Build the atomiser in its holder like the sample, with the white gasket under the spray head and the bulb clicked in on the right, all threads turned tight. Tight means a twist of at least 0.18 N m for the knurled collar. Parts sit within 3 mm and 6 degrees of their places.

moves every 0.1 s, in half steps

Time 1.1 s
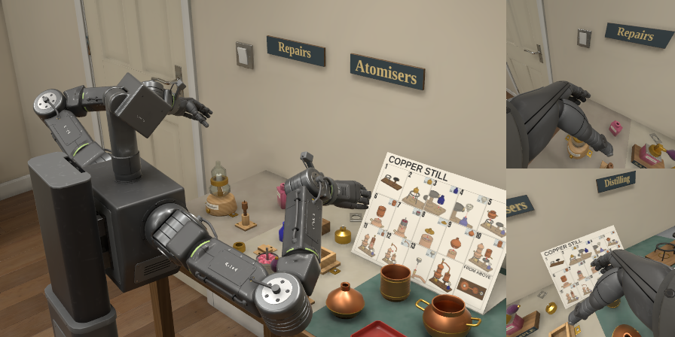C524 R545685625502558581600500498080t513490603i518589604m503590605r489590602l476588586e505690522 L457673735575566498498500400081t513510603i518411604m503411605r489410602l476412586e350657722

R498498499 L498500499
R498494499e500494500 L498494499
R498482499e500482500 L498482499e500482500
R498464499e500466500 L498462499e500464500
R498446499e503458504 L496446498e501450498
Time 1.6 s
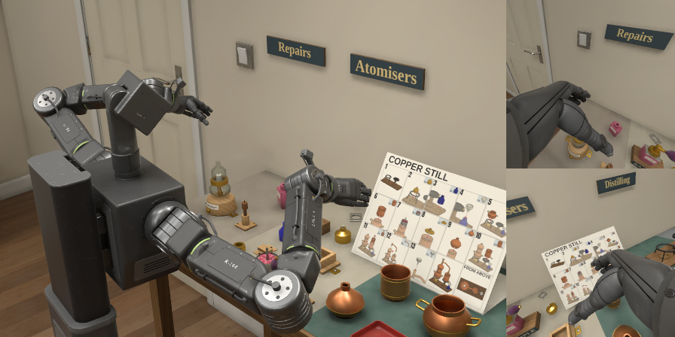C524 R545683625502558581600500498080t513490603i518589604m503590605r489590602l476588586e505688522 L457671735575566498498500400081t513510603i518411604m503411605r489410602l476412586e350655722

R498430499e507454508 L496432498e500438496
R498434499e505452507 L498436499e501440498
R498438499e504450504 L498438499e501440498
R498444499e500448500 L498444499e500444500
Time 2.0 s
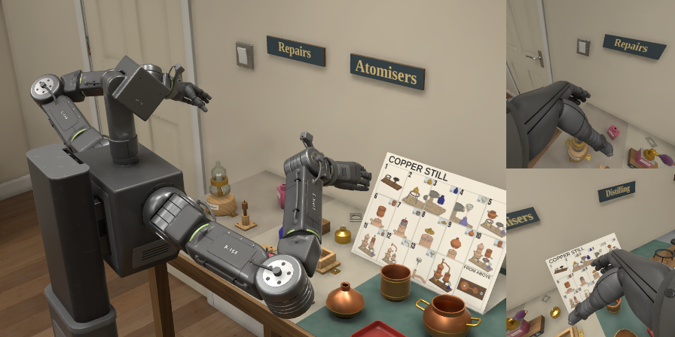C524 R545672625502558581600500498080t513490603i518589604m503590605r489590602l476588586e506680523 L457661735575567498498500400081t513510603i518411604m503411605r489410602l476412586e350645722

R498446499e498444499 L498444499e500446500
R496454498e494442495 L498454499e501452503
R496470498e493452492 L498470499e500466504
Re494468495
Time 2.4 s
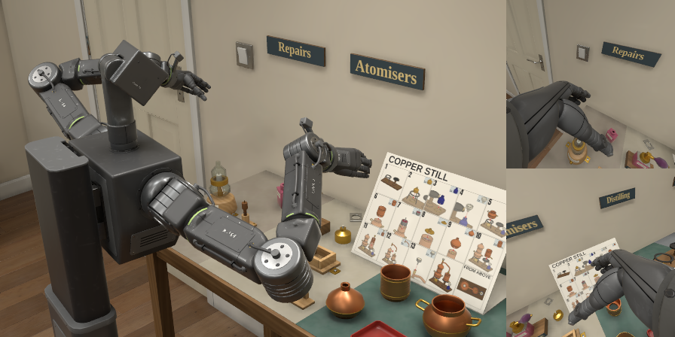C524 R545665625502558581600500498080t513490603i518589604m503590605r489590602l476588586e506671523 L457653735575566498498500400081t513510603i518411604m503411605r489410602l476412586e350637722

hold
hold
hold
hold
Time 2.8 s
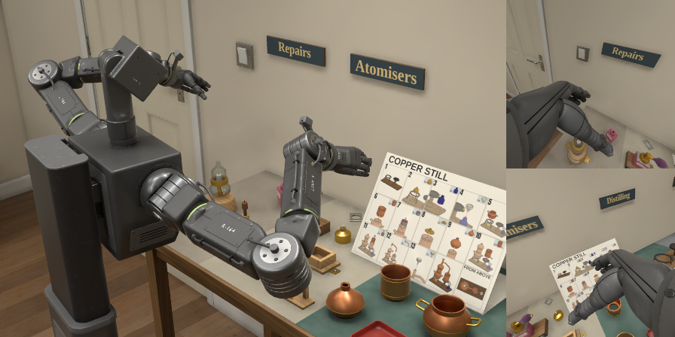C524 R545664625502558581600500498080t513490603i518589604m503590605r489590602l476588586e505669522 L458653735575566498498500400081t513510603i518411604m503411605r489410602l476412586e350636723

B499502496
B498505487
B497510475
B496515463
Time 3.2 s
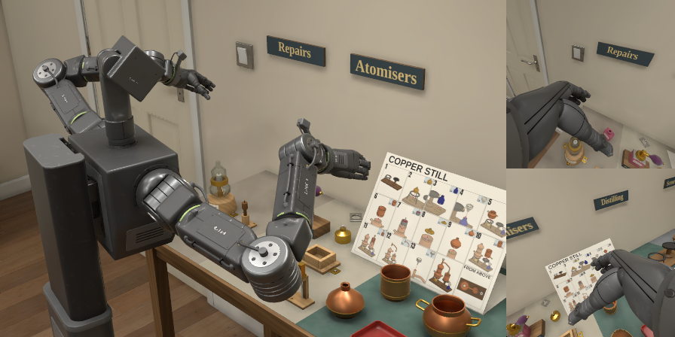C524 R544664620506558581600500493080t513490603i518589604m503590605r489590602l476588586e500669520 L462652734574567495493500400081t513510603i518411604m503411605r489410602l476412586e352636726

B495519453
B494523444
R497498501 B493526436
B492529429
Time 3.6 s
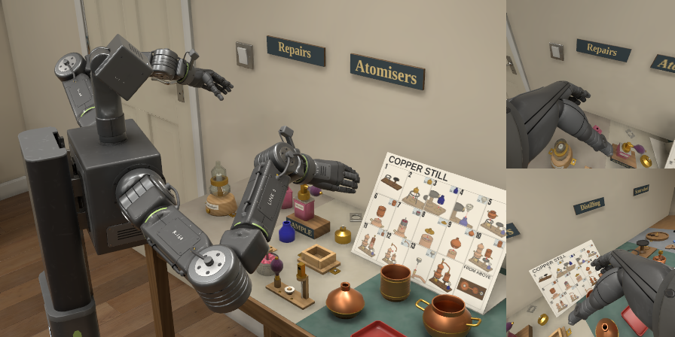C524 R535664604519558579597500476080t513490603i518589604m503590605r489590602l476588586e477669513 L474653731572566482476500403081t513510603i518411604m503411605r489410602l476412586e364636740

B492531424
B492532421
B492533419
B492533419
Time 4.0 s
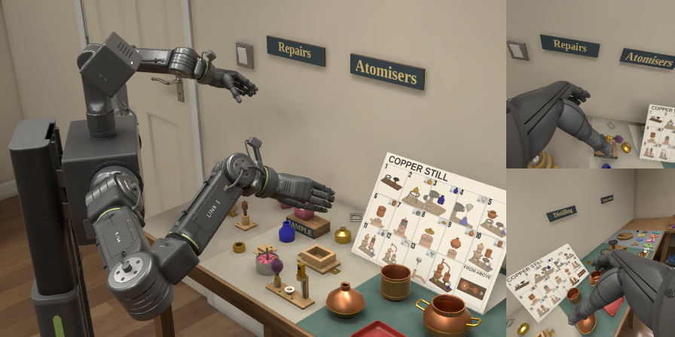C524 R520664585537558572589500454080t513490603i518589604m503590605r489590602l476588586e443669510 L490653722566566466454500411081t513510603i518411604m503411605r489410602l476412586e385636756

B492532421
B492530424
B492528429
B493526436
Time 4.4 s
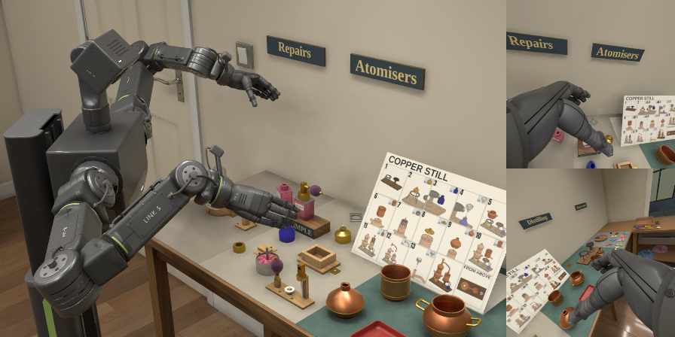C524 R502664571552558562577500436080t513490603i518589604m503590605r489590602l476588586e410669514 L502653711557566452436500423081t513510603i518411604m503411605r489410602l476412586e408636768

B494523445
B495519454
B495514464
B497510474
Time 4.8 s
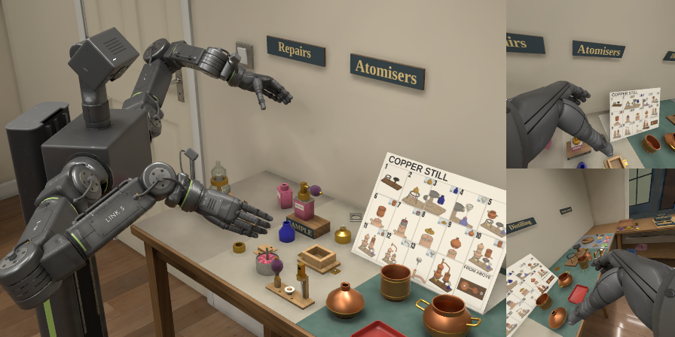C524 R490664565559559555568500427080t513490603i518589604m503590605r489590602l476588586e389669521 L508653704551566445426500432081t513510603i518411604m503411605r489410602l476412586e423636772

B498505486
hold
hold
hold
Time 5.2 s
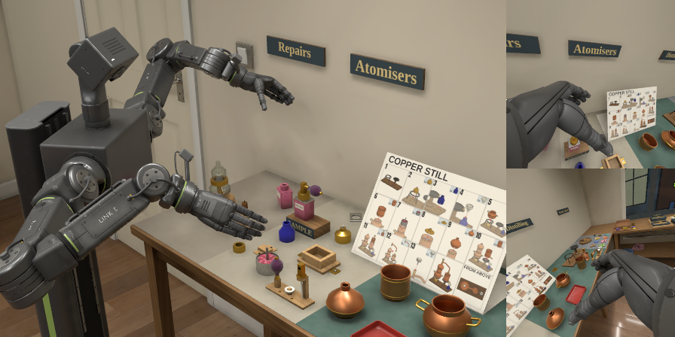C524 R489664563560558554567500426080t513490603i518589604m503590605r489590602l476588586e386669522 L509653703550566444425500433081t513510603i518411604m503411605r489410602l476412586e426636772

hold
hold
hold
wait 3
Li501500500r500507501l500501501
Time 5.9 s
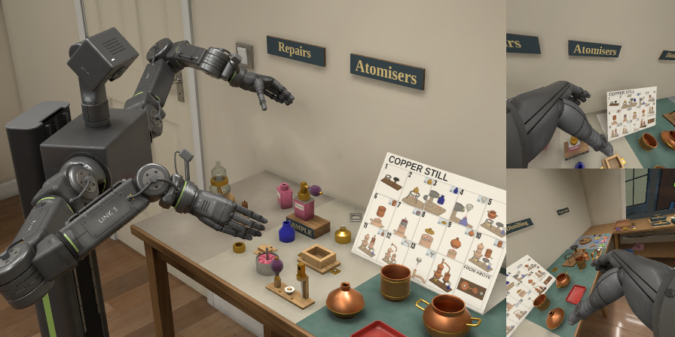C524 R489664563560558554567500426080t513490603i518589604m503590605r489590602l476588586e386669522 L509653703550566444425500433081t513510603i518411604m503411605r489410602l476412586e426636772

Lm501500500r500532497l501517506
Li502500500m502500500r501553476l505544499
Lr502546460l506553476
Lr501523459l504535460
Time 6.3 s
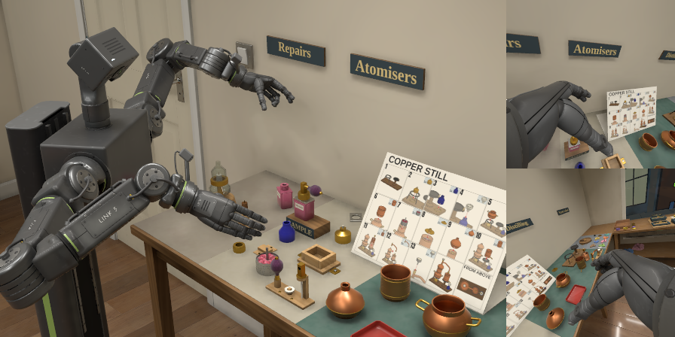C524 R489664563560558554567500426080t513490603i518589604m503590605r489590602l476588586e386669522 L509653703550566444425500433081t513510603i520411604m505411605r491462581l481456584e426636772

hold
Lr500500493l500500485
Lr501500498l501500498
Lr500500498l501500498
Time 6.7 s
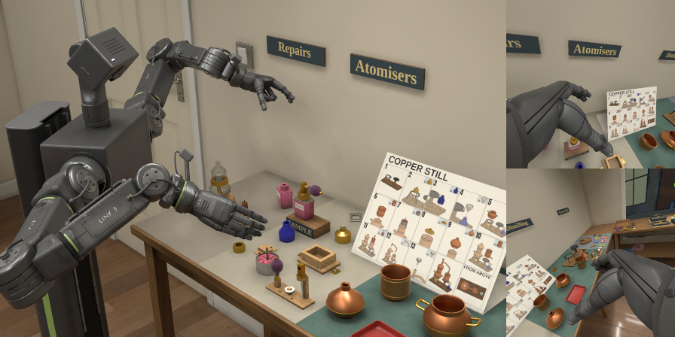C524 R489664563560558554567500426080t513490603i518589604m503590605r489590602l476588586e386669522 L509653703550566444425500433081t513511603i520411604m505411605r492467558l482468552e426636772

L502504501501504503500
L512512499503510508500l500499498e516514504
L521524499502520514500e529532505
L533536501503528521500e541546507
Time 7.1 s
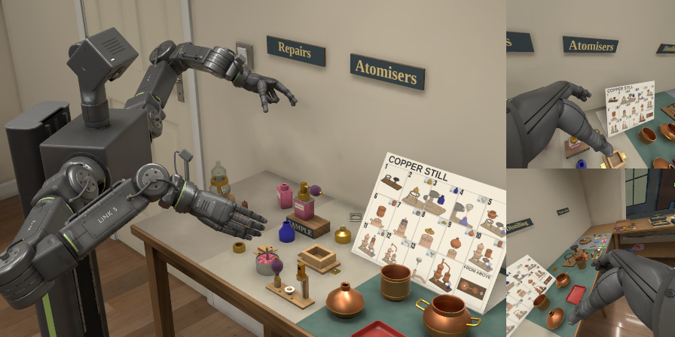C524 R488664563560558554567500426080t513490603i518589604m503590605r489590602l476588586e386669522 L510654702545569443422498437081t513511603i520411604m505411605r491467556l482467550e428638773

L540548504501538525500e547564508
L547560512498544526500e547578510
L552574521491550522500e543596508
L556590536487554518500e533610505
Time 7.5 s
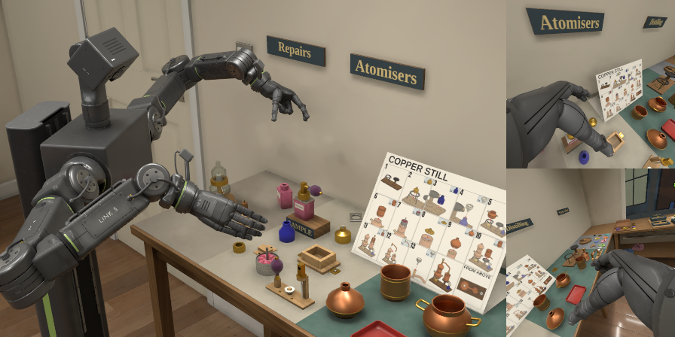C524 R489664563560558554567500426080t513490603i518589604m503590605r489590602l476588586e386669522 L518666704516573433410484460081t513511603i520411604m505411605r491467556l482467550e436650774

Re502504501 L555608556479552512500e522624504
L552624579474548503500e507630499
L544642604471538495500e486632497
L531658627472524484500e465628494
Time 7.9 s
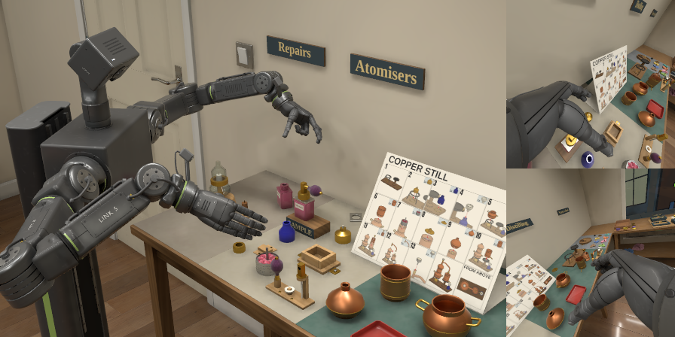C524 R489664563560558554567500426080t513490603i518589604m503590605r489590602l476588586e386669522 L526686717495562422403477489081t513511603i520411604m505411605r491467556l482467550e438670774

L510674646475510479500e445622490
L488682659483496476500e430610488
L463684665490486475500e420594485
L442676663499480475500e416574485
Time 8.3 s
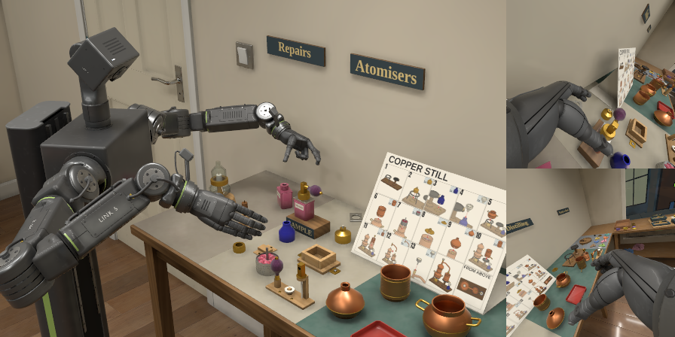C524 R489664564560558554567500426080t513490603i518589604m503590605r489590602l476588586e386669522 L525715742503553415401489489081t513511603i520411604m505411605r491467556l482467550e428690772

L427660651506476479500e419558484
L422636631512476484500e428542487
L428608605513478491500e441528489
L444574573512484495500e459516493
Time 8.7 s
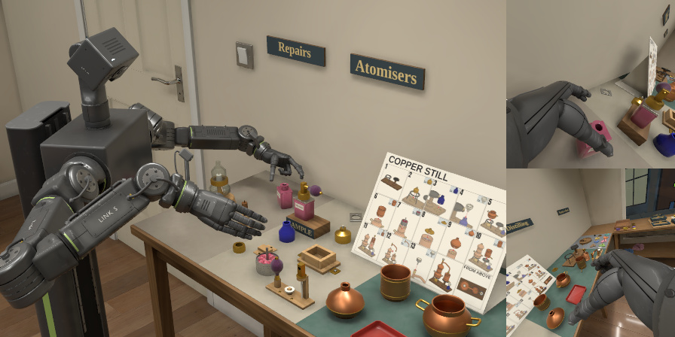C524 R489664564560558554567500426080t513490603i518589604m503590605r489590602l476588586e386669522 L515735762518555418403498477081t513511603i520411604m505411605r491467556l482467550e415698770

L464542540
L482516518
hold
hold
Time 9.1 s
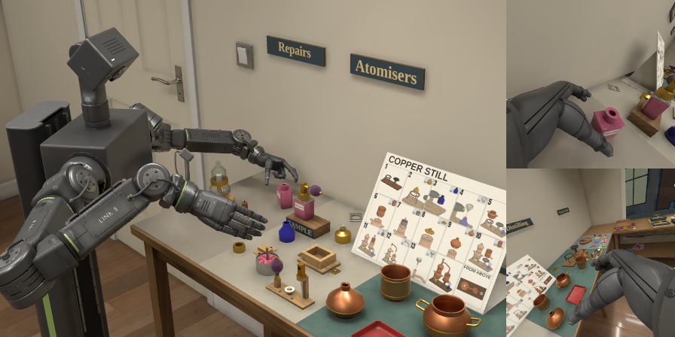C524 R489664564560558554567500426080t513490603i518589604m503590605r489590602l476588586e386670522 L511741767522557421404500473081t513511603i520411604m505411605r491467556l482467550e412700769

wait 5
L496496498
hold
hold
L498498499
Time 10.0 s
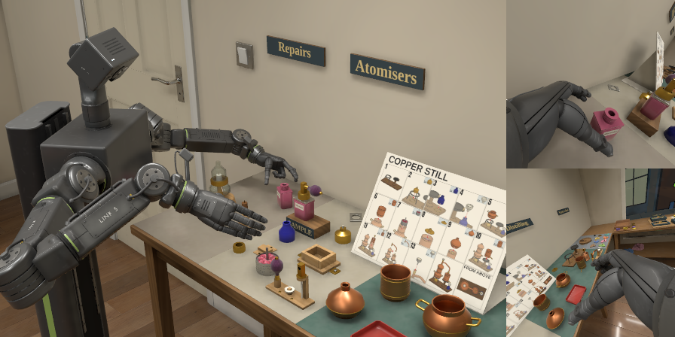C524 R489664564560558554567500426080t513490603i518589604m503590605r489590602l476588586e386670522 L511741767521557421404500474081t513511603i520411604m505411605r491467556l482467550e412699769

hold
L500500496t500497501i500505501m500503500
L504508484t500492501i500511501m500508500
L507518468501498498500t500488501i500512501m500512500
L510528458t500494500i500505500m500510500
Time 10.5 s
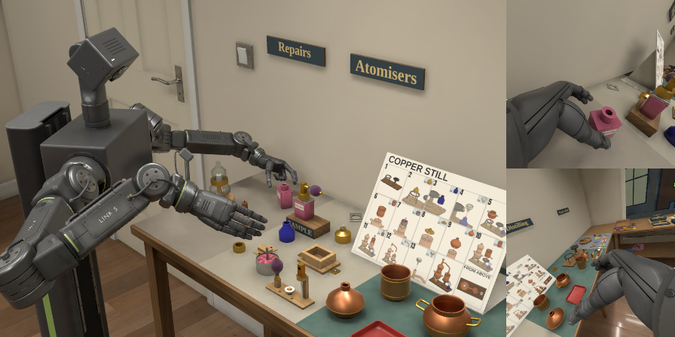C524 R489664564560558554567500426080t513490603i518589604m503590605r489590602l476588586e386670522 L511742765522557421404500474071t513503605i520421606m505418605r491467556l482467550e412700769

L509530455t500496500i500503500m500505500
L507520468t500495501i500503500m500502500
Lt501477499i499511500m500510499r500499498l500500498
Lt500495500i500501500m500502500r501500500l500500499
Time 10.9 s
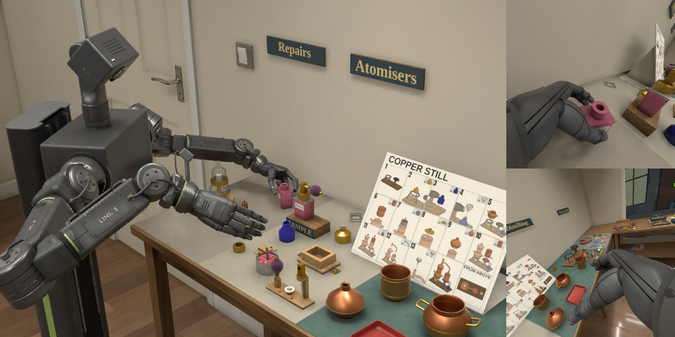C524 R489664564560558554567500426080t513490603i518589604m503590605r489590602l476588586e386670522 L513746759522557421404500473055t513493605i520427606m505425605r491466555l482467550e412703768

L498500499t501482498i500508500m500509499r500500498l500500499
Lt499511500i501495500m500496501r500500501l500500501
hold
Lm500494500
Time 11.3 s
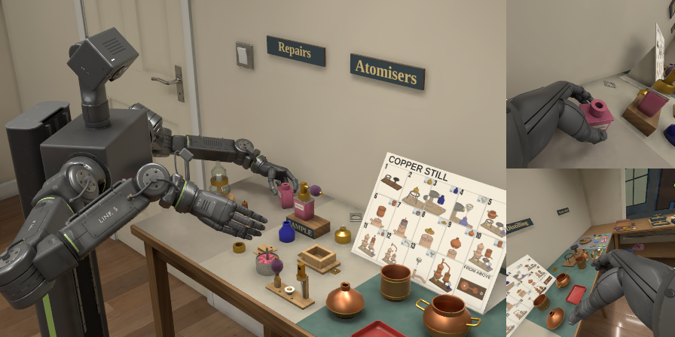C524 R489664564560558554567500426080t513490603i518589604m503590605r489590602l476588586e386670522 L513746759522557421404500473056t512495605i520426606m505426606r492466555l482467550e412703767

Lt500505499
L497500501
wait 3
Lt500496500i500501499m500503500
Lt500494500i500503499m500505500
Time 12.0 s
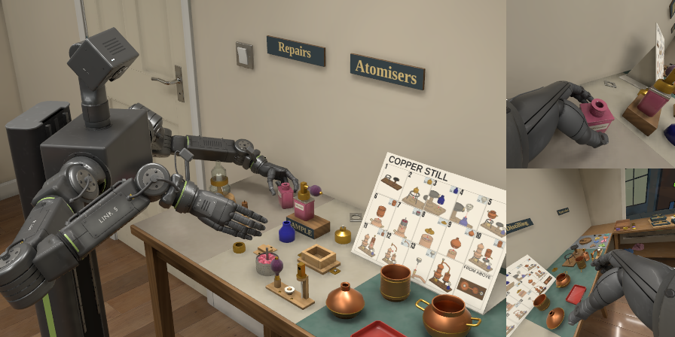C524 R489664564560558554567500426080t513490603i518589604m503590605r489590602l476588586e386670522 L513746759522557421404500473059t512497604i520425605m505425605r492466556l482467550e412703767

Lt500494500i500504500m500505500
Lt500494500i500506500m500505500
Lt500495500i500506500m500505500
Lt500495500i500505500m500505500
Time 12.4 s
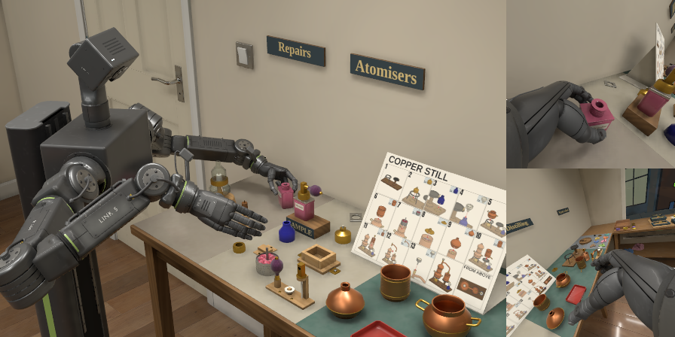C524 R489664564560558554567500426080t513490603i518589604m503590605r489590602l476588586e386670522 L513746759522557421404500473045t513489604i520432605m505431605r492466556l482467550e412703767

Lt500496500i500505500m500505500
Lt500496500i500505500m500500501
Lt500496500i500505500m500499500
Lt500499500i499500500m500501500
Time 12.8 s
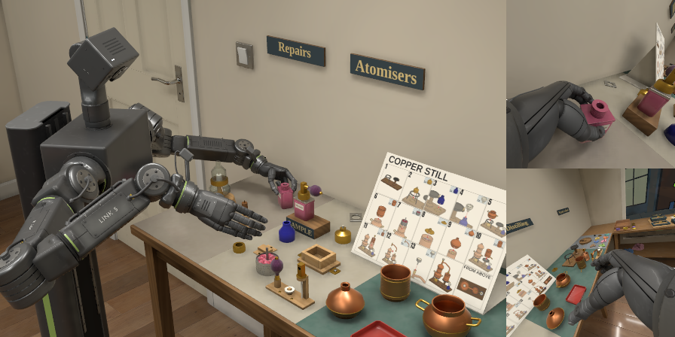C524 R489664564560558554567500426080t513490603i518589604m503590605r489590602l476588586e386670522 L513746759522557421404500473039t513486604i520436605m505434606r492466556l482467550e412703767

Lt500494500i499503500m500504499r500500499l501500499
Lt501489498i499506499m500507498r500500497l501500498
Lt501486497i500508499m500507498
Ll501500498
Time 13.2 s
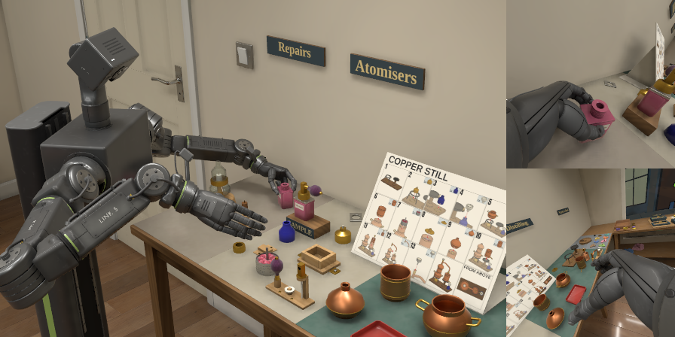C524 R489664564560558554567500426080t513490603i518589604m503590605r489590602l476588586e386670522 L513746759522557421404500473036t513484604i520436605m505436605r492466553l482467548e412703767

Lt501485497i499509499m500508499r500500498l500500498
Lr500500498
Lr500500498l500500498
hold
Lr500500498l500499498
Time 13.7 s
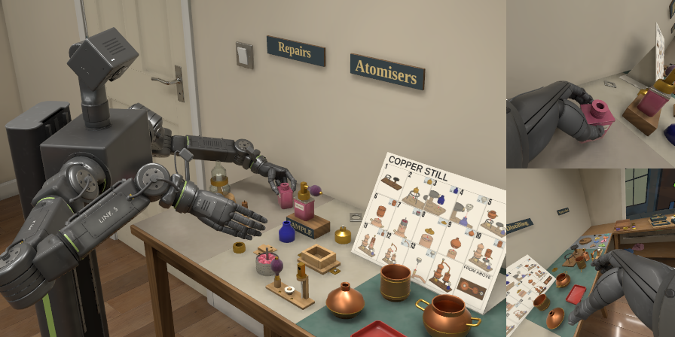C524 R489664564560558554567500426080t513490603i518589604m503590605r489590602l476588586e386670522 L513746759522557421404500473035t512484604i520437605m505436605r492466551l482467546e412703767

L498486499
L498466499
L501440494504504502500r500499498l500499498e493456523
L503420481509510504500e499434533
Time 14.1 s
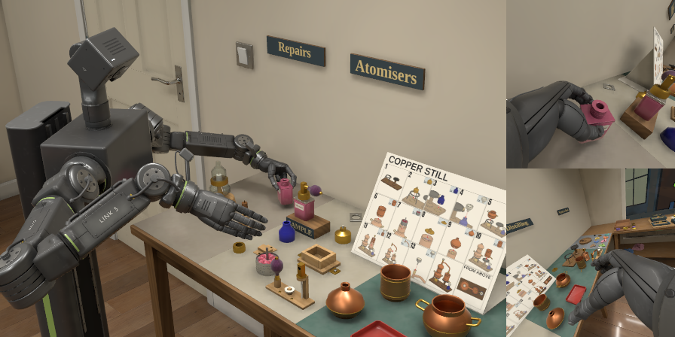C524 R489664564560558554567500426080t513490603i518589604m503590605r489590602l476588586e386670522 L513741759522558422404500474035t512484604i520437606m505436605r492466548l482465543e411700769

L504410464518520509500
L509412446524528514500
L510420436528534516500t502485497r500499499e539428526
L510424429530536517500e545440518
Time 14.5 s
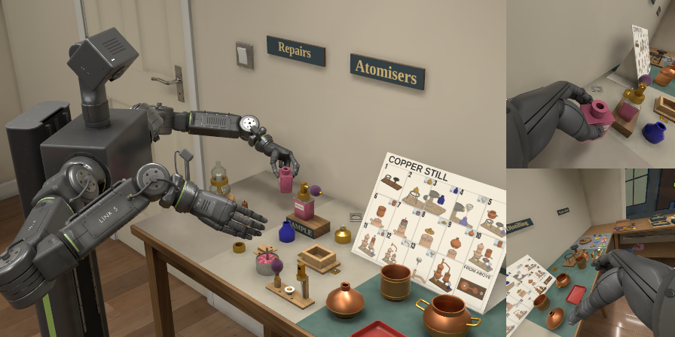C524 R489664564560558554567500426080t513490603i518589604m503590605r489590602l476588586e386670522 L514727751505569428401495488036t512484604i520437606m505436605r492465547l482465543e414687775

L509424424528532516500e547458510
L506420416526526515500e546460507
L498424410513512511500e527474504
L489436410496492503500e497498501
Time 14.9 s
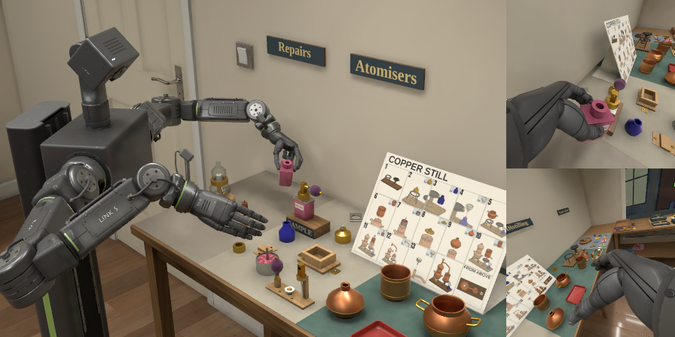C524 R489664564560558554567500426080t513490603i518589604m503590605r489590602l476588586e386669522 L515716738491578438401488500036t512484604i520437606m505436605r492465547l482465543e421680776

L480454419482476496500e470532494
L476470432473466491500e452548489
L476482446468464489500
L477492455468462489500
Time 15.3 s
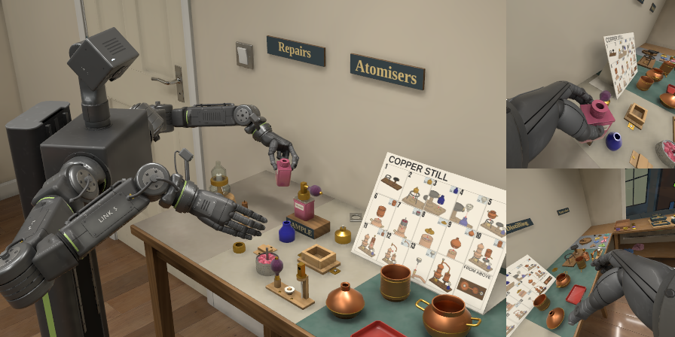C524 R489664564560558554567500426080t513490603i518589604m503590605r489590602l476588586e386669522 L512711726506568427402491483036t512484604i520437606m505436605r492465547l482465543e415686775

L478496458468462489500
L478498458468462489500
L479500456468462489500
L480502454468462489500
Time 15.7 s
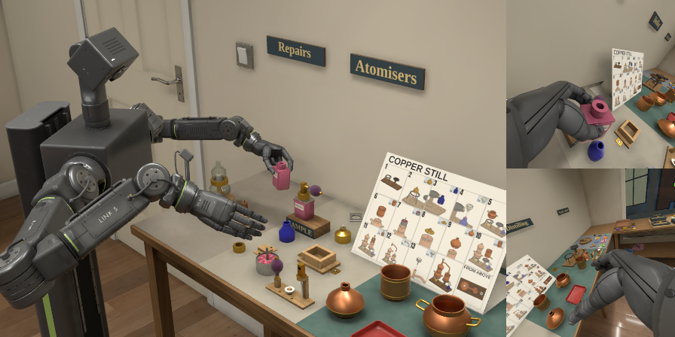C524 R489664564560558554567500426080t513490603i518589604m503590605r489590602l476588586e386669522 L509710719527554420407493463036t512484604i520437606m505436605r492465547l482465543e406693772

L485506450470462488500
L489510441472460488500
L501518427477462488500
L518530409484464492500
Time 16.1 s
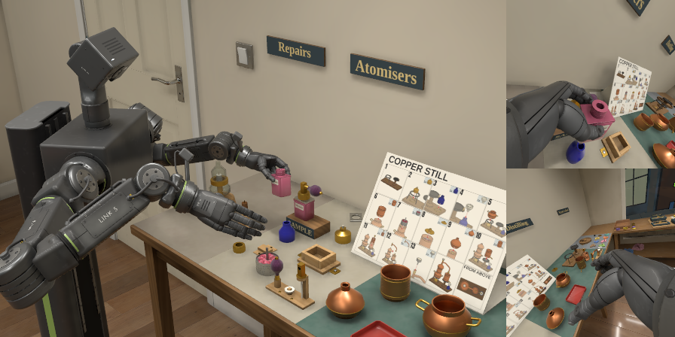C524 R489664564560558554567500426080t513490603i518589604m503590605r489590602l476588586e386669522 L509713709548539422417491445036t512484604i520437606m505436605r492465547l482465543e401711760

L538542396496472496500
L553550388508482502500
L564556389518490504500
L568560391523494507500
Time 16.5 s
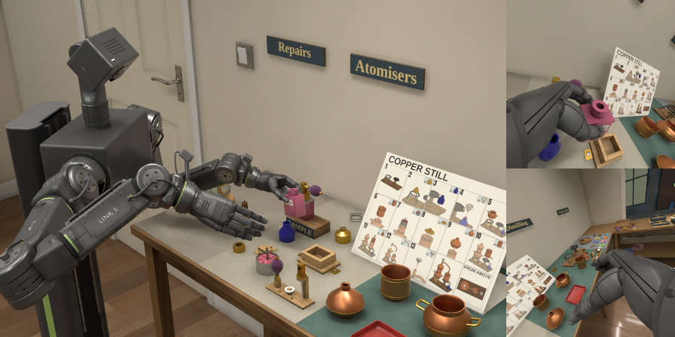C524 R489664563560558554567500426080t513490603i518589604m503590605r489590602l476588586e386669522 L518721691556542429424493436036t512484604i520437606m505436605r492465547l482465543e411731738

L568562393525496508500
L567564392524496510500
L560558402522498509500
L549548419519498507500
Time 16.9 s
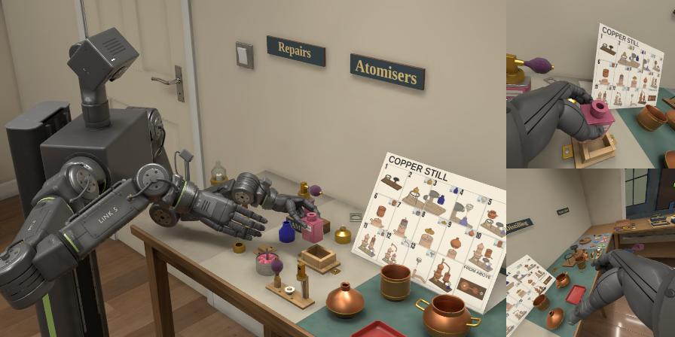C524 R489664563560558554567500426080t513490603i518589604m503590605r489590602l476588586e386669522 L529731674555553436425498434036t512484604i520437606m505436605r492465547l482465543e424738720

L533534447513500504500
L517520475508500502500
hold
hold
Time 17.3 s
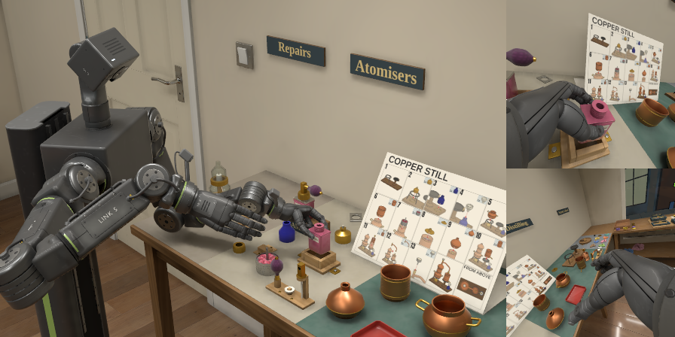C524 R489664563560558554567500426080t513490603i518589604m503590605r489590602l476588586e386669522 L533735669555557439425500434036t512484604i520437606m505436605r492465547l482465543e428738713

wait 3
L499498502
hold
L499498502
hold
hold
Lt503485497i500508498m499507498r499499500
hold
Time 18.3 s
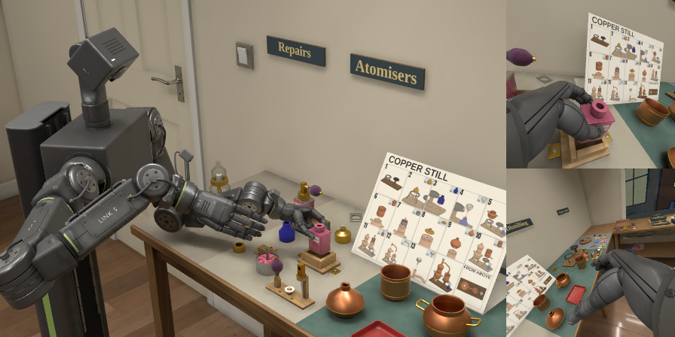C524 R489664563560558554567500426080t513490603i518589604m503590605r489590602l476588586e386669522 L533735669555557439425500434036t512484604i520437605m505436605r492464547l482465543e429738713

L499498506
L499500506500498500500
hold
hold
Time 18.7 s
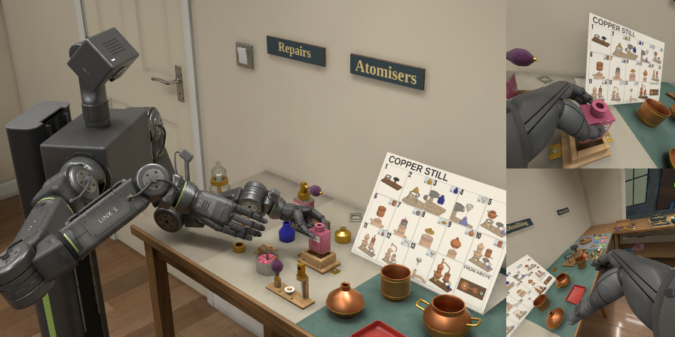C524 R489664563560558554567500426080t513490603i518589604m503590605r489590602l476588586e386669522 L533735669555557439426500433036t513484604i520437605m505437605r491464547l482465543e428738713

hold
L495518502501502498500
L493536501502502496500e484500510
L493548501502502496500
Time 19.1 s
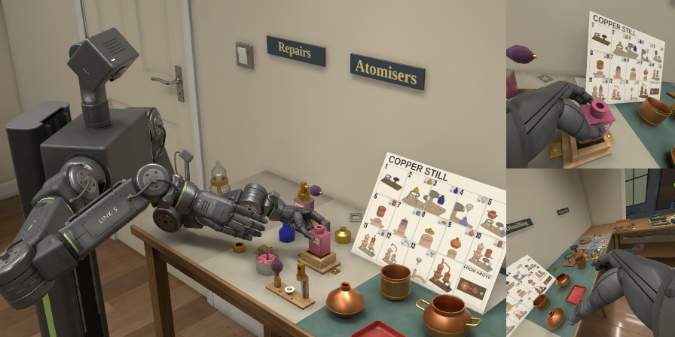C524 R489664563560558554567500426080t513490603i518589604m503590605r489590602l476588586e386669522 L533738669555557439425501434036t514485604i520437605m505437605r491464547l482465543e427738714

L496548503t500485497
L499532502
L499518502
hold
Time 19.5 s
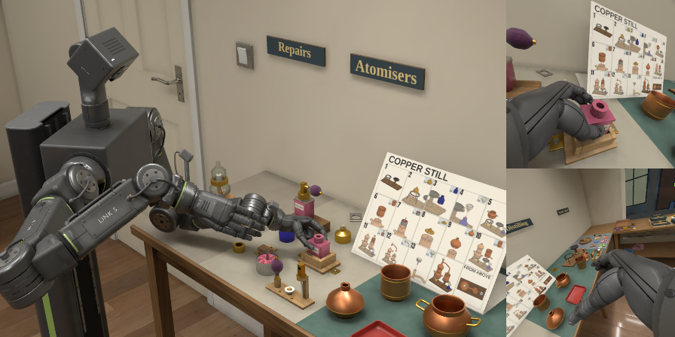C524 R489664563560558554567500426080t513490603i518589604m503590605r489590602l476588586e386669522 L532744669555557439425502434036t514485604i520437605m505437605r491464547l482465543e425739714

hold
hold
L498500504
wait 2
Lt499492499i500504500m500503500
L499502502t499500500i499500500m500501500
Lt500501500i500499500m500499500
Lt500501500i500498500m500498500
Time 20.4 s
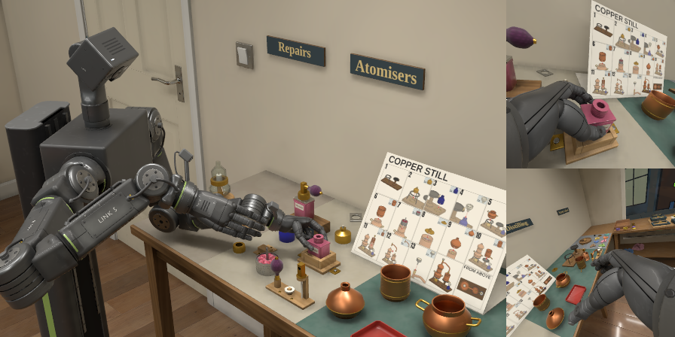C524 R489664563560558554567500426080t513490603i518589604m503590605r489590602l476588586e386669522 L532744669555557439425502434039t514487605i520436605m505436605r491464547l482465543e425739714

Lt500502500i500498500m500497500
Lt500502500i500497500m500497500
Lt499508500i500492500m500492500r500502502l500501503
Lt499509500i500491500m500491500r501503503
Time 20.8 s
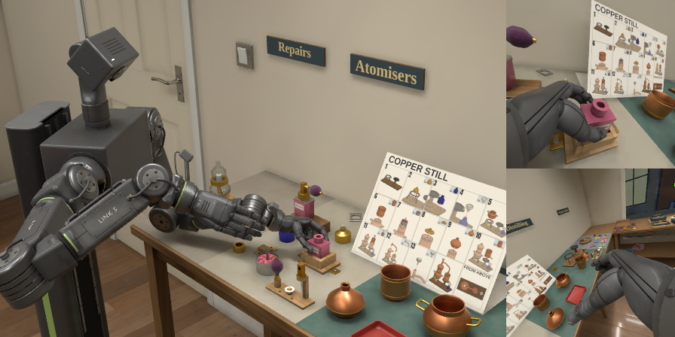C524 R489664563560558554567500426080t513490603i518589604m503590605r489590602l476588586e386669522 L532744669555557439425502434049t513492605i520430605m505430605r491465548l481466544e425739714

Li500493500r500501505l501501505
Lr500500504
Lr500500503l500500502
Ll500500501
Lr500500502l500500501
hold
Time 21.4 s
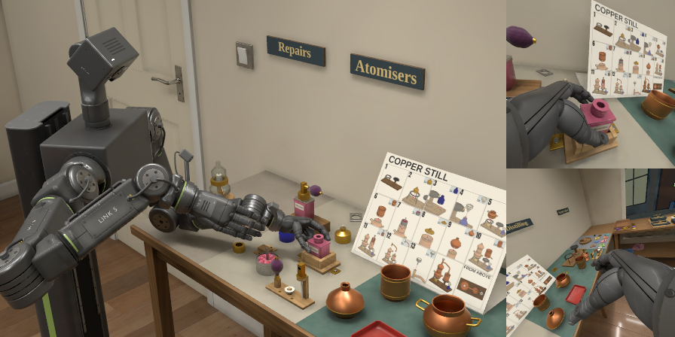C524 R489664563560558554567500426080t513490603i518589604m503590605r489590602l476588586e386669522 L532744669555557439425502434060t513497605i520425605m505425605r492466554l482466549e425739714

L494488508r500500502l500500501
L484470519
L475454528
L469444531
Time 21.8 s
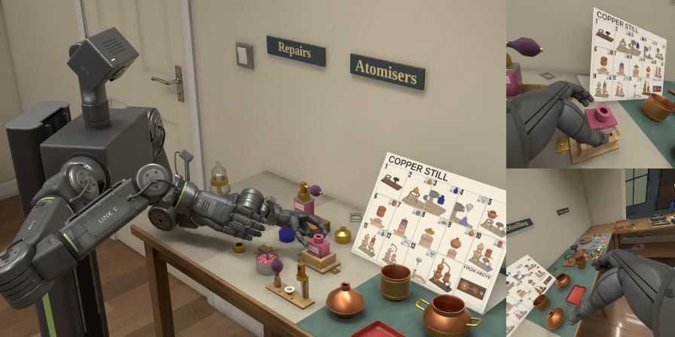C524 R489664563560558554567500426080t513490603i518589604m503590605r489590602l476588586e386669522 L530741671555557439425502434060t513497605i520425605m505425605r492466555l482466549e424738716

L472452529l501501501
L482468518
hold
hold
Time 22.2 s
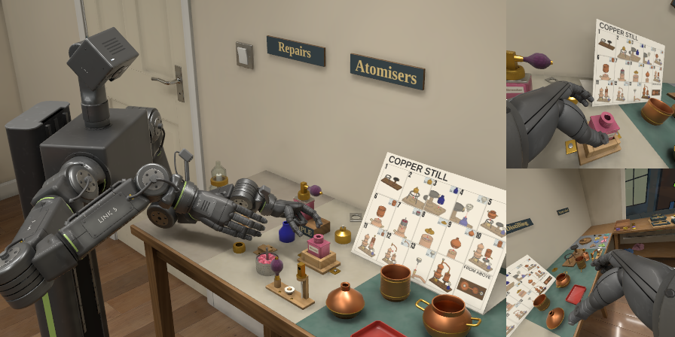C524 R489664563560558554567500426080t513490603i518589604m503590605r489590602l476588586e386669522 L527735674555557439425502434060t513497605i520425605m505425605r492466555l482467550e423738719

hold
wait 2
Lt500501500i499497500m500504499
Lt500506500i497493500m499519492
Lt500510499i494489499m499532477
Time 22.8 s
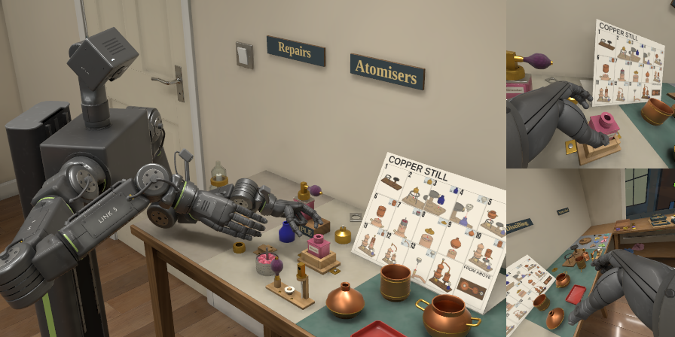C524 R489664563560558554567500426080t513490603i518589604m503590605r489590602l476588586e386669522 L527735674555557439425502434059t513501605i518420605m504438601r492466555l482467550e423738719

Lt500511499i494489499m500532466
Lt500508499m503519467
Li498497499
Lm500501492
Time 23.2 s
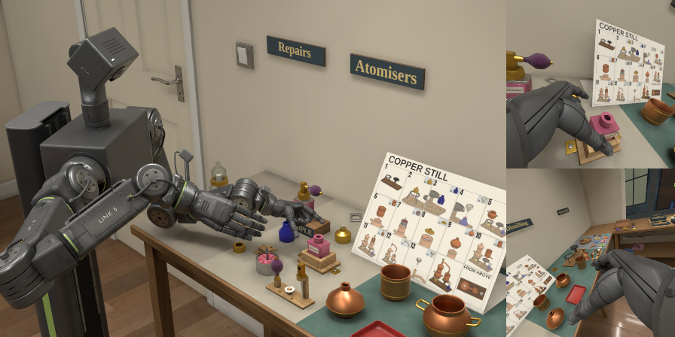C524 R489664563560558554567500426080t513490603i518589604m503590605r489590602l476588586e386669522 L527735674555557439425502434061t513510603i513411604m506463564r492466555l482467550e423738719

Lm500500497
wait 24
L488484516497506496500t500495501i500510499
L474468530495512491500t500491500i500517491
L455444549494522486500t500489495i500517487e467468602
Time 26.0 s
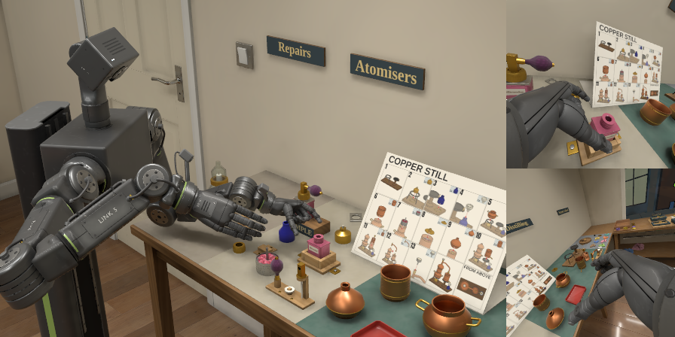C524 R489664563560558554567500426080t513490603i518589604m503590605r489590602l476588586e386669522 L526734675555556438424502435055t513507604i513418604m505463562r492466555l482467550e421737722

L441424565489530481500t500487489i500506492
L434410575490536479500t500490488i500501496
L437402578492538480500t500496499i500503498m500500499l500500499
L466400577501538489500t500502501i500501498m499500500l500499500
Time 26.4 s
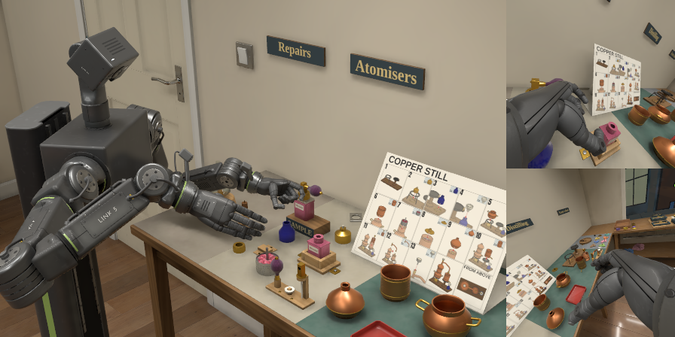C524 R489664563560558554567500426080t513490603i518589604m503590605r489590602l476588586e386669522 L516720687548547426414508450033t513492594i513430592m505463562r492466555l482467550e414726746

L506406574513534500500t500499498i499500500l500499500
L549424558526524511500t500495496i500503500m500500499r500500499l500500499e593338624
L580446542536514518500t499500498i500499500m501500500r500500501l500501500e624346584
L599464531540504522500t500500498i500500499r500500501
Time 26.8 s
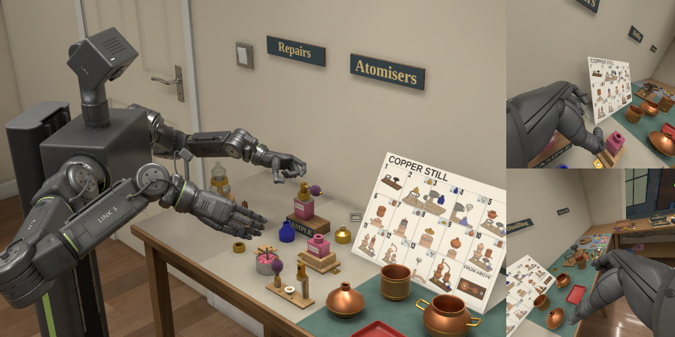C524 R489664564560558554567500426080t513490603i518589604m503590605r489590602l476588586e386669522 L520707697534556425407510465030t513490593i513432592m505463562r492466555l482467549e425701767

L606474530544498524500i500498500m500500501
L606480534545496522500t500499498
L603486535545498522500r500500499
L599498535546504520500
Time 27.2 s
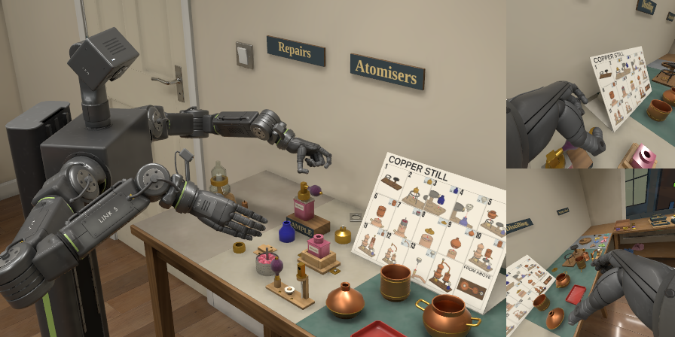C524 R489664563560558554567500426080t513490603i518589604m503590605r489590602l476588586e386669522 L537705703526577441406506466032t513491591i513431592m505463562r492466556l482468550e446689767

L592512534546510520500
L583530539547516517500
L574544544547520514500
L562560551544524511500
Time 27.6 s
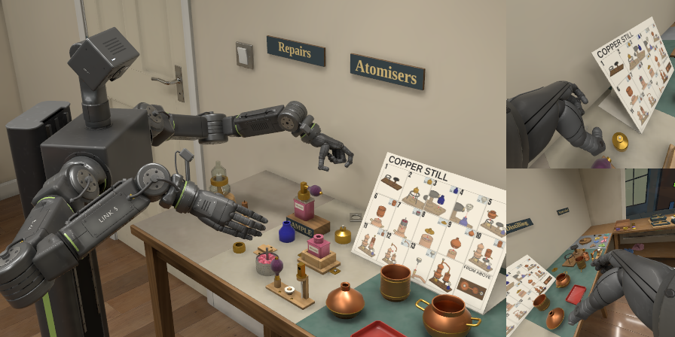C524 R489664563560558554567500426080t513490603i518589604m503590605r489590602l476588586e386669522 L550708709515590459404503473031t513491591i513430592m505463562r492466555l482468550e459691758

L553572555541528507500
L547580559539532506500
L543584562539534506500
L541588562538534505500
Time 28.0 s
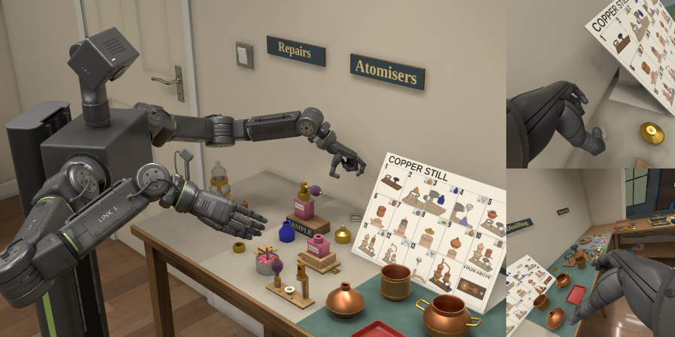C524 R489664564560558554567500426080t513490603i518589604m503590605r489590602l476588586e386669522 L560721721504598481400503492031t513491591i513430592m505463562r492466555l482468550e465691753

L538592559538532505500
L531592546530526503500
L521592530521518502500
L511590514
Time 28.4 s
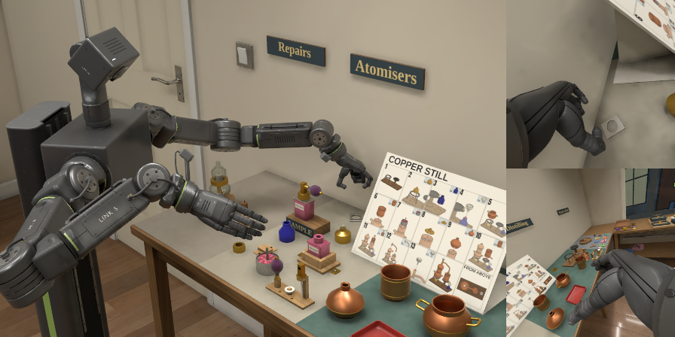C524 R489664563560558554567500426080t513490603i518589604m503590605r489590602l476588586e386669522 L565733730500600496400500506031t513491591i513430592m505463562r492466555l482468550e469693747

L506586505
L502576501
L502566501
L500544500
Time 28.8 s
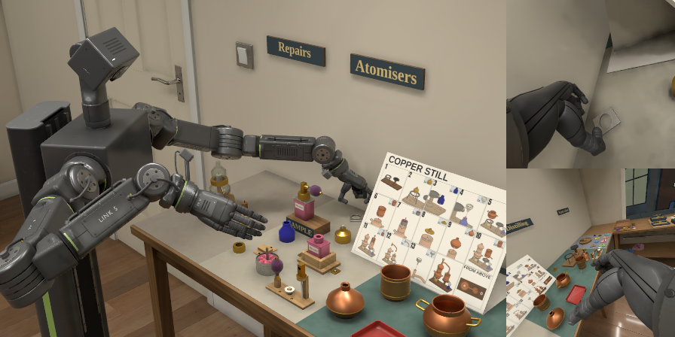C524 R489664563560558554567500426080t513490603i518589604m503590605r489590602l476588586e386669522 L567747731499600500400500509031t513491591i513430592m505463562r492466555l482468550e470697743

hold
L498506499
hold
hold
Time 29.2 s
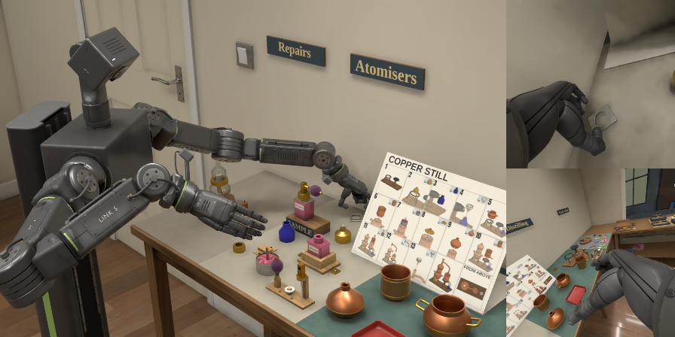C524 R489664563560558554567500426080t513490603i518589604m503590605r489590602l476588586e386669522 L567751731500600500400500509031t513491591i513430592m505463562r492466555l482468550e470698742

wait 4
L496496498
hold
hold
L498498499
hold
hold
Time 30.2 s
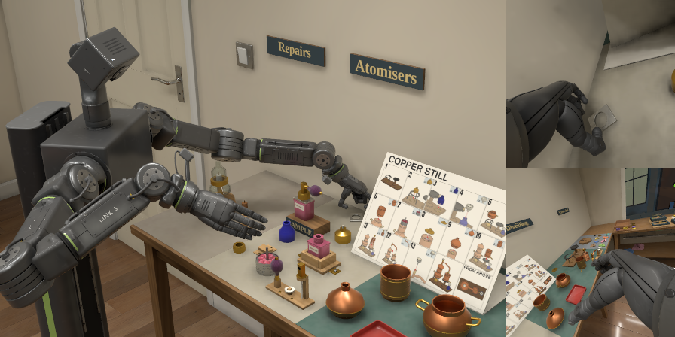C524 R489664563560558554567500426080t513490603i518589604m503590605r489590602l476588586e386669522 L567751731500600500400500509031t513491591i513430592m505463562r492466555l482468550e470698742

L498520499
L500538500
L501550498
L501548498
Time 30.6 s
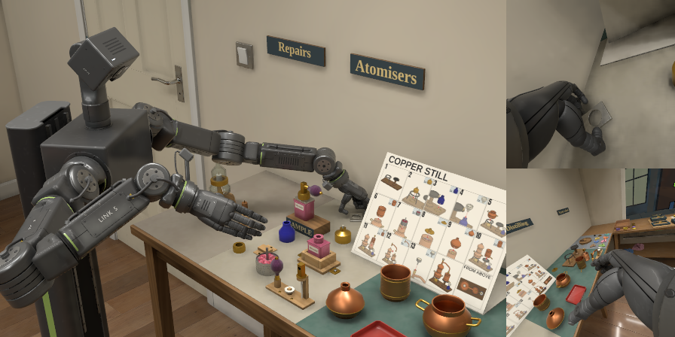C524 R489664563560558554567500426080t513490603i518589604m503590605r489590602l476588586e386669522 L567756731500600500400500509031t513491591i513430592m505463562r492466555l482468550e471700739

L498532499
hold
hold
L497504501
Lt500501500
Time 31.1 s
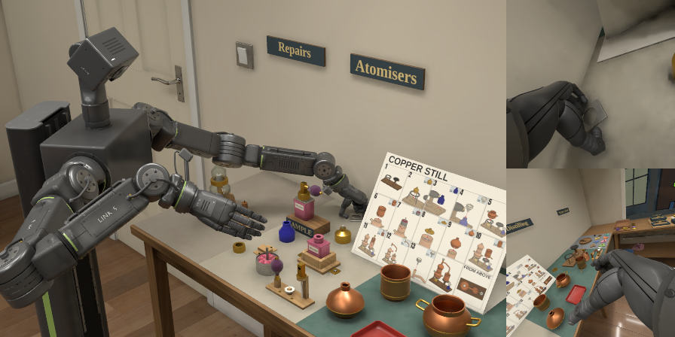C524 R488664563560558554567500426080t513490603i518589604m503590605r489590602l476588586e386669522 L567760731500600500400500509031t513490591i513430591m505463562r492466555l482468550e471701738

hold
Lt500496500i500505500
Lt501496500
Li501505500
Lt501495500i501505500
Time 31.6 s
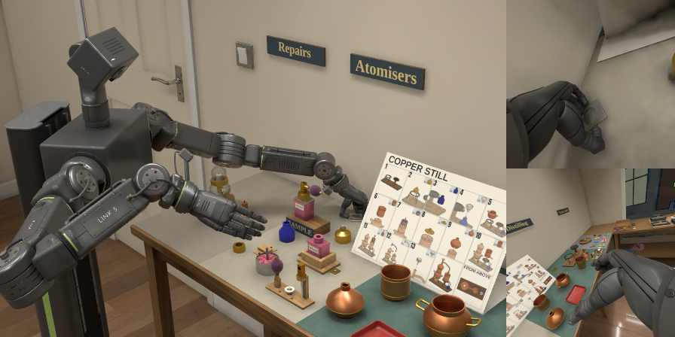C524 R489664563560558554567500426080t513490603i518589604m503590605r489590602l476588586e386669522 L567760731500600500400500509027t513488591i513434591m505463562r492466555l482468550e471701737

Lt501495500i501505500
Li501505501
Lt500501500i500500501
Lt500500499i500502500m500500499
Lt500497499i500504499m500500497r500500498l501500498
hold
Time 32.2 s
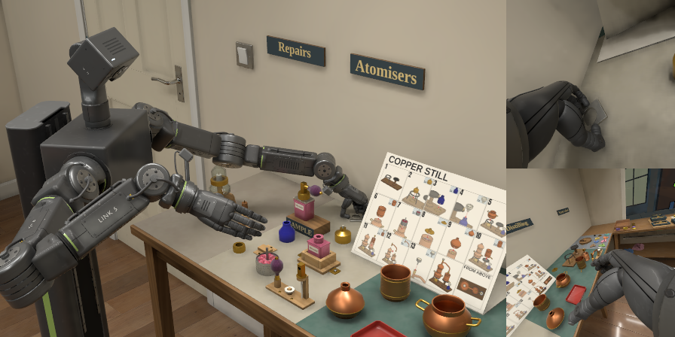C524 R489664563560558554567500426080t513490603i518589604m503590605r489590602l476588586e386669522 L567760731500600500400500509023t513486590i514438591m505463562r492466555l482468550e471701737

Lm500500497r500500497
Lt500496500i500504500m500500497l500500498
Lr500500498
Li501505499m500500497r500500498l500500498
Lt500497499r500500498
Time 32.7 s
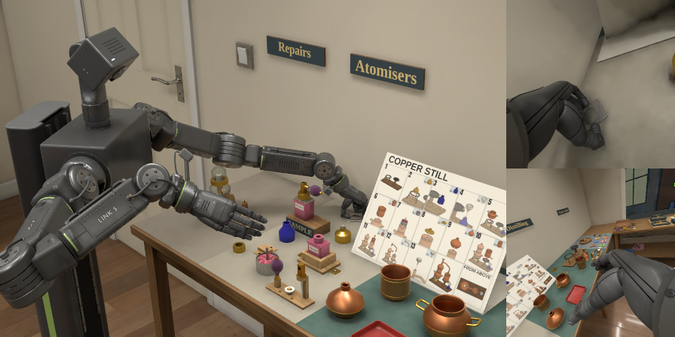C524 R489664563560558554567500426080t513490603i518589604m503590605r489590602l476588586e386669522 L567760731500600500400500509021t513484591i514438591m505463556r492467551l482468546e471701737

hold
Lm500499498r500499498l500499499
L497496501
L497488501
L497472501
L498458499r500499499l500499499
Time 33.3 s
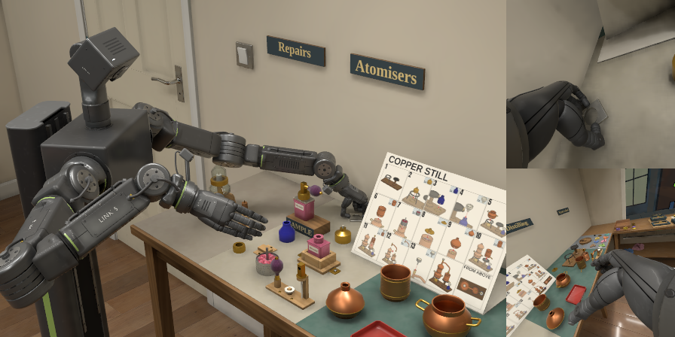C524 R489664563560558554567500426080t513490603i518589604m503590605r489590602l476588586e386669522 L567759731500600500400500509022t513484591i514439591m505462554r492466549l482467545e471700738

L496450500
L496452498
L496464500
L498480499
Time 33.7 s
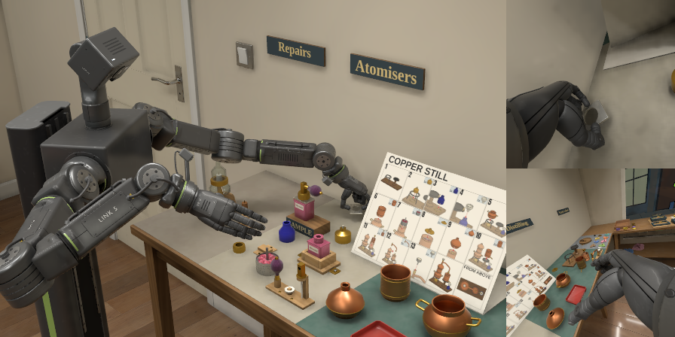C524 R489664563560558554567500426080t513490603i518589604m503590605r489590602l476588586e386669522 L567751731500600500400500509022t513484591i514439591m505462554r492465548l482466544e470699741

hold
hold
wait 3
R497496501 L497496501
R497490501e504496500 L497488501e502486501
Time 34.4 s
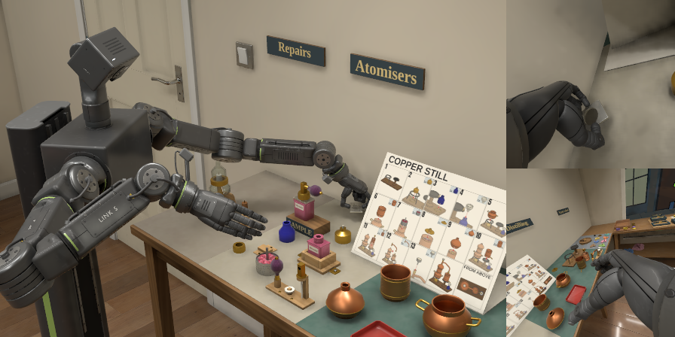C524 R489664564560558554567500426080t513490603i518589604m503590605r489590602l476588586e386669522 L567751731500600500400500509022t513484591i514439591m505462554r492465548l482466544e470698742

R497478501e502482501 L497476501e502474501
R496466500e500466500 L498464499e502460501
R496452500e504460500 L497452501e503454499
R496440500e511460501 L497440501e502448501
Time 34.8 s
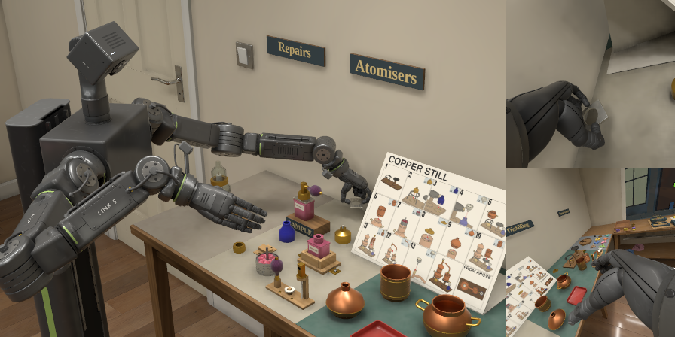C524 R489659564560558554567500426080t513490603i518589604m503590605r489590602l476588586e386664522 L567746731500600500400500509022t513484591i514439591m505462554r492465548l482466544e470693742

R498438499e512460499 L497438501e500446500
R498440499e511458501 L498438499e500446500
R498446499e506456501 L498444499e501448498
R497446501e504454500 L498446499e501448498
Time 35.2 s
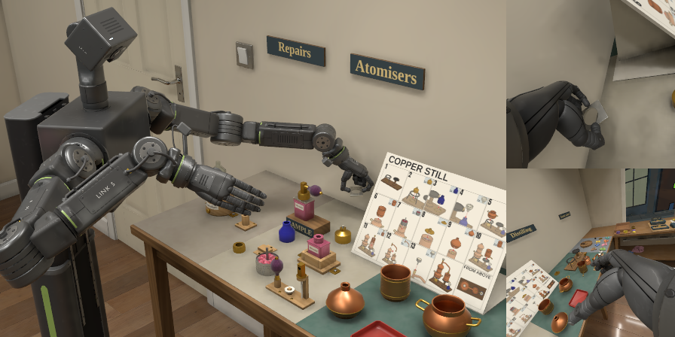C524 R489650563560559554567500426080t513490603i518589604m503590605r489590602l476588586e387657522 L567736731500600500400500509022t513484591i514439591m505462554r492465548l482466544e470684743

R497448501e503454499 L498448499e502450496
R496450500e502454501 L497450501e502450496
R496452500e500452500 L497450501e502450496
R496452500e500452500 L497450501e502450496
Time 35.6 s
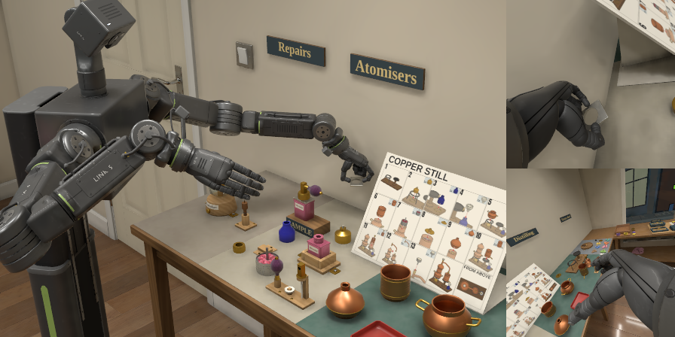C524 R489641563560558554567500426080t513490603i518589604m503590605r489590602l476588586e387649522 L567728731500600500400500509022t513484591i514439591m505462554r492465548l482466544e470676743

R497450501e502452501 L498450499e502450496
R497450501e503452499 L498450499e502452496
R497450501e504456500 L498450499e502452496
R496452498e502456501 L497450501e502452496
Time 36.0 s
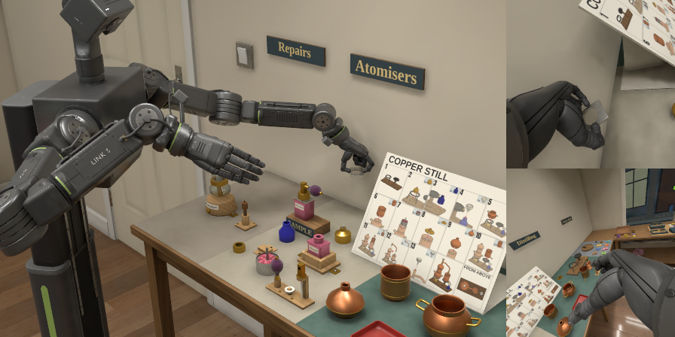C524 R489633564560558554567500426080t513490603i518589604m503590605r489590602l476588586e387640522 L567720731500600500400500509022t513484591i514439591m505462554r492465548l482466544e470668743

R496450498e504454500 L497448501e502450496
R496448500e504454500 L497446501e501450498
R497448501e504456500 L497448501e501452498
R497452501e503456499 L497452501e502454496
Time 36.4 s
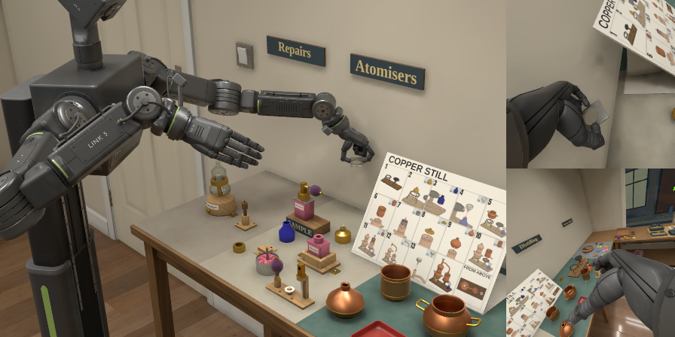C524 R489625563560558554567500426080t513490603i518589604m503590605r489590602l476588586e387633522 L567711731500600500400500509022t513484591i514439591m505462554r492465548l482466544e470660743

R497452501e504456500 L498452499e502452496
R496454500e502456501 L498454499e502452496
R496454500e502456501 L498454499e502454496
R496456500e502458501 L496454500e502456496
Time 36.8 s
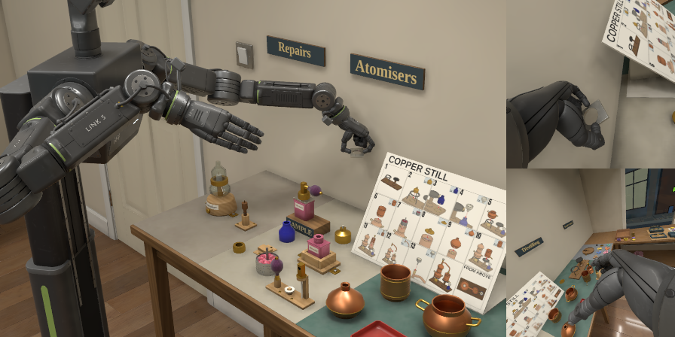C524 R489617564560558554567500426080t513490603i518589604m503590605r489590602l476588586e387625522 L567704731500600500400500509022t513484591i514439591m505462554r492465548l482466544e470652743

R496456500e500454500 L496454500e500454496
R497462501e493446501 L497460501e502454492
R498470499e494456499 L497470501e504462493
L497482501
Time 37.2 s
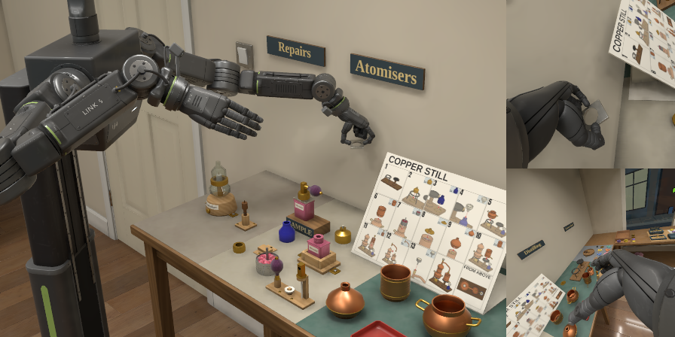C524 R489611564560558554567500426080t513490603i518589604m503590605r489590602l476588586e386616522 L567697731500600500400500509022t513484591i514439591m505462554r492465548l482466544e470645742

hold
hold
R496498500
hold
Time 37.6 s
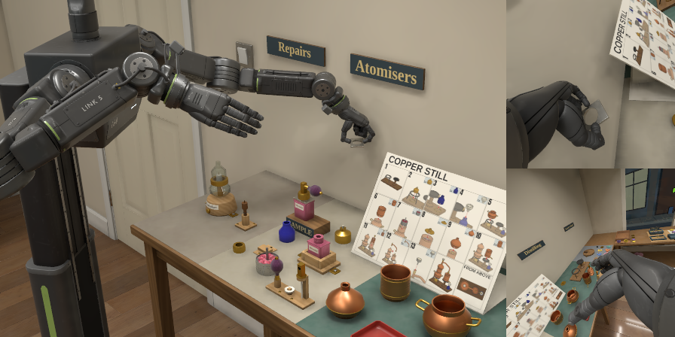C524 R489610563560558554567500426080t513490603i518589604m503590605r489590602l476588586e386615522 L567697731500600500400500509022t513484591i514439591m505462554r492465548l482466544e470644742

hold
hold
R501516512500498500500 L488508483499494497500
R508536524500494500500 L478520463496488498500
R518566545500490500500 L463538435495478497500
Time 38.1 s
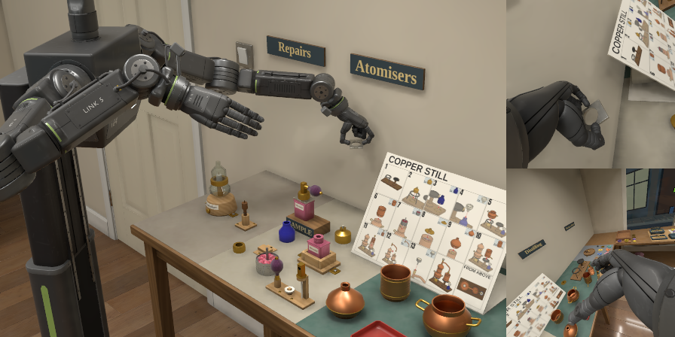C524 R489613565560558555568500427080t513490603i518589604m503590605r489590602l476588586e387617522 L566698729500600499400500506022t513484591i514439591m505462554r492465548l482466544e469645743

R526588560500486500500 L452550412493470496500
R530604571500484500500 L444560396493464496500
R532610576501482498500 L440564390491460496500
R533612579501482498500 L439564389491460496500
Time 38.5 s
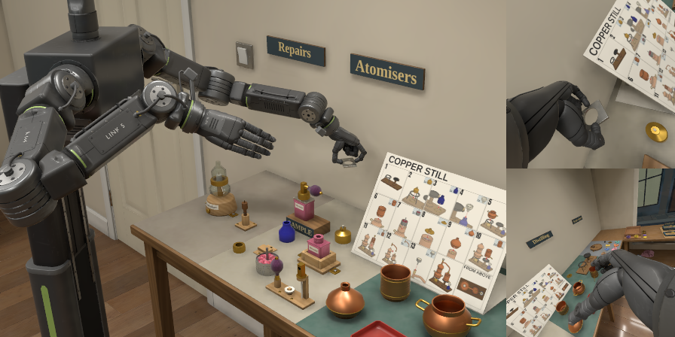C524 R494628575555558560574500432080t513490603i518589604m503590605r489590602l476588586e394630525 L558707713502600496401502488022t513484591i514439591m505462554r492465548l482466544e464653741

R533614579500482500500 L437564388489458495500
R533614579500482500500 L437566388488460496500
R533614579500482500500 L437566388488460496500
R533614579500482500500 L439566389490460497500
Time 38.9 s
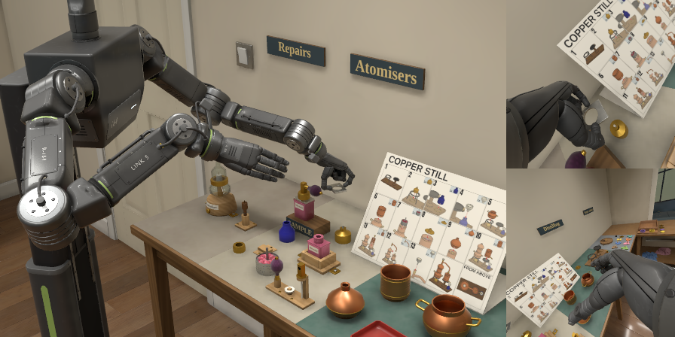C524 R500647588548558565580500441080t513490603i518589604m503590605r489590602l476588586e401646532 L548718695506599491406503465022t513484591i514439591m505462554r492465548l482466544e460664732

R533612579500482500500 L440564388491460496500e481552408
R533614579500482500500 L439564389491460496500e482546402
R533614579500484500500 L440562392491462496500e482538402
R533614579500484500500 L449554410493466496500
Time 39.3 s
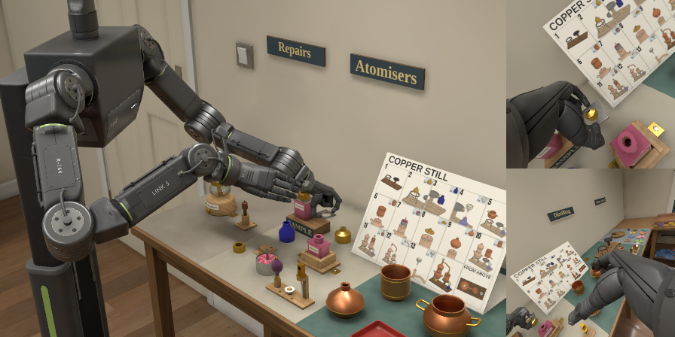C524 R506666601541558570586500449080t513490603i518589604m503590605r489590602l476588586e406658541 L539729676511599488417502445022t513484591i514439591m505462554r492465548l482466544e456672717

R533614579500484500500 L459542429495474497500
R533614577500482500500 L475526456
R535614578500482500500e541536558 L486512479498492499500
R535612578500482500500e545530558 L494502495
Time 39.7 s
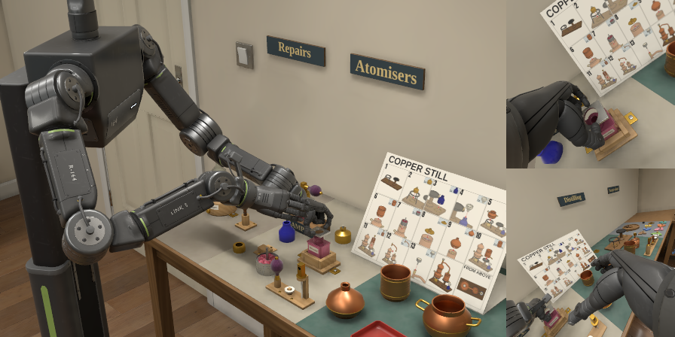C524 R511685614534558574591500458080t513490603i518589604m503590605r489590602l476588586e411667551 L534735667513598487423502436022t513484591i514439591m505462554r492465548l482466544e454675707

R535612578500484500500e550526561
R536612576500484500500
R534612575500484500500
R535612573500484500500
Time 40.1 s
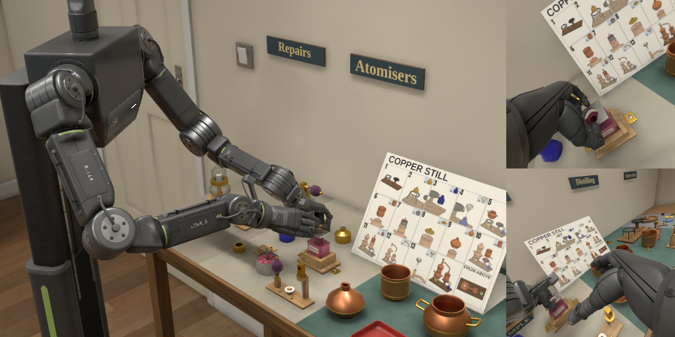C524 R517704628526557578595500468080t513490603i518589604m503590605r489590602l476588586e420671562 L534735667513598487424502435022t513484591i514439591m505462554r492465548l482466544e454675707

R534608571500484500500
R531592560500486500500
R523570543500490500500
R515542523
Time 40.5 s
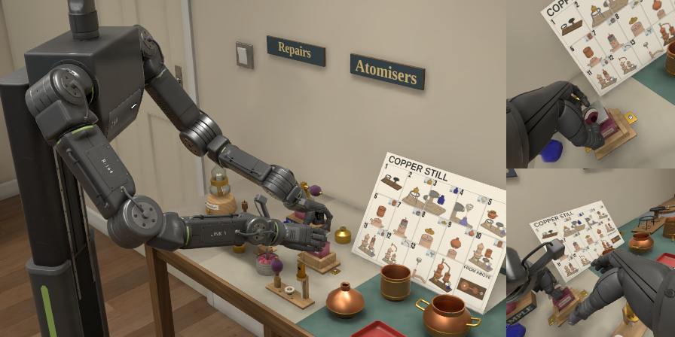C524 R522720639519557580597501476080t513490603i518589604m503590605r489590602l476588586e431670572 L534735667513598487424502435022t513484591i514439591m505462554r492465548l482466544e454675707

hold
R502504501498500499500
hold
hold
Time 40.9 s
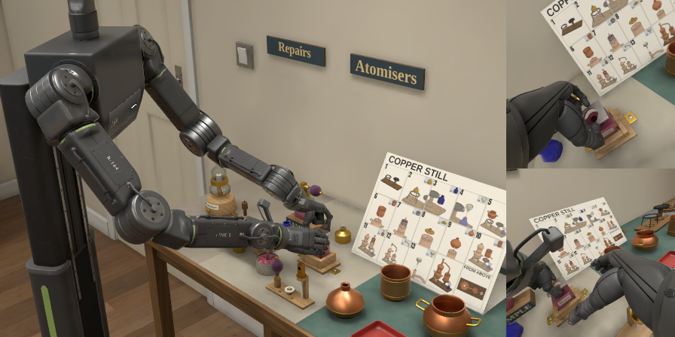C524 R523723640518557580597500477080t513490603i518589604m503590605r489590602l476588586e433669575 L534735667513598487424502435022t513484591i514439591m505462554r492465548l482466544e454675707

hold
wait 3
R494496499
hold
hold
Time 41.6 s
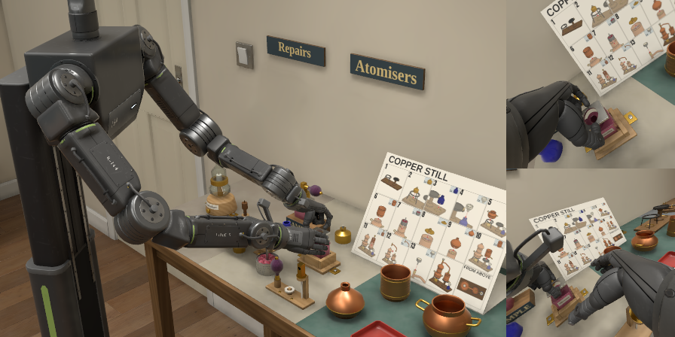C524 R523722640519557580597500477080t513490603i518589604m503590605r489590602l476588586e433669574 L534735667513598487424502435022t513484591i514439591m505462554r492465548l482466544e454675707

hold
hold
L496500503494500495500
L494504504487500489500
L492506507483498485500
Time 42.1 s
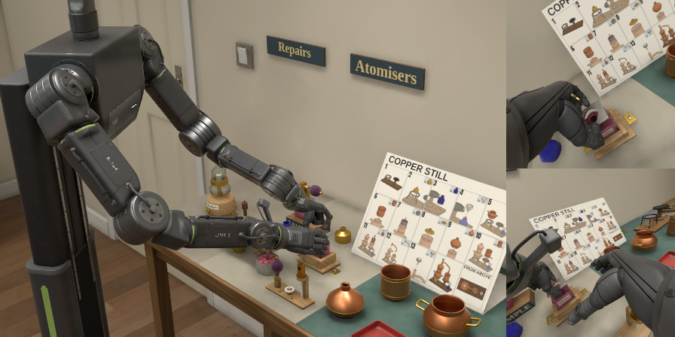C524 R523722640519557580597500477080t513490603i518589604m503590605r489590602l476588586e433669574 L533735667516598484424502435022t513484591i514439591m505462554r492465548l482466544e453676708

L492508507483498485500
L495508506488498488500
R497498501 L496510503
L500506500497500496500
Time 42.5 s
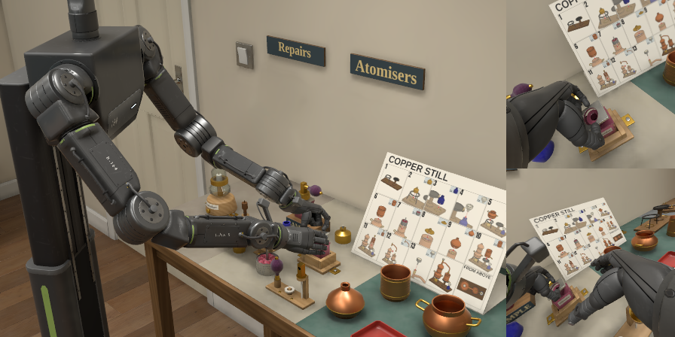C524 R523722640519557580597500477080t513490603i518589604m503590605r489590602l476588586e433669574 L533737668523595477425502434022t513484591i514439591m505462554r492465548l482466544e450677711

L501504498
L502500496
L500498496
L500498496506500505500
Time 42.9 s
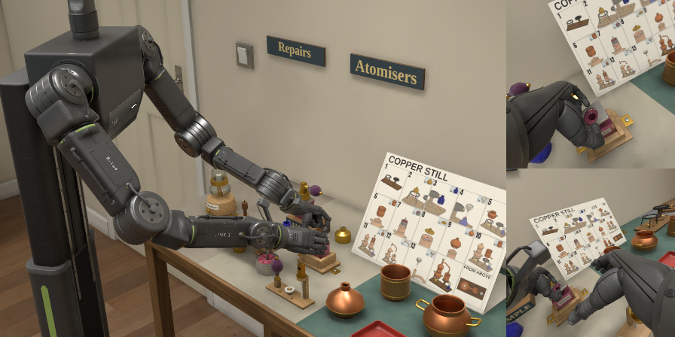C524 R523722640519557580597500477080t513490603i518589604m503590605r489590602l476588586e433669574 L534737667523594477425502434022t513484591i514439591m505462554r492465548l482466544e450677711

L499500497513500513500
L501502498520500519500
L501502498522500520500
L499504497516500512500
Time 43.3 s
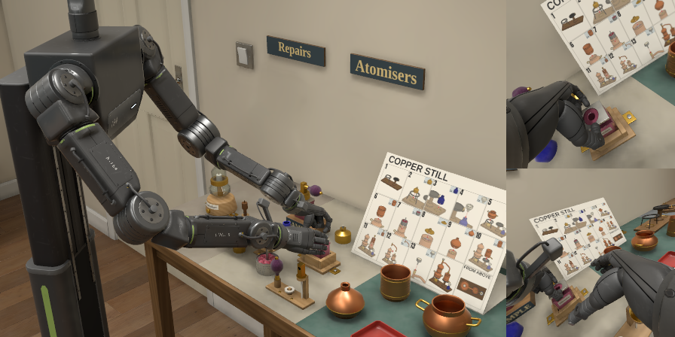C524 R523722640519557580597500477080t513490603i518589604m503590605r489590602l476588586e433669574 L534738667515598485424502435022t513484591i514439591m505462554r492465548l482466544e453676707

L498506499510500507500
hold
hold
hold
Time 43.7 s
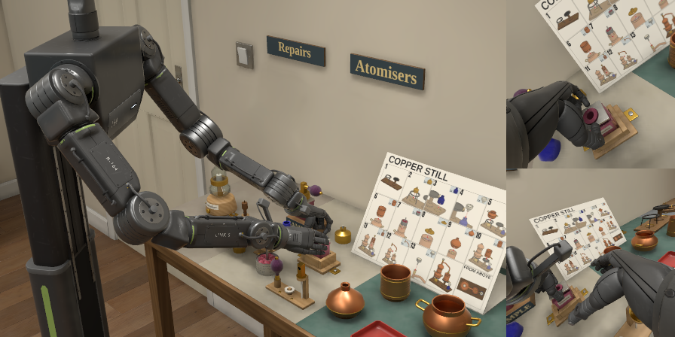C524 R523722640519557580597500477080t513490603i518589604m503590605r489590602l476588586e433669574 L534739667512599489424502435022t513484591i514439591m505462554r492465548l482466544e454675704

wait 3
L497498501
hold
hold
L497506501490500497500
L497514501483498494500
L497514501483498494500
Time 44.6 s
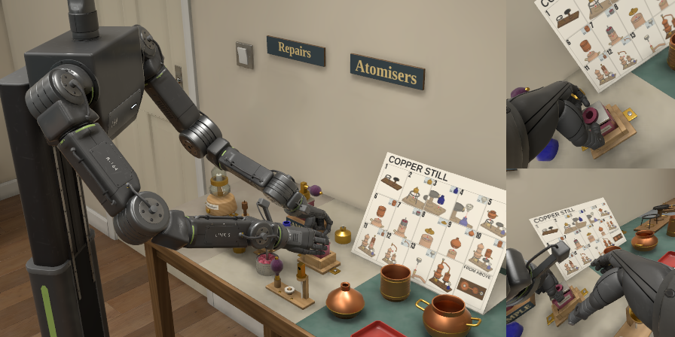C524 R523722640519557580597500477080t513490603i518589604m503590605r489590602l476588586e433669574 L534740667513598486425500434021t513484591i514439591m505462554r492465548l482466544e454676705

hold
hold
hold
hold
hold
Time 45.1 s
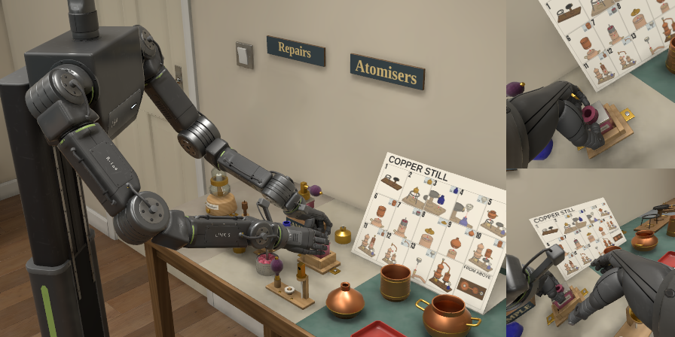C524 R523722640519557580597500477080t513490603i518589604m503590605r489590602l476588586e433669574 L534741667515597481425499434021t513484591i514439591m505462554r492465548l482466544e453676706

hold
Lt500499499i500502499
Lt499500500i500501500
Lt500501500i500499500
Lt500502500i500498500
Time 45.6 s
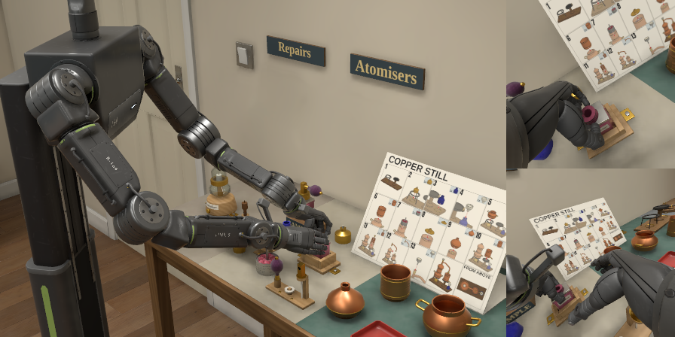C524 R523722640519557580597500477080t513490603i518589604m503590605r489590602l476588586e433669574 L534741667515597481425499434022t513484591i514438591m505462554r492465548l482466544e453676706

Lt500503500i500497500
Lt499507501i499493500m500501503r500501502l500500501
Li499493501m500500505r500502503l500500503
Lt500504501m500500505r500501505l500501503
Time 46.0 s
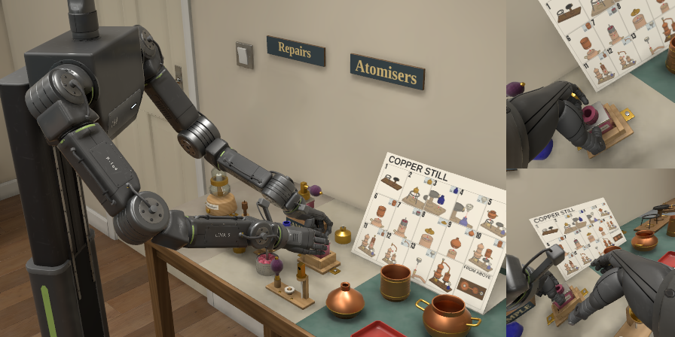C524 R523722640519557580597500477080t513490603i518589604m503590605r489590602l476588586e433669574 L534741667515597481425499434031t512491591i513432592m505463557r492466550l482466545e453676706

Lm500500505
Ll500500501
L497488501r500500502l501501503
L497470501m500501501r500500502
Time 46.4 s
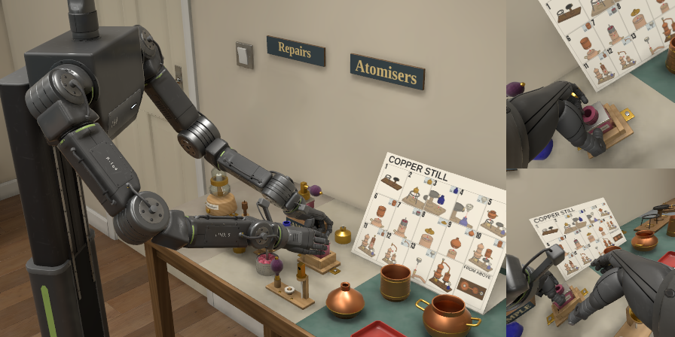C524 R523722640519557580597500477080t513490603i518589604m503590605r489590602l476588586e433669574 L534741667515597481425499434033t513492592i513430592m505463561r492466554l482467548e453676706

L487450503497498496500l500500501e495500529
L470432507493496492500m500500501l500500501
L442424509487492485500
L417420515482490478500
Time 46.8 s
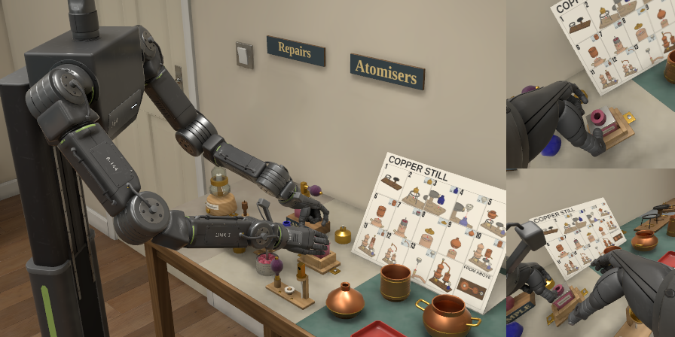C524 R523722640519557580597500477080t513490603i518589604m503590605r489590602l476588586e433669574 L530732668519596479426499433033t513492592i513430592m505463562r492466555l482467550e449677713

L401422520477486471500
L395424526473486469500e380522566
L401426538472484466500e359522546
L414430551472484466500e346518531
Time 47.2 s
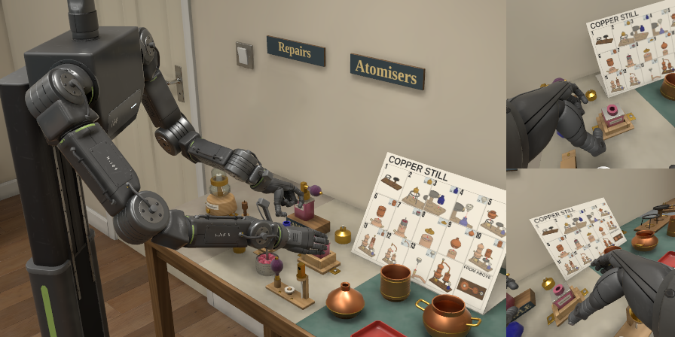C524 R523722640519557580597500477080t513490603i518589604m503590605r489590602l476588586e433669574 L515719671536588467431501427033t513492592i513430592m505463563r492466555l482467550e431681724

L432432569472482466500e359502537
L448434586472482466500
L462436599474484467500
L475440608474484467500
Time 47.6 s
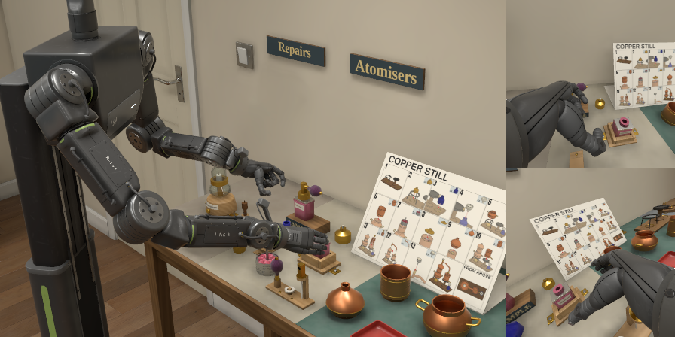C524 R523722640519557580597500477080t513490603i518589604m503590605r489590602l476588586e433669574 L506707683554573459439501421033t513492592i513430592m505463563r492466555l482467550e410680732

L483448601478486469500e434458566
L490458584481488475500
L492470556487492482500
L496482531
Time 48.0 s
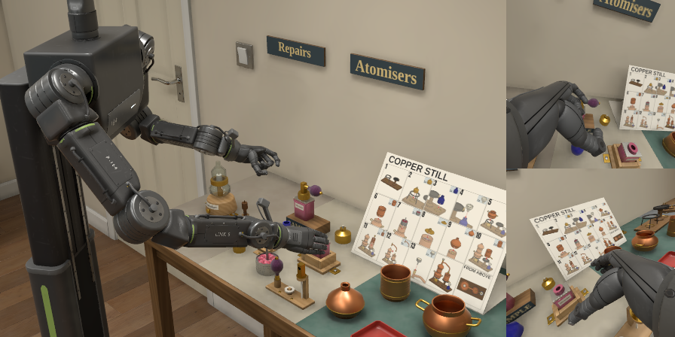C524 R523722640519557580597500477080t513490603i518589604m503590605r489590602l476588586e433669574 L504700698567560455444500417033t513492592i513430592m505463563r492466555l482467550e401673742

hold
hold
hold
hold
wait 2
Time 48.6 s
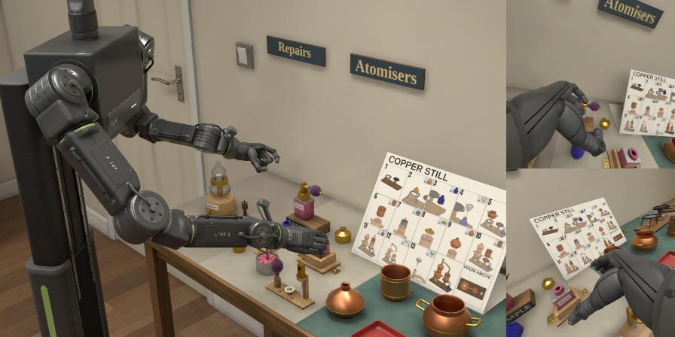C524 R523722640519557580597500477080t513490603i518589604m503590605r489590602l476588586e433669574 L504699700568558455445500416033t513492592i513430592m505463563r492466555l482467550e399673743

hold
Re500506496 L498498499e504508502
R498496499e497516492 Le506516505
Re495528487 L498496499e509526509
Re493536483 Le510532512
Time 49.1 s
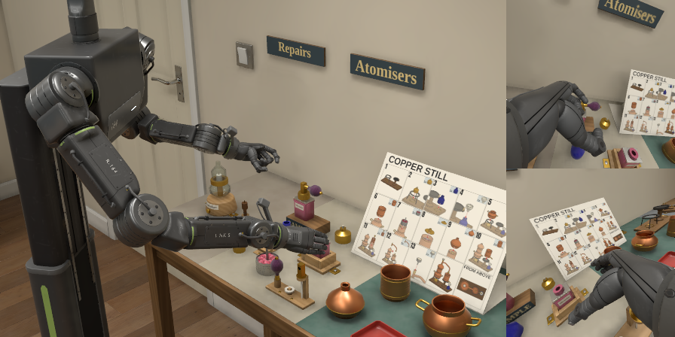C524 R523722640519557580597500477080t513490603i518589604m503590605r489590602l476588586e433671573 L504699700568558455445500416033t513492592i513430592m505463563r492466555l482467550e400675743

Re494542481 Le512540512
Re494544481 Le514542512
Re495544482 Le514544512
R497498501e497540483 L498498499e515542510
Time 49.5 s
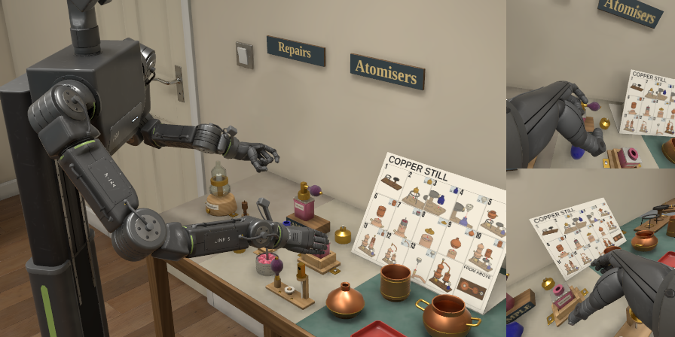C524 R523722640519558580597500477080t513490603i518589604m503590605r489590602l476588586e431678570 L504699700568558455445500416033t513492592i513430592m505463563r492466555l482467550e402681745

Re500534487 L498500499e513538509
Re501528489 Le513532506
R498500499
hold
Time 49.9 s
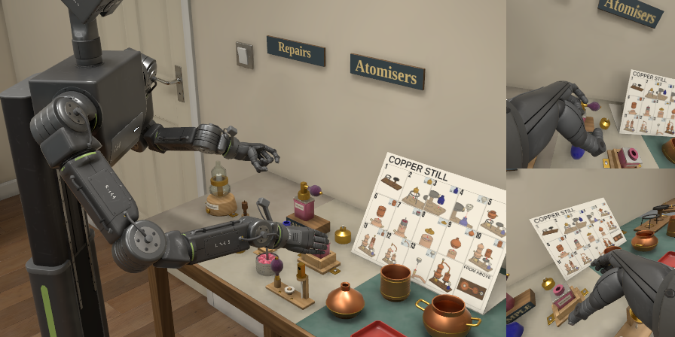C524 R523722640519557580597500477080t513490603i518589604m503590605r489590602l476588586e431684568 L504699700568558455445500416033t513492592i513430592m505463563r492466555l482467550e404687747

hold
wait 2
L497500496
R497498496 B500500501
R496498494500502500500 L500500496 B500500503
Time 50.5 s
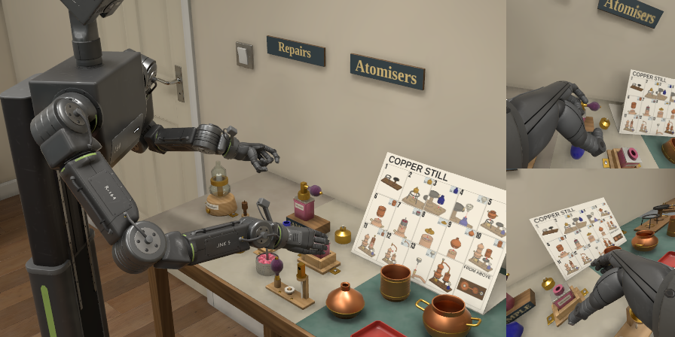C524 R523722640519557580597500477080t513490603i518589604m503590605r489590602l476588586e431684568 L504699699568558455445500416033t513492592i513430592m505463563r492466555l482467550e404687746

R497498492 L501500494 B500500504
R497500492 L502500492500502500500 B500499504
R498500490500502500500 L503498490 B499499505
R498498486501504498500 L504498488500504500500 B499499506
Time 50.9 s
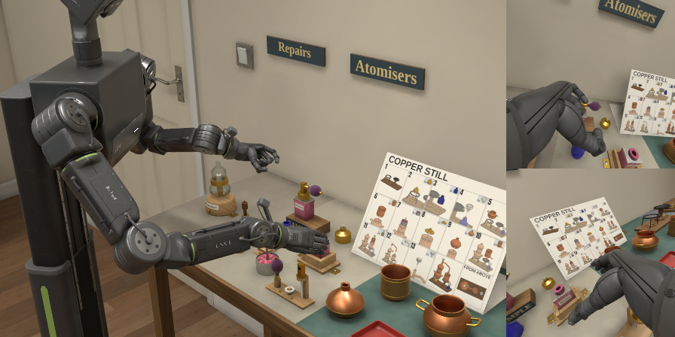C524 R523723641518557580597500478080t513490603i518589604m503590605r489590602l476588586e432684568 L504699700568558456446500416033t513492592i513430592m505463563r492466555l482467550e403688746

R496498485 L504498488 B500500507
R497498483500504500500 L504498487501504498500 B500500507
R497500483500504500500 L508500484500504500500 B499499508
R496500480500504500500 L509500482500506500500 B499499509
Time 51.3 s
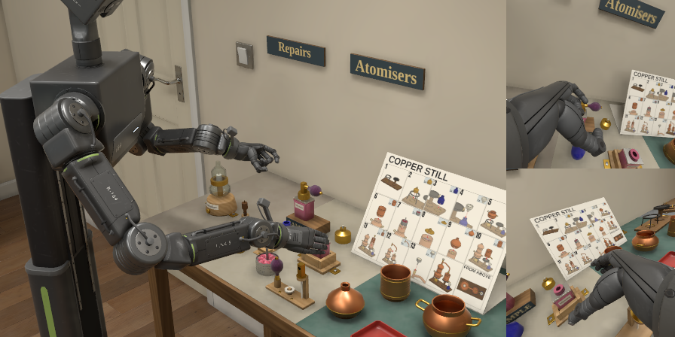C524 R523722641518557580597500477080t513490603i518589604m503590605r489590602l476588586e432684568 L504699700569558456446500416033t513492592i513430592m505463563r492466555l482467550e403688745

R494498477500506500500 L506498479500506500500 B500499510
R495498473500506500500 L508498479500506500500 B500499511
R497500474500506500500 L511498478500506500500e521508497 B499499512
R498500472500506500500 L512498477500506500500e524508496 B499499513
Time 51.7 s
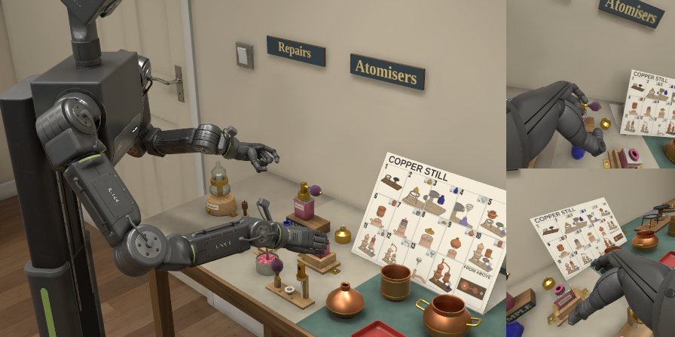C524 R523722641518557580597500477080t513490603i518589604m503590605r489590602l476588586e432685568 L504699700568558456446500416033t513492592i513430592m505463563r492466555l482467550e402690744

R496498471500506500500 L510498476500506500500e524508496 B499499513
R495498469500508500500 L511498474500508500500 B499499514
R497498465500508500500 L512500470500508500500 B499499515
R495498464500508500500 L513498469498508499500 B499498516
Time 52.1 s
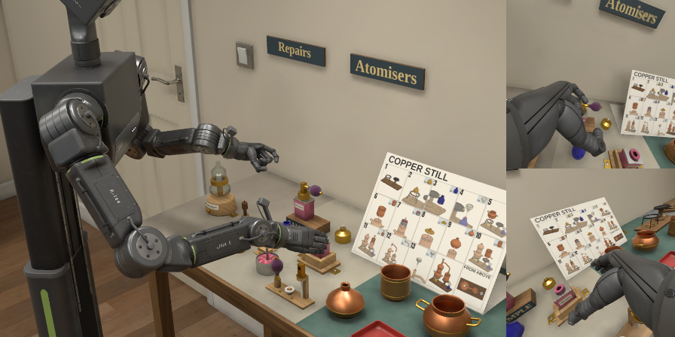C524 R523722641518558580597500477080t513490603i518589604m503590605r489590602l476588586e432686567 L504699700568558456446500416033t513492592i513430592m505463563r492466555l482467550e402691744

R495498464501508498500 L513498469498508499500 B499498516
R497498461501508498500 L514498467500510500500 B499498517
R495500460500510500500 L515498465501510498500 B499499518
R495500460500510500500 L517498466501510498500 B499498519
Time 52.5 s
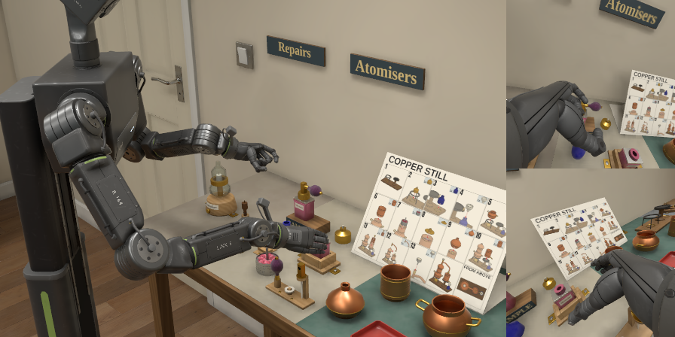C524 R523722641518557580597500478080t513490603i518589604m503590605r489590602l476588586e433687566 L504699700569558456446500416033t513492592i513430592m505463563r492466555l482467550e400692742

R495500460500510500500 L517500466500510500500 B499498519
R495500455500510500500 L518498464500510500500e533508492 B499498519
R496498454500510500500 L518498460500510500500e534506490 B499499520
R496498454500510500500 L520498461500510500500 B499498521
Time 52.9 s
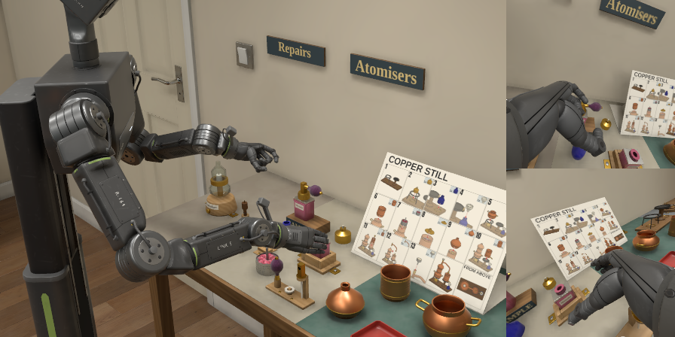C524 R523722641518557580598500478080t513490603i518589604m503590605r489590602l476588586e433687565 L504699700569558456446500416033t513492592i513430592m505463563r492466555l482467550e400694740

R496498454500510500500 L520500461500512500500 B499498522
R495500451500512500500e478498476 L520500459500512500500 B499498522
R494500450500512500500e478498478 L519498456500512500500 B498498522
R494500448500512500500 L519498456500512500500 B498498522
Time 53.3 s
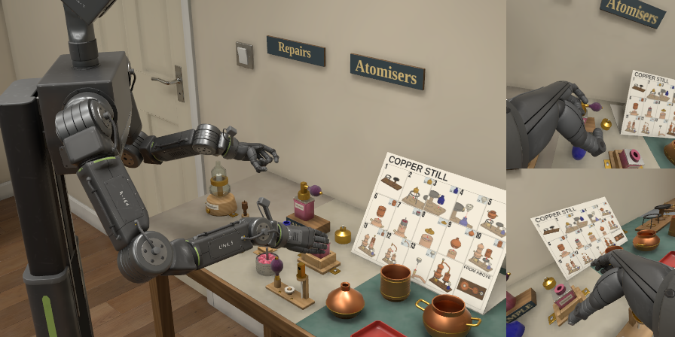C524 R523722641518558580597500478080t513490603i518589604m503590605r489590602l476588586e435687564 L504699700569558456446500416033t513492592i513430592m505463563r492466555l482467550e399695738

R494498448501512498500 L519498456500512500500 B499498523
R494498448501512498500 L521498457500512500500 B499498524
R497500447500512500500 L524500456498512499500 B498498524
R495498446500512500500 L523498453500514500500 B498498524
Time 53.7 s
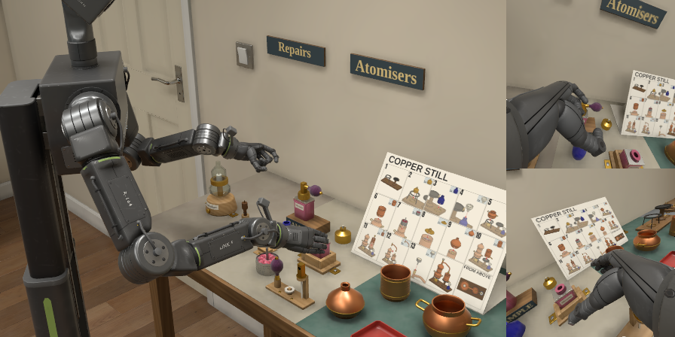C524 R523723641518557580598500478080t513490603i518589604m503590605r489590602l476588586e435687563 L504699701569558456446500416033t513492592i513430592m505463563r492466555l482467550e397696735

R494498444500512500500 L521498453500514500500e535504488 B499497525
R494500444500514500500 L521498453500514500500e537502489 B499497525
R496500445500514500500 L524498452500512500500e537502489 B499498525
R496498445500514500500 L524498452500512500500 B498498525
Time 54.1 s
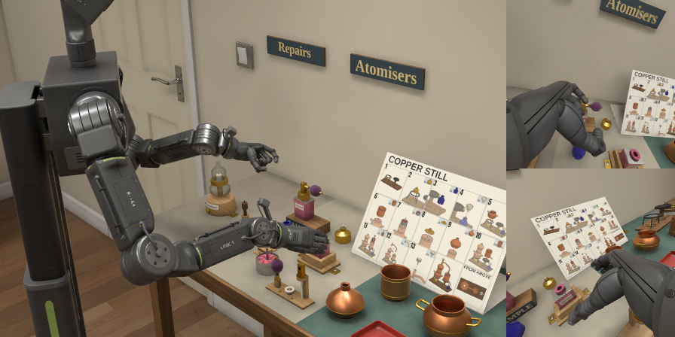C524 R523722641518557580597500478080t513490603i518589604m503590605r489590602l476588586e436687562 L504699700569558456446500416033t513492592i513430592m505463563r492466555l482467550e396697733

R494498444500512500500 L523498453498514499500 B498498526
R493498443500512500500 L522498451498514499500 B498497526
R493500441500514500500 L522498451500514500500 B499498526
R495498442501514498500 L525498450500514500500 B499498526
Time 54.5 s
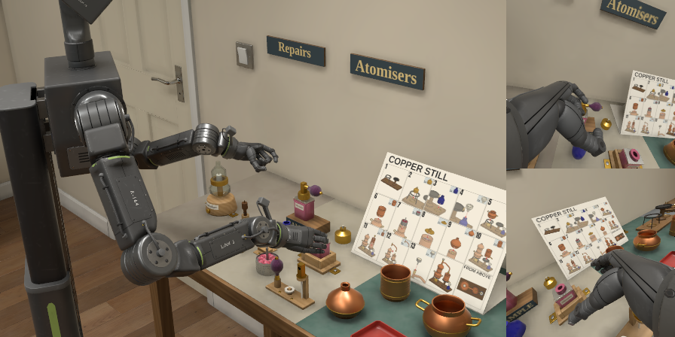C524 R522722641518557580598500478080t513490603i518589604m503590605r489590602l476588586e437687561 L503699700569557456446500416033t513492592i513430592m505463563r492466555l482467550e395697730

R497500443501514498500 L527500451500514500500 B499498526
R494498444500514500500 L524498452500514500500e535498488 B498497526
R493498443500514500500 L522498451500514500500e534496490 B498497526
R493498441500514500500 L522498451500514500500e534496490 B498497526
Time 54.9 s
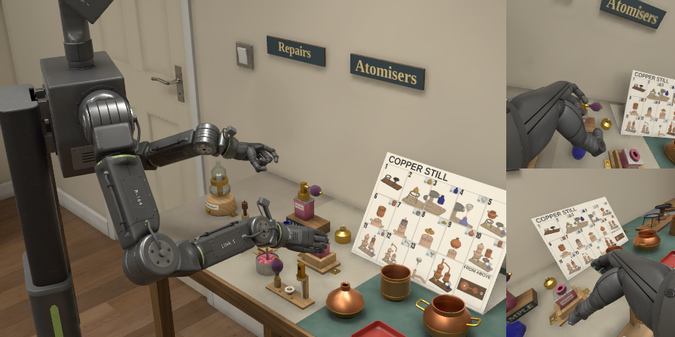C524 R523722641518557580598500478080t513490603i518589604m503590605r489590602l476588586e438686560 L504699700569558456446500416033t513492592i513430592m505463563r492466555l482467550e394697727

R495500442500512500500 L524498452500514500500e533498487 B499498526
R496500445500512500500e474490476 L524498452500514500500e531498486 B499498526
R496500445500514500500e472490475 L524498452500514500500e531496486 B499498526
R494498444500514500500e469492478 L524498452500512500500e531496486 B498498526
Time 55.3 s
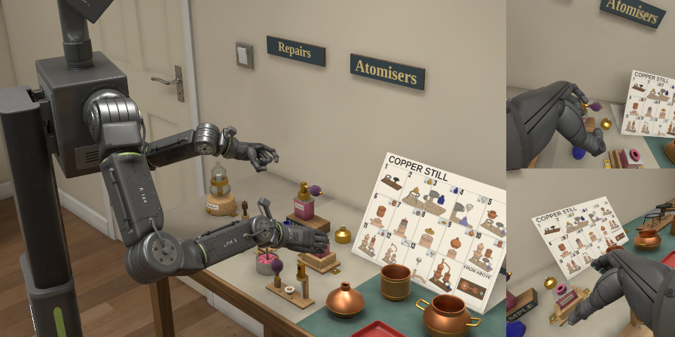C524 R523723642518557580598501478080t513490603i518589604m503590605r489590602l476588586e440685560 L504699701569558456446500416033t513492592i513430592m505463563r492466555l482467550e393697725

R493498443500514500500e466494479 L521498453501512498500 B498498525
R493496443501514498500 L521498453499514497500 B498497525
R494498444499512497500 L523498453498514499500 B499497525
R496498445500512500500 L524500452500514500500 B499498525
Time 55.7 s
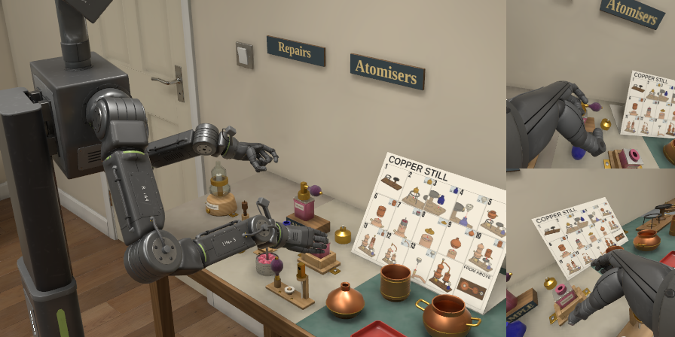C524 R523722641518557580598500478080t513490603i518589604m503590605r489590602l476588586e440684559 L503699700569557456446500416033t513492592i513430592m505463563r492466555l482467550e391696723

R497500447500512500500 L523500453500512500500 B499498524
R494500448500514500500 L521498457500512500500 B498498524
R493498447500514500500 L519498456500512500500 B498498524
R493498447500512500500 L519498456500512500500 B498498524
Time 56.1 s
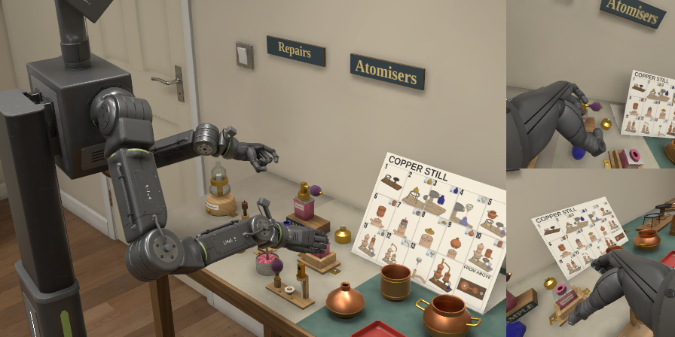C524 R523722641518557580598500478080t513490603i518589604m503590605r489590602l476588586e440683559 L504699700569558456446500416033t513492592i513430592m505463563r492466555l482467550e390696720

R494498448500512500500 L519498456500512500500 B499498523
R495500451500512500500 L520498459500512500500e527492495 B499498522
R497500452498512499500 L520498459500512500500e527492495 B499498522
R494498453498512499500 L520498461500512500500e525492495 B499498522
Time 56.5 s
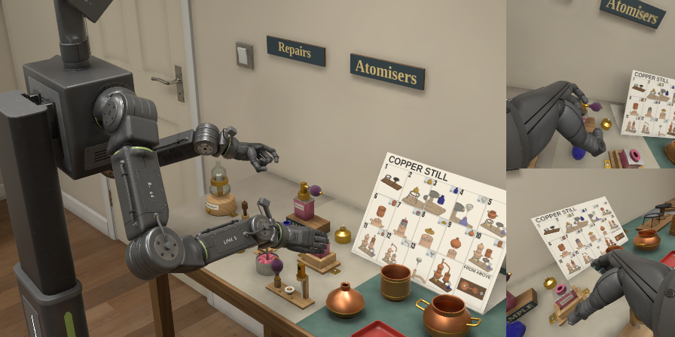C524 R523723641518557580598501478080t513490603i518589604m503590605r489590602l476588586e441682559 L504699700569558456446500416033t513492592i513430592m505463563r492466555l482467550e390694718

R494498453501510498500 L518498460500512500500e524492492 B499498521
R494498454500510500500 L518498460500510500500e524492492 B499498520
R495498455500510500500 L519498462500510500500 B498498520
R496498458500510500500 L518498464498510499500 B498498520
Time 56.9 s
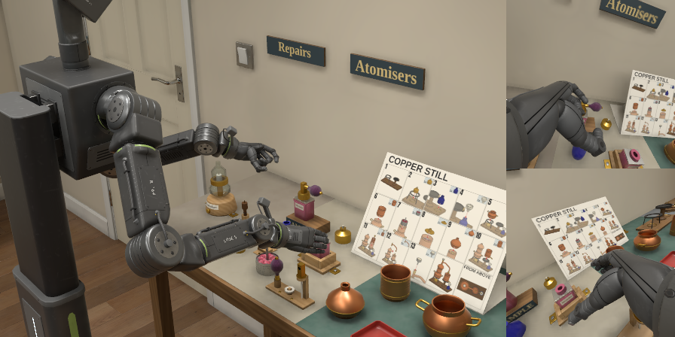C524 R523722641518557580598500478080t513490603i518589604m503590605r489590602l476588586e441681559 L504699700569558456446500416033t513492592i513430592m505463563r492466555l482467550e389693716

R496498458500510500500 L515498465498510499500 B499498519
R495498460501510498500 L515498465501510498500 B499498518
R494500462500510500500 L516498468500510500500 B499498517
R494500462500510500500 L514498467500508500500 B499499516
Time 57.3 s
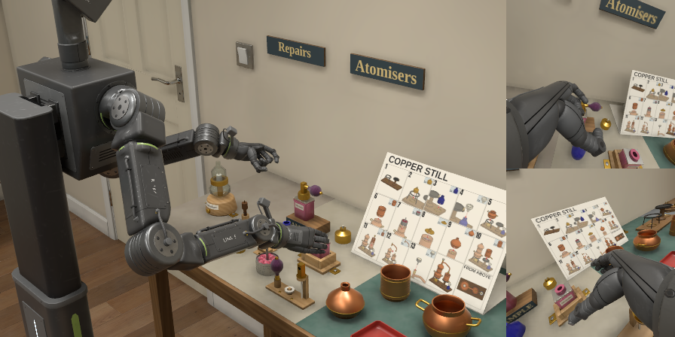C524 R523722641518557580598500478080t513490603i518589604m503590605r489590602l476588586e440680560 L504699700569558456446500416033t513492592i513430592m505463563r492466555l482467550e389692714

R494498463500508500500e479492488 L513498469500508500500 B499499516
R494498466500508500500e481492488 L512500472500508500500 B499499515
R495498469501508498500e483492489 L512498472500508500500 B499498515
R498498468500508500500e481494493 L512498472500508500500 B500499514
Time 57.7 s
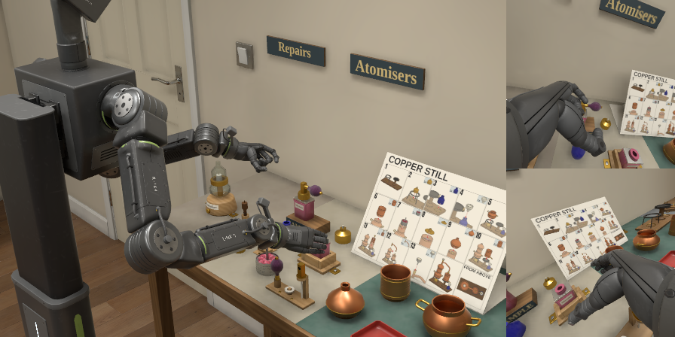C524 R523722641518557580598500478080t513490603i518589604m503590605r489590602l476588586e441679560 L504699700569558456446500416033t513492592i513430592m505463563r492466555l482467550e388692712

R499498470500506500500e481496493 L512498475500506500500 B499499513
R496498471500506500500e481496493 L511498478500506500500 B499499512
R495498475500506500500e483496494 L508498479500506500500 B499499511
R495498475499506497500e485496495 L506498479501506498500 B500499510
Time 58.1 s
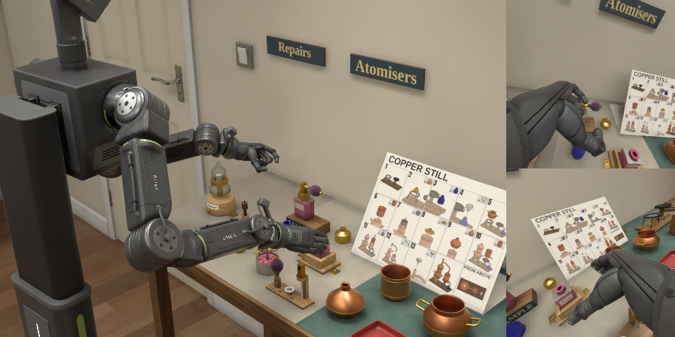C524 R523722641518557580597501478080t513490603i518589604m503590605r489590602l476588586e441678560 L504699700569558456446500416033t513492592i513430592m505463563r492466555l482467550e388691711

R497498479498506499500e487498496 L507498481501506498500 B500499510
R496498480e487498496 L506498483 B499499509
R497498483500504500500e488498496 L505498485500504500500 B499499508
R495498482e488498496 L504498484500504500500 B500499507
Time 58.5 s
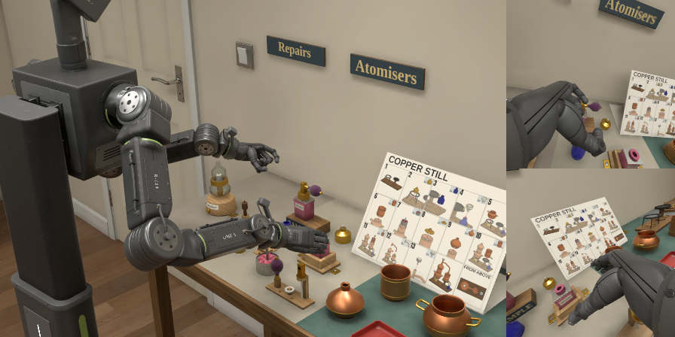C524 R523722641518557580598500478080t513490603i518589604m503590605r489590602l476588586e440678561 L504699700569558456446500416033t513492592i513430592m505463563r492466555l482467550e388690710

R496498485500504500500e490498497 L503498486 B500499506
R497500487500504500500e492498498 L504500491500504500500 B500500505
R498500490 L504498493 B500500505
R495498491 L501498494 B500500504
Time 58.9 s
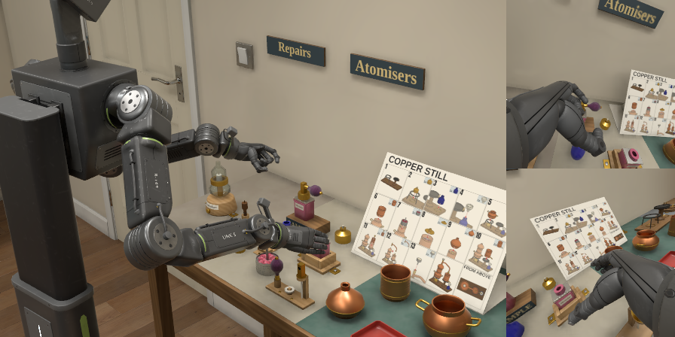C524 R523722641518557580597500477080t513490603i518589604m503590605r489590602l476588586e440677561 L504699700569558456445500416033t513492592i513430592m505463563r492466555l482467550e388690710

R496498494 B499500503
L498498495
R497498496500502500500
hold
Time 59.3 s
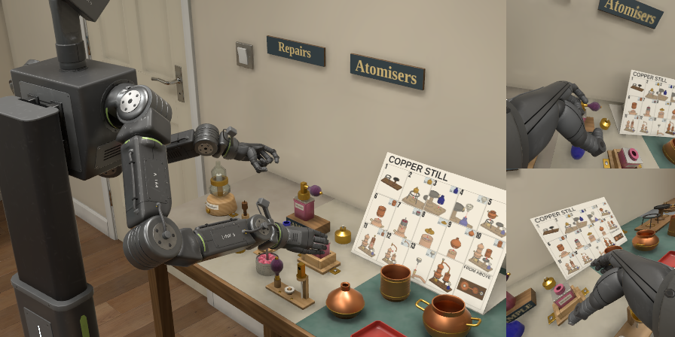C524 R523722640518557580597500477080t513490603i518589604m503590605r489590602l476588586e440677561 L504699699569558456446500416033t513492592i513430592m505463563r492466555l482467550e387690709

R498498499
hold
L498498499
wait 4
Rm500498500
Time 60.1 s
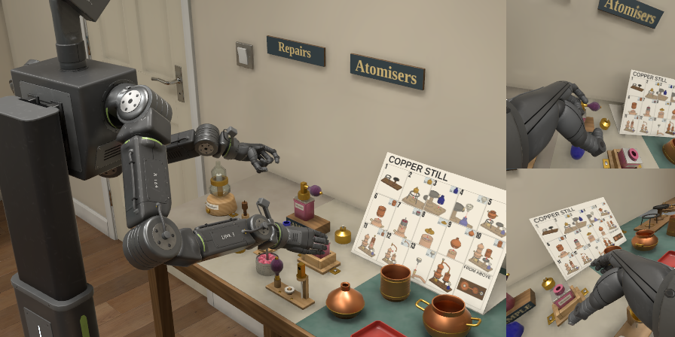C524 R523722640519557580597500477080t513490603i518589604m503590605r489590602l476588586e440677561 L504699699569558456446500416033t513492592i513430592m505463563r492466555l482467550e388690709

Ri498500500m500483498r500489501l500497502
Ri496500500m500460486r500467495l501480506
Ri496500500m501453466r501449473l505453495
Ri497500500m502467462r502457459l506449471
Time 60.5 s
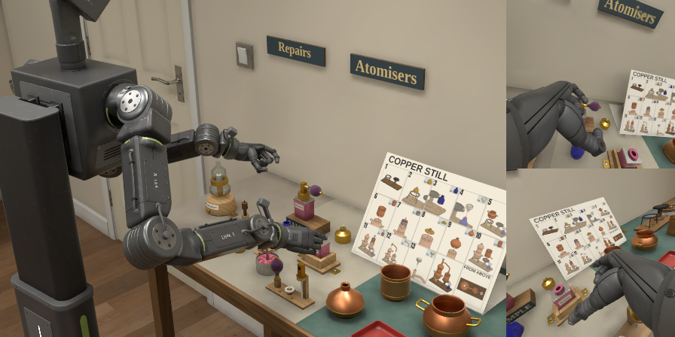C524 R523722640519557580597500477067t513490603i514589604m504550591r490555596l478564592e440677561 L504699699569558456446500416033t513492592i513430592m505463563r492466555l482467550e388690709

Rm502486472r502479460l504468461
Rm501497488r501495481l501491471
Rm500499496l500501487
Rt500501500i500499500r500500497l500501495
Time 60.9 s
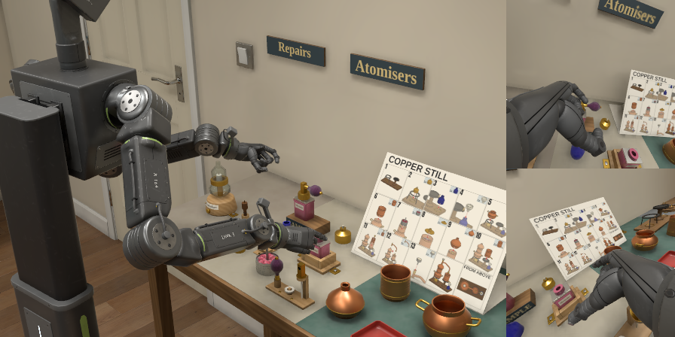C524 R523722640519557580597500477060t513490603i513589604m505536563r492533559l482533552e440677561 L504699699569558456446500416033t513492592i513430592m505463563r492466555l482467550e388690709

R487496491500502500500t500506501i500494501
R473492478498506499500t500512501i500489501
R452486458497514501500t500515501i500485501
R432480439497520501500t500513500i500486500
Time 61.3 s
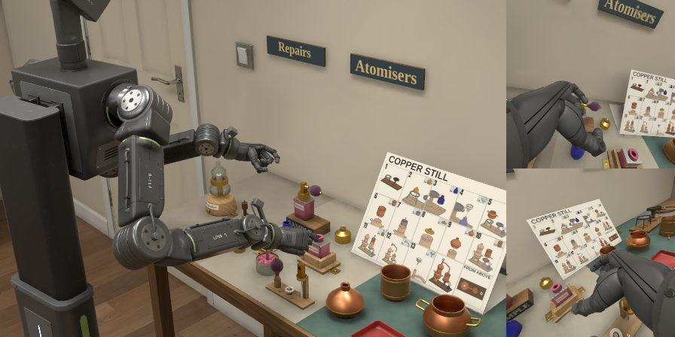C524 R520722637521558579597500474043t513501605i513577605m505536563r492534556l482533550e435676560 L504699699569558456446500416033t513492592i513430592m505463563r492466555l482467550e388690709

R416486425496526503500t500512500i500487500
R408500419495530502500t500509500i500491500m500500499r500500499
R422532428493536501500t500501500i500499500e359506551
R443568447493538501500t500503500i500499500e379536587
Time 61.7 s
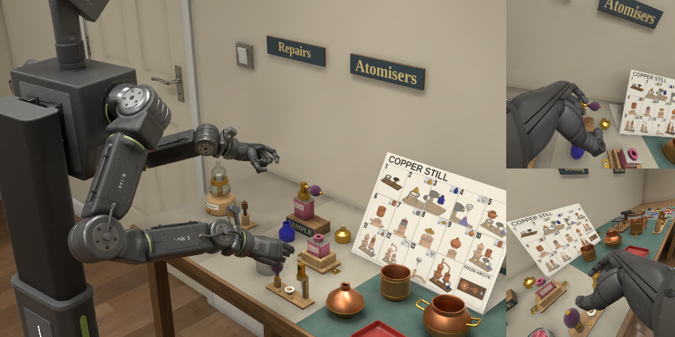C524 R505723623535561571590500456027t513511605i513566605m505536562r492534555l482533550e412674562 L504699699569558456446500416033t513492592i513430592m505463563r492466555l482467550e388690709

R471598472495536502500t501519496i502480495m500500499r500500499l501500499e417560609
R491614496494532504500t500499500i499500500l501500500e456570612
R501606507496526504500t499498500i499504500m500500501r500500501e486562596
R504586511496520503500i499510502r500500501e499548573
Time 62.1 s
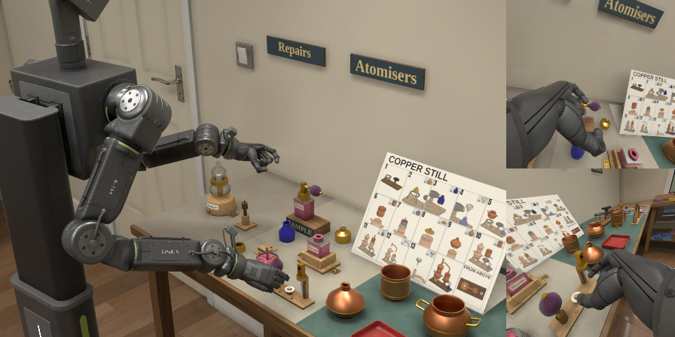C524 R504738621545563563582500442020t513516604i513561605m505536561r492534555l482533550e401684579 L504699699569558456446500416033t513492592i513430592m505463563r492466555l482467550e388689709

R504554506t500498500e503530548
R501528503e504516524
hold
hold
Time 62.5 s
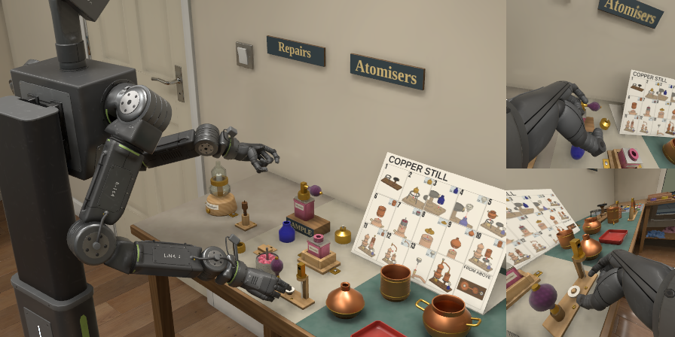C524 R505746622548564560579500438024t513514604i513565605m505536562r492534555l482533550e402688585 L504699699569558456446500416033t513492592i513430592m505463563r492466555l482467550e388690709

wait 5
R497498501
hold
hold
R503508508e509506504
R510518516e519514507
R518528527e531522513
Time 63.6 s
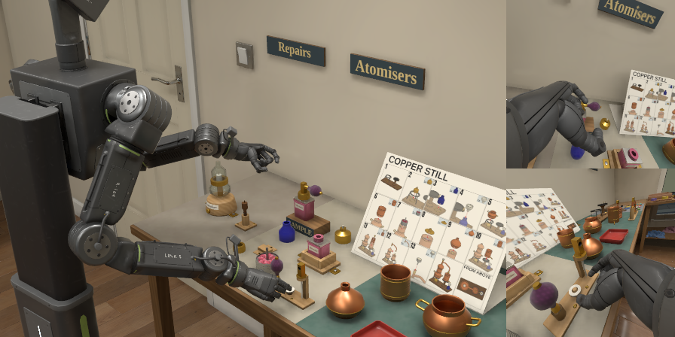C524 R506747623548564560579500438024t513514604i513565605m505536563r492534555l482533550e403689586 L504699699569558456446500416033t513492592i513430592m505463563r492466555l482467550e388690709

R522536531e539524517
R522534531e539522517
R519530525e534518512
R513518515e524512505
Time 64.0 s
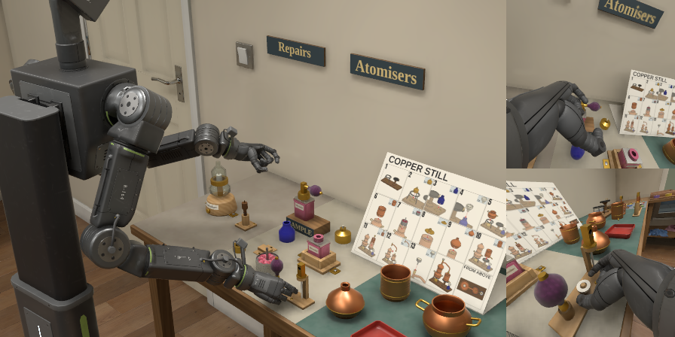C524 R509753628548564560579500438024t513514604i513565605m505536563r492534555l482533550e409693589 L504699699569558456446500416033t513492592i513430592m505463563r492466555l482467550e388689709

hold
hold
hold
hold
Rt500505500i500495500
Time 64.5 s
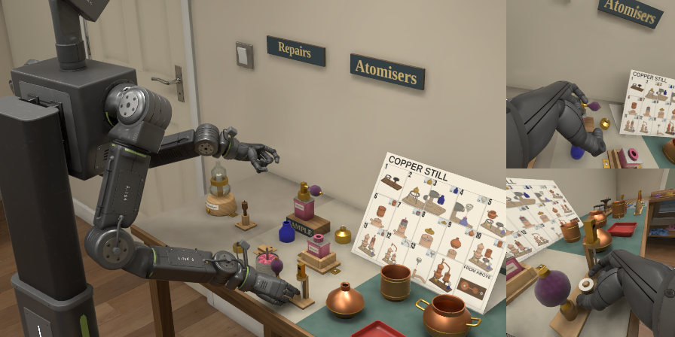C524 R510754629548564560579500438024t513514604i513565605m505536563r492534555l482533550e410693589 L504699699569558456446500416033t513492592i513430592m505463563r492466555l482467550e388690709

hold
Rt500505500i500495500
Rt500504500i500495500
Rt500503500i500495500
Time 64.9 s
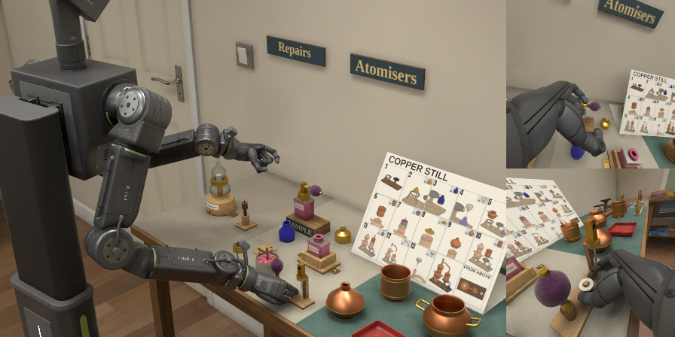C524 R510754629548564560579500438015t513520604i513559606m505536562r492534555l483533550e410693589 L504699699569558456446500416033t513492592i513430592m505463563r492466555l482467550e388690709

Rt500503500i500494500
Rt500503500i500494500
Rt500502500i500497499
Rt501506499i501493498m500500498r500500498l500500499
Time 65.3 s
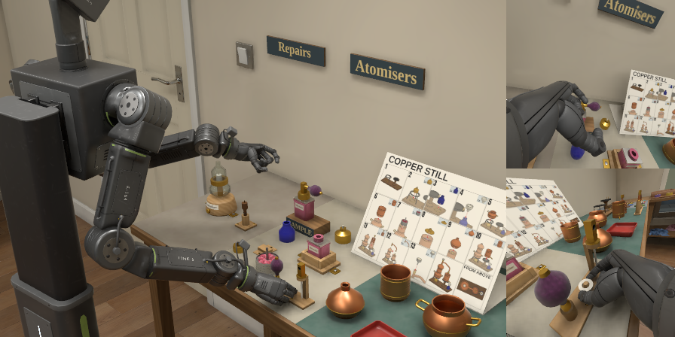C524 R510754629548564560579500438013t513520605i513555606m505536563r492534555l482533550e410693589 L504699699569558456446500416033t513492592i513430592m505463563r492466555l482467550e388690709

Rt501507498m500500497l500500498
Rt501509498i501492498r500500497
Rt500509498m500500497l500500498
Rm500500497r500500498l501500498
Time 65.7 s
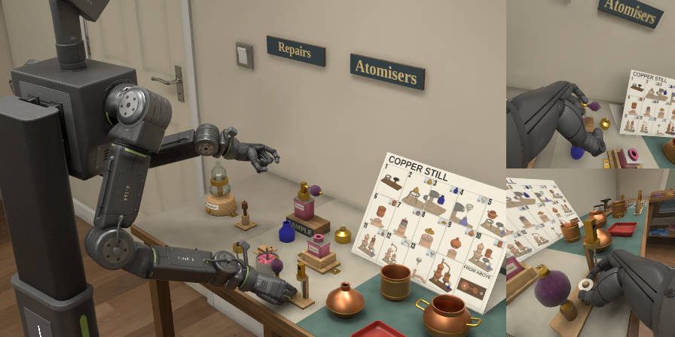C524 R510754629548564560579500438011t513521604i513555605m505536560r492534553l482533548e410693589 L504699699569558456446500416033t513492592i513430592m505463563r492466555l482467550e388690709

Rr500500498
Rm500500497r500500498l500500498
hold
R496496500
R496484500t501508499m500501498r500501498l500501499
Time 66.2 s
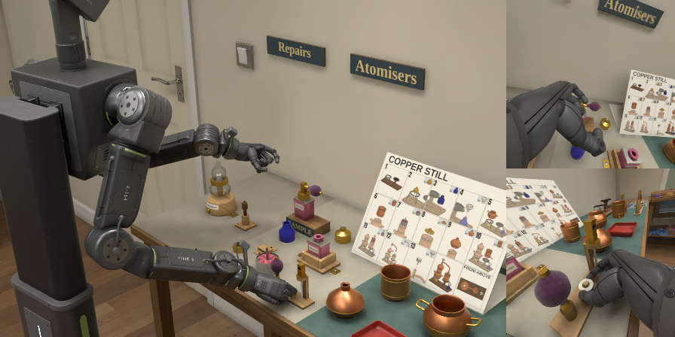C524 R510754629548564560579500438011t513522604i513555605m505536555r492533550l482533545e410693589 L504699699569558456446500416033t513492592i513430592m505463563r492466555l482467550e388690709

R491470496
R481454480
R472438466
R473414469500498500500
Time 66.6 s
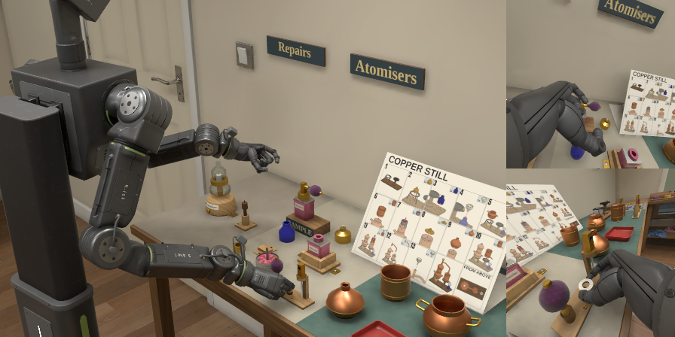C524 R508748626548564560578500438012t513522605i513555606m505537554r492534549l482534545e408690583 L504699699569558456446500416033t513492592i513430592m505463563r492466555l482467550e388690709

R482392482500494500500r500501499l500501499e503442412
R496374500500492500500e526440406
R506366514501490498500e545440409
R514362525501488498500
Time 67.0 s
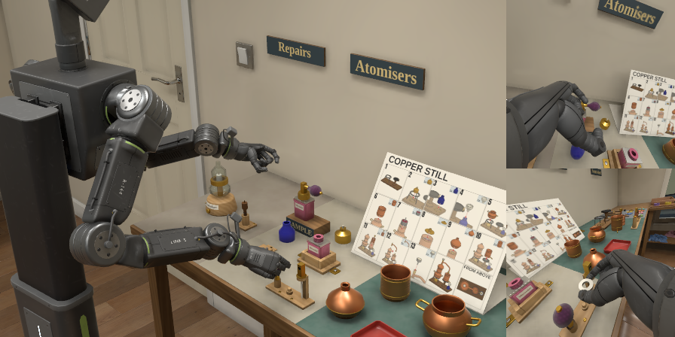C524 R507729624545565561580500441012t513522605i513555606m505537554r492535548l482535544e411680568 L504699699569558456446500416033t513492592i513430592m505463563r492466555l482467550e388690709

R520368537501486498500
R534400562500484500500
R548444584500482500500e614518496
R558498600500484500500e616546531
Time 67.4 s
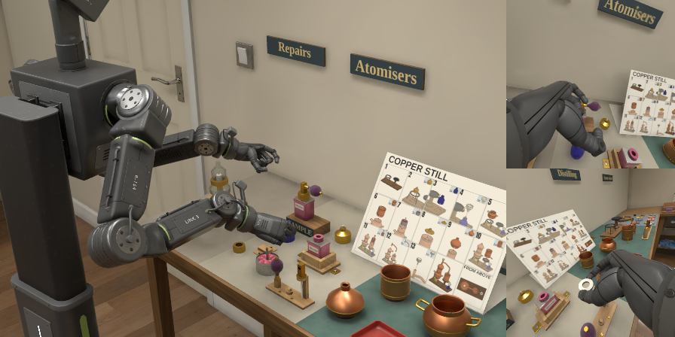C524 R511712631541564565584500446012t513522605i513555606m505537554r492535548l482535544e425677561 L504699699569558456446500416033t513492592i513430592m505463563r492466555l482467550e388690709

R563538603500486500500e602558555
R561564602500488500500e586562574
R560574599501488498500e575560582
R559578598501488498500e569554586
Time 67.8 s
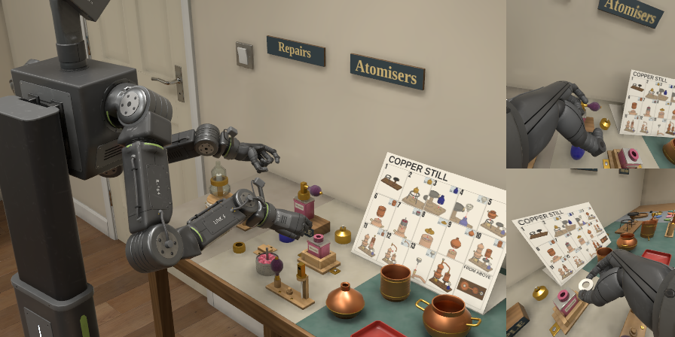C524 R522720650535564568589500454012t513522605i513555606m505537554r492535548l482535544e440687572 L504699699569558456446500416033t513492592i513430592m505463563r492466555l482467550e388690709

R557578593500488500500
R548566579498490499500
R536552562500492500500
R521532539
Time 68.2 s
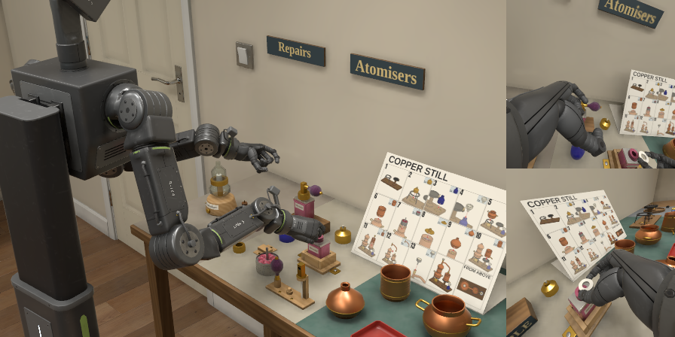C524 R531731664532564570591499459012t513522605i513555606m505537554r492535548l482535544e449693585 L504699699569558456446500416033t513492592i513430592m505463563r492466555l482467550e388690709

hold
hold
hold
hold
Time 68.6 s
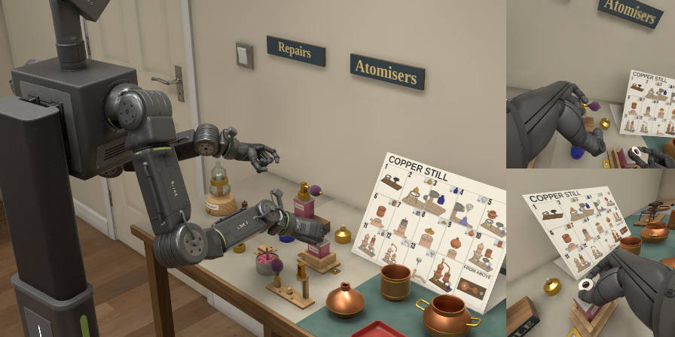C524 R532734666531564570592500460012t513522605i513555606m505537554r492535548l482535544e450694587 L504699699569558456446500416033t513492592i513430592m505463563r492466555l482467550e388690709

hold
hold
R497508501
R498516499
R498516499
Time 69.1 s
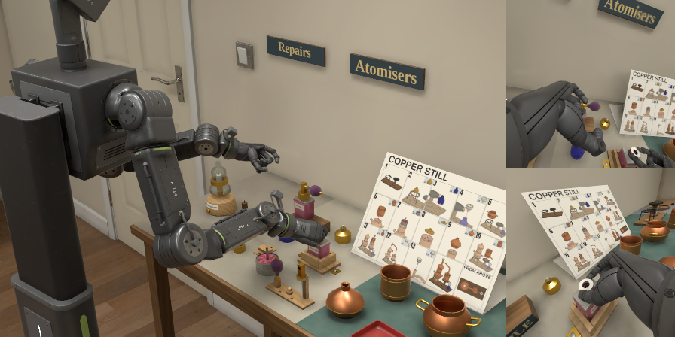C524 R533735666531564570592500460012t513522605i513555606m505537554r492535548l482535544e450695588 L504699699569558456446500416033t513492592i513430592m505463563r492466555l482467550e388690709

hold
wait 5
Rt500504499i500496499
Rt500499500i500499500
Ri500501500
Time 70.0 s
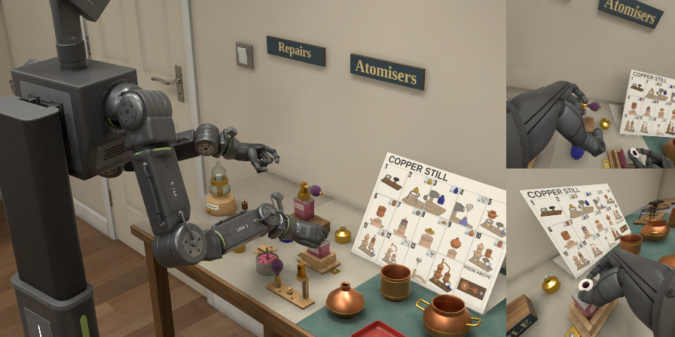C524 R533736666531564570592500460013t513520605i513556606m505537554r492535548l482535544e449695589 L504699699569558456446500416033t513492592i513430592m505463563r492466555l482467550e388690709

Rt500499500i500502500
Rt500498500i500502500
Rt500497500i500503500
Rt500493500i500507500m500499503r500499502l500500501
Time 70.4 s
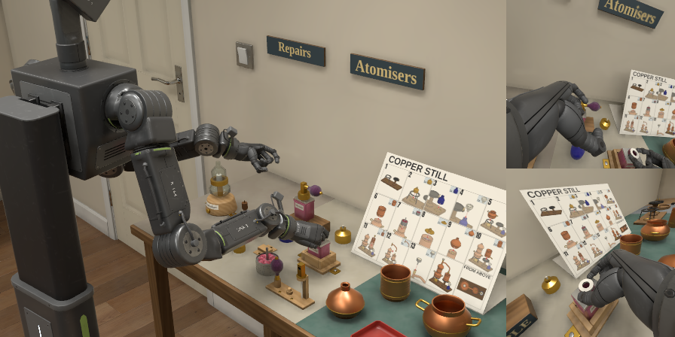C524 R533736666531564570592500460017t513518605i513559606m505537554r492535548l482535544e449695589 L504699699569558456446500416033t513492592i513430592m505463563r492466555l482467550e388690709

Rt500495500m500500505r500498503l501498503
Rm500500505r500499505
Rm500500505l500499502
Rr500500502l500500501
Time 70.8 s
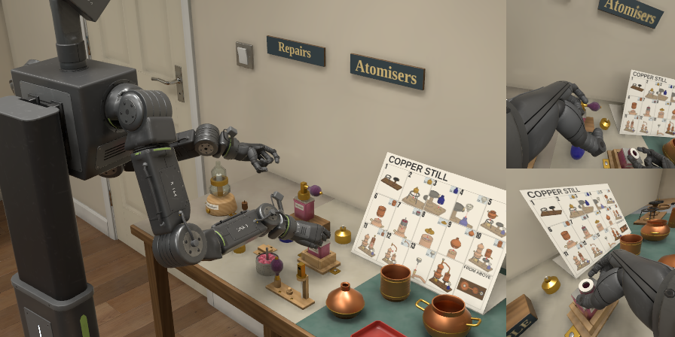C524 R533736666531564570592500460024t513514605i513564606m505537560r492534553l482533547e449695589 L504699699569558456446500416033t513492592i513430592m505463563r492466555l482467550e388690709

Rm500500503r500500502l500500501
R496490496l500500501
R491476487m500500501r500500502l500500501
R488462479l500500501e503482466
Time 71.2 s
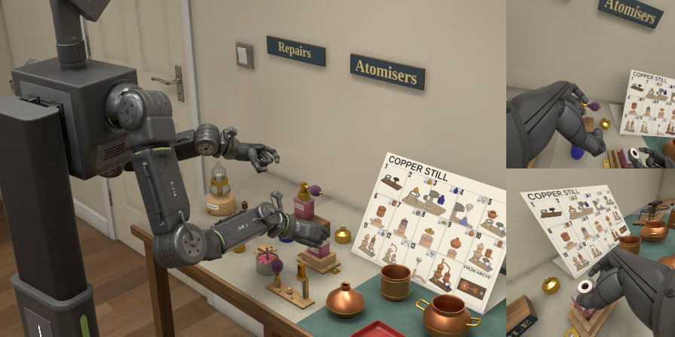C524 R532734665531564570592500460024t513514605i513564606m505537562r492534555l482533548e449695588 L504699699569558456446500416033t513492592i513430592m505463563r492466555l482467550e388690709

R486454475l500500502e504478460
R486460478
hold
hold
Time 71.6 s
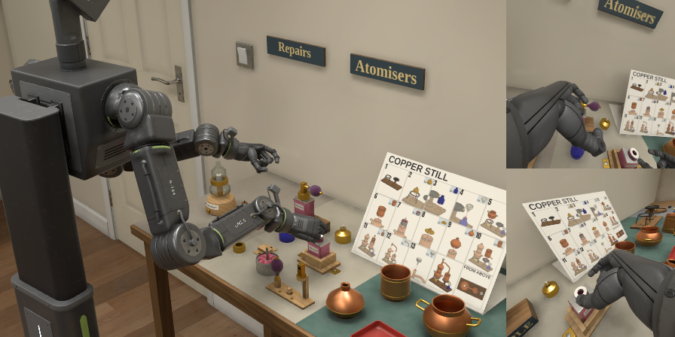C524 R531729662531564570592500460024t513514605i513564606m505537562r492534555l482533550e450692582 L504699699569558456446500416033t513492592i513430592m505463563r492466555l482467550e388690709

R496496498
hold
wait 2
Rt500498500i500504500m500500503
Rt500490501i502512501m499504519
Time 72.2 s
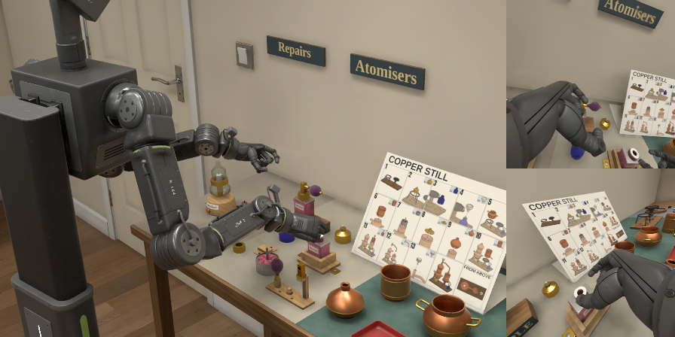C524 R530728662531564570592500460025t513514605i513565606m505537563r492534555l482533550e449691581 L504699699569558456446500416033t513492592i513430592m505463563r492466555l482467550e387690709

Rt500482500i504518500m499521536
Rt500479498i506517499m500541537
Ri505513498m501542524
Rt500492498m501531506
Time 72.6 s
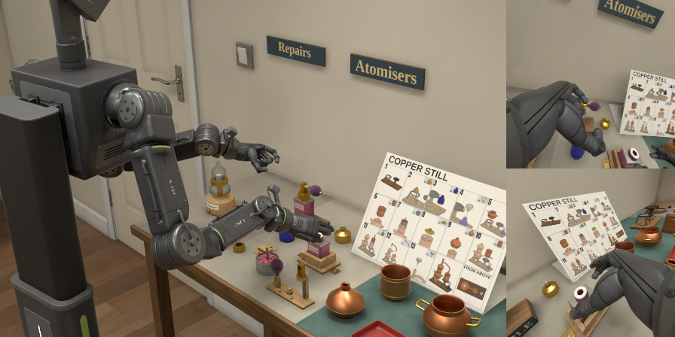C524 R530728662531564570592500460073t513493604i518586605m505572605r492534555l482533550e449691581 L504699699569558456446500416033t513492592i513430592m505463563r492466555l482467550e388690709

Rm501518500
hold
Rt500499500
hold
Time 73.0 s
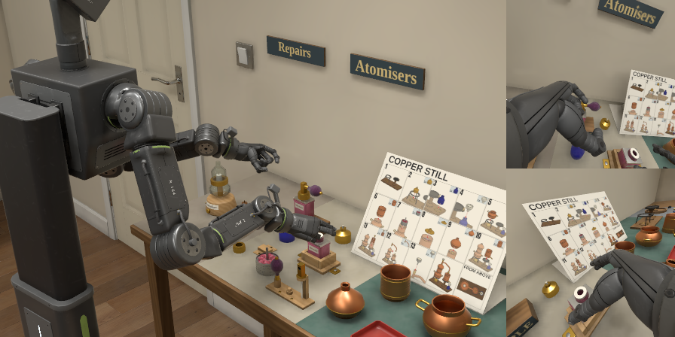C524 R530728662531564570592500460080t513490603i520588605m506589605r492534555l482533550e449691581 L504699699569558456446500416033t513492592i513430592m505463563r492466555l482467550e388690709

hold
R490488484500504500500t500507501i500497501m500497500
R482478464501510498500t500512501i500492501m500491500
R471464437501518498500t500511501i500488501m500488500
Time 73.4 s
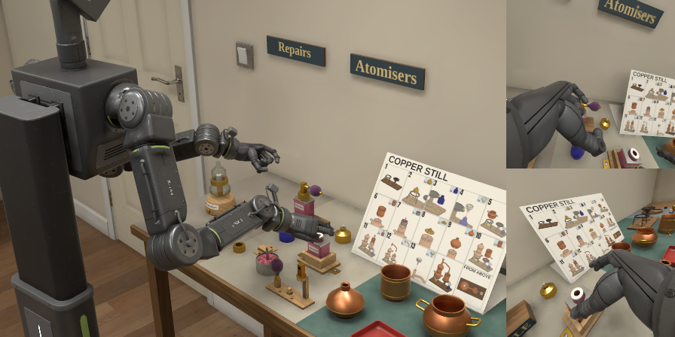C524 R530727660532564570591500458077t512496604i519584606m506586605r492534555l482533550e448691580 L504699699569558456446500416033t513492592i513430592m505463563r492466555l482467550e388690709

R462456414504524497500t500512500m500488500e431484455
R455456397504528496500t500512500m500488500e415478451
R451464387506530496500t500512500i501494499m500488500e400474455
R449480381504532496500t500506500i501492499m500488500e387474467
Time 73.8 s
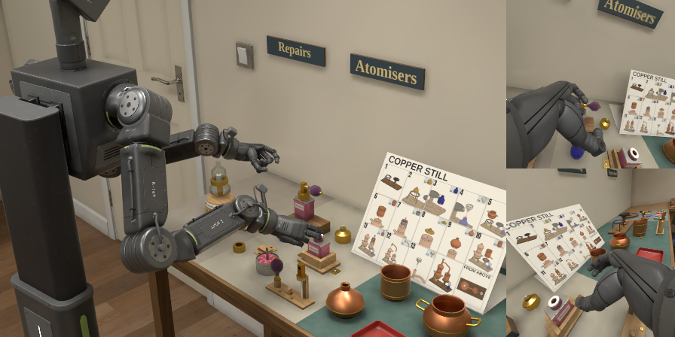C524 R523720642544562565583500444046t512511605i520572606m505568605r492534555l482533550e435688572 L504699699569558456446500416033t513492592i513430592m505463563r492466555l482467550e388690709

R448500379504534496500t500505500i500491499m500495500e382474482
R449520381504534496500t500503500i500494500m500495500e390472488
R450534388504532496500t500503500i500495500e405472493
R459536406504526496500t500499500i500499500m500499500e424478500
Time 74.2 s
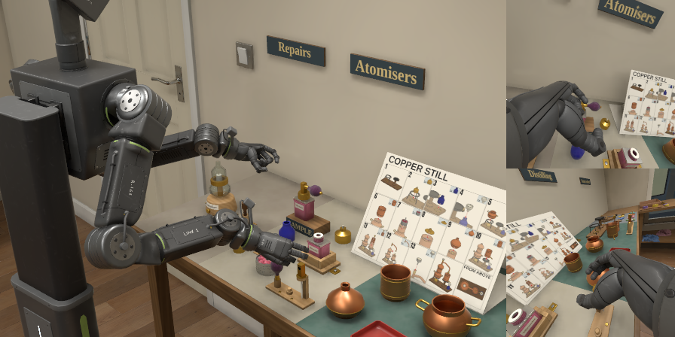C524 R515723623557559558571500430035t512515605i520564605m505562605r492534555l482533550e417683569 L504699699569558456446500416033t513492592i513430592m505463563r492466555l482467550e388690709

R467532428504518497500t500505499i500497499m500498499r500500499
R479520456503512499500t500501500i500498500m500499500r499500500
Rt500503500m500498500
R495502493t501506499i500497500m500497499r500501498l501500498
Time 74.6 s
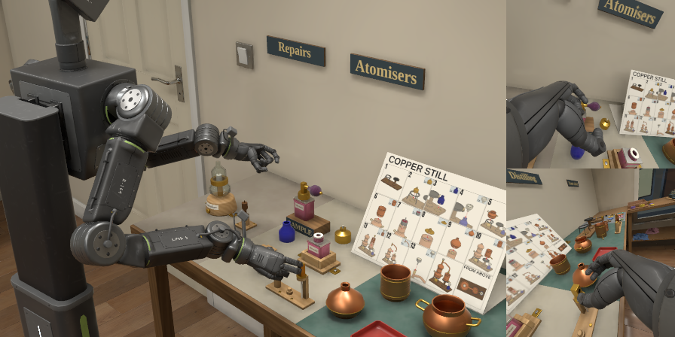C524 R512726615561558555567500425031t513517604i520562605m505561605r491534555l482533550e410681570 L504699699569558456446500416033t513492592i513430592m505463563r492466555l482467550e388689709

Rt500500501i500499500m500501500r500500501l501500500
Rt500499500r500500501
Rl500500501
hold
Rt500499500
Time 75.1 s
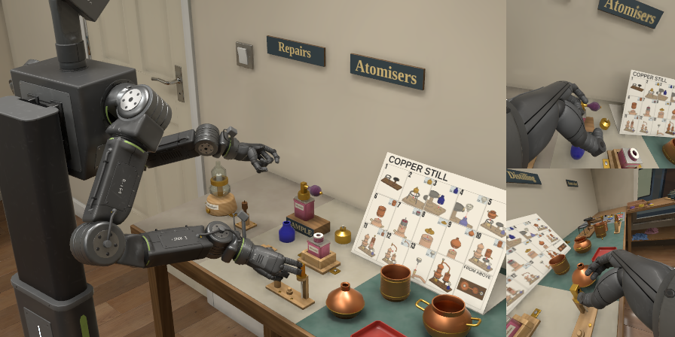C524 R512726615561558554566500425032t513517604i520561605m505562605r491534555l482533550e409681570 L504699699569558456446500416033t513492592i513430592m505463563r492466555l482467550e388690709

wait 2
R509512509
R520524519
R529534528
R529534528
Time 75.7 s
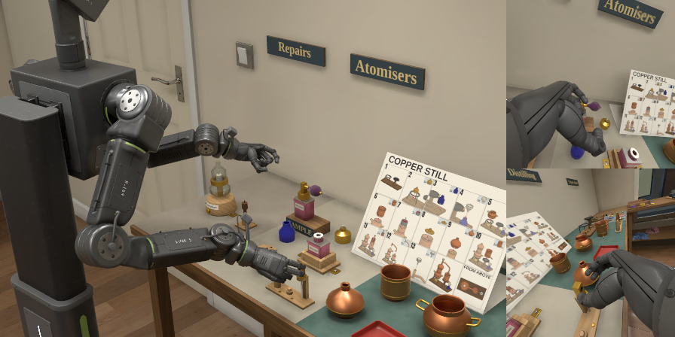C524 R515730617561558554566500425032t513517604i520561605m505562605r491534555l482533550e412685573 L504699699569558456446500416033t513492592i513430592m505463563r492466555l482467550e388690709

R521524521
hold
hold
hold
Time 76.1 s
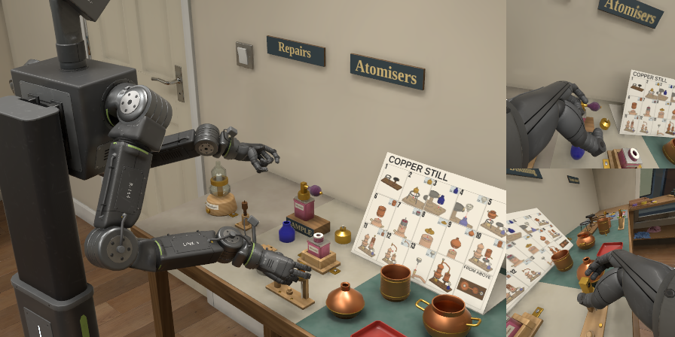C524 R518733620561558554566500425032t513517604i520561605m505562605r491534555l482533550e414688576 L504699699569558456446500416033t513492592i513430592m505463563r492466555l482467550e388690709

hold
hold
Rt500505500i500496500m500496500
hold
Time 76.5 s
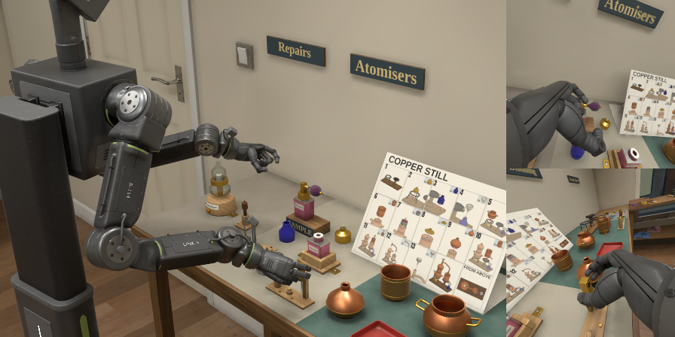C524 R518733620561558554566500425030t513518604i520560605m505561605r491534555l482533550e415688576 L504699699569558456446500416033t513492592i513430592m505463563r492466555l482467550e388690709

Rt500505500i500496500m500496500
Rt500504500i500496500m500496500
Rt500504500i500496500m500496500
Rt500504500i500496500m500496500
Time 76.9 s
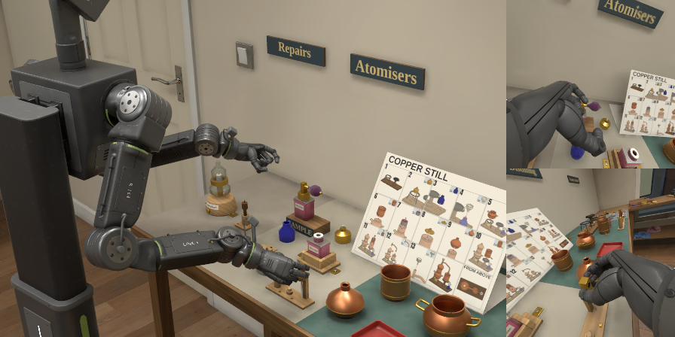C524 R518733620561558554566500425019t513524604i520555605m505556605r491534555l482533550e415688576 L504699699569558456446500416033t513492592i513430592m505463563r492466555l482467550e388690709

Rt500504500i500496500m500495500
Rt500504500i500496500m500496500
Rt500504500i500495500m500495500
Rt500499500i500495500m500495500
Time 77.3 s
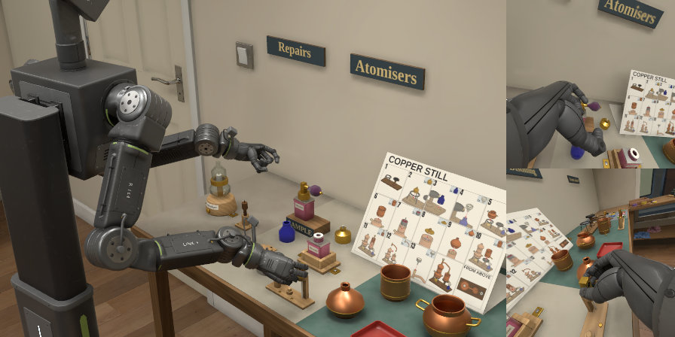C524 R518733620561558554566500425012t513527605i520551605m505551605r491534555l482533550e415688576 L504699699569558456446500416033t513492592i513430592m505463563r492466555l482467550e388690709

Rt500503499i499499499m500499499
Rt501509497i499498498m500498498r500500499l500500499
Rt501515495i499497498m499497497r500500497l500500498
hold
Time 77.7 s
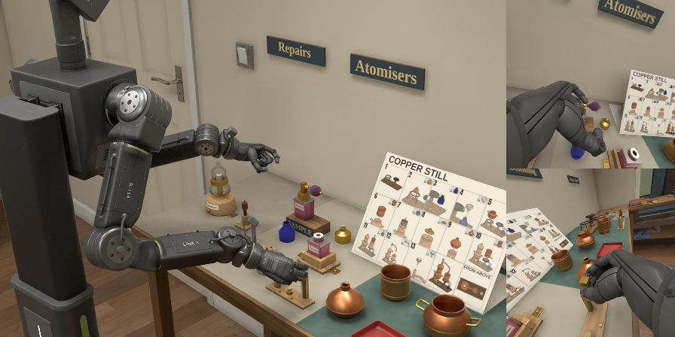C524 R518733620561558554566500425010t513528604i520551605m505551605r491534554l482533548e415688576 L504699699569558456446500416033t513492592i513430592m505463563r492466555l482467550e388690709

Rt501511496i499495498m499495498l501500498
Rt501510497i499494498m500495498r500500498l501501498
Rr500500498
Rr500500498l500500498
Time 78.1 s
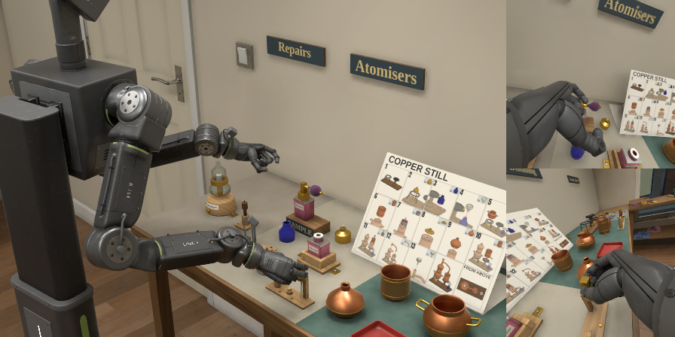C524 R518733620561558554566500425010t513528604i520551605m505551605r492534552l482534546e415688576 L504699699569558456446500416033t513492592i513430592m505463563r492466555l482467550e388690709

hold
Rr500500498l500500498
R498494499
R498476499e505492485
R498454499i499495499r500501498l500501499e509484473
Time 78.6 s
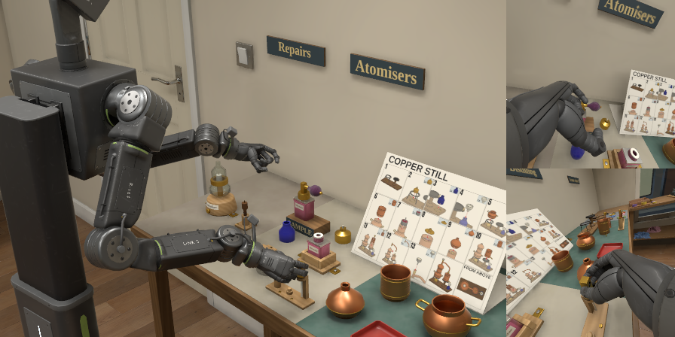C524 R518731620561558554566500425010t513528604i520550605m505551605r492534549l482534544e415687576 L504699699569558456446500416033t513492592i513430592m505463563r492466555l482467550e388690709

R496428500e512474461
R497412501e514470458
R497402501e517468457
R501400503500496500500e524468456
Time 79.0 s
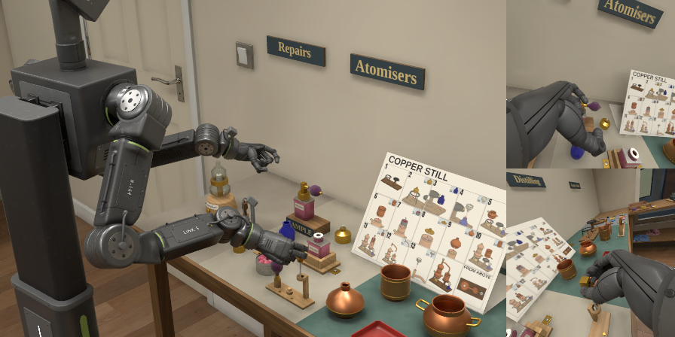C524 R518717620561558554566500425010t513528604i520551605m505551605r492534548l482535543e417683569 L504699699569558456446500416033t513492592i513430592m505463563r492466555l482467550e388690709

R513404506500486500500e545458444
R527416513501472498500e569444434
R542430519501460498500
R551444523499454497500
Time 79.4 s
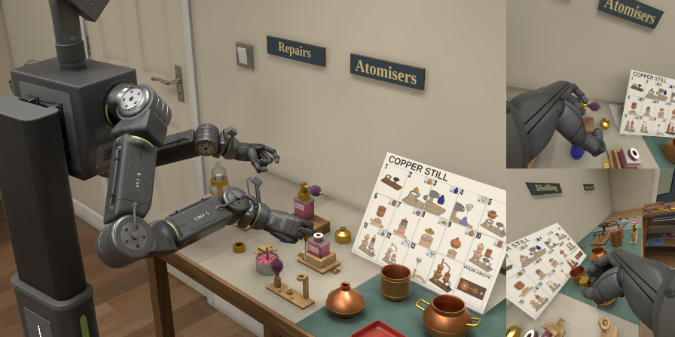C524 R522705622554558561575500434010t513528604i520551605m505551605r492534548l482535543e426675559 L504699699569558456446500416033t513492592i513430592m505463563r492466555l482467550e388690709

R552452526500450500500e595428449
R551458528500450500500e587434463
R548462530500450500500e582440474
R544468533501450498500t500510497i499494498r500501499l500500499e583442481
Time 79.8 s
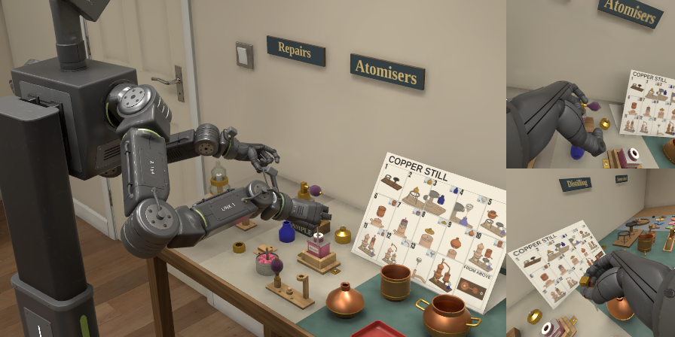C524 R531698628532558575592500461010t513528604i520551605m505551605r492534548l482535543e441663551 L504699699569558456446500416033t513492592i513430592m505463563r492466555l482467550e388690709

R538476537501450498500e585440486
R531486540501450498500e590434493
R524494546501450498500e597428501
R517502546501452498500e600424509
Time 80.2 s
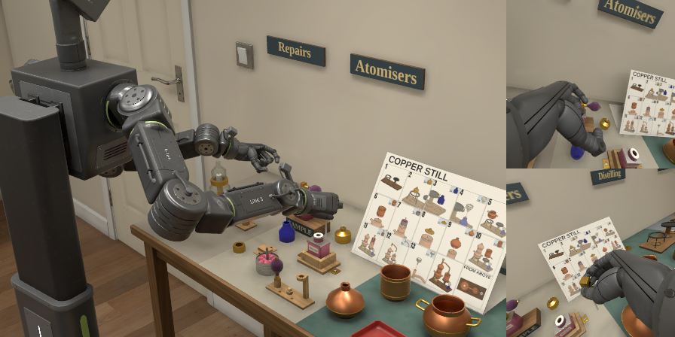C524 R536696635509558581599500489010t512528604i520550605m505551605r492535547l481535543e456653550 L504699699569558456446500416033t513492592i513430592m505463563r492466555l482467550e388690709

R509506540500460500500e586440516
R503508535500470500500e565458517
R499508529500476500500e547476517
R500510522498482499500e532496516
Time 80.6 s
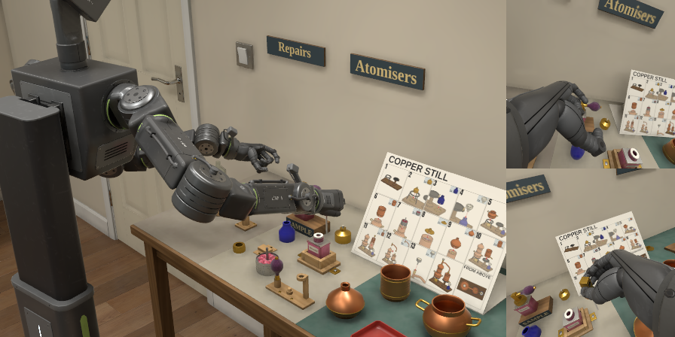C524 R536698641494558581600500507010t512528604i520550605m505551605r492535547l481535543e468645552 L504699699569558456446500416033t513492592i513430592m505463563r492466555l482467550e387690709

R501512521498480499500e514526516
R499518533498472499500e500574527
R495522551500460500500e501602543
R491526567503450499500e513606560
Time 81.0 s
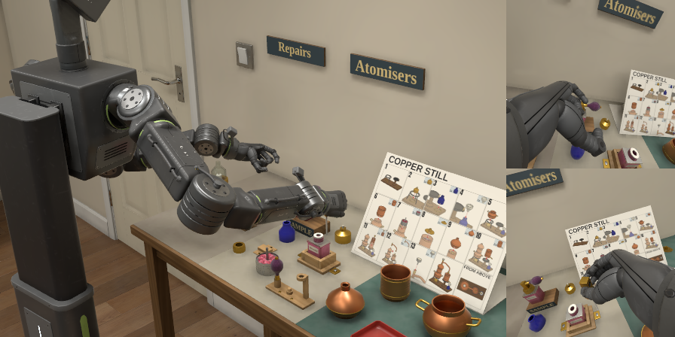C524 R536702646481559579597501523010t512528604i520550605m505551605r492535547l481535543e470653556 L504699699569558456446500416033t513492592i513430592m505463563r492466555l482467550e387690709

R491528572503448499500
R492528570503448499500
R493530568501448498500
R494530566501448498500
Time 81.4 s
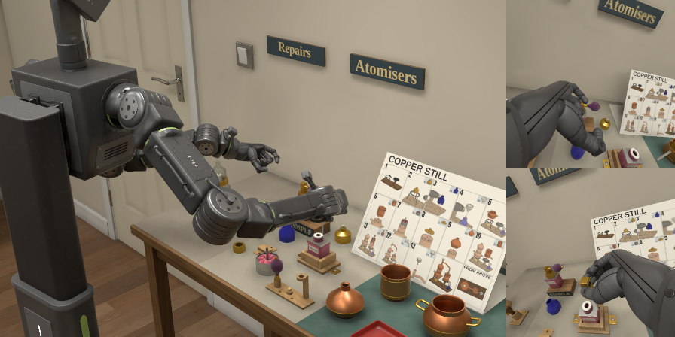C524 R535707657459558570586500551010t512528604i520550605m505551605r492535547l481535543e475666568 L504699699569558456446500416033t513492592i513430592m505463563r492466555l482467550e387690709

R495528564499450497500
R496522554498458499500
R497516543498468499500
R496508527t502511497r500501500
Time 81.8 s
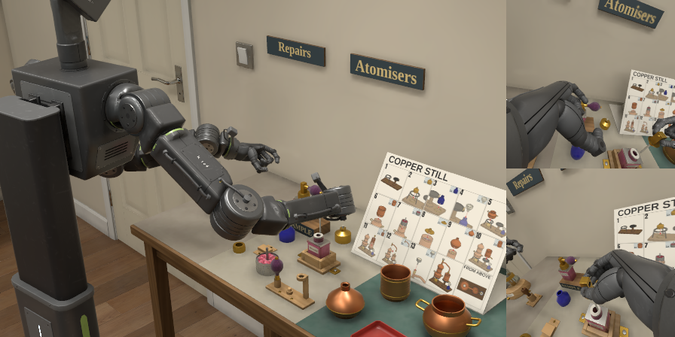C524 R534711665445558560573500568010t512528604i520550605m505551605r492535547l481535543e482672581 L504699699569558456446500416033t513492592i513430592m505463563r492466555l482467550e387690709

R496502513501492498500
hold
R496498498
R496498498500500500500
hold
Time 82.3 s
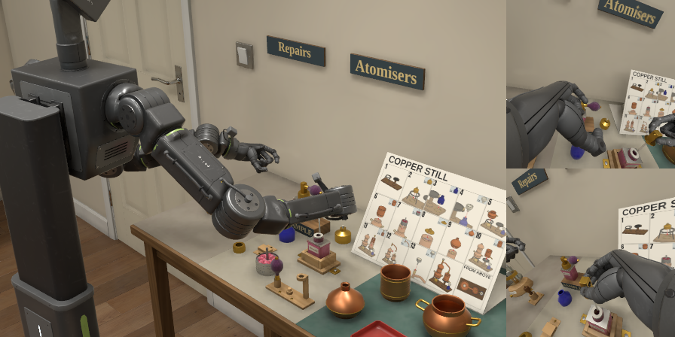C524 R534712667443558558571499571010t512528604i520550605m505551605r492536547l481535543e483672583 L504699699569558456446500416033t513492592i513430592m505463563r492466555l482467550e387690709

hold
R496512498501502503500
R496530498502504505500
R496550498
R496564500503502504500
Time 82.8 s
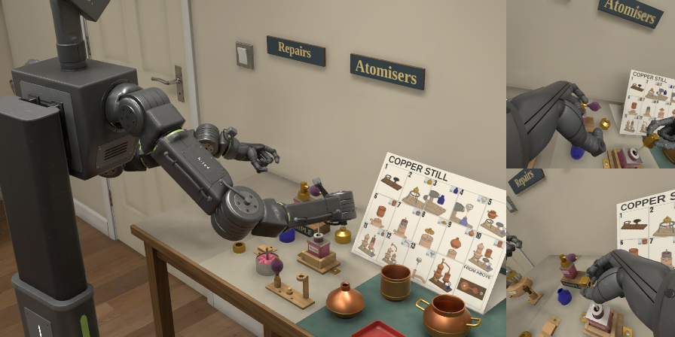C524 R534716667442556559572500570010t512528604i520550605m505551605r492536547l481535543e482675585 L504699699569558456446500416033t513492592i513430592m505463563r492466555l482467550e387690709

R497568501
R496564500
R496542500
R496522500
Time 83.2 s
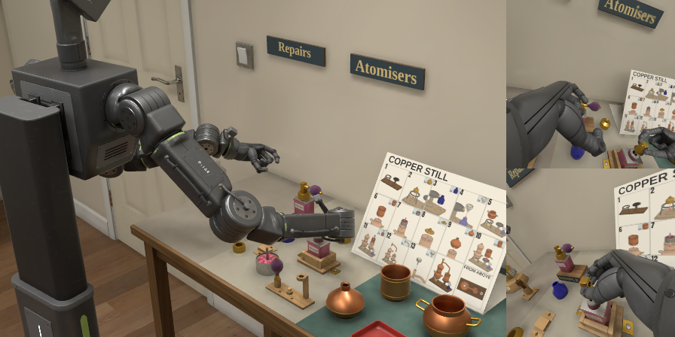C524 R534726667442555560572500570010t512528604i520550605m505551605r492536547l481535543e481679591 L504699699569558456446500416033t513492592i513430592m505463563r492466555l482467550e387690709

hold
hold
hold
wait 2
R497504501
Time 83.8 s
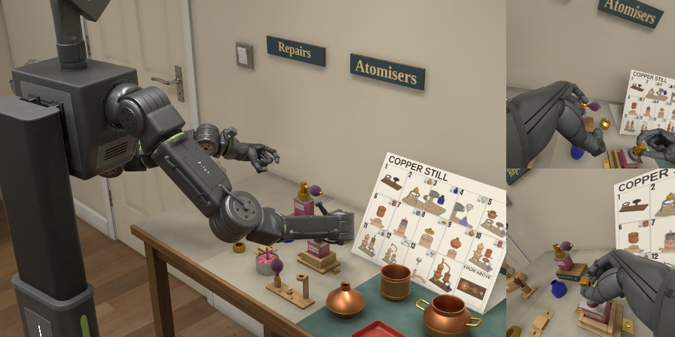C524 R534728667442555560572500570010t512528604i520550605m505551605r492536547l481535543e481680591 L504699699569558456446500416033t513492592i513430592m505463563r492466555l482467550e387690709

R497510501
R497514501
R497514501
R497510501
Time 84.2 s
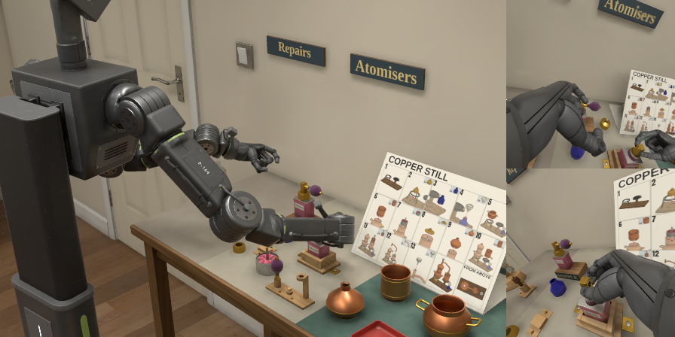C524 R534730667442555560572500570010t512528604i520550605m505551605r492536547l481535543e481681593 L504699699569558456446500416033t513492592i513430592m505463563r492466555l482467550e387690709

hold
hold
hold
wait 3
Rt500505498i500497499m500498499
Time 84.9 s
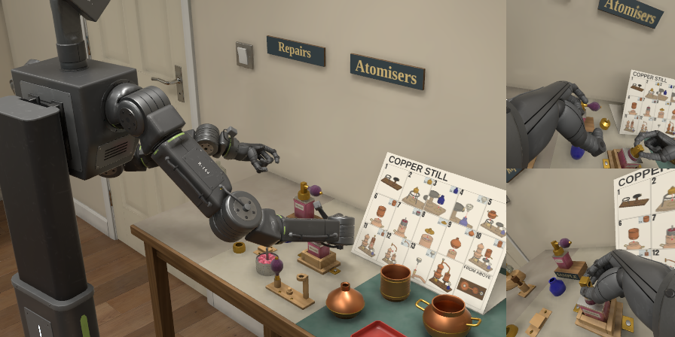C524 R534731667442555560572500570010t513528604i520550605m505551605r492536547l481535543e481681594 L504699699569558456446500416033t513492592i513430592m505463563r492466555l482467550e387690709

Rt499500500i500499500m500499500
R498500499t500499500i500501500m500501500
Rt500499500i500502500m500502500
Rt500498500i500503500m500503500
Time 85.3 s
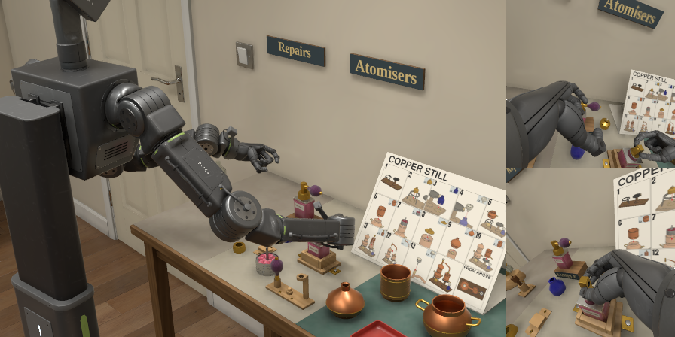C524 R534731667442555560572500570013t512526604i520552605m505552605r492536547l481535543e481681594 L504699699569558456446500416033t513492592i513430592m505463563r492466555l482467550e387690709

Rt500498500i500503500m500503500
Rt500492500i500509500m500508500r500499503l500499503
Rt500487500i500513500m500513500
Rt500484500i500516500m500516500r500498506l501499505
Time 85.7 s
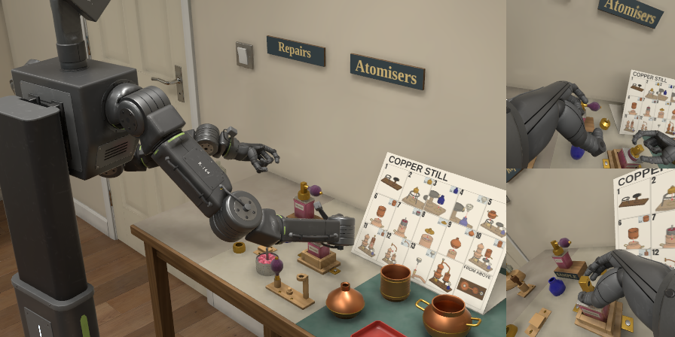C524 R534731667442555560572500570034t512516605i520563605m505563605r492535550l481534545e481681594 L504699699569558456446500416033t513492592i513430592m505463563r492466555l482467550e387690709

hold
Rm500506500r500500503
Rr500500502l500500501
Rl500500501
Rr500500502l500500501
Rl500500501
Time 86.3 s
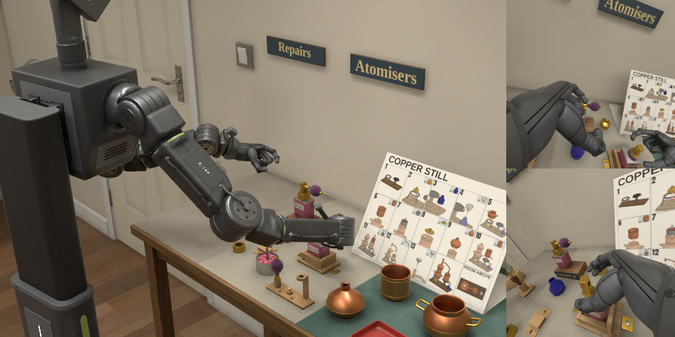C524 R534731667442555560572500570051t512507604i520571605m505571605r492534554l482533549e481681594 L504699699569558456446500416033t513492592i513430592m505463563r492466555l482467550e387690709

R496496498
hold
Rl500499501
hold
R497498501
R503490495
R512476484
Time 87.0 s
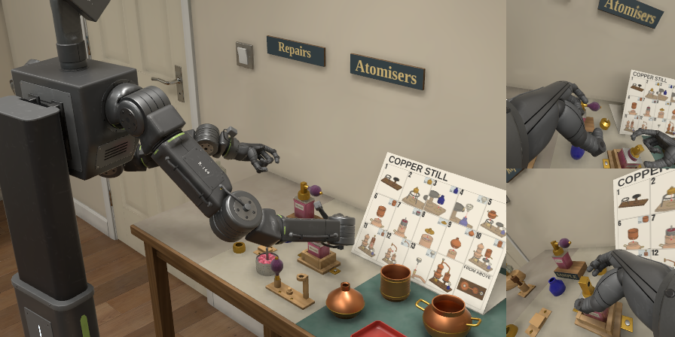C524 R534730666442555560572500570051t512507604i520571605m505571605r492534555l482532550e481681594 L504699699569558456446500416033t513492592i513430592m505463563r492466555l482467550e387690709

R510452480496498494500e512472466
R494426486489496486500
R464418505480494477500
R433430523475492470500
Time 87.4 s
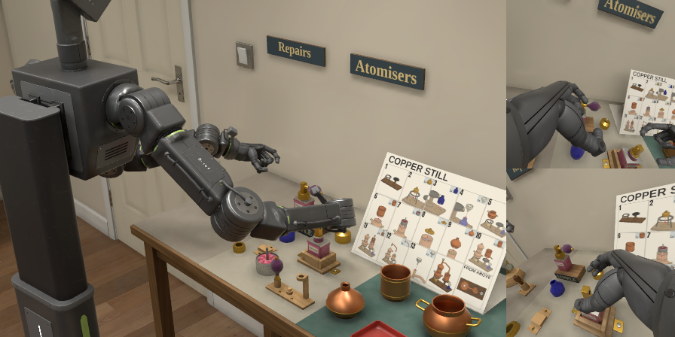C524 R534721664445562556571500570051t512507604i520571605m505571605r492534555l482532550e482675585 L504699699569558456446500416033t513492592i513430592m505463563r492466555l482467550e387690709

R409462540472490466500
R394502548472490466500
R387534553473488464500
R385554552473488464500
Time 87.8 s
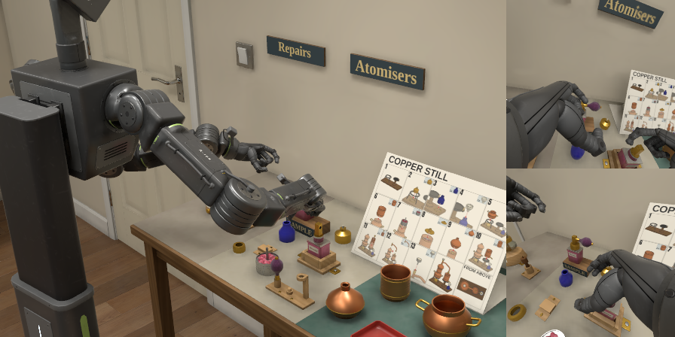C524 R520720671456580541567499574051t512507604i520571605m505571605r492534555l482532550e484665576 L504699699569558456446500416033t513492592i513430592m505463563r492466555l482467550e387690709

R383558551471488463500
R383560551471488463500
R385560552472490462500
R388560554472490462500
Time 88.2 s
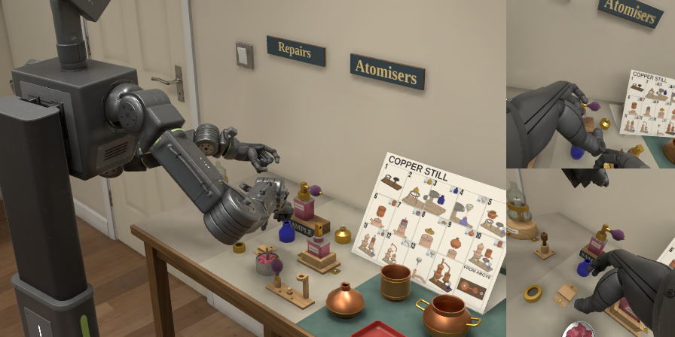C524 R501731679471593524561499579051t512507604i520571605m505571605r492534555l482532550e480673579 L504699699569558456446500416033t513492592i513430592m505463563r492466555l482467550e387690709

R391562553470492461500
R393562554470492461500
R403554548473492464500
R418544540478492471500
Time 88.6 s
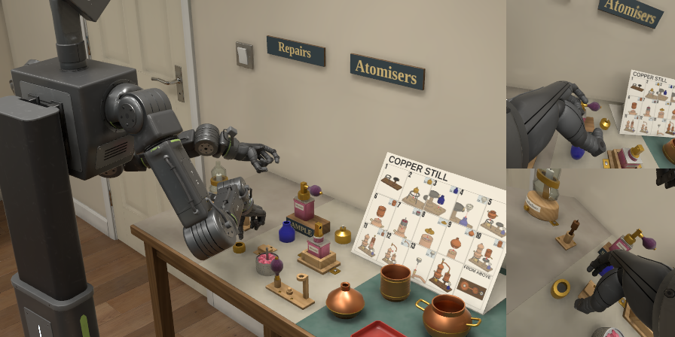C524 R483743688493600505556500583051t512507604i520571605m505571605r492534555l482532550e466689590 L504699699569558456446500416033t513492592i513430592m505463563r492466555l482467550e388690709

R440530526486494479500
R466516514
hold
R496502500498500499500
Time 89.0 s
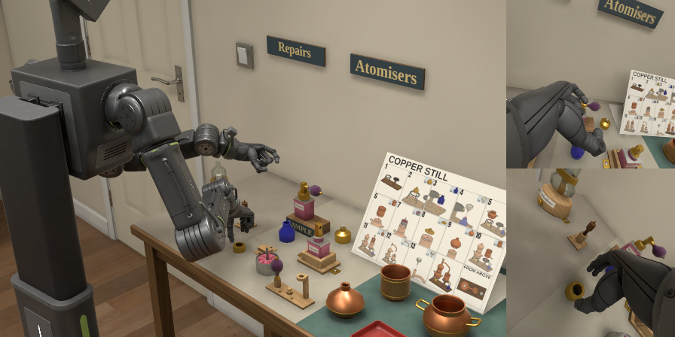C524 R477746690500600500555500584051t512507604i520571605m505571605r492534555l482532550e461694595 L504699699569558456446500416033t513492592i513430592m505463563r492466555l482467550e388690709

R498500499498500499500
hold
hold
hold
R498516499
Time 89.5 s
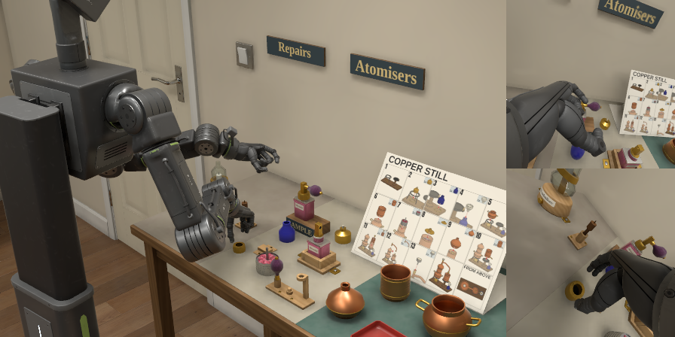C524 R477746690500600500555500584051t512507604i520571605m505571605r492534555l482532550e461694595 L504699699569558456446500416033t513492592i513430592m505463563r492466555l482467550e388690709

R498532499
R498546499
R498548499
R498534499
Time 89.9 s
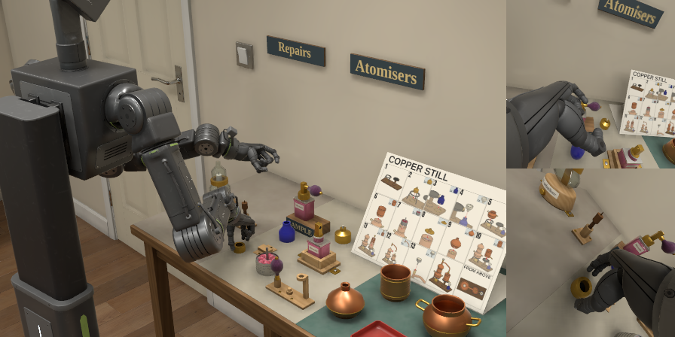C524 R477753690500600500555500584051t512507604i520571605m505571605r492534555l482532550e459695596 L504699699569558456446500416033t513492592i513430592m505463563r492466555l482467550e388690709

hold
hold
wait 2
Rt500505500i500495500m500495500
hold
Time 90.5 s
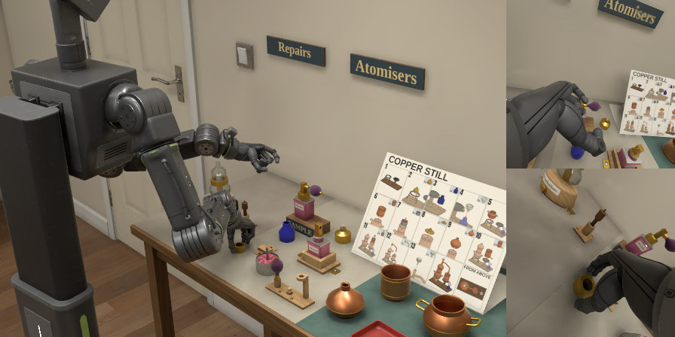C524 R477755690500600500555500584050t512508604i520570605m505571605r492534555l482532550e458695597 L504699699569558456446500416033t513492592i513430592m505463563r492466555l482467550e388690709

Rt500505500i500495500m500495500
Rt500504500i500495500m500495500
Rt500504500i500495500m500495500
Rt500504500i500495500m500495500
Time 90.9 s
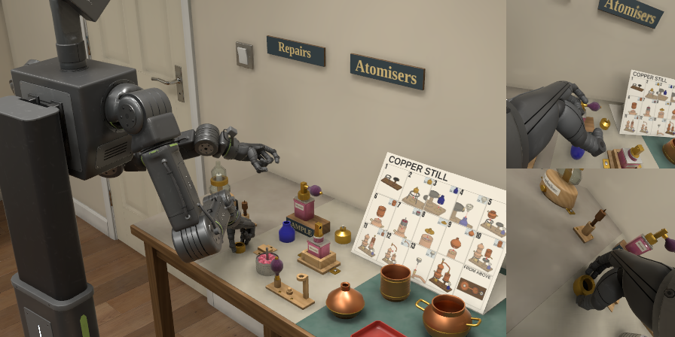C524 R477755690500600500555500584037t512514604i520563605m505564605r492534555l482532550e458695597 L504699699569558456446500416033t513492592i513430592m505463563r492466555l482467550e388690709

Rt500504500i500495500m500496500
Rt500504500i500495500m500496500
Rt500499500i500499500m500495500
Rt500504500i500499500m500499500
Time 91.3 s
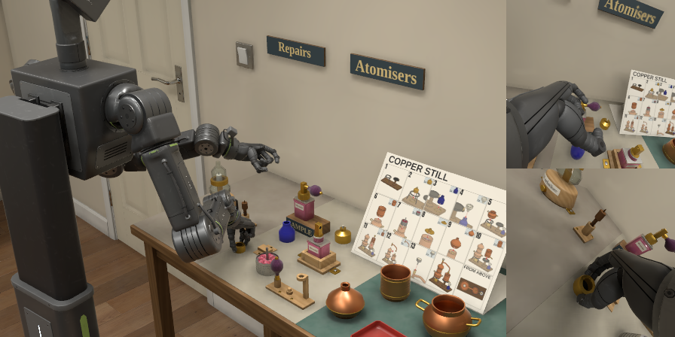C524 R477755690500600500555500584032t512515605i520560606m505560605r492534555l482532550e458695597 L504699699569558456446500416033t513492592i513430592m505463563r492466555l482467550e388690709

Rt501509498i499497499m500498499r500500498l501501498
Rt501513498i499495499m500498499
Rt501509498i500496499r500500497
Rt500509499i500494499m500496499l500500498
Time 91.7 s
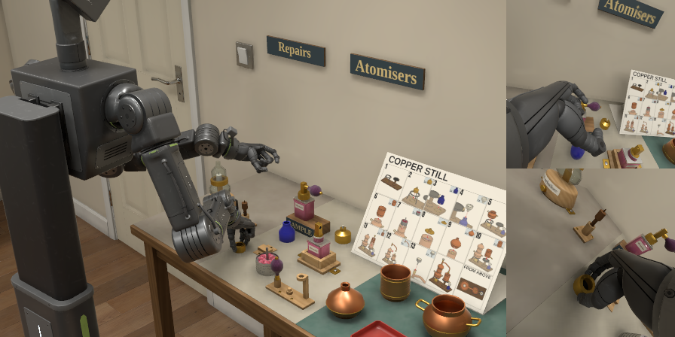C524 R477755690500600500555500584030t513517604i520560605m505560605r492534553l483533548e458695597 L504699699569558456446500416033t513492592i513430592m505463563r492466555l482467550e388690709

Rr500500498
Rr500500498l500500498
hold
Rt501509498r500500498l500500498
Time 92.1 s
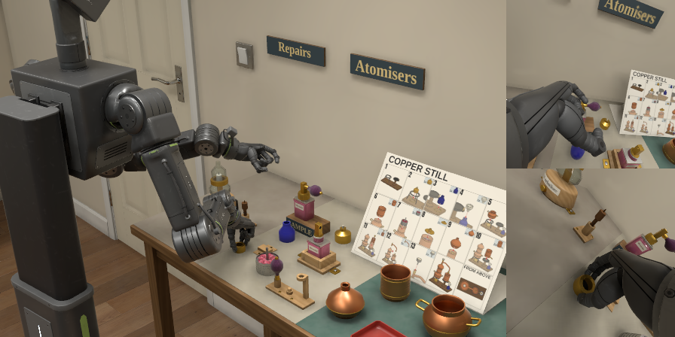C524 R477755690500600500555500584030t512517605i520560605m506560605r492534551l482533546e458695597 L504699699569558456446500416033t513492592i513430592m505463563r492466555l482467550e388690709

R497496501
R497476501r499500498l500501498
R501452498500498500500
R518430491500490500500
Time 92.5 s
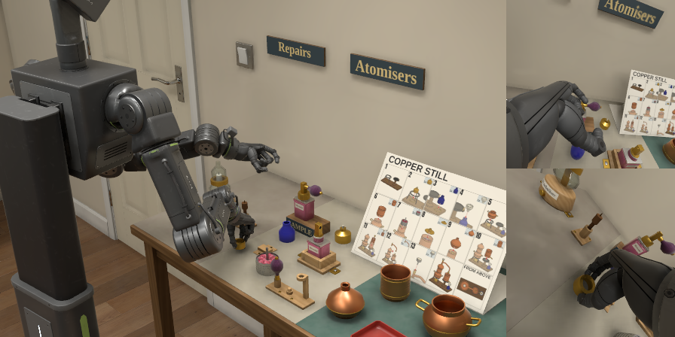C524 R478750690500600500554500584030t512517604i520560605m506560605r491534549l482534544e459695596 L504699699569558456446500416033t513492592i513430592m505463563r492466555l482467550e388690709

R537420483500478500500r500501499l500501499
R562420475500464500500
R579428467500456500500t502511498i499494498m500495498r500501499
R588432466500452500500t502512498i499493498m499494498r500501499
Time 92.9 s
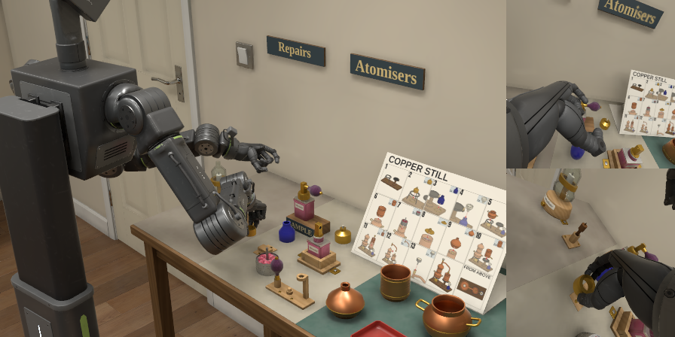C524 R488738686500600500537500593030t513517604i520559605m506559605r491535548l482535543e473686591 L504699699569558456446500416033t513492592i513430592m505463563r492466555l482467550e388690709

R590434462500450500500t502513498
R592436463500448500500i499493499r500501499
R593436461500448500500m500495499
R595436462500450500500
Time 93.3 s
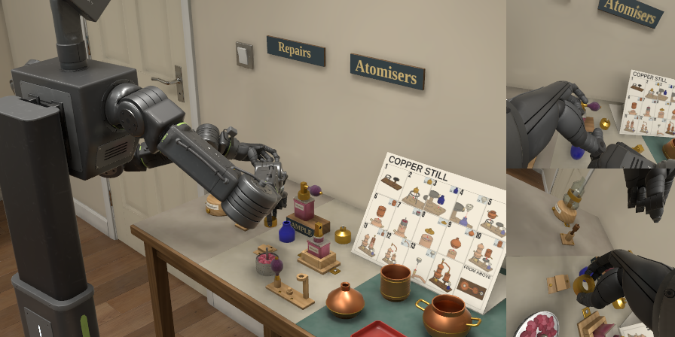C524 R503728680501600499508501600030t513517605i520560605m505559605r492536547l482535543e489668586 L504699699569558456446500416033t513492592i513430592m505463563r492466555l482467550e387690709

R595436462500450500500
R595436462502450501500
R592440463502450501500
R592454463502450501500
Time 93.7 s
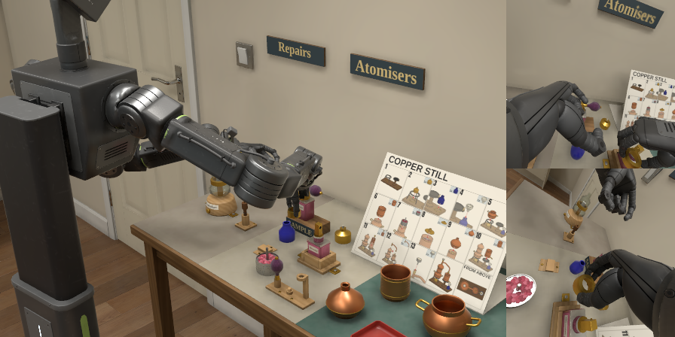C524 R519719673501600499480501598030t513517605i520560605m505559605r492536547l482535543e496656586 L504699699569558456446500416033t513492592i513430592m505463563r492466555l482467550e387690709

R587472465502450501500t500512497
R575490470502456501500
R558504477500464500500
R534506486
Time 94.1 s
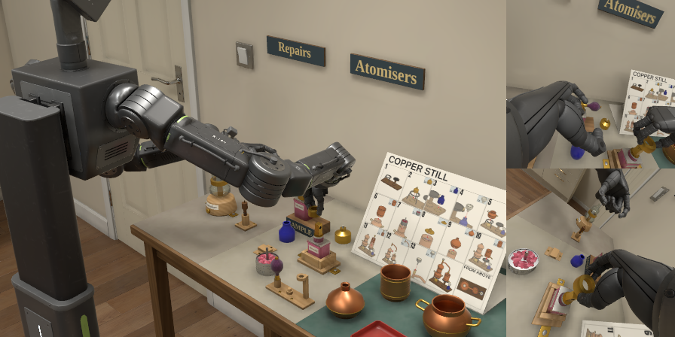C524 R532717669500600500458499591030t512517604i520560605m505559605r492536547l482535543e498658592 L504699699569558456446500416033t513492592i513430592m505463563r492466555l482467550e387690709

R515504492
Rt500511499i499494499
Rt500509499i499495499m500496499
hold
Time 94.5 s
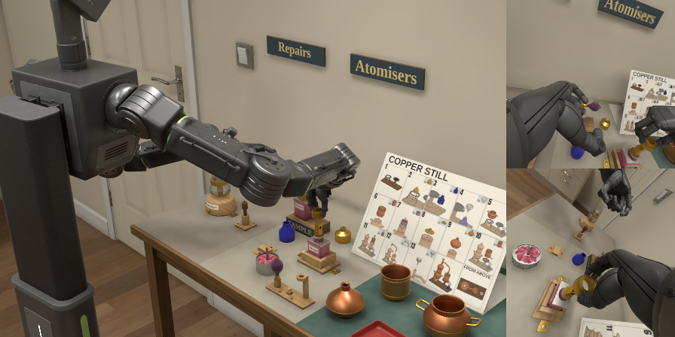C524 R533718668500600500455500589030t512516605i520560605m505559605r492536547l482535543e498659594 L504699699569558456446500416033t513492592i513430592m505463563r492466555l482467550e387690709

hold
hold
R496512500503500499500
R496528500504500500500
R496544498
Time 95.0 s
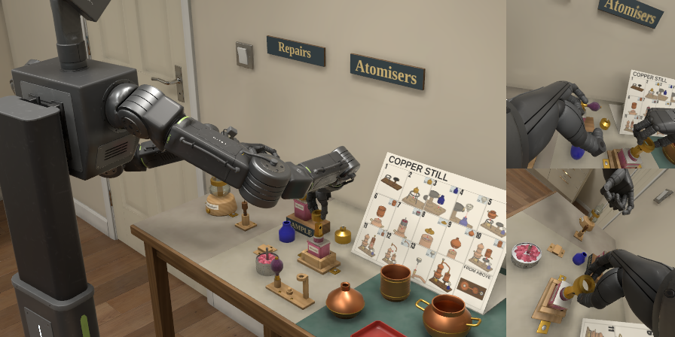C524 R533719668500600501455499589030t512516605i520560605m505559605r492536547l482535543e498660594 L504699699569558456446500416033t513492592i513430592m505463563r492466555l482467550e387690709

R498550499
R497544501
R496532500
R496518500
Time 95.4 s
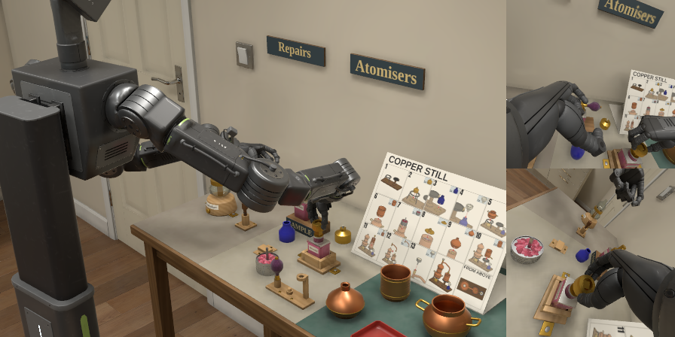C524 R533727668500600502455498590030t512516605i520560605m505559605r492536547l482535543e497664596 L504699699569558456446500416033t513492592i513430592m505463563r492466555l482467550e387690709

hold
hold
hold
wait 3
R496512498
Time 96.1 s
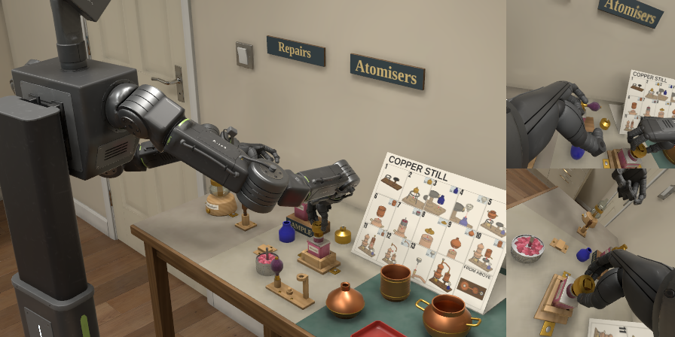C524 R533728668500600502455498589030t512516605i520560605m505559605r492536547l482535543e496664597 L504699699569558456446500416033t513492592i513430592m505463563r492466555l482467550e387690709

R498524499500498500500
R496530498
R498526499
R496518498
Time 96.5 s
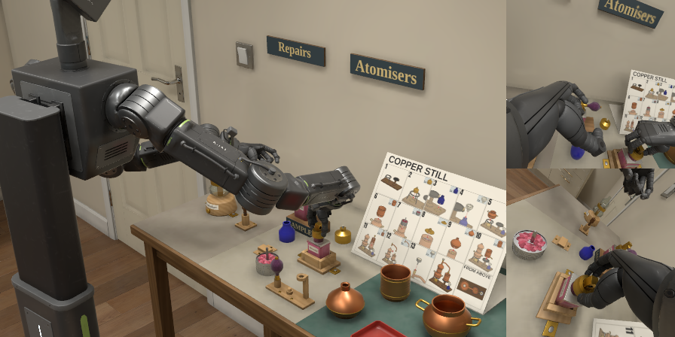C524 R533733668500600502455498589030t512516605i520560605m505559605r492536547l482535543e496666599 L504699699569558456446500416033t513492592i513430592m505463563r492466555l482467550e387690709

hold
hold
hold
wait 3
R498498499500512500500
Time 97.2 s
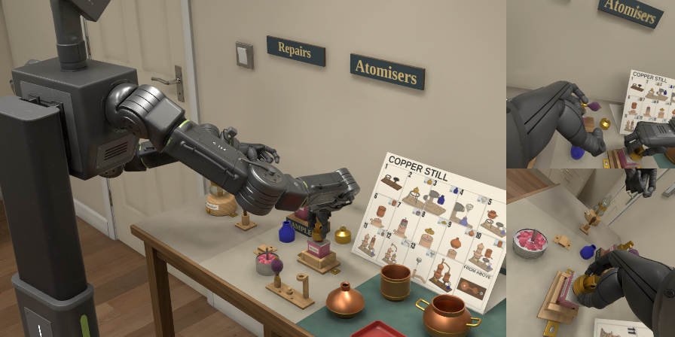C524 R533734668500600502455498589030t512517605i520560605m505559605r492536547l482535543e496667599 L504699699569558456446500416033t513492592i513430592m505463563r492466555l482467550e387690709

R498498499500528500500
R498498499500562500500
R500500500499594502500t503510498i499494499m500495498
R501500498500612500500t503512498
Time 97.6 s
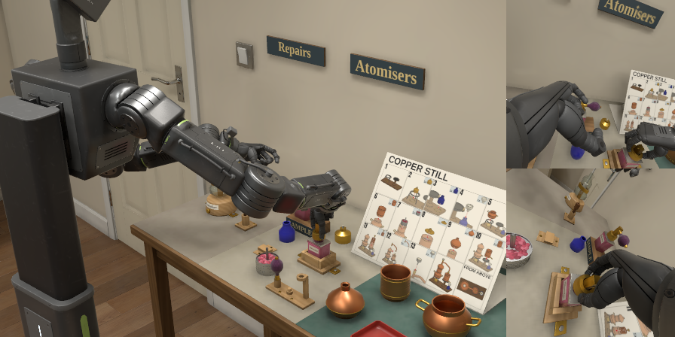C524 R533734668500600500481500598030t511517604i520560605m505559605r492536547l482535543e494665593 L504699699569558456446500416033t513492592i513430592m505463563r492466555l482467550e387690709

R498500499502616501500t503513498i499493499m500494498
R496498500502614501500i499492498e482496460
R494498504504614502500
R496498503504620500500
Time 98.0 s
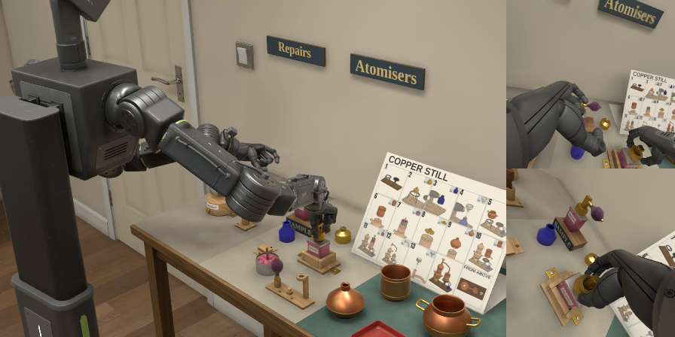C524 R533734668498600500551501586029t511517605i520559605m505559605r492536547l482535543e492663585 L504699699569558456446500416033t513492592i513430592m505463563r492466555l482467550e387690709

R499498502504626497500
R500498500502632496500
R501498498501634498500
R501498498501612498500
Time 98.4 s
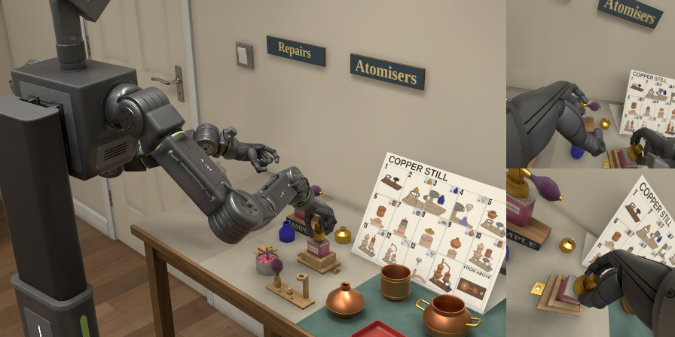C524 R533734668499600501592501539029t511517605i520559605m505559605r492536547l482535543e481678589 L504699699569558456446500416033t513492592i513430592m505463563r492466555l482467550e387690709

R500496500499572497500
hold
hold
hold
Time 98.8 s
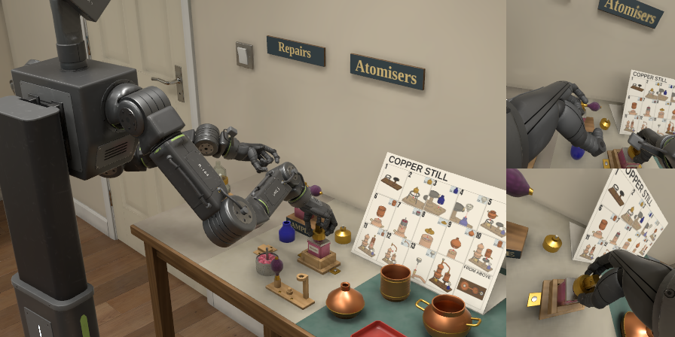C524 R533734668500600501600500509029t512517605i520559605m505559605r492536547l482535543e477685596 L504699699569558456446500416033t513492592i513430592m505463563r492466555l482467550e388690709

R498498499500502500500t503509498i499495499m500497499
Rt502507499i499496500
R497498501500500500500t501503500i500499500m500499500
R497498501500496500500t499500500i500501500m500501500
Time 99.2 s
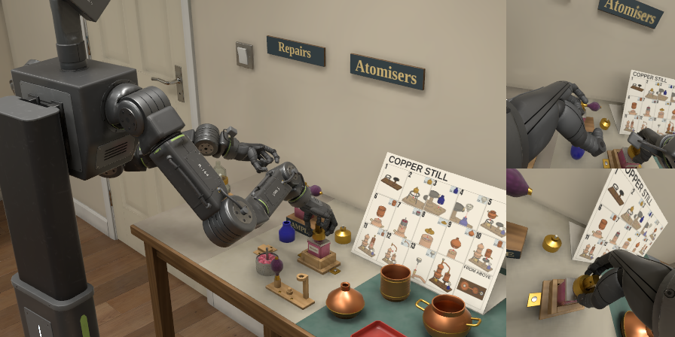C524 R533734668500600501600500509031t512516605i520560606m505559605r492536547l482535543e477685596 L504699699569558456446500416033t513492592i513430592m505463563r492466555l482467550e387690709

R496500498498492499500t500499500m500501500
R495500497496482498500t500499500i500502500m500502500
R495500497496450498500t500498500i500503500m500503500
R496500500498414499500t500496500i500505500m500505500r500499501l500499501
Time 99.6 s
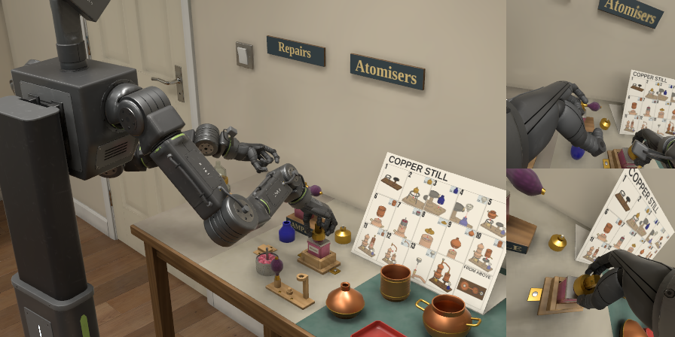C524 R533734667500600500597500525036t511514605i520563606m505562605r492536547l482535543e478683594 L504699699569558456446500416033t513492592i513430592m505463563r492466555l482467550e387690709

R497498501500386500500t501497500l500500502
R496498500502374501500t501499500m500503500r500498505l500499503
R496496500502372501500i500501500r500499504
R499494497502376501500l501498504
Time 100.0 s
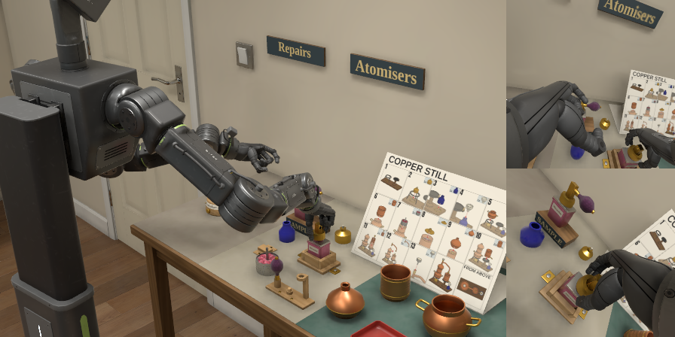C524 R532735668499600498558502582041t512512605i520566605m505566605r492534551l482534546e488669585 L504699699569558456446500416033t513492592i513430592m505463563r492466555l482467550e387690709

R504494496502382501500r500500502
R506492496503388499500
R503492499504384500500r500500502l500500502
R496492503504378500500
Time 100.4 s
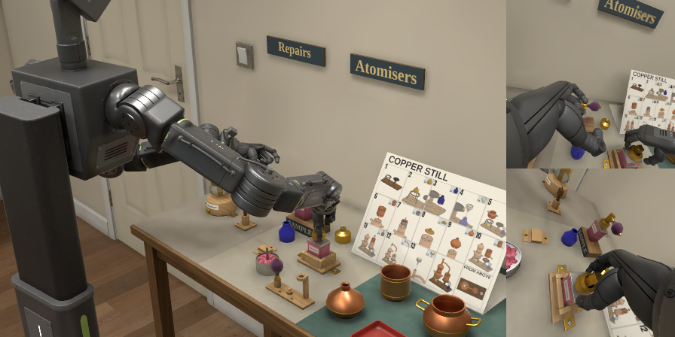C524 R533735667500600498496502600041t512512605i520566605m505566605r492534553l482533549e494662589 L504699699569558456446500416033t513492592i513430592m505463563r492466555l482467550e387690709

R494494504505370503500r500500502e522522596
R494496504504368502500
R495494502504390502500e532494607
R495492502502428501500r500500501
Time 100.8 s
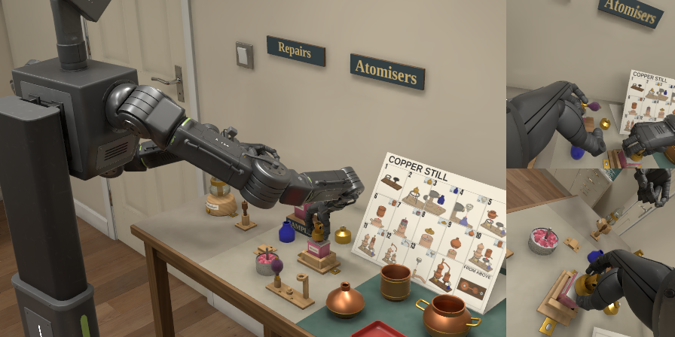C524 R533735668500600501434499575041t512512605i520566605m505566605r492534555l482533550e498665604 L504699699569558456446500416033t513492592i513430592m505463563r492466555l482467550e387690709

hold
hold
hold
hold
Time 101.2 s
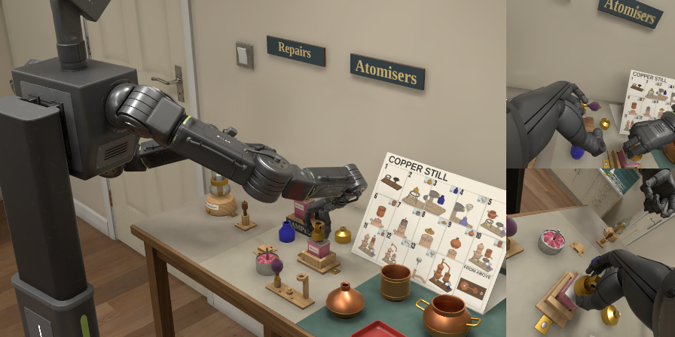C524 R532734667500600501427499569041t512512605i520566605m505566605r492534556l482533550e499664608 L504699699569558456446500416033t513492592i513430592m505463563r492466555l482467550e387690709

R497500501498502499500t501503500i500497500m500498500
R497500501498504499500t501505500i500495500m500495500
Rt500505500i500495500e504494502
R498498499500506500500t500505500i500494500m500495500
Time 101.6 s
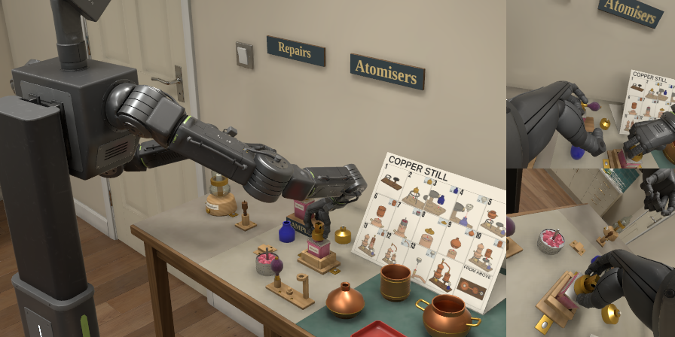C524 R533734668500600500429500570033t513515605i520561606m505561605r492534556l482533550e499664608 L504699699569558456446500416033t513492592i513430592m505463563r492466555l482467550e387690709

R498496499500508500500t500501500i500494500m500495500
R498496499501512498500i500496500m501500500
R498498499501522498500t500506499i499498499m500499499
R498498499500538500500t501512498i499497499m500498499r500500498l500500498
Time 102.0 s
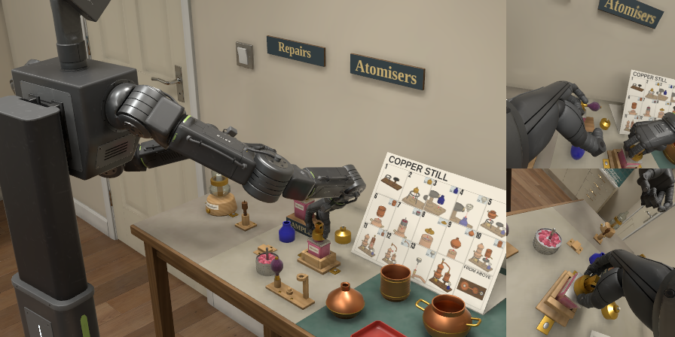C524 R533734668500600500435500576031t512516605i520559606m505561605r492534556l482533550e500663606 L504699699569558456446500416033t513492592i513430592m505463563r492466555l482467550e387690709

R498498499500568500500t501513498i499496499m500496499l501500498
R498498499500596500500t502509498r500500497
R498498499501616498500l501500498
R499498497501622498500t502509498i499494498m500495498r500500498
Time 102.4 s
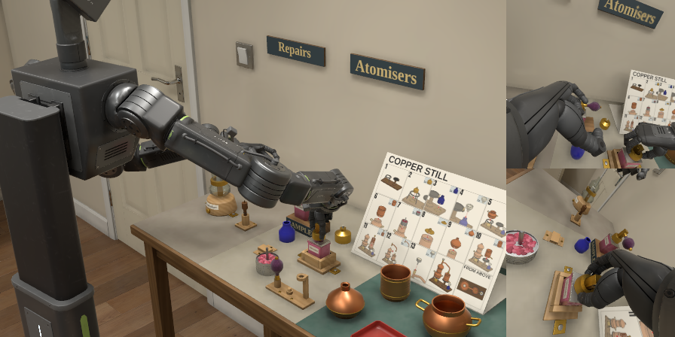C524 R533735668500600498482502598030t513518604i520560606m505561605r492534553l483533547e498660595 L504699699569558456446500416033t513492592i513430592m505463563r492466555l482467550e387690709

R498498499503614499500t501511498i499493498m500494498r500500498l500500498
R498498499504602500500i499492498r500500498l500500498
R496498500504594500500r500500498e497484479
R495498502503598499500r500500498l500500498
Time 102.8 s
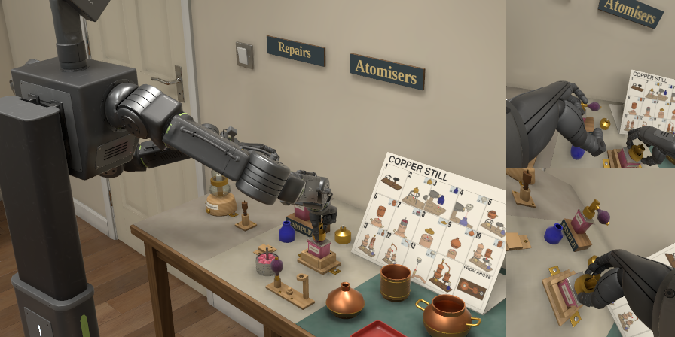C524 R533735667499600498540502592029t512518604i520560605m506560605r492534550l482533545e497655587 L504699699569558456446500416033t513492592i513430592m505463563r492466555l482467550e387690709

R495498502503606499500r500500498
R500496500502616496500
R501496498502624496500
R501496498502630496500t503512498r500501499l500501499
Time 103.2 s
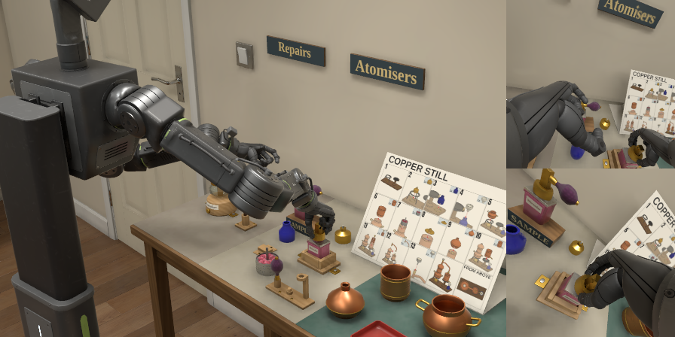C524 R533735668499600500586501550029t512518604i520559605m506560605r492534549l482533544e493663587 L504699699569558456446500416033t513492592i513430592m505463563r492466555l482467550e387690709

R501496498500626496500e469582558
R499496497499594497500
R497496496499554497500
Ri499494499m499495499r499501499l500501499
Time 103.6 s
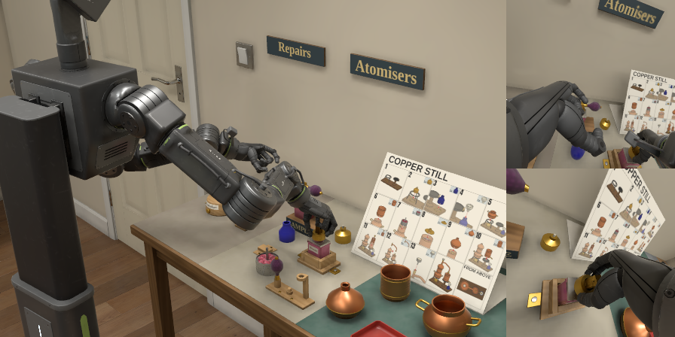C524 R533734667500600500600500503030t512517605i520559605m506560605r492535548l482534543e489673594 L504699700569558456446500416033t513492592i513430592m505463563r492466555l482467550e387690709

hold
hold
hold
R497498501t501507499i499496499m500497499
R497498501500498500500t500501500i500499500m500499500
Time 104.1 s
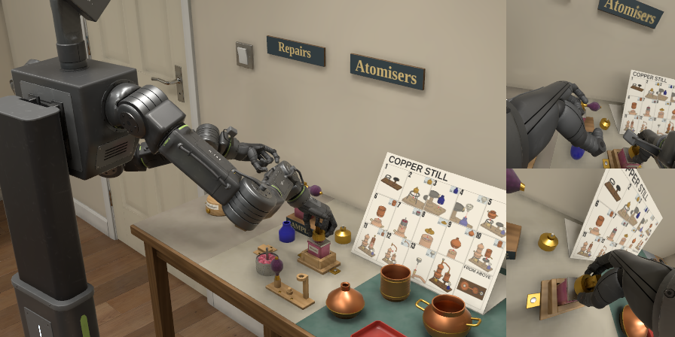C524 R533734667500600500600500502030t513517605i520560605m505560605r491535547l482535542e489674595 L504699699569558456446500416033t513492592i513430592m505463563r492466555l482467550e387690709

R498498499500494500500t500499500i500501500m500501500
R498498499500482500500t500499500i500502500m500502500
R498498499500448500500t500498500i500502500m500503500
R497498501500410500500t500498500i500503500m500503500
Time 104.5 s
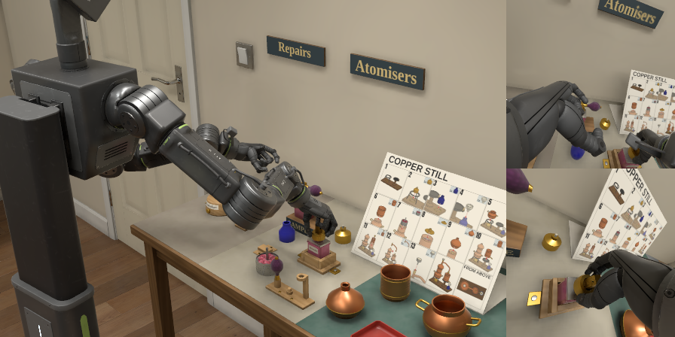C524 R533735667500600500599500512034t513515605i520561605m505562605r491535547l482535542e490672593 L504699699569558456446500416033t513492592i513430592m505463563r492466555l482467550e387690709

R497498501500382500500t500496500i500505500m500504500r500499502l500500502
R496498500500372500500t500497500r500499505l500499503
R496496500502378501500t500499500l501498505
R498494499502390501500l500499503e537428498
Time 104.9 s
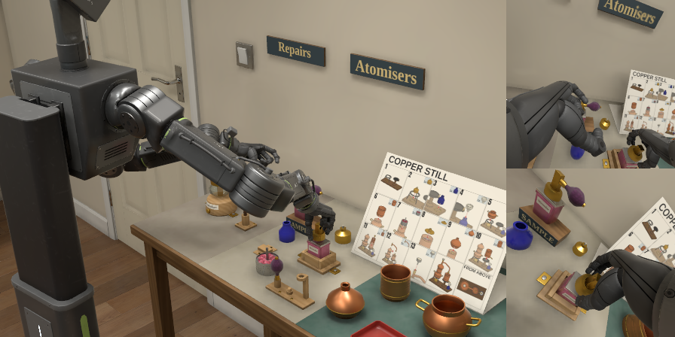C524 R533735667499600498576501565041t513512605i520566605m505566605r491534550l481534545e494660586 L504699699569558456446500416033t513492592i513430592m505463563r492466555l482467550e387690709

R501494498503402499500r500500502l500500503
R504494497503408499500m501500500r500500502l500500502
R503494499503412499500
R502494501503408499500r500500502
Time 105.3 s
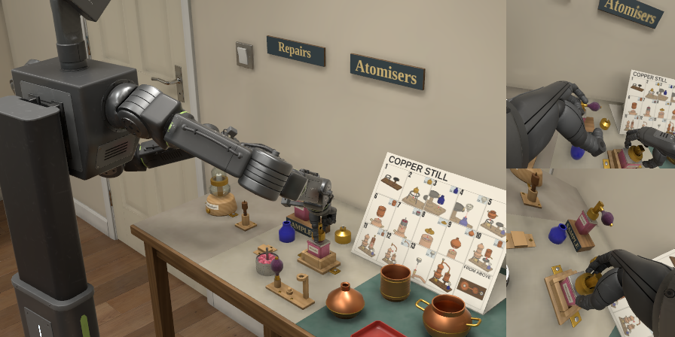C524 R533735667500600498523502597041t513512605i520566605m505566605r491534554l482533549e499653589 L504699699569558456446500416033t513492592i513430592m505463563r492466555l482467550e387690709

R498494504504394500500l501500501
R496494504504380500500
R493494505504368502500r500500501e512538597
R492494503504374502500e517524611
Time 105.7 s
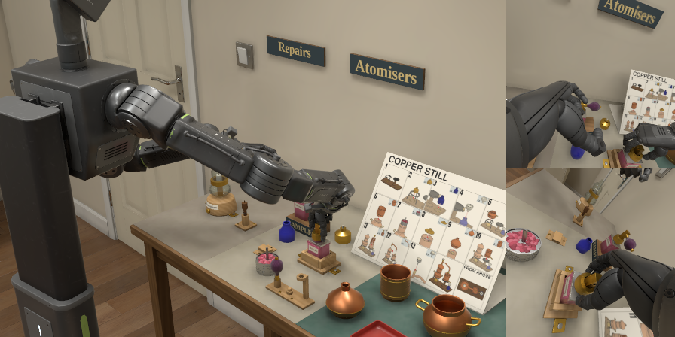C524 R533735667501600499461501592041t513512605i520566605m506566605r491534555l482533550e499659598 L504699699569558456446500416033t513492592i513430592m505463563r492466555l482467550e387690709

R494494504502410501500
hold
R496496498500482500500
hold
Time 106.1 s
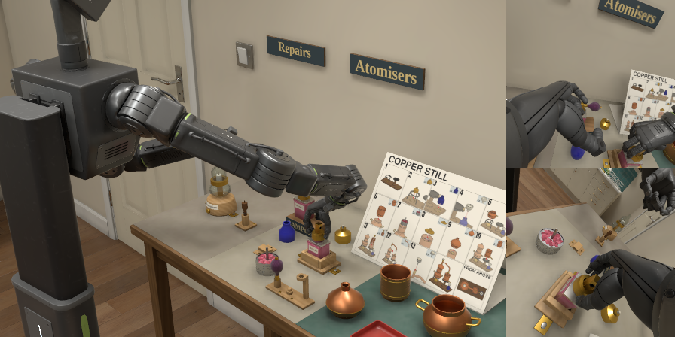C524 R533735668500600501429499570041t513512605i520566605m506566605r491534555l482533550e501661608 L504699700569558456446500416033t513492592i513430592m505463563r492466555l482467550e387690709

hold
hold
R497498501498500499500t500501500i499499500
R497498501498502499500t500505500i499495500m500495500
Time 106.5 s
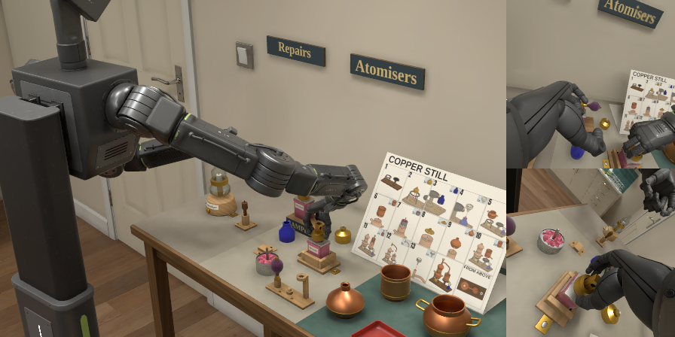C524 R533734668500600501428499570041t513512605i520566605m506566605r491534555l482533550e501661608 L504699699569558456446500416033t513492592i513430592m505463563r492466555l482467550e387690709

Ri500495500
R496498498500504500500t500505500i500495500m500495500
R496498498500504500500t500502500i500495500m500495500
R496498500500508500500t500500499i500494500m500495500
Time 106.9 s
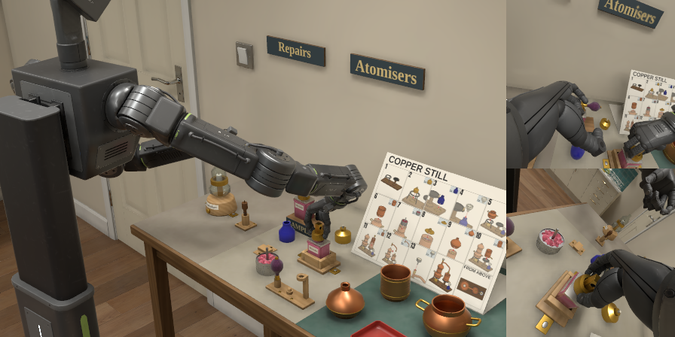C524 R533735668500600500429500571032t513516605i520561606m506561605r491534555l482533550e501661608 L504699699569558456446500416033t513492592i513430592m505463563r492466555l482467550e387690709

R496498500500512500500t500504499i500498499m500499499
R498498499500524500500t501510498i500498499m499498499r500500499l500500499
R499498497500538500500t501515497i499497498m499497498r500500497l500500498
R498498499501568498500i499495499m500495499
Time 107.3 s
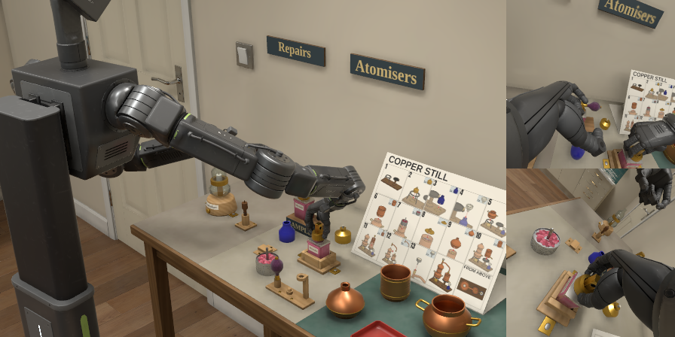C524 R533735668500600500438500579030t512517604i520560605m505560605r491534554l482533549e501660605 L504699699569558456446500416033t513492592i513430592m505463563r492466555l482467550e387690709

R498498499501596498500t502512498i499494499l501500498
R498498499501614498500i499493499r500500498l501500498
R498498499501620498500m500494498r500500498e499452435
R498498499503612499500r500500498l500500498
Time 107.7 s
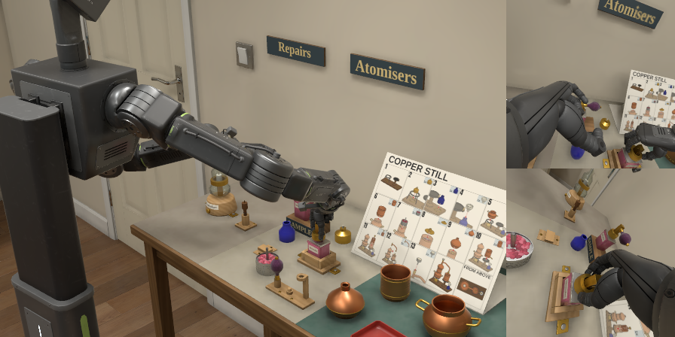C524 R533735667501600498491502600029t513518604i520561605m506560605r492534552l483533546e499655592 L504699699569558456446500416033t513492592i513430592m505463563r492466555l482467550e387690709

R498498499504600500500
R496498500504590500500r500500498l500500498
R495498502504592502500
R497498501503600499500
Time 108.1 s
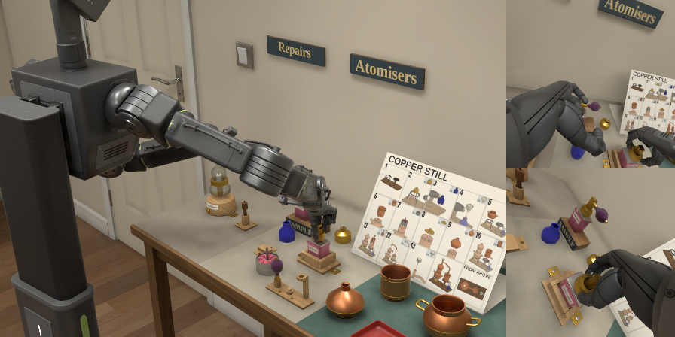C524 R533735667499600499544502590029t513518604i520560605m506560605r492534549l482533544e499652588 L504699699569558456446500416033t513492592i513430592m505463563r492466555l482467550e387690709

R500496500501612498500r500501498l500501499
R500496500502622496500
R500496500502628496500
R501496498500630496500
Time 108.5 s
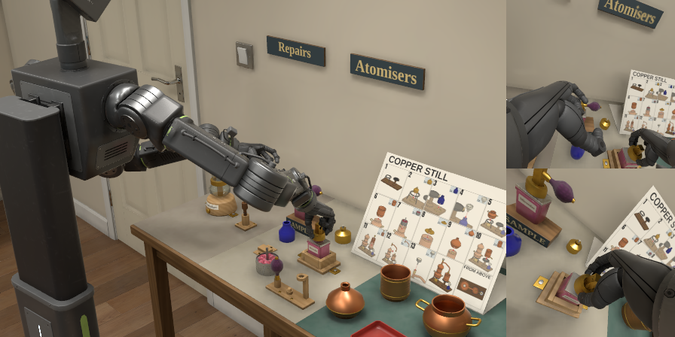C524 R533735668499600500589501545030t512518604i520560605m506560605r492535548l482534543e495661589 L504699699569558456446500416033t513492592i513430592m505463563r492466555l482467550e387690709

R499498497499604497500
R497498496499566497500
hold
hold
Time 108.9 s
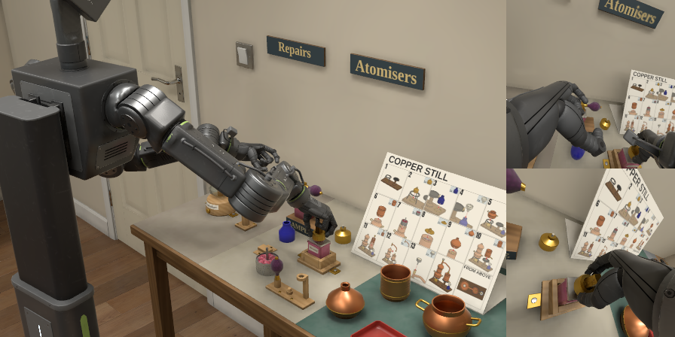C524 R533735667500600500600500501030t512518604i520560605m506560605r492535548l482534543e492669595 L504699700569558456446500416033t513492592i513430592m505463563r492466555l482467550e387690709

hold
hold
Rt502509498i499496499m500496499r500501499
R497498501500496500500t500503500i500499500m500499500r500501500
R498498499500492500500t500499500i500501500m500501500r500499500
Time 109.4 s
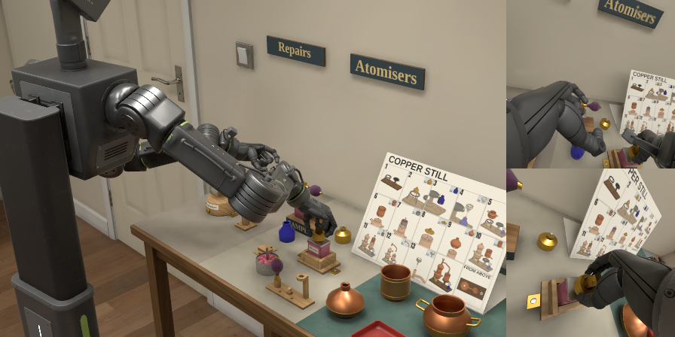C524 R533735667500600500600500500030t513517604i520560605m506560605r492535547l482534543e492669595 L504699699569558456446500416033t513492592i513430592m505463563r492466555l482467550e387690709

R498498499500482500500t500499500i500501500m500502500r500499500
R498498499500448500500t500499500i500502500m500502500
R497498501500410500500t500498500i500503500m500503500
R497498501500380500500t500496500i500504500m500504500
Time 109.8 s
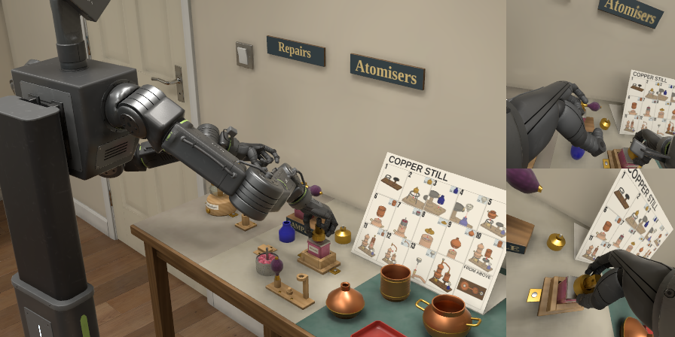C524 R533735667500600500597500524035t513514605i520562605m506562605r492534548l482534543e494666592 L504699699569558456446500416033t513492592i513430592m505463563r492466555l482467550e387690709

R496496500500370500500
R496496500502380501500t500498500i500502500r500500502l500500501
R497494501503394499500r500501504l501498502
R500494500503408499500t500501500r500499505l500499504e529448514
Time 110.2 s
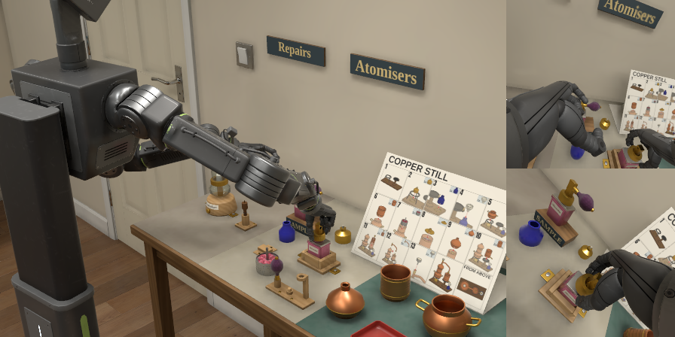C524 R532735667499600498560502580041t513512605i520565605m506566605r492534549l482534544e497655587 L504699699569558456446500416033t513492592i513430592m505463563r492466555l482467550e387690709

R503494499503416499500r500500503
R503492499503420499500l500500502
R502492501503420499500r500500502l500500501
R498494504503410499500l500500501
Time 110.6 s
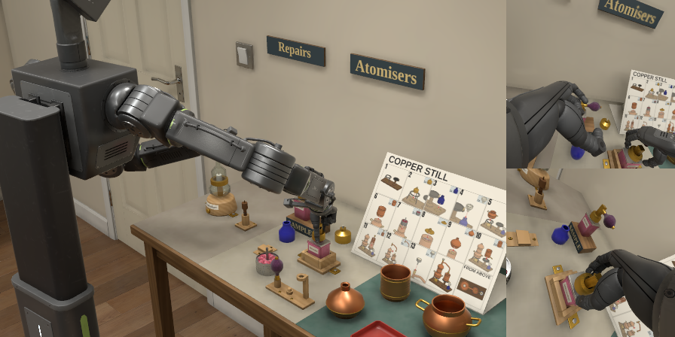C524 R533735667500600498517502599040t513512605i520566605m506566605r492534553l482533547e500651590 L504699699569558456446500416033t513492592i513430592m505463563r492466555l482467550e387690709

R496494504504394502500l500500501
R494496504504376502500r500500502l500500501
R492496503504366502500l501500501e509542603
R492496503504382502500l501500501
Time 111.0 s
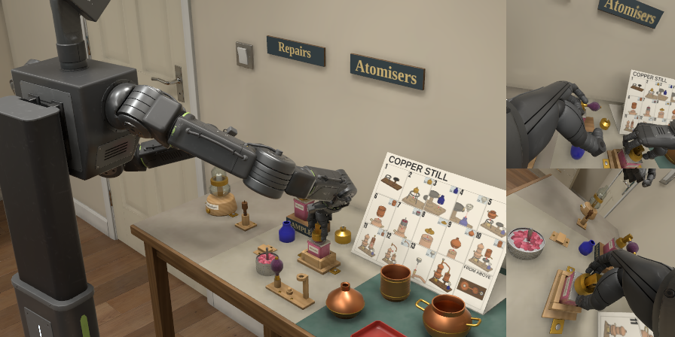C524 R533735667500600499455501589040t513512605i520566605m506566605r492534555l482533549e501658600 L504699699569558456446500416033t513492592i513430592m505463563r492466555l482467550e387690709

R495494502502422501500
Rl500500501
hold
hold
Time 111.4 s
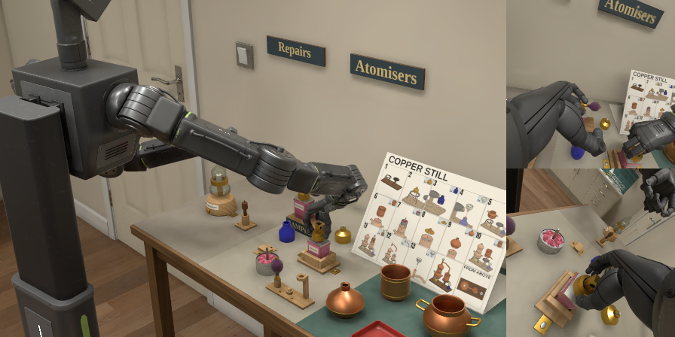C524 R533735668499600501427499569040t513512605i520566605m506566605r492534556l482533550e502659609 L504699699569558456446500416033t513492592i513430592m505463563r492466555l482467550e387690709

hold
R498498499498502499500t500502500i500498500m500498500
Rt500505500i500495500m500495500
R496498498500504500500t500505500
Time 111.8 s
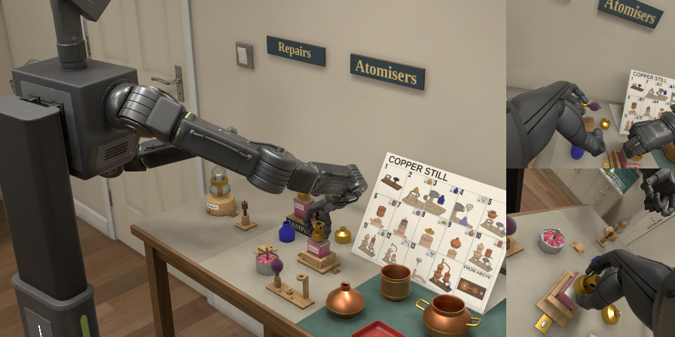C524 R533735668500600500428500569037t513514605i520564605m506564605r492534556l482533550e502659609 L504699699569558456446500416033t513492592i513430592m505463563r492466555l482467550e387690709

R496498498500506500500t500505500i500495500m500495500
R496498498500508500500t500500499i500495500m500495500
R496498500501512498500t500501500i500499500m499500500
R497498501501522498500t501506499i499498499m499498499r500500499
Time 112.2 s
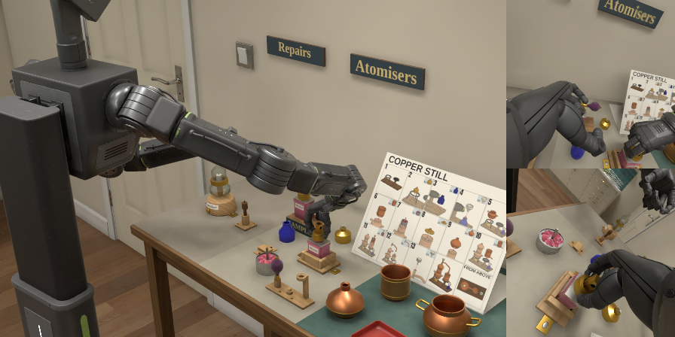C524 R533735668500600500431500572032t512515604i521560606m506560605r492534556l482533550e502659608 L504699699569558456446500416033t513492592i513430592m505463563r492466555l482467550e387690709

R498498499500540500500t501512498i499497499m500497498r500500498l500500498
R498498499500570500500t502514497i499495499m500495498r500500497e497480443
R498498499500598500500l501500498
R498498499501614498500i499493499m500494499r500500498l501501498
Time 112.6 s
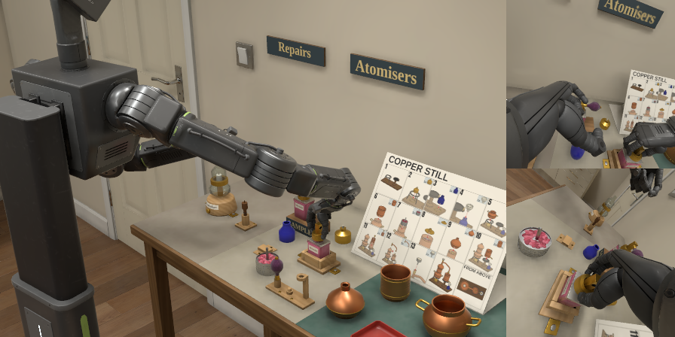C524 R533735668500600499458501591030t513518604i520561605m505560605r492534553l482533548e501656599 L504699699569558456446500416033t513492592i513430592m505463563r492466555l482467550e387690709

R498498499501618498500t501511498r500500498
R498498499503608499500r500500498l500500498
R498498499504594500500
R496498500504584500500t500511498r500500498l500500498
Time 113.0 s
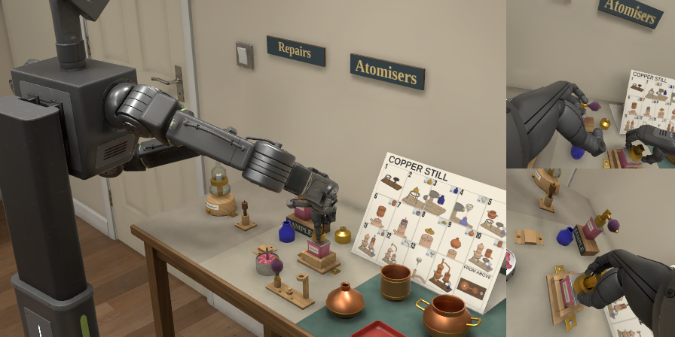C524 R533735667500600498519502598030t513518604i521561605m505560605r492534551l482533546e501650591 L504699699569558456446500416033t513492592i513430592m505463563r492466555l482467550e387690709

R495498502502582501500
R496500500502592501500
R500498500501606498500r500501498l500501498
R500498500502620496500
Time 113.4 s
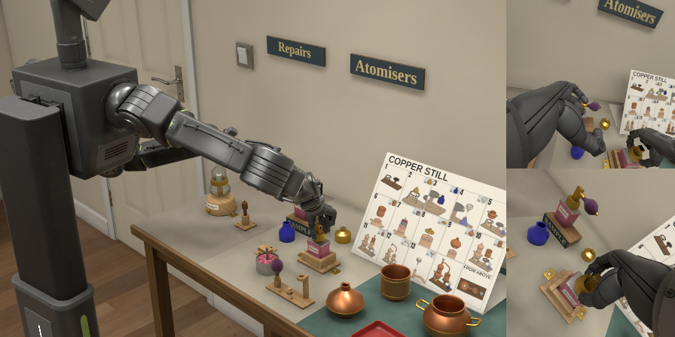C524 R533735667498600499557502582029t511518604i520560605m505560605r492534549l482534544e499652588 L504699699569558456446500416033t513492592i513430592m505463563r492466555l482467550e387690709

R503498499502628496500
R501498498500632496500
R501498498500626496500t503512498r499501499e486570560
R499498497499592497500
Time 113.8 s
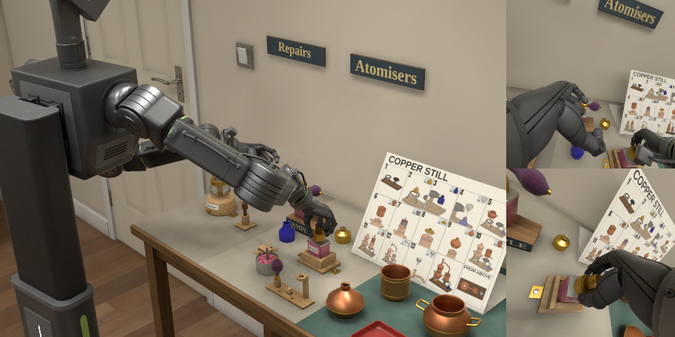C524 R533735667499600500599501517030t512517604i520559605m505560605r492535548l482535543e496663593 L504699699569558456446500416033t513492592i513430592m505463563r492466555l482467550e387690709

R497498496498552499500
R496498498498522499500
hold
hold
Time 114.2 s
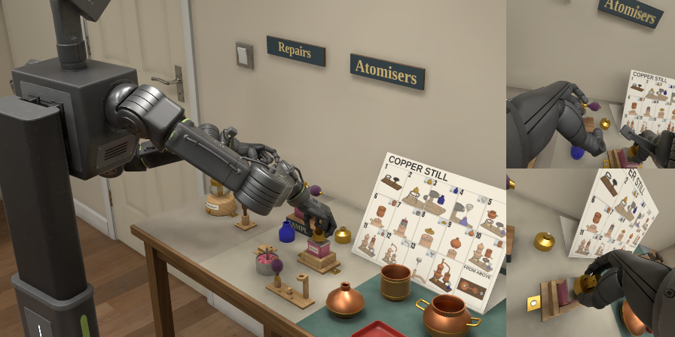C524 R533735667500600500600500494030t513517605i520559605m505559605r491535547l482535543e495666597 L504699699569558456446500416033t513492592i513430592m505463563r492466555l482467550e387690709

hold
R498498499500498500500t500506499i499497499m500498499
R498498499500496500500t500499500i500499500m500499500
R498498499500492500500i500501500m500501500
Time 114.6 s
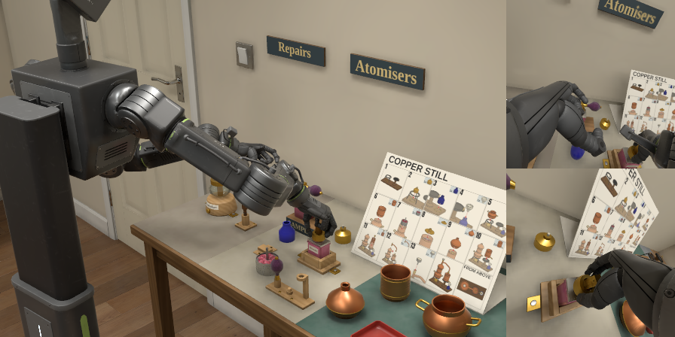C524 R533735667500600500600500495032t513515605i520560605m505560605r491535547l482535543e495666597 L504699699569558456446500416033t513492592i513430592m505463563r492466555l482467550e387690709

R498498499500482500500t500499500i500502500m500502500
R498500499500448500500t500499500i500503500m500503500
R498500499500408500500t500498500i500503500m500503500
R496498498500378500500t500496500i500505500m500505500r500500502l500500502
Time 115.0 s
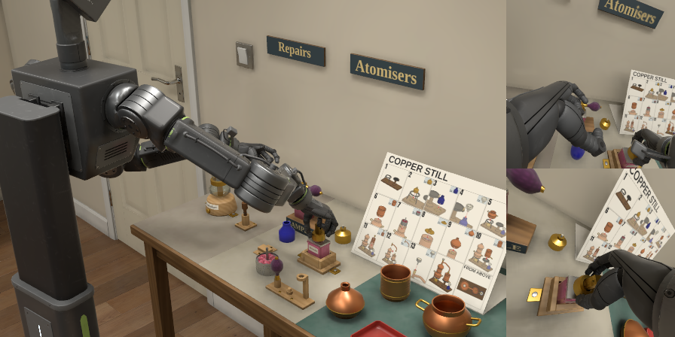C524 R533735668500600500596500527037t513513605i520563605m505563605r491535547l482535543e496663593 L504699699569558456446500416033t513492592i513430592m505463563r492466555l482467550e387690709

R495498497500366500500r500499503l500499503
R495496497502378501500t500499500r500498504l500499505
R497496501503394499500t500501500r500499504l500499504e521444495
R499494502503408499500r500500503
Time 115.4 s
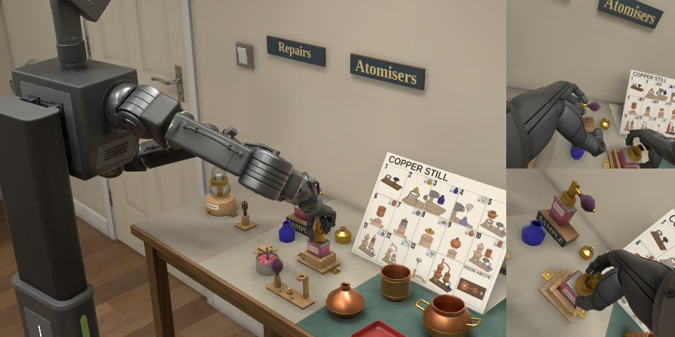C524 R532735667499600499558501582042t513512605i520566605m505566605r491534552l482533548e499653588 L504699699569558456446500416033t513492592i513430592m505463563r492466555l482467550e387690709

R500494500503416499500r500500503
R504494497503424499500l500500501
R503494499503428499500r500500502
R499494502503426499500e505514522
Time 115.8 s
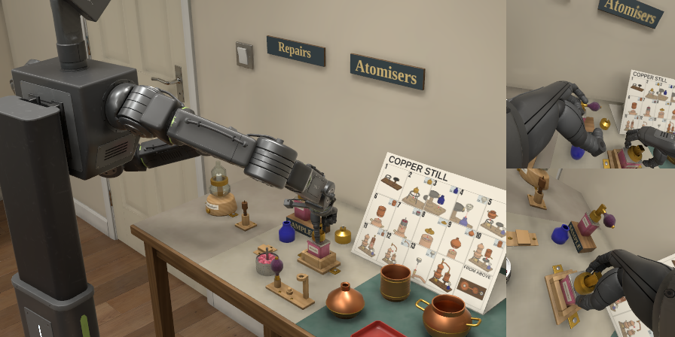C524 R533735667500600499523501597041t513512605i520566605m505566605r492534554l481533549e502648591 L504699699569558456446500416033t513492592i513430592m505463563r492466555l482467550e387690709

R496496504503410499500r500500501l501500501
R496496504502388501500
R494496504504370502500
R494494504504364502500
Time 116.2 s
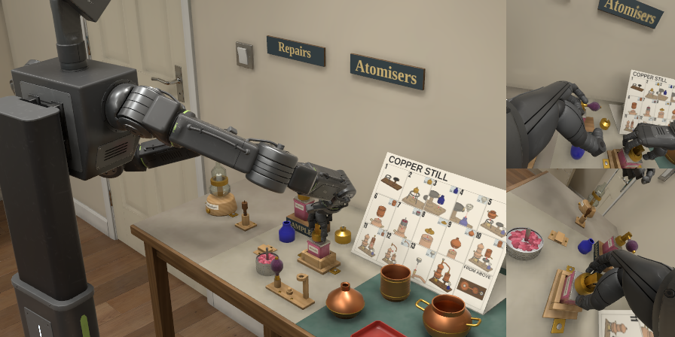C524 R533735667500600499457501590041t513512605i520566605m505566605r492534555l482533550e502654598 L504699699569558456446500416033t513492592i513430592m505463563r492466555l482467550e387690709

R493494501504394502500e507526595
hold
hold
R496496498498492499500
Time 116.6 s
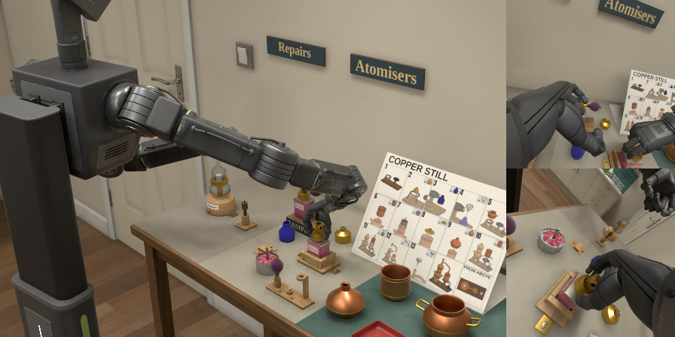C524 R533735668499600501428499569041t513512605i520566605m505566605r492534555l482533550e503657609 L504699699569558456446500416033t513492592i513430592m505463563r492466555l482467550e387690709

hold
hold
hold
hold
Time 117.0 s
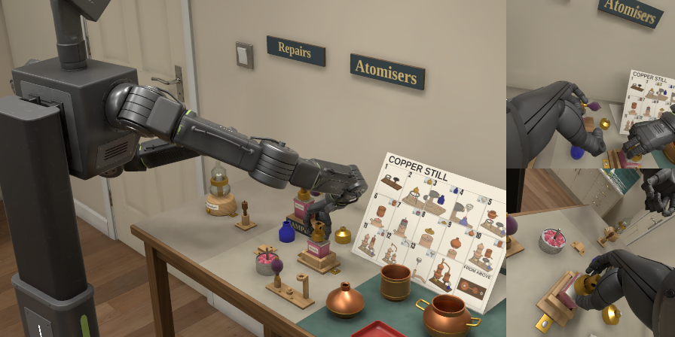C524 R533735668500600500427500569041t513512605i520566605m505566605r492534555l482533550e503657610 L504699699569558456446500416033t513492592i513430592m505463563r492466555l482467550e387690709

R496498498501502498500t500502500i500498500m500498500
R496498498501504498500t500505500i500495500m500495500
hold
R498498499500506500500t499505500i500495500m500495500
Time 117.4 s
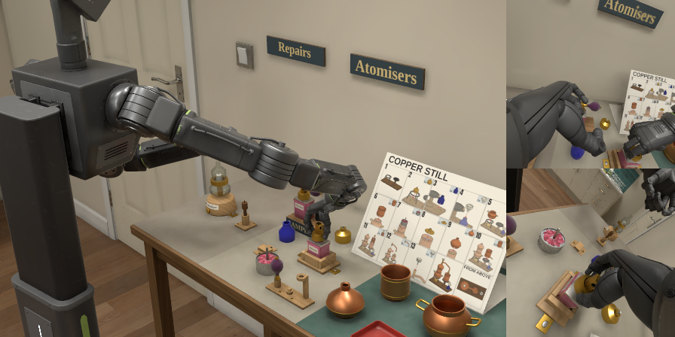C524 R533735667500600500428500570034t513516605i520563605m505562605r492534555l482533550e503657609 L504699699569558456446500416033t513492592i513430592m505463563r492466555l482467550e387690709

R498498499500508500500t499505500i500495500m500495500
R497498501500512500500t499500500i500495500m499500500
R498498499500522500500t500504499i499498499m500498499
R498498499500538500500t501509498i499497499m500496498r500500498l500500499
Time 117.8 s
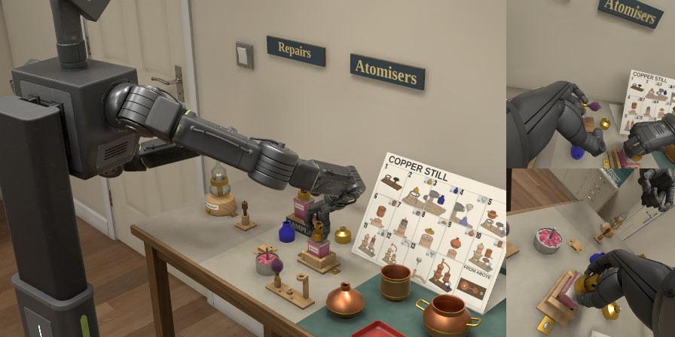C524 R533735668500600500435500576031t512517605i520560605m505561605r492534555l482533550e503657607 L504699699569558456446500416033t513492592i513430592m505463563r492466555l482467550e387690709

R498500499500570500500t502512498i499496499m500495499l500500498
R498500499500598500500t502508498i499496499m500496499r500500497
R498498499500612500500t501508498l501500498
R499498497501614498500t501509498i499495499m500495499r500500498l501500498e500454442
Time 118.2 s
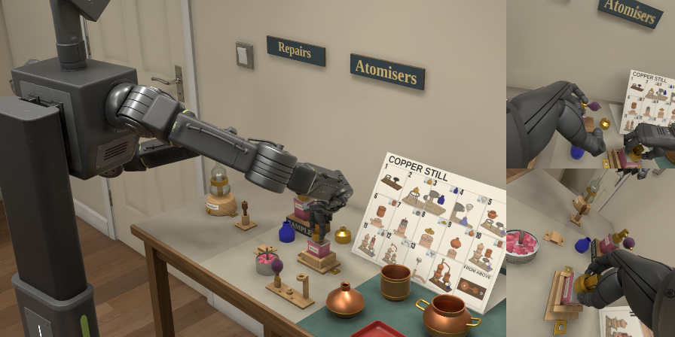C524 R533735667500600499481501598030t513518604i520561605m505561605r492534552l482533547e502653597 L504699699569558456446500416033t513492592i513430592m505463563r492466555l482467550e387690709

R499498497501604498500t501510498i499494499m500494498r500500498
R498498499503590499500t501511498i499493499r500500498l500500498
R497498501504578500500r500500498
R496498500504570500500t500511498r500500498l500500498
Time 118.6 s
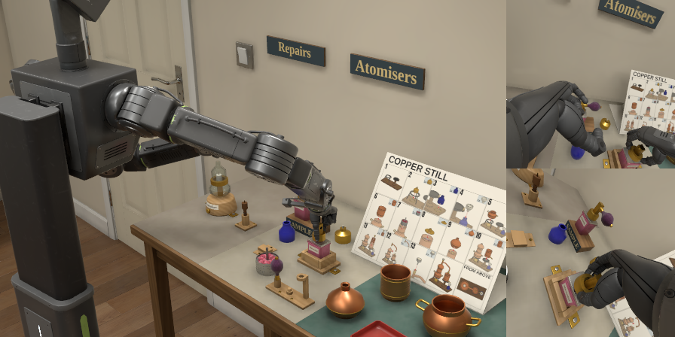C524 R533735667500600499532501595029t514518604i520560605m505560605r492534550l482533545e502646592 L504699699569558456446500416033t513492592i513430592m505463563r492466555l482467550e387690709

R496498500502578501500
R497498501500592500500
R502498501501610498500r500501498l500501499
R503496499502622496500
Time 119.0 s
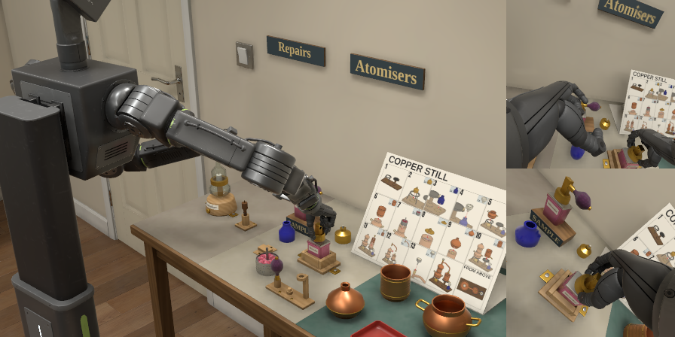C524 R533735667498600499574502567029t513518604i520560605m505561605r492534548l482534544e500650590 L504699699569558456446500416033t513492592i513430592m505463563r492466555l482467550e387690709

R501496498503630495500
R501498498500632496500
R499498497499614497500
R499498497499576497500
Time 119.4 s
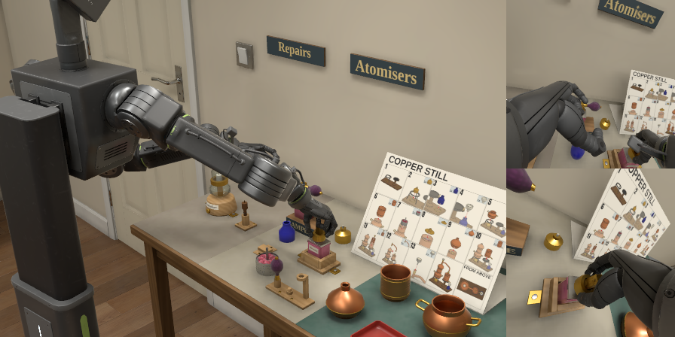C524 R533735667499600501600501504029t513518604i520560605m505560605r492534548l482534543e498660595 L504699699569558456446500416033t513492592i513430592m505463563r492466555l482467550e387690709

Ri499495499r500501499l500501499
hold
hold
hold
Rt501510498i499496499m500496499r500501500
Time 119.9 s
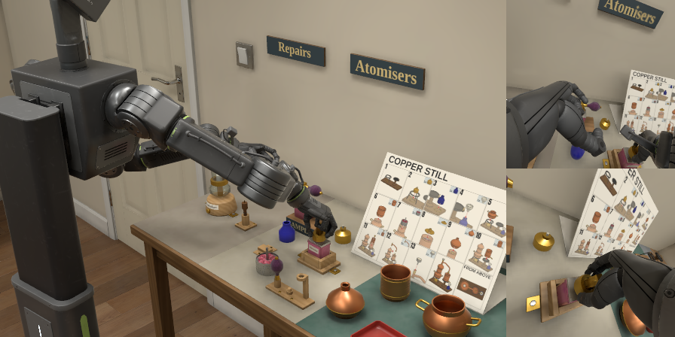C524 R533735667500600500600500494030t513518604i520560605m505560605r492535547l482535542e498663598 L504699699569558456446500416033t513492592i513430592m505463563r492466555l482467550e387690709

R497498501500496500500t500504500i500498500m500499500
R497498501500492500500t500499500i500501500m500501500r500499500
R497500501500482500500t500499500i500501500m500501500r500499500
R498500499500446500500t500499500i500502500m500502500
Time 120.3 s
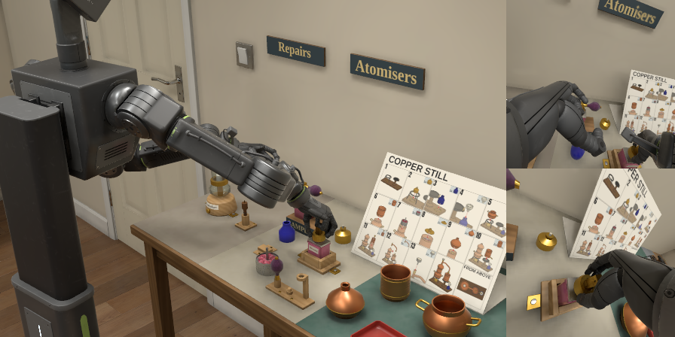C524 R533735667500600500600500500033t513515605i520561605m505561605r492535547l482535542e498662598 L504699699569558456446500416033t513492592i513430592m505463563r492466555l482467550e387690709

R498500499500408500500t500498500i500503500m500503500
R496498498500378500500t500497500i500504500m500504500e511438450
R496498498500368500500t500497500
R496496500500380500500t500498500i500503500r500500501l500500501
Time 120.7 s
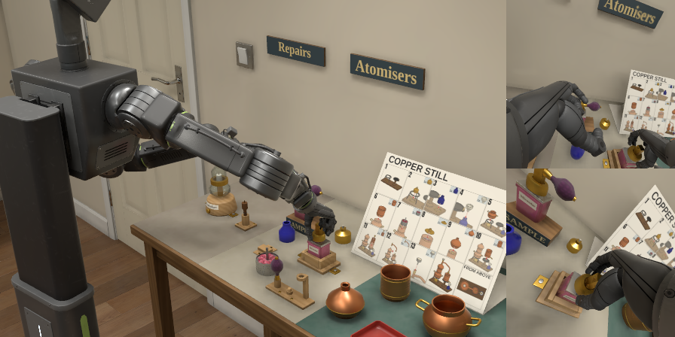C524 R533736667499600499585501553039t513513605i521565605m505565605r492535547l482535542e499654591 L504699699569558456446500416033t513492592i513430592m505463563r492466555l482467550e387690709

R497494501503396499500r500501504l500499503
R497494501503410499500t500501500r500499504l501498505e518456509
R498494499503420499500t500501500m500501500l500499503
R503494499503430499500i499500500r500498503l500499504
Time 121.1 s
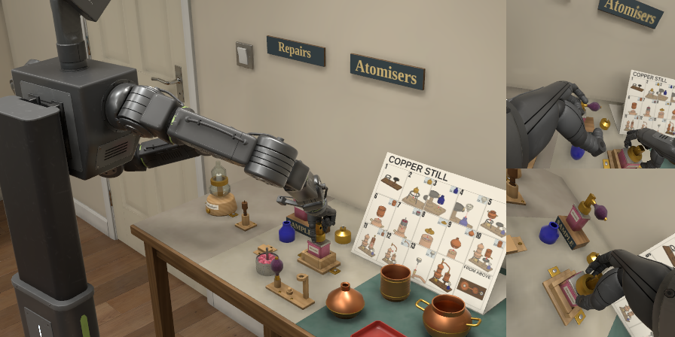C524 R532736667499600498539502592041t513513605i521566605m505566605r492534551l482534547e502647591 L504699699569558456446500416033t513492592i513430592m505463563r492466555l482467550e387690709

R504494500503436499500l500499503
R501494503503438499500
R496494503503432499500r500500502
R495496502503412499500
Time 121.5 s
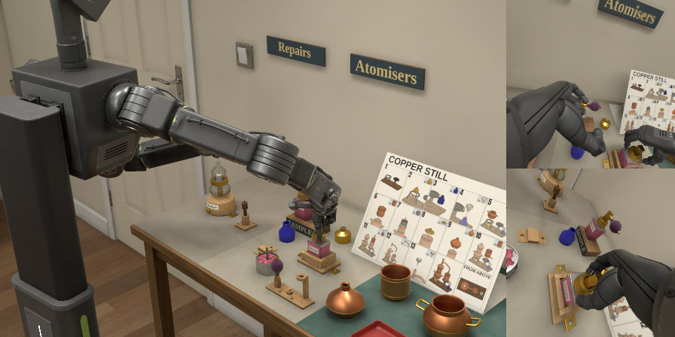C524 R533735667500600499503501600041t513513605i520566605m505566605r492533554l482533549e503647593 L504699699569558456446500416033t513492592i513430592m505463563r492466555l482467550e387690709

R495496502502388501500
R494496504502370501500r499501501
R492496503504370502500
R493496501504404502500
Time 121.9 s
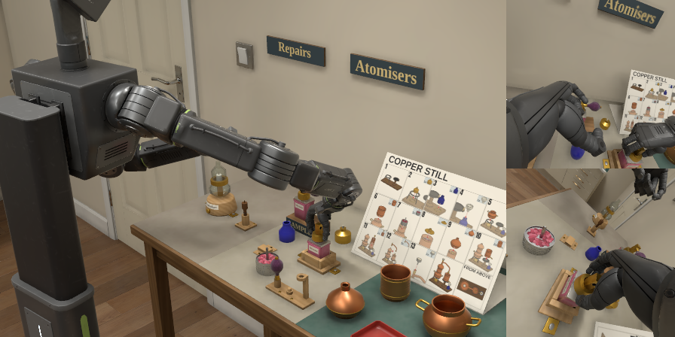C524 R533735668500600500446500584041t513513605i520566605m505566605r491534555l482533549e503655604 L504699699569558456446500416033t513492592i513430592m505463563r492466555l482467550e387690709

R494496499502446501500r500500501
hold
R496496498498494499500
hold
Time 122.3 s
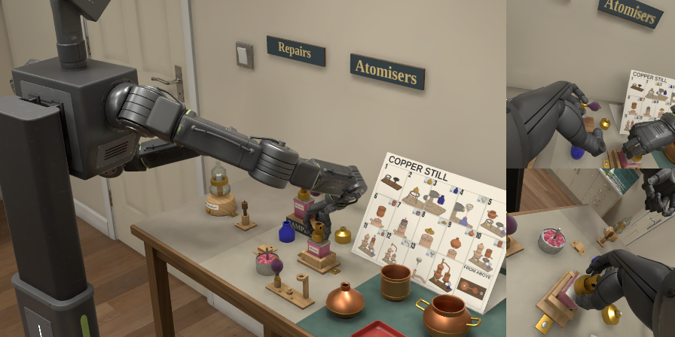C524 R533735667500600501428499569041t513513605i520566605m505566605r491534556l482533550e503657610 L504699699569558456446500416033t513492592i513430592m505463563r492466555l482467550e387690709

hold
Rt500505500i500495500m500495500
R497498501498502499500
R496498498500504500500t500505500i500495500m500495500
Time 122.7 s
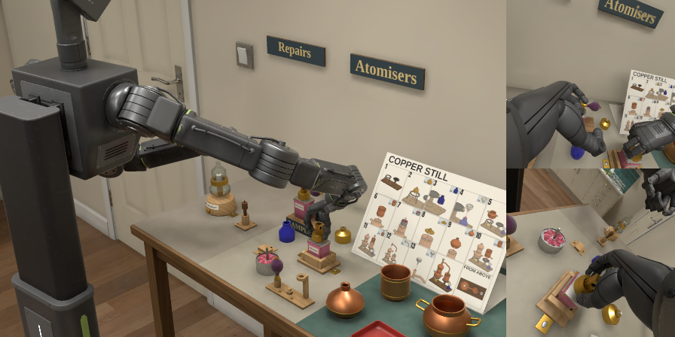C524 R533735668500600500428500569035t513515605i520563605m505563605r491534556l482533550e503657610 L504699699569558456446500416033t513492592i513430592m505463563r492466555l482467550e387690709

R496498498500506500500t499500500i500495500m500495500
R496498498500508500500t500499500i500495500m500495500
R498498499500512500500t500502500i500499500m500499500
R498498499501524498500t501508498i500499499m500499499r500500499e503492481
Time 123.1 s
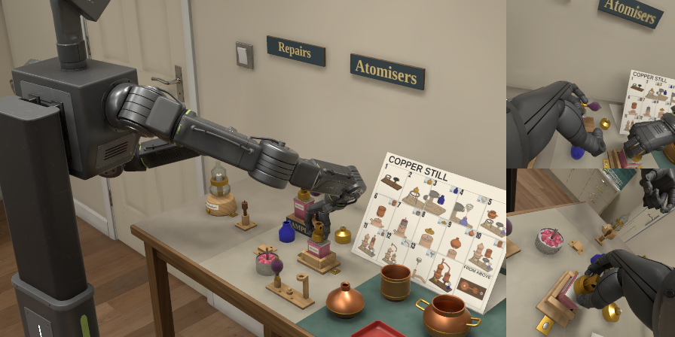C524 R533735668500600500432500573032t512515605i520560606m505560605r491534556l482533550e503657609 L504699699569558456446500416033t513492592i513430592m505463563r492466555l482467550e387690709

R498498499501540498500t501513498i500497499m500497499r500500497l501500498
R498500499501570498500t502514497i499495499m500495498
R498498499500598500500t502512498i499494499
R498498499500614500500i499493499m499493498r500500498l501500498
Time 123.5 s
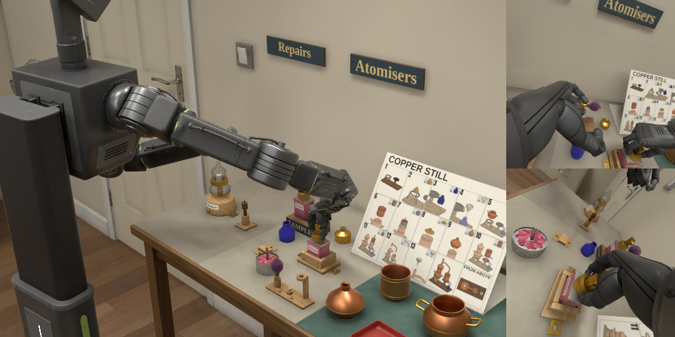C524 R533735668500600499466501594030t513518604i520561605m506560605r492534553l482533548e503654600 L504699699569558456446500416033t513492592i513430592m505463563r492466555l482467550e387690709

R499498497500616500500r500500498e502452447
R498498499503602499500t501511498r500500498l500500498
R498498499503584499500
R498498499504566500500r500500498l500500498e508466497
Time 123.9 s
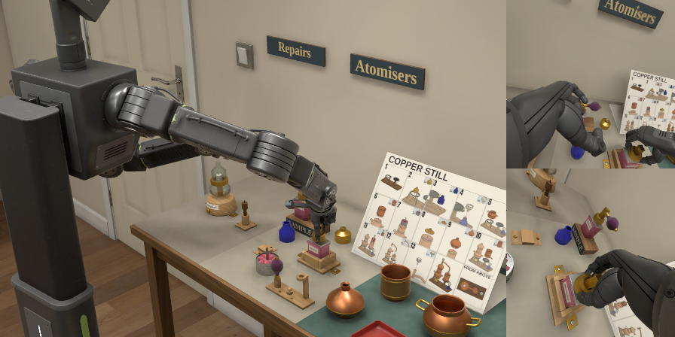C524 R533735667500600498521501598029t514518604i520561605m505560605r492533551l482533545e503646593 L504699699569558456446500416033t513492592i513430592m505463563r492466555l482467550e387690709

R496498500504558502500
R496498500502556501500
R496500500500574500500t499512498m501495499r500501498l500501499
R498498499499594497500
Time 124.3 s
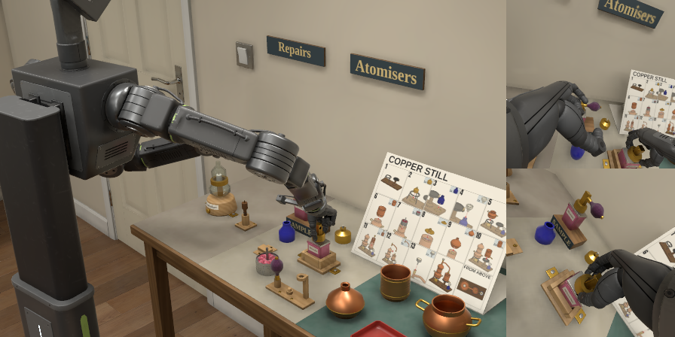C524 R533736667498600499554502584029t512519604i520560605m505561605r492534549l482533544e503645591 L504699699569558456446500416033t513492592i513430592m505463563r492466555l482467550e387690709

R501498498502614496500
R503498499502626496500t503511498i499492498m500493498r500501499l500501499e492550525
R503498499502632496500
R501498498499632497500
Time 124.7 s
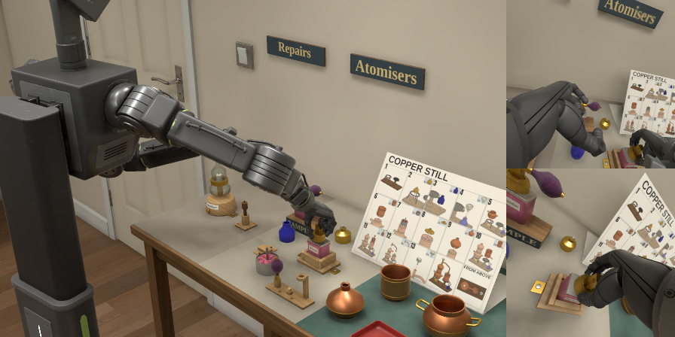C524 R533735667499600500595501531029t513517605i521559605m506560605r492535547l482535543e501653593 L504699699569558456446500416033t513492592i513430592m505463563r492466555l482467550e387690709

R499498497499604497500
R497498496499564497500
Rt502513497i498494499m500495499r499501499
R497498496498510499500
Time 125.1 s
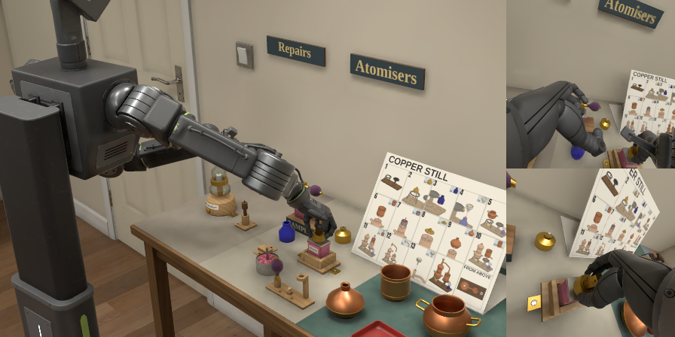C524 R533735667500600501600500495029t513517605i520559605m506559605r491535547l482535543e500659599 L504699699569558456446500416033t513492592i513430592m505463563r492466555l482467550e387690709

hold
hold
hold
R498498499500498500500t501508499i499496499m500497499
R498498499500496500500t500502500i500499500m500499500
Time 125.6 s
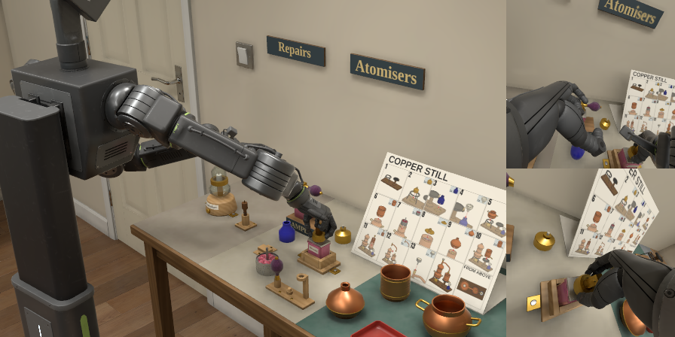C524 R533735667500600500600500494030t513517605i520560605m506560605r491536547l482535543e500659600 L504699699569558456446500416033t513492592i513430592m505463563r492466555l482467550e387690709

R498498499500492500500t500499500i500501500m500501500
R497498501500482500500t500499500i500502500m500502500
R497498501500448500500t500499500i500502500m500503500e505474476
R497498501500408500500t500498500i500503500m500503500
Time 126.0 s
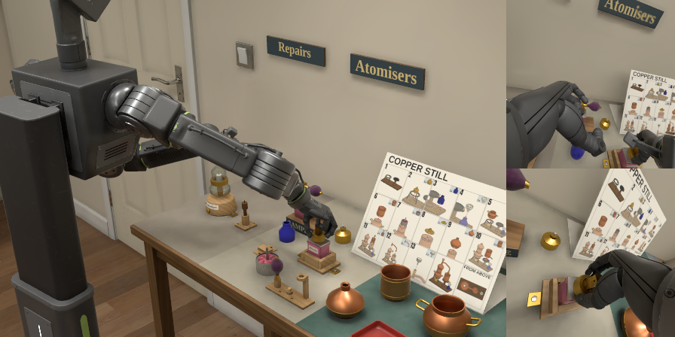C524 R533735667500600500599500511035t514514605i520562605m506562606r491536547l482535543e500658598 L504699699569558456446500416033t513492592i513430592m505463563r492466555l482467550e387690709

R498498499500378500500t499496500i500504500m500505500r500500501l500500501
R496498498500368500500r500498505l500499504
R496496498502380501500t499499500r500499504
R496496500503396499500i500501500
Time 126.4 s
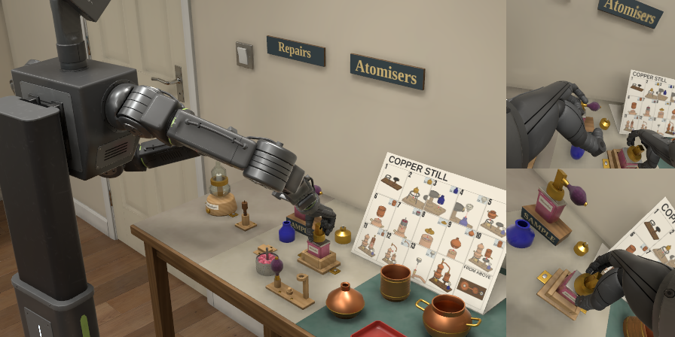C524 R533736667499600498574502567042t513511605i520565605m506566606r491534550l481534546e501650591 L504699699569558456446500416033t513492592i513430592m505463563r492466555l482467550e387690709

R496496503503410499500r500500502l501499503e518458513
R497496501503422499500l501499503
R502494501503434499500
R504494500504446497500r500500502
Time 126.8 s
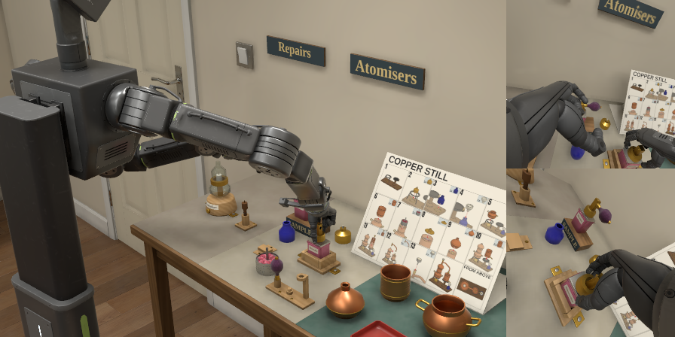C524 R533736667499600499531501595041t513512605i520566605m506566606r491534553l482533549e504643594 L504699699569558456446500416033t513492592i513430592m505463563r492466555l482467550e387690709

R504494500502450496500l500500501
R499494502501450498500e490532497
R495494502502446501500r500500502
R493496501502424501500
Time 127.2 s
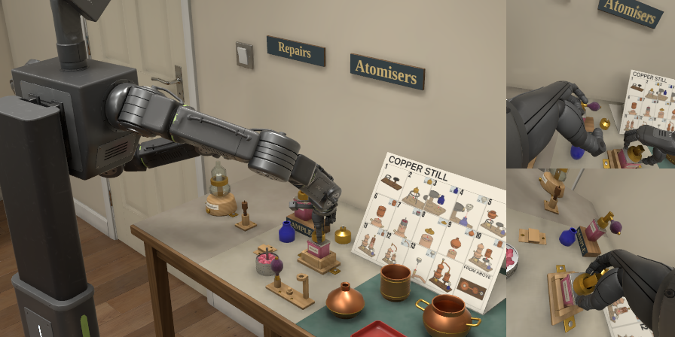C524 R533735667500600499503501600041t513512605i520566605m506566606r491534555l482533550e503646594 L504699699569558456446500416033t513492592i513430592m505463563r492466555l482467550e387690709

R495498502502396501500
R495498502502374501500
R495496502502368501500
R494496499502400501500e507526590
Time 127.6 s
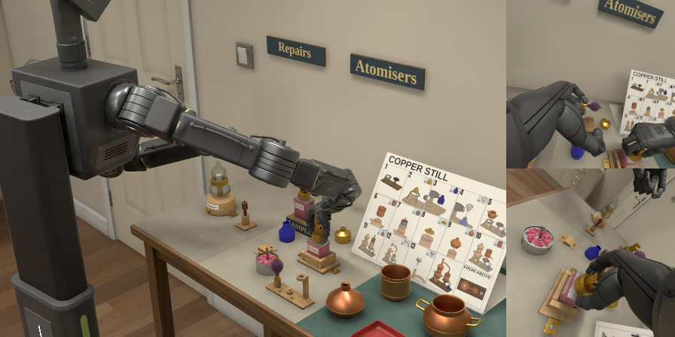C524 R533736668500600500440500580041t513512605i520566605m506566606r491534556l482533550e503654604 L504699699569558456446500416033t513492592i513430592m505463563r492466555l482467550e387690709

R494494499500442500500
R496496498500476500500
hold
hold
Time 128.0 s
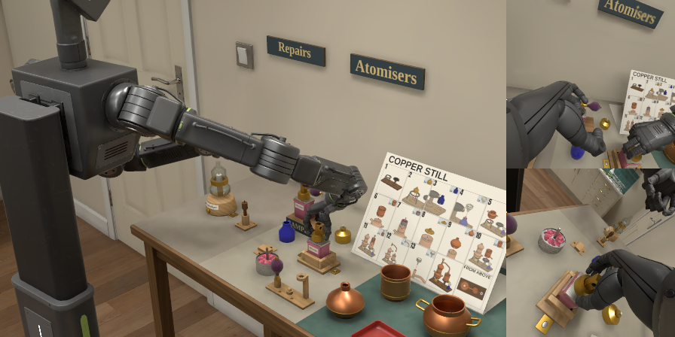C524 R533735667499600501428499569041t513512605i520566605m506566606r491534556l482533550e504655611 L504699699569558456446500416033t513492592i513430592m505463563r492466555l482467550e387690709

hold
hold
R497498501498502499500t500505500i500495500m500495500
hold
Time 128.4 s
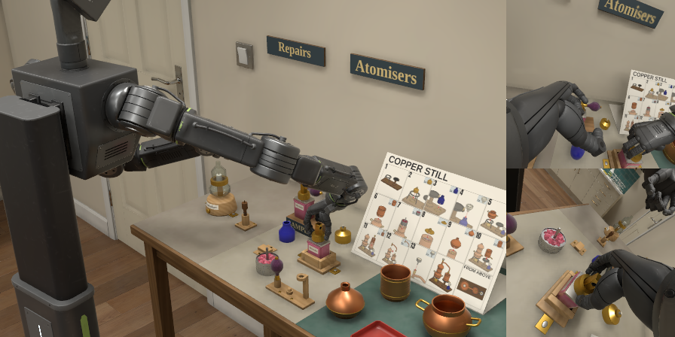C524 R533735668500600500428500569037t513514605i520564605m506564606r491534556l482533550e504655611 L504699699569558456446500416033t513492592i513430592m505463563r492466555l482467550e387690709

R496498498500504500500t500505500i500495500m500494500
R496498498500506500500t500505500i500495500m500494500
R496498498500508500500t500501500i500499500m500494500
R496498498501512498500t500504499i500498500m500498499
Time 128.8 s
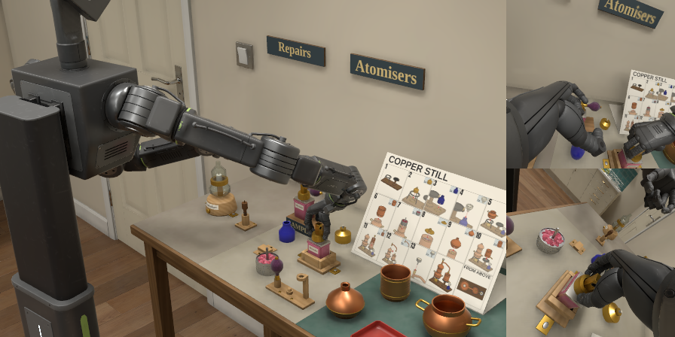C524 R533735668499600500430500572032t512516605i520561606m506560606r491534556l482533550e504655610 L504699699569558456446500416033t513492592i513430592m505463563r492466555l482467550e387690709

R498498499501522498500t501510498i499496499m499497498r500500498l501500499
R498498499500540500500t501512498i499495499m499496498l501500498
R498498499500570500500t501509498i499496499r500500497
R498498499500600500500l501500498
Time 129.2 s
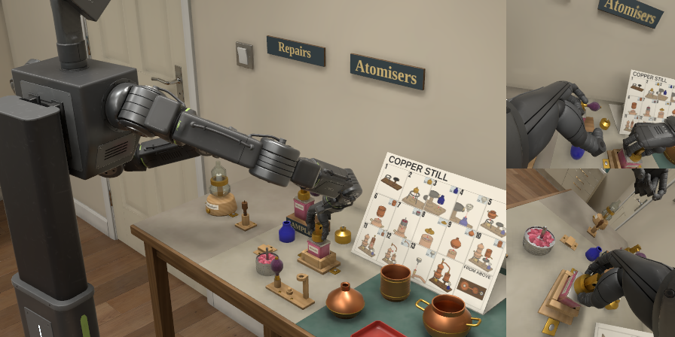C524 R533736668500600500451500587030t512518604i520561605m505560605r491534553l482533548e504653605 L504699699569558456446500416033t513492592i513430592m505463563r492466555l482467550e387690709

R498498499501614498500i500495499r500500498l501500498
R499498497501616498500t502510498m500495498r500500498e501452445
R498498499503602499500t502511498i499494499m500494498r500500498l500500498
R498498499503580499500i499493499r500500498l500500498
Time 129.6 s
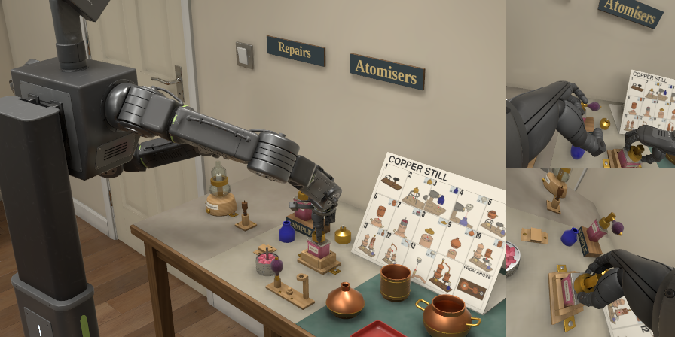C524 R533736667501600498505502600030t513518604i521561605m505560605r492534551l483533546e503647594 L504699699569558456446500416033t513492592i513430592m505463563r492466555l482467550e387690709

R498496499504560500500t500511498r500500498e513460506
R496496500504548502500r500501498l500501498
R496498500502544501500
R496498500502544501500
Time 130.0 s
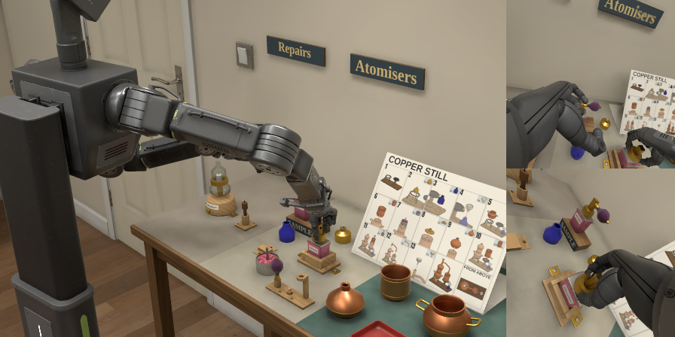C524 R533736667499600499538501592029t512518604i521560606m505560605r492535549l482534544e504642594 L504699699569558456446500416033t513492592i513430592m505463563r492466555l482467550e387690709

R496498500500554500500r500501498l500501499
R498498499500582500500
R501498498499610497500e489540504
R503498499500628496500
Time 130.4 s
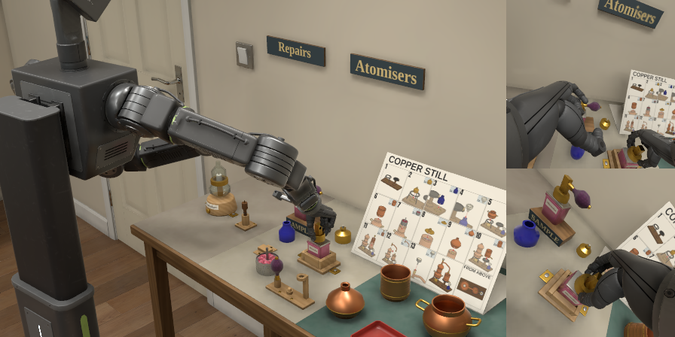C524 R533736667498600499576502565029t512518604i521560606m505560605r492535547l482534543e502647591 L504699699569558456446500416033t513492592i513430592m505463563r492466555l482467550e387690709

R503496499500636496500
R501498498502638496500
R499498497501622498500
R496498498499582497500
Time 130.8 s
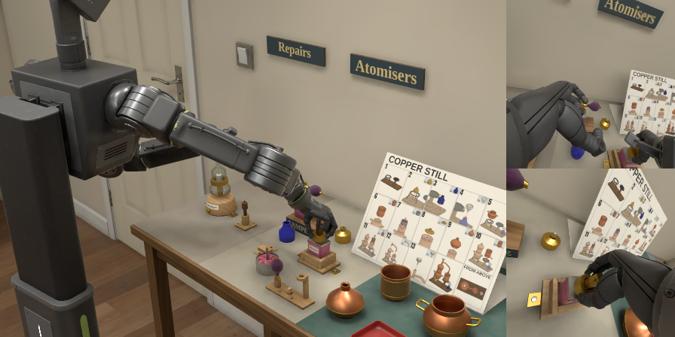C524 R533736667499600501600501498029t512517604i521560606m505559605r492535547l482534543e501656599 L504699699569558456446500416033t513492592i513430592m505463563r492466555l482467550e387690709

Rt503512498m500496499r500501500l500501500
R496498498
hold
hold
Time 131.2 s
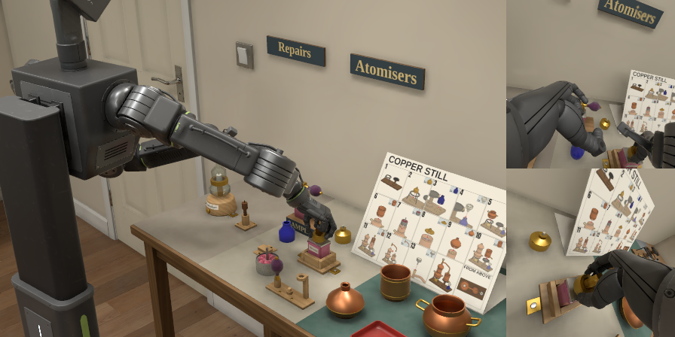C524 R533736667500600500599500487029t513517605i521560606m505560605r492536547l482535543e501658602 L504699699569558456446500416033t513492592i513430592m505463563r492466555l482467550e387690709

Rt502510498i498495499
R498498499500498500500t500504499i499498499m500499499
R498498499500494500500t500499500i501500500m500501500
R498498499500482500500t500499500i501501500
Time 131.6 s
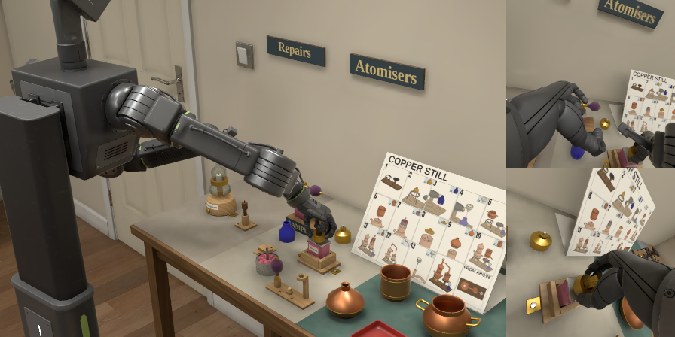C524 R533736667500600500599500489032t513516605i521560605m505560605r492536547l482535543e501658602 L504699699569558456446500416033t513492592i513430592m505463563r492466555l482467550e387690709

R497498501500446500500t500499500i500502500m500502500e504472473
R497498501500404500500t500498500i500503500m500503500
R497498501500374500500t500496500i500505500m500505500
R496498500500362500500t499497500i500505500r500500503l500500502
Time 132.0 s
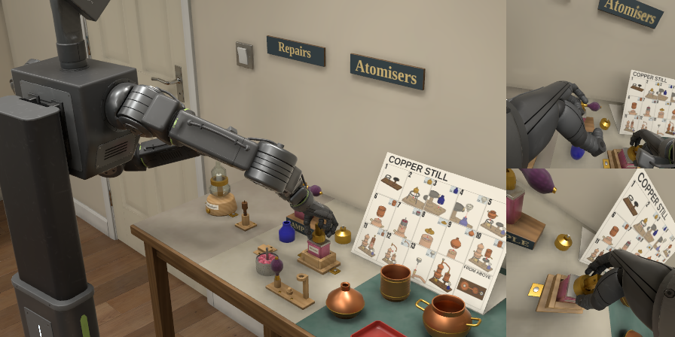C524 R533736667500600499592501540039t513512605i521564605m505564605r492536547l482535543e502653596 L504699699569558456446500416033t513492592i513430592m505463563r492466555l482467550e387690709

R496498500502372501500t499499500i499503500m500503500r500498505l500498504
R494496499502386501500r500499503l501498505
R495496502502400501500t500501500r500498503l500499503
R499494502504420500500r500498503e522454527
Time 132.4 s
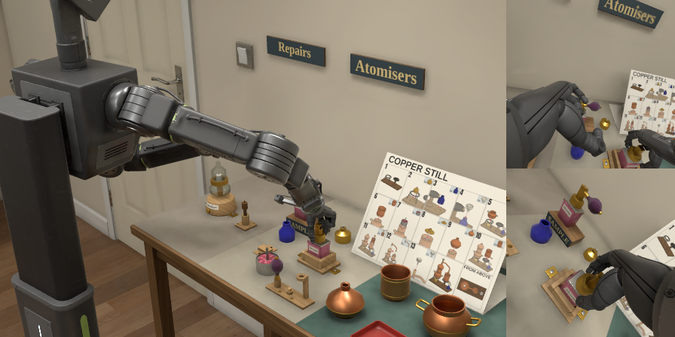C524 R532736667499600498549503587041t512512605i520566605m505566605r492534552l482534547e503646592 L504699699569558456446500416033t513492592i513430592m505463563r492466555l482467550e387690709

R501494503505440498500l500500501
R504492500504454497500r500500502l500500501
R503494499502460496500r500501502l501499502
R500496500501462498500
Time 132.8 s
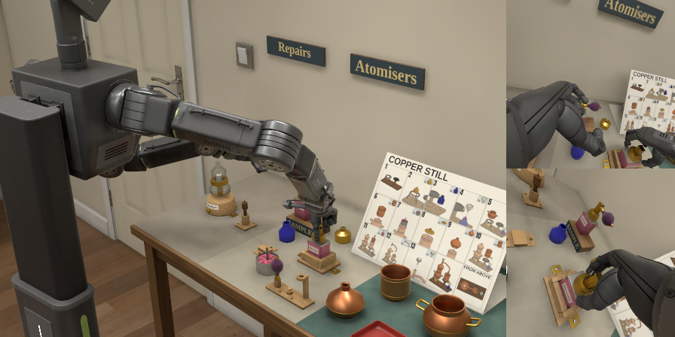C524 R533736667500600499526501596041t513512605i520566605m505566605r492533555l482533549e505641596 L504699699569558456446500416033t513492592i513430592m505463563r492466555l482467550e387690709

R495496502501462498500
R495496502500460500500
R495496502500442500500
R495498502500410500500
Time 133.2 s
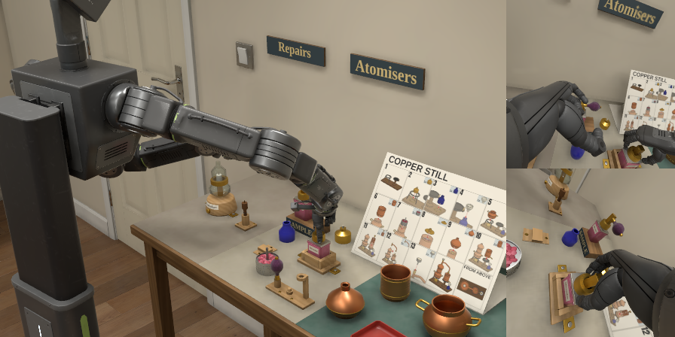C524 R533736667500600499497501600041t513512605i520566605m505566605r492534556l482533550e504645595 L504699699569558456446500416033t513492592i513430592m505463563r492466555l482467550e387690709

R495498502502382501500
R496496500502364501500
R494496499504382502500
R494494499502424501500
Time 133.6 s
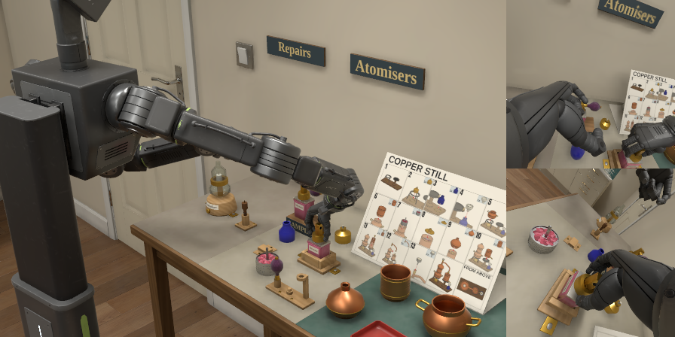C524 R533736668500600500439500580041t513512605i520566605m505566605r492534556l482533550e504653607 L504699699569558456446500416033t513492592i513430592m505463563r492466555l482467550e387690709

R496496500500464500500
R496496498
hold
hold
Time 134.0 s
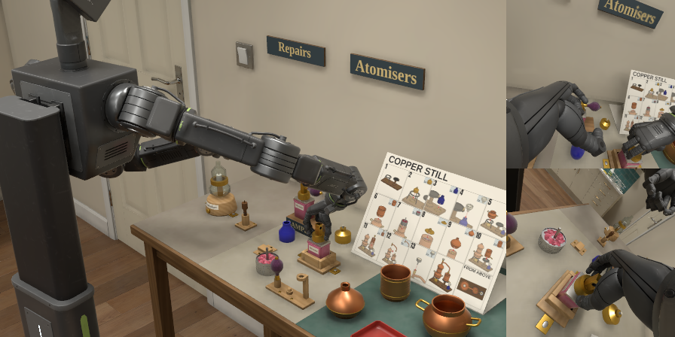C524 R533736667500600500428500569041t513512605i520566605m505566605r492534556l482533550e504654611 L504699699569558456446500416033t513492592i513430592m505463563r492466555l482467550e387690709

Rt500503500i500497500m500498500
R497498501500502500500t500505500i500495500m500495500
R497498501500504500500t500505500i500495500
R496498498500506500500t500505500i500494500m500495500
R496498498500508500500t500499500i500495500m500495500
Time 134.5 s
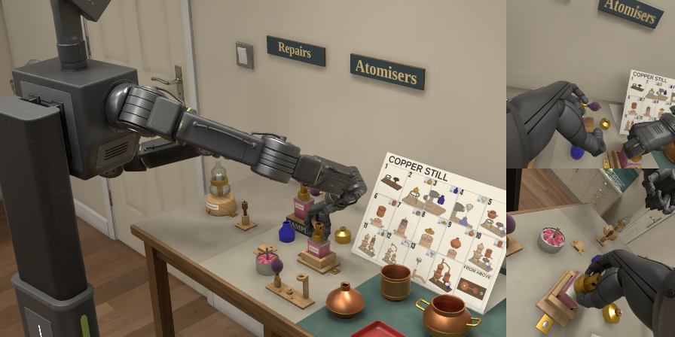C524 R533736668500600500429500570033t513516605i520562605m505562605r492534556l482533550e504654610 L504699699569558456446500416033t513492592i513430592m505463563r492466555l482467550e387690709

R496498498500512500500t500499500i500499500m500495500
R498498499500524500500t500505499i500498499m500499499e501490485
R498498499500540500500t501511498i500496499m500498499r500500498l500500499
R498498499498570499500t501514497i499494498m500495498l500500498
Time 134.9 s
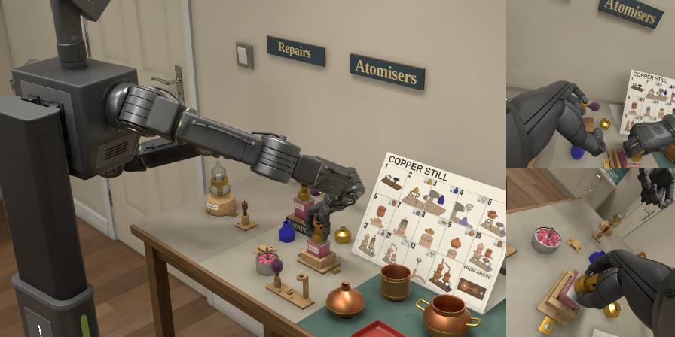C524 R533736668500600500438500578031t512517604i520560605m505560605r492534555l482533549e504653608 L504699699569558456446500416033t513492592i513430592m505463563r492466555l482467550e387690709

R498498499498598499500r500500497l501500498
R498498499501612498500i499493499m500493498l501500498
R499498497501612498500t502511498i499492499r500500498l501500498e501458449
R498498499503598499500r500500498l500500498
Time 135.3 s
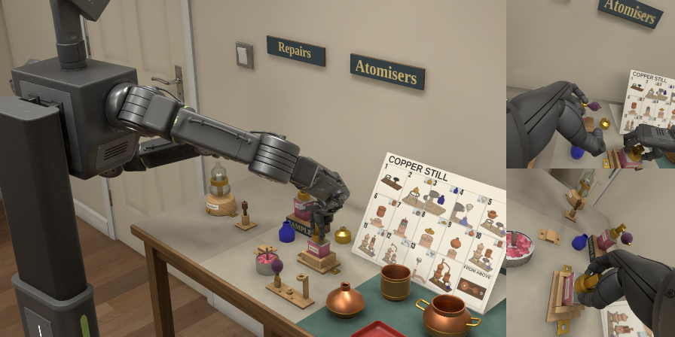C524 R533736668500600499482501598029t512518604i520560605m505560605r492534553l483533547e504648597 L504699699569558456446500416033t513492592i513430592m505463563r492466555l482467550e387690709

R498498499503578499500
R498498499503558499500r500500498l500500498
R496498498503544499500
R496498500502540501500m500494498r500500498
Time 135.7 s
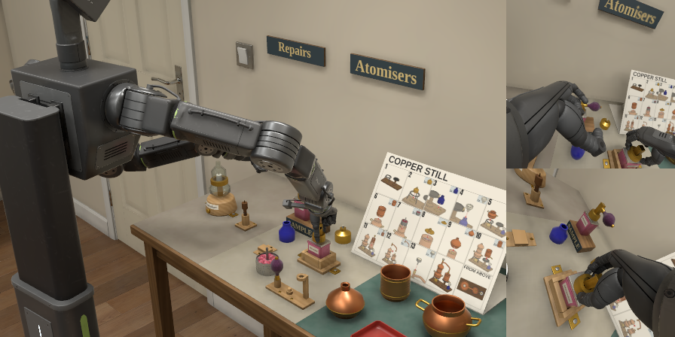C524 R533736667500600499528501596029t513518604i521560605m505559605r492534550l483533545e505641596 L504699699569558456446500416033t513492592i513430592m505463563r492466555l482467550e387690709

R496498500502538501500
R498498499502540501500
R498498499500554500500r499501499l500501499
R498500499498582499500
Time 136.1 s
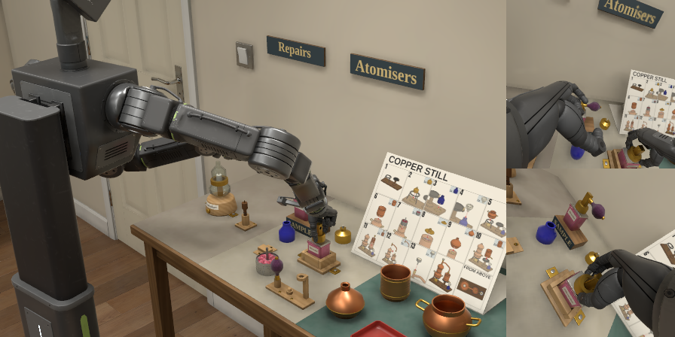C524 R533736667499600500549501587029t512518604i521559605m505560605r492534549l482533544e503644593 L504699699569558456446500416033t513492592i513430592m505463563r492466555l482467550e387690709

R500498500499610497500
R501498498502630496500e494548526
R501498498502636496500r500501499l500501499
R501498498502638496500
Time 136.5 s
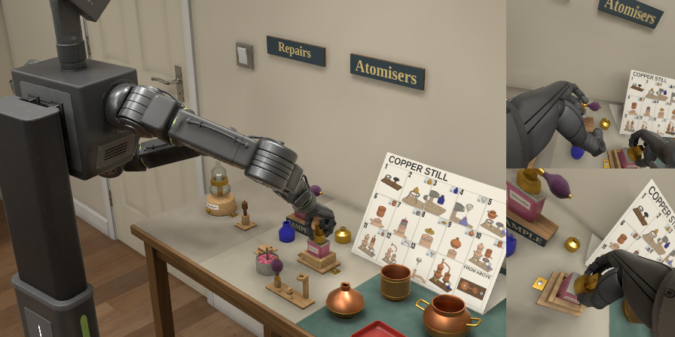C524 R533736667499600500592501539029t513517604i520559605m505559605r491535548l482534543e502651594 L504699699569558456446500416033t513492592i513430592m505463563r492466555l482467550e387690709

R498498499499618497500
R496498498498578499500t501513497m500496499r500501499
hold
R496498498498514499500
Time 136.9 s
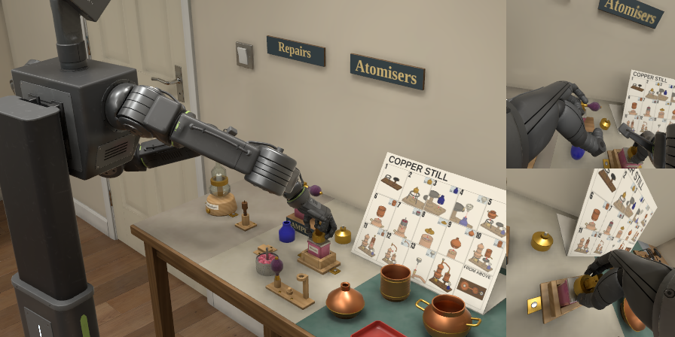C524 R533736667500600500599501488029t512517604i520559605m505559605r492536547l482535543e501658602 L504699700569558456446500416033t513492592i513430592m505463563r492466555l482467550e387690709

hold
hold
R498498499500498500500t502510499i499495499m500496499
R498498499500496500500t501504500i500498500m500499500
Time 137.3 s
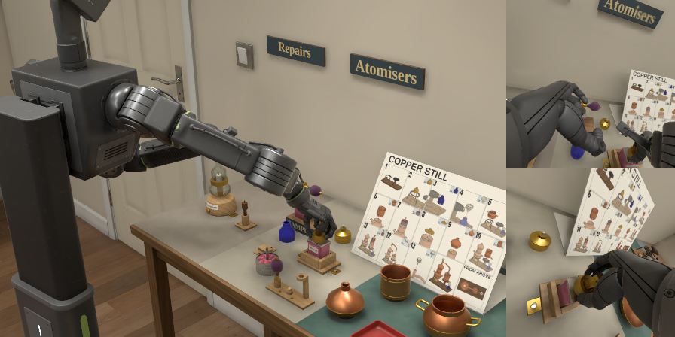C524 R533736667500600500599500487029t512517604i520559605m505559605r492536547l482535543e501658602 L504699699569558456446500416033t513492592i513430592m505463563r492466555l482467550e387690709

R498498499500492500500t500499500i500501500m500501500
R497500501500482500500
R497500501500448500500t500499500i500502500m500502500
R497500501500410500500t500498500i500503500m500503500
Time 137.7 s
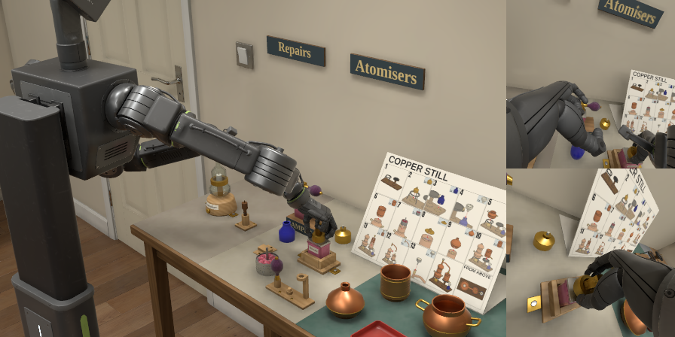C524 R533736667500600500600500497033t513514604i521560606m505560605r492536547l482535543e501657601 L504699699569558456446500416033t513492592i513430592m505463563r492466555l482467550e387690709

R497498501500380500500t500496500i500506500m500505500r500500501l500500501e504448446
R496496500500366500500r500500503l500499503
R494496499500370500500t500499500m500503500r500499503
R494498499502378501500t500501500i499501500r500498505l500499505
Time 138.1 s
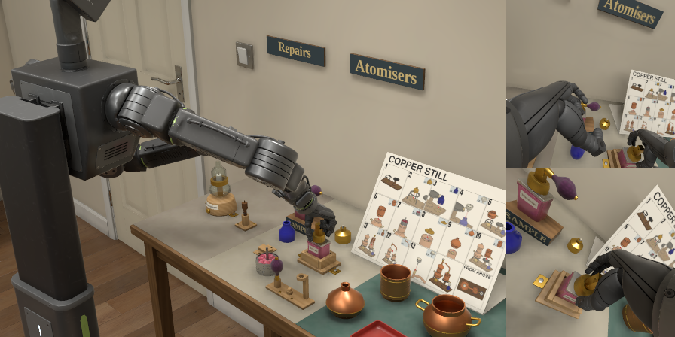C524 R533736667499600499584501554041t512511605i521565606m505565605r492536549l482534544e502649593 L504699699569558456446500416033t513492592i513430592m505463563r492466555l482467550e387690709

R497496501504398500500r500499503l500500503
R499494502505424498500r500500503
R501492503505448498500r500500502l500500501
R500494500503462499500r500499502l500500501
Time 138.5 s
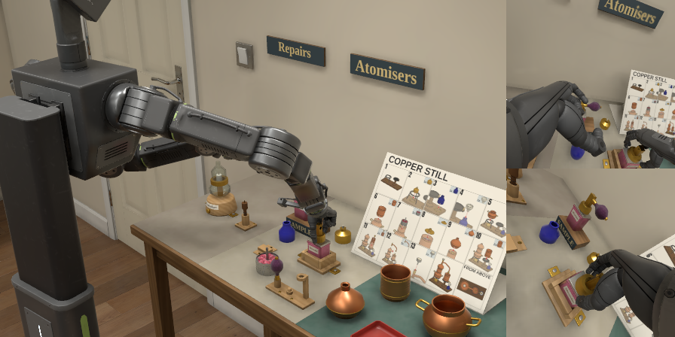C524 R533737668499600500540501592041t513512605i520566606m505566605r492534553l481534548e504643594 L504699699569558456446500416033t513492592i513430592m505463563r492466555l482467550e387690709

R502494501501468498500r500500502e514474529
R502494501499470497500l501500501
R499496502499470497500r500500501l501499501
R495498502500468500500
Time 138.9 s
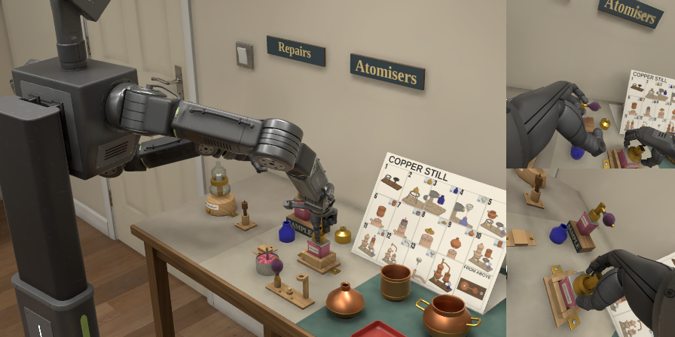C524 R533736668500600499525501597041t513512605i520566606m505566605r492534555l482534549e506641597 L504699699569558456446500416033t513492592i513430592m505463563r492466555l482467550e387690709

R494498499500464500500
R494496499500436500500
R493496501500408500500
R495496502504416502500
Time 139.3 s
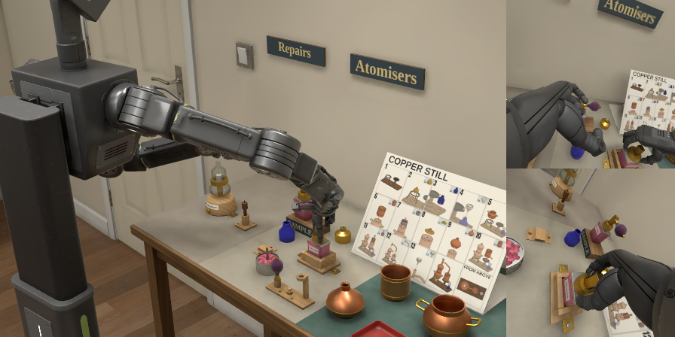C524 R533736667500600498491502600041t513512605i520566606m505566605r492534556l482533550e504647597 L504699699569558456446500416033t513492592i513430592m505463563r492466555l482467550e387690709

hold
hold
hold
hold
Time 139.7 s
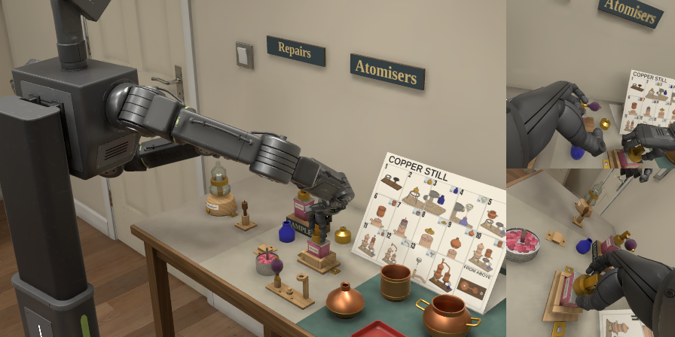C524 R533736668499600501469499595041t513512605i520566606m505566605r492534556l482533550e504650600 L504699699569558456446500416033t513492592i513430592m505463563r492466555l482467550e387690709

hold
Rt500505500i500495500m500495500
R497498501498502499500
R497498501498504499500t500505500i500494500m500495500
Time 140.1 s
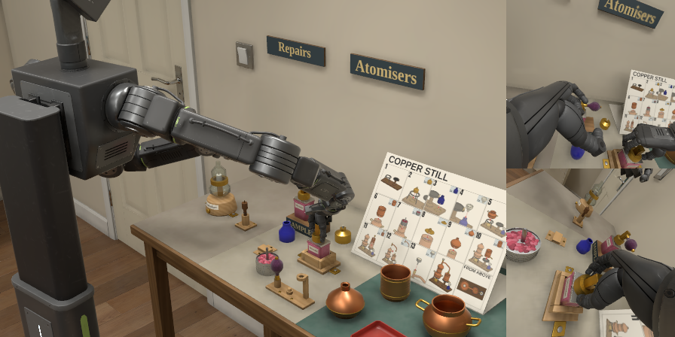C524 R533736668500600500469500595035t513515605i520562606m505562605r492534556l482533550e504650600 L504699699569558456446500416033t513492592i513430592m505463563r492466555l482467550e387690709

R496498498500506500500t500499500i500494500m500495500
R496498498501508498500t500499500i500494500m500495500
R496498498501510498500i500499500m500498500
R498498499500516500500t501514497i499494498m500496498r500500499
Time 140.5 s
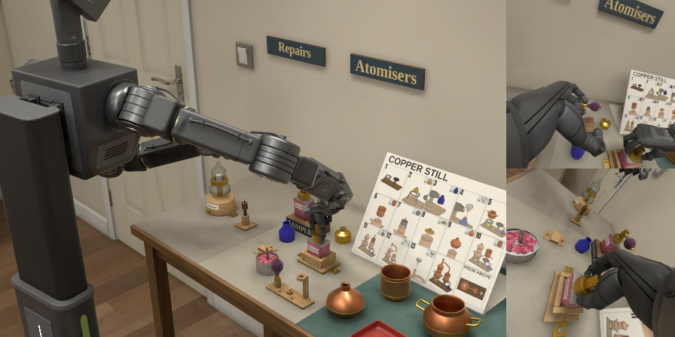C524 R533736668500600500473500596032t512514605i520559606m505559606r492534556l482533550e504649599 L504699699569558456446500416033t513492592i513430592m505463563r492466555l482467550e387690709

R498498499500526500500t502527493i499489496m499491496r500500497l500500498e502488492
R498498499500544500500t504534488i498483495m499486494
R498498499498562499500t504532489i498483495m499485494l501500498
R498498499498574499500i497482495m500484494r500500498l501501498
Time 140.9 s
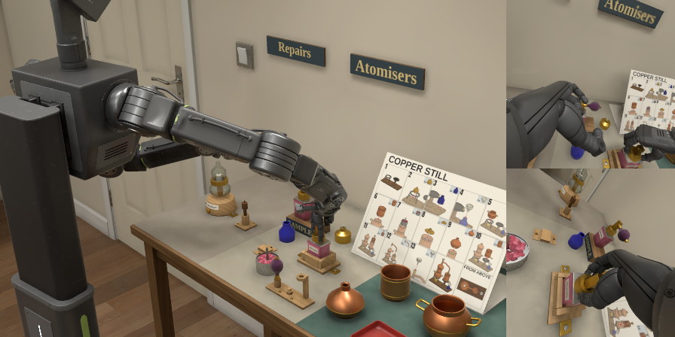C524 R533736668500600499494501600028t512518604i520559605m505559605r492534553l482533548e504646596 L504699699569558456446500416033t513492592i513430592m505463563r492466555l482467550e387690709

R498498499501568498500i497481494r500500498e515452510
R496498500504554502500r500500498l500500498e514456516
R496498500504540502500e503484499
R496498500501534503500t504532488m499485494r500500498l500500498
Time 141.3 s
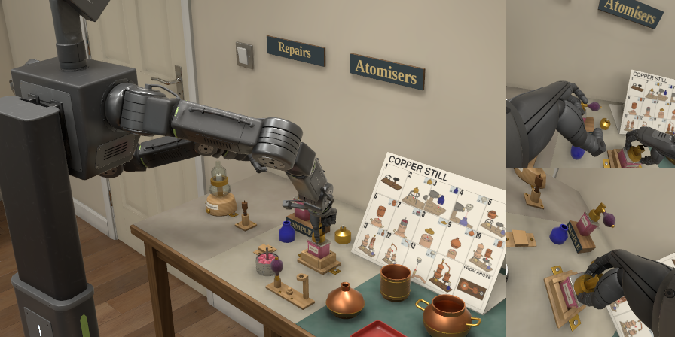C524 R533736668500600500525500597028t512518604i520559605m506558605r492534551l482533546e506640597 L504699699569558456446500416033t513492592i513430592m505463563r492466555l482467550e387690709

R496498498500534500500
R498496499501534498500
R498496499501534498500t506532488i498482494r500501498l500501499
R501498498501534498500
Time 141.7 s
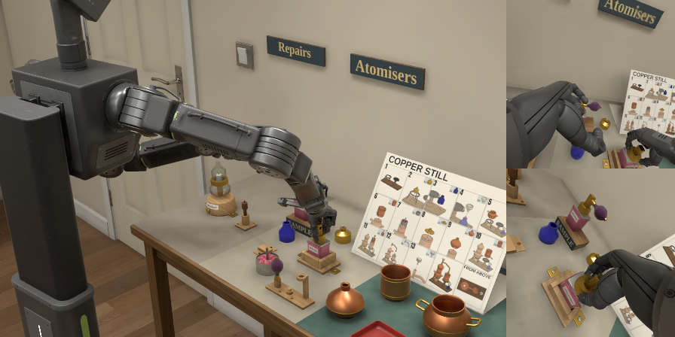C524 R533736668499600500542500591028t511518604i520558605m505559605r492534549l482534544e504644593 L504699699569558456446500416033t513492592i513430592m505463563r492466555l482467550e387690709

R498498499500544500500
R499498497498572499500
R499498497501592498500
R501496498502576496500t508532488m499484494r499501499l500501499
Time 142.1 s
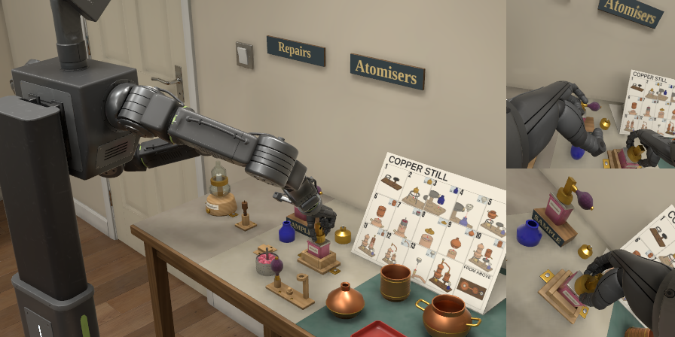C524 R533736668499600499572501570027t509518604i521558605m505559605r492534548l482534543e502648592 L504699699569558456446500416033t513492592i513430592m505463563r492466555l482467550e387690709

hold
Rt512532488m499483493
hold
hold
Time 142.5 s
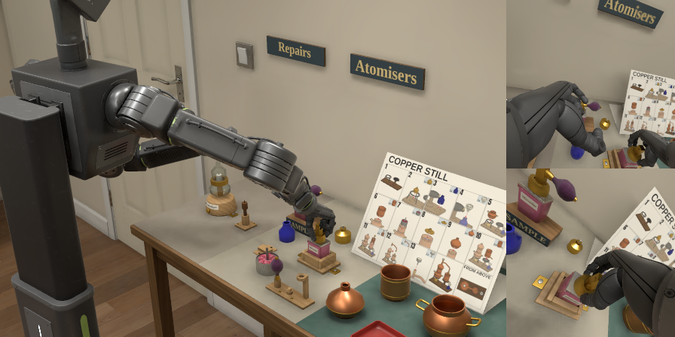C524 R533736667500600500584500555027t508518604i522557605m505558605r491535547l482535543e501651592 L504699699569558456446500416033t513492592i513430592m505463563r492466555l482467550e387690709

Rt513532487m500485494r500501500
hold
hold
R495498502
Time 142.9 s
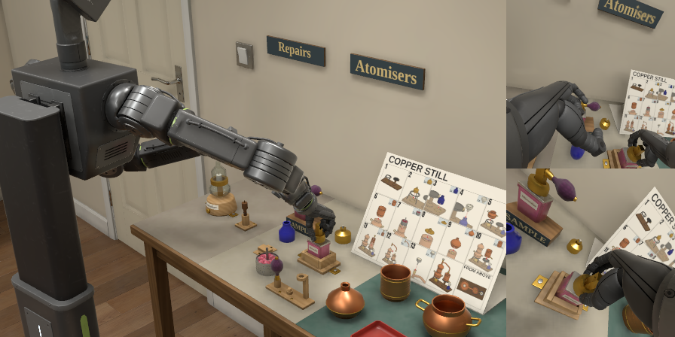C524 R533736667500600500583500555027t509518604i522558605m506558605r491536547l482535543e501650592 L504699699569558456446500416033t513492592i513430592m505463563r492466555l482467550e387690709

hold
Rt513533487i495482494
hold
hold
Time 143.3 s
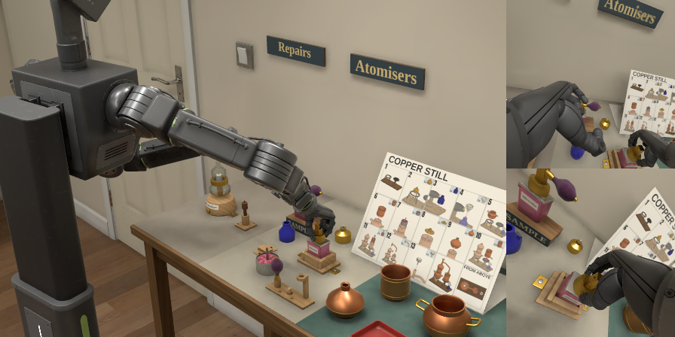C524 R533736667500600500583499555027t510518604i520558605m506558605r491536547l482535543e501651592 L504699699569558456446500416033t513492592i513430592m505463563r492466555l482467550e387690709

R497496501500512500500
R497496501500520500500
Rt514533487
R497498501500512500500
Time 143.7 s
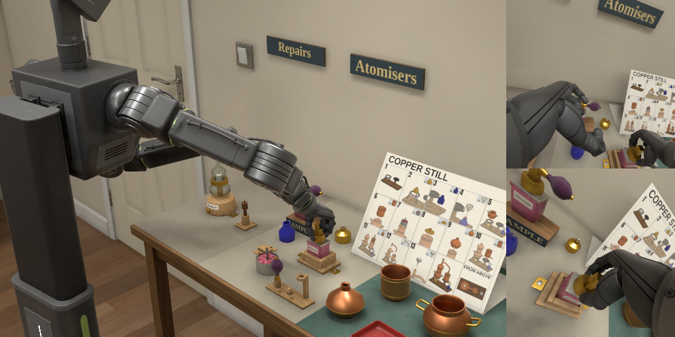C524 R533736668500600500586500551027t510518604i519558605m506558605r491536547l482535543e501651593 L504699699569558456446500416033t513492592i513430592m505463563r492466555l482467550e387690709

hold
hold
Rt515534486
hold
R496498503500506500500
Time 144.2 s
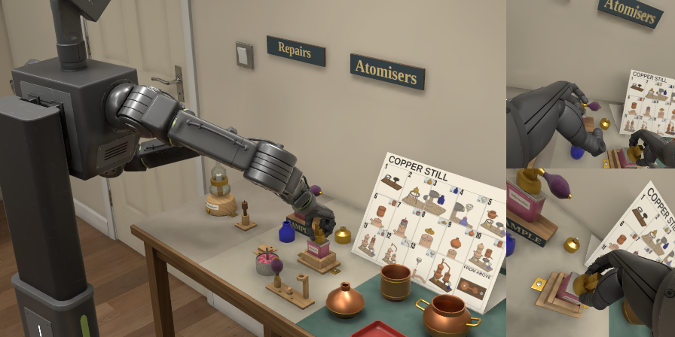C524 R533736667500600500588500548027t510518604i519558605m506557605r491536547l482535543e501651593 L504699699569558456446500416033t513492592i513430592m505463563r492466555l482467550e387690709

R496496503500514500500
R496496503500518500500
Rt516534486m498486494
hold
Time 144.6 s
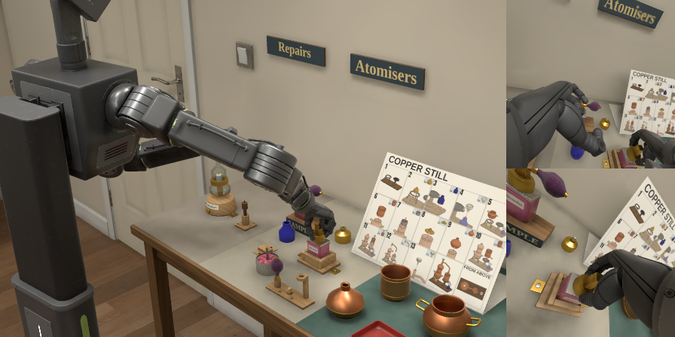C524 R533736667500600500590500543027t510518604i519558605m506557605r491536547l482535543e501652594 L504699699569558456446500416033t513492592i513430592m505463563r492466555l482467550e387690709

R497498501
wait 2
Rt517534486m500488495
R496498503e491518496
Re481534488
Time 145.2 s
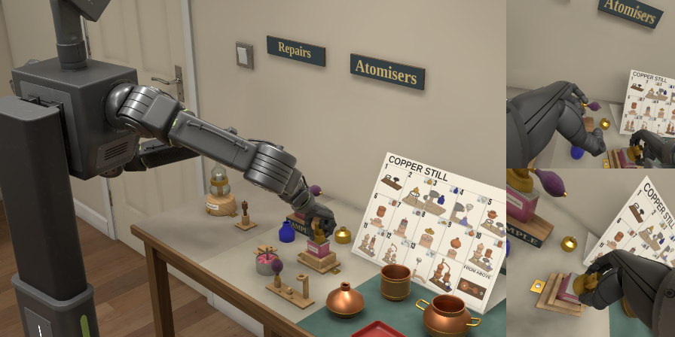C524 R533736667500600500591500542027t511518604i519558605m504556604r491536547l482535543e501653593 L504699699569558456446500416033t513492592i513430592m505463563r492466555l482467550e387690709

Re472546484
Re468552484
Re463556484
Re460562487
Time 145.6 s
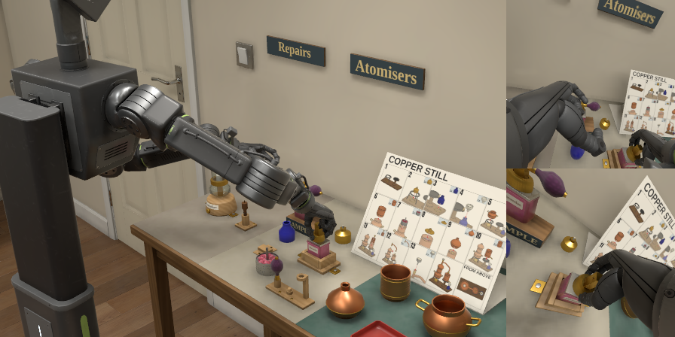C524 R533736668500600500591500542027t511518604i519558605m504556604r491536547l482535543e496660591 L504699699569558456446500416033t513492592i513430592m505463563r492466555l482467550e387690709

R496498503e453566490
Re447572494
Re440576499
Rt513526492i498485496m501491497e436578504 L494500499
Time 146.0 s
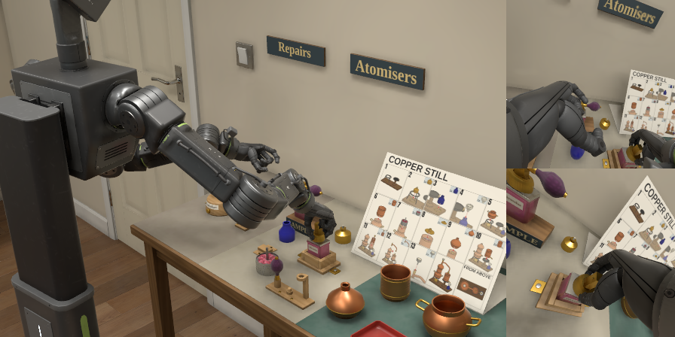C524 R533736668500600500591500542027t511518604i519558605m504556604r491536547l482535543e489670589 L504699699569558456446500416033t513492592i513430592m505463563r492466555l482467550e387690709

R497500501t505509499i499495499m500497499 L484506488e492504503
Rt500499500i500501500m500501500e470536507 L469516469e481508506
Ri500501500 L450528444e466514510
R496496500t502499500i500502500m500502500 L432540422e453526492
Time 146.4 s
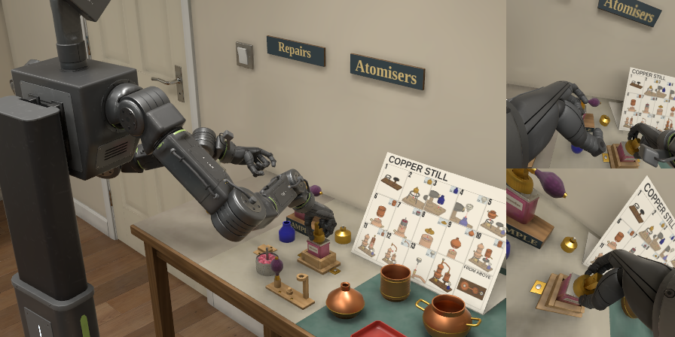C524 R533736668500600500591500541031t509515604i519560606m504558605r491536547l482535543e483677589 L501701695569558456446500416033t513492592i513430592m505463563r492466555l482467550e384691710

R496478498500500500500t502499500i500503500m500502500 L420548409e439536470
R495454497t502495500i500505500m500506500r500499501l500499501 L416554403e433540451
R496426496504500500500t502491500i500510500m501513500r500500503 L424564405498502499500
R491408491511504501500t502493500r500499503l500498504 L435580410
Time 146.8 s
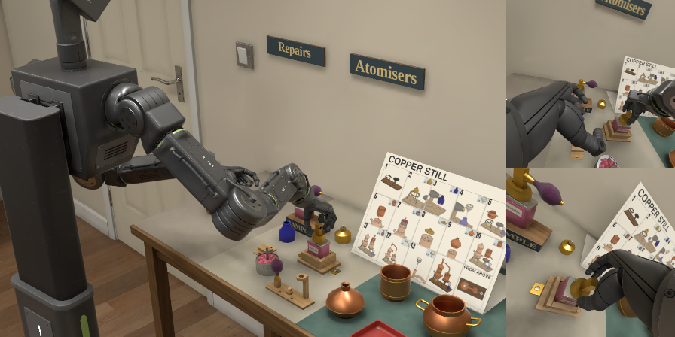C524 R533730668500600501591500541042t511510604i519565606m504564605r491535548l481535543e484675588 L488710680569558456446500416033t513492592i513430592m505463563r492466555l482467550e374697704

R487400482521510503500t501497500m501506501r500499506l500499503 L453596423
R480400472530514506500t501500500l501499505 L471608437e472518439
R474410467538518508500m501499500r500499504 L487600454e492510454
R468428462542518510500r500500502l501500503 L495582469e506502474
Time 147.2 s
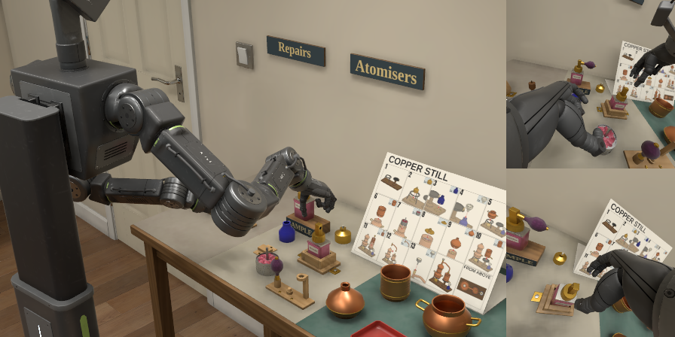C524 R531714664498599515594496535051t512507604i519571606m505571606r491534554l482533548e484668578 L482726669569557455445500416033t513492592i513430592m505463563r492466555l482467550e368701693

R460460454544520511500t500501500 L499550484
R455490447543520508500r500500501l500500501 L498524495
R449522437543522508500
R444544428543522508500
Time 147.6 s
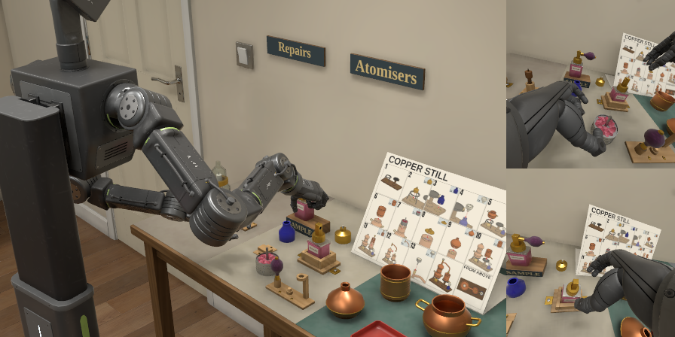C524 R525710659496593537597494524050t513508604i519571606m506570605r491534555l482533550e471667566 L483733667569557455445500416033t513492592i513430592m505463563r492466555l482467550e369701692

R442560422543522508500
R441566422543522508500
R441568422543522508500
R440568423543522508500
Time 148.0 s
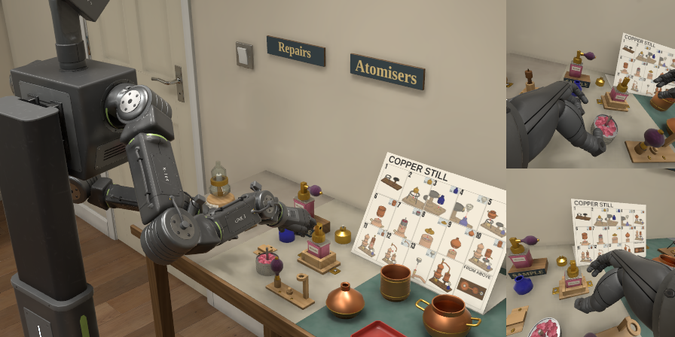C524 R515720646498579561599495510050t513508604i519571606m506570605r492534556l482533550e447672559 L483733667569557455445500416033t513492592i513430592m505463563r492466555l482467550e369701692

R439568425543520508500
R442564429541520507500
R450554439535518506500
R460542454527514504500
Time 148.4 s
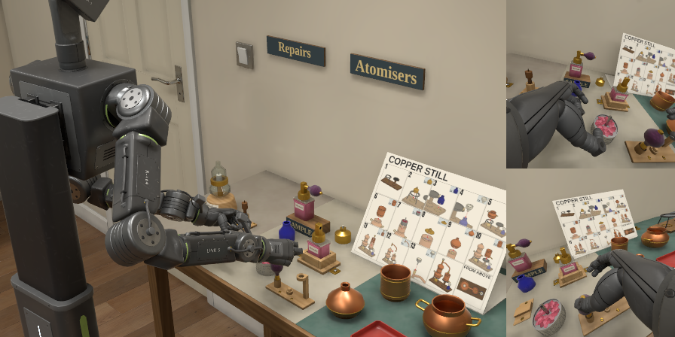C524 R506730634503563578600498497050t513508604i519571606m506570605r492534556l482533550e432671556 L482733667569557455445500416033t513492592i513430592m505463563r492466555l482467550e369701692

R476526472516508504500
hold
hold
hold
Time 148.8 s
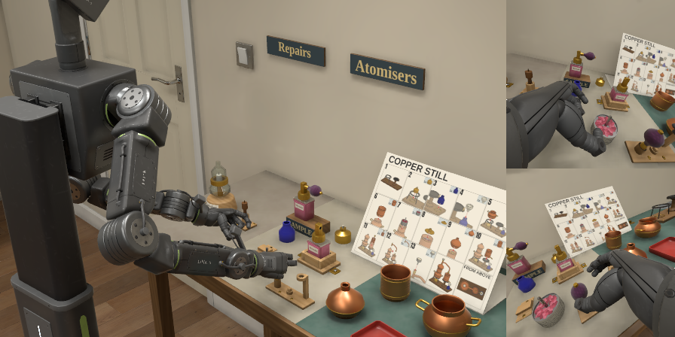C524 R503734631505557582600500494050t513508604i519571606m506570605r492534556l482533550e429671556 L483733667569557455445500416033t513492592i513430592m505463563r492466555l482467550e369701692

hold
R497498501
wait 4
R499500502 L498500504
hold
hold
hold
R500514513
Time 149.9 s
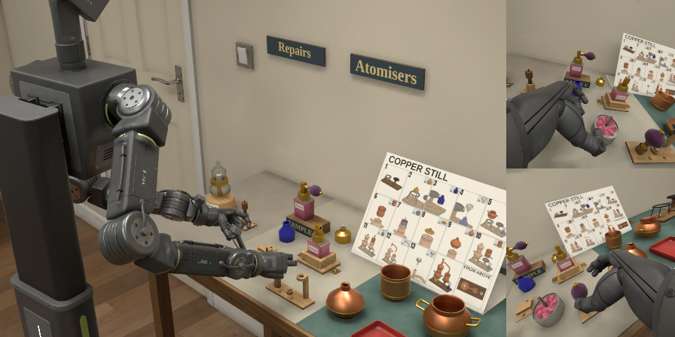C524 R503734631505557582600500494050t513508604i519571606m506570605r492534556l482533550e430671556 L483733667569557455445500416033t513492592i513430592m505463563r492466555l482467550e369701692

R503528526
R503540535
R502540537
R500528527
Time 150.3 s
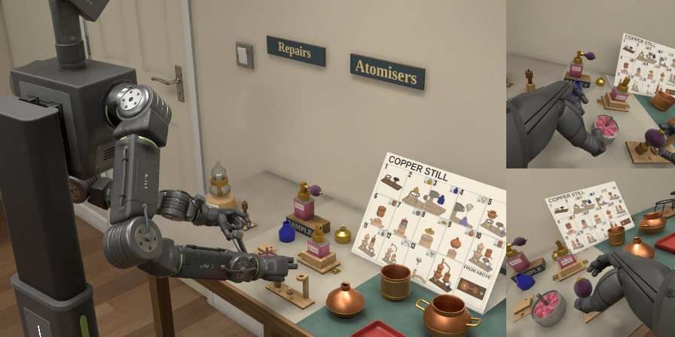C524 R504739635505557582600500494050t513508604i519571606m506570605r492534556l482533550e430676560 L483733667569557455445500416033t513492592i513430592m505463563r492466555l482467550e369701692

hold
hold
hold
R498500499
hold
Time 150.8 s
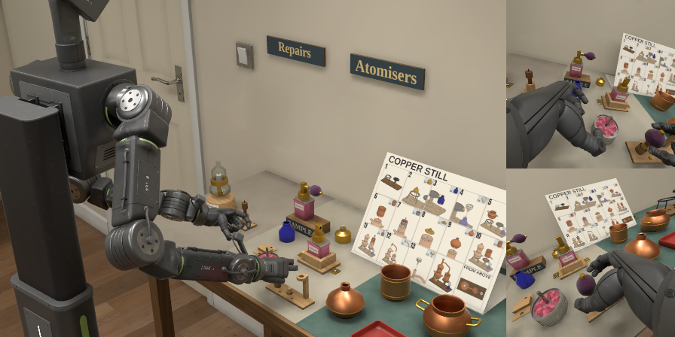C524 R504741637505557582600500494050t513508604i519571606m506570605r492534556l482533550e431678562 L482733667569557455445500416033t513492592i513430592m505463563r492466555l482467550e369701692

Rt500505500i501496500m500495500
hold
Rt500505500i500496500m500495500
Rt500504500i500495500m500495500
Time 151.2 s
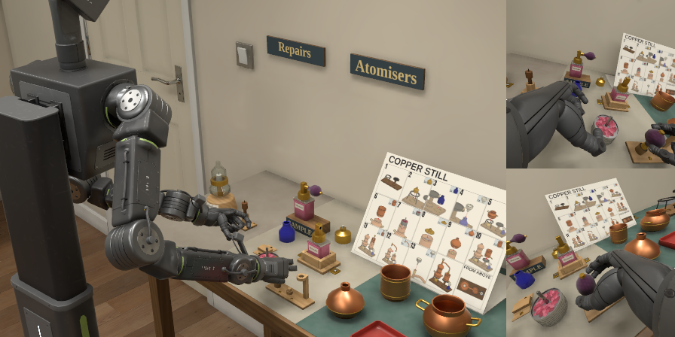C524 R504741637505557582600500494040t513513604i520567606m506565605r492534556l482533550e431678562 L483733667569557455445500416033t513492592i513430592m505463563r492466555l482467550e369701692

Rt500504500i500495500m500495500
Rt500504500i500494500m500495500
Rt500504500i500494500m500495500
Rt500504500i500494500m500495500
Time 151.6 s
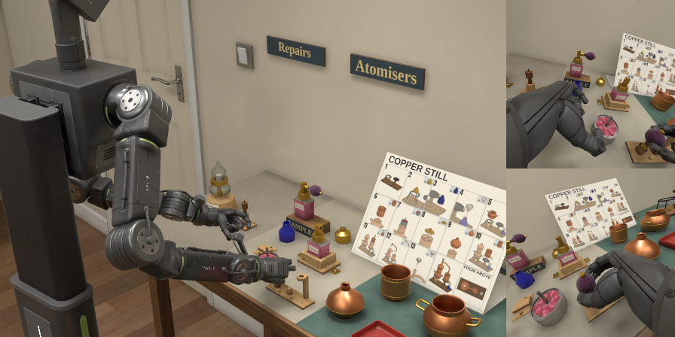C524 R504741637505557582600500494029t513517605i520559606m506559605r492534556l482533550e431678562 L483733667569557455445500416033t513492592i513430592m505463563r492466555l482467550e369701692

Rt500504500i500493500m500495500
Rt500499500i500493500m499500500
Rt500506499i499497499m500498499r500500499
Rt501513497i499496498m500496498r500500497l500500498
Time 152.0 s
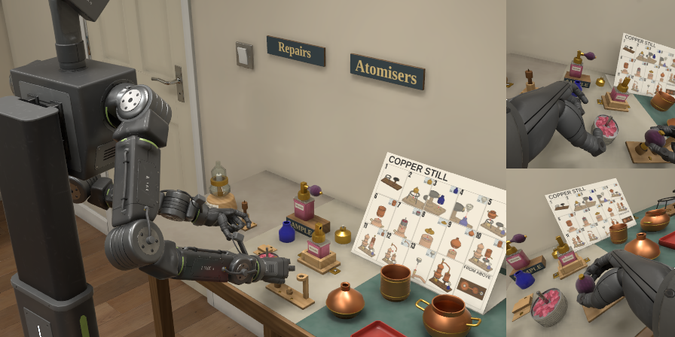C524 R504741637505557582600500494028t512516605i520556606m505557605r492534556l482533550e431678562 L482733667569557455445500416033t513492592i513430592m505463563r492466555l482467550e369701692

Rt501514497l501500498
Rt501510498m500497499
Rt501510498i499494499m500496499r500500498l501500498
Rr500500498
Rt501511498i499493499m500495499r500500498l500500498
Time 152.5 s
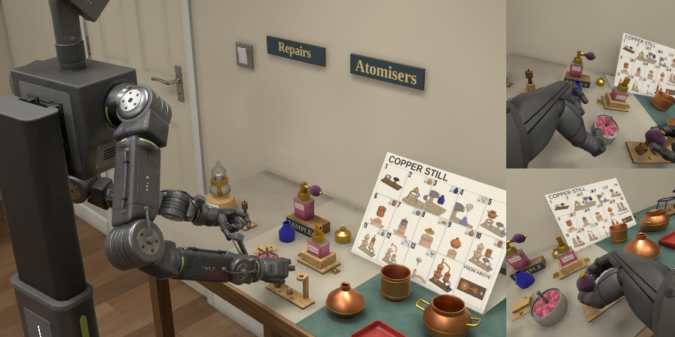C524 R504741637505557582600500494025t513519604i520557606m505556605r492534552l483533547e431678562 L483733667569557455445500416033t513492592i513430592m505463563r492466555l482467550e369701692

Ri499493498m500495498r500500498l500500498
Rt501512498r500500498
Rm499495498r500500498l500500498
R499496502t502513497r500501498
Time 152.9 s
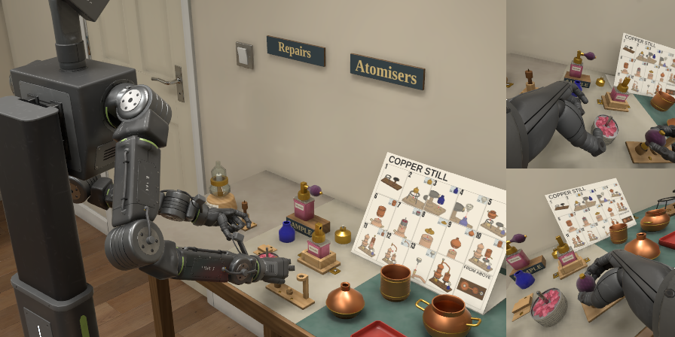C524 R504741637505557582600500494024t512519604i520556605m505555604r492534550l482533545e431678562 L483733667569557455445500416033t513492592i513430592m505463563r492466555l482467550e369701692

R499478502l500501499
R500456500t502513497l500501499
R507436499503504508500i499493498m500495499r500501499
R520426496507506517500l500501499
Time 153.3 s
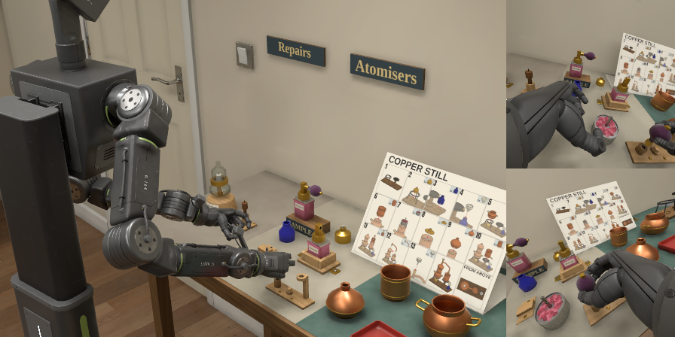C524 R504737637505557582600501494023t513520604i520556605m505555604r492535548l482534544e430676560 L483733667569557455445500416033t513492592i513430592m505463563r492466555l482467550e369701692

R536434495514510527500t501514496i499492498m500494498
R548450493516514535500t501515496r500501499
R555462492519516538500
R556468490520518541500
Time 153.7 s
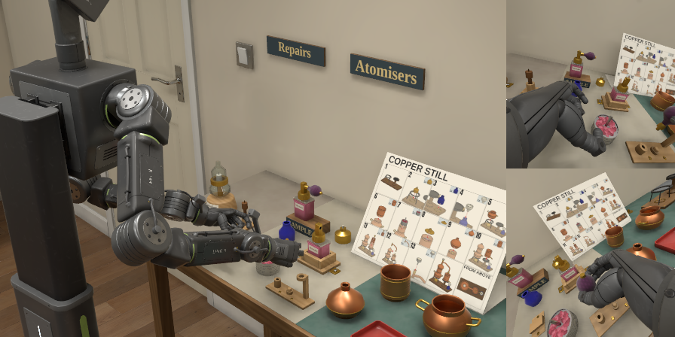C524 R511726636501551586597520487023t512520604i520556605m505555605r492536547l482535543e438670556 L483733667569557455445500416033t513492592i513430592m505463563r492466555l482467550e369701692

R555468492520518541500
R555468492520518541500e588442484
R555470494520518541500e596434487
R555474494520518541500e602424492
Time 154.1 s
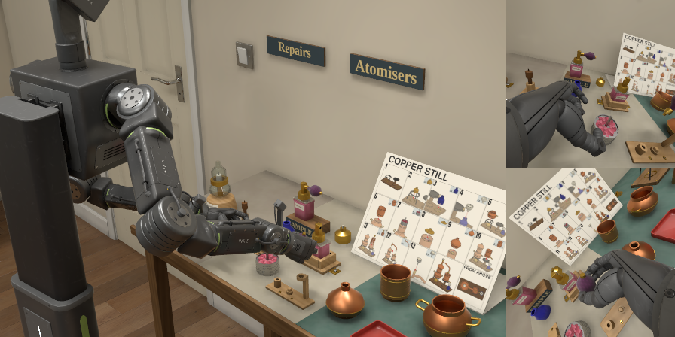C524 R520722635499542591590541482023t512520604i520556605m505555605r492536547l482535543e451662553 L483733667569557455445500416033t513492592i513430592m505463563r492466555l482467550e369701692

R553480497520518541500e606418501
R551484501518518540500e610412512
R547490505517518542500e561472517
R541494511519518543500e517526520
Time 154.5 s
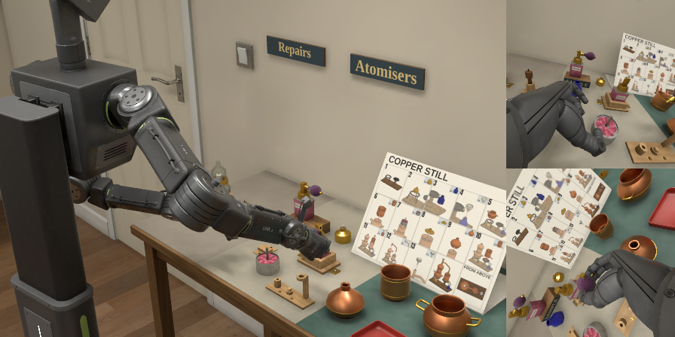C524 R528719634500531595575563480023t512520604i520556605m505555605r492536547l482535543e468650554 L483733667569557455445500416033t513492592i513430592m505463563r492466555l482467550e369701692

R536498518522518542500
R531502522522516542500
R530510526520516541500
R529516528520518541500
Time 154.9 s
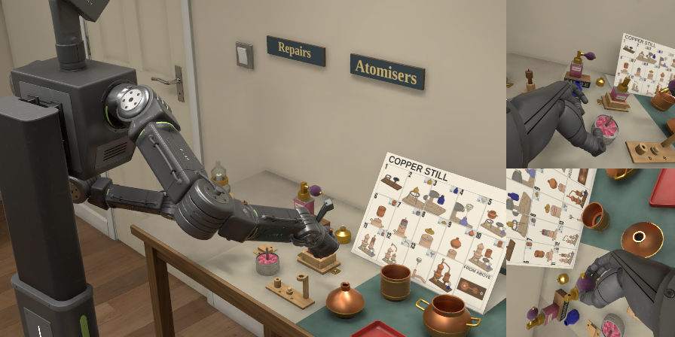C524 R536719638503519598553583482023t512520604i520556605m505555605r492536547l482535543e469657558 L482733667569557455445500416033t513492592i513430592m505463563r492466555l482467550e369701692

R526522533520518541500
R523526538520518541500
R520532541519518543500
R518536545519518543500
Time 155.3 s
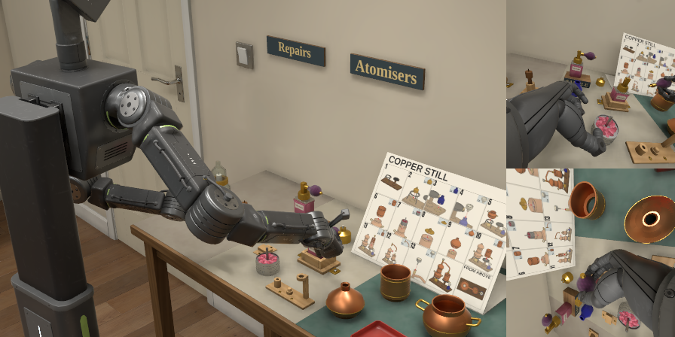C524 R541723644510509599530595488023t512520604i520556605m505555605r492536547l482535543e473664564 L483733667569557455445500416033t513492592i513430592m505463563r492466555l482467550e369701692

R515538546518516540500
R515538546519516538500
R512532539514514534500
R509524531512512526500
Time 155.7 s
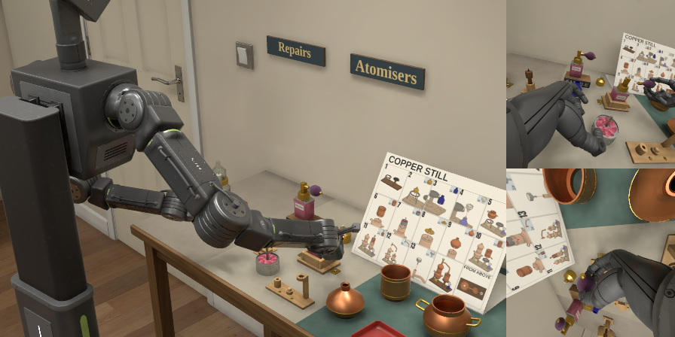C524 R544728650517502598510599496023t512520604i520556605m505555605r492536547l482535543e476671573 L483733667569557455445500416033t513492592i513430592m505463563r492466555l482467550e369701692

R504514520507506517500
hold
hold
hold
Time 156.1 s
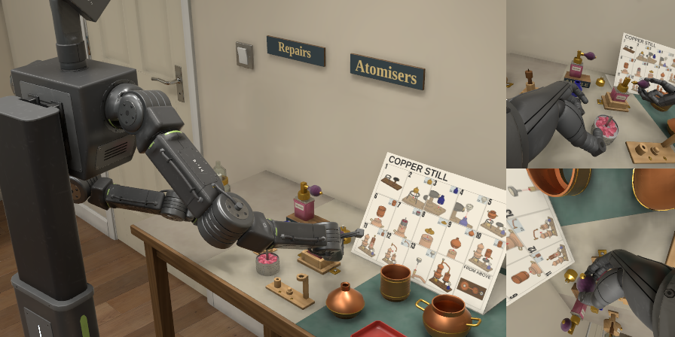C524 R545731654521500598500600500024t512519604i520556606m505556605r492536547l482535543e477674577 L483733667569557455445500416033t513492592i513430592m505463563r492466555l482467550e369701692

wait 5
R496496498
hold
R496496498
hold
hold
R492498503502500501500
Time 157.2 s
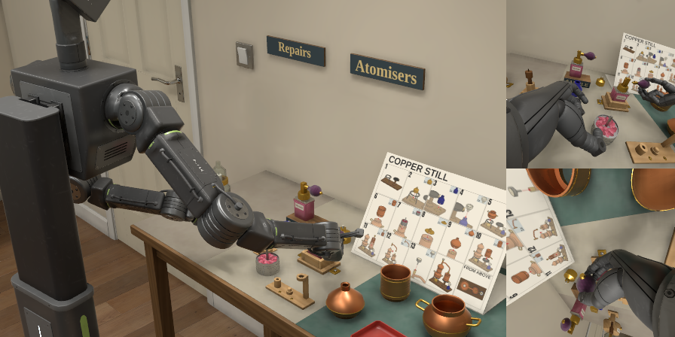C524 R545731653521500598500600500025t512519604i520557606m505556605r492536547l482535543e477674576 L483733667569557455445500416033t513492592i513430592m505463563r492466555l482467550e369701692

R487498509504500504500
R482498513
R483496516
R483496516t503515497
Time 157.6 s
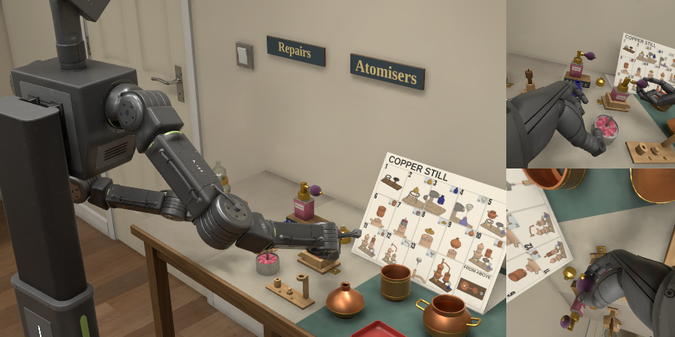C524 R543731655521499598498600502025t512519604i520557606m505556605r492536547l482535543e476674576 L483733667569557455445500416033t513492592i513430592m505463563r492466555l482467550e369701692

R483496516
R486498511
hold
hold
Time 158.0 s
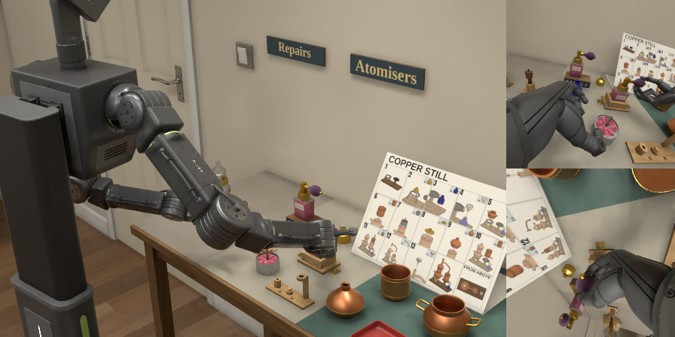C524 R541731657521499598498600502025t513519605i520557606m505556605r492536547l482535543e476674576 L483733667569557455445500416033t513492592i513430592m505463563r492466555l482467550e369701692

hold
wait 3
Rt500508498i499495499m500497499
Rt500501500i500499500m500499500
Rt500499500i500501500m500501500
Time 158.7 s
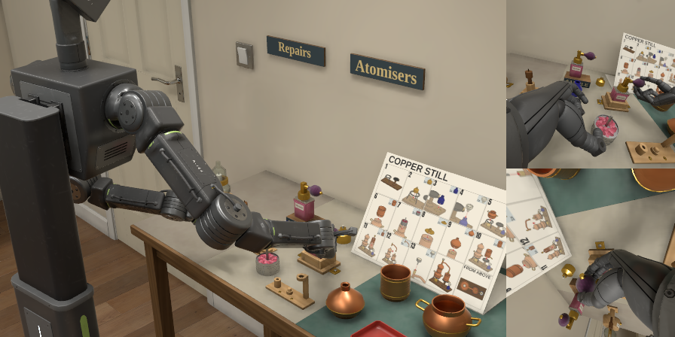C524 R541731657521499598498600502026t513518605i520557606m505556605r492536547l482535543e476674576 L483733667569557455445500416033t513492592i513430592m505463563r492466555l482467550e369701692

Rt500499500i500502500m500502500
Rt500498500i500502500m500502500
Rt500497500i500503500m500503500
Rt500493500i500509500m500509500r500499503l500500502
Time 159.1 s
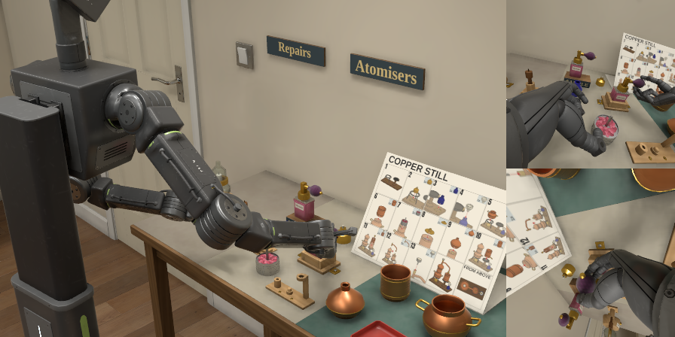C524 R541731657521499598498600502033t513515605i521561606m505559605r492536547l482535543e476674576 L483733667569557455445500416033t513492592i513430592m505463563r492466555l482467550e369701692

Rt500489500i500514500m500514500l500499503
Rt500485499i499516499m500517500r500498506l500498505
Rt500483499i499517499m501518500
Rt500484499i500516499m501518500r500500503l500500503
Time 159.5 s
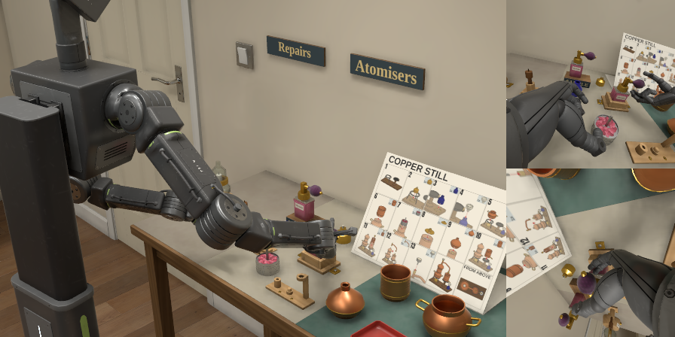C524 R541731657521499598498600502071t513497604i520581605m505580606r492534553l482533548e476674576 L483733667569557455445500416033t513492592i513430592m505463563r492466555l482467550e369701692

Ri500511499r500500503l501500502
Rt500495499r500500502
hold
Rl500500501
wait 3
R496498489
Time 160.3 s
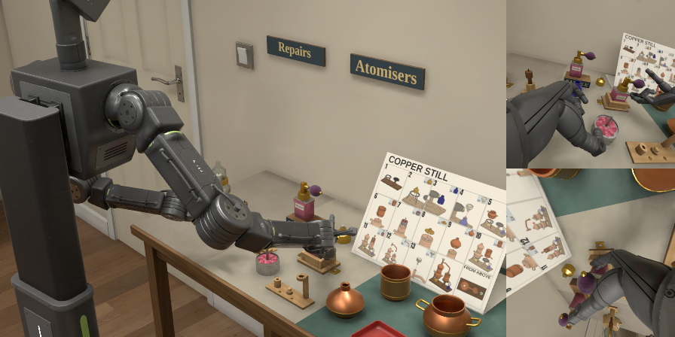C524 R541731657521499598498600502080t513489603i520589604m506589605r492534555l482533550e476674576 L483733667569557455445500416033t513492592i513430592m505463563r492466555l482467550e369701692

R492498471
R489494450497500496500
R489486437491500491500
R497474438482500482500
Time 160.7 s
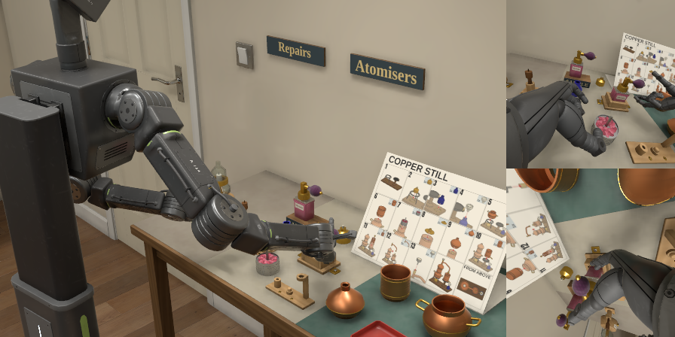C524 R540730651521500598499600500080t513489603i520589604m506589605r492534555l482533550e474672572 L483733667569557455445500416033t513492592i513430592m505463563r492466555l482467550e369701692

R506460452472500475500e522416451
R514452467467500468500e545390460
R517446475463500466500
R517450479467502468500
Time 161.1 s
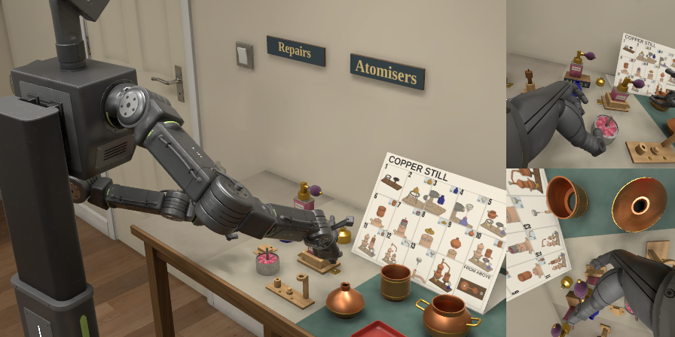C524 R542724643522514597515597483080t513489603i520589604m506589605r492534555l482533550e479656564 L483733667569557455445500416033t513492592i513430592m505463563r492466555l482467550e369701692

R508460493475498474500e581362522
R499470502480496481500e540424513
R498476504484496483500e488498488
R501474498480500481500
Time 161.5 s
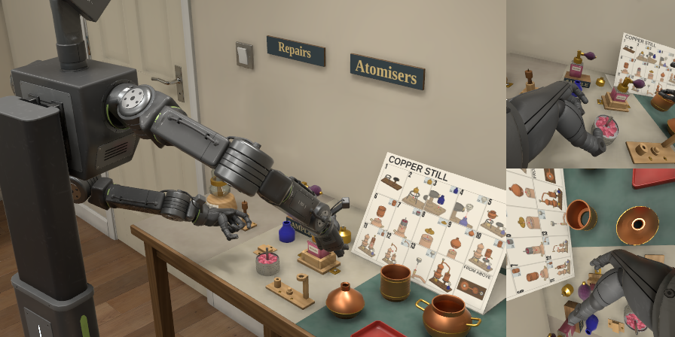C524 R544719642523524594527591470080t513489603i520589604m506589605r492534555l482533550e487640565 L483733668569557455445500416033t513492592i513430592m505463563r492466555l482467550e369701692

R504472493473502473500e430584465
R503472495467502468500e425600476
R500476500464502464500e428606493
R496484507464502464500e433608509
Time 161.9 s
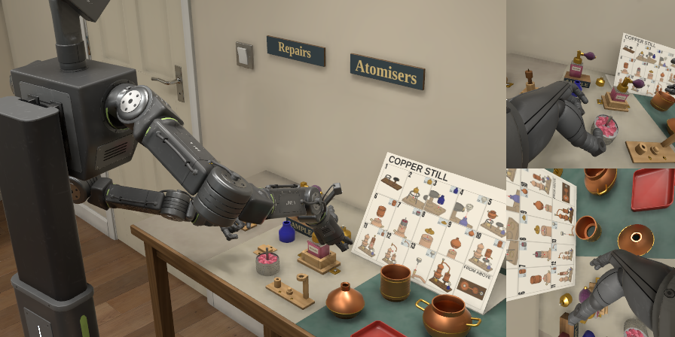C524 R544715641528536589541580455080t513489603i520589604m506590605r492534555l482533550e476654561 L482733667569557455445500416033t513492592i513430592m505463563r492466555l482467550e369701692

R491492513464502464500e437606523
R486500520462500463500e439608537
R480506523462500463500e447596543
R474512530462500463500e452588548
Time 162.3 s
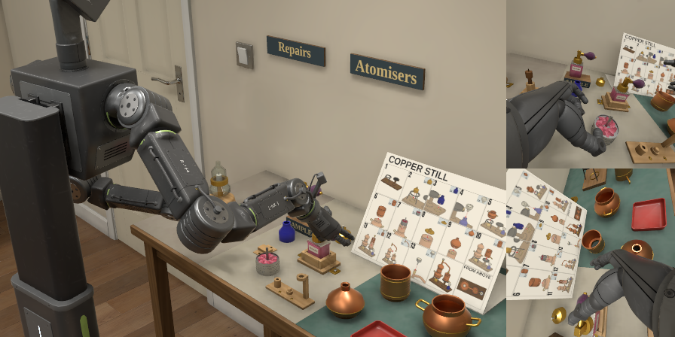C524 R543716643536547580555559441080t513489603i520589604m506590605r492534555l482533550e466671566 L483733667569557455445500416033t513492592i513430592m505463563r492466555l482467550e369701692

R470520534464500464500e450584556
R468524538464500464500
R465526539464500464500
R465526539464500464500
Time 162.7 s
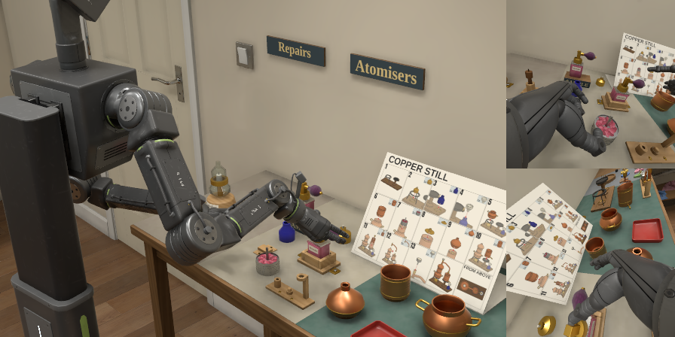C524 R539719648545554571563537432080t513489603i520589604m506590605r492534555l482533550e459684574 L483733667569557455445500416033t513492592i513430592m505463563r492466555l482467550e369701692

R465526539464500464500
R468524538468500466500e473540549
R472520531471500472500e482530540
R480514523481500480500e488520528
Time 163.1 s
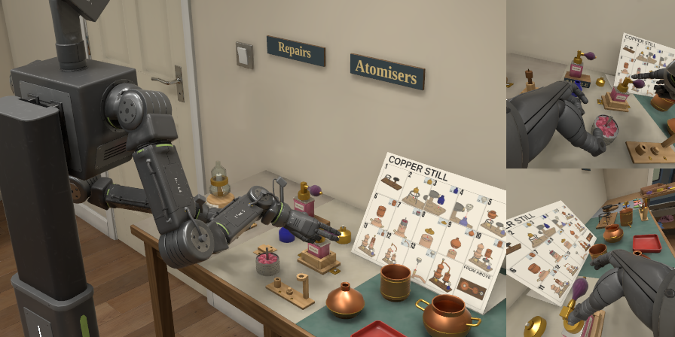C524 R534724654557557559568507427080t513489603i520589604m506590605r492534555l482533550e454691583 L483733667569557455445500416033t513492592i513430592m505463563r492466555l482467550e369701692

R488508512488500488500
hold
R496500500
hold
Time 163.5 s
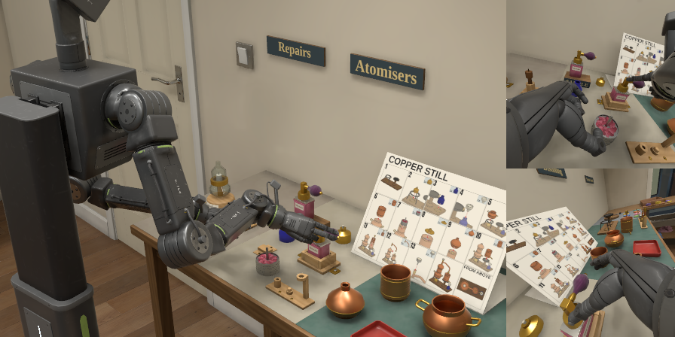C524 R533725656560557556568500427080t513489603i520589604m506590605r492534555l482533550e453692585 L483733667569557455445500416033t513492592i513430592m505463563r492466555l482467550e369701692

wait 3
R507508508500502500500
R516518517500504500500
R523524525
R523522525500504500500
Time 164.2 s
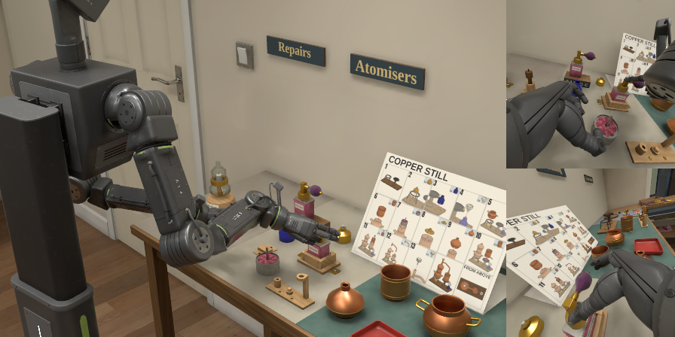C524 R535728658561557555567500426080t513489603i520589604m506590605r492534555l482533550e454694588 L483733667569557455445500416033t513492592i513430592m505463563r492466555l482467550e369701692

R516514517
hold
hold
hold
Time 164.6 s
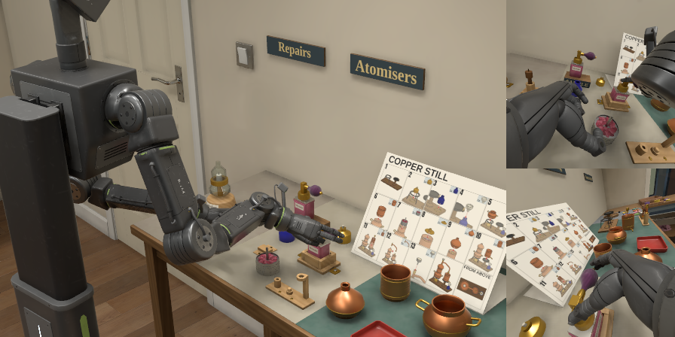C524 R538730660562557554566500425080t513489603i520589604m506590605r492534555l482533550e455695592 L483733667569557455445500416033t513492592i513430592m505463563r492466555l482467550e369701692

hold
hold
R496498504t500505501i500495501m500495500
R493498505
Rt500506501i500494501m500495500
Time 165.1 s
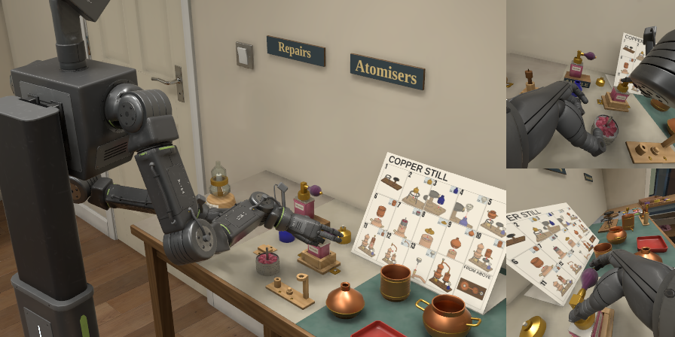C524 R537730660562557554566500425080t513493604i520585605m506587605r492534555l482533550e455695592 L483733667569557455445500416033t513492592i513430592m505463563r492466555l482467550e369701692

Rt500505501i500495500m499500500
Rt500501500
Ri500496500
R496498500t501514502i499495501m500492501l500500499
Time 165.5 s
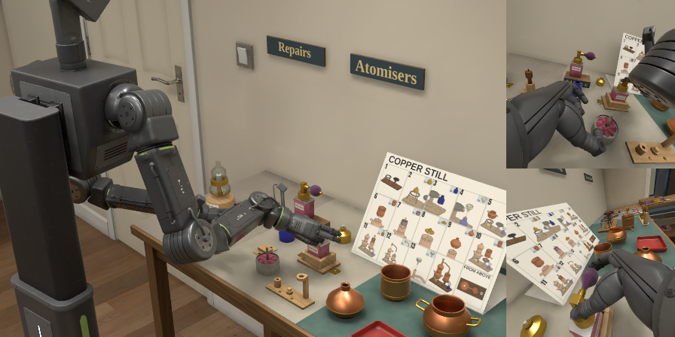C524 R537730661562557554566500425077t512495604i520581605m505587605r492534555l482533550e455695592 L483733667569557455445500416033t513492592i513430592m505463563r492466555l482467550e369701692

Rt502536499i499485501m500481500r500500498l500500498
Rt504555490i498473500m500471498
Rt505557484i497467498m501472496r500500497l501500498
Rt505556482i496465496m501472495l501501498
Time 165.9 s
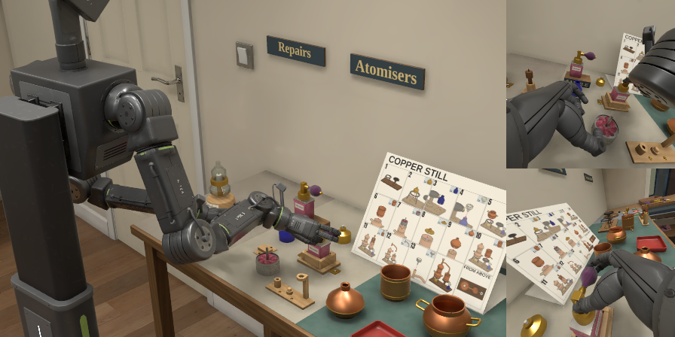C524 R537730661562557554566500425065t512503606i522580606m503581606r492534553l482533548e455695592 L482733667569557455445500416033t513492592i513430592m505463563r492466555l482467550e369701692

Rr500500498
Ri495465496r500500498l500500498
Rr500500498l500500498
Rr500500498
Rr500500498l500500498
Rr499501498
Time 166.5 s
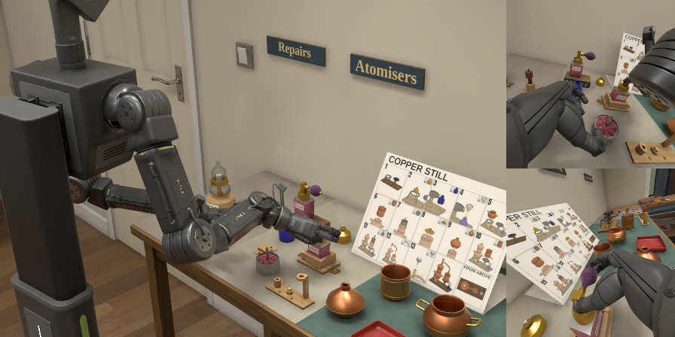C524 R537730661562557554566500425064t513503605i523580606m503580606r492534549l482534544e455695592 L483733667569557455445500416033t513492592i513430592m505463563r492466555l482467550e369701692

Ri494465496l500501498
Rm503473495l500501499
Rr500501499
Rr500501499
Rr500501499
Rr500501499
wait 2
Rt503538493i495477499m502482498
Rt500509500i499495501m501496500
Rt500499500i500501500m500501500
R500498500i500501500m500501500
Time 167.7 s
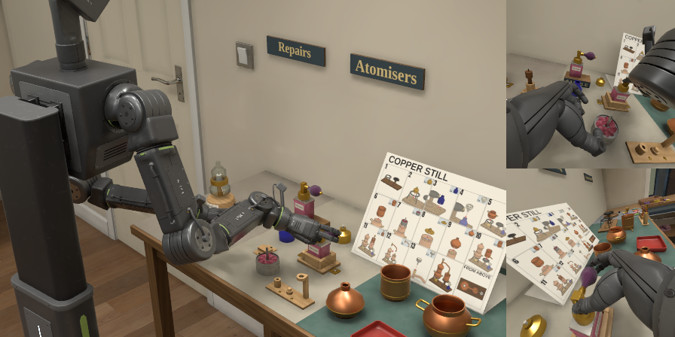C524 R537730660562557554566500425068t513501605i523581606m503581605r492536547l482535543e455695592 L483733667569557455445500416033t513492592i513430592m505463563r492466555l482467550e369701692

Rt500499501i500502500m500502500
Ri500502500m500502500
Rt500495499i499506499m501508500r500500501l500500501
Rt501492498i497506499r500497503l501498502
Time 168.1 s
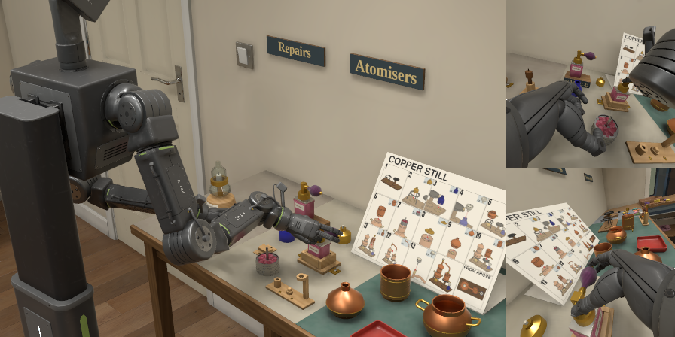C524 R537730660562557554566500425074t512498605i523585605m503585606r492536547l482535543e455695592 L483733667569557455445500416033t513492592i513430592m505463563r492466555l482467550e369701692

Rt501490497m502505500r500498505l500499504
Rt501491498r500499503l500499503
Rt500497499i499500500r500500502
Rr500500502l500500501
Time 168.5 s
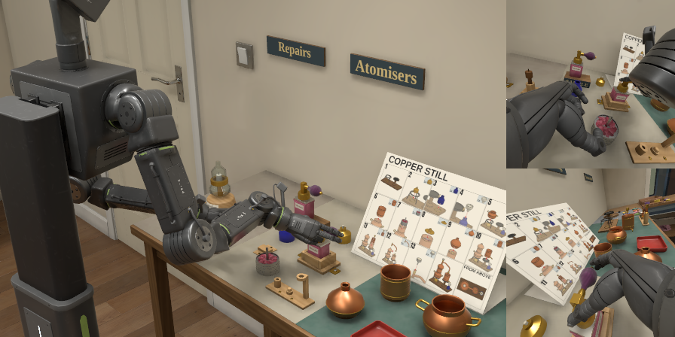C524 R537730660562557554566500425080t513488603i521589604m505590606r492534551l482533547e455695592 L483733667569557455445500416033t513492592i513430592m505463563r492466555l482467550e369701692

Rt500502501l500500501
Rr500500502l500500501
R498498499r500500502l501500501
R499498497l501500501
Rr500500502l500500501
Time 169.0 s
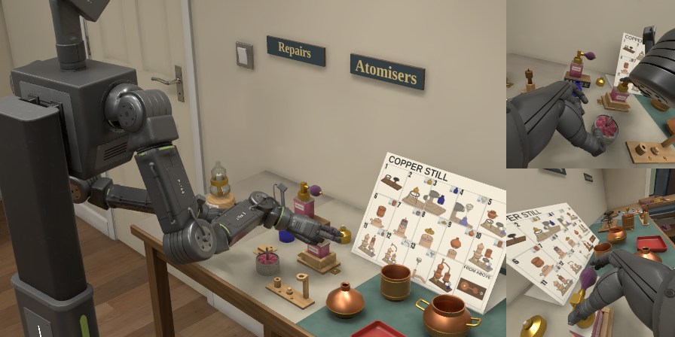C524 R537730660562557554566500425080t513489603i520589604m505590606r492534554l482533548e455695592 L483733667569557455445500416033t513492592i513430592m505463563r492466555l482467550e369701692

R500498496l500500501
R496496494l500500501
R487488489e499492484
R476478481l500500501e494490472
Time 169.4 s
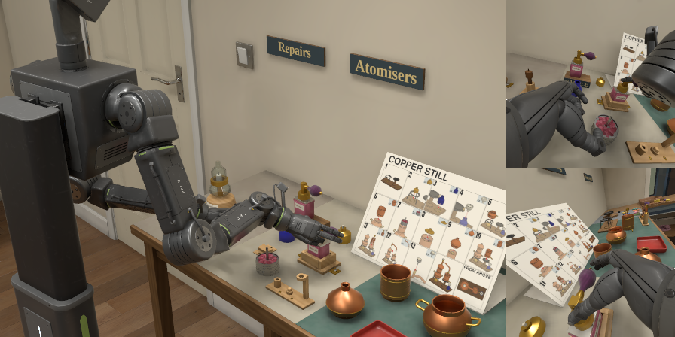C524 R537730660562557554566500425080t513489603i520589604m505590606r492534555l482533549e455695591 L483733667569557455445500416033t513492592i513430592m505463563r492466555l482467550e369701692

R463468471e474492463
R452458461e451496460
R445448453e442490451
R443444449e432490453
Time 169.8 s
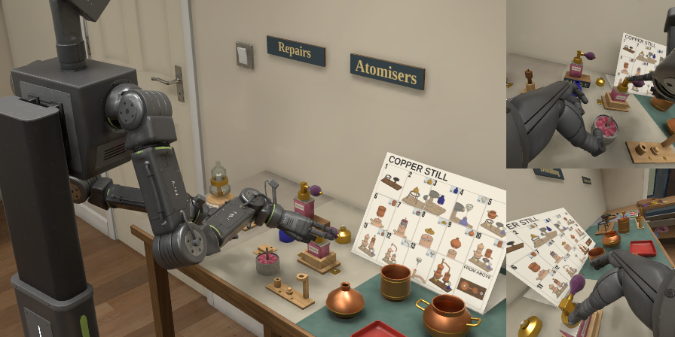C524 R530723654561557554566500425080t513489603i520589604m505590606r492534556l482533550e449693584 L483733667569557455445500416033t513492592i513430592m505463563r492466555l482467550e369701692

R449450455e434490463
R460464464e446492473
R477478480
hold
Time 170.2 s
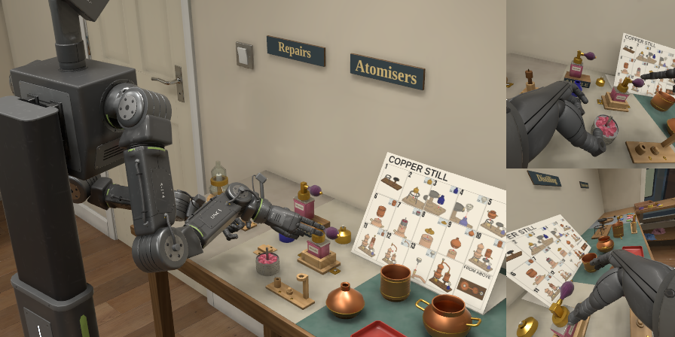C524 R523717647561557554566500425080t513489603i520589604m505590606r492534556l482533550e440692579 L482733667569557455445500416033t513492592i513430592m505463563r492466555l482467550e369701692

hold
hold
hold
R496498500
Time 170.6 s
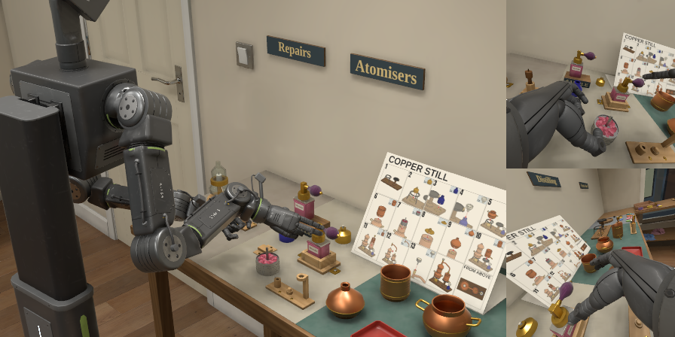C524 R523717647562557554566500425080t513489603i520589604m505590606r492534556l482533550e439692579 L483733667569557455445500416033t513492592i513430592m505463563r492466555l482467550e369701692

hold
hold
hold
hold
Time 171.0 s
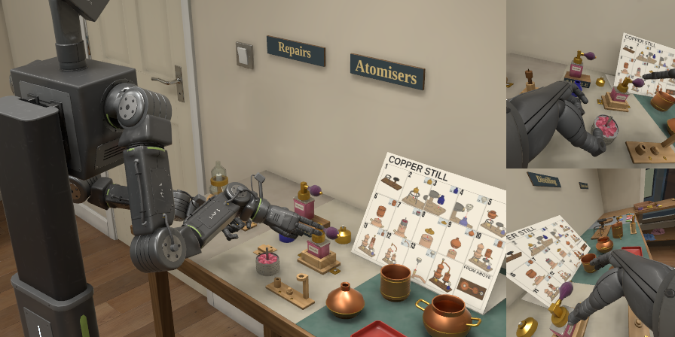C524 R523716647562557554566500425080t513489603i520589604m505590606r492534556l482533550e439692579 L483733667569557455445500416033t513492592i513430592m505463563r492466555l482467550e369701692

hold
hold
hold
hold
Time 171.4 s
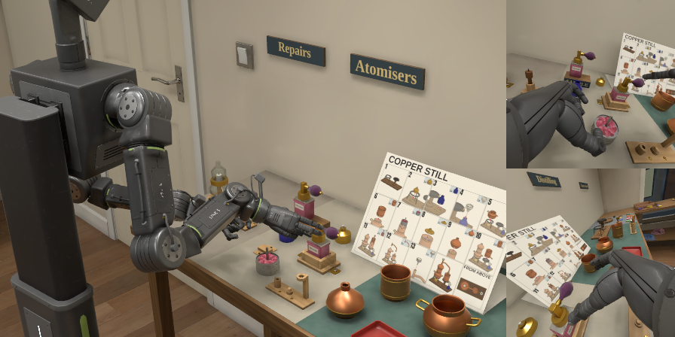C524 R523716647562557554566500425080t513489603i520589604m505590606r492534556l482533550e439692579 L483733667569557455445500416033t513492592i513430592m505463563r492466555l482467550e369701692

done
